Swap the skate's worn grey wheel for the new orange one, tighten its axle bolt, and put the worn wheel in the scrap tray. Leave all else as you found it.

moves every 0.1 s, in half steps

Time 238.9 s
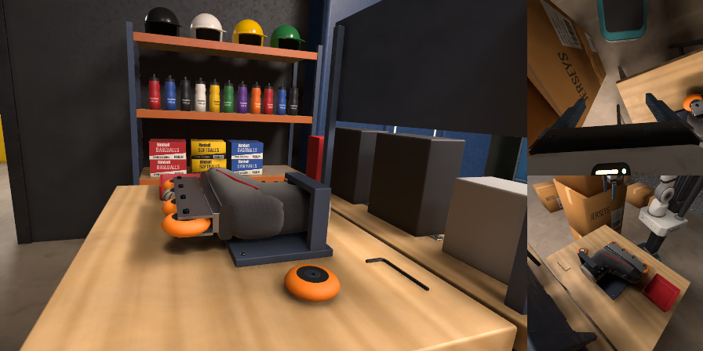C512 R444504289500600500498500600110e360407308

hold
B503500500
B511500500
B521500500
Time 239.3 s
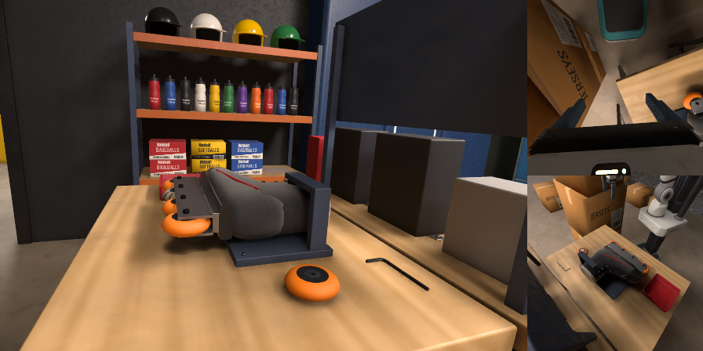C512 R445504289500600500498500600110e362407308

B530500500
B537500499
B542500499
B545500499
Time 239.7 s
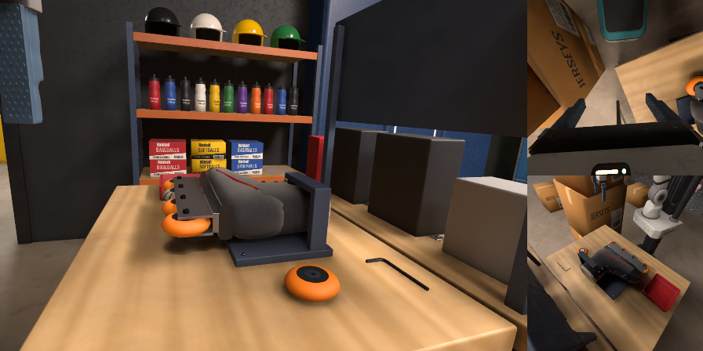C512 R464504289500600500498500600110e378407308

B545500499
B542500499
B536500499
B528500499
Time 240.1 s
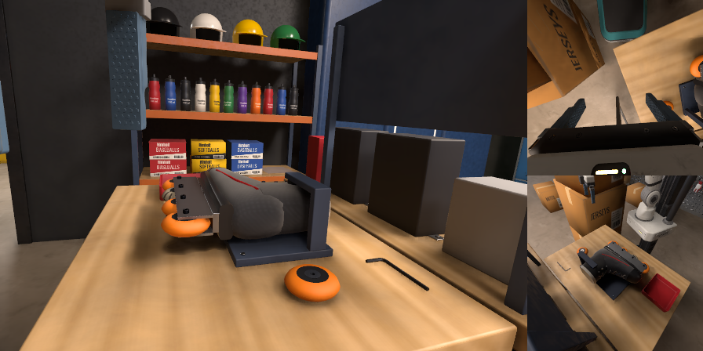C512 R481504289499600500498500600110e396407309

B519500498
hold
hold
hold
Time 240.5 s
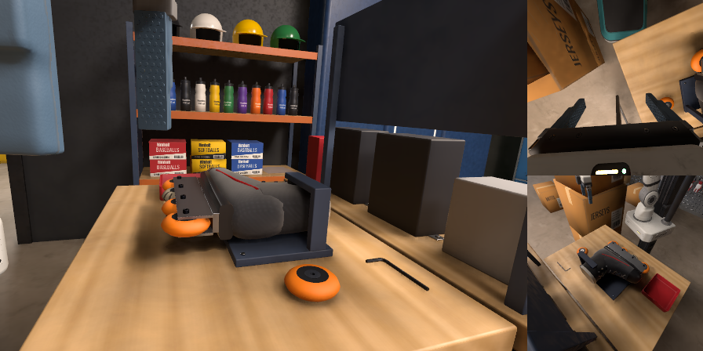C512 R483504289500600500498500600110e400407309

hold
hold
hold
R519508518500508500460 B500500500
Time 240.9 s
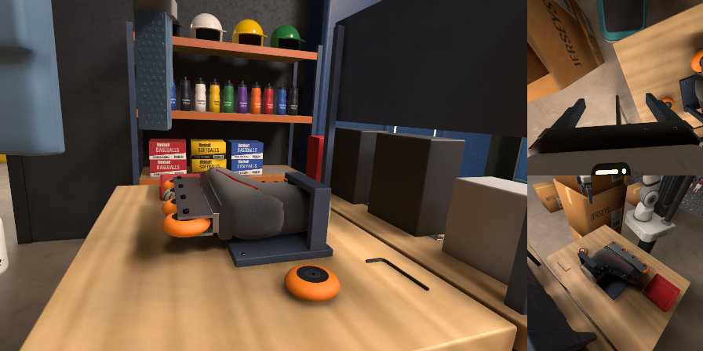C512 R484504290500600500499500600110e400407309

R540520539500518500460
R562532557500528500460
R573536569500534500460
R579540577500538500460
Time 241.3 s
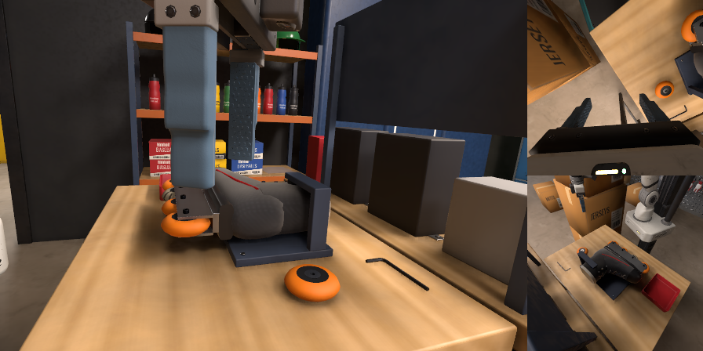C512 R498511303499600500521500598082e412411310

R584542580501540498460
R584542580501540498460
R584542580501540498460
R585542582501540498464
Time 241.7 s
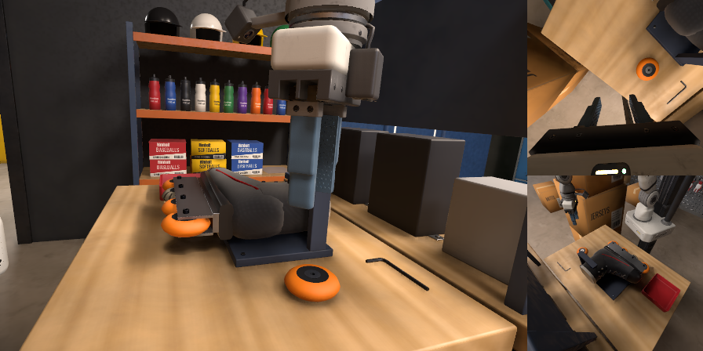C512 R516521320499600500549500587046e430420316

R585542582500540497500
R584542580500538497500
R584542580501538498500
R585542579501540498500
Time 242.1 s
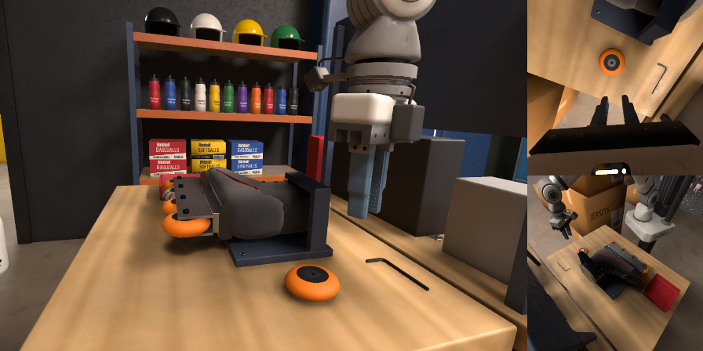C512 R534530338499600500572501569024e447433324

R582542576501538498500
R575538573501536498500
R570536566501534498500
R562540557501530498500
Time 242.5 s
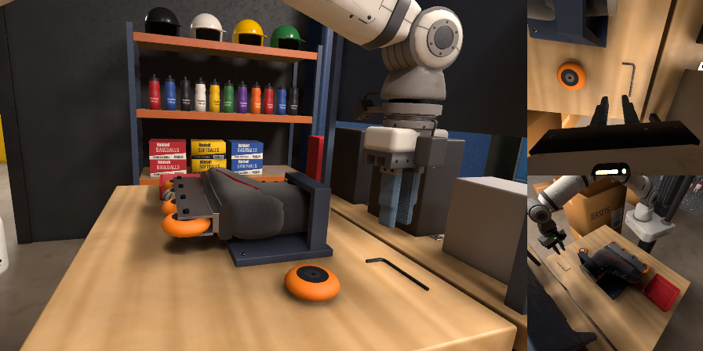C512 R550539353499600500588500548024e461453332

R553548549500528500500
R539554535498522499500
R525558523500516497500
R511548512
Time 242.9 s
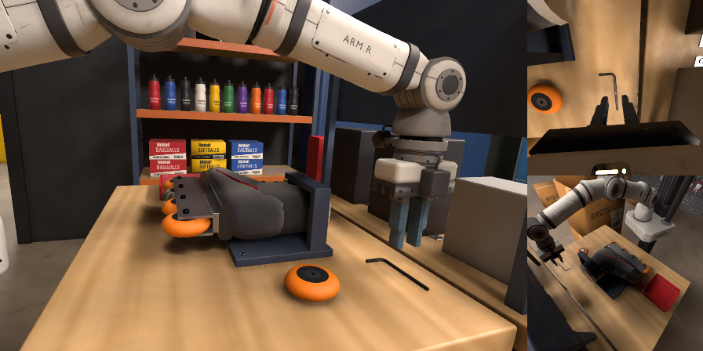C512 R557551360500600499594501534024e468471338

R503534503
R501518498
hold
hold
hold
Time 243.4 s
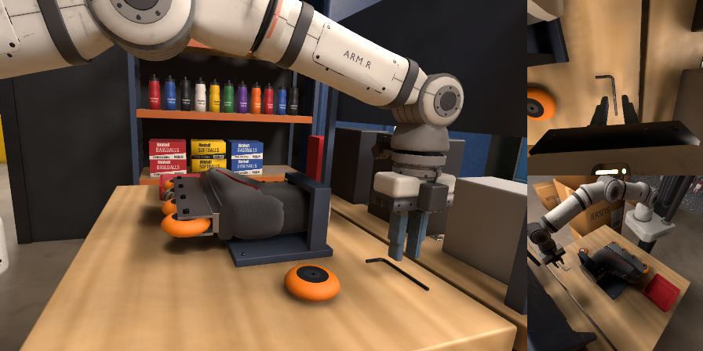C512 R557554360500600500594500534024e469474338

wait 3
R500502500
R499506502
R499508502
R497508500
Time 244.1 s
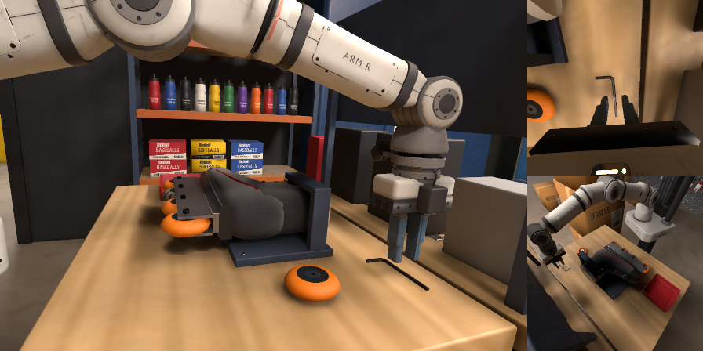C512 R557555360500600500594500534024e469474338

R497510500
R499510502
R499508502
R500508500
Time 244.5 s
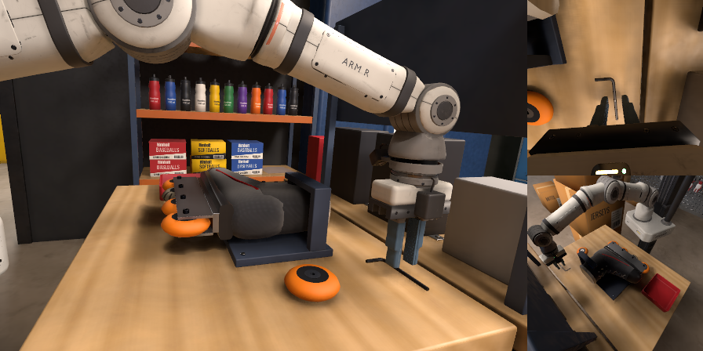C512 R557557361500600500594500534024e469475338

R498508499
R497510500
R499508502
R500506500
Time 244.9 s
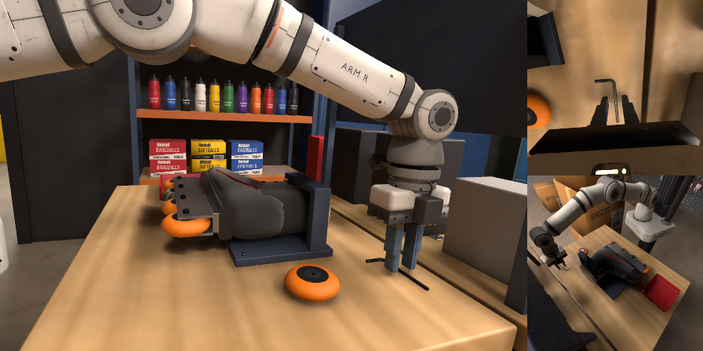C512 R557559361500600500594500534024e469475338

R500506500
R500504500
R500504500
R500504500
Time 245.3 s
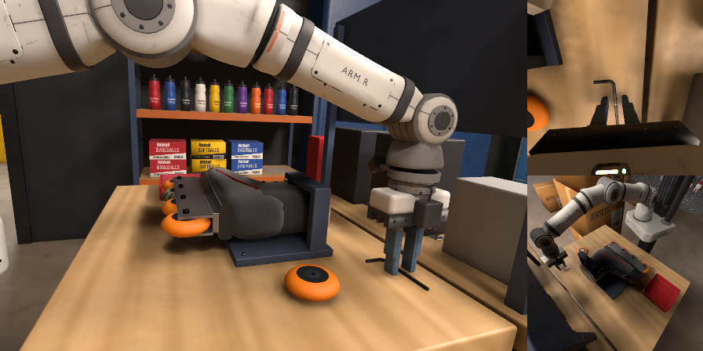C512 R557561361500600500594500534024e470476338

R500506500
R500500500
hold
hold
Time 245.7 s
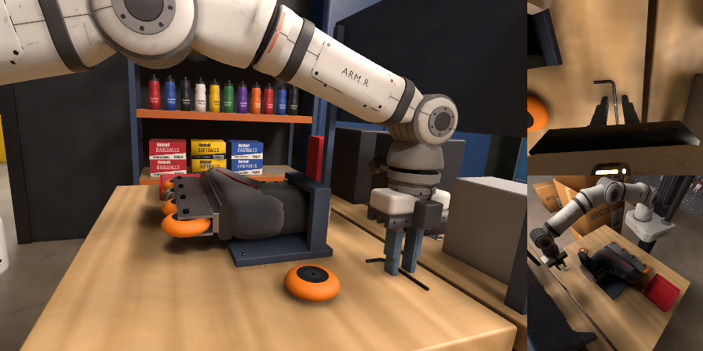C512 R557561361500600500594500534024e470476338

hold
hold
hold
R500500500500500500476
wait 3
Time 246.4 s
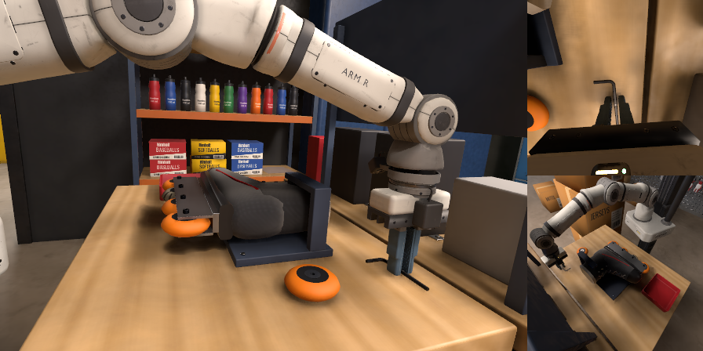C512 R557561361500600500594500534008e470476338

hold
hold
R500498500
hold
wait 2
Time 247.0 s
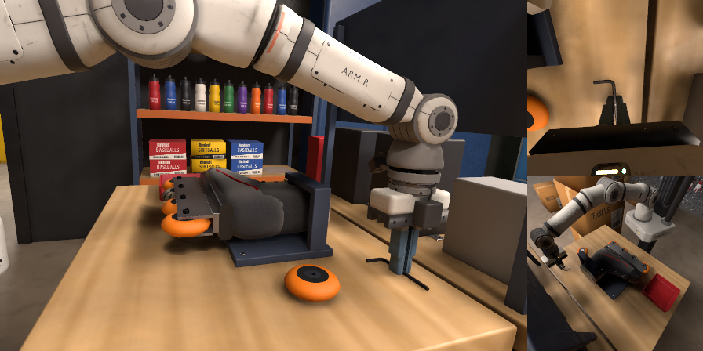C512 R557561361500600500594500534005e470476338

R500476500
R498448499
R497422500
R497410500
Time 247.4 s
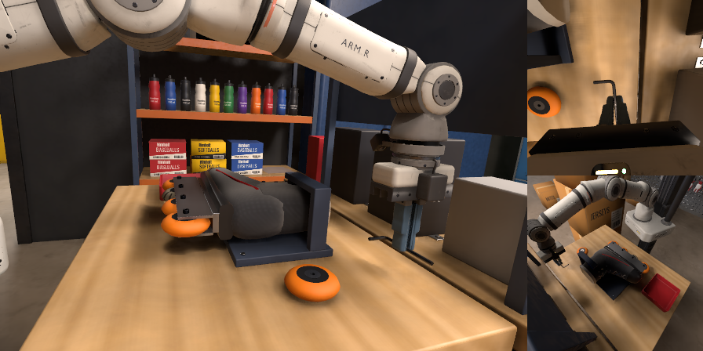C512 R557551361500600500594500534005e468471338

R497408500
R498414499
R498426499
R498440499
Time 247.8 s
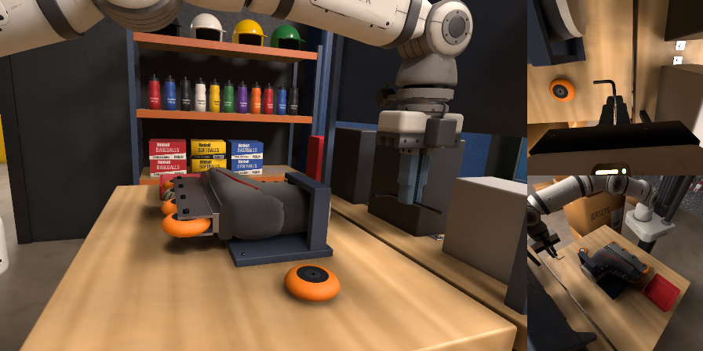C512 R557531361500600500594500534005e466466337

R498456499
R500468500
R500484500
hold
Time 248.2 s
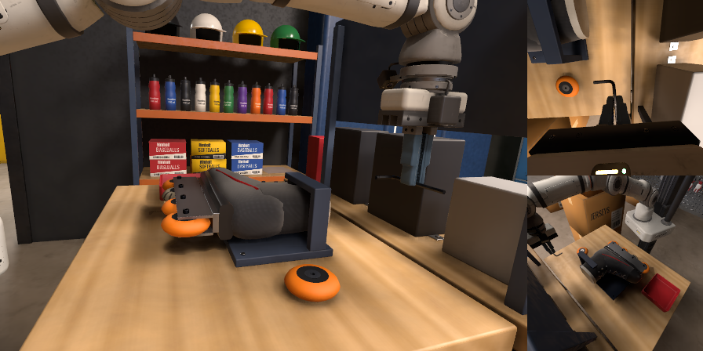C512 R557525360500600500594500534005e466466337

hold
R500498500
hold
B499500500
B492500500
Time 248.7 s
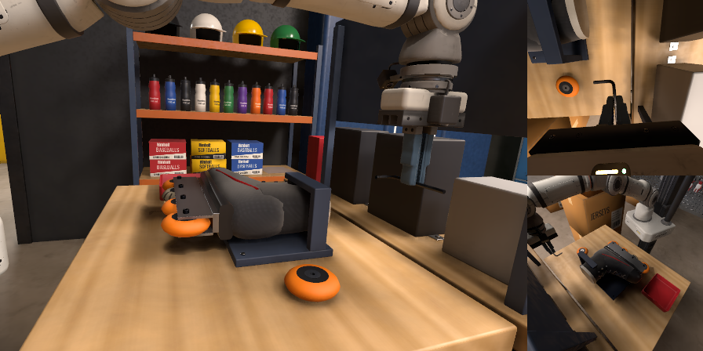C512 R557525360500600500594500534005e466466337

B480500500
B467500500
B456500500
R497498500 B449500500
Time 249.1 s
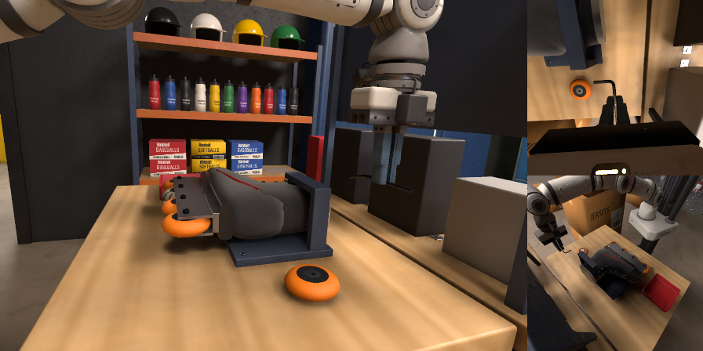C512 R543525360500600500594500534005e453466337

B447500500
B449500500
B456500500
B467500500
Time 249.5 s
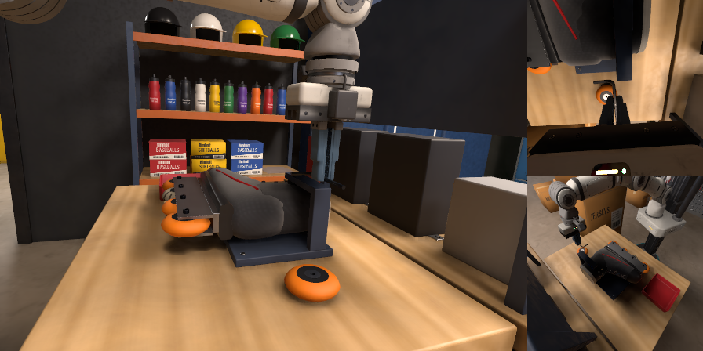C512 R524525360500600500594500534005e431466337

B481500500
hold
hold
hold
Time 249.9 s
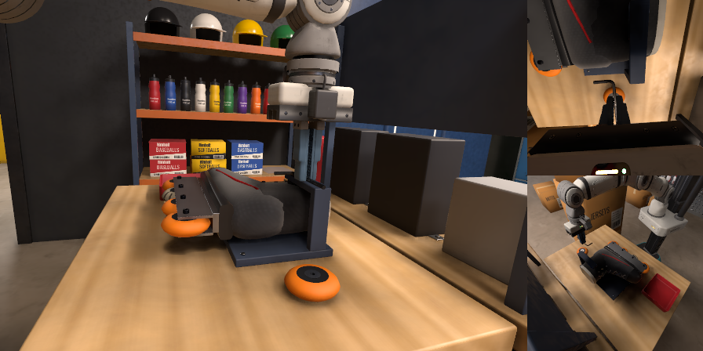C512 R517525360500600500594500534005e427466337

hold
hold
hold
R480498509 B500500500
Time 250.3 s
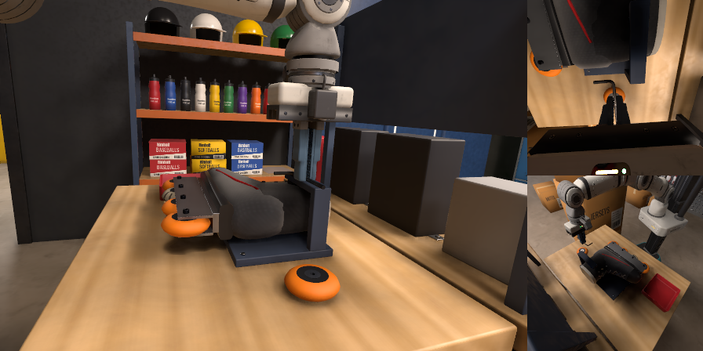C512 R517525360500600500594500534005e426466336

R459498521501500498500
R455494525511502496500
R462498523522506492500
R466500521527510489500
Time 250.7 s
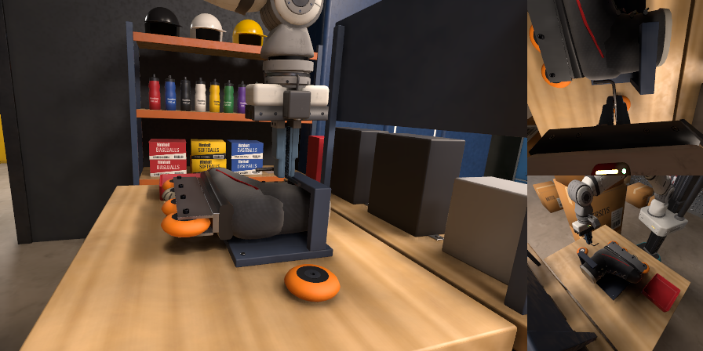C512 R509525364503600507595495532005e418450336

R463496526527512486500
R461494528524514484500
R463496526524516481500
R460496526524518478500
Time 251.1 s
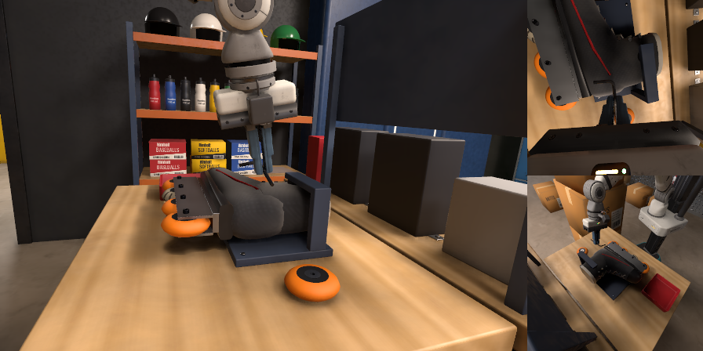C512 R501524370517595525596478519005e406435332

R456494528522522477500
R454494530522526474500
R452494530517526470500
R446494528508520462500
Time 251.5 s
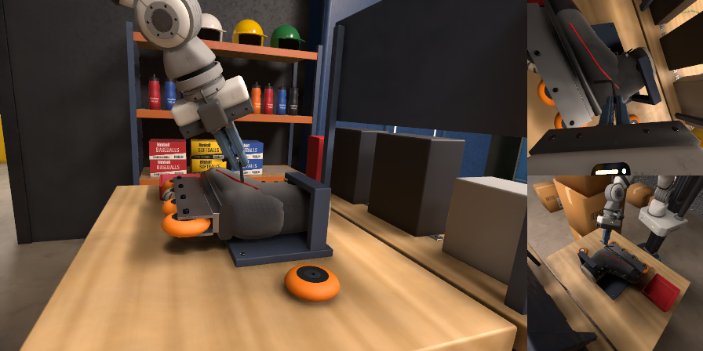C512 R493524376538586533592460499005e392423332

R440494531496514455500
R438492531490508450500
R438490534488504446500
R438490531491512448500
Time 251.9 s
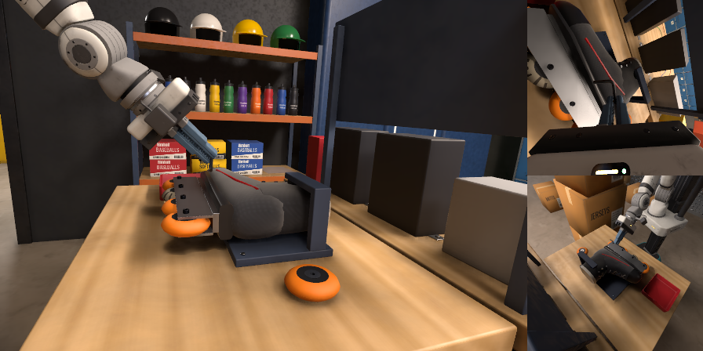C512 R478522383571565526569427495005e378416337

R436488533496520452500
R436488530496526452500
R436490527494528451500
R439498527487528450500
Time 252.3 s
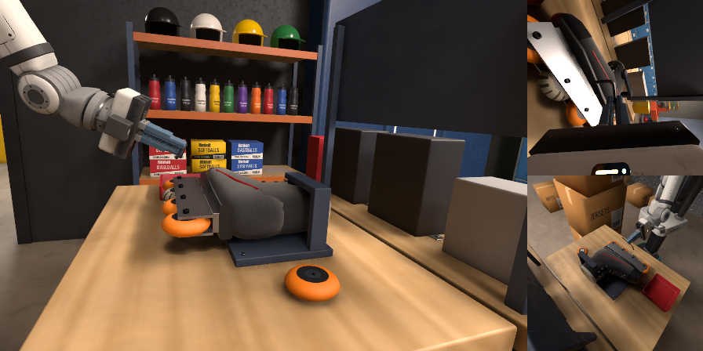C512 R465520389591540512541410489005e373418350

R447510526480530449500
R473526517480532455500
R502540504484530463500
R517542498491518477500
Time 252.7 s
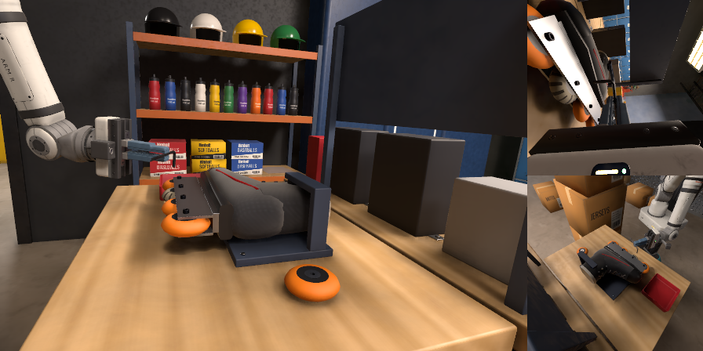C512 R456524393599504485504400498005e378435373

R517532498
R510516498
hold
hold
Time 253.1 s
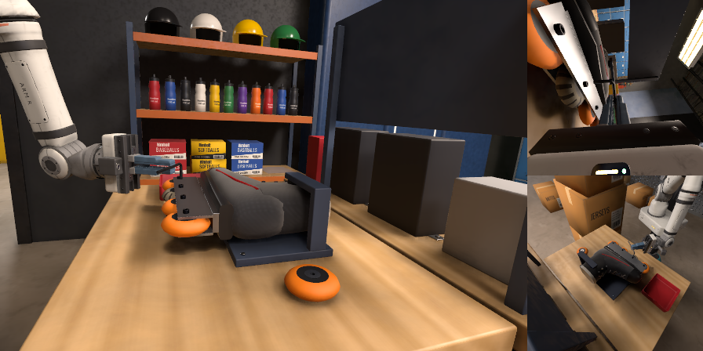C512 R459529392598500482500400500005e382441376

hold
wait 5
R498508499500502500500
R498514496
R498512499497502500500
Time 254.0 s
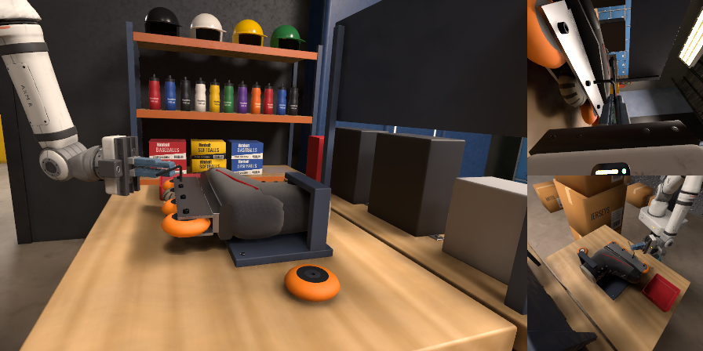C512 R459530392598500481500400500005e383442377

hold
R500500500500500500500
hold
hold
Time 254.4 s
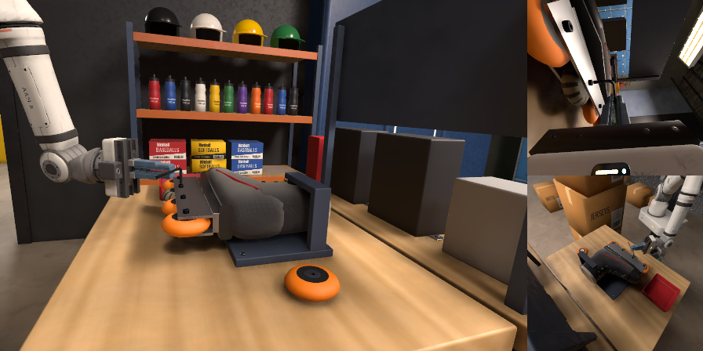C512 R459531392598500481500400500005e383442378

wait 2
R500502500
R500504500
R500504500
R500504500
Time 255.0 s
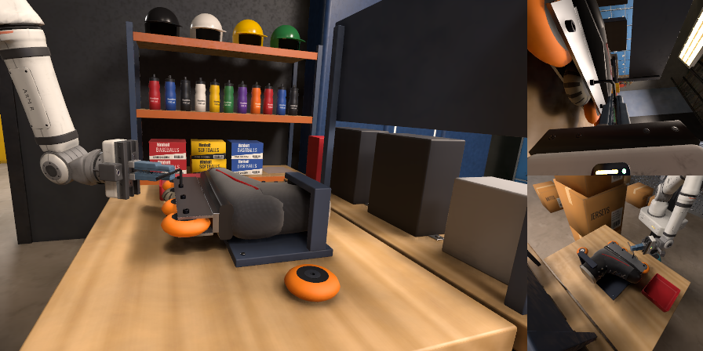C512 R459532392598500481500400500005e383443378

R500504500
R500504500
R500502500
hold
hold
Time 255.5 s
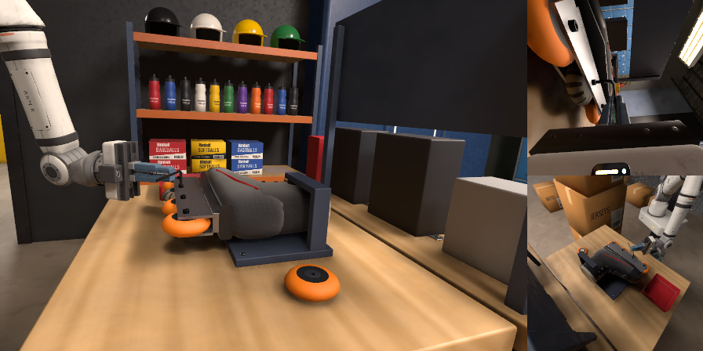C512 R459532392598500481500400500005e383443378

R500500500500500500515
hold
hold
hold
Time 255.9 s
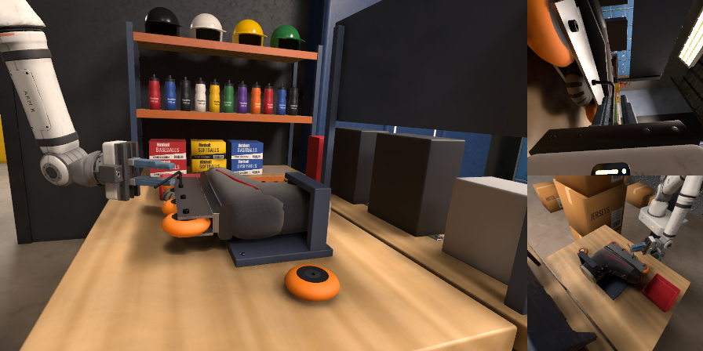C512 R459532392598500481500400500020e383444378

hold
hold
R490500502500496503504
R471500507502494504500
R463498510508486515500
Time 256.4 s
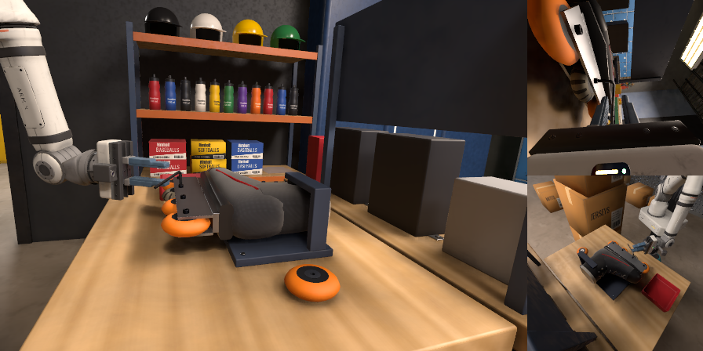C512 R455533393599503485503400499024e382442378

R470498511517474530500
R482494506525470542500
R488490505530470546500
R492486506530472548500
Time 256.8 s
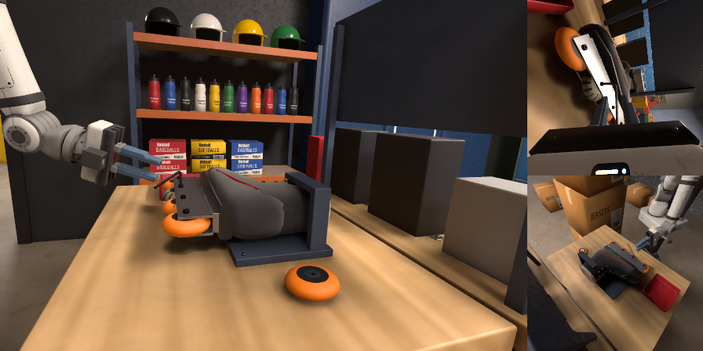C512 R451531395595529506530406486024e375427364

R496482505529474550500
R499478502525474552500
R500478500517476551500
R503478497515484551500
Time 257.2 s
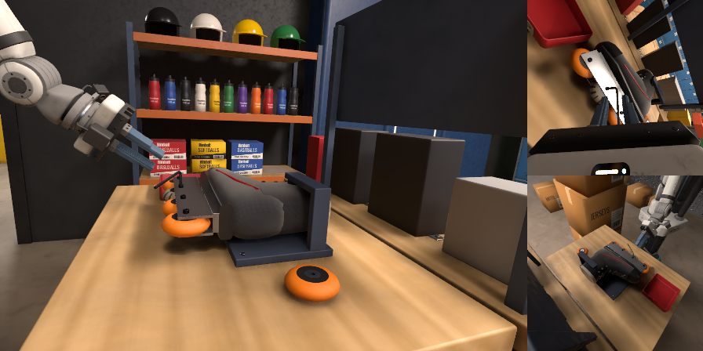C512 R451526395572561532569430479024e369414343

R508480494515496554500
R512488492513508560500
R515494492510514563500
R517500496503508559500
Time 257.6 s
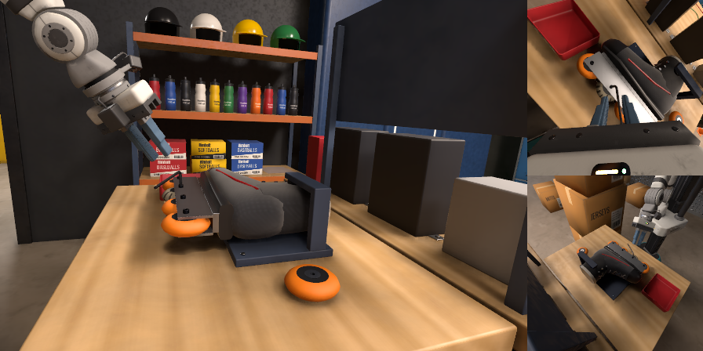C512 R453524394546581536588463470024e369412335

R519506493489498554500
R517512488475488549500
R513520487464484546500
R507524488467486533500
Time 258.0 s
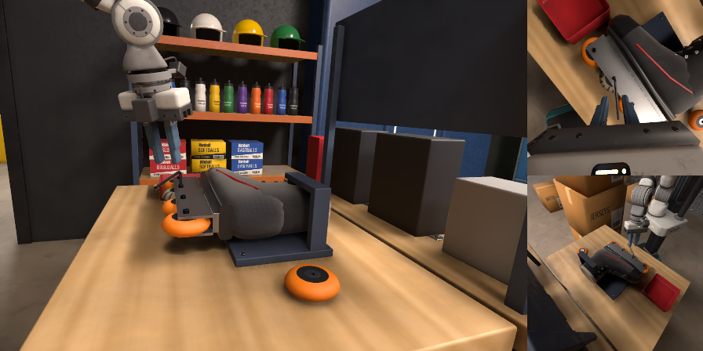C512 R457526392510597523598495479024e382419339

R504526493482492516500
R500520497493498505500
R500510500
hold
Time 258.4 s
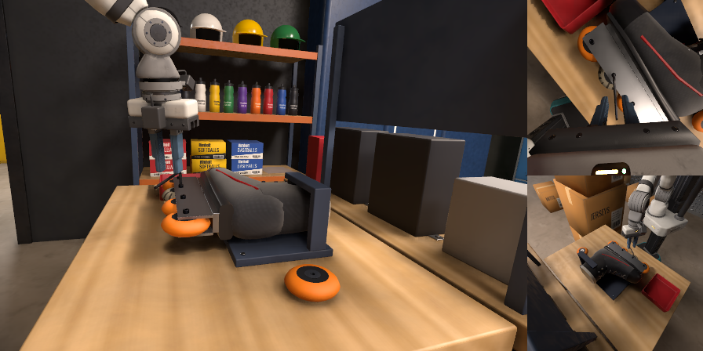C512 R458531391503599514598500482024e387423343

hold
hold
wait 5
R500506500502502504500
R502510501501504508500
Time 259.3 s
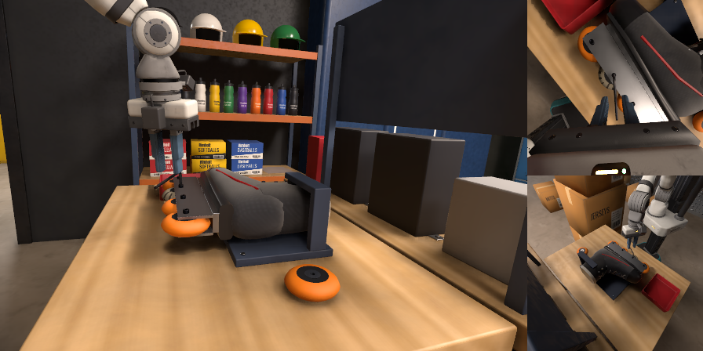C512 R458531391502599515598501481024e388423343

R502514501
R500514503500502503500
R499512502
R500512503
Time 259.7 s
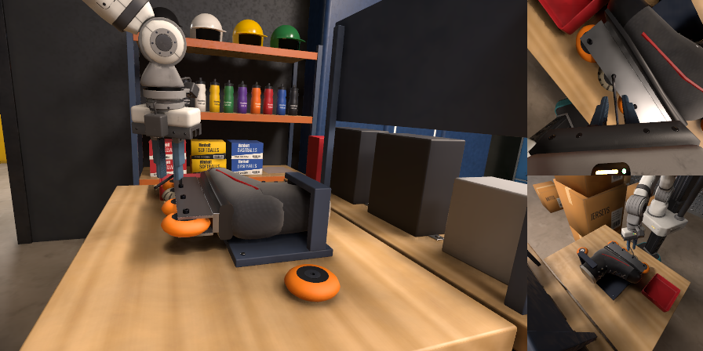C512 R458534391499599515598504480024e390425344

hold
hold
hold
hold
R500500500500500500476
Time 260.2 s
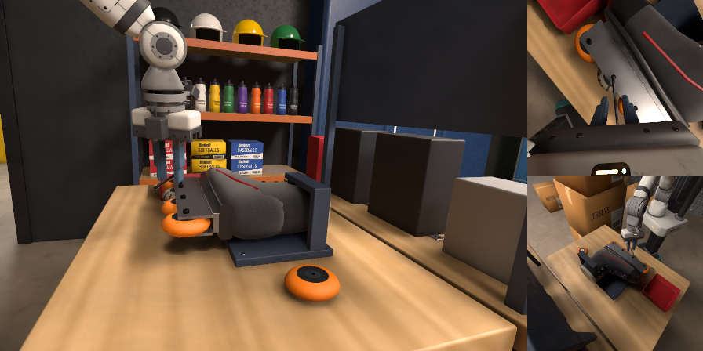C512 R458535392499599515598504480024e390425344

hold
hold
hold
hold
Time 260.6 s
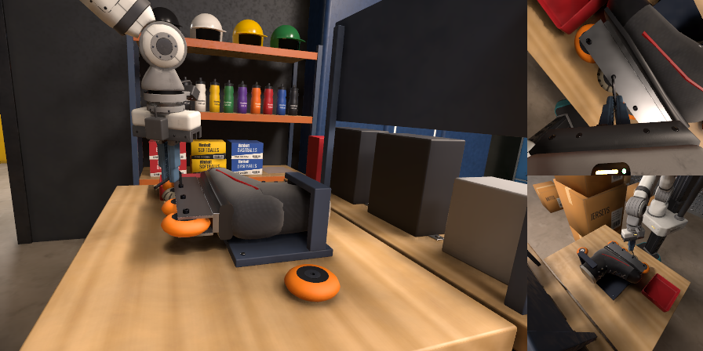C512 R458535392499599515598504480004e390425344

hold
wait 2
R500498500496500499500
R499496502488500498500
R499494502486500498500
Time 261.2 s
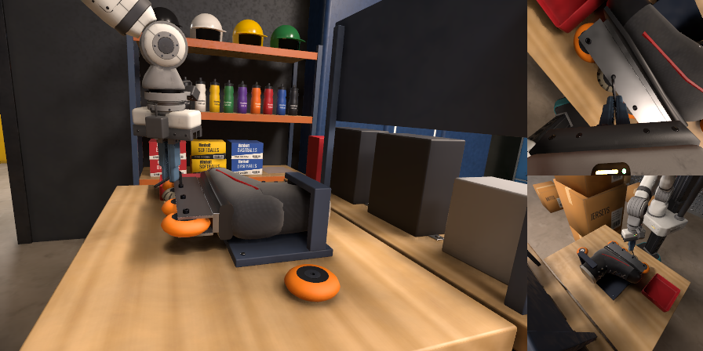C512 R458535392499599511598503480004e390426345

R499494502487500500500
R500496503487500500500
R500496503488500498500
R502496501491494498500
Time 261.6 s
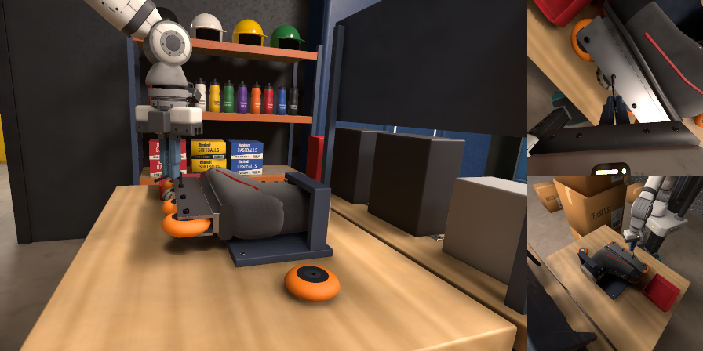C512 R458534393500600501598500479004e390427348

R504498498498486499500
R506500499500482500500
R506500499500482500500
R506500499500484500500
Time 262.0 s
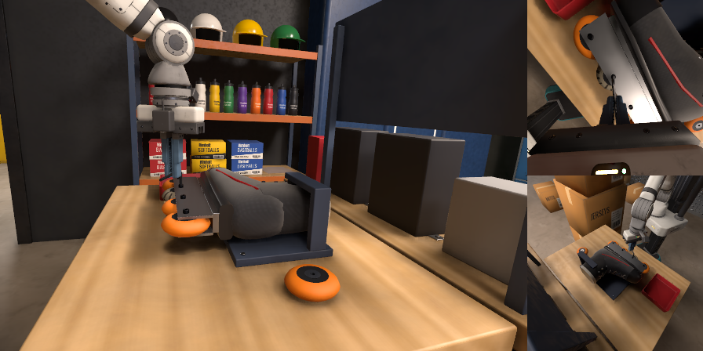C512 R459534392500600500600500491004e391427348

R506500499500484500500
R506500499500482500500
R507500501500478500500
R510500501500474500500
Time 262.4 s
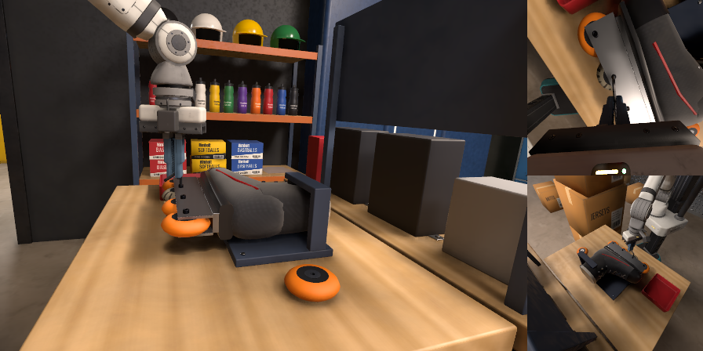C512 R460534392500600500600500503004e391428348

R510500501501470498500
R512500502500468497500
R512500502500468497500
R510500503500468500500
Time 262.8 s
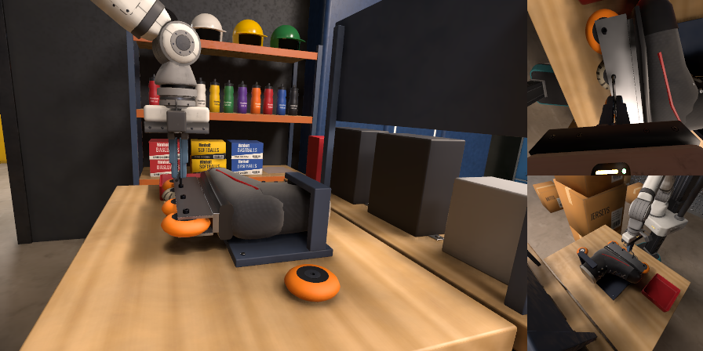C512 R462534393500600500597500524004e392429349

R510500503500470500500
R507500504500470500500
R507500504500472500500
R507500504500472500500
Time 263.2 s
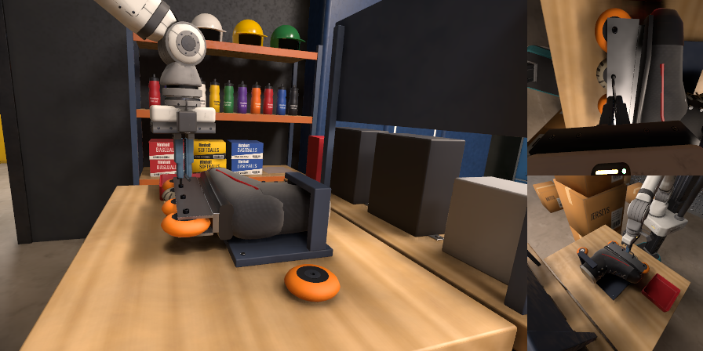C512 R464534393500600500589500545004e394430349

R506500505500474500500
R503500503500484500500
R502500501500494500500
hold
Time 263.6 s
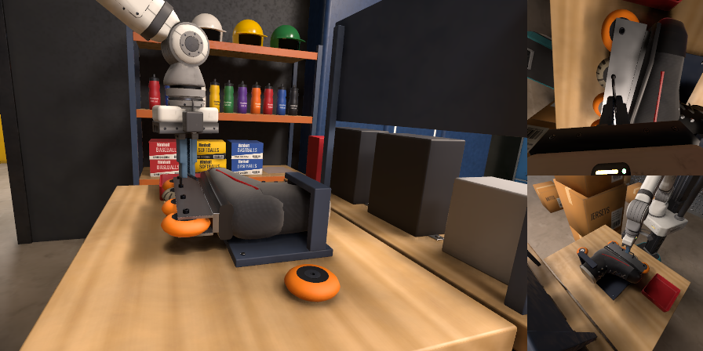C512 R465534394500600500583500556004e395431350

hold
R494500498500512500500
R491498495498524499500
R493486489500524500500
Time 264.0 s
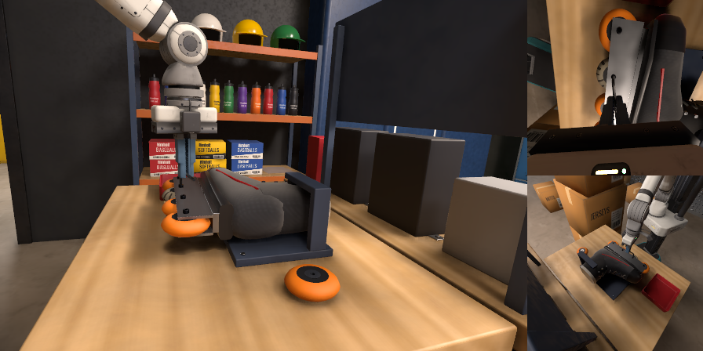C512 R464534394501600500588499548004e394430349

R497474479500524500500
R500480448500544500500
R499492423500564500500
R500500419500568500500
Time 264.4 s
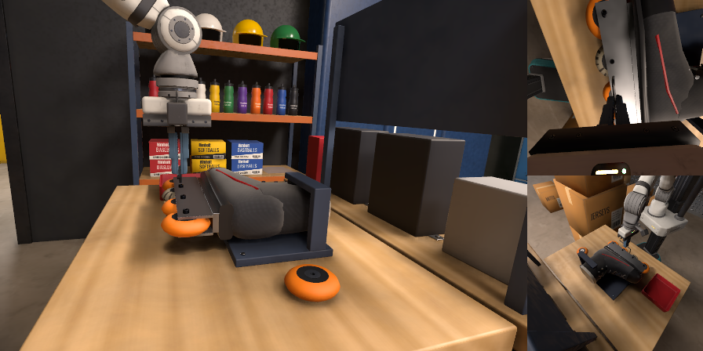C512 R464530383500600500598499518004e391426344

R499500429500560500500
R498506449500542500500
R498510467499526502500
R500508484
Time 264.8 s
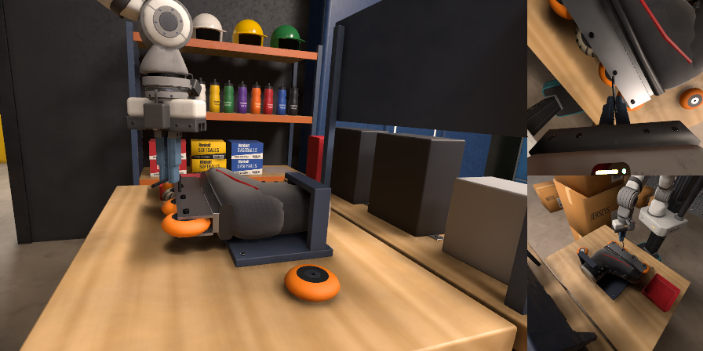C512 R464531372500600500599500485004e391424338

hold
R500498500500500500500
hold
hold
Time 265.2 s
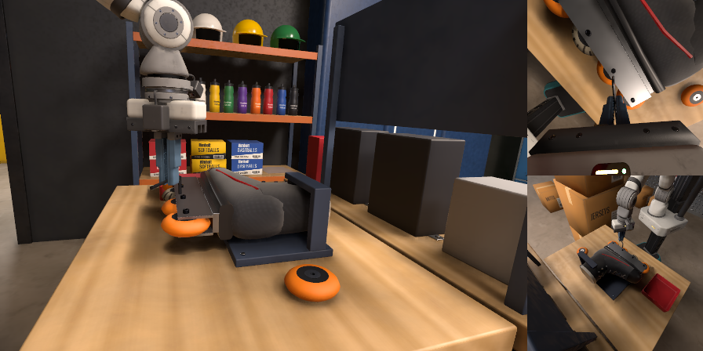C512 R464532371500600500598500482004e391424338

hold
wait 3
R501502506
R502504510
R503504513
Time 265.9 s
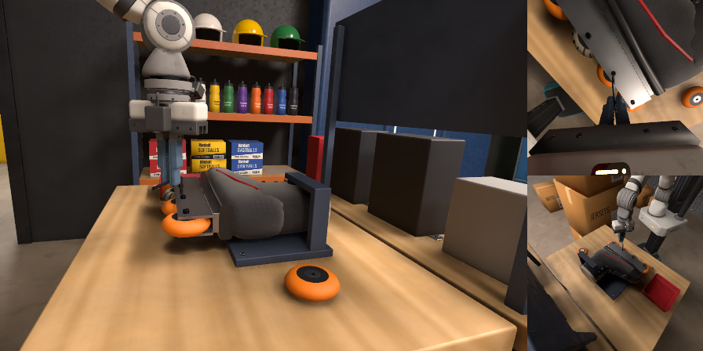C512 R464532372500600500598500482004e391424339

R501504511
hold
hold
hold
hold
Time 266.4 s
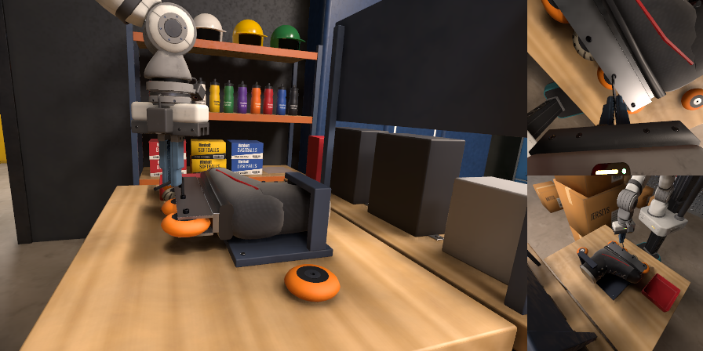C512 R464533374500600500598500483004e392425340

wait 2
R500502500
R500504500
R500504500
R500504500
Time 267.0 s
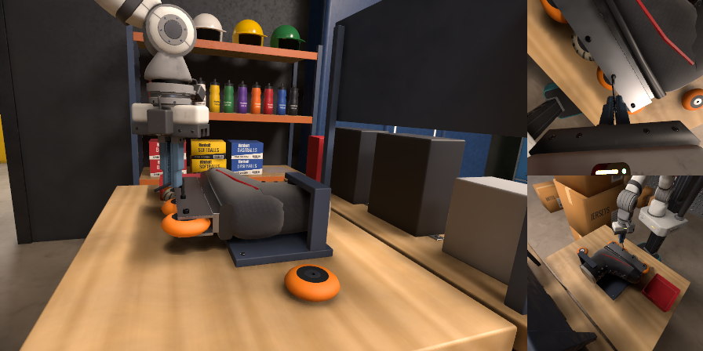C512 R464533374500600500598500482004e392425340

R500504500
R500504500
hold
hold
R500502500500502500520
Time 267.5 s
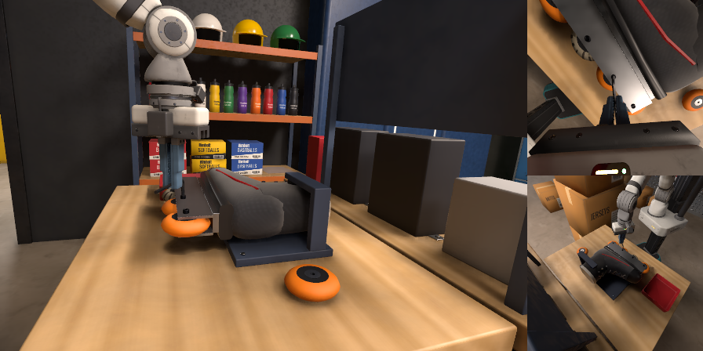C512 R464534374500600500598500483004e392425340

hold
hold
hold
hold
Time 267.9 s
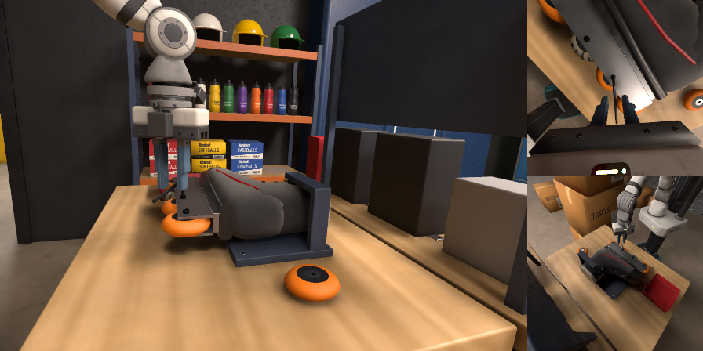C512 R464534374500600500598500482024e392425340

hold
R497486503
R498464509500504500500
R493462533500518500495
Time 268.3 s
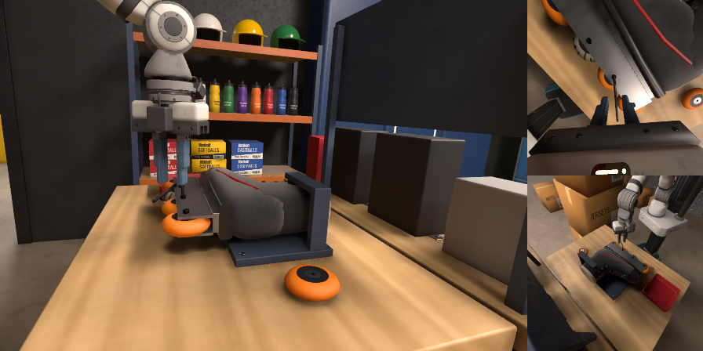C512 R464531374500600500598500480024e391424339

R488484571500538500500
R485504597500550500500
R485508599500550500500
R488512583503544500500
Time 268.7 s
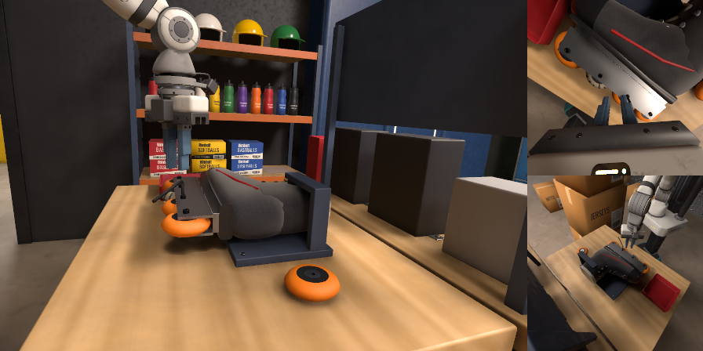C512 R462529390500600499589500454019e391427348

R490524562503538500500
R494532539500528500500
R496532517500518500500
R499522504501510498500
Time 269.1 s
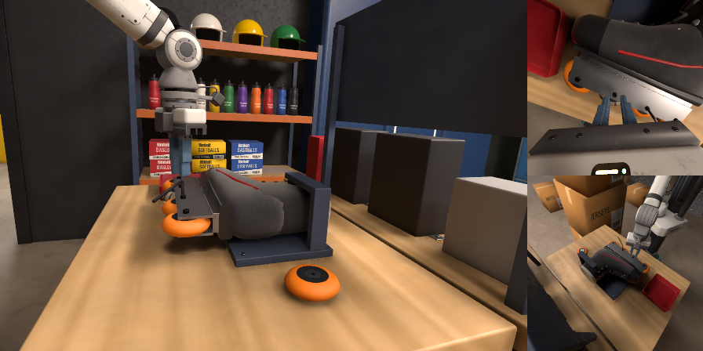C512 R460535402500600500573500432019e393432354

R500510500
hold
hold
hold
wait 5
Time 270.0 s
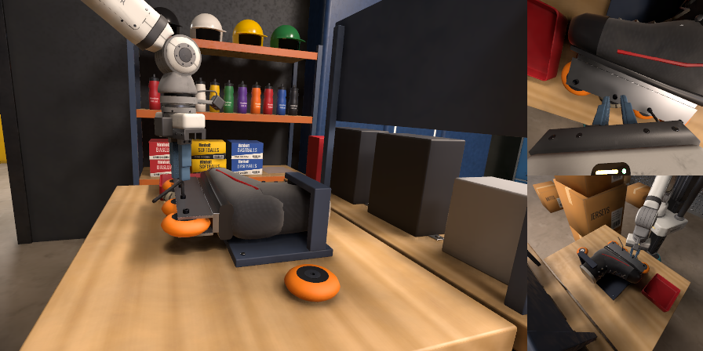C512 R460537402500600500572500431019e393432354

R500506500
R500514500
R500520500
R498518499
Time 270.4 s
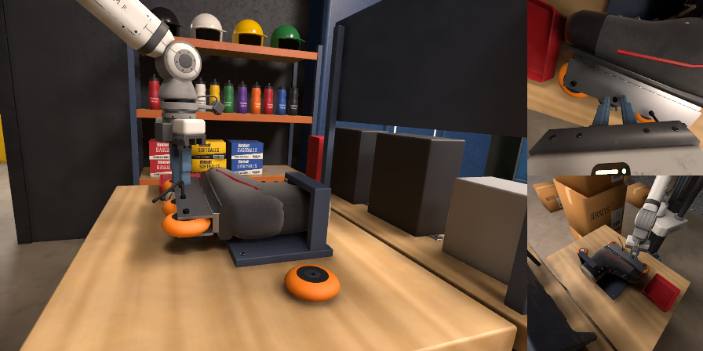C512 R460540402500600500572500431019e394433355

R498510499
hold
hold
R500500500502500501481
hold
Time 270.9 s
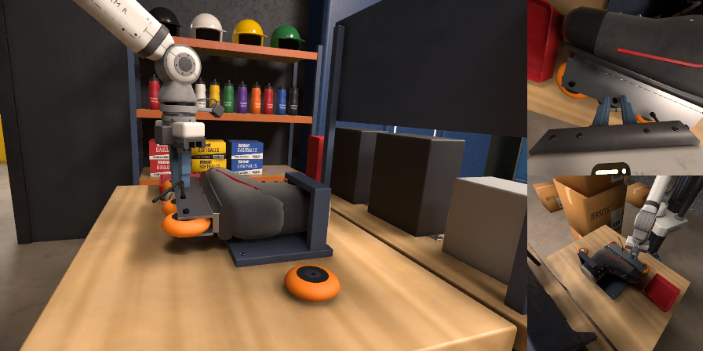C512 R460541402500600500572500431019e394433355

hold
hold
hold
hold
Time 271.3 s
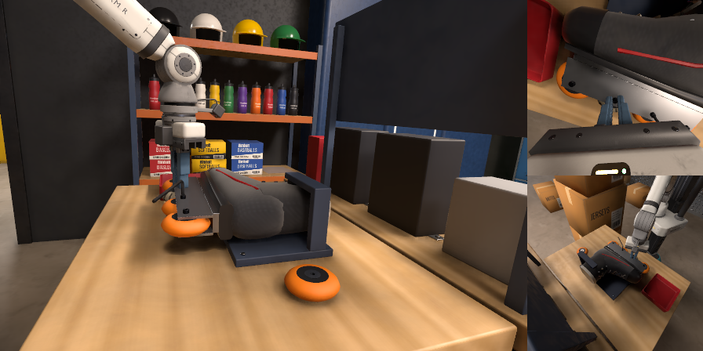C512 R460541402500600501572501431009e394433355

hold
hold
R500498500498452499500
R500498500498406499500
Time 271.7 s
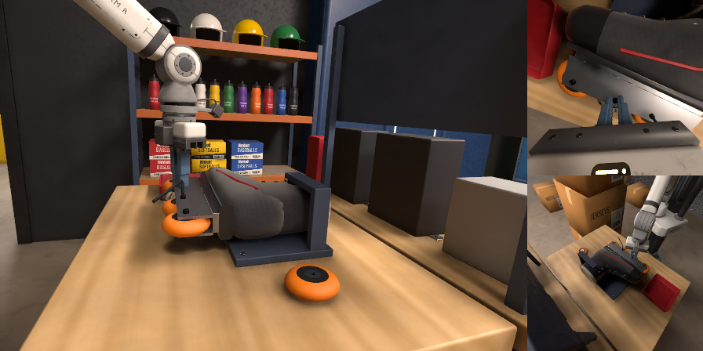C512 R460541402500600500581500442009e394433355

R500498500500390500500
R499498502499390502500
R499498502498388499500
R499498502500388500500
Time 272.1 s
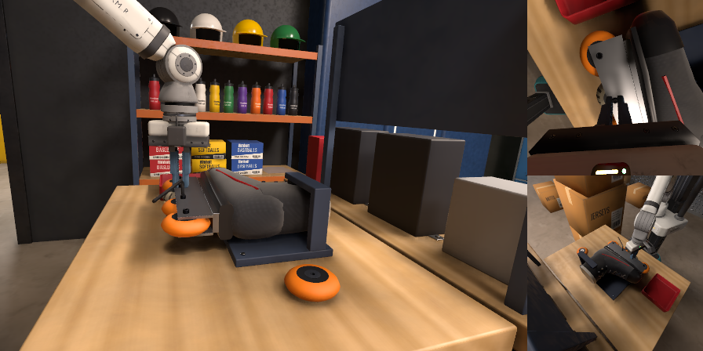C512 R460541402500600500599500511009e394433355

R499498502500388500500
R499498502499388502500
R497498500499388502500
R497498500500388500500
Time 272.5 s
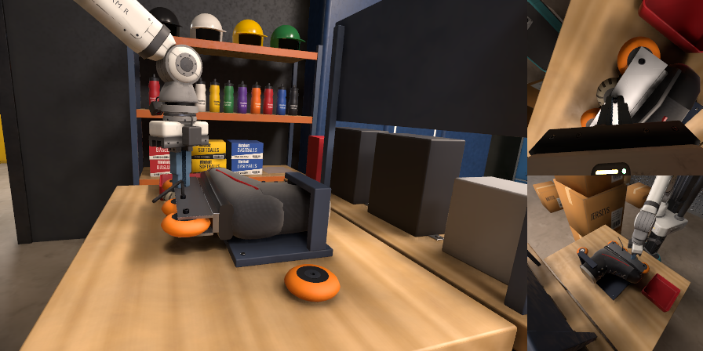C512 R460541402500600500549500587008e394433355

R497498500500388500500
R497498500499388502500
R497498500499388502500
R497498500500388500500
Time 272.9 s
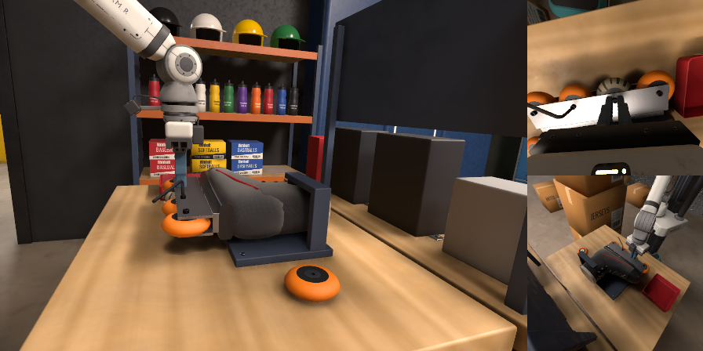C512 R460541402500600500467500595008e394433355

R498498499498388499500
R498498499498390499500
R498498499499390502500
R498498499499388502500
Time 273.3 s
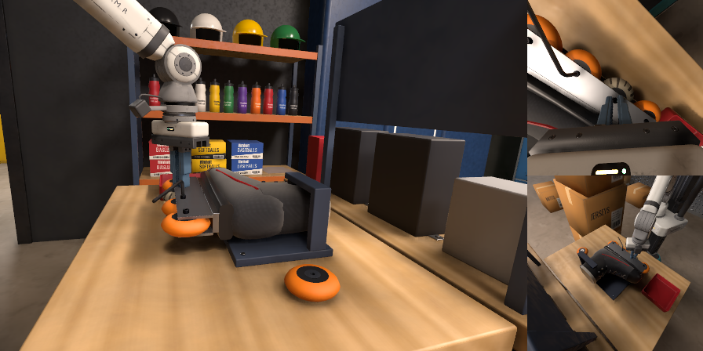C512 R460541402500600500408500539008e394433355

R498498499498388499500
R498498499498388499500
R498498499498388499500
R498498499500388500500
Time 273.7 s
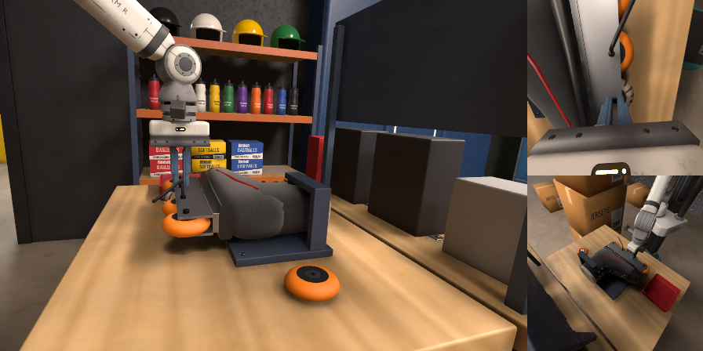C512 R460541402500600500406500467008e394433355

R498498499500388500500
R500498500498388499500
R500498500498388499500
R500498500500388500500
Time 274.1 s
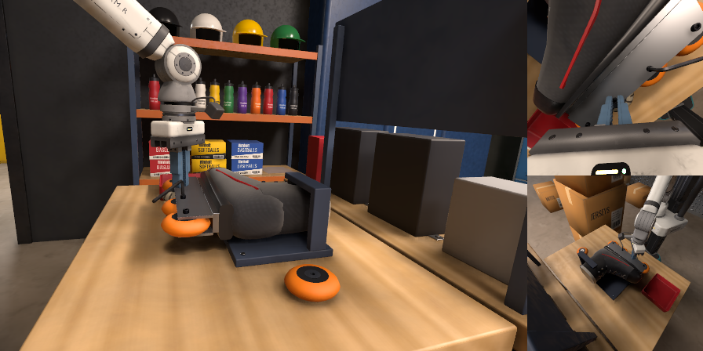C512 R460541402500600500472500404008e394433355

R500498500500388500500
R500498500500396500500
R500498500500436500500
R500498500500478500500
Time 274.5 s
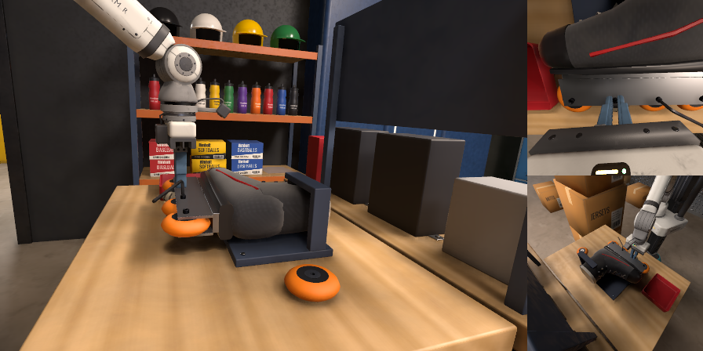C512 R460541402500600500540501408008e394433355

hold
hold
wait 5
R500498500500500500510
R500498500500500500509
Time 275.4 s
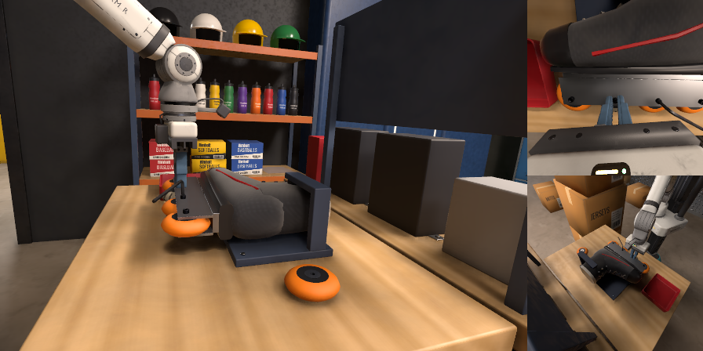C512 R460541402499600500541501409011e394433355

hold
hold
R500500500500524500500
R498500499500568500500
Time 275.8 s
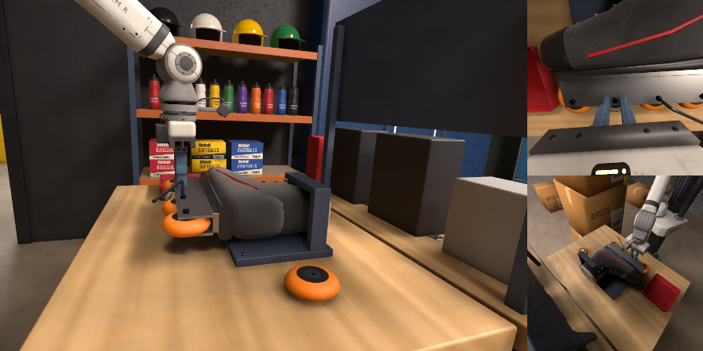C512 R460540402500600501528501404017e394433355

R498500499500600500500
R499498502500610500500
R499498502500612500500
R500500500500612500500
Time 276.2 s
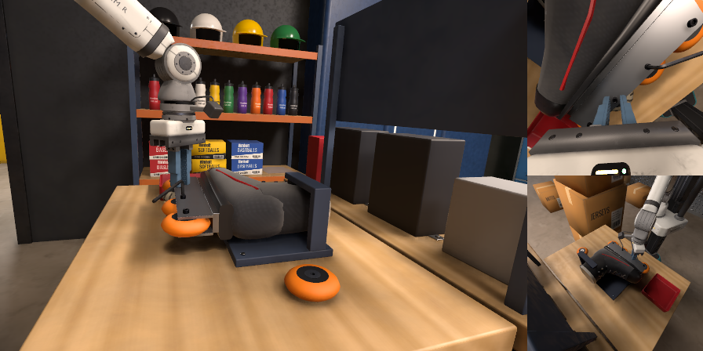C512 R459540402500600500458500409017e394433355

R500500500500612500500
R500500500500612500500
R500500500500612500500
R500500500500612500500
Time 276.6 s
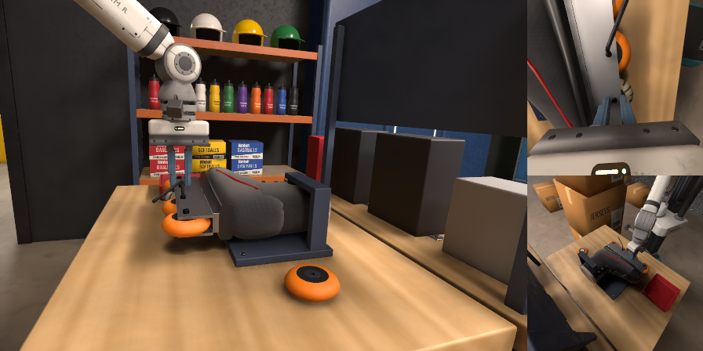C512 R459540402500600500402500482017e394433355

R500500500500612500500
R498500499500612500500
R498500499501612498500
R500500500501612498500
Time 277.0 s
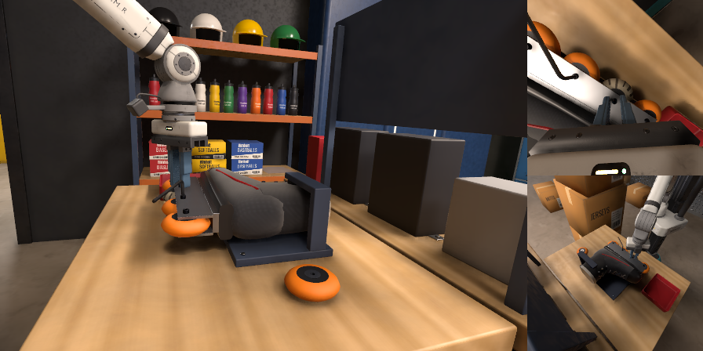C512 R459541402501600500421501561017e394433355

R500498500502612501500
R500500500502612501500
R501500498500612500500
R500500500500612500500
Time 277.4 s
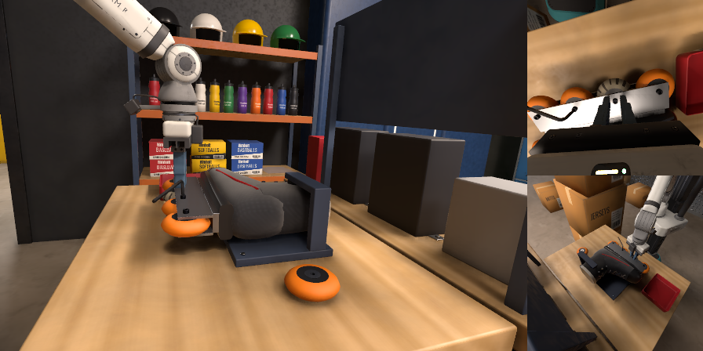C512 R459541402500600500483500599017e394433355

R500500500500612500500
R498500499500612500500
R498498499501612498500
R500498500501612498500
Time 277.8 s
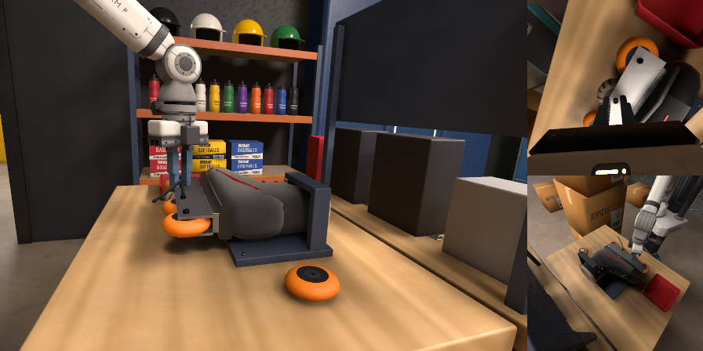C512 R459541402500600499562501578017e394433355

R500500500503610500500
R500500500502610501500
R500500500500612500500
R499500502500612500500
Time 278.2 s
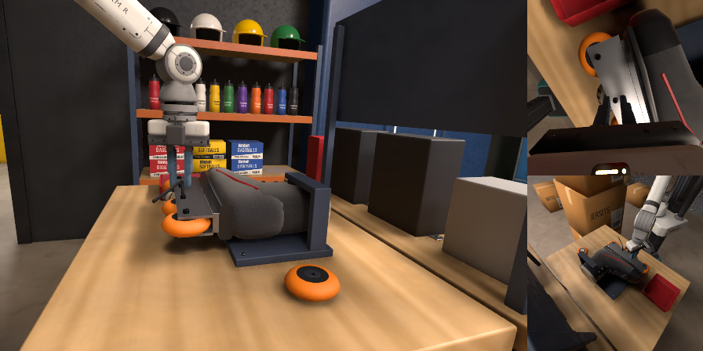C512 R460541402500600500600500495017e394433355

R499500502500612500500
R500498500500612500500
R500500500501586498500
R500500500501542498500
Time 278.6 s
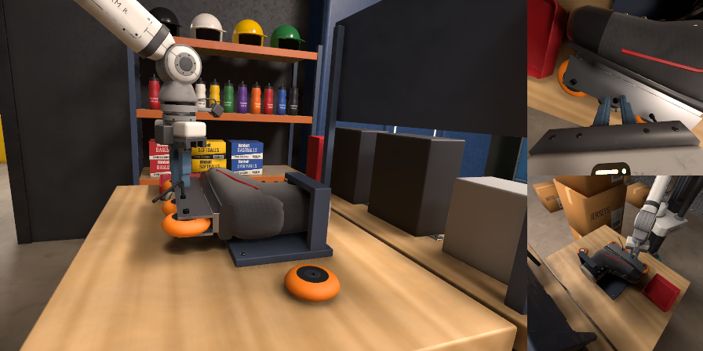C512 R459541402500600500574500432017e394433355

R498498499500512500483
R500498500
R500500500
hold
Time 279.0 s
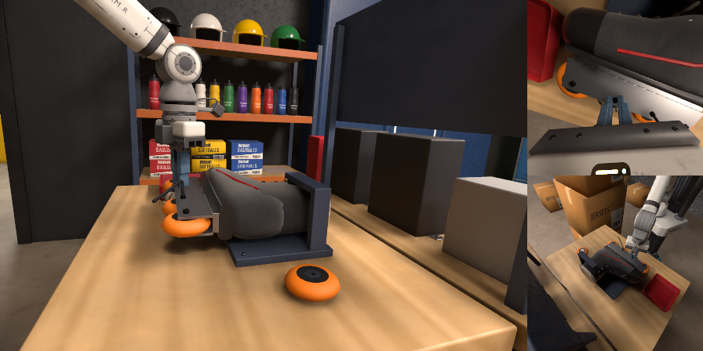C512 R460541402500600500572500431009e394433355

hold
hold
R499500502500474500500
R499500502500430500500
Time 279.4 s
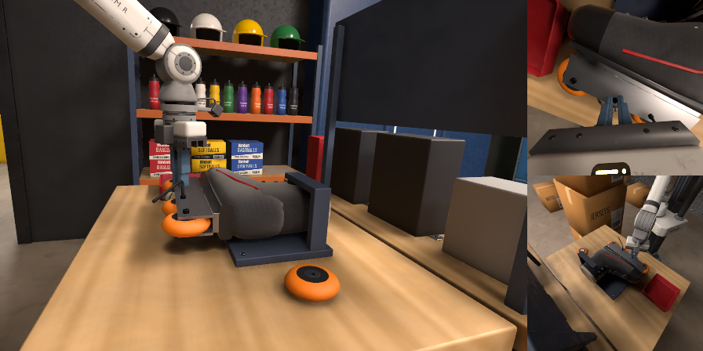C512 R460541402500600500582500442009e394433355

R499500502500398500500
R499500502500388500500
R499500502500388500500
R497500500499388502500
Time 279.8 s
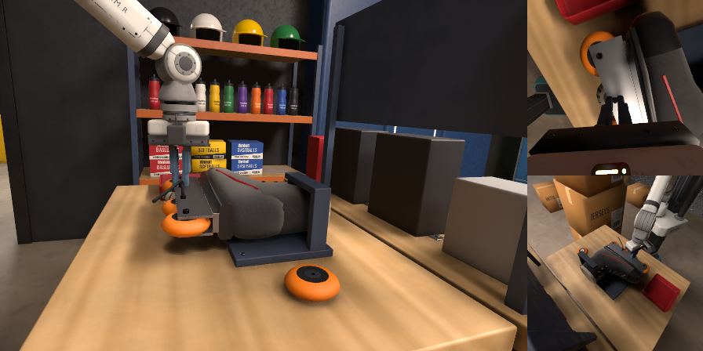C512 R460540402500600500598500521009e394433355

R497500500499386502500
R497500500500386500500
R497500500500388500500
R497500500499388502500
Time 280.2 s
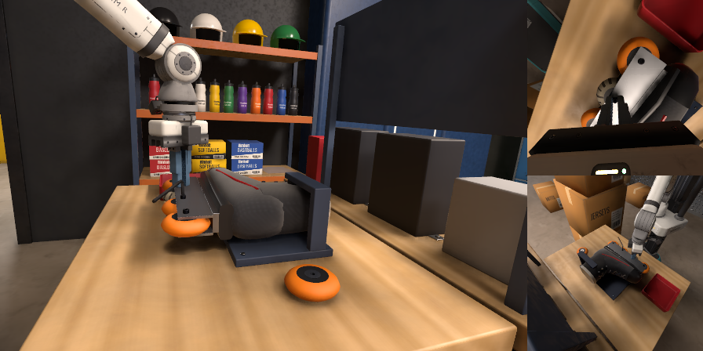C512 R460540402500600500550500587009e394433355

R497500500499386502500
R497500500499386502500
R497500500497388500500
R497500500498388499500
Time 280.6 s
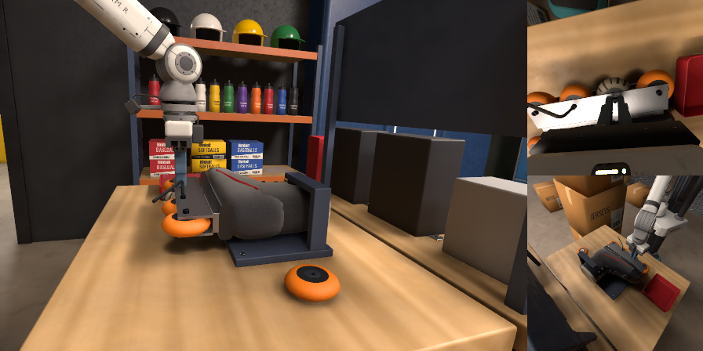C512 R460540402500600500468500595009e394433355

R496500499500388500500
R496500499499388502500
R496500499497386500500
R497500497497386500500
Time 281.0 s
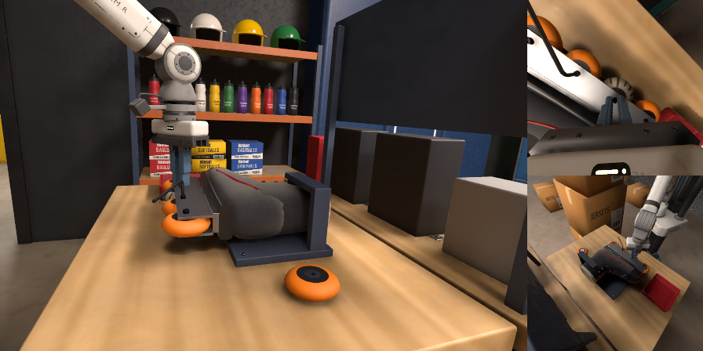C512 R460540402501600500413501549009e394433355

R498500499499388502500
R498500499499388502500
R498500499500386500500
R498500499498388499500
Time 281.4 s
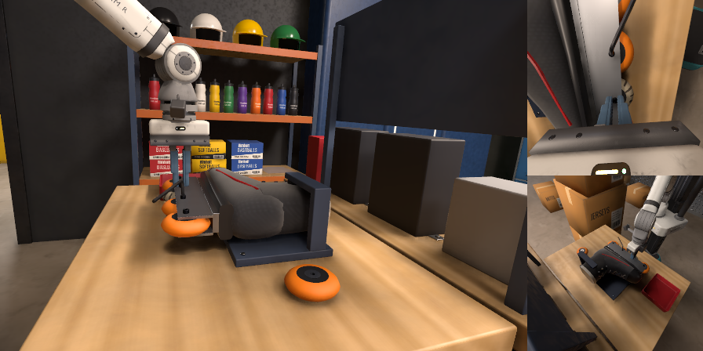C512 R460540402500600501410500457009e394433355

R498500499498388499500
R498500499498388499500
R498500499499388502500
R498500499499388502500
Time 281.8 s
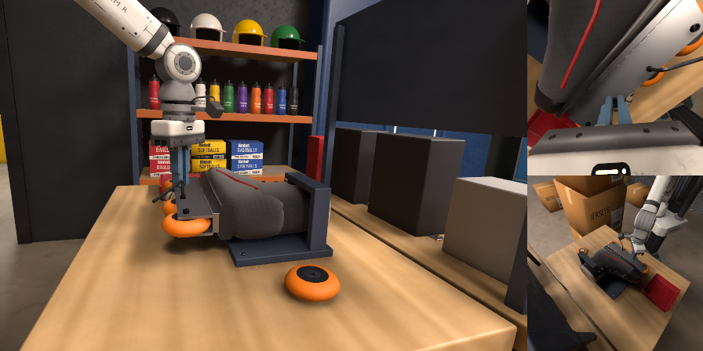C512 R460540402500600500462500407009e394433355

R498500499500388500500
R498500499500388500500
R500500500498414499500
R500500500500458500500
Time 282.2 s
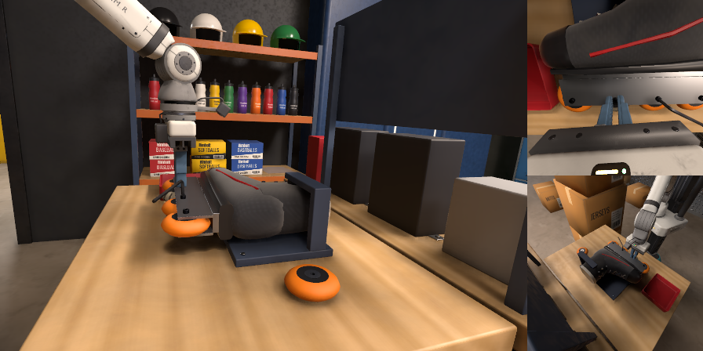C512 R460540402500600500540500409009e394433355

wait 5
R500502500
hold
hold
R500502500500500500510
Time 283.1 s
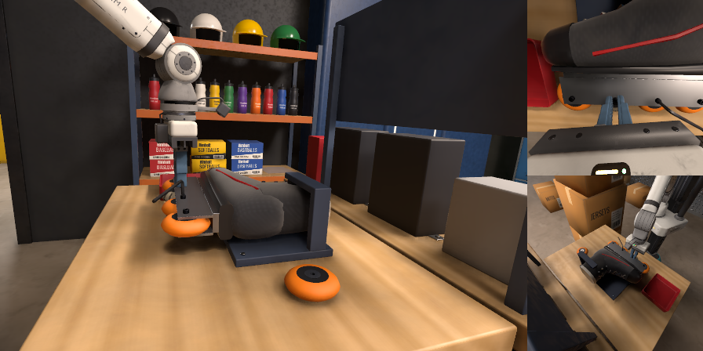C512 R460540402500600501542501409009e394433355

R500502500500500500508
hold
hold
R497500500500526500500
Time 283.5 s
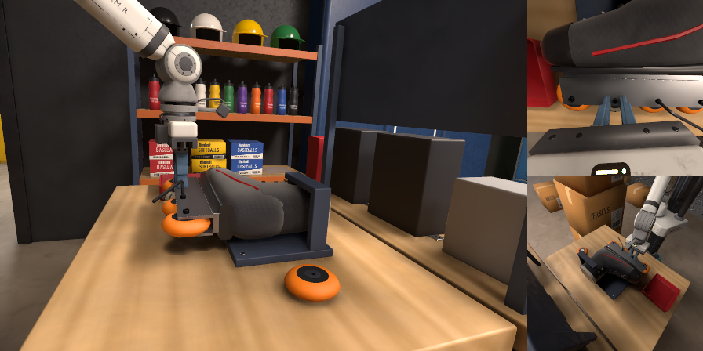C512 R460541402500600500539501408017e394433355

R499500502500570500500
R500498500500600500500
R500498500500608500500
R500500500500610500500
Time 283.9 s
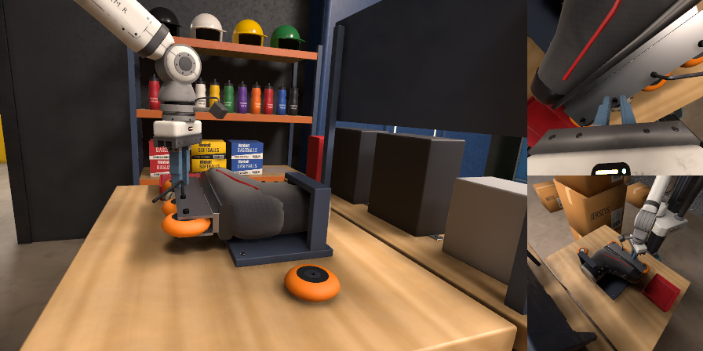C512 R459541402500600500468500405017e394433355

R500500500500612500500
R500500500500612500500
R500500500500612500500
R500500500500612500500
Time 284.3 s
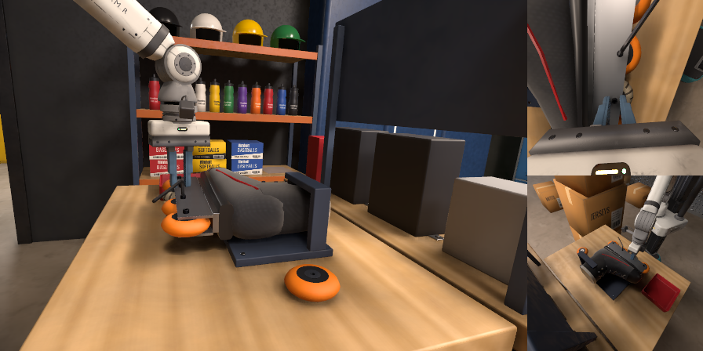C512 R459541402500600500408500461017e394433355

R500500500500612500500
R498498499501612498500
R498500499501612498500
R500500500502612501500
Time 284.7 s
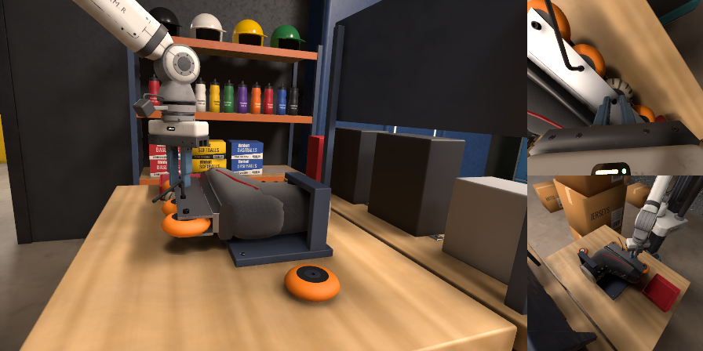C512 R459541402501600500410501543017e394433355

R502500501502612501500
R500500500500612500500
R498498499500612500500
R500500500500612500500
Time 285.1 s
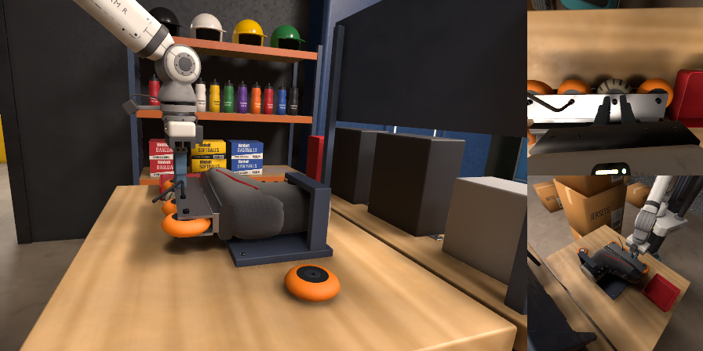C512 R459541402500600500472500596017e394433355

R500500500500612500500
R500500500500612500500
R498498499501612498500
R498500499503612500500
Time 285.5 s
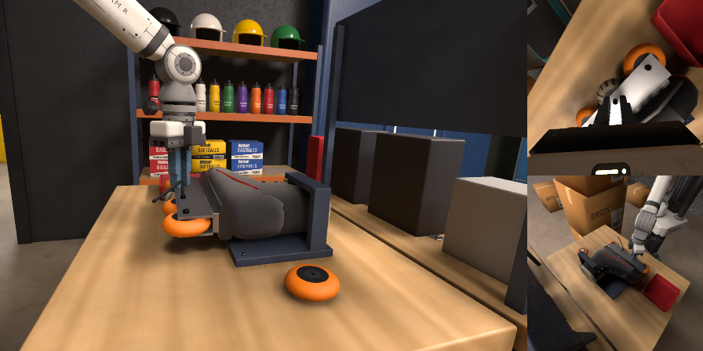C512 R459541402500600499553500585017e394433355

R500500500502612501500
R502500501500612500500
R500500500500612500500
R498500499501612498500
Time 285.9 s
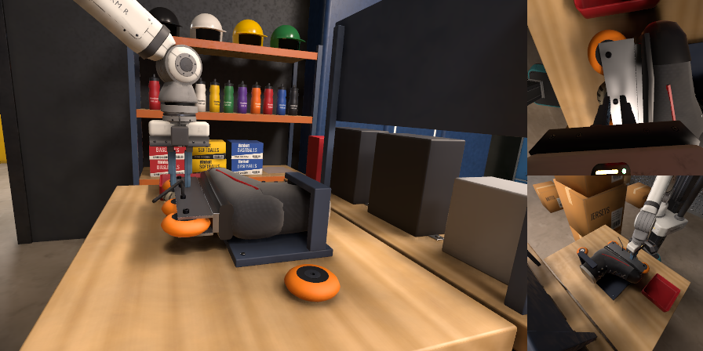C512 R459541402500600500599500516017e394434355

R498500499501612498500
R499500502500612500500
R502498501502612501500
R500498500500586500500
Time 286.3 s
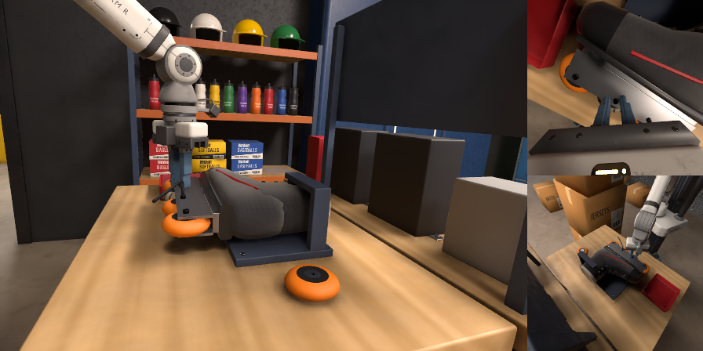C512 R459541402499600500584501446017e394433355

R498500499500542500500
R499500502500510500483
hold
hold
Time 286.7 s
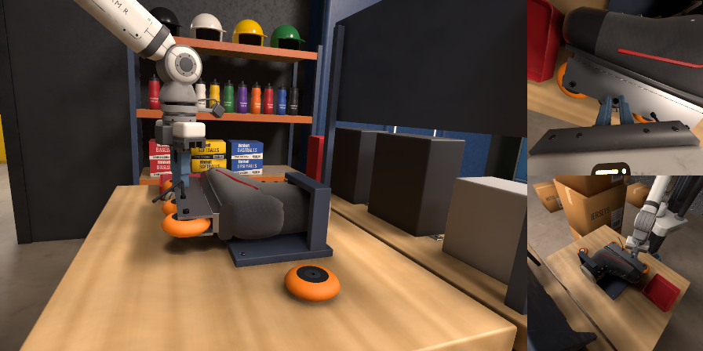C512 R459541402499600500572500431012e394433355

hold
hold
hold
R497500500500474500500
R497500500500430500500
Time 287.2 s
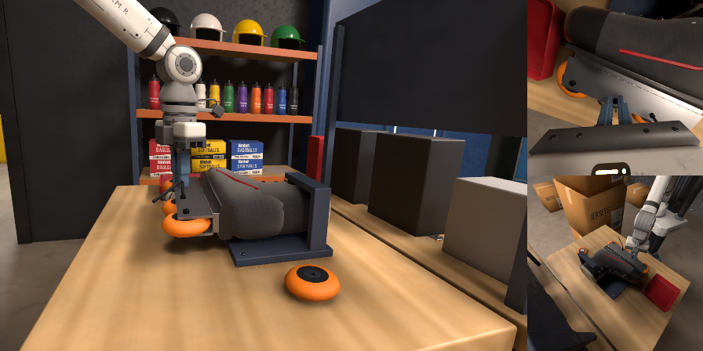C512 R460541402500600500574500433009e394433355

R497500500500400500500
R497500500500388500500
R497500500500386500500
R497500500499386502500
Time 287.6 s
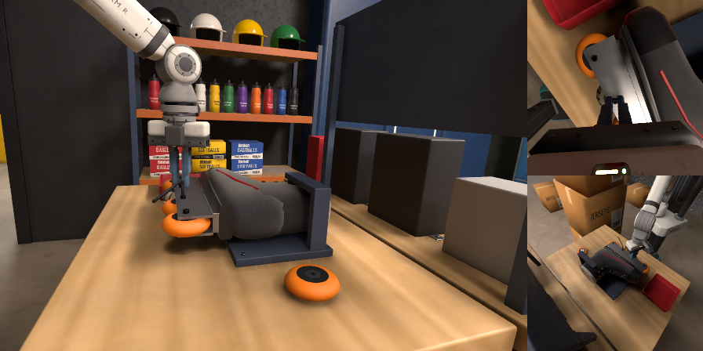C512 R460541402500600500599500510009e394433355

R497500500499388502500
R497500500500388500500
R497500500500386500500
R497500500499386502500
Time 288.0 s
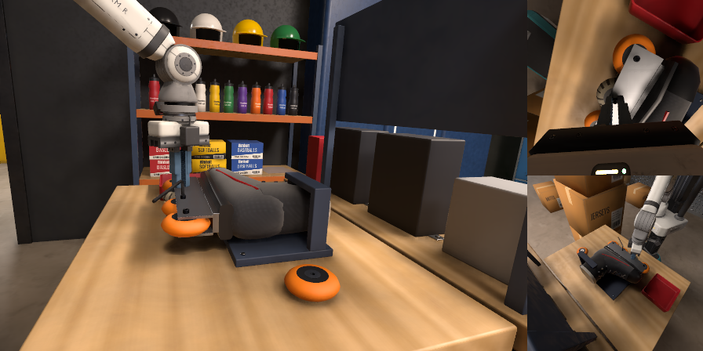C512 R460541402500600500559500581009e394433355

R497500500497386500500
R497500500498386499500
R497500500499386502500
R497500500499388502500
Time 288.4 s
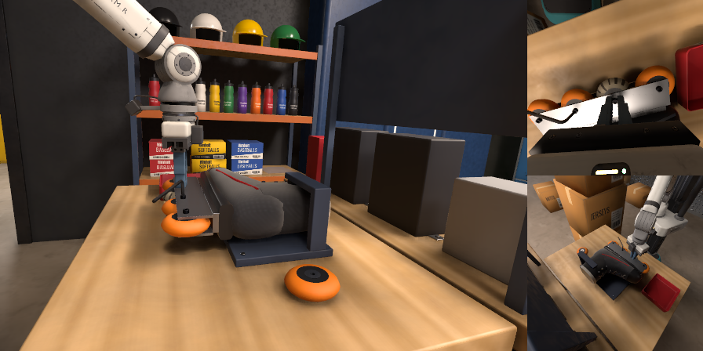C512 R460541402500600500478500598009e394433355

R497500500499388502500
R497500500500386500500
R497500500500386500500
R497500500498388499500
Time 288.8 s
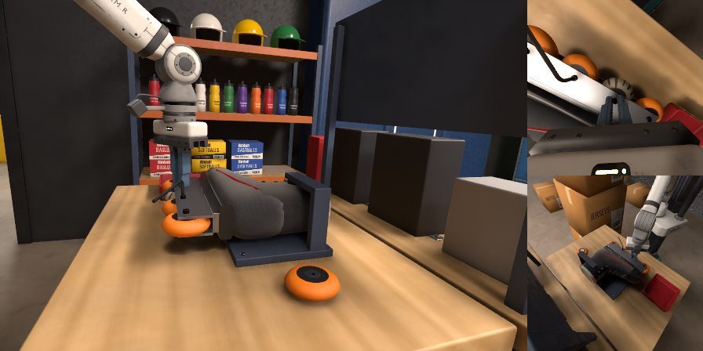C512 R460541402500600500413500548009e394433355

R497500500497388500500
R497500500497386500500
R497500500499386502500
R497500500500388500500
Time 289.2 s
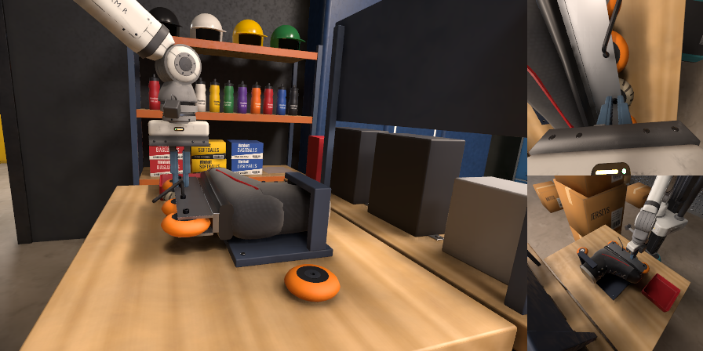C512 R460541402500600500406500467009e394433355

R497500500500388500500
R498500499500386500500
R497500500499386502500
R497500500499388502500
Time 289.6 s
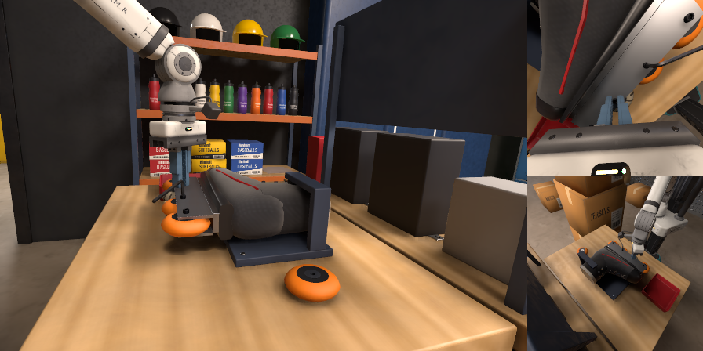C512 R460541402500600501452501412009e394433355

R497500500500388500500
R497500500500388500500
R497500500500412500500
R497500500500456500500
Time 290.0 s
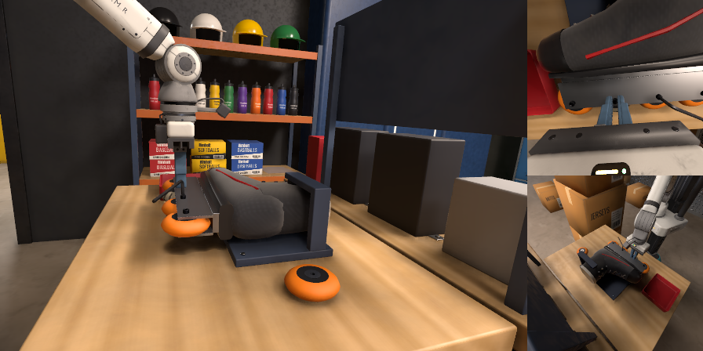C512 R460541402500600500537500407009e394433355

hold
hold
R497500500500500500510
R497500500500500500508
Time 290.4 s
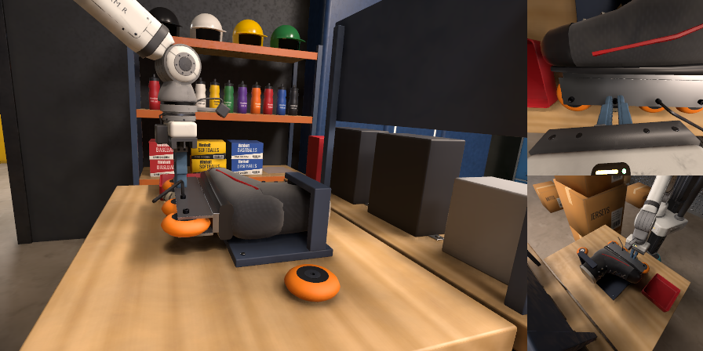C512 R460541402500600500542500409009e394433355

hold
R500498500
R503498500500508500500
R503500500500548500500
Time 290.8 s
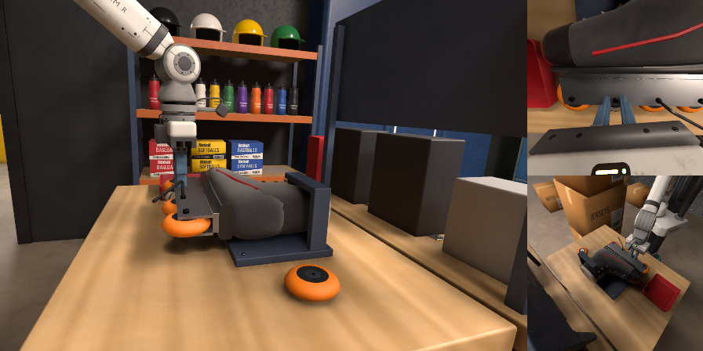C512 R459541402500600500541500409017e394433355

R500500500502590501500
R500500500502608501500
R500500500500610500500
R500500500500612500500
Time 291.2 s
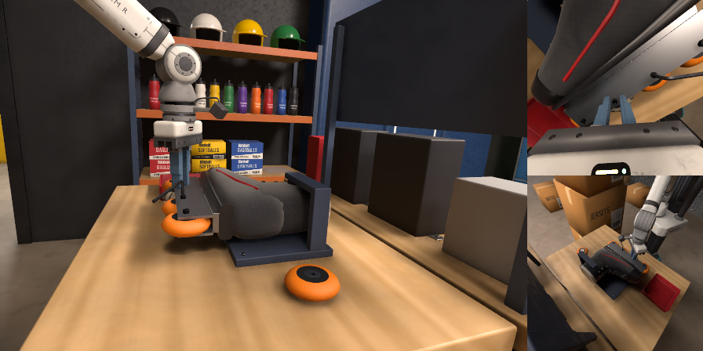C512 R460541402500600501477501403017e394433355

R500500500500612500500
R500498500500612500500
R500500500500612500500
R500500500500612500500
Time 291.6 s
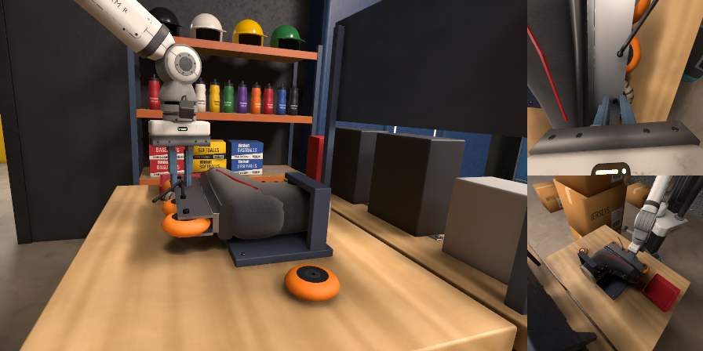C512 R460541402500600500407500462017e394433355

R498500499500612500500
R498500499500612500500
R500500500501610498500
R500500500503610500500
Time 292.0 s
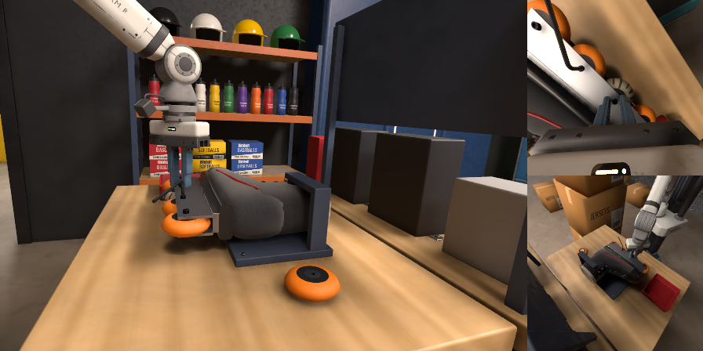C512 R460541402501600500410501543017e394433355

R500498500502612501500
R500498500500612500500
R500500500500612500500
R498500499500612500500
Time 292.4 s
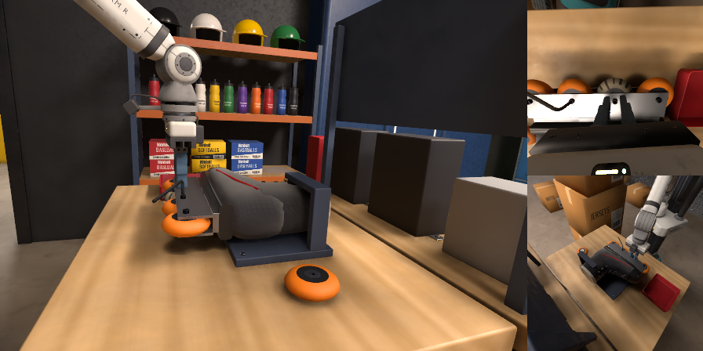C512 R460541402500600500462501593017e394433355

R500500500500612500500
R500500500503612500500
R500500500503612500500
R498498499500612500500
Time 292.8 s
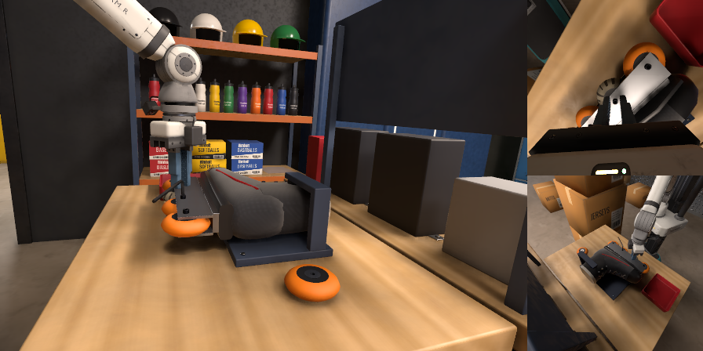C512 R460541402500600500554500584017e394433355

R499500502500612500500
R499500502500612500500
R500500500500612500500
R500500500501610498500
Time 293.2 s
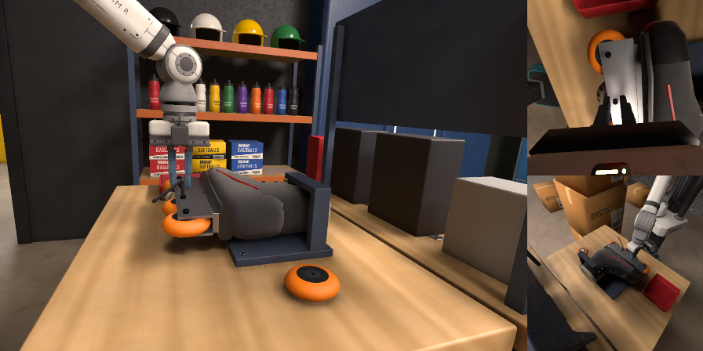C512 R460541402500600500597500526017e394434355

R500500500501610498500
R498498499502612501500
R500500500502604501500
R500500500500566500500
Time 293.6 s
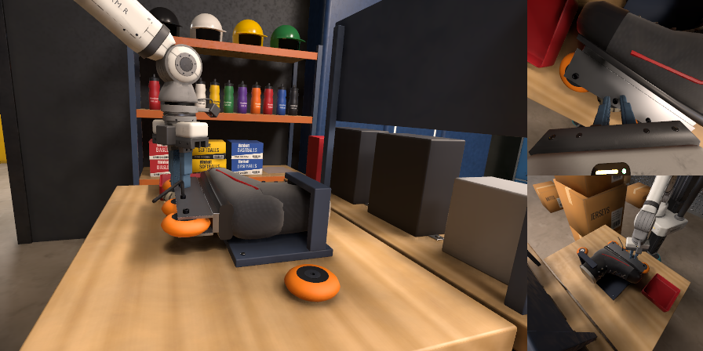C512 R460541402499600500579501439017e394433355

R500500500500524500483
hold
hold
hold
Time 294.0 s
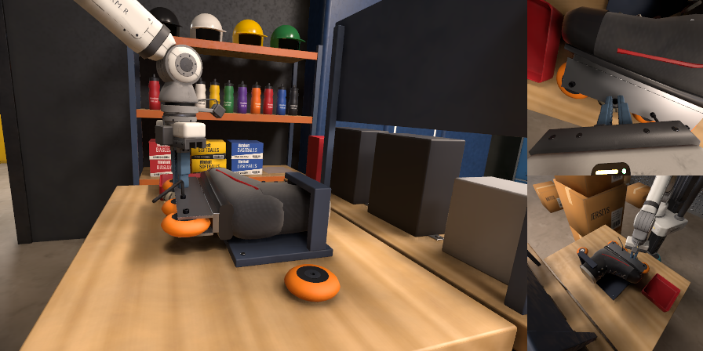C512 R460541402499600500572501431009e395434355

R500500500498492499500
R500500500498452499500
R500500500500410500500
R500498500500392500500
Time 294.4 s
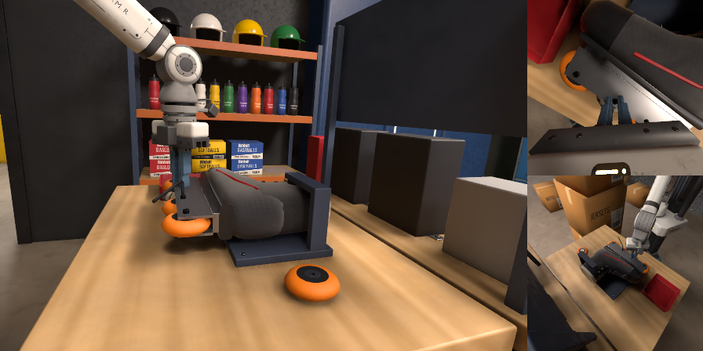C512 R460541402500600500592500460008e394434355

R500498500500390500500
R500498500500388500500
R500498500500388500500
R500498500500388500500
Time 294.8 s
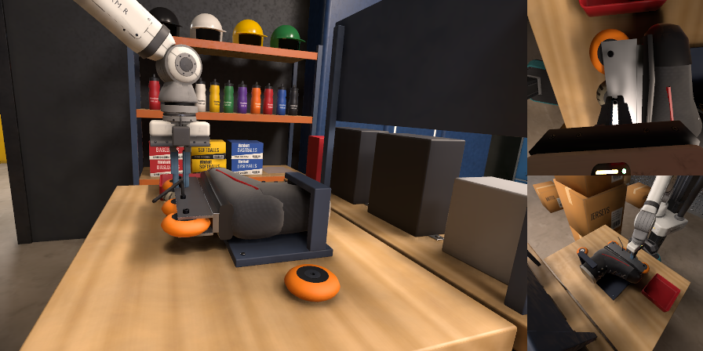C512 R460541402500600500591500541008e394433355

R500498500500388500500
R498498499498388499500
R498498499498388499500
R498498499497388500500
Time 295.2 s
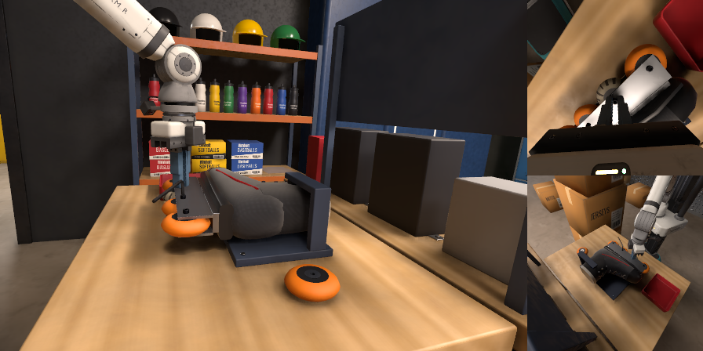C512 R460541402500600500530500596008e394433355

R498498499499390502500
R498498499499390502500
R498500499500388500500
R498500499498388499500
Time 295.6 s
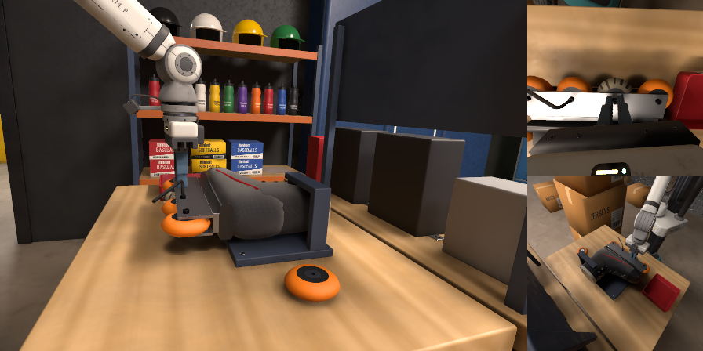C512 R460541402500600500449500586008e394433355

R498500499498388499500
R498498499497388500500
R498498499497388500500
R498498499500388500500
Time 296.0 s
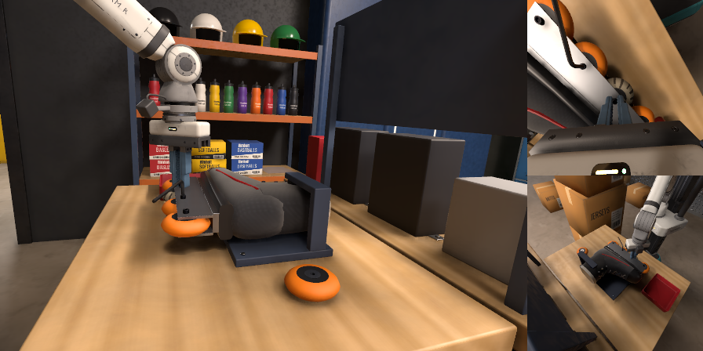C512 R460541402500600500402500519008e394433355

R498500499500388500500
R498500499498388499500
R500498500498388499500
R500498500498388499500
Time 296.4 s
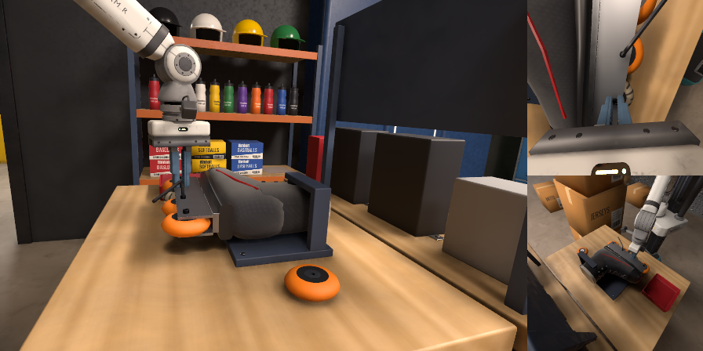C512 R460541402500600500421500439008e394433355

R500498500500388500500
R500498500500388500500
R500500500498388499500
R500500500498388499500
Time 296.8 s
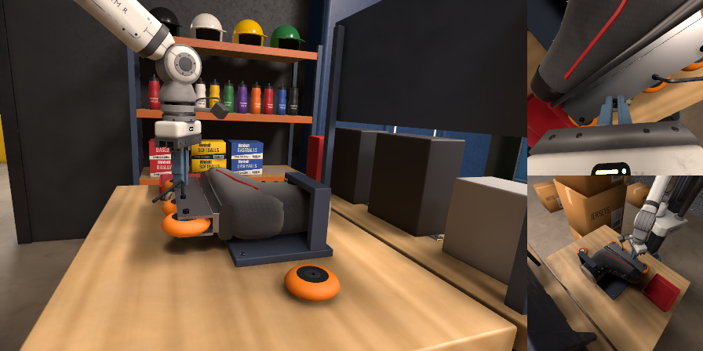C512 R460541402500600501482501402008e394433355

R500500500500396500500
R500500500500436500500
R500500500500478500500
hold
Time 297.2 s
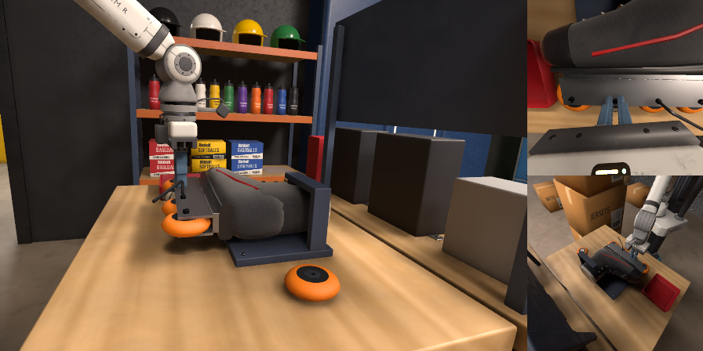C512 R460541402500600501541500409008e394433355

hold
R500500500500500500510
R500500500500500500509
hold
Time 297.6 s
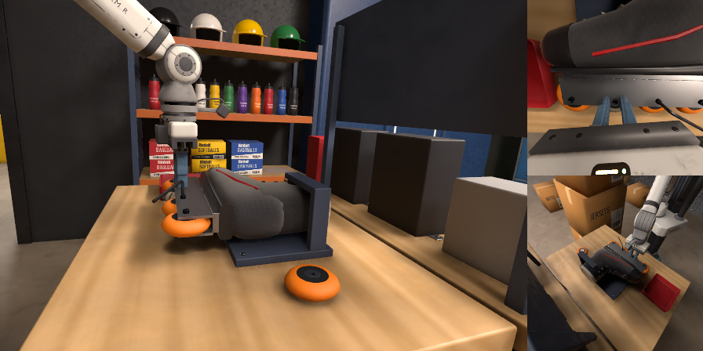C512 R460541402500600500541500409018e394433355

hold
R500498500500508500500
R498498499500546500500
R498500499500586500500
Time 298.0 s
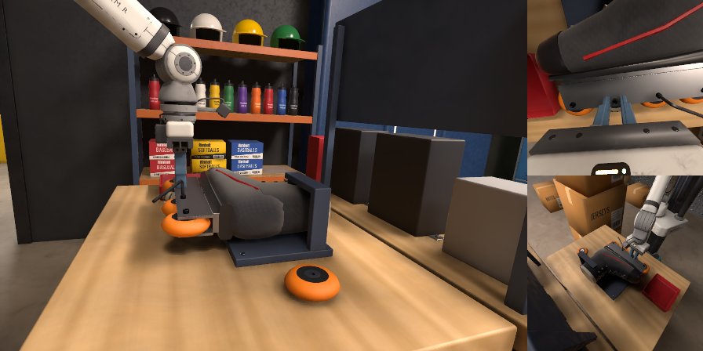C512 R460541402500600500519500402017e394433355

R499500502500606500500
R499500502500610500500
R500500500500610500500
R501500498500610500500
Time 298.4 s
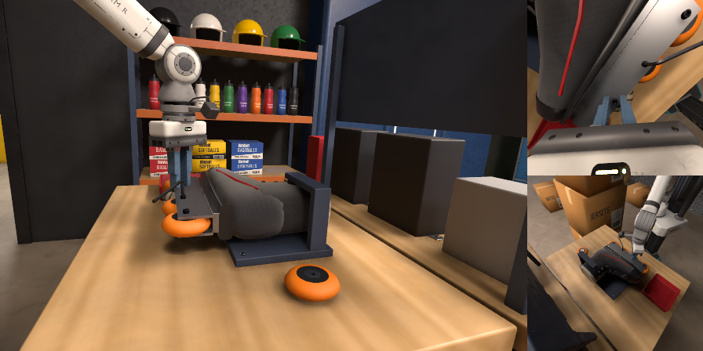C512 R460541402500600500441500419017e394433355

R500500500500612500500
R500500500500612500500
R498500499501610498500
R500500500501610498500
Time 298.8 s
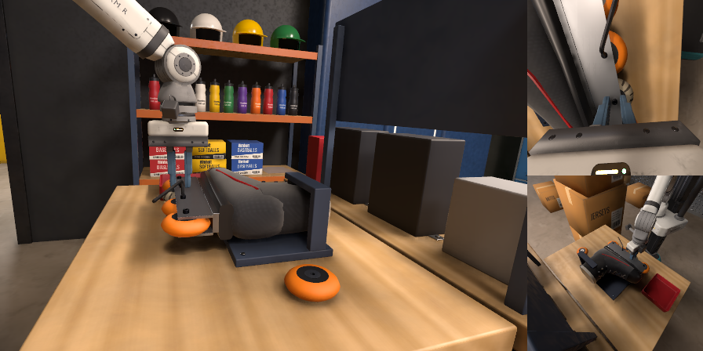C512 R459541402501600500401501490017e394433355

R500498500502610501500
R500500500502604501500
R500500500500566500500
R500500500500522500483
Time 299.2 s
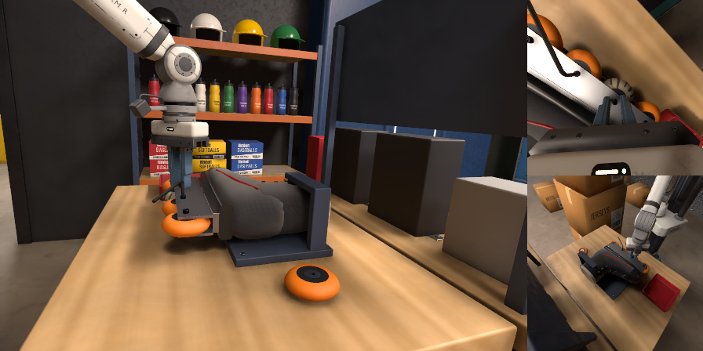C512 R460541402500600500412500548017e394433355

hold
R498500499500500500500
hold
hold
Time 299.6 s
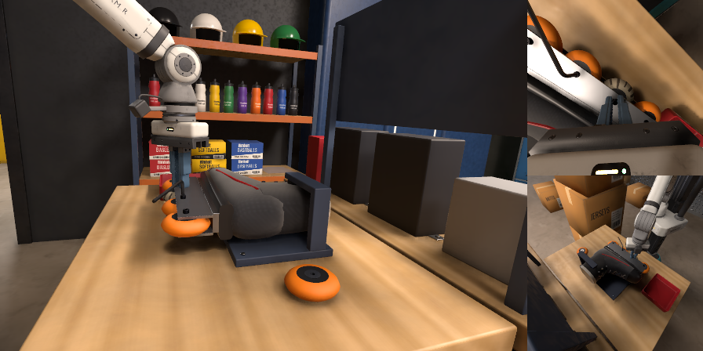C512 R460541402500600500412500548009e394433355

hold
R500498500500492500500
R500498500500454500500
R499498502500412500500
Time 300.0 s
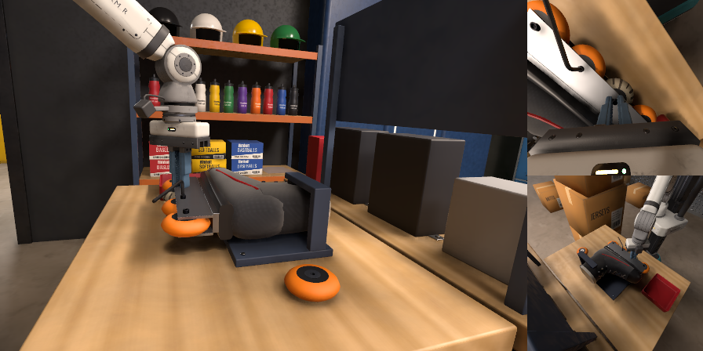C512 R460541402500600500404500526009e394433355

R499498502500392500500
R499498502500390500500
R499496502498390499500
R499496502498390499500
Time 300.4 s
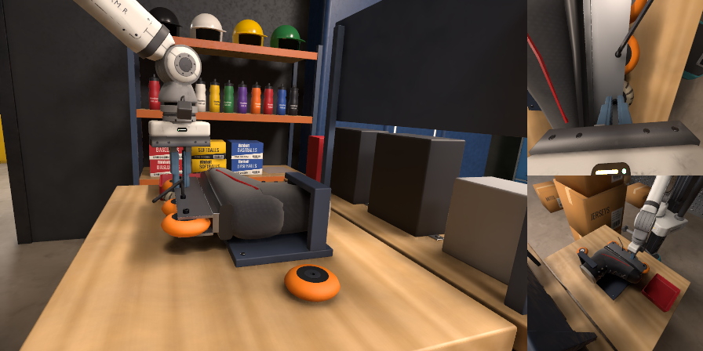C512 R460541402500600500410500456009e394433355

R497496500500390500500
R498498499500390500500
R499500502499388502500
R497500500499388502500
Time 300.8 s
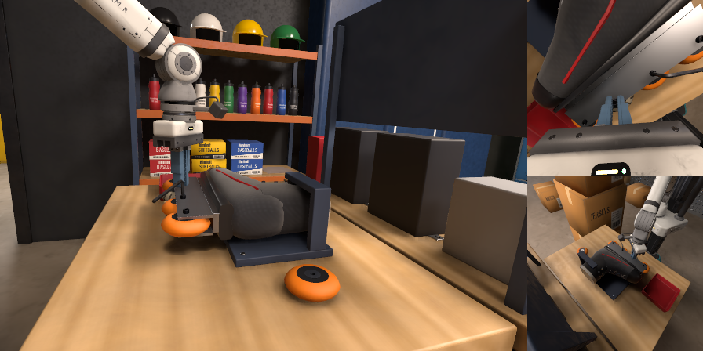C512 R460540402500600500483500401009e394433355

R498498499500390500500
R498498499500398500500
R497498500500436500500
hold
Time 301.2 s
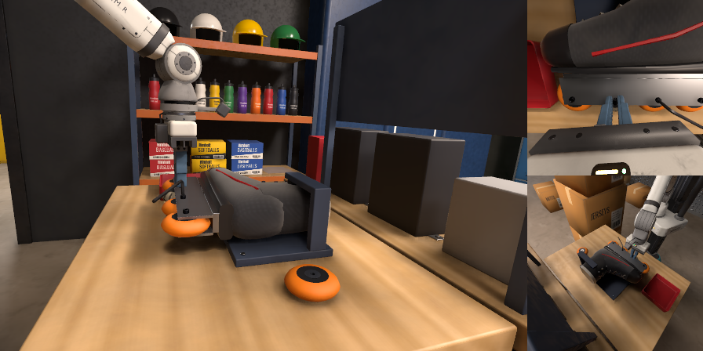C512 R460540402500600500540500408009e394433355

R500500500500496500500
hold
hold
R500492500
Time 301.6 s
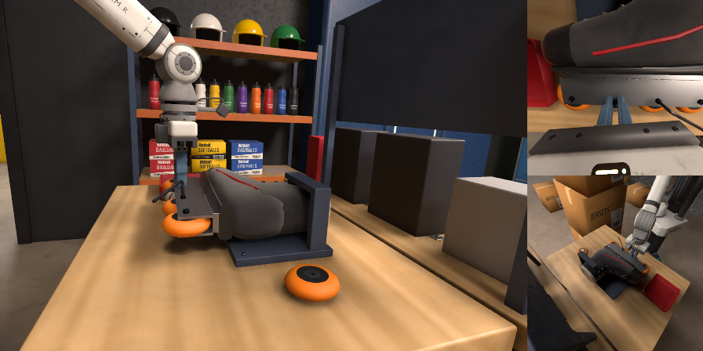C512 R460540402500600500542500409009e394433355

R500482500
R498472499
R498468499
R500464500
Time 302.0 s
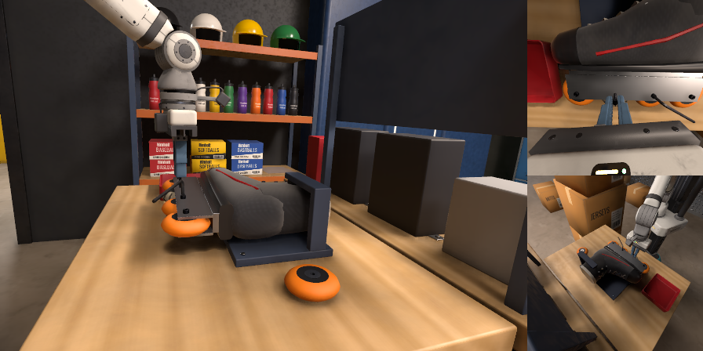C512 R459535402500600500542500409009e393431354

R500464497
R494468485500502500500
R487474466500504500500
R479484438500508500500
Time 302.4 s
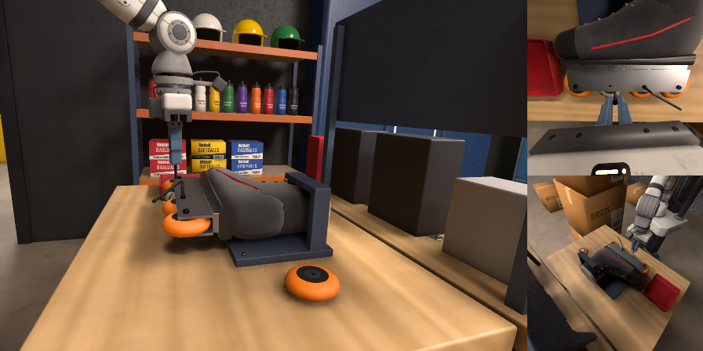C512 R458528397500600500540500408009e389427350

R471496413500510500500
R467500399500512500500
R465502395499512502500
R469520403499512502500
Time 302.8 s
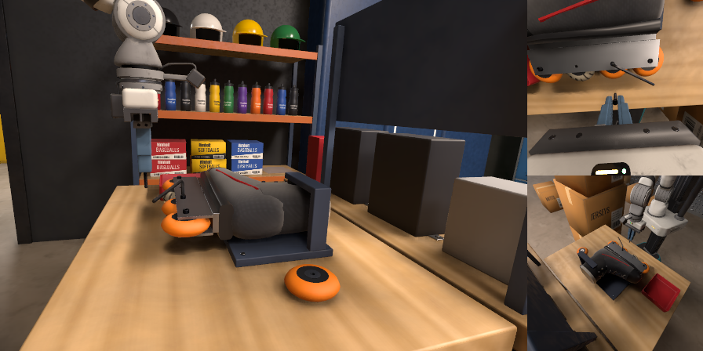C512 R451528375500600501531501405009e382419339

R473540420499512502500
R484562453497512500500
R494574482498510499500
R500572497500508500500
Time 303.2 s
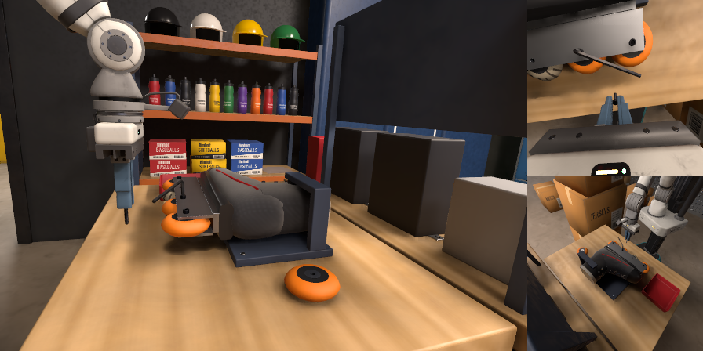C512 R448542366500600500523500403009e384419336

R500558500500506500500
R500542500
R499530502
R500516500
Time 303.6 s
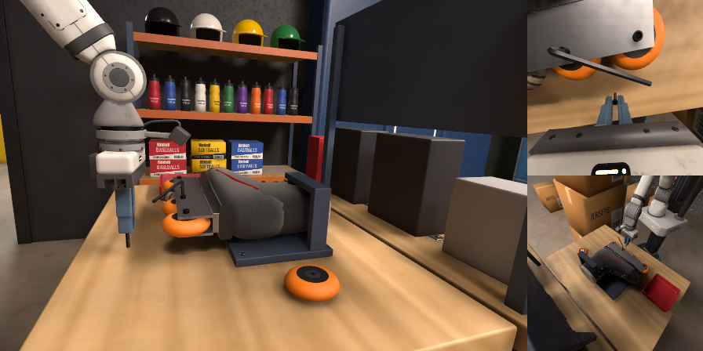C512 R448551366500600500521500402009e390423339

R500506500
R500500500
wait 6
R500500500
R500502500
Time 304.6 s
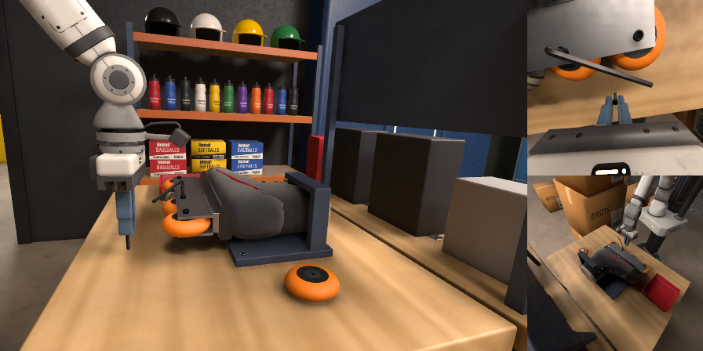C512 R448551366500600500522500402009e390423339

R500504500
R500504500
R500504500
R500504500
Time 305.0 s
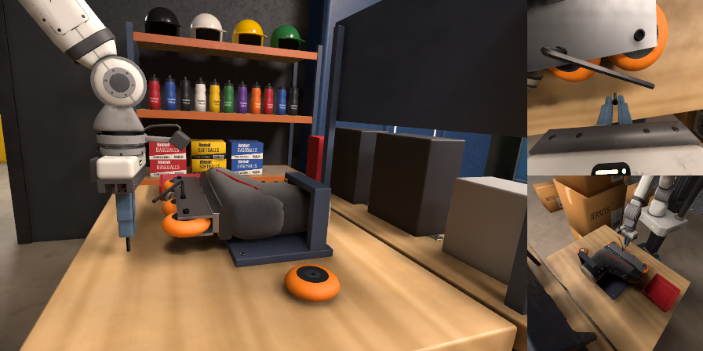C512 R448552366500600500522500402009e391424339

R500504500
R500504500
R500500500
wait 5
R500500500500500500513
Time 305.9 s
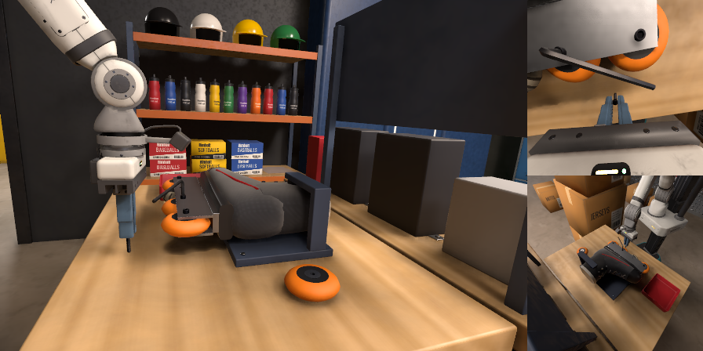C512 R448553366500600500522500402009e391424339

hold
hold
hold
R498498499
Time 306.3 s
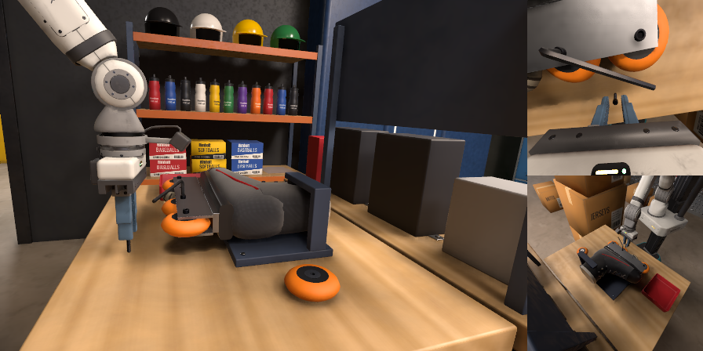C512 R448553366500600500522500402022e391424339

R498478499
R500454500501502498517
R502448504513520487500
R506456508526542472500
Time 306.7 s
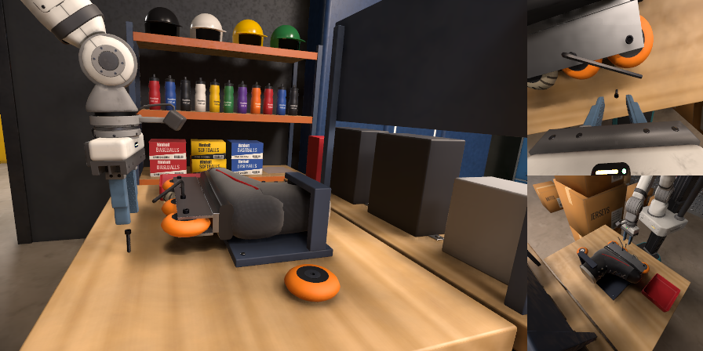C512 R448544367507600506511505401039e386420336

R507460514534552463500
R502460523535550461500
R499472523527534471500
R497488516516518484500
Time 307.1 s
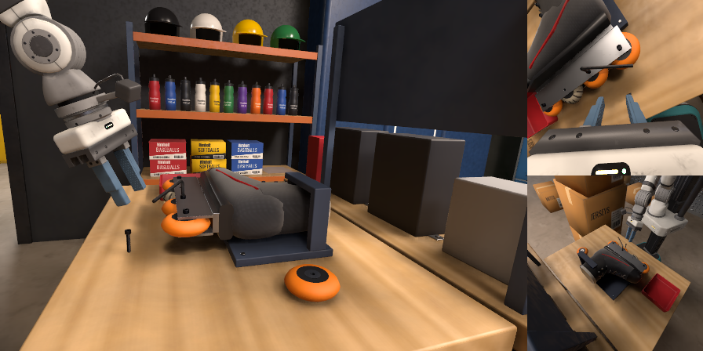C512 R449537371535592521485527405039e374413332

R500498513509510489500
R498498514508506491500
R496496515509506492500
R496496515509506492500
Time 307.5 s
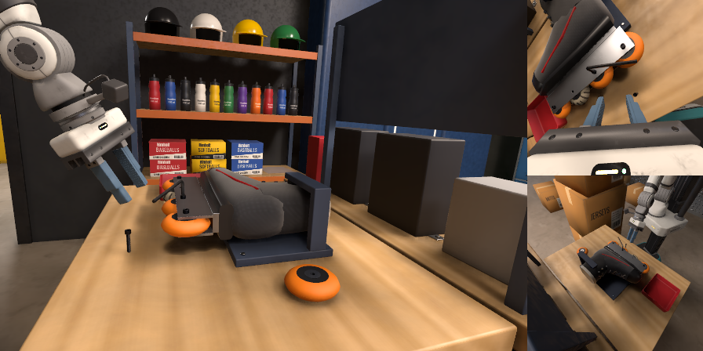C512 R448537374542588524481534408039e372412332

R498496512508506491500
R499496504505508491500
R499498504508508491500
R495496522517512486500
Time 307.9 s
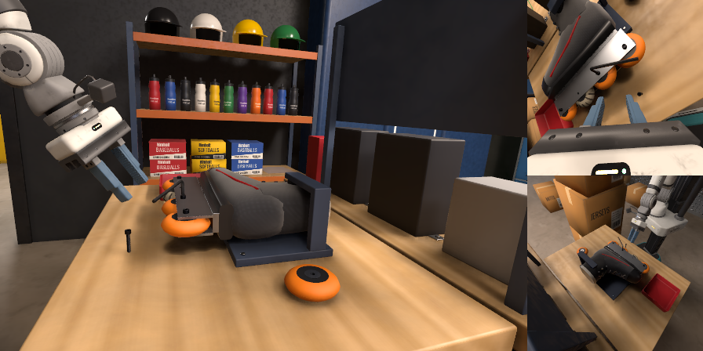C512 R448536375548584525479539411039e371412333

R488494545535522477500
R484492557549532473500
R485490555556538474500
R486492554559538473500
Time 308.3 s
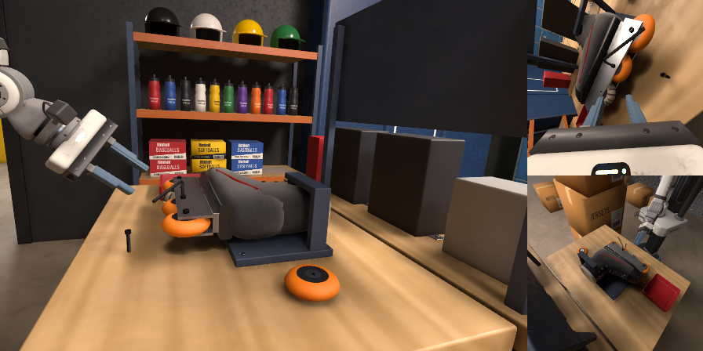C512 R445535386569563536471570434039e371414339

R486498554559536473500
R490508546557532472500
R497522534553530471500
R506532521547526472500
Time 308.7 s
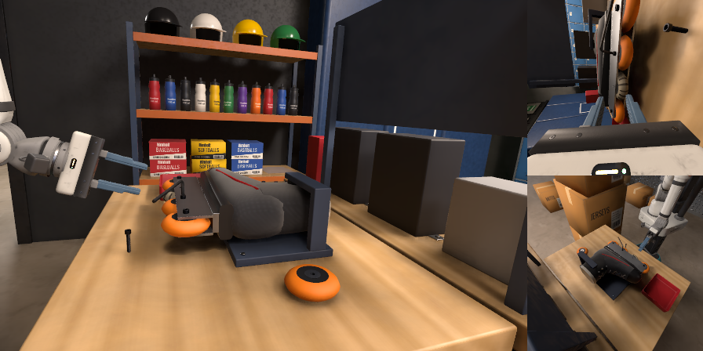C512 R443537396590527535479596481039e379426360

R512540510536520475500
R517540504523512482500
R517534504511506491500
R515522504
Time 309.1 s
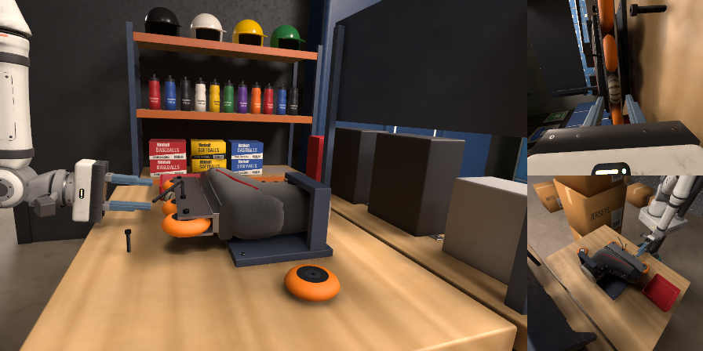C512 R446544397594512531488599497039e388443375

hold
R501502498
hold
hold
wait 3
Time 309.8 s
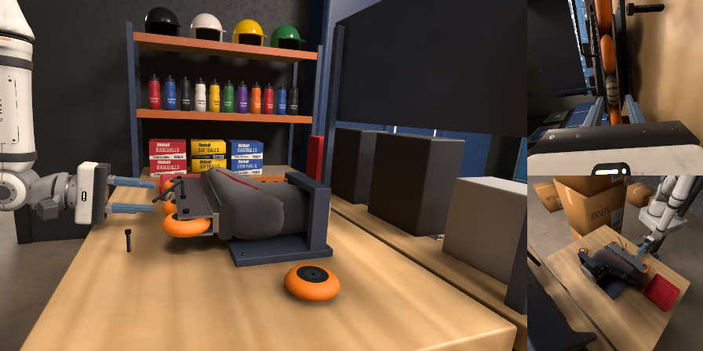C512 R447546397594512531488599497039e389445375

R512498505
R524498509498498499500
R529498509
R526500506
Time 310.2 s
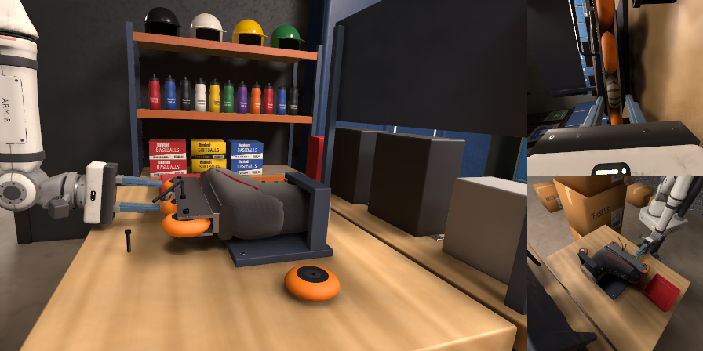C512 R451545399594512531489599496039e391445374

R522498508
R520500507
R515500504
hold
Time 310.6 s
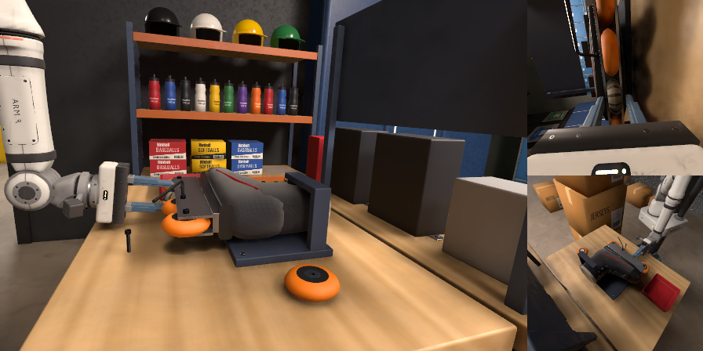C512 R456546400594512531489599496039e392445373

hold
R498498499500500500461
hold
hold
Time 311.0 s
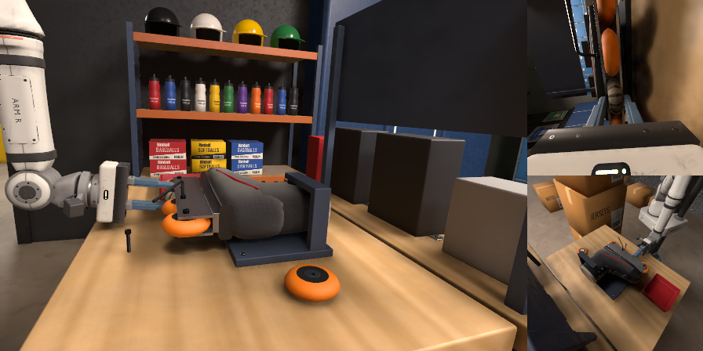C512 R456545400594512531489599496032e392445373

hold
hold
hold
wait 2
R490500497
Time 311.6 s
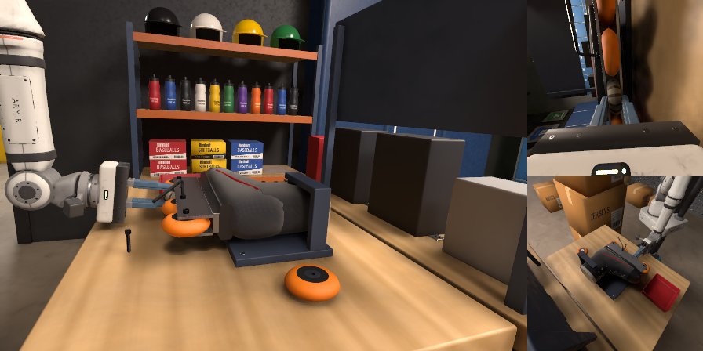C512 R455545400594512531489599496024e392445373

R475500492
R463500488
R457500485
R455502486
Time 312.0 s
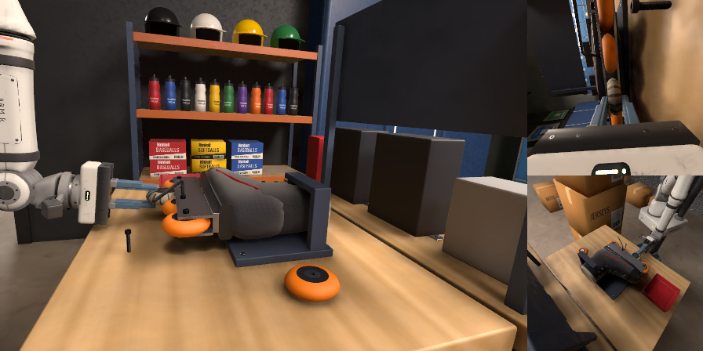C512 R447545397594512531489599496024e390445375

R455498486
R466478490
R480454493
R490430497499500504500
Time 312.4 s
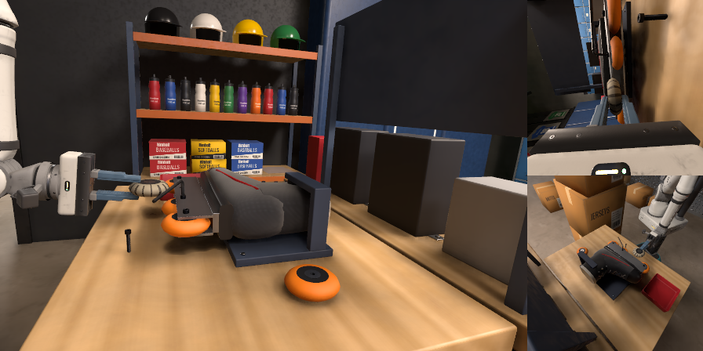C512 R441539395594513531488599495024e384440374

R497412500496498507500
R501406514494496513500
R503412534492494516500
R508436569492494519500
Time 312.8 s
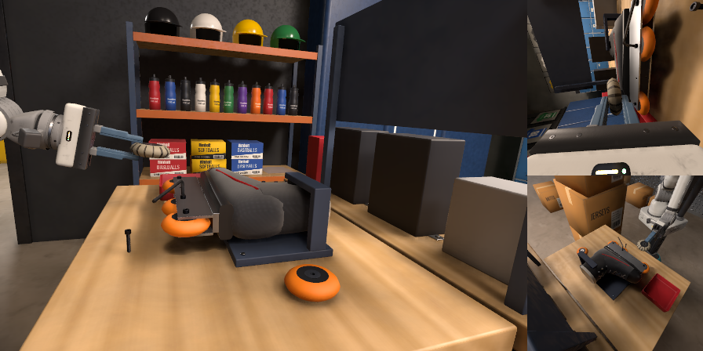C512 R441520401591524533478597490024e370420356

R510462597491494521500
R513480612489492522500
R513484615489492522500
R513486615491492521500
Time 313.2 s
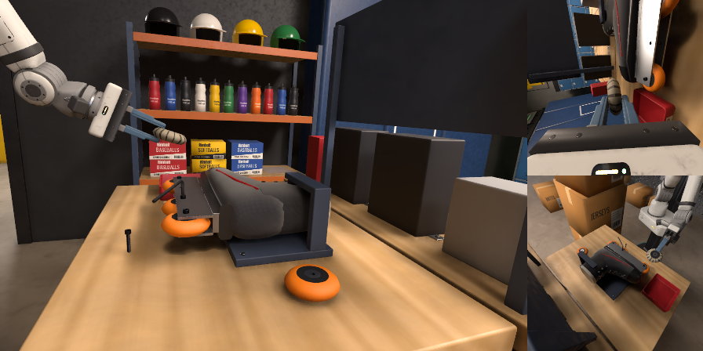C512 R444515425584542535463591481024e364417355

R513488615491490521500
R513490610491492521500
R511492603492492519500
R509508596492492519500
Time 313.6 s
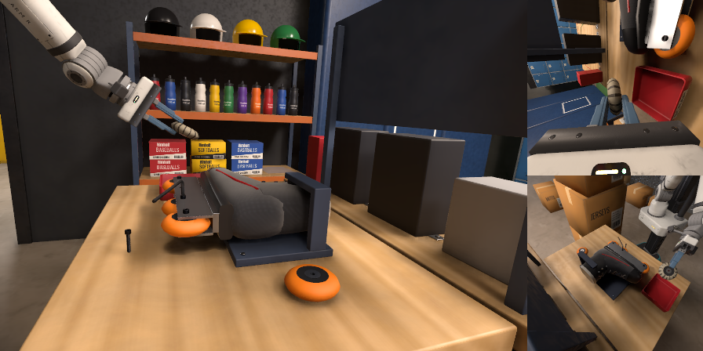C512 R447514446575555536452584474024e366422362

R510528581492492519500
R506558549493492518500
R500580518494494516500
R499580502494494513500
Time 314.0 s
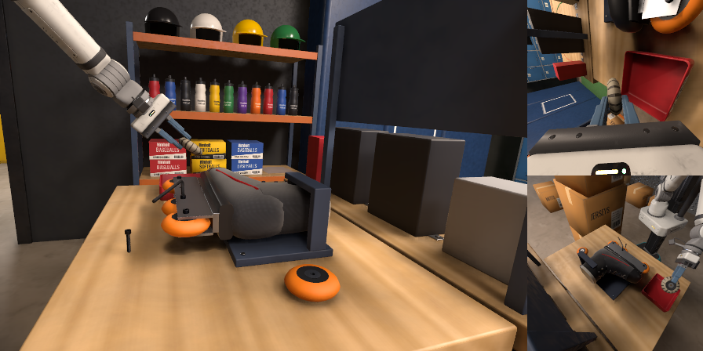C512 R447527458564568537442574466024e371430371

R498568499494496510500
R500552497
R498536499500500503500
R498516499
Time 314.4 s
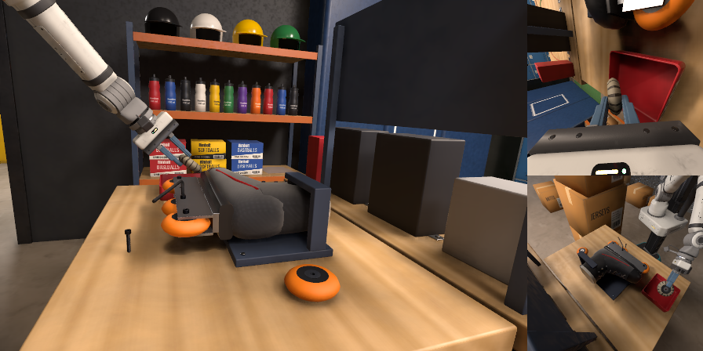C512 R447538458560571537439571464024e374435375

R500504497
hold
R500500500
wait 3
R500500500
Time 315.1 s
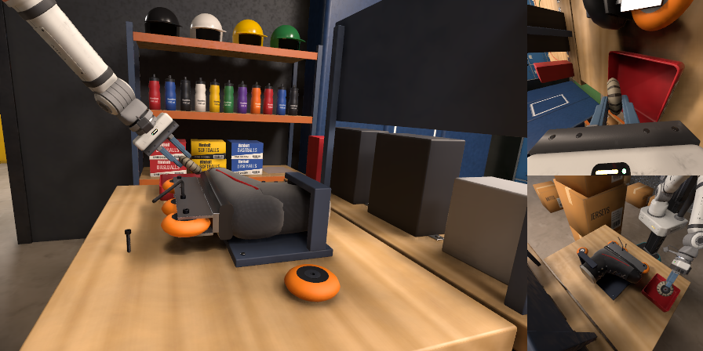C512 R447538458561571537439571464024e375435375

R500506500
R500510500
R500510500
R500508500
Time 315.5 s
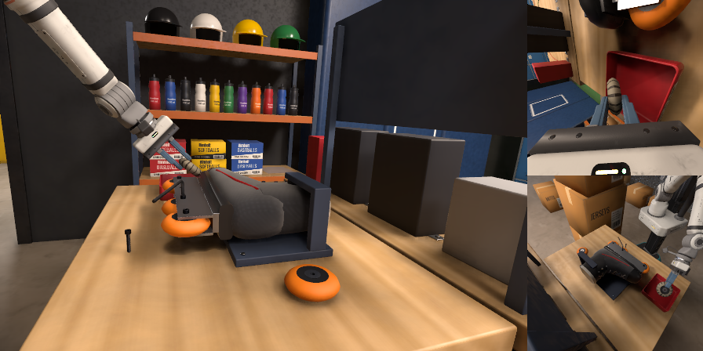C512 R447540458561571537439571464024e375436376

R498508499
R500510500
R500510500
R500510500
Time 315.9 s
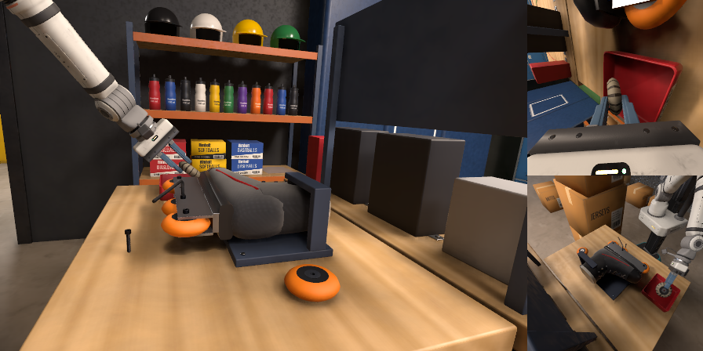C512 R447542458561571537439571464024e376437377

R498510499
R500510500
R500510500
R500508500
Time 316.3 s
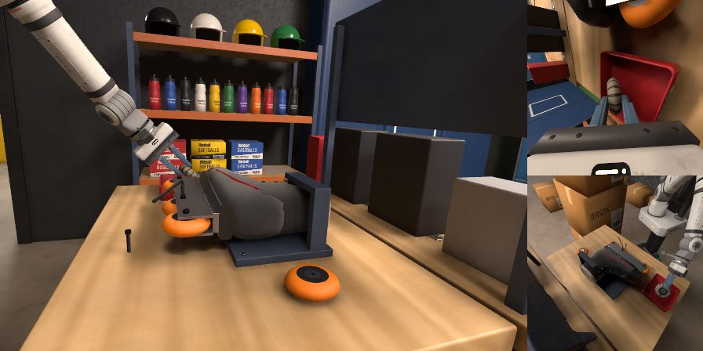C512 R447544458561571537439571464024e376438378

R500508500
R500510500
R500510500
R500510500
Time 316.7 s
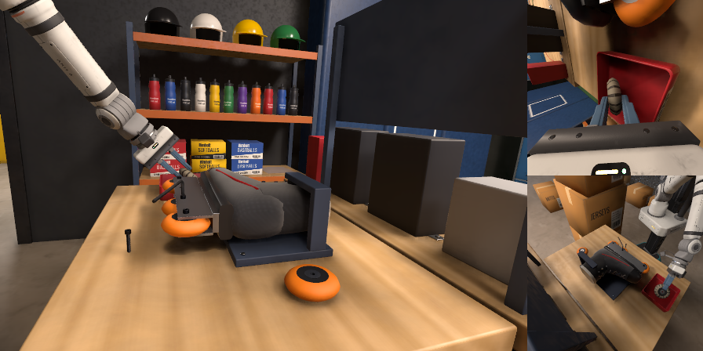C512 R447547458561571537439571464024e377439379

R498510499
R500508500
R500506500
R500506500
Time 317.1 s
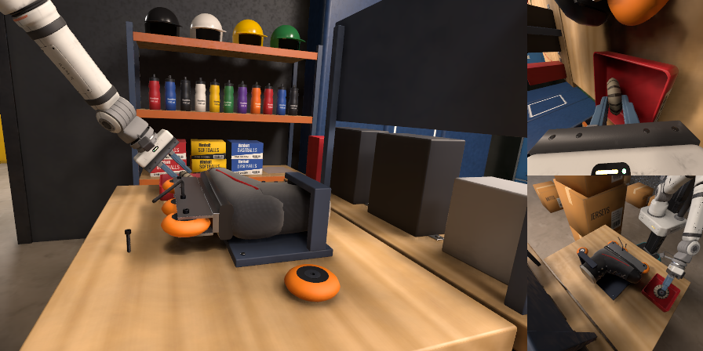C512 R447549458561571537439571464024e377441380

R500506500
R500506500
R498506499
R498506499
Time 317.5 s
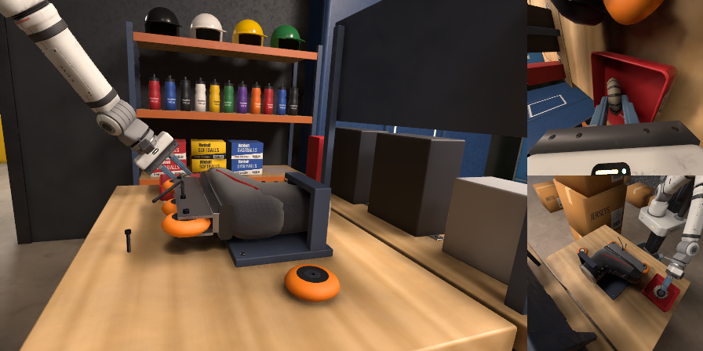C512 R447550458561571537439571464024e378441380

R500498500
R500498500
hold
hold
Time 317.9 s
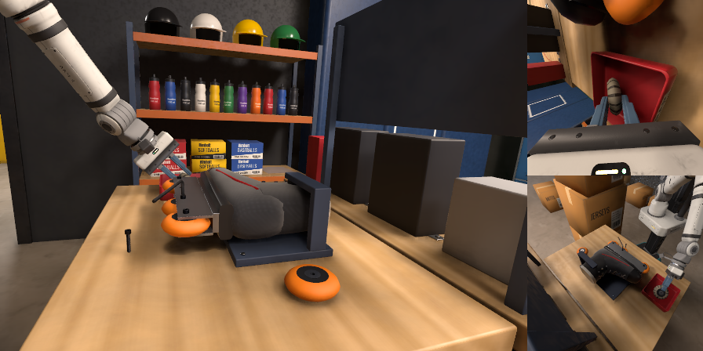C512 R447550458561571537439571464024e378441380

hold
hold
R500500500500500500522
hold
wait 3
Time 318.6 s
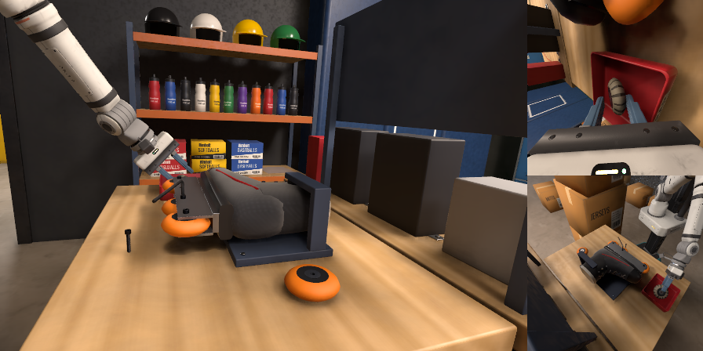C512 R447550458561571537439571464044e378441380

hold
R498498499
R494494495
R486488491
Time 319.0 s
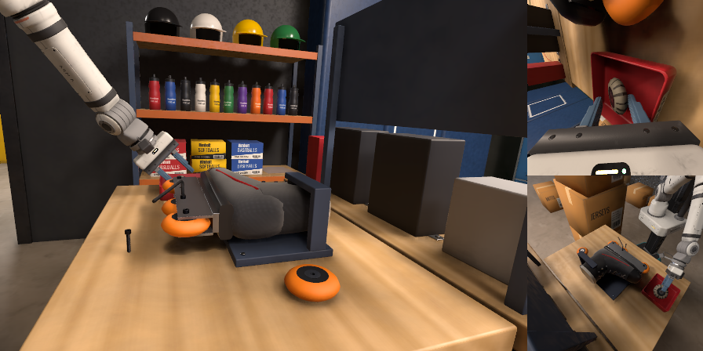C512 R447550457561571537439571464046e377441380

R482486490
R484484492
R485486490
R485484490
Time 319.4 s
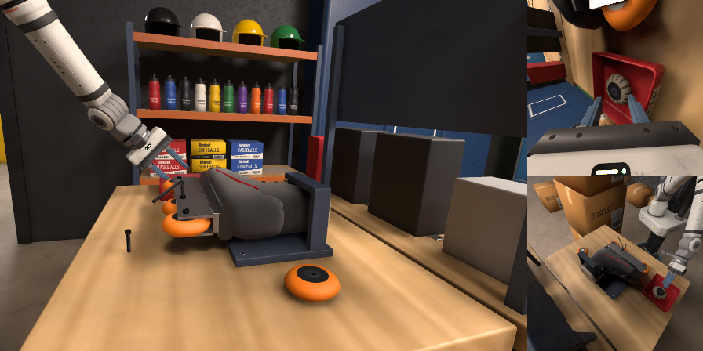C512 R444547456561571537439571464046e375437378

R485468490498498499500
R488448493501496498540
R492420491513498503540
R496400483525502508540
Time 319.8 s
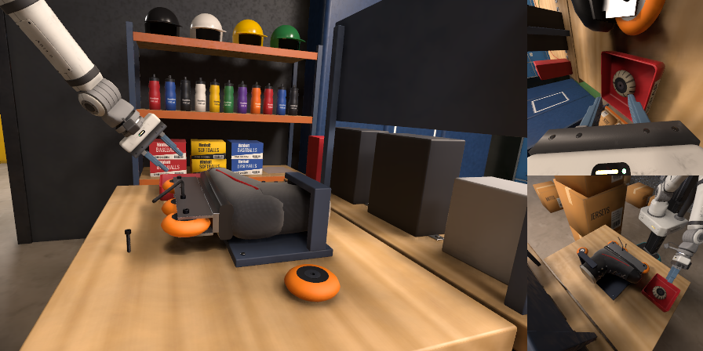C512 R441538454560570539440572464046e371430371

R516410459533516517540
R540438430537530528536
R560470412536540535500
R569492404536546538500
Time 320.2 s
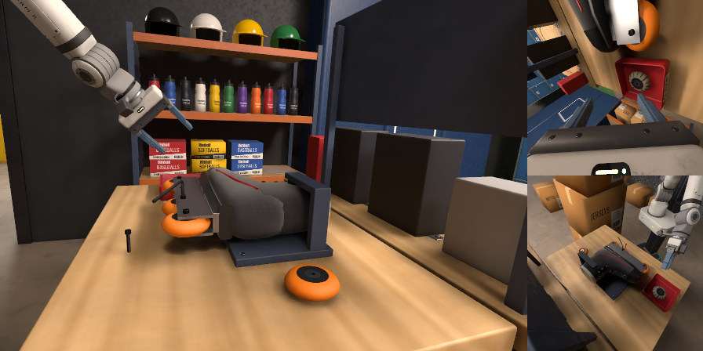C512 R446521443557568547426567492081e371420357

R572500401535550539500
R572502401535550539500
R572502401536552538500
R572504401536552535500
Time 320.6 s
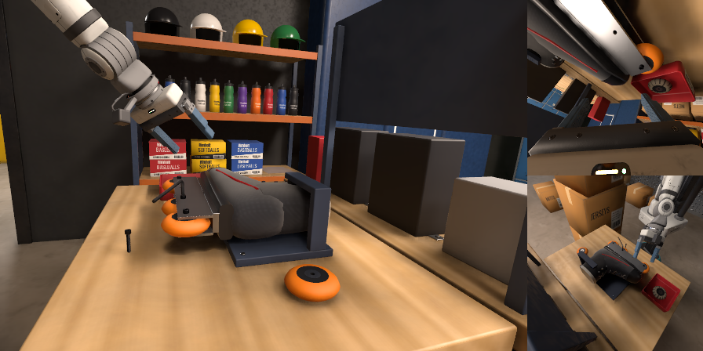C512 R464521419553572545417535543094e377419347

R574502402536552535500
R574500402537552534500
R571500403537550534500
R571500403537548531500
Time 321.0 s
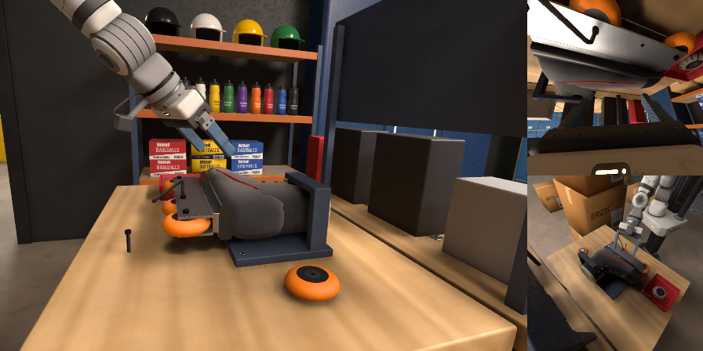C512 R478521400552572545433502574094e384419338

R574500402532542527500
R574498402523532522500
R572500401512522517500
R572500401501514514500
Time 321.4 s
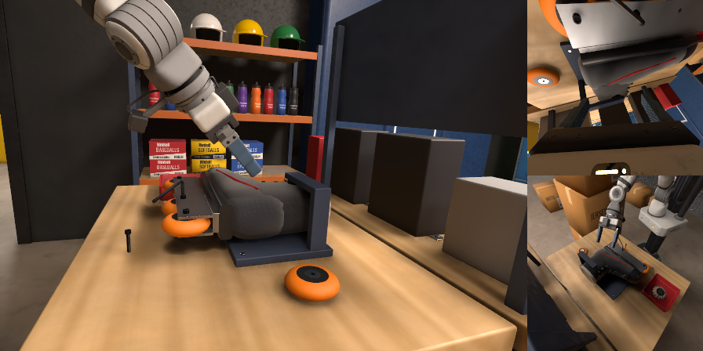C512 R496521376551573546460473588094e393423329

R572502401491508511500
R570504400484504510500
R568520403478502510500
R561540408473504514500
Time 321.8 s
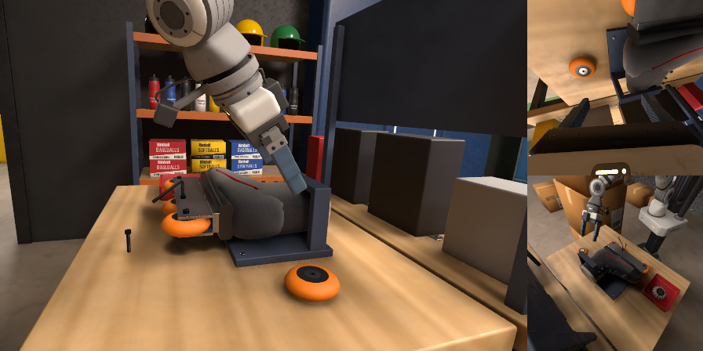C512 R511523354545582536465479591094e403430322

R542568434469502518500
R519588464468500520500
R504588485472498518500
R497574495476498514500
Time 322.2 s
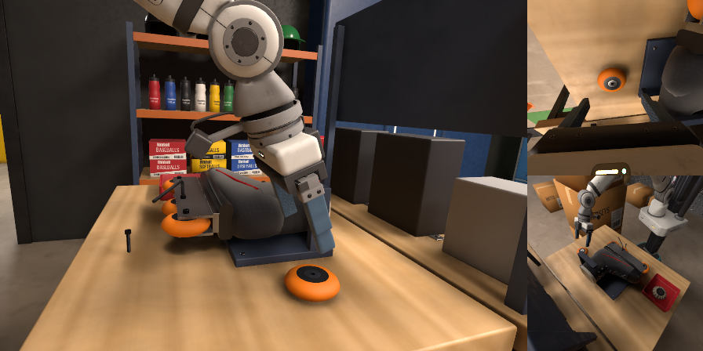C512 R517540344533593517467495594094e415442324

R495556496484500507500
R497542500
R499522502
R500508500
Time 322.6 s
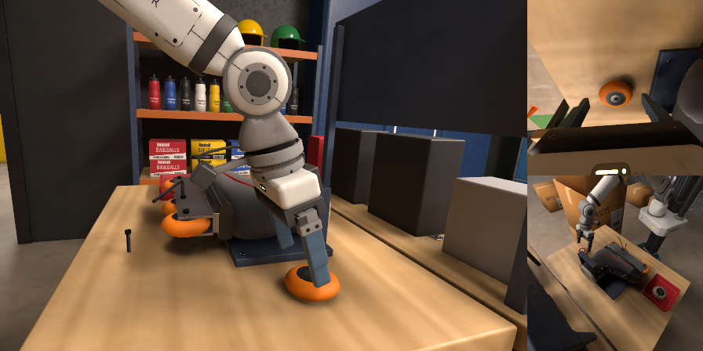C512 R516550344529595510467500594094e418447326

hold
hold
hold
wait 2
R502514501
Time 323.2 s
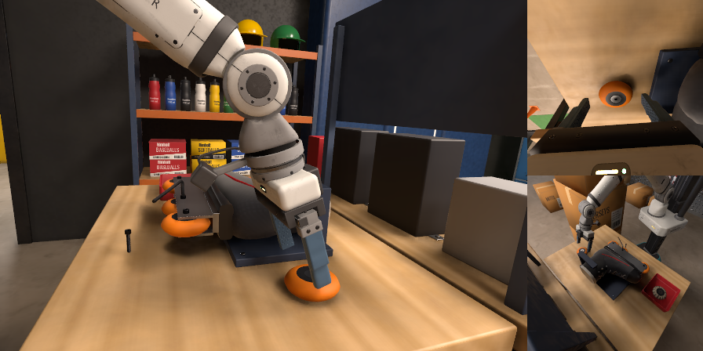C512 R516550344530595510467500594094e418447326

R502528501500500503500
R502532501
R500526500
R500524500
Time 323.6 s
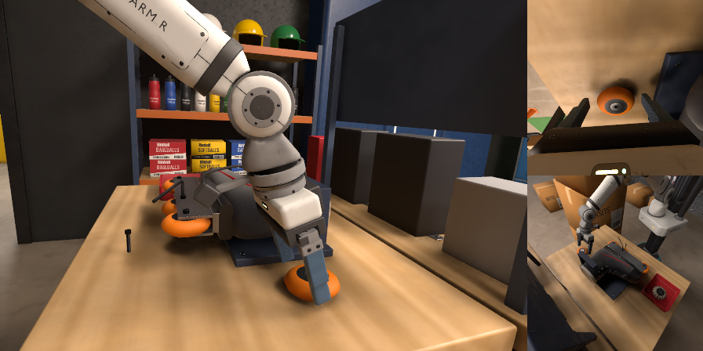C512 R517555344528595510467500594094e421451326

R500522500
R500514500
R497504500
hold
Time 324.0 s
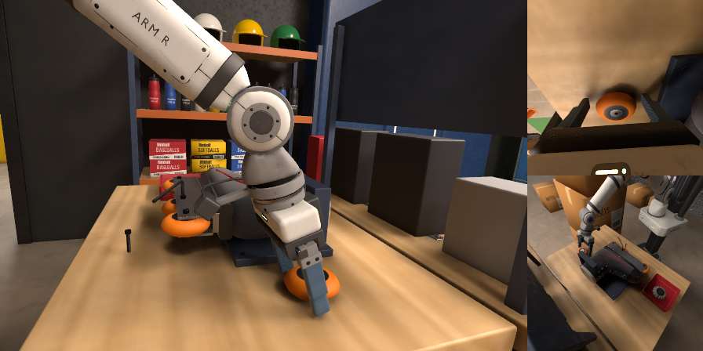C512 R517559344528595510467500594094e422453326

R500500500501500498460
R500500500500500500460
R500500500500500500460
R500498500500500500460
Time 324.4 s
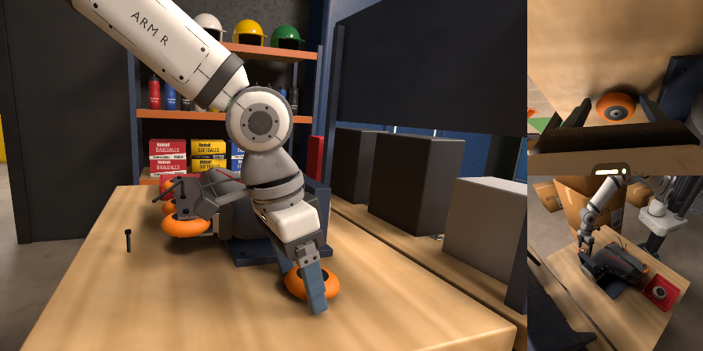C512 R517559344529595510467500594084e422452326

R500500500500500500460
R500498500500500500460
R500498500500500500490
R500498500500500500490
R500500500500500500490
hold
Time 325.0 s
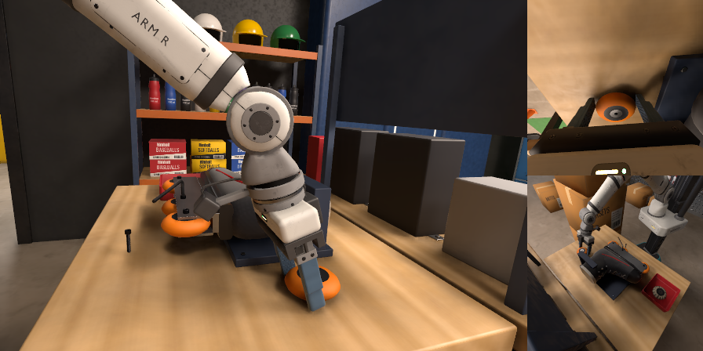C512 R517559344528595510467500594074e422453326

hold
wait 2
R498476499
R498448499
R497418500
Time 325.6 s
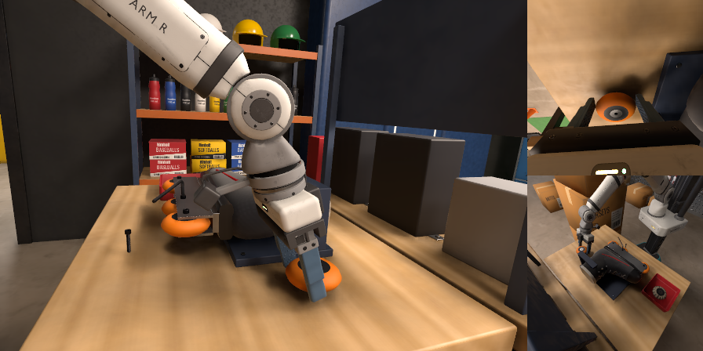C512 R517554344528595510467500594074e420450326

R499398502
R496386502
R486386507
R459408528
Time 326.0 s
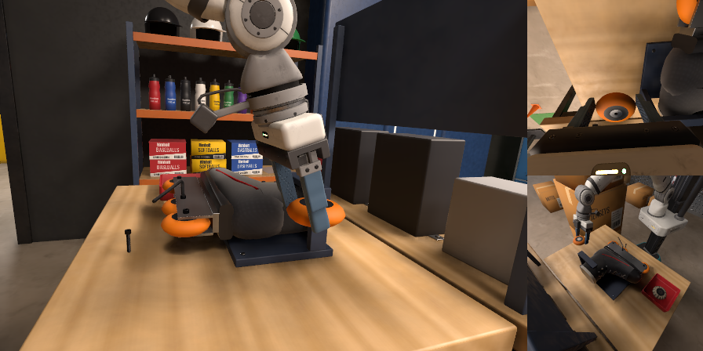C512 R516534344529595510467500594074e413440325

R428440549
R409470562
R402490567500500500500
R401500569
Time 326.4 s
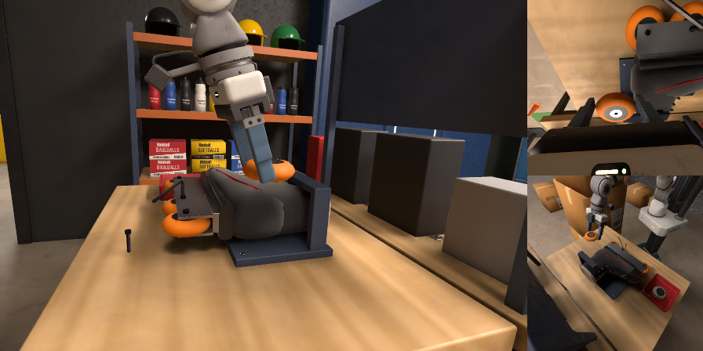C512 R498523357529595510467500594074e398427330

R401500569
R400500567500500500500
R400500567
R400500567
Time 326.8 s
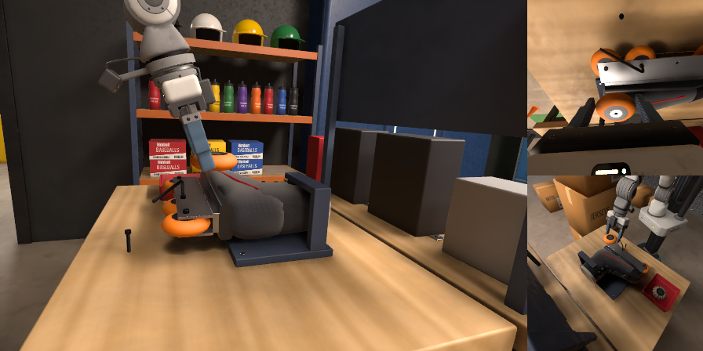C512 R476523372530595510468500595074e385419334

R401500569
R401498569
R401500569502502501500
R404510566
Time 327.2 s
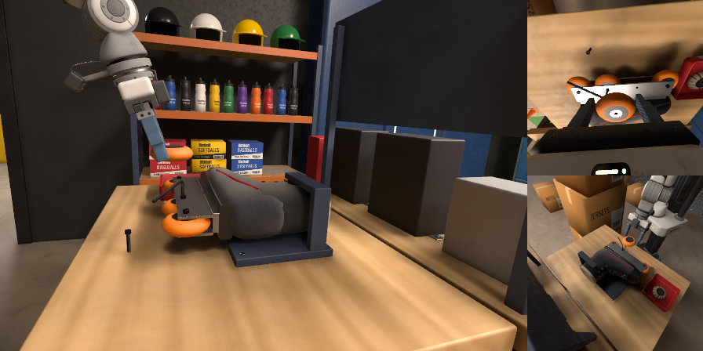C512 R454523387530595509468500595074e373414338

R413526560
R447554539
R479578516
R497582503
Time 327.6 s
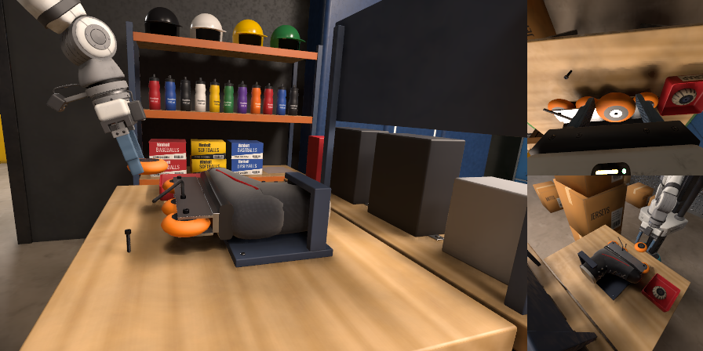C512 R442534396529595509469500595074e372415344

R500568500
R498550499
R500536500
R500518500
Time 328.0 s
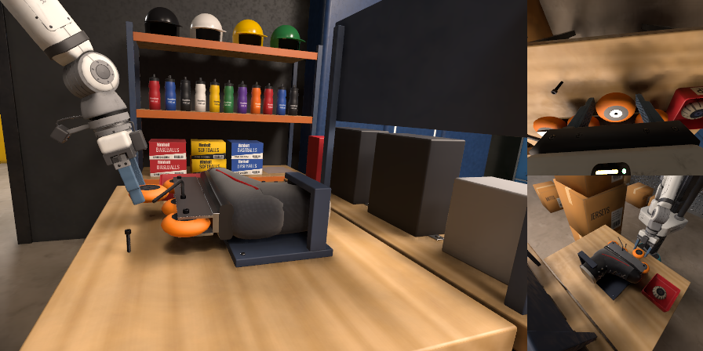C512 R442546396529595510468500595074e377420349

R500504500
hold
hold
hold
hold
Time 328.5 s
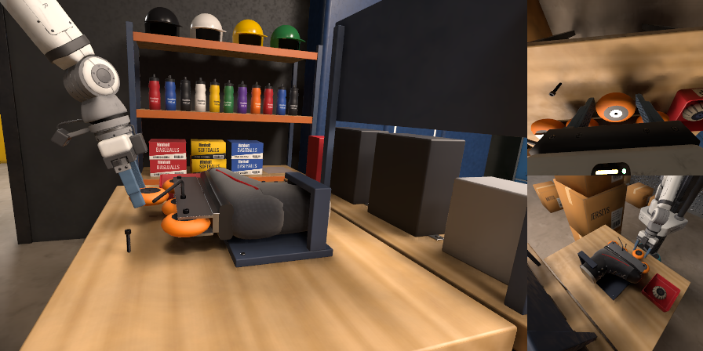C512 R442547396529595510468500595074e378420349

hold
R509500502
R517500504
R523500506
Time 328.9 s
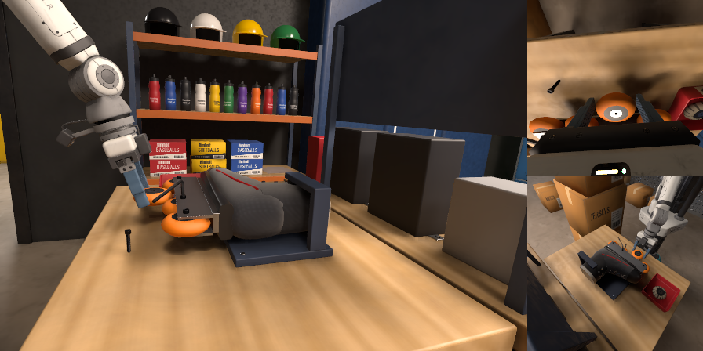C512 R443547396529595510468500595074e379421350

R526498509
R528498507500500497500
R528498507
R526498509
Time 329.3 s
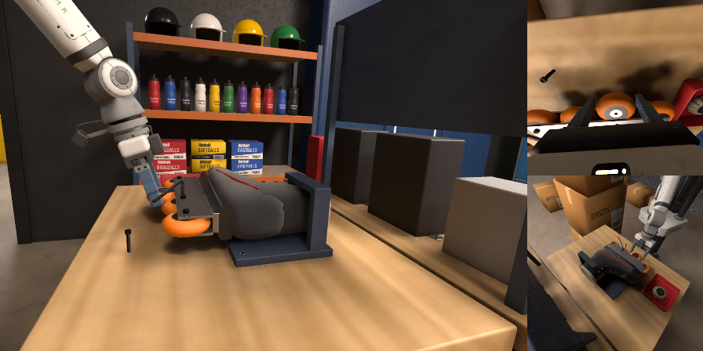C512 R450547399530595509468500595074e382423351

R526498509
R516498506
R504500501500500500510
R500500500500500500506
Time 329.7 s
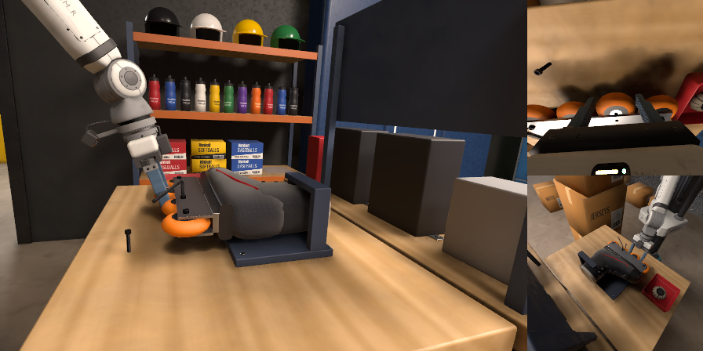C512 R453547399530595509468500595074e384425352

hold
hold
hold
hold
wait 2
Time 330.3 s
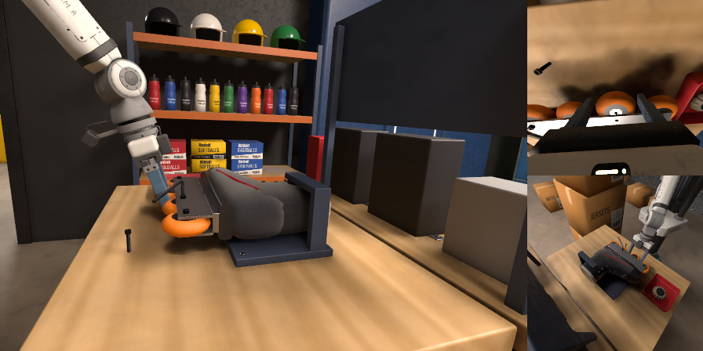C512 R453547399530595509469500595080e384425352

R485500496
R471500491
R466498490
R469498490500500500466
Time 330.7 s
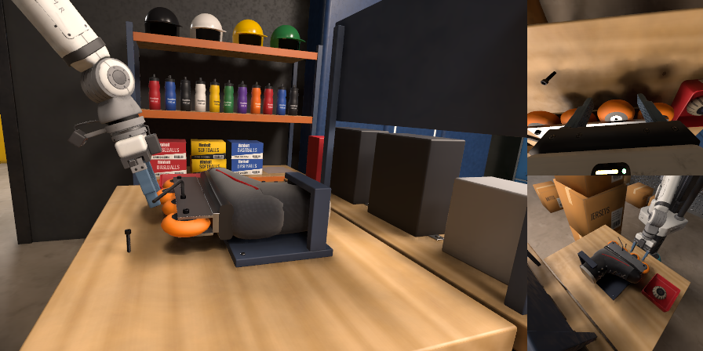C512 R447547398530595510468500595080e381423351

R482500493
hold
R506500502502500501500
R512500505
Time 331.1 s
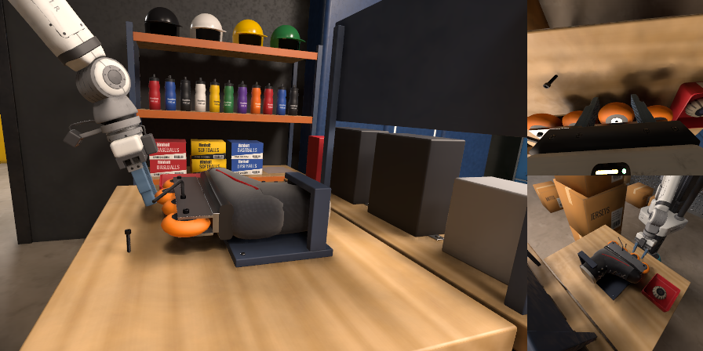C512 R447547398529595510469500595053e380422350

R515500504
R515500504
R515500504
R515500504
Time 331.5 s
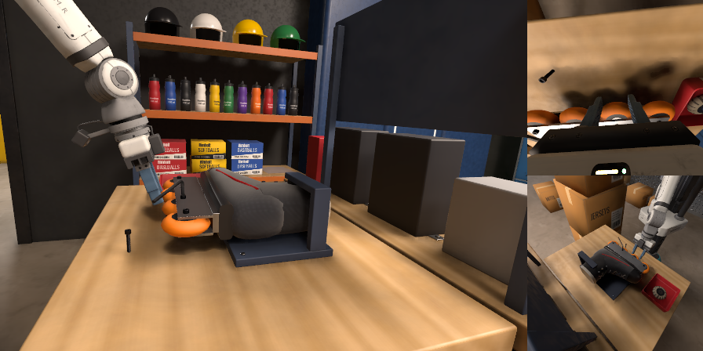C512 R449547398529595510469500595046e382423351

hold
hold
R500498500
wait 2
R490496497
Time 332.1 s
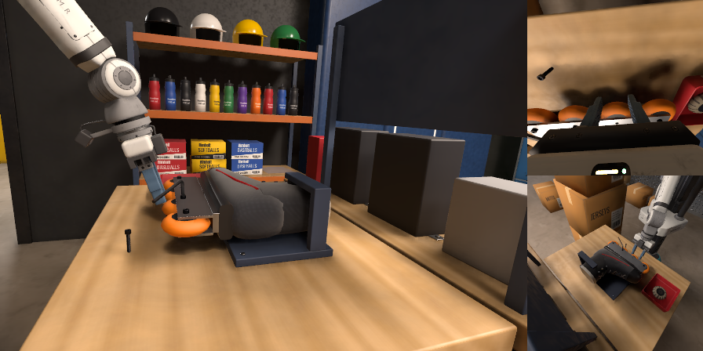C512 R451547399529595510468500595046e383424351

R480490493500500500490
R484472492497494500476
R493460489493484499500
R500462484487460500500
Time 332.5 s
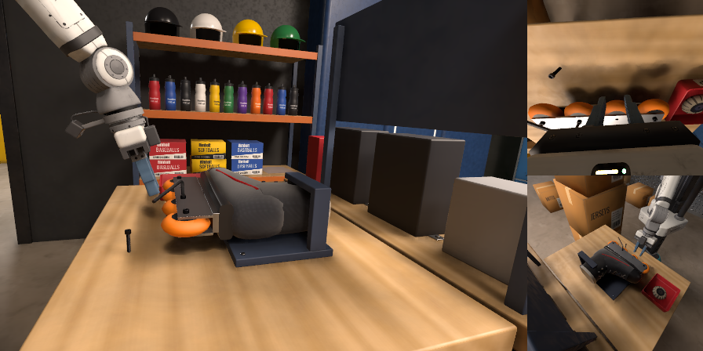C512 R448542397529595509463502593029e379420348

R501474477479436501500
R500484472476424501500
R500492469476422501500
R500496466477420502500
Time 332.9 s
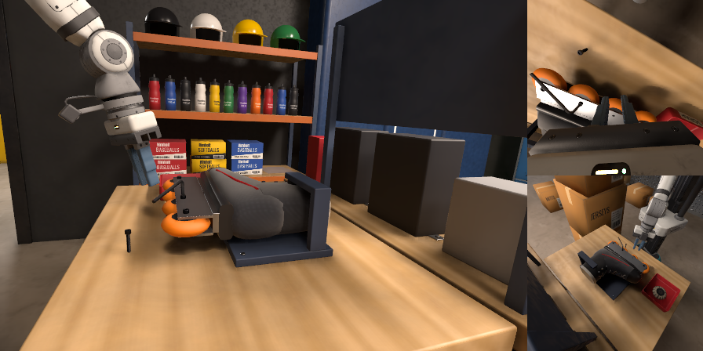C512 R448538392525597508426513566022e378418344

R500498466477418502500
R500500466480418502500
R500500466480416502500
R501500464480416502500
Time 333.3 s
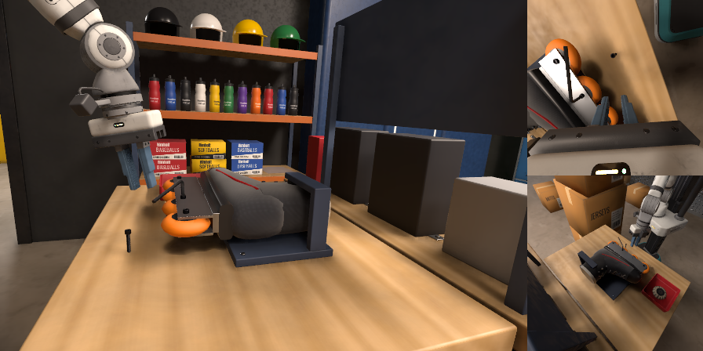C512 R448537384518598506402518501022e378417341

R501500464482414503500
R501500464483414504500
R501502464485414506500
R501502464488412505500
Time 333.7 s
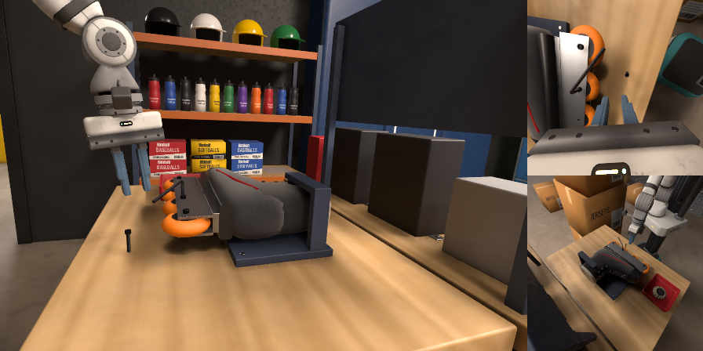C512 R448538376511599504421511440022e380417338

R501504464488410505500
R500510466489410507500
R499518470492410506500
R499526476492408506500
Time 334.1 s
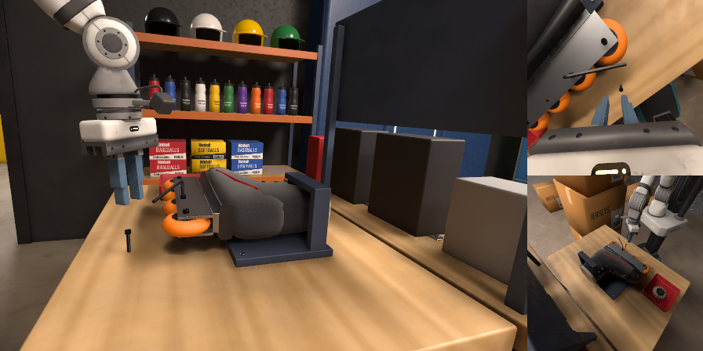C512 R448539370505600502468504405022e383418336

R498530483494410508500
R499532492496438505500
R501530496499468502500
R498516499
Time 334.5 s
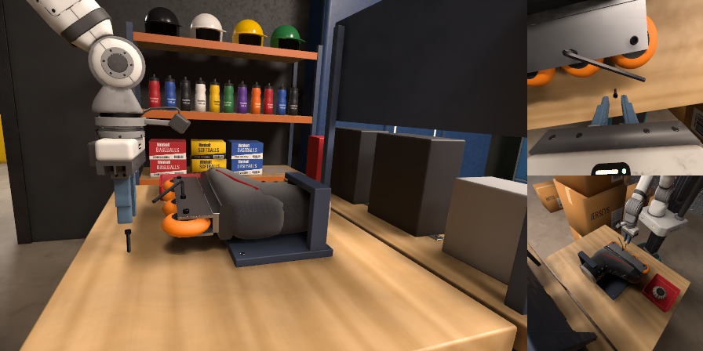C512 R448547366500600500524500403022e388421338

R500504500500498500500
R500500500500500500500
R500500500
hold
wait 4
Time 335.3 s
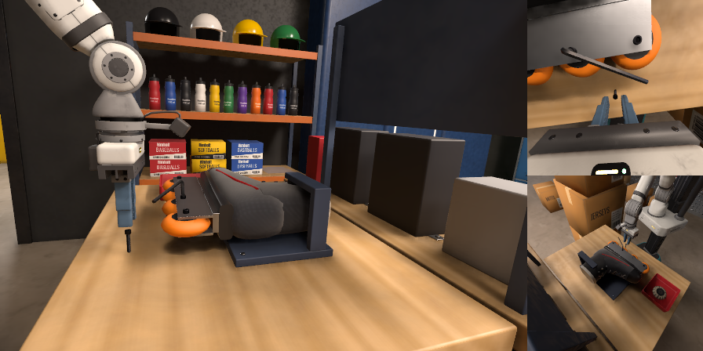C512 R448547367500600500525500403022e388422338

R500510500
R500520500
R500524500
R498522499
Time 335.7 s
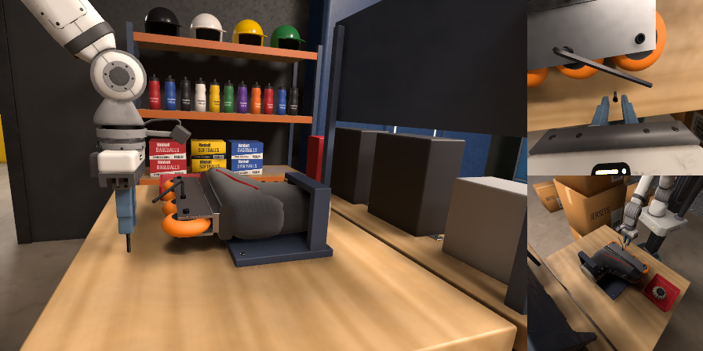C512 R448551367500600500525500403022e390423339

R498512499
R500504500
hold
R500500500500500500478
hold
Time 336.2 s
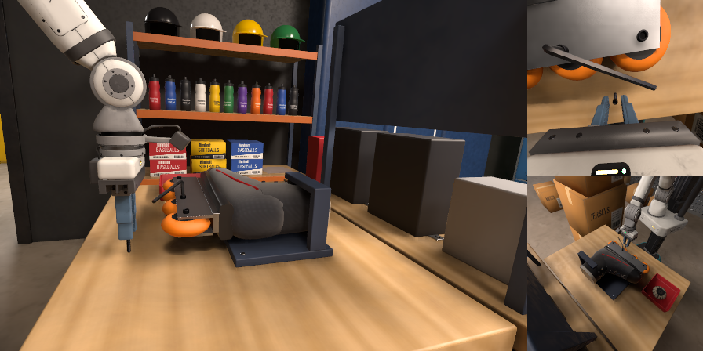C512 R448553366500600500525500403022e391424339

hold
hold
hold
hold
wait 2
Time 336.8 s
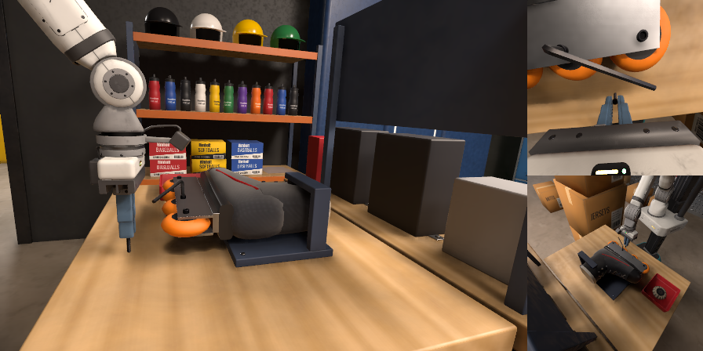C512 R448553366500600500525500403009e391424339

R500474500
R500448500
R500422500501500496500
R501410506502498494500
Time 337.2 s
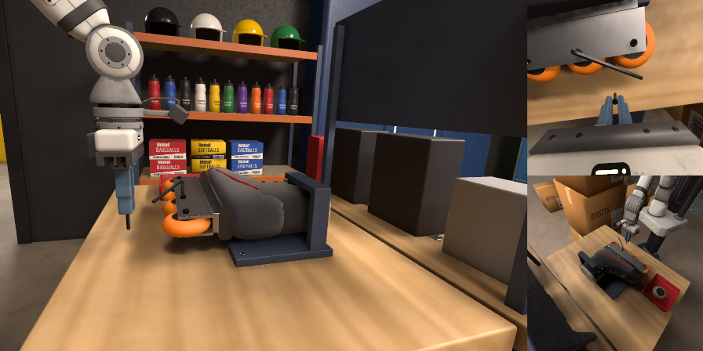C512 R448540367502600501525500403009e385420337

R509420533503494497500
R521442565501490498500
R532470589499486502500
R533490598497484503500
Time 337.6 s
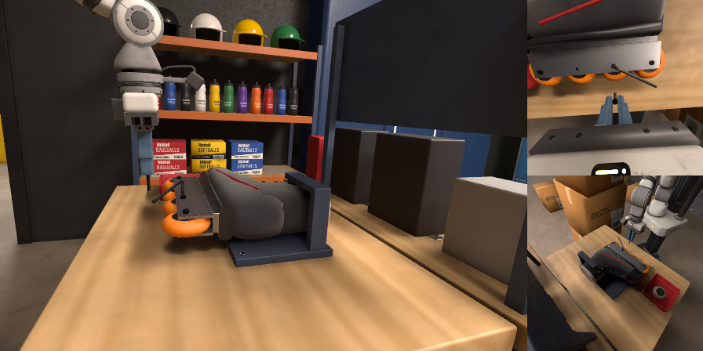C512 R452529379503600501531500405009e382419339

R530500592499486502500
R527500583500488500500
R523500569502490501500
R518502554502494501500
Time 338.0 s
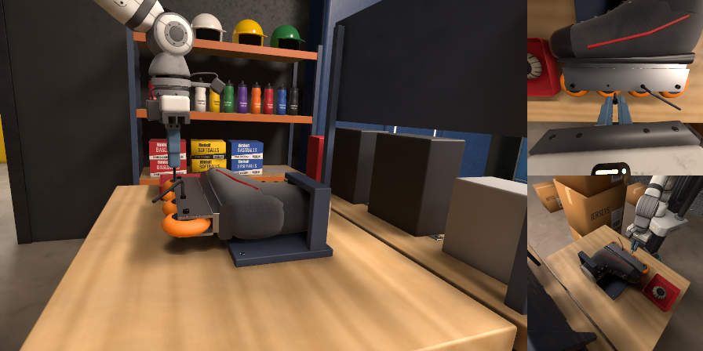C512 R458529397501600500540500409009e389427349

R510512535499496502500
R506518518
R502514507
hold
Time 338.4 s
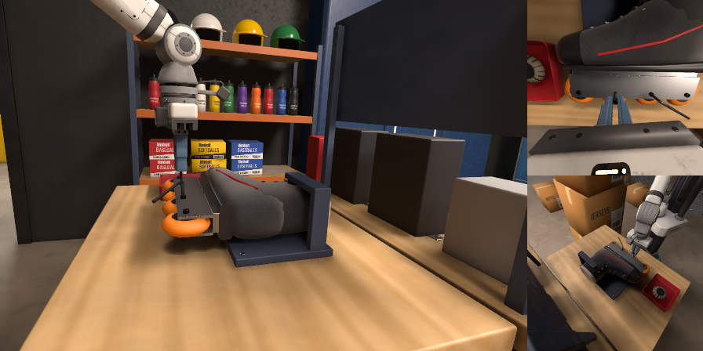C512 R460532402500600500542500409009e392430353

hold
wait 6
R500500500
R500504500
R500506500
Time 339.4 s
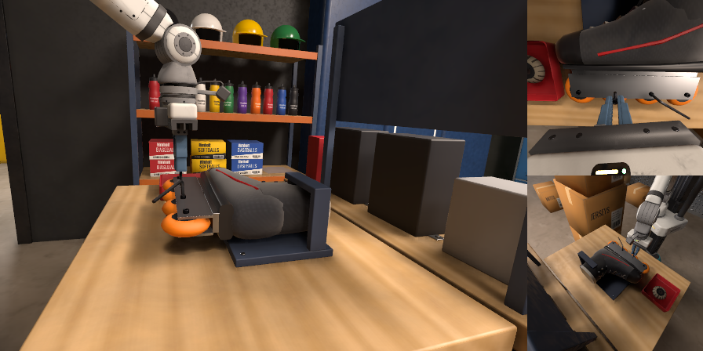C512 R460532402500600500542500409009e392430353

hold
hold
R500498500502500501500
R500500500
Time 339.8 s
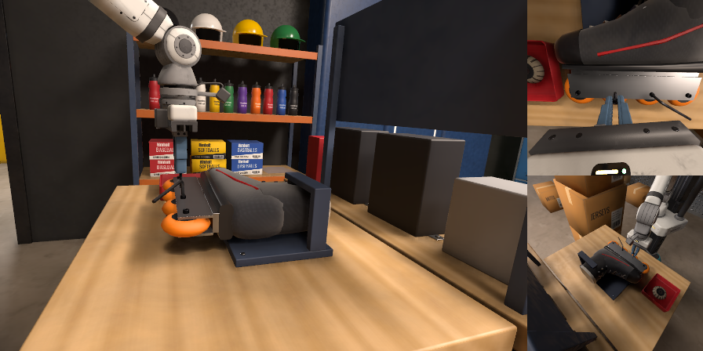C512 R460533402500600500542500409009e392431353

R500502500
R499504502
R499504502
R498504499
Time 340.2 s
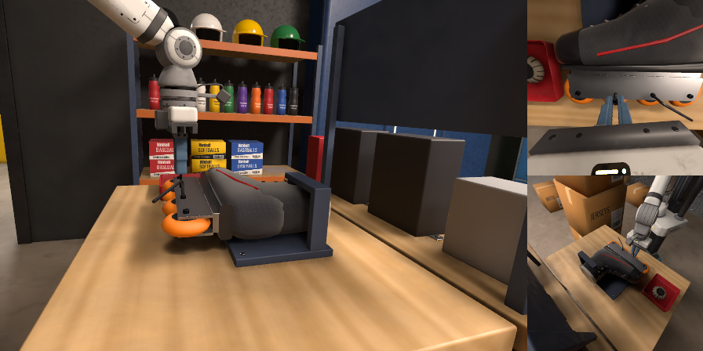C512 R460534402500600500542501409009e392431353

R498504499
R500506500
R500508500
R500508500
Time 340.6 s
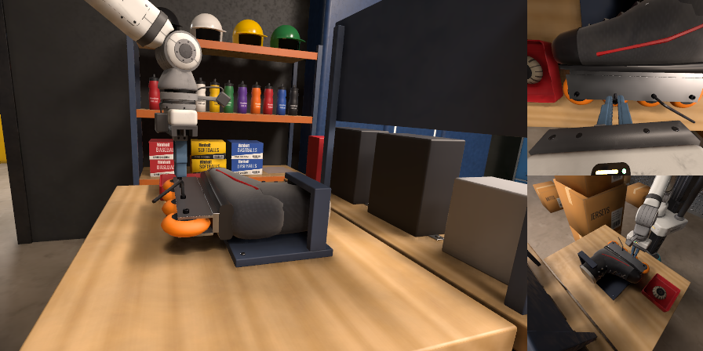C512 R460535402500600500542501409009e393431354

R500508500
R500510500
R500510500
R500510500
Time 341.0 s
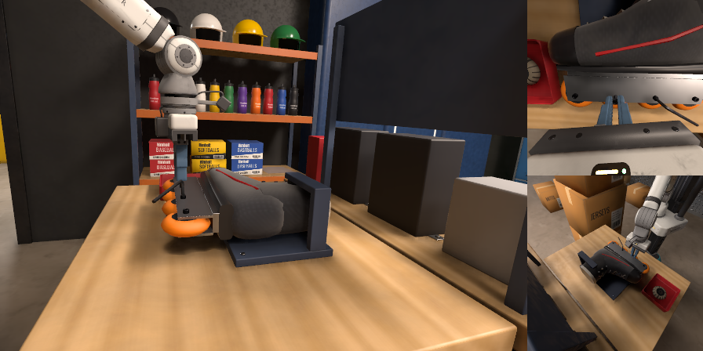C512 R460537402500600500542501409009e393432354

R500508500
R500508500
R498510499
R498508499
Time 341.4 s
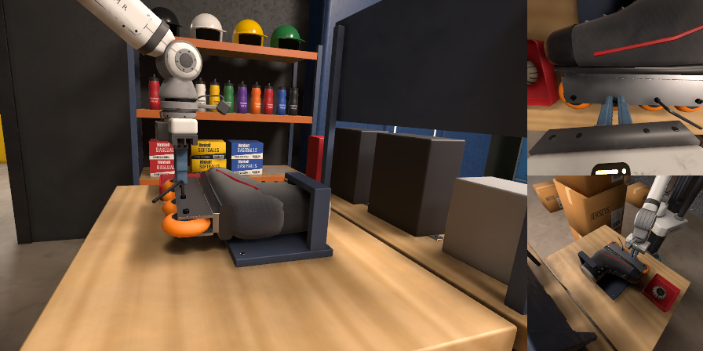C512 R460540402500600500542501409009e394433355

R500506500
R500504500
hold
R500502500
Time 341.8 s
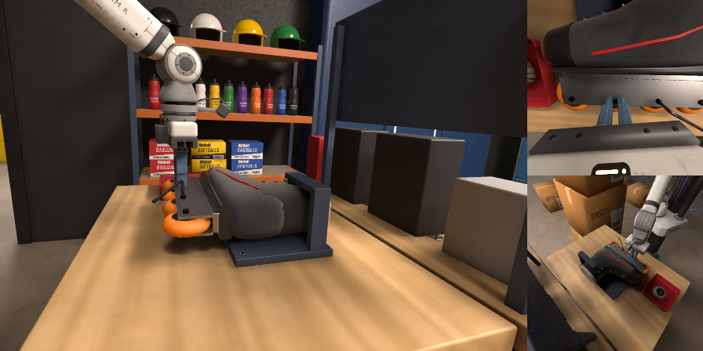C512 R460541402500600500542501409009e394433355

R500504500
R500500500
hold
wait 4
R500500500500546500500
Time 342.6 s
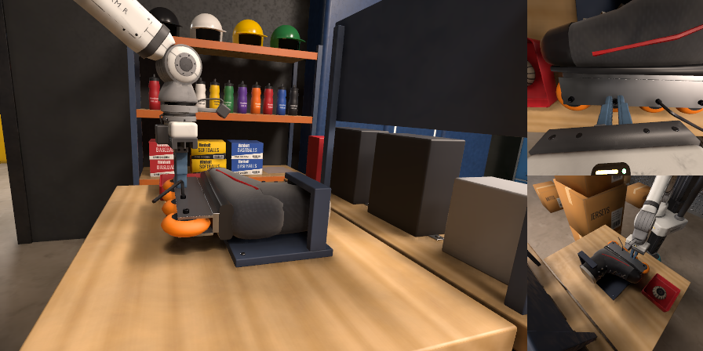C512 R460541402500600500542501409009e394433355

R499500502500594500500
R500500500500610500500
R500500500500612500500
R500500500500612500500
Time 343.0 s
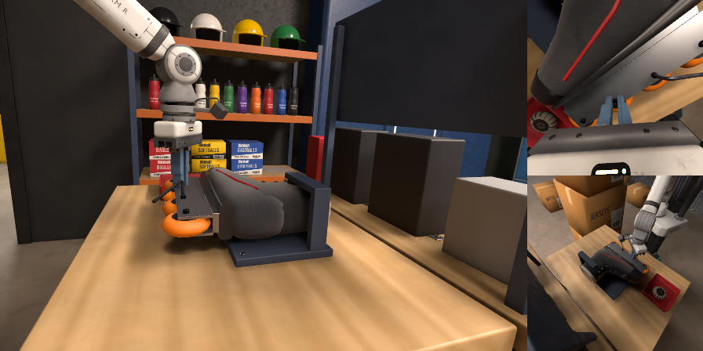C512 R460541402500600500467500405009e394433355

R500500500500612500500
R500500500500612500500
R500500500500610500500
R500500500501610498500
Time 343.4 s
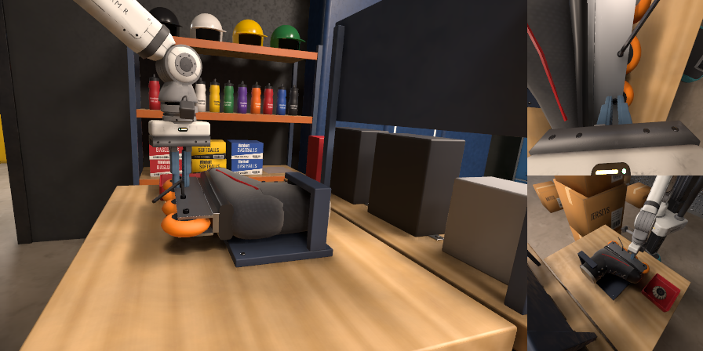C512 R460541402500600500412500452009e394433355

R500500500501612498500
R498500499502612501500
R498500499502612501500
R498500499500612500500
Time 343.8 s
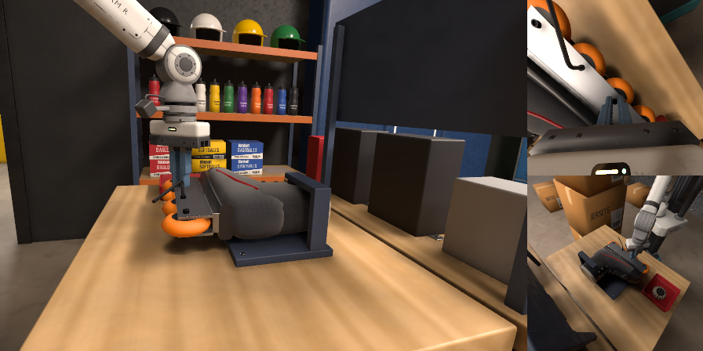C512 R460541402500600500406500533009e394433355

R498500499500612500500
R498500499502612501500
R497500500502612501500
R497500500500612500500
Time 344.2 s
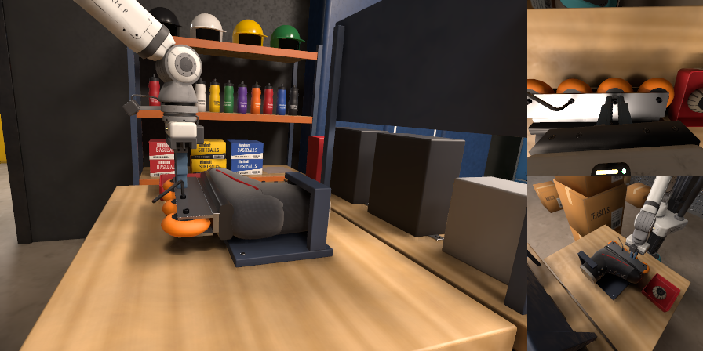C512 R460541402500600500472500596009e394433355

R497500500500612500500
R497500500502612501500
R497500500502612501500
R497500500500612500500
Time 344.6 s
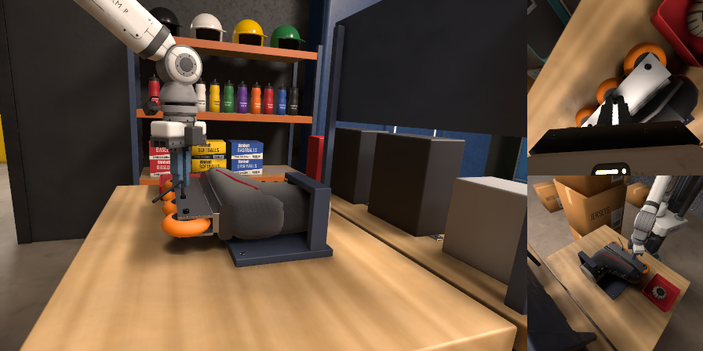C512 R460541402500600500553500585009e394434355

R497500500500612500500
R499500502501610498500
R499500502503610500500
R499500502503612500500
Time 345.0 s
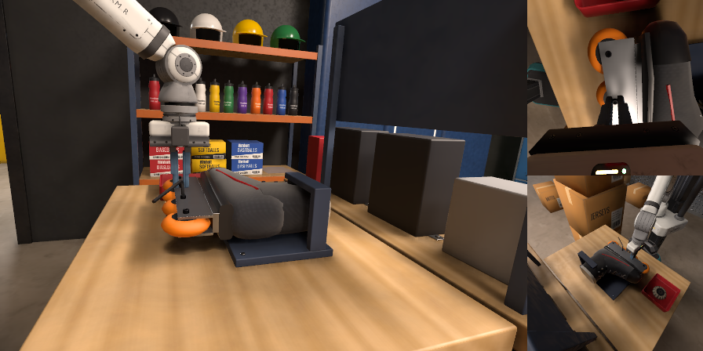C512 R460541402500600499596500528009e394434355

R499500502500612500500
R499500502500612500500
R499500502502604501500
R499500502502566501500
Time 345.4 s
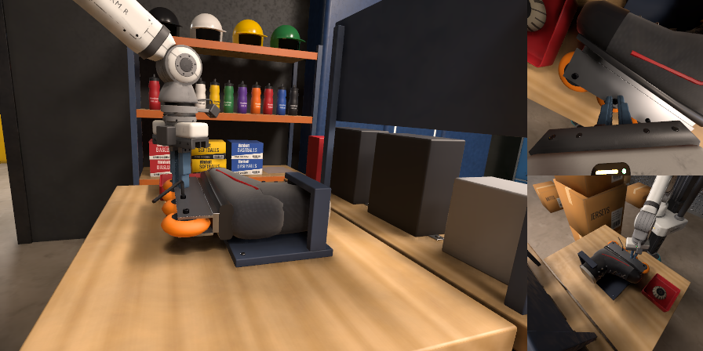C512 R460541402500600500580500440009e395434355

R499500502500524500500
hold
hold
R499500502500500500510
R499500502500500500508
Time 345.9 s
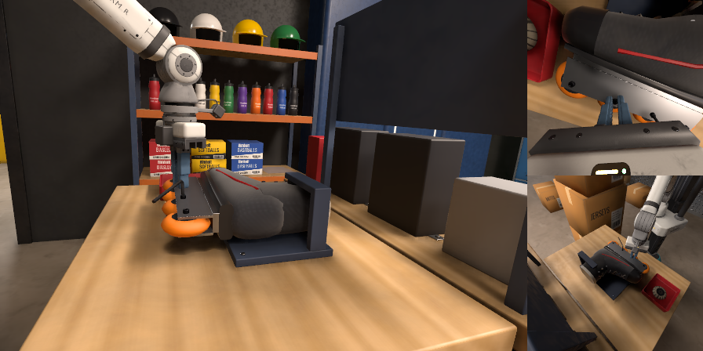C512 R460541402500600500573500431009e395434355

hold
hold
R501500498500492500500
R501500498500452500500
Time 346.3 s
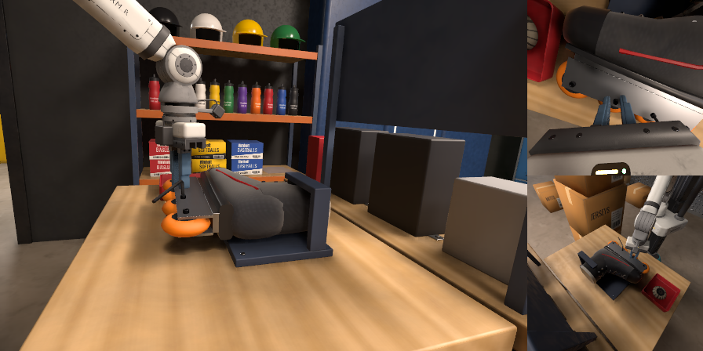C512 R460541402500600500574500433017e395434355

R500500497500410500500
R498498499500392500500
R500498500500390500500
R500500500500388500500
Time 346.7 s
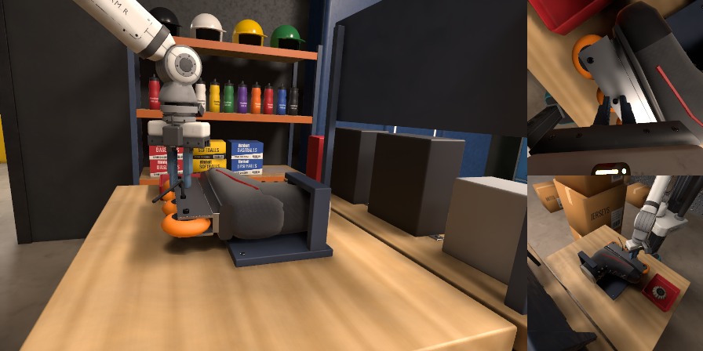C512 R460541402500600500600500500017e394433355

R500500500500388500500
R500498500500388500500
R500498500500388500500
R500500500498388499500
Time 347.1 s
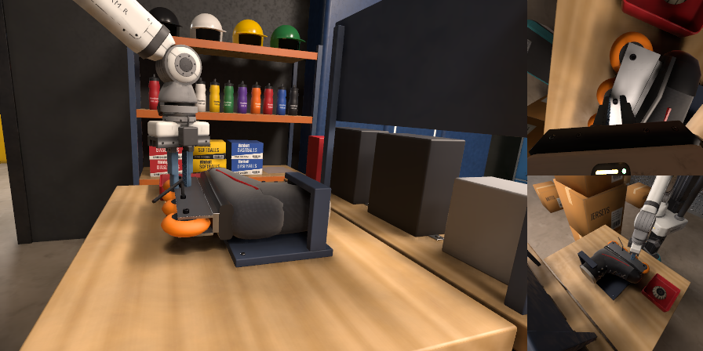C512 R460541402500600500566500575017e394433355

R500500500498388499500
R500498500500388500500
R500498500499388502500
R500500500499388502500
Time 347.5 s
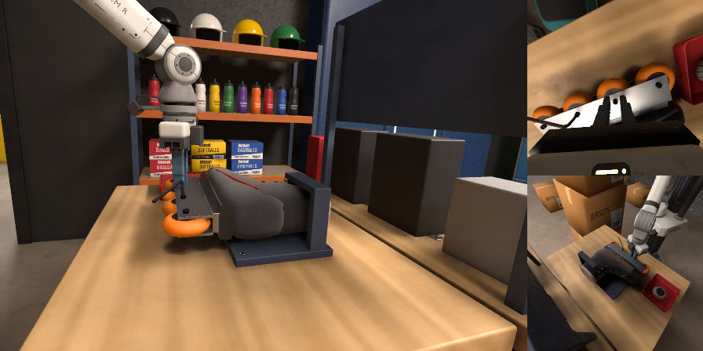C512 R460541402500600500488500599017e394433355

R500500500500388500500
R500500500500390500500
R500498500498390499500
R500500500498388499500
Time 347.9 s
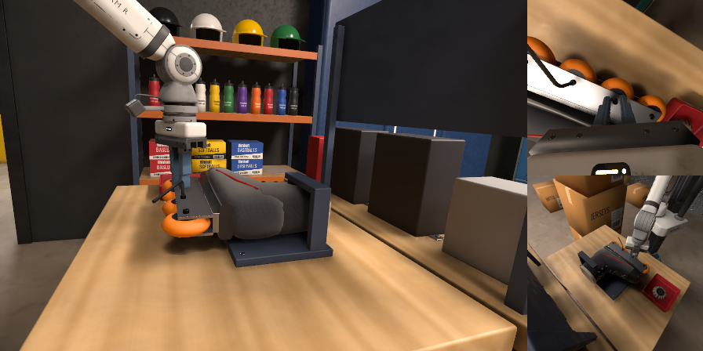C512 R460541402500600500418500557017e394433355

R498500499500388500500
R498498499500388500500
R500498500500388500500
R500498500498388499500
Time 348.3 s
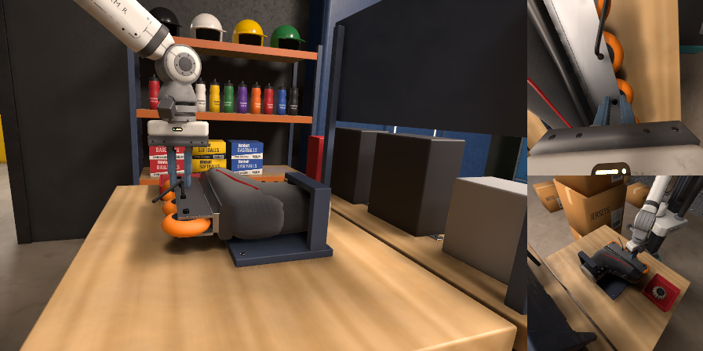C512 R460541402500600500401500487017e394433355

R500500500498388499500
R500500500500388500500
R500500500500388500500
R500500500500388500500
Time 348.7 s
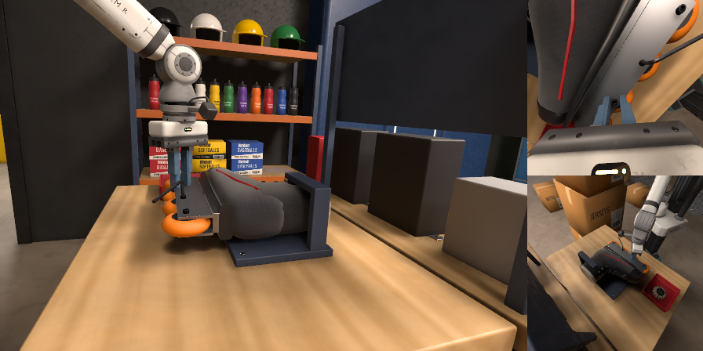C512 R460541402500600500453500412017e394433355

R499498502498388499500
R500498500498388499500
R500498500500396500500
R500500500500436500500
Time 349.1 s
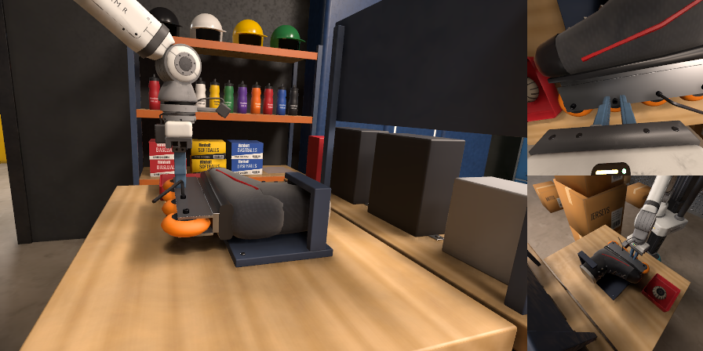C512 R460541402500600500533500405017e394433355

R500500500500478500483
hold
hold
hold
hold
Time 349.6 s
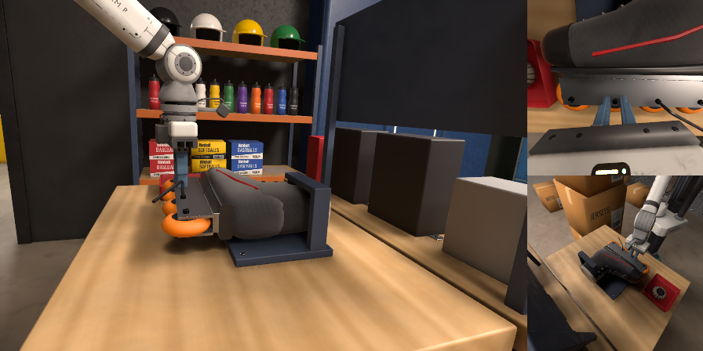C512 R460541402500600500542500409017e394433355

hold
hold
hold
R498500499500506500500
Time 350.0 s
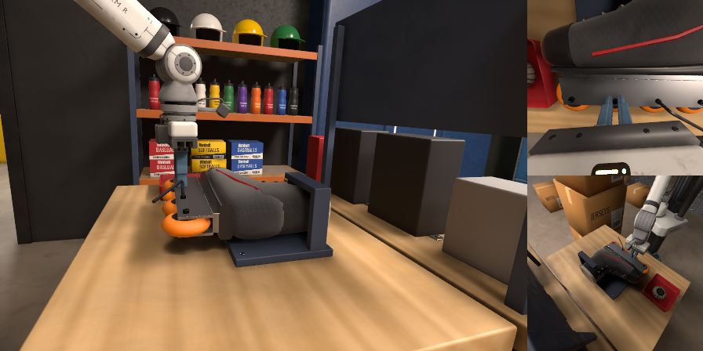C512 R460541402500600500542500409009e394433355

R498500499500546500500
R498500499500588500500
R498500499500608500500
R500500500502612501500
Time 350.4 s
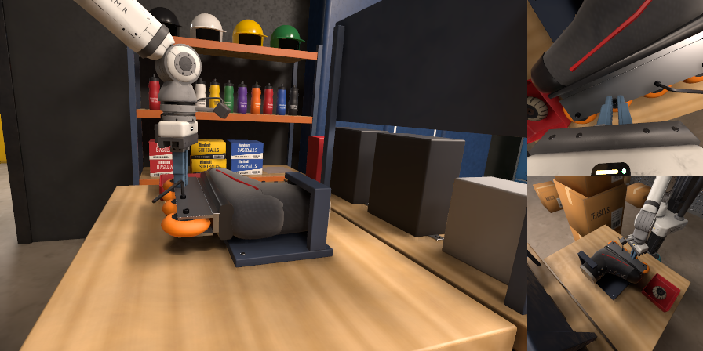C512 R460541402500600500499500400009e394433355

R500500500502612501500
R500500500500612500500
R500500500500612500500
R500500500500612500500
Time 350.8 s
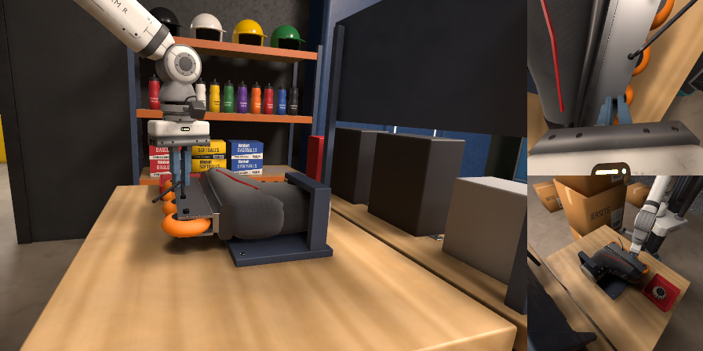C512 R460541402500600500424500435009e394433355

R500500500500612500500
R498500499500612500500
R498500499502612501500
R498500499503612500500
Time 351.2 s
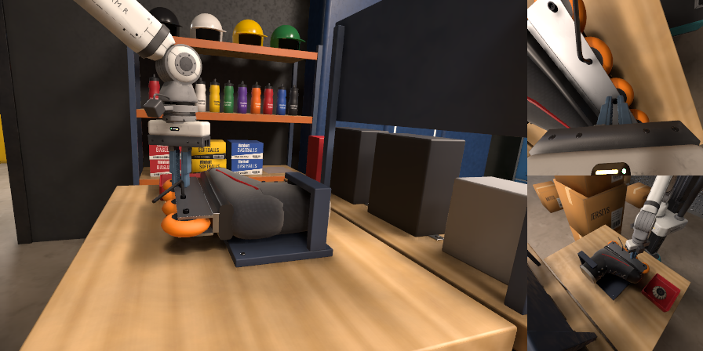C512 R460541402500600500403500524009e394433355

R498500499500612500500
R498500499500612500500
R498500499500610500500
R500500500500610500500
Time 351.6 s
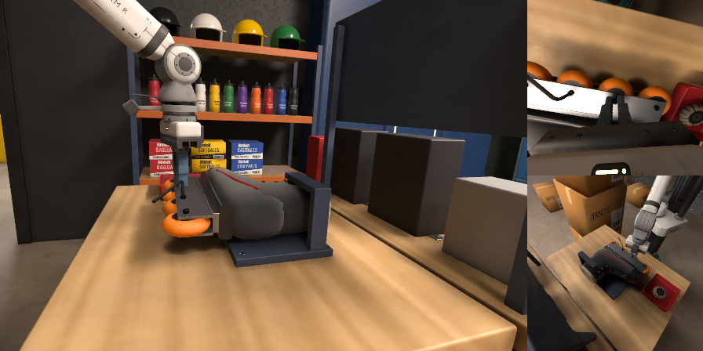C512 R460541402501600500453500588009e394433355

R498500499502612501500
R498500499502612501500
R498500499500612500500
R498500499500612500500
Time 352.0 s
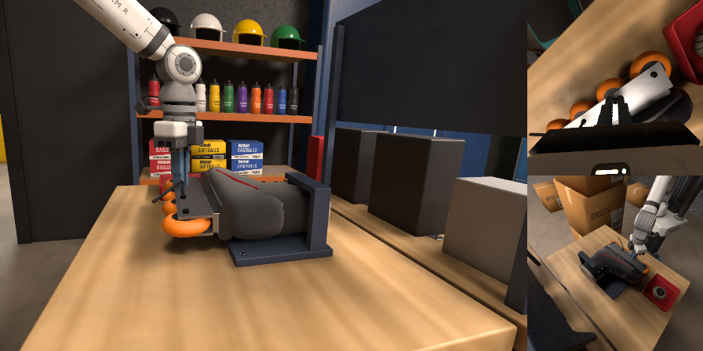C512 R460541402500600500534500594009e394433355

R498500499500612500500
R498500499502612501500
R498500499502612501500
R498500499500612500500
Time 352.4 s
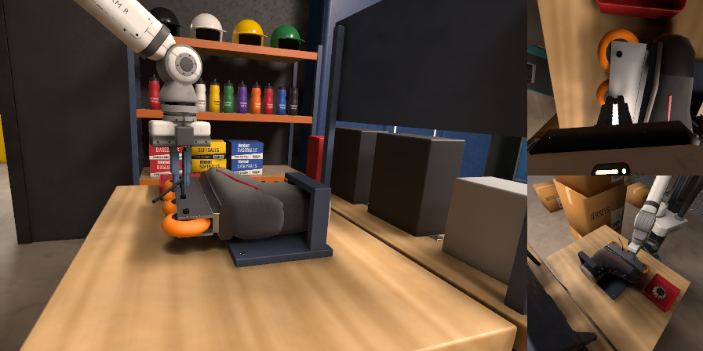C512 R460541402500600500593500537009e394433355

R498500499500612500500
R498500499500612500500
R498500499500612500500
R498500499500604500500
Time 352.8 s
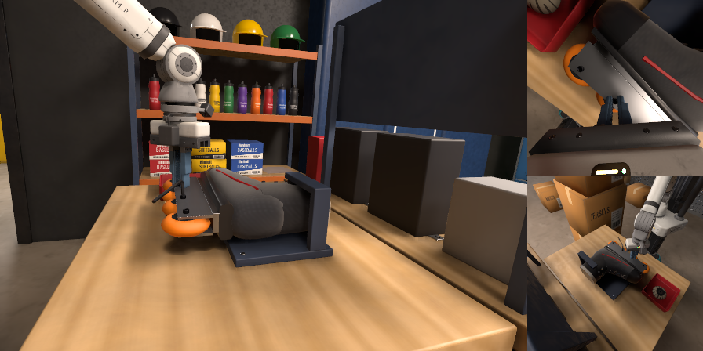C512 R460541402500600500594500465009e394433355

R498500499500564500500
R498500499500524500500
hold
hold
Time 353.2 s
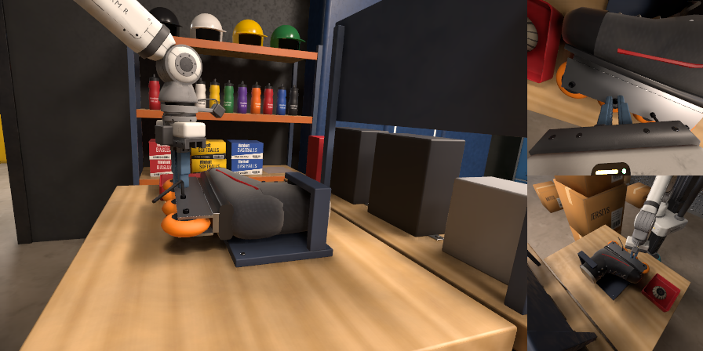C512 R460541402500600500572500431009e394433355

R498500499500498500510
R498500499500498500508
hold
hold
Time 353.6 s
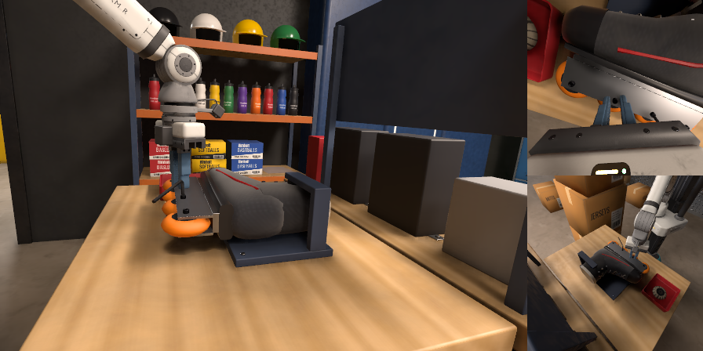C512 R459541402500600500573500431017e394433355

R502498501500492500500
R502498501500454500500
R502500501500412500500
R500500500500392500500
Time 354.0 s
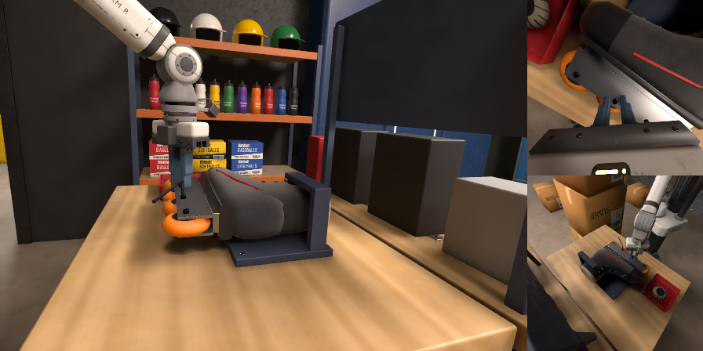C512 R460541402500600500591500459017e395434355

R500500500498388499500
R500500500498388499500
R499498502500388500500
R500498500499388502500
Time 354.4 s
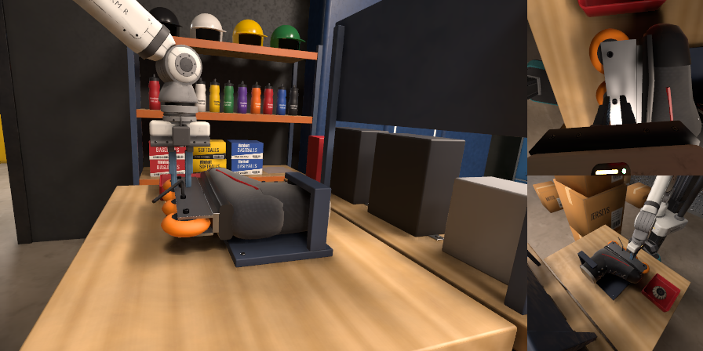C512 R460541402500600500595500531017e394433355

R500500497499388502500
R500500500500388500500
R500500500500388500500
R500498500500388500500
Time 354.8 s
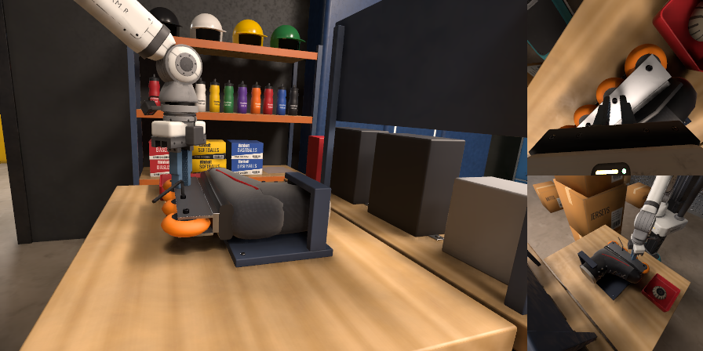C512 R460541402500600500530500595017e394434355

R500500500500388500500
R500500500498388499500
R498500499498388499500
R499498502500388500500
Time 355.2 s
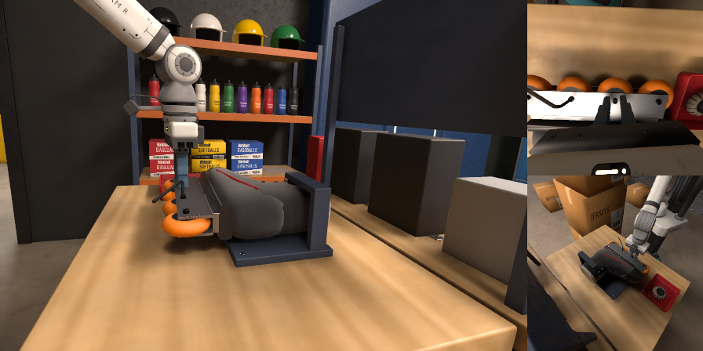C512 R460541402500600500458500591017e394433355

R500498500500388500500
R500500500498388499500
R500500500498388499500
R500498500499388502500
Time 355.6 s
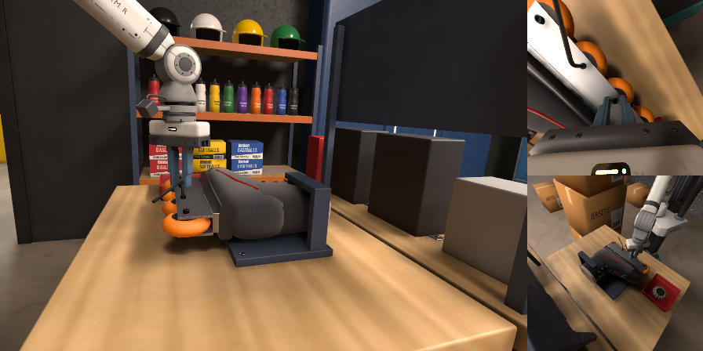C512 R460541402501600500404500528017e394433355

R500500500499390502500
R500500500500390500500
R498500499500388500500
R498498499498388499500
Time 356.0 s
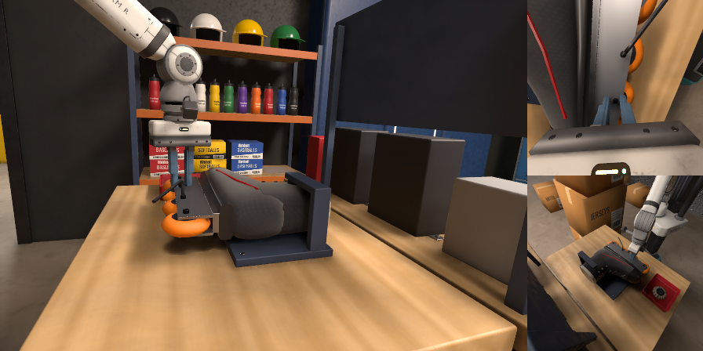C512 R460541402500600500421500439017e395433355

R500500500498388499500
R499500502500388500500
R500500500500388500500
R500498500500388500500
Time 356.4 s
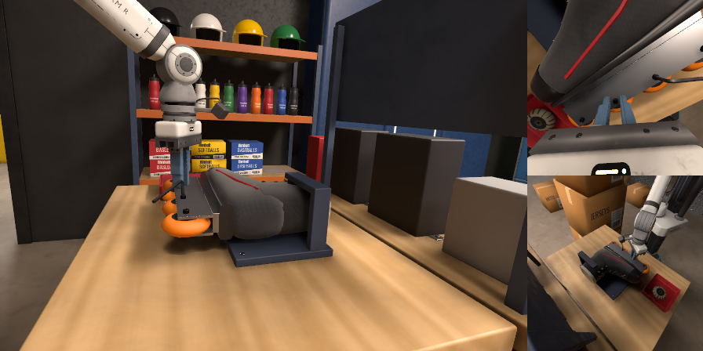C512 R460541402500600500493500400017e394433355

R500498500500396500500
R500500500500434500500
R500500500500476500483
hold
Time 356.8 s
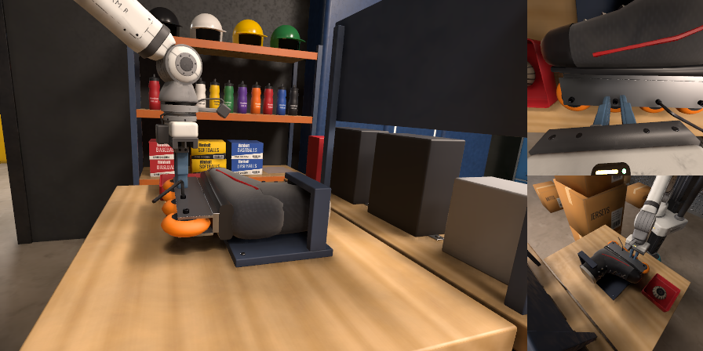C512 R460541402500600500542500409017e394433355

hold
hold
hold
hold
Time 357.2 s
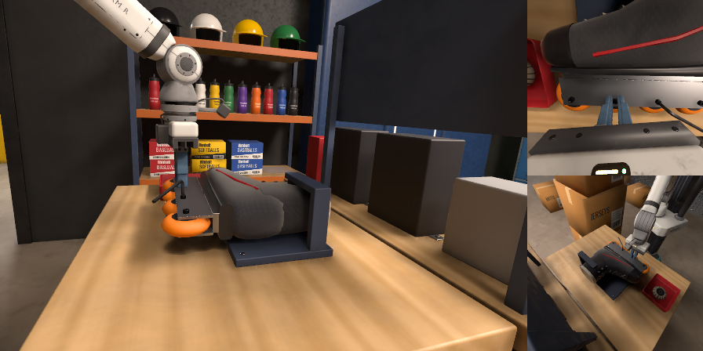C512 R460541402500600500542500409008e394433355

R500500500500508500500
R500500500500548500500
R500500500500590500500
R500500500500608500500
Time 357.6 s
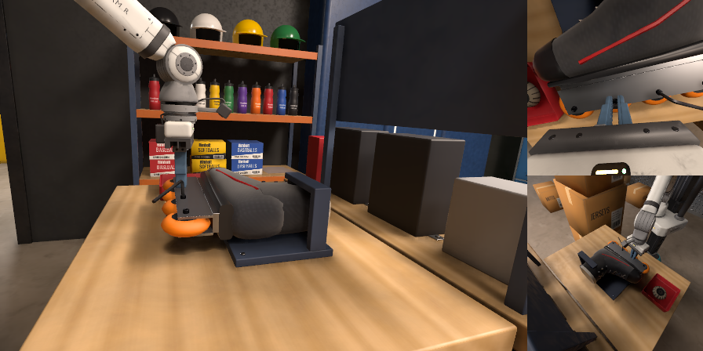C512 R460541402500600500508500400008e395434355

R500500500501610498500
R499500502501612498500
R499500502502612501500
R499500502502612501500
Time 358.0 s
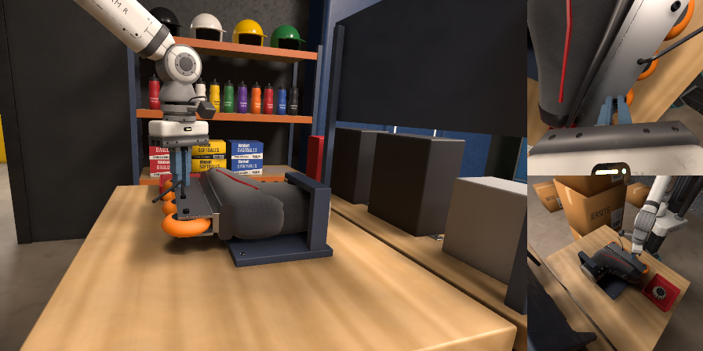C512 R460541402500600500439500420008e394433355

R499500502500612500500
R499500502501612498500
R500500503503612500500
R500500503502610501500
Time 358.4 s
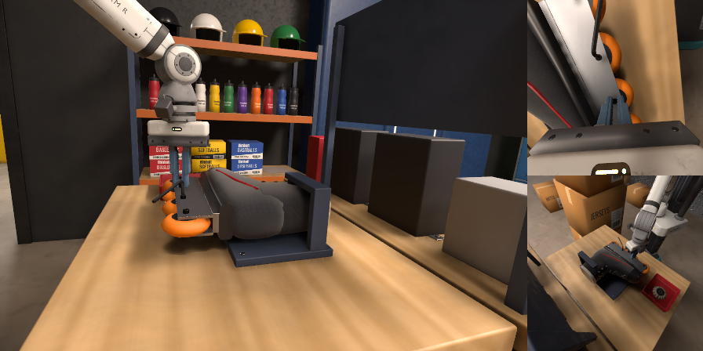C512 R460541402500600500400500503008e394433355

R502500501500610500500
R502500501501612498500
R502500501501612498500
R502500501501612498500
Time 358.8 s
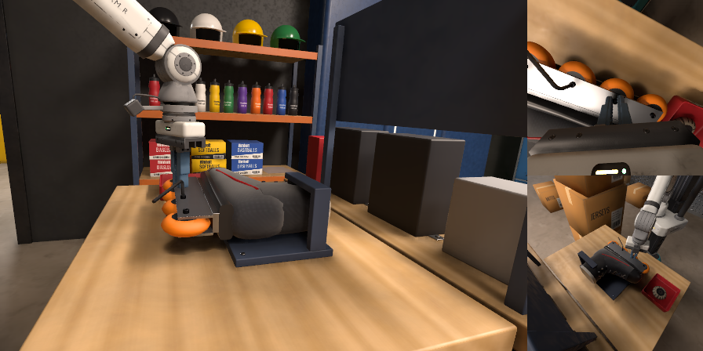C512 R460541402500600499435500576008e394433355

R502500501503612500500
R502500501503612500500
R502500501500612500500
R502500501500612500500
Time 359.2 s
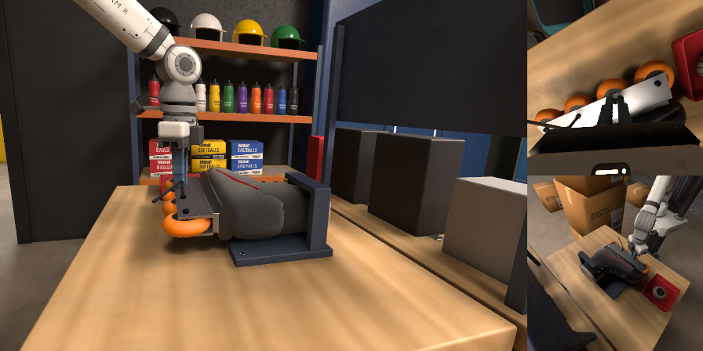C512 R460541402500600499514501599008e394434355

R503500500501612498500
R503500500501612498500
R501500498501612498500
R501500498501612498500
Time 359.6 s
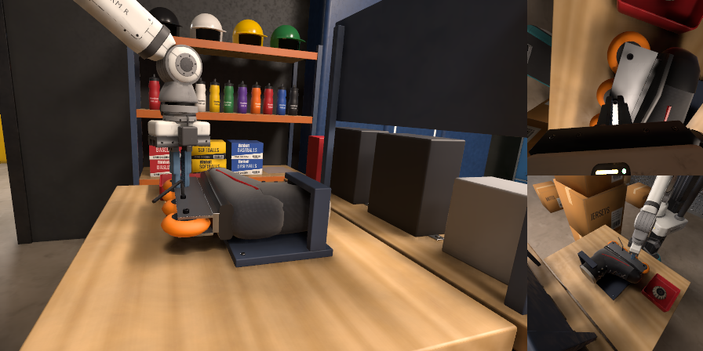C512 R460541402500600499577501564008e394434355

R501500498501612498500
R501500498500612500500
R501500498500612500500
R500500500500612500500
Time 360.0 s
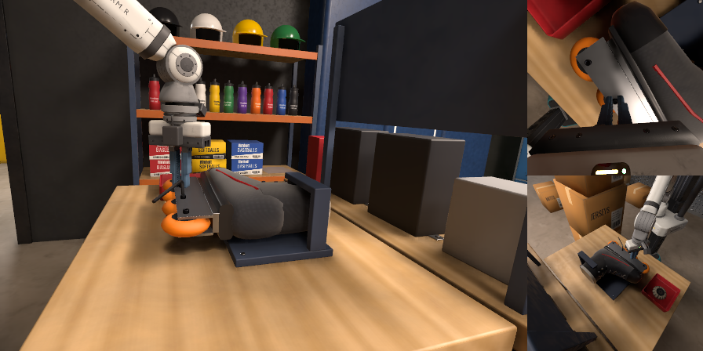C512 R460541402500600500597500475008e395434355

R500500500500604500500
R500500500501564498500
R500500500501522498500
R500500500500504500500
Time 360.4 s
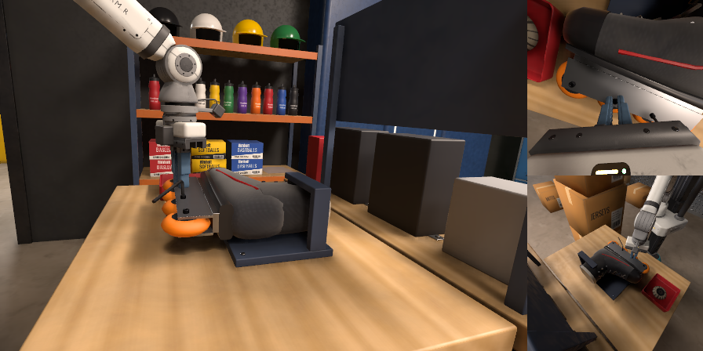C512 R460541402500600500573500432008e394433355

hold
hold
R500500500500500500510
R500500500500500500509
hold
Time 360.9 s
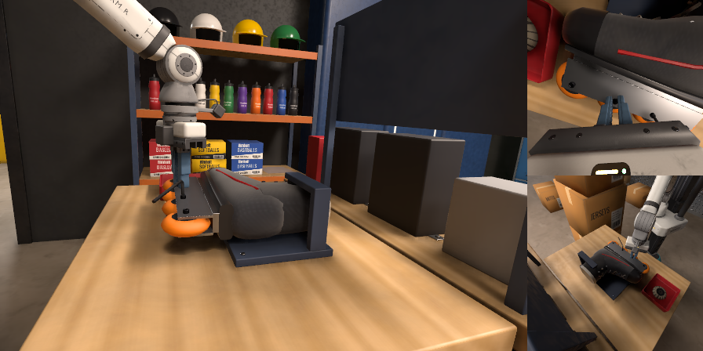C512 R460541402500600500573500431014e395434355

hold
R498498499500492500500
R498498499500452500500
R500498500500412500500
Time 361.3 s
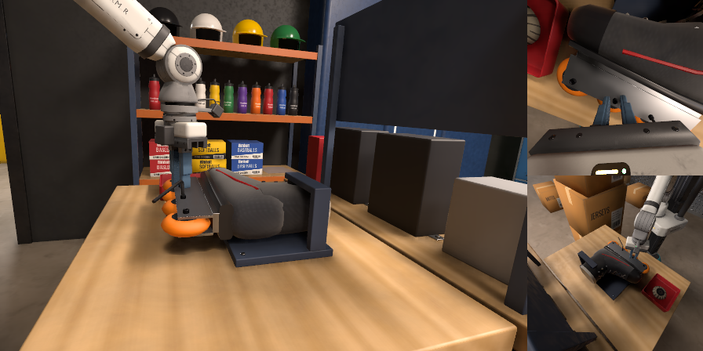C512 R460541402500600500582500443017e394433355

R500500500500392500500
R500500500500388500500
R500500500500388500500
R500500500498388499500
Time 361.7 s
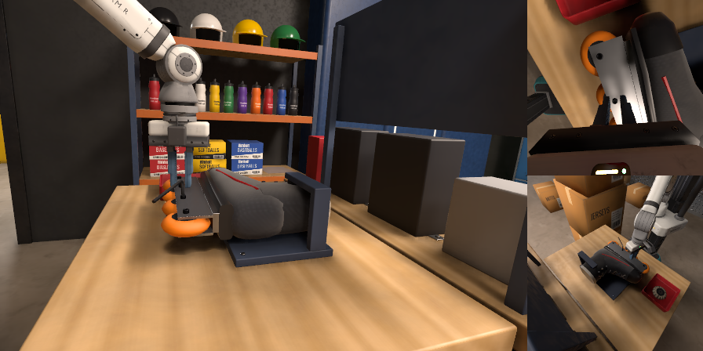C512 R460541402500600500598500522017e395433355

R500500500498388499500
R500498500499388502500
R500498500499388502500
R498500499500388500500
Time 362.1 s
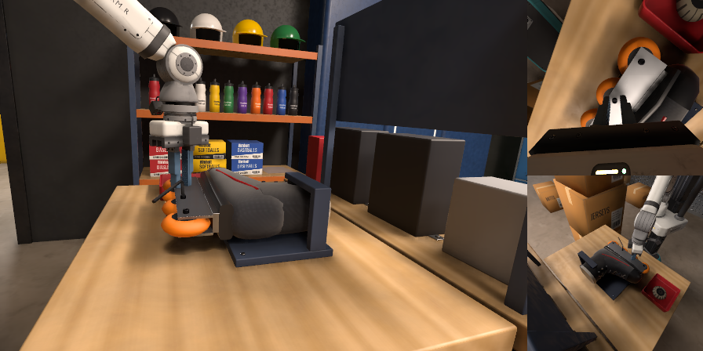C512 R460541402500600500549500587017e395434355

R498500499500388500500
R500498500500390500500
R500500500500390500500
R500500500498388499500
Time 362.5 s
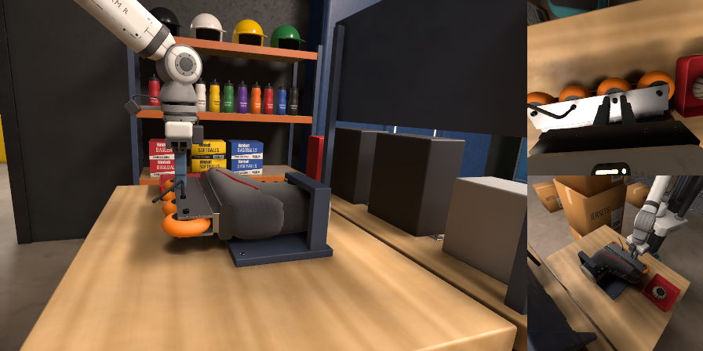C512 R460541402500600500478500598017e394433355

R500498500498388499500
R499498502500388500500
R500500500500388500500
R500500500498388499500
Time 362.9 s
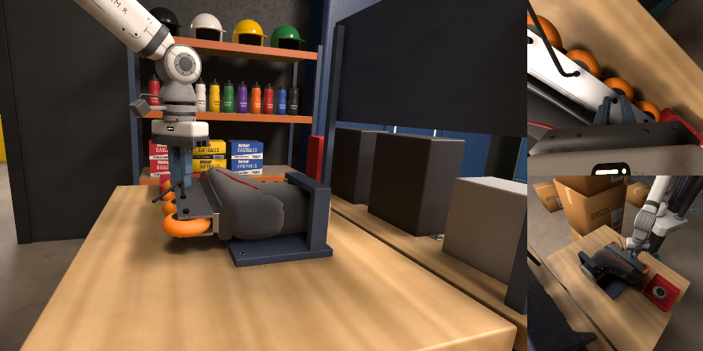C512 R460541402500600500412500548017e394433355

R500500500498388499500
R500500500500388500500
R500498500499388502500
R500498500498388499500
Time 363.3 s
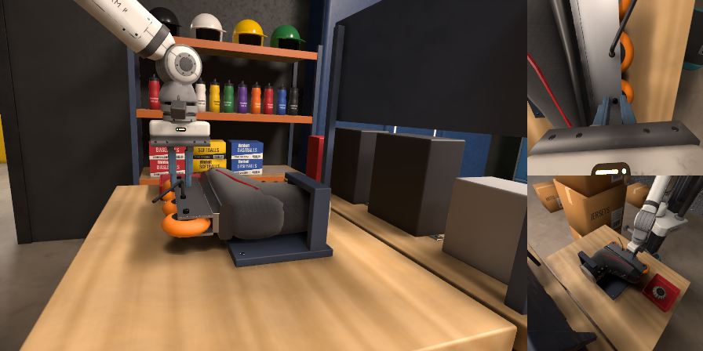C512 R460541402500600500410500457017e394433355

R499500502498388499500
R498500499500388500500
R500500500500388500500
R500500500500390500500
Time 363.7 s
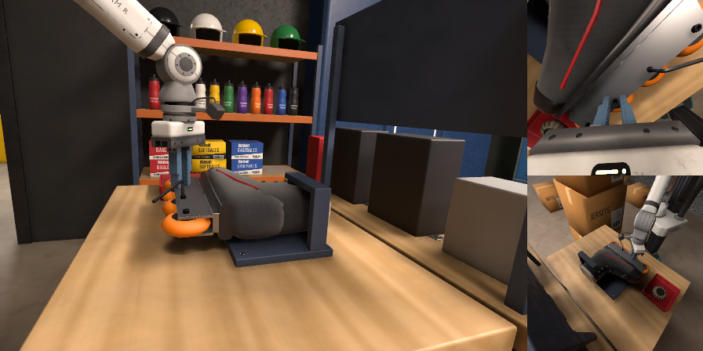C512 R460541402500600500463500407017e394433355

R500498500500388500500
R500500500500396500500
R498500499500436500500
R498500499500476500483
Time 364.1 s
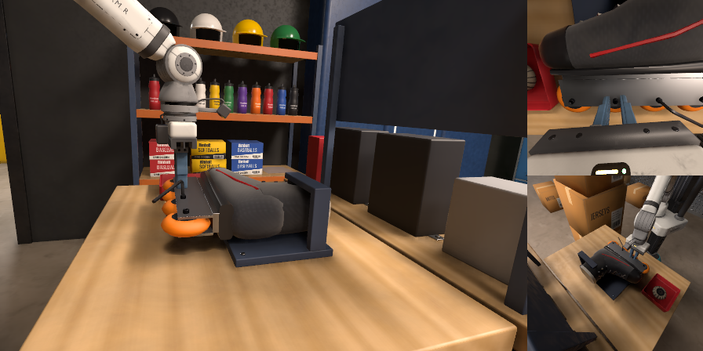C512 R460541402500600500540501408017e394433355

R500498500
hold
hold
R500500500500510500500
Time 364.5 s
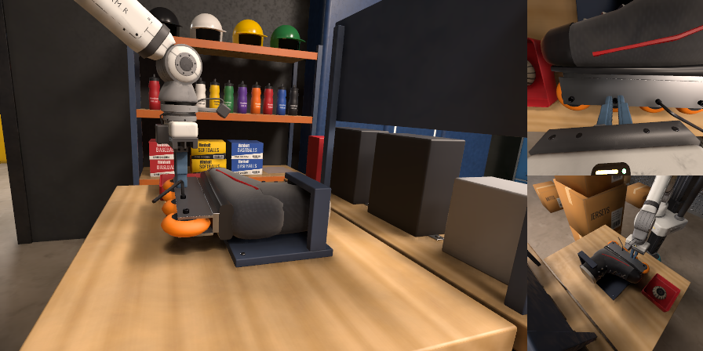C512 R460541402500600500542501409009e394433355

R500500500500548500500
R500500500500588500500
R500500500500608500500
R500500500500612500500
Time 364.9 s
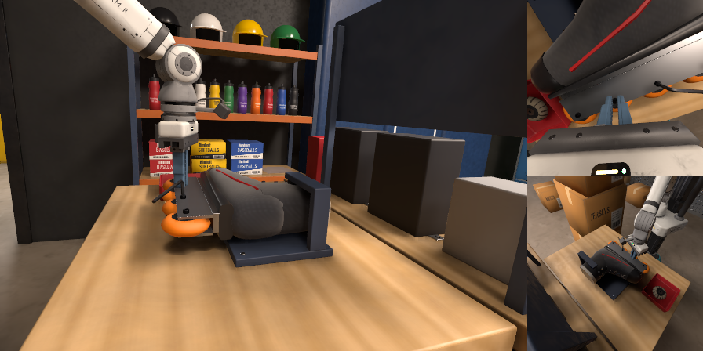C512 R460541402500600500488500401009e394433355

R500500500500612500500
R500500500500612500500
R500500500500612500500
R500500500500610500500
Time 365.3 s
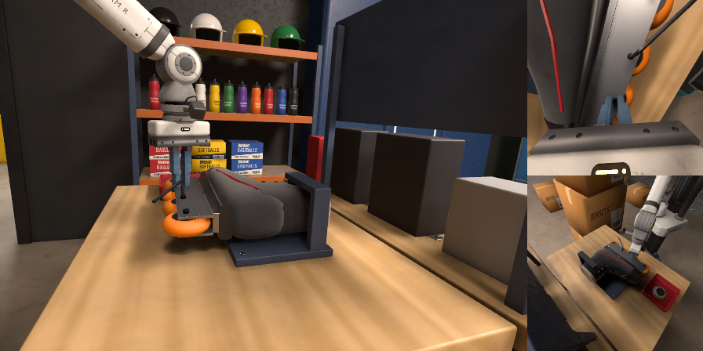C512 R460541402500600500418500443009e394433355

R500500500501610498500
R500500500501612498500
R500500500502612501500
R500500500502612501500
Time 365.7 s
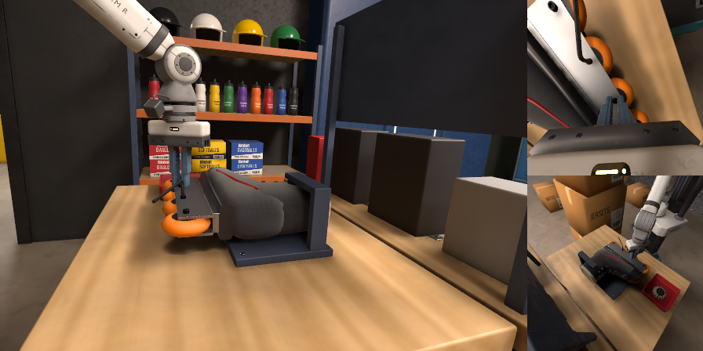C512 R460541402500600500403500523009e394433355

R500500500500612500500
R500500500500612500500
R500500500501612498500
R500500500501612498500
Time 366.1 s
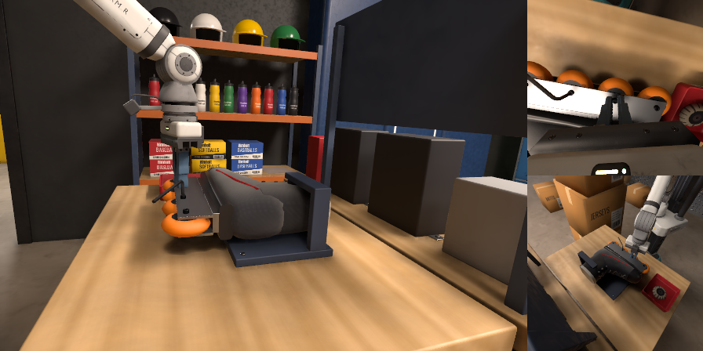C512 R460541402500600500453501588009e394433355

R500500500502612501500
R500500500502612501500
R500500500501612498500
R500500500501612498500
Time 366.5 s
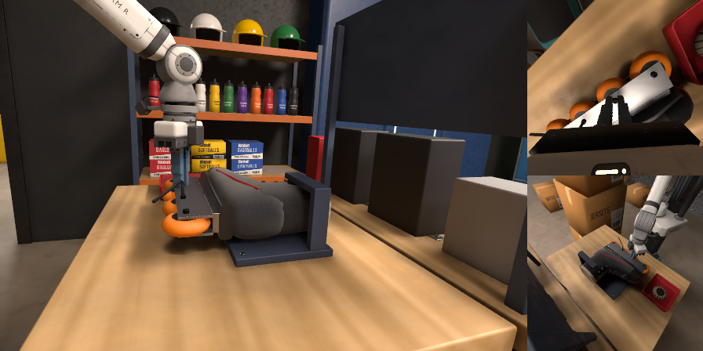C512 R460541402500600499534500594009e394433355

R500500500502612501500
R500500500502612501500
R500500500501612498500
R500500500501612498500
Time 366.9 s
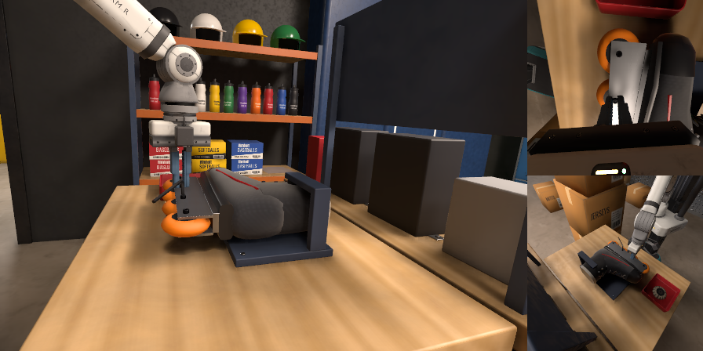C512 R460541402500600500589500546009e394434355

R500500500500610500500
R500500500500610500500
R500500500500612500500
R500500500500606500500
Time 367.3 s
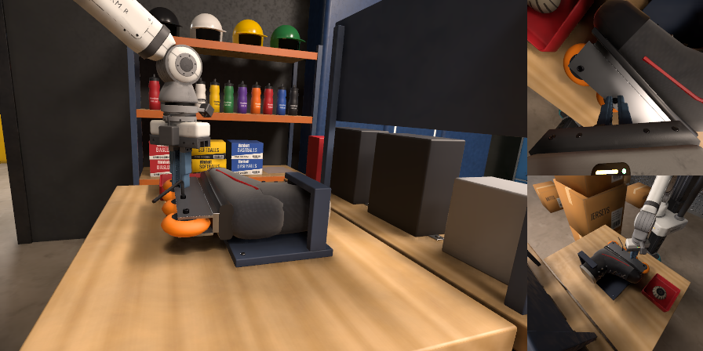C512 R460541402500600500589500455009e395434355

R500500500500566500500
hold
hold
hold
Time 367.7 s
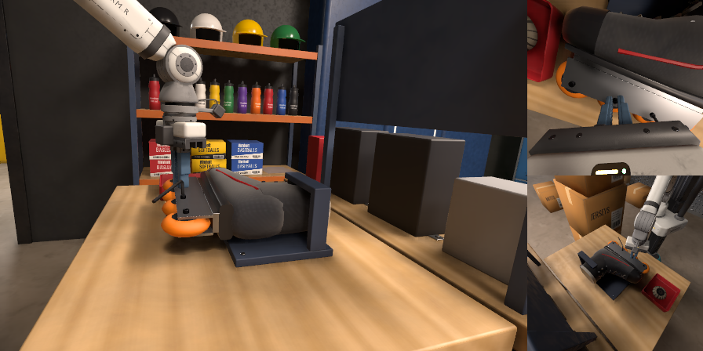C512 R460541402499600500573500432009e395434355

R500500500501500498510
R500500500501500498508
R500500500500500500500
hold
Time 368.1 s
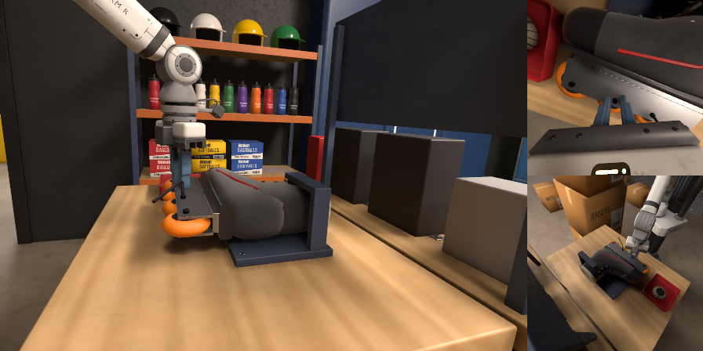C512 R460541402500600500573500431017e394433355

R500498500500476500500
R500498500500434500500
R500498500500404500500
R500500500500394500500
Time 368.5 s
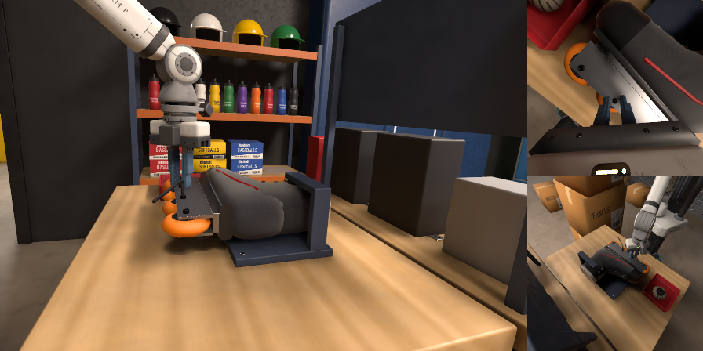C512 R460541402500600500597500477017e394433355

R500500500500394500500
R500500500498394499500
R500498500498394499500
R497498500499394502500
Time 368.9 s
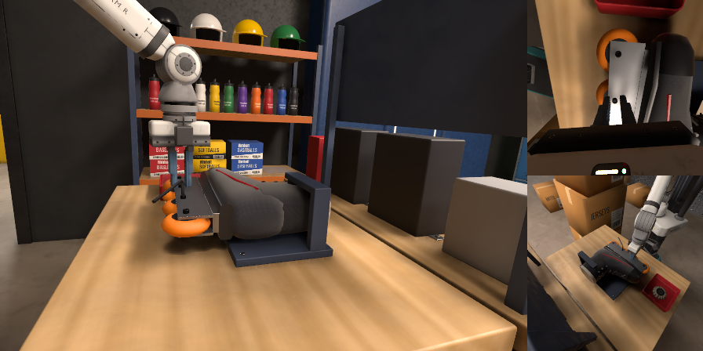C512 R460541402500600500584500554017e394433355

R498500499499394502500
R500500500500394500500
R500498500500394500500
R500498500500394500500
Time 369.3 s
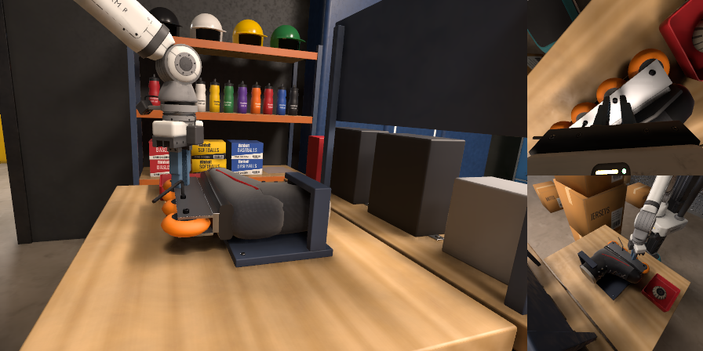C512 R460541402500600500529500596017e394433355

R500500500500418500500
R500500500500462500500
R500500500500490500483
hold
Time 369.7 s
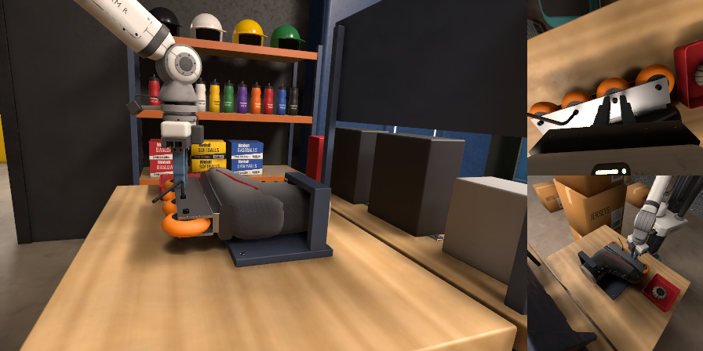C512 R460541402500600500492500600017e394433355

hold
hold
hold
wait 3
R500498500500520500500
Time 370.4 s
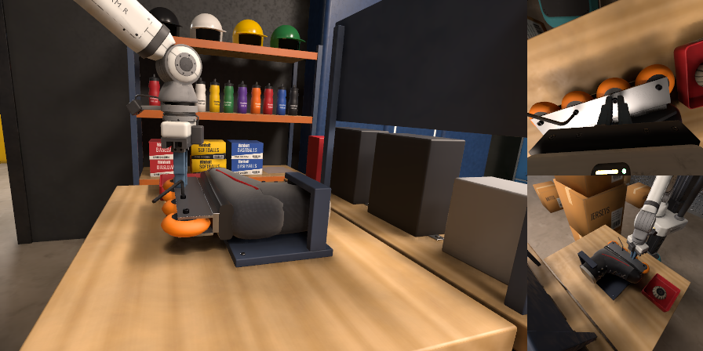C512 R460541402500600500494500600008e394433355

R500498500500540500500
R500498500500550500500
R500498500500552500500
R500498500500552500500
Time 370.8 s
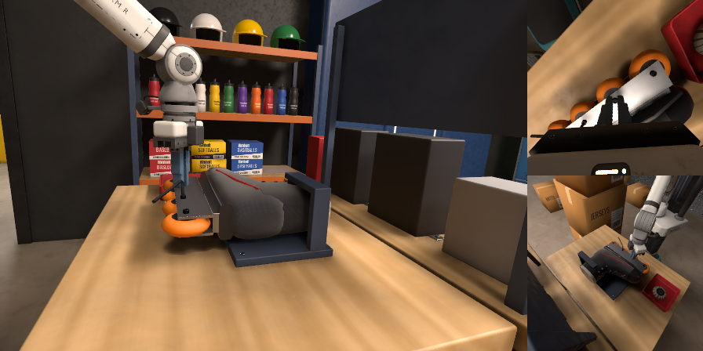C512 R460541402500600500531500595008e394433355

R500498500500552500500
R500498500500554500500
R500498500500554500500
R500498500500552500500
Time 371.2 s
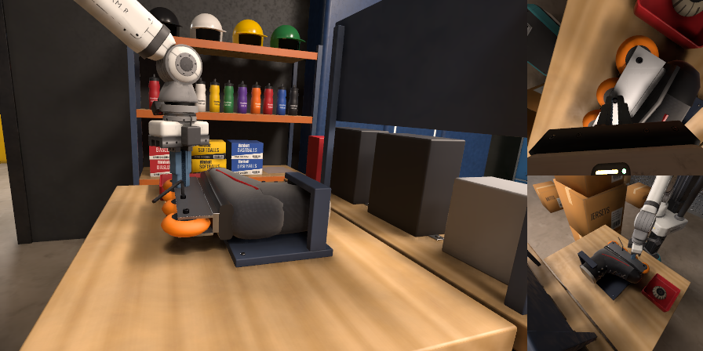C512 R460541402500600500562500578008e394434355

R500498500500552500500
R500498500500552500500
R500498500500552500500
R500498500500552500500
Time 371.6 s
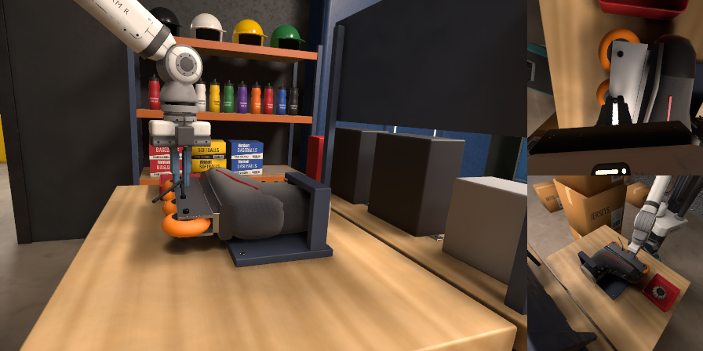C512 R460541402499600500590501544009e395434355

R500498500501550498500
R500500500500484500500
hold
hold
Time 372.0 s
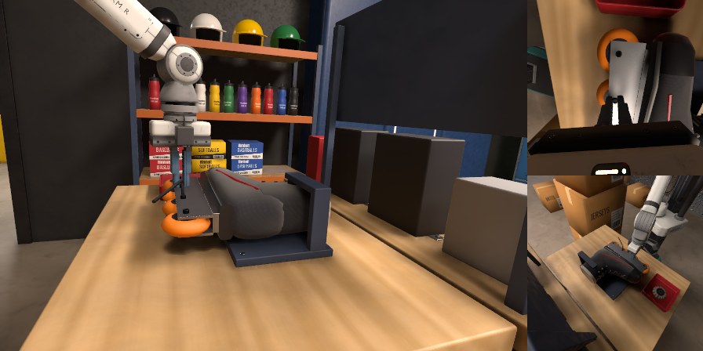C512 R460541402499600500589501546008e395434355

hold
hold
R500500500500500500516
hold
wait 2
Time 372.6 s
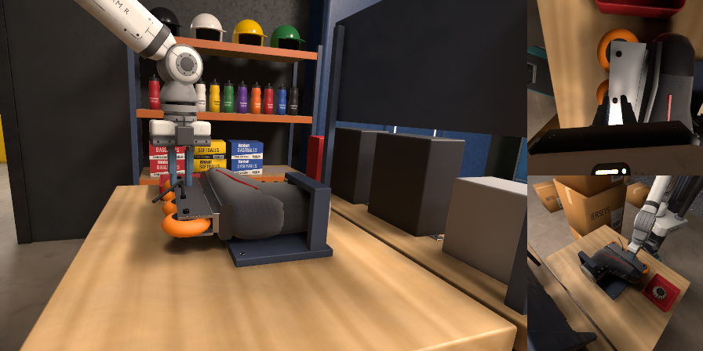C512 R460541402499600500589501546023e395434355

hold
hold
R500488500500504500500
R500464500503510500500
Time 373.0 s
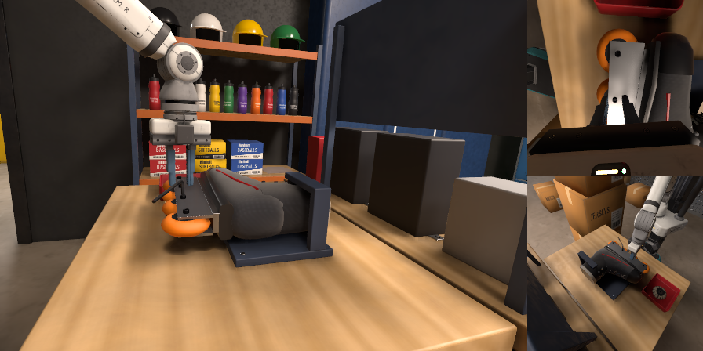C512 R460539402499600500590501544024e394433355

R502444486506522499500
R505446450510540498500
R510460420511552499500
R511480405513554500500
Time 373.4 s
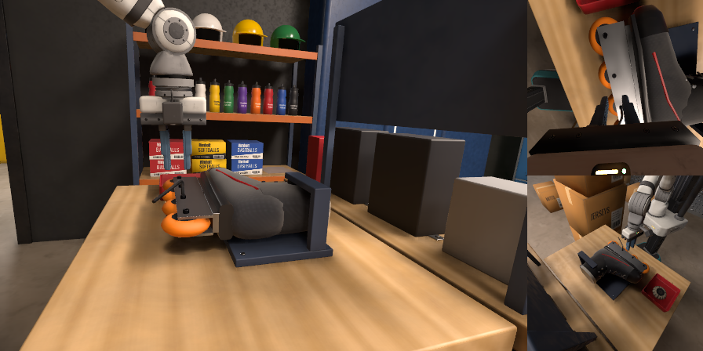C512 R461529390501600507599498514024e390426346

R512494408512548502500
R511500421510540503500
R510502438509532502500
R506508458504520501500
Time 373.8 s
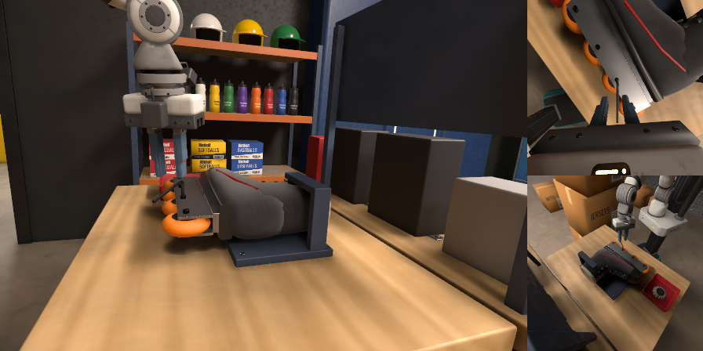C512 R464529374503599514599499486024e388421336

R502508476502512501500
hold
R500502497
R500500500
hold
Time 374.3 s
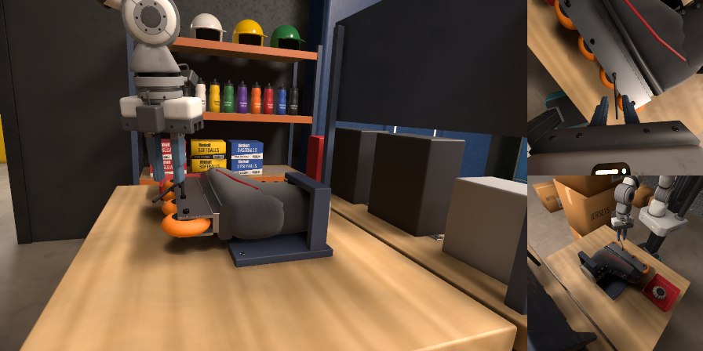C512 R464530372503599514598500482024e389421334

hold
hold
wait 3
R502506501502502504500
R502514501502506507500
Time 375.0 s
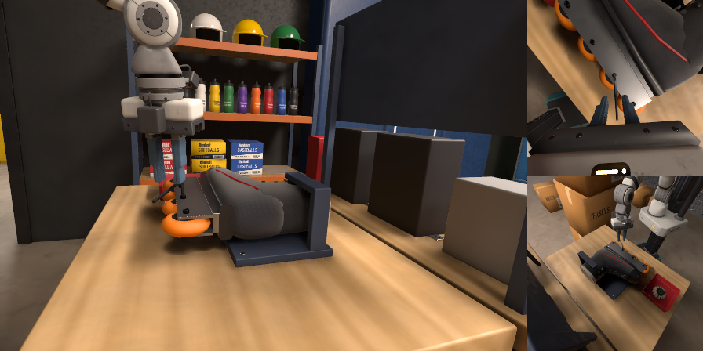C512 R464531372501599515598502481024e389422334

R502516501501504506500
R500514503
R500512503
R500512503
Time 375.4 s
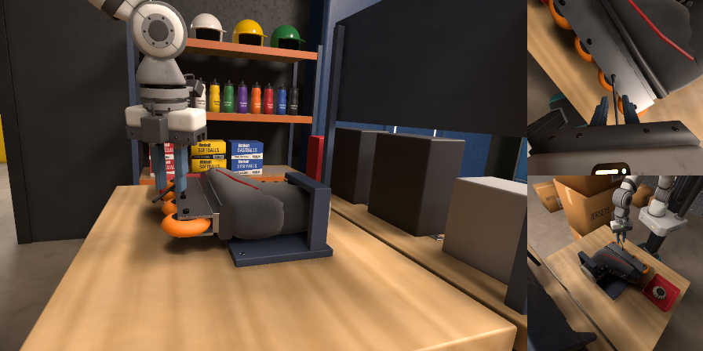C512 R464534372499599515598504480024e392423335

R499508502
hold
hold
hold
R500500500500500500476
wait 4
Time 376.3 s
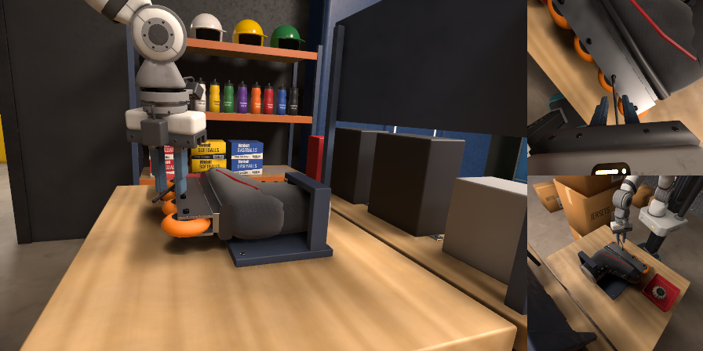C512 R464535373499599515598504480024e392424335

hold
hold
hold
hold
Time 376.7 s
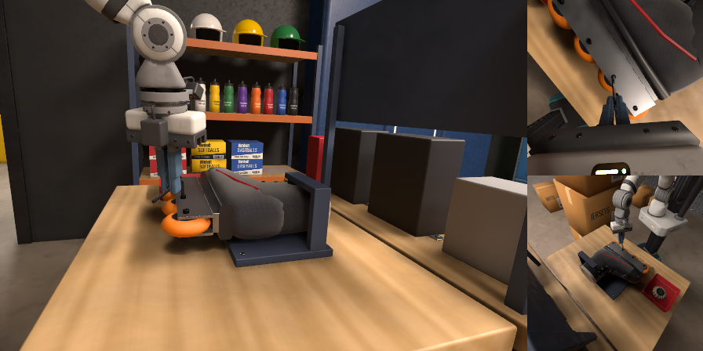C512 R464535373499599515598504480004e392424335

hold
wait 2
R500498500494500501500
R499494502488500498500
R500494503486500498500
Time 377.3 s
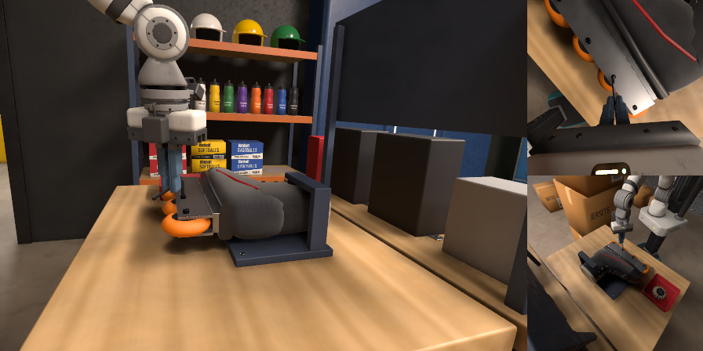C512 R464535373500599511598502480004e392424336

R500494503487502500500
R500496503487502500500
R500494503488498498500
R501482508493490499500
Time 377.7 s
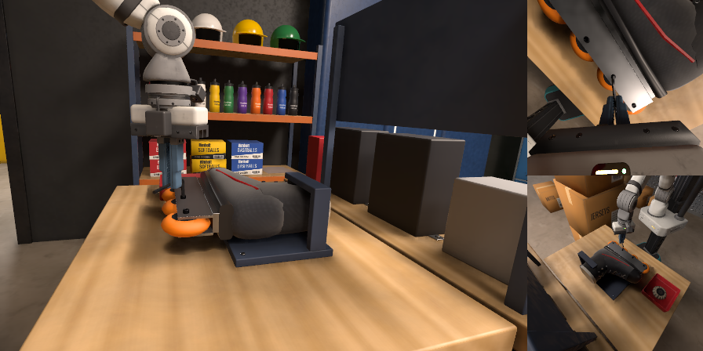C512 R464534373500600501598500480004e392425339

R502474517497476500500
R506480539500446500500
R510492560500420500500
R512500570500412500500
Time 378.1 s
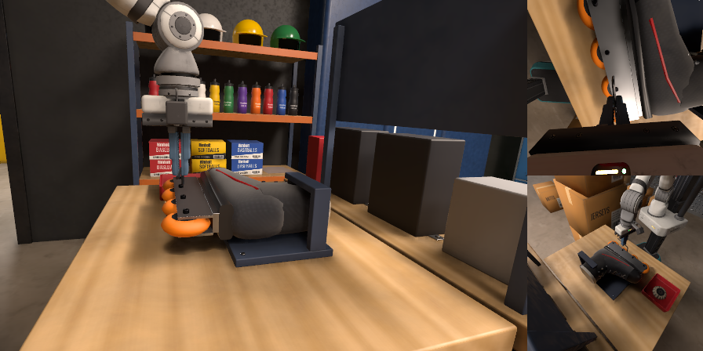C512 R466530384500600500597500526004e392426343

R510502563500420500500
R507506545500440500500
R505510528500462500500
R503506513
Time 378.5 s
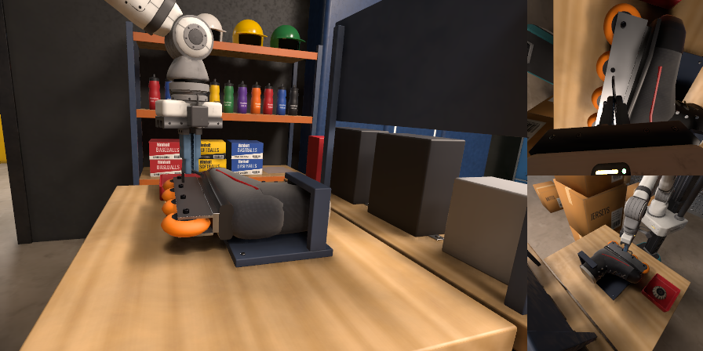C512 R467532392500600500579500561004e395431349

R500502503502496501500
hold
hold
hold
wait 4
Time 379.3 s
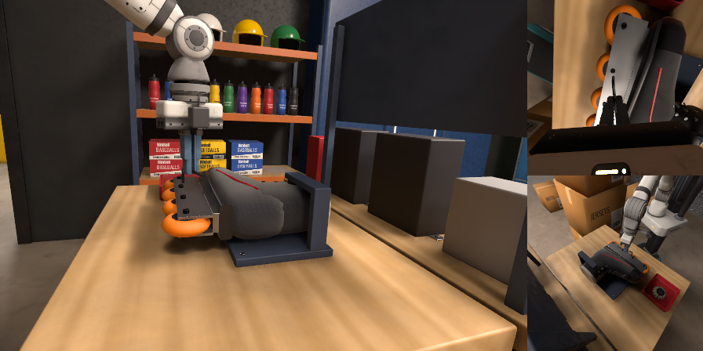C512 R467532392500600500579500561004e395431349

R496500505500498500500
R494502508
R492504509498498499500
R494504510
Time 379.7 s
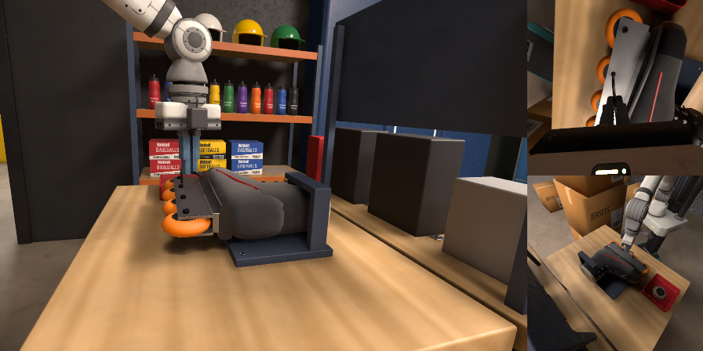C512 R466532394500600500578500562004e395431350

R495502506500498500500
hold
hold
hold
hold
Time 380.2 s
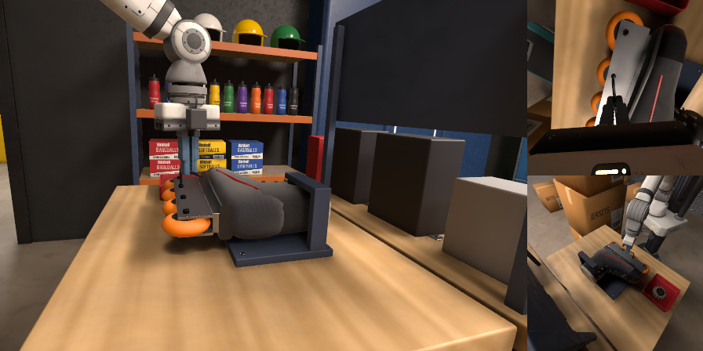C512 R466532394500600500578500563004e395431350

R500500500
R500502500
R500504500
R500504500
R500504500499500502500
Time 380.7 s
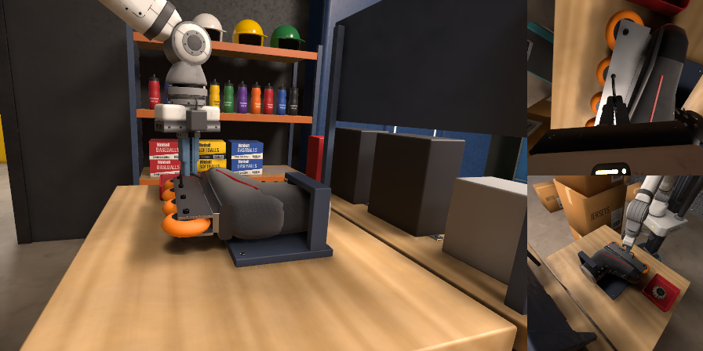C512 R466533394500600500578500563004e395431350

R500504500
R500504500
hold
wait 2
R500498500500498500500
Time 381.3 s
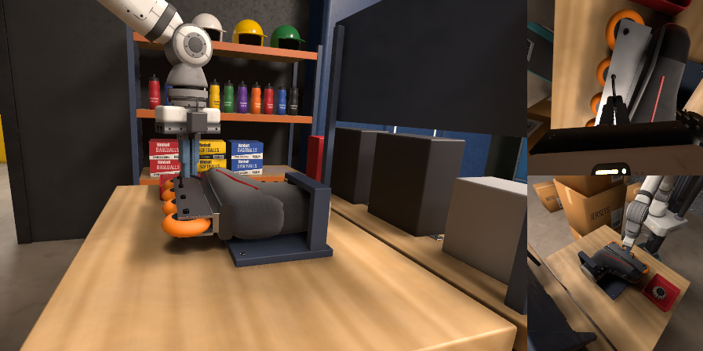C512 R466534395499600499578501563004e395432350

R496484499500486500500
R487472497500468500500
R472470493500438500500
R461474491500412500500
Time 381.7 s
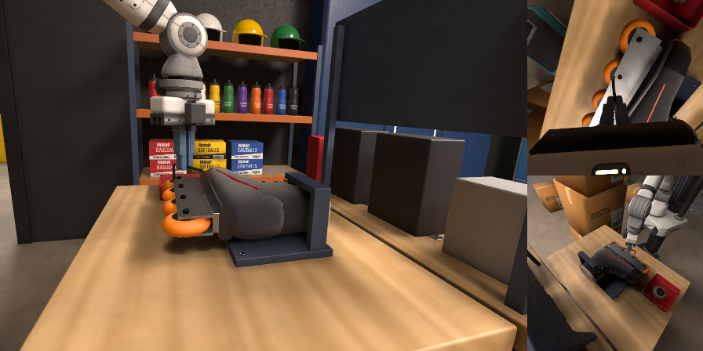C512 R463529394500600499559501581004e392429349

R461470496500400500500
R465464502499398502500
R468462507499398502500
R468462510500396500500
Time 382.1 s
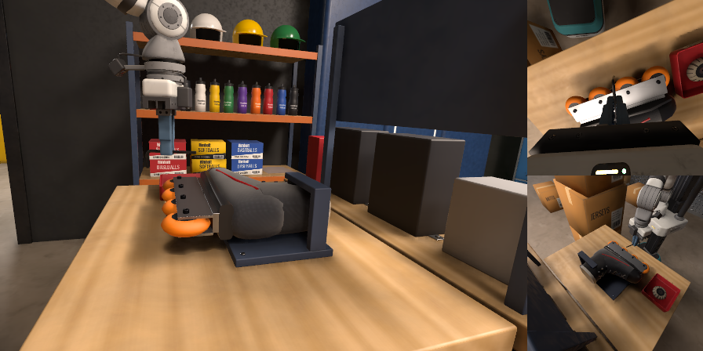C512 R456523394500600499497501600004e385423346

R468460510502396501500
R470460508499398502500
R470462508499398502500
R467462509500398500500
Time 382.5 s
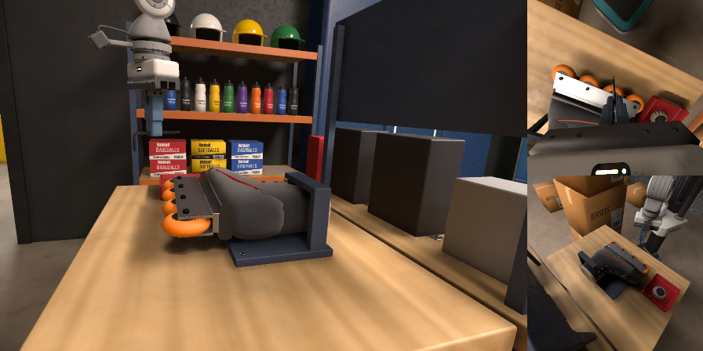C512 R449515396500600500427500569004e379419345

R467462509500398500500
R471468510500398500500
R487498510500398500500
R502530507500398500500
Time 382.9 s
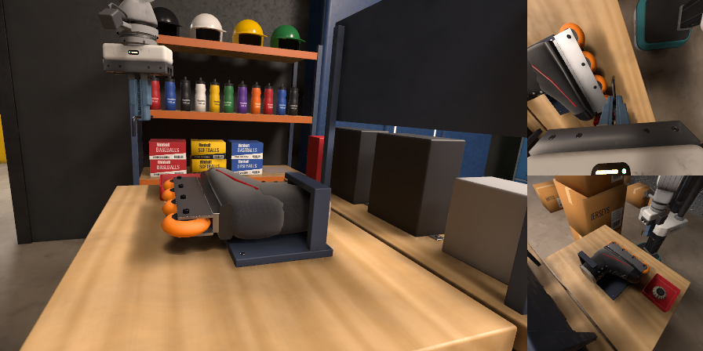C512 R443508398500600500401500489004e374416343

R512548505500398500500
R512550505500398500500
R510548503500396500500
R513548503501396498500
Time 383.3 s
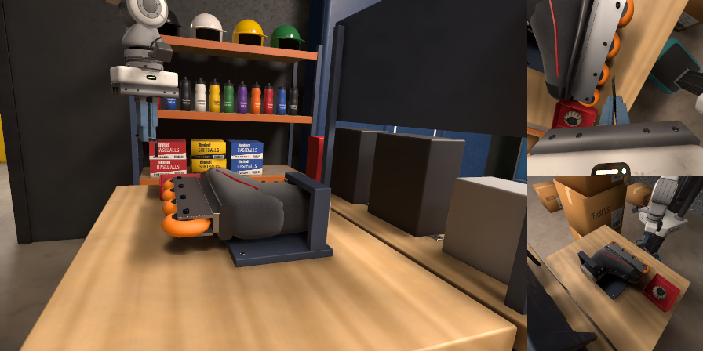C512 R445519399499600500437500422004e379420347

R513548503501398498500
R512546505500402500500
R507540504500420500500
R506534502501444498500
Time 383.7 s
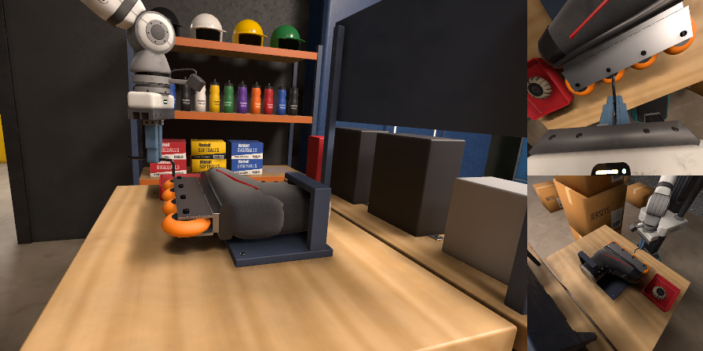C512 R447529400499600500502500400004e384423350

R503518500501470498500
hold
hold
hold
hold
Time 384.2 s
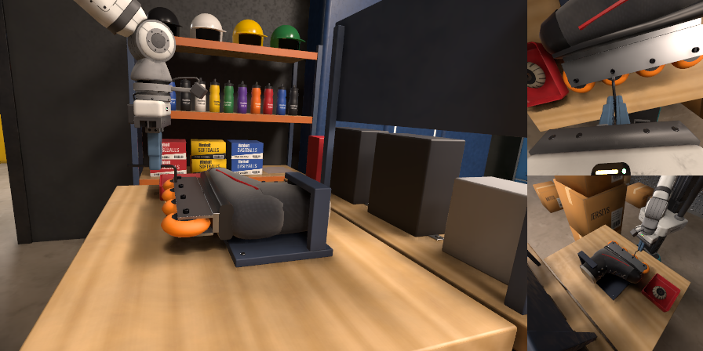C512 R448532400499600501515501401004e384424350

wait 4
R504502501
R509502505502502501500
R512502505503504500500
R510502503503504500500
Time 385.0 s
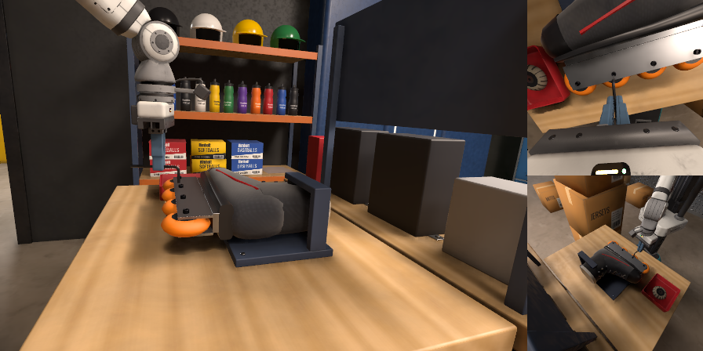C512 R450532401499600502513502401004e386425351

hold
R502500501
hold
R500500500
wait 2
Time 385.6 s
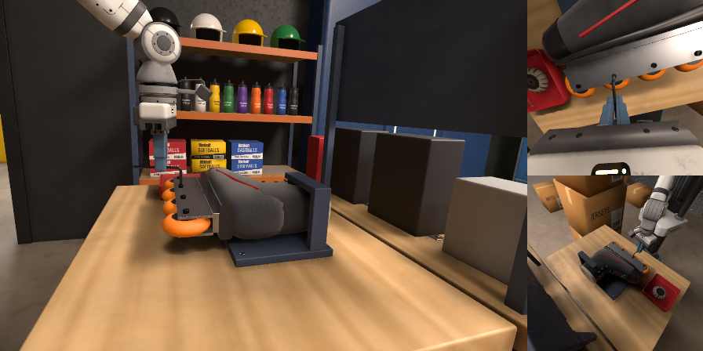C512 R450532401499600502513502401004e386426351

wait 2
R500502500
R500504500
R498504499
R498504499
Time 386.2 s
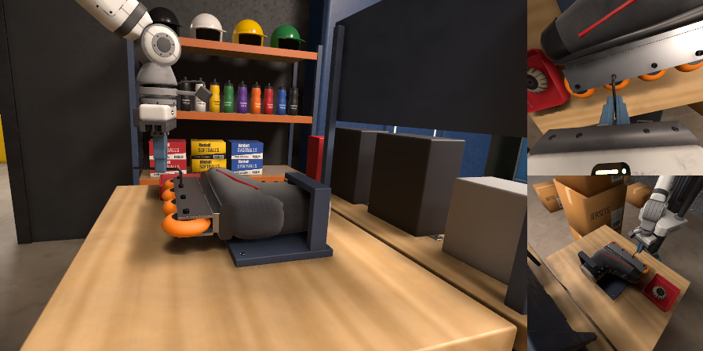C512 R450533401499600502513502401004e386426351

R500504500
R500504500
hold
hold
R499500502502506501500
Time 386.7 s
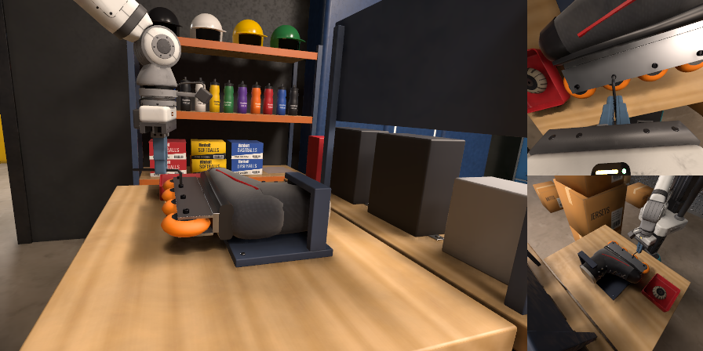C512 R450534401499600502513502401004e387426351

R499500504502516501500
R499500507500522500500
R498500509499522502500
R499500507499522502500
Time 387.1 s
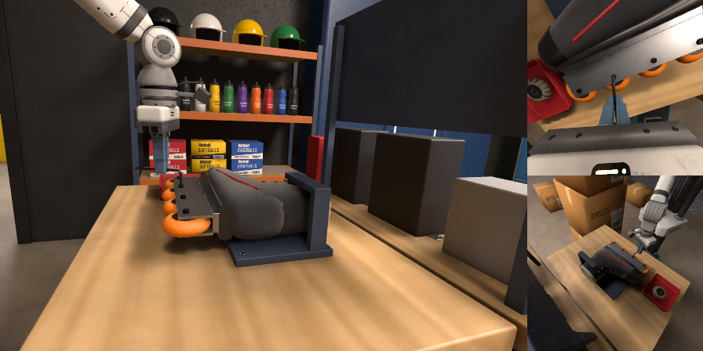C512 R450534402499600503498502400004e387426352

R499500507500522500500
R501500508500524500500
R501500508502524501500
R501500508502522501500
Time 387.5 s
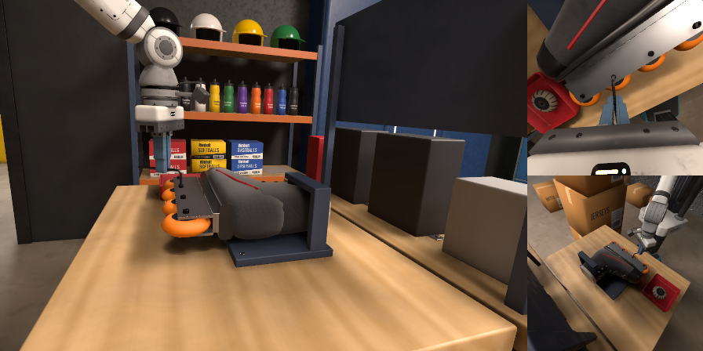C512 R450534403499600502484502401004e387427353

R501500506503518500500
R501500506501516498500
R501500506500516500500
R502500507500516500500
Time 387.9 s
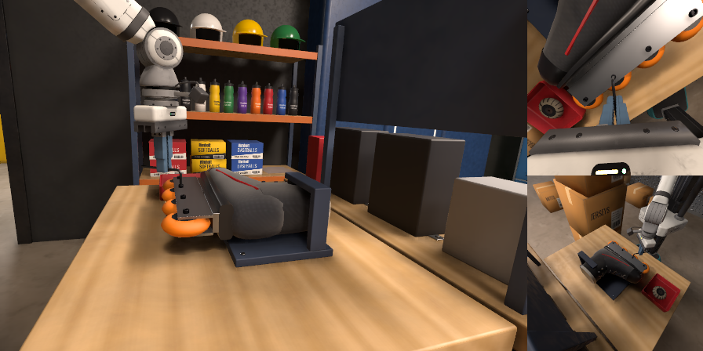C512 R451534405500600502471502404004e387427353

R502500507500516500500
R502500507502516501500
R502500507503516500500
R502500507501516498500
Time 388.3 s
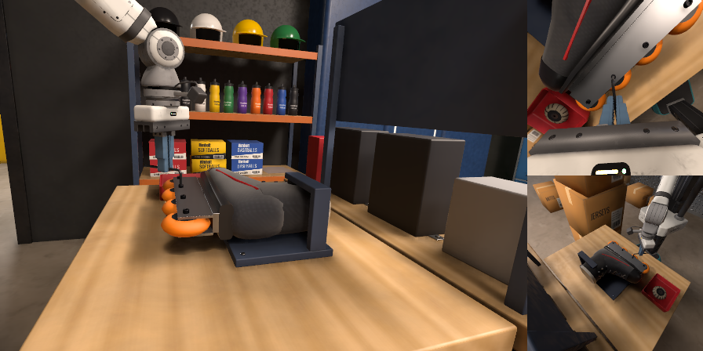C512 R451534405500600503461502408004e387428354

R502500507500516500500
R502500507500518500500
R502500507503518500500
R503500505503516500500
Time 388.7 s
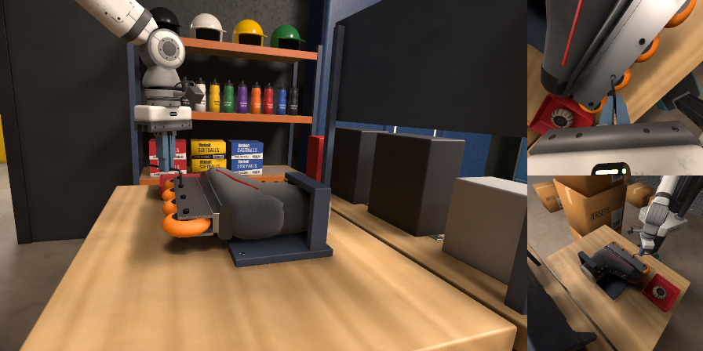C512 R451534406500600502452502412004e388428354

R504500508500516500500
R505500509500518500500
R502500501500500500500
hold
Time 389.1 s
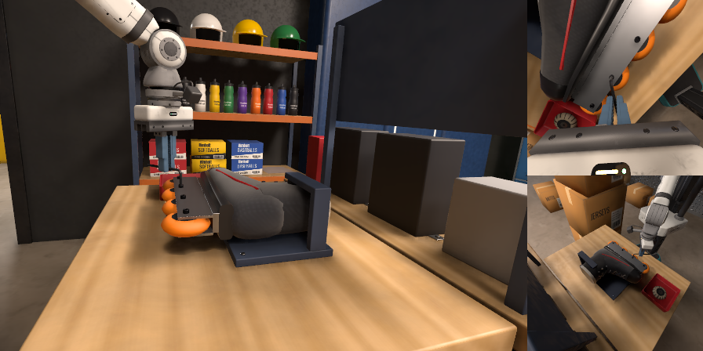C512 R451534406500600501448501415005e388428354

hold
hold
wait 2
R502500501500502500500
R500500500501490498500
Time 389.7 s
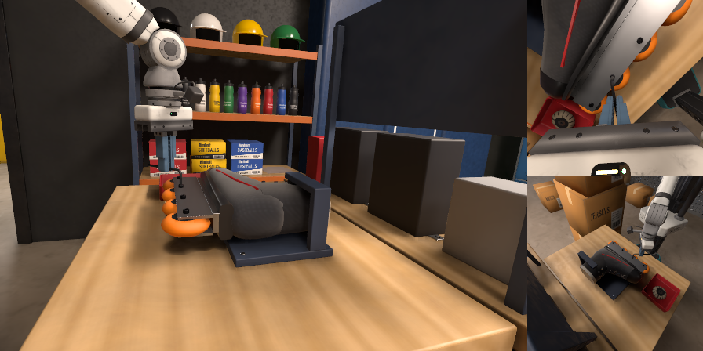C512 R451534406499600501450501413005e388428354

R498500496501478498500
R498500493501474498500
R498500493501474498500
R498500496501482498500
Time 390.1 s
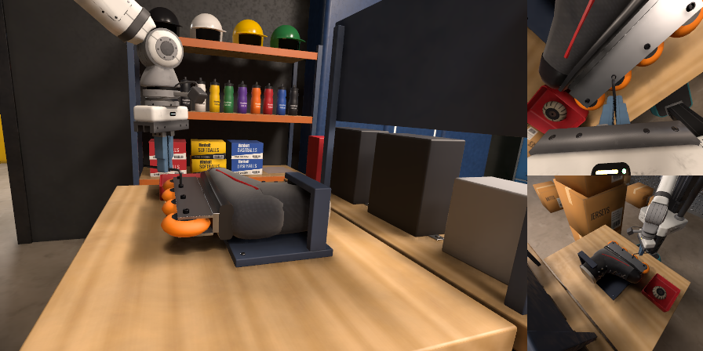C512 R451534405500600503468503405004e387427353

R498498499
R500488500
R500472500
R500454500
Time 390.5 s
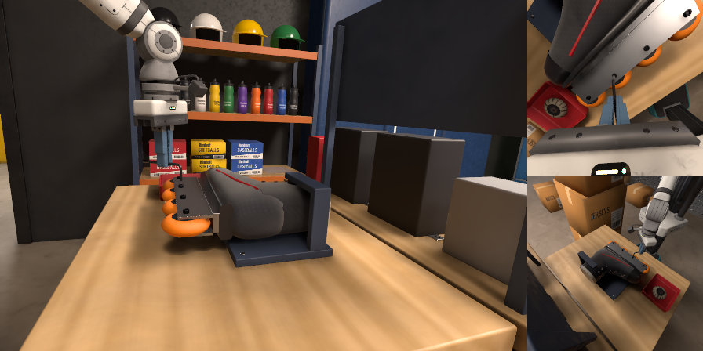C512 R451530405501600503469503405004e386426352

R500444500
R500444500
R498452499
R500462500
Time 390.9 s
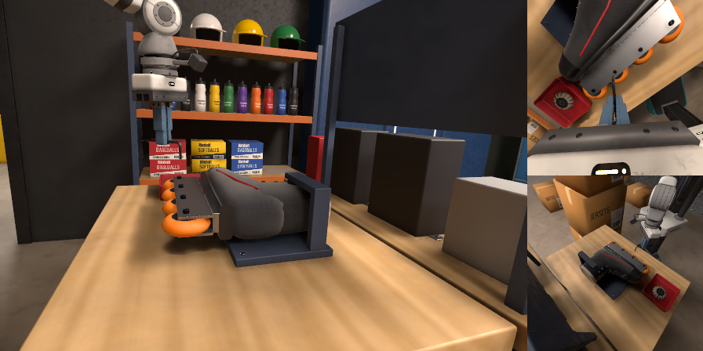C512 R451520405501600503469503405004e383423350

R500472500
R500486500
hold
hold
hold
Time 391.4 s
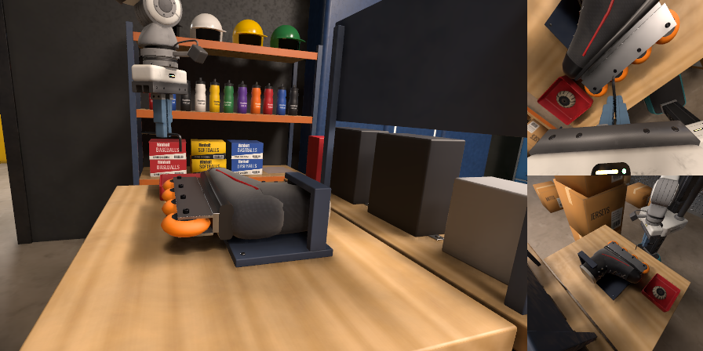C512 R451516405501600503469503405004e382422349

B502500500
B509500500
B518500500
B527500501
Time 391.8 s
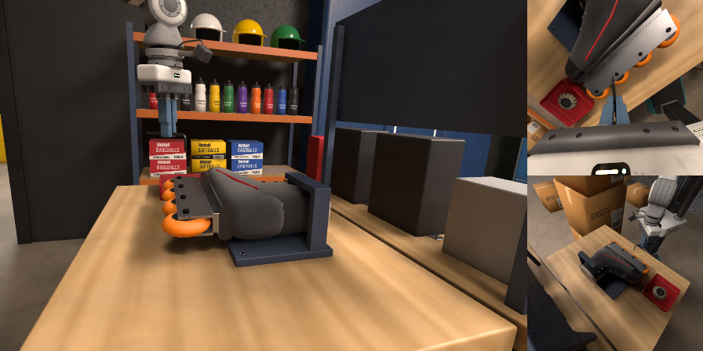C512 R453516405501600503469503405004e386422349

B534500501
B540500501
B544500502
B546500502
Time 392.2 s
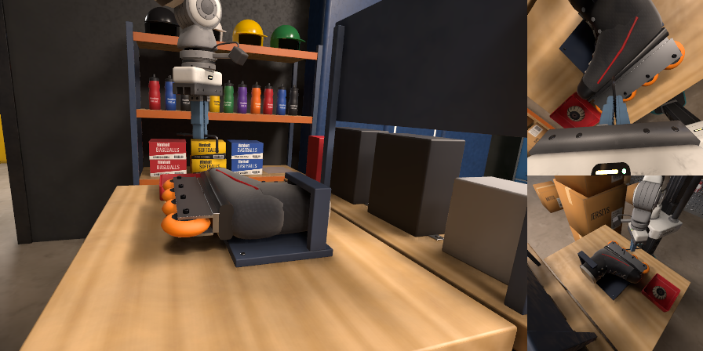C512 R469516405501600503469503405004e403422350

B545500502
B542500503
B538500503
B531500503
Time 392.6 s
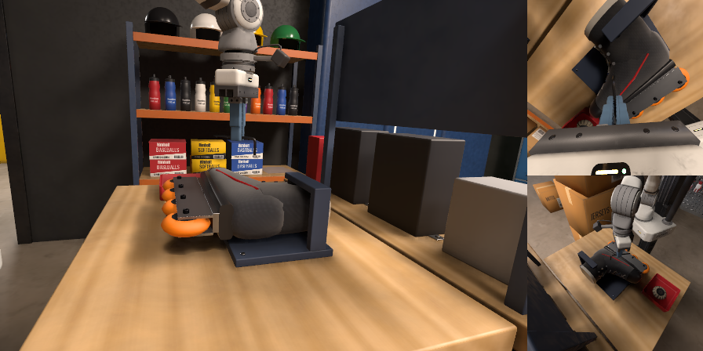C512 R490516406500600503469503405004e421422350

B522500503
B513501502
hold
hold
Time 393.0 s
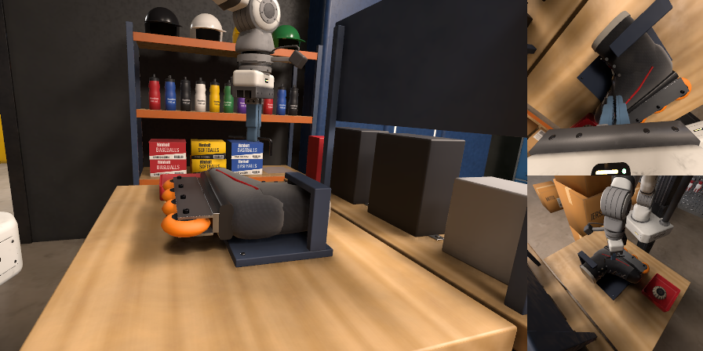C512 R496516406500600503470503405004e427422350

hold
R512500486500506500500 B500500500
R526502472499516502500
R540502458498548506500
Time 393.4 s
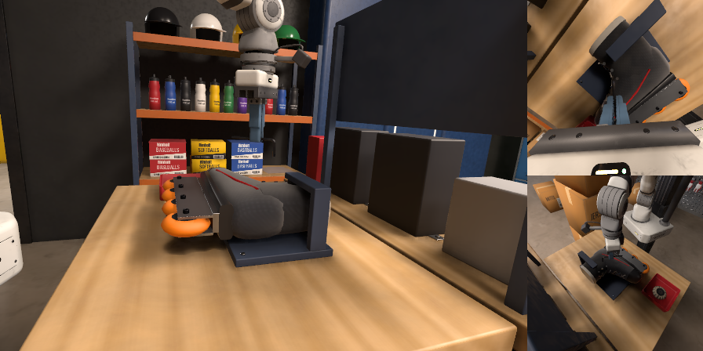C512 R499516403500600503464503407004e429423349

R547504450495580509500
R549504444494594510500
R550504443492596509500
R550502443491596508500
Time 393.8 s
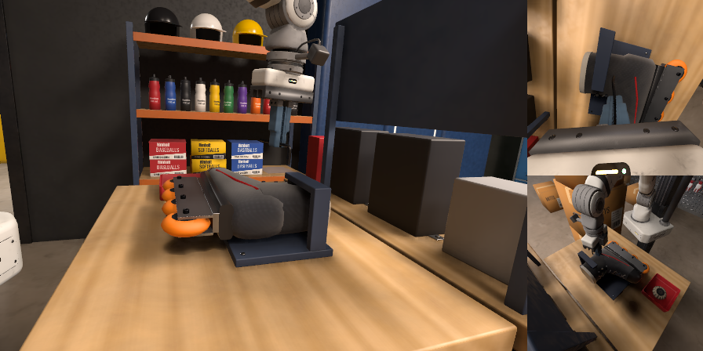C512 R509517392494600500415495448004e437426347

R550502443489596507500
R552502444486596507500
R552504444485596506500
R549504444483596504500
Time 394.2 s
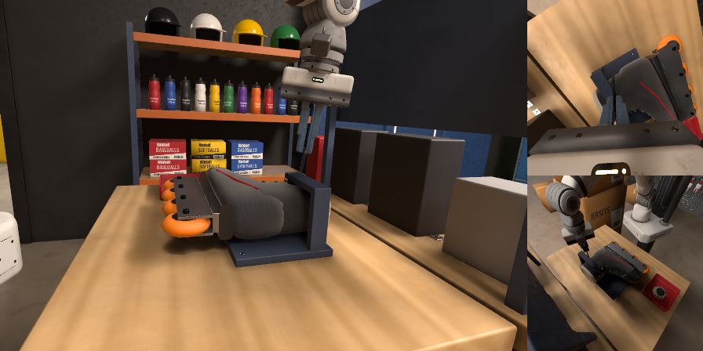C512 R520518379487599497402488519004e446433344

R549502444483596504500
R550502443481596505500
R550506443479594503500
R550508446477594502500
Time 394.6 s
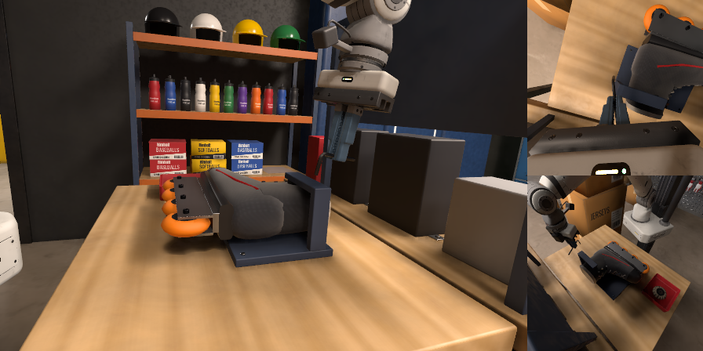C512 R531519367481598494440493580004e456441340

R549510447476594501500
R544528453475594502500
R536548463473594501500
R524562478472594500500
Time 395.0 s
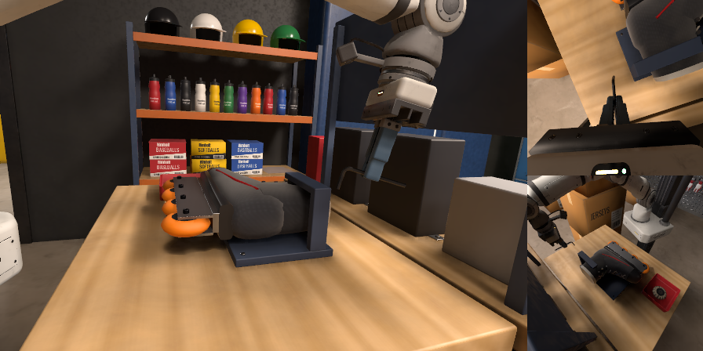C512 R541525357474596491507511599004e466455337

R512570492470592498500
R505574497469592497500
R506574499467590496500
R504568501469584497500
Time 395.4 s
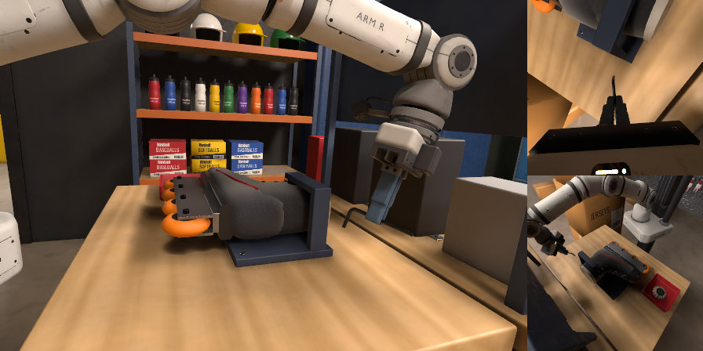C512 R542539356469594489561529573004e472468339

R503562503471574497500
R502548501481548497500
R500534500491522498500
R500516500
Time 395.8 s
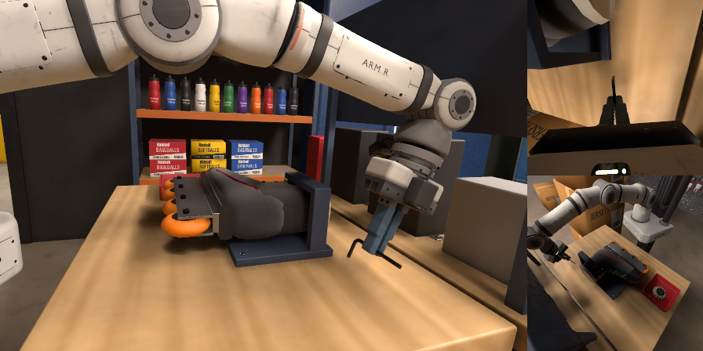C512 R543552356465593487587538532004e475478339

R500504500500502500500
R500500500
hold
hold
R500502500
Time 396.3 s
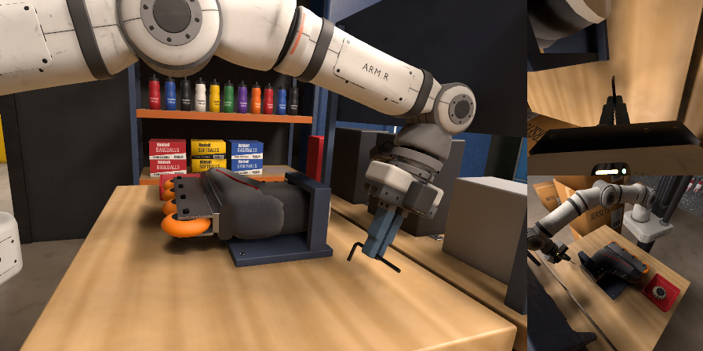C512 R543552356465593487587538532004e476478339

R500504500
R500504500
R500504500
R500506500
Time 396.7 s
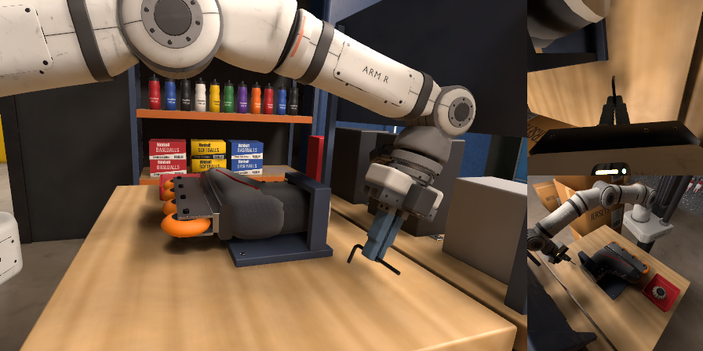C512 R543553356464593487587538532004e476479339

R500506500
R500506500
R500500500
hold
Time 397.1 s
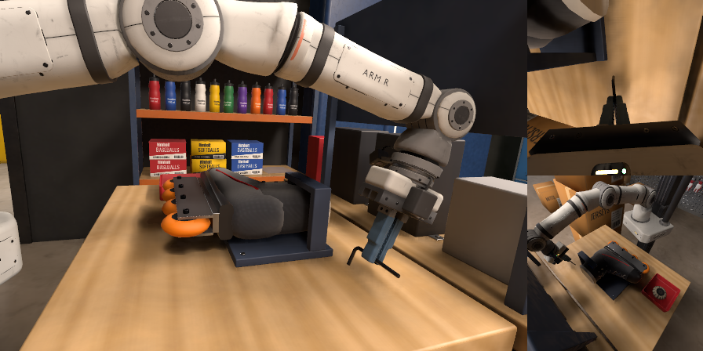C512 R543554356464593488587538532004e476479339

hold
hold
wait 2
R504502501501500493508
R510504503503500487500
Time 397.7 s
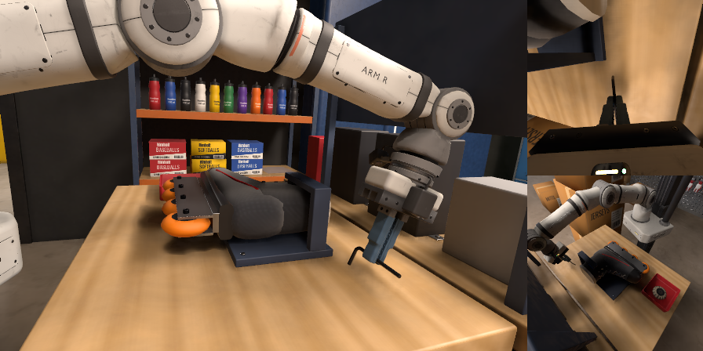C512 R544554356466593488588536532004e476478339

R512504505504500485500
R513506506504500485500
R512506505504502485500
R512506505506502484508
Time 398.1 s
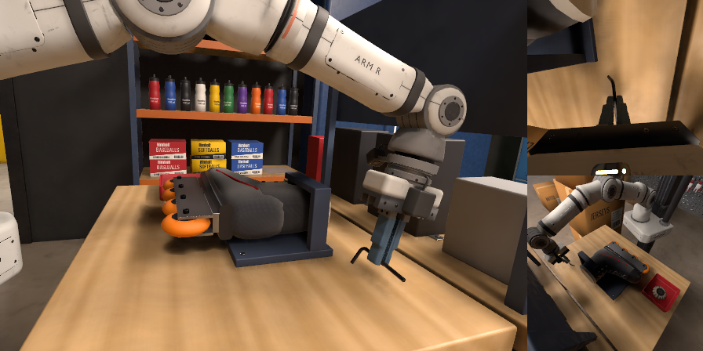C512 R547556357477597491592524532005e474472339

R512506505507500485500
R512506505506500487500
R512508502504500485500
R510508503504500485500
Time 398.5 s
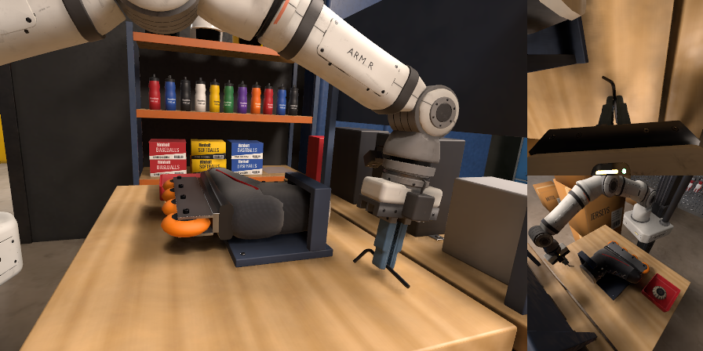C512 R549557358488599496593513533005e472466338

R509508502504500485500
R509508502504500485500
R507508504506500487500
R507508504505500488500
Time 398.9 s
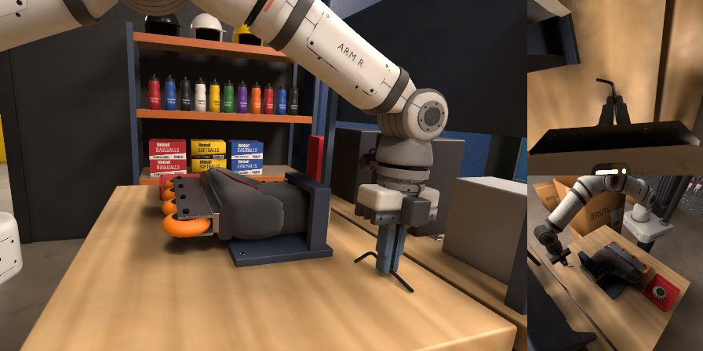C512 R551559359498600499594502533005e470462337

R504506501
hold
R500502500501498498500
hold
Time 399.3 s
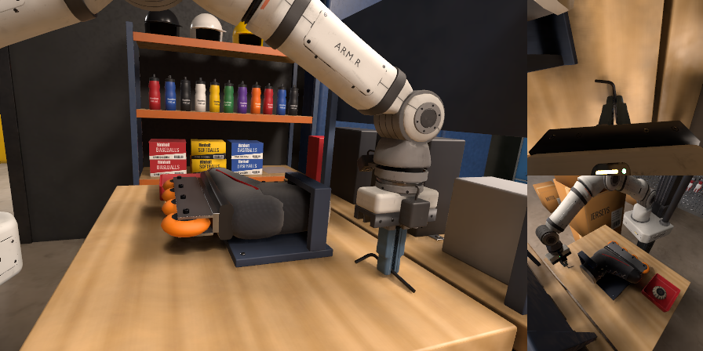C512 R551560359500600500594500534005e469460337

R500502500500500500500
hold
hold
R498500499500500500517
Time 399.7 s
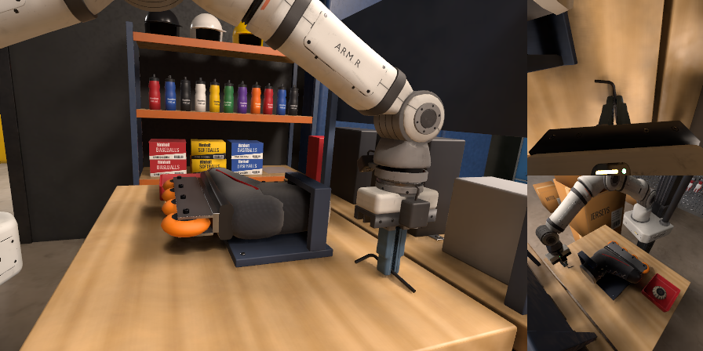C512 R552560359500600500594500534005e469461337

hold
R500500500
hold
hold
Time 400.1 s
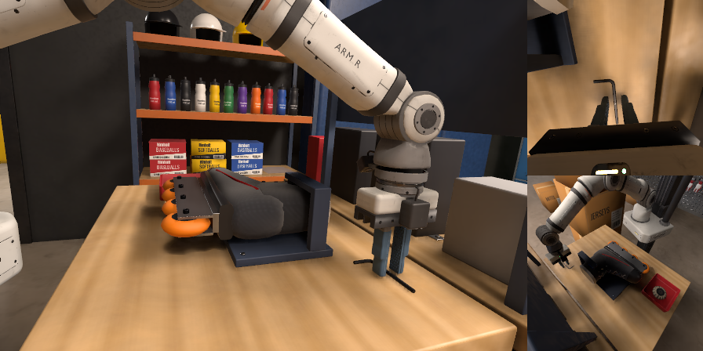C512 R551560359500600500594500534022e469461337

hold
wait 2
R500478500
R498452499500500500540
R497428500500500500540
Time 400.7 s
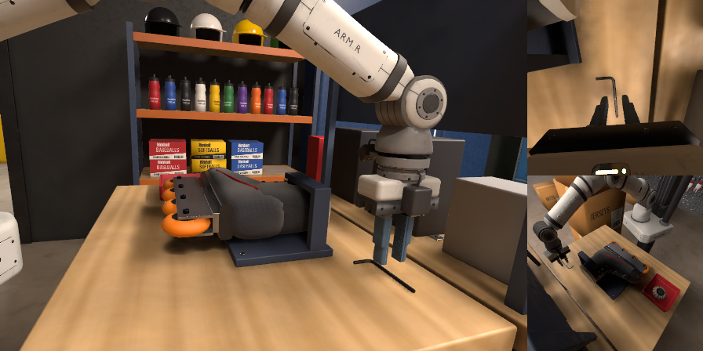C512 R551553359500600500594500534029e468458337

R497416500500500500540
R500416500500500500536
R500422500
R500434500
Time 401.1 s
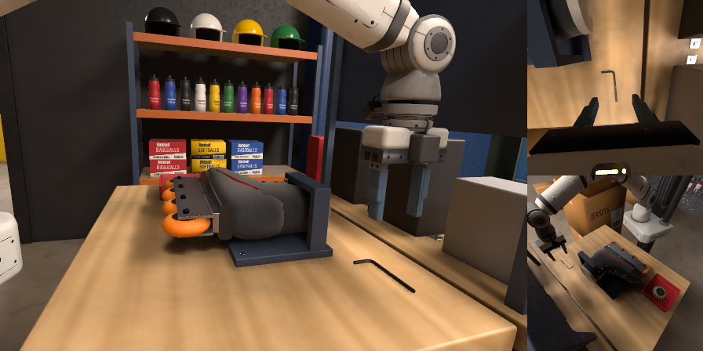C512 R551537359501600500594499534061e464451336

R498446499
R500458500
R500470500
R500486500
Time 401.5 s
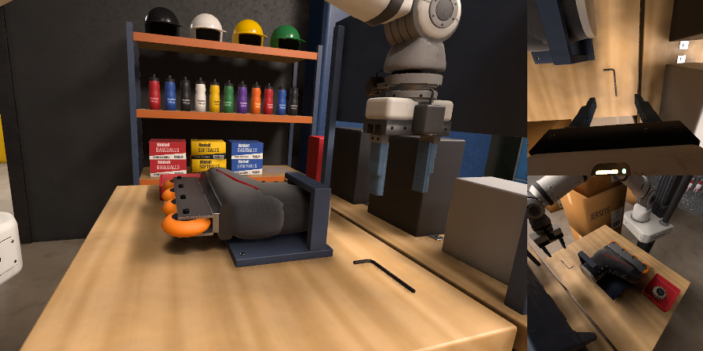C512 R551528359501600500594500534070e463449336

hold
hold
hold
hold
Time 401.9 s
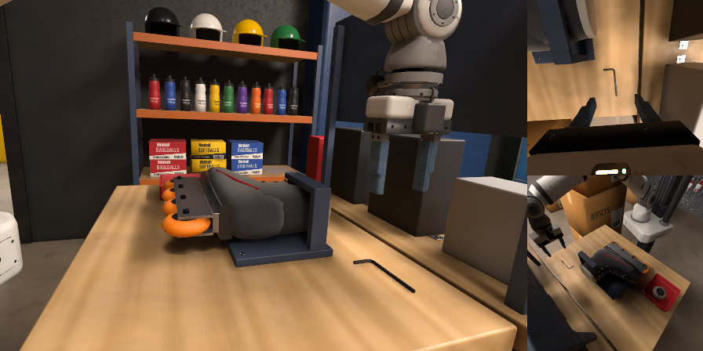C512 R551528359500600500594500534070e463448335

hold
hold
hold
hold
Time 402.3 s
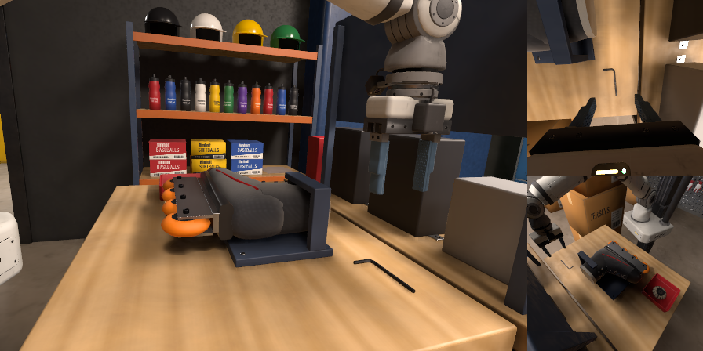C512 R551528359500600500594500534070e463448335

done
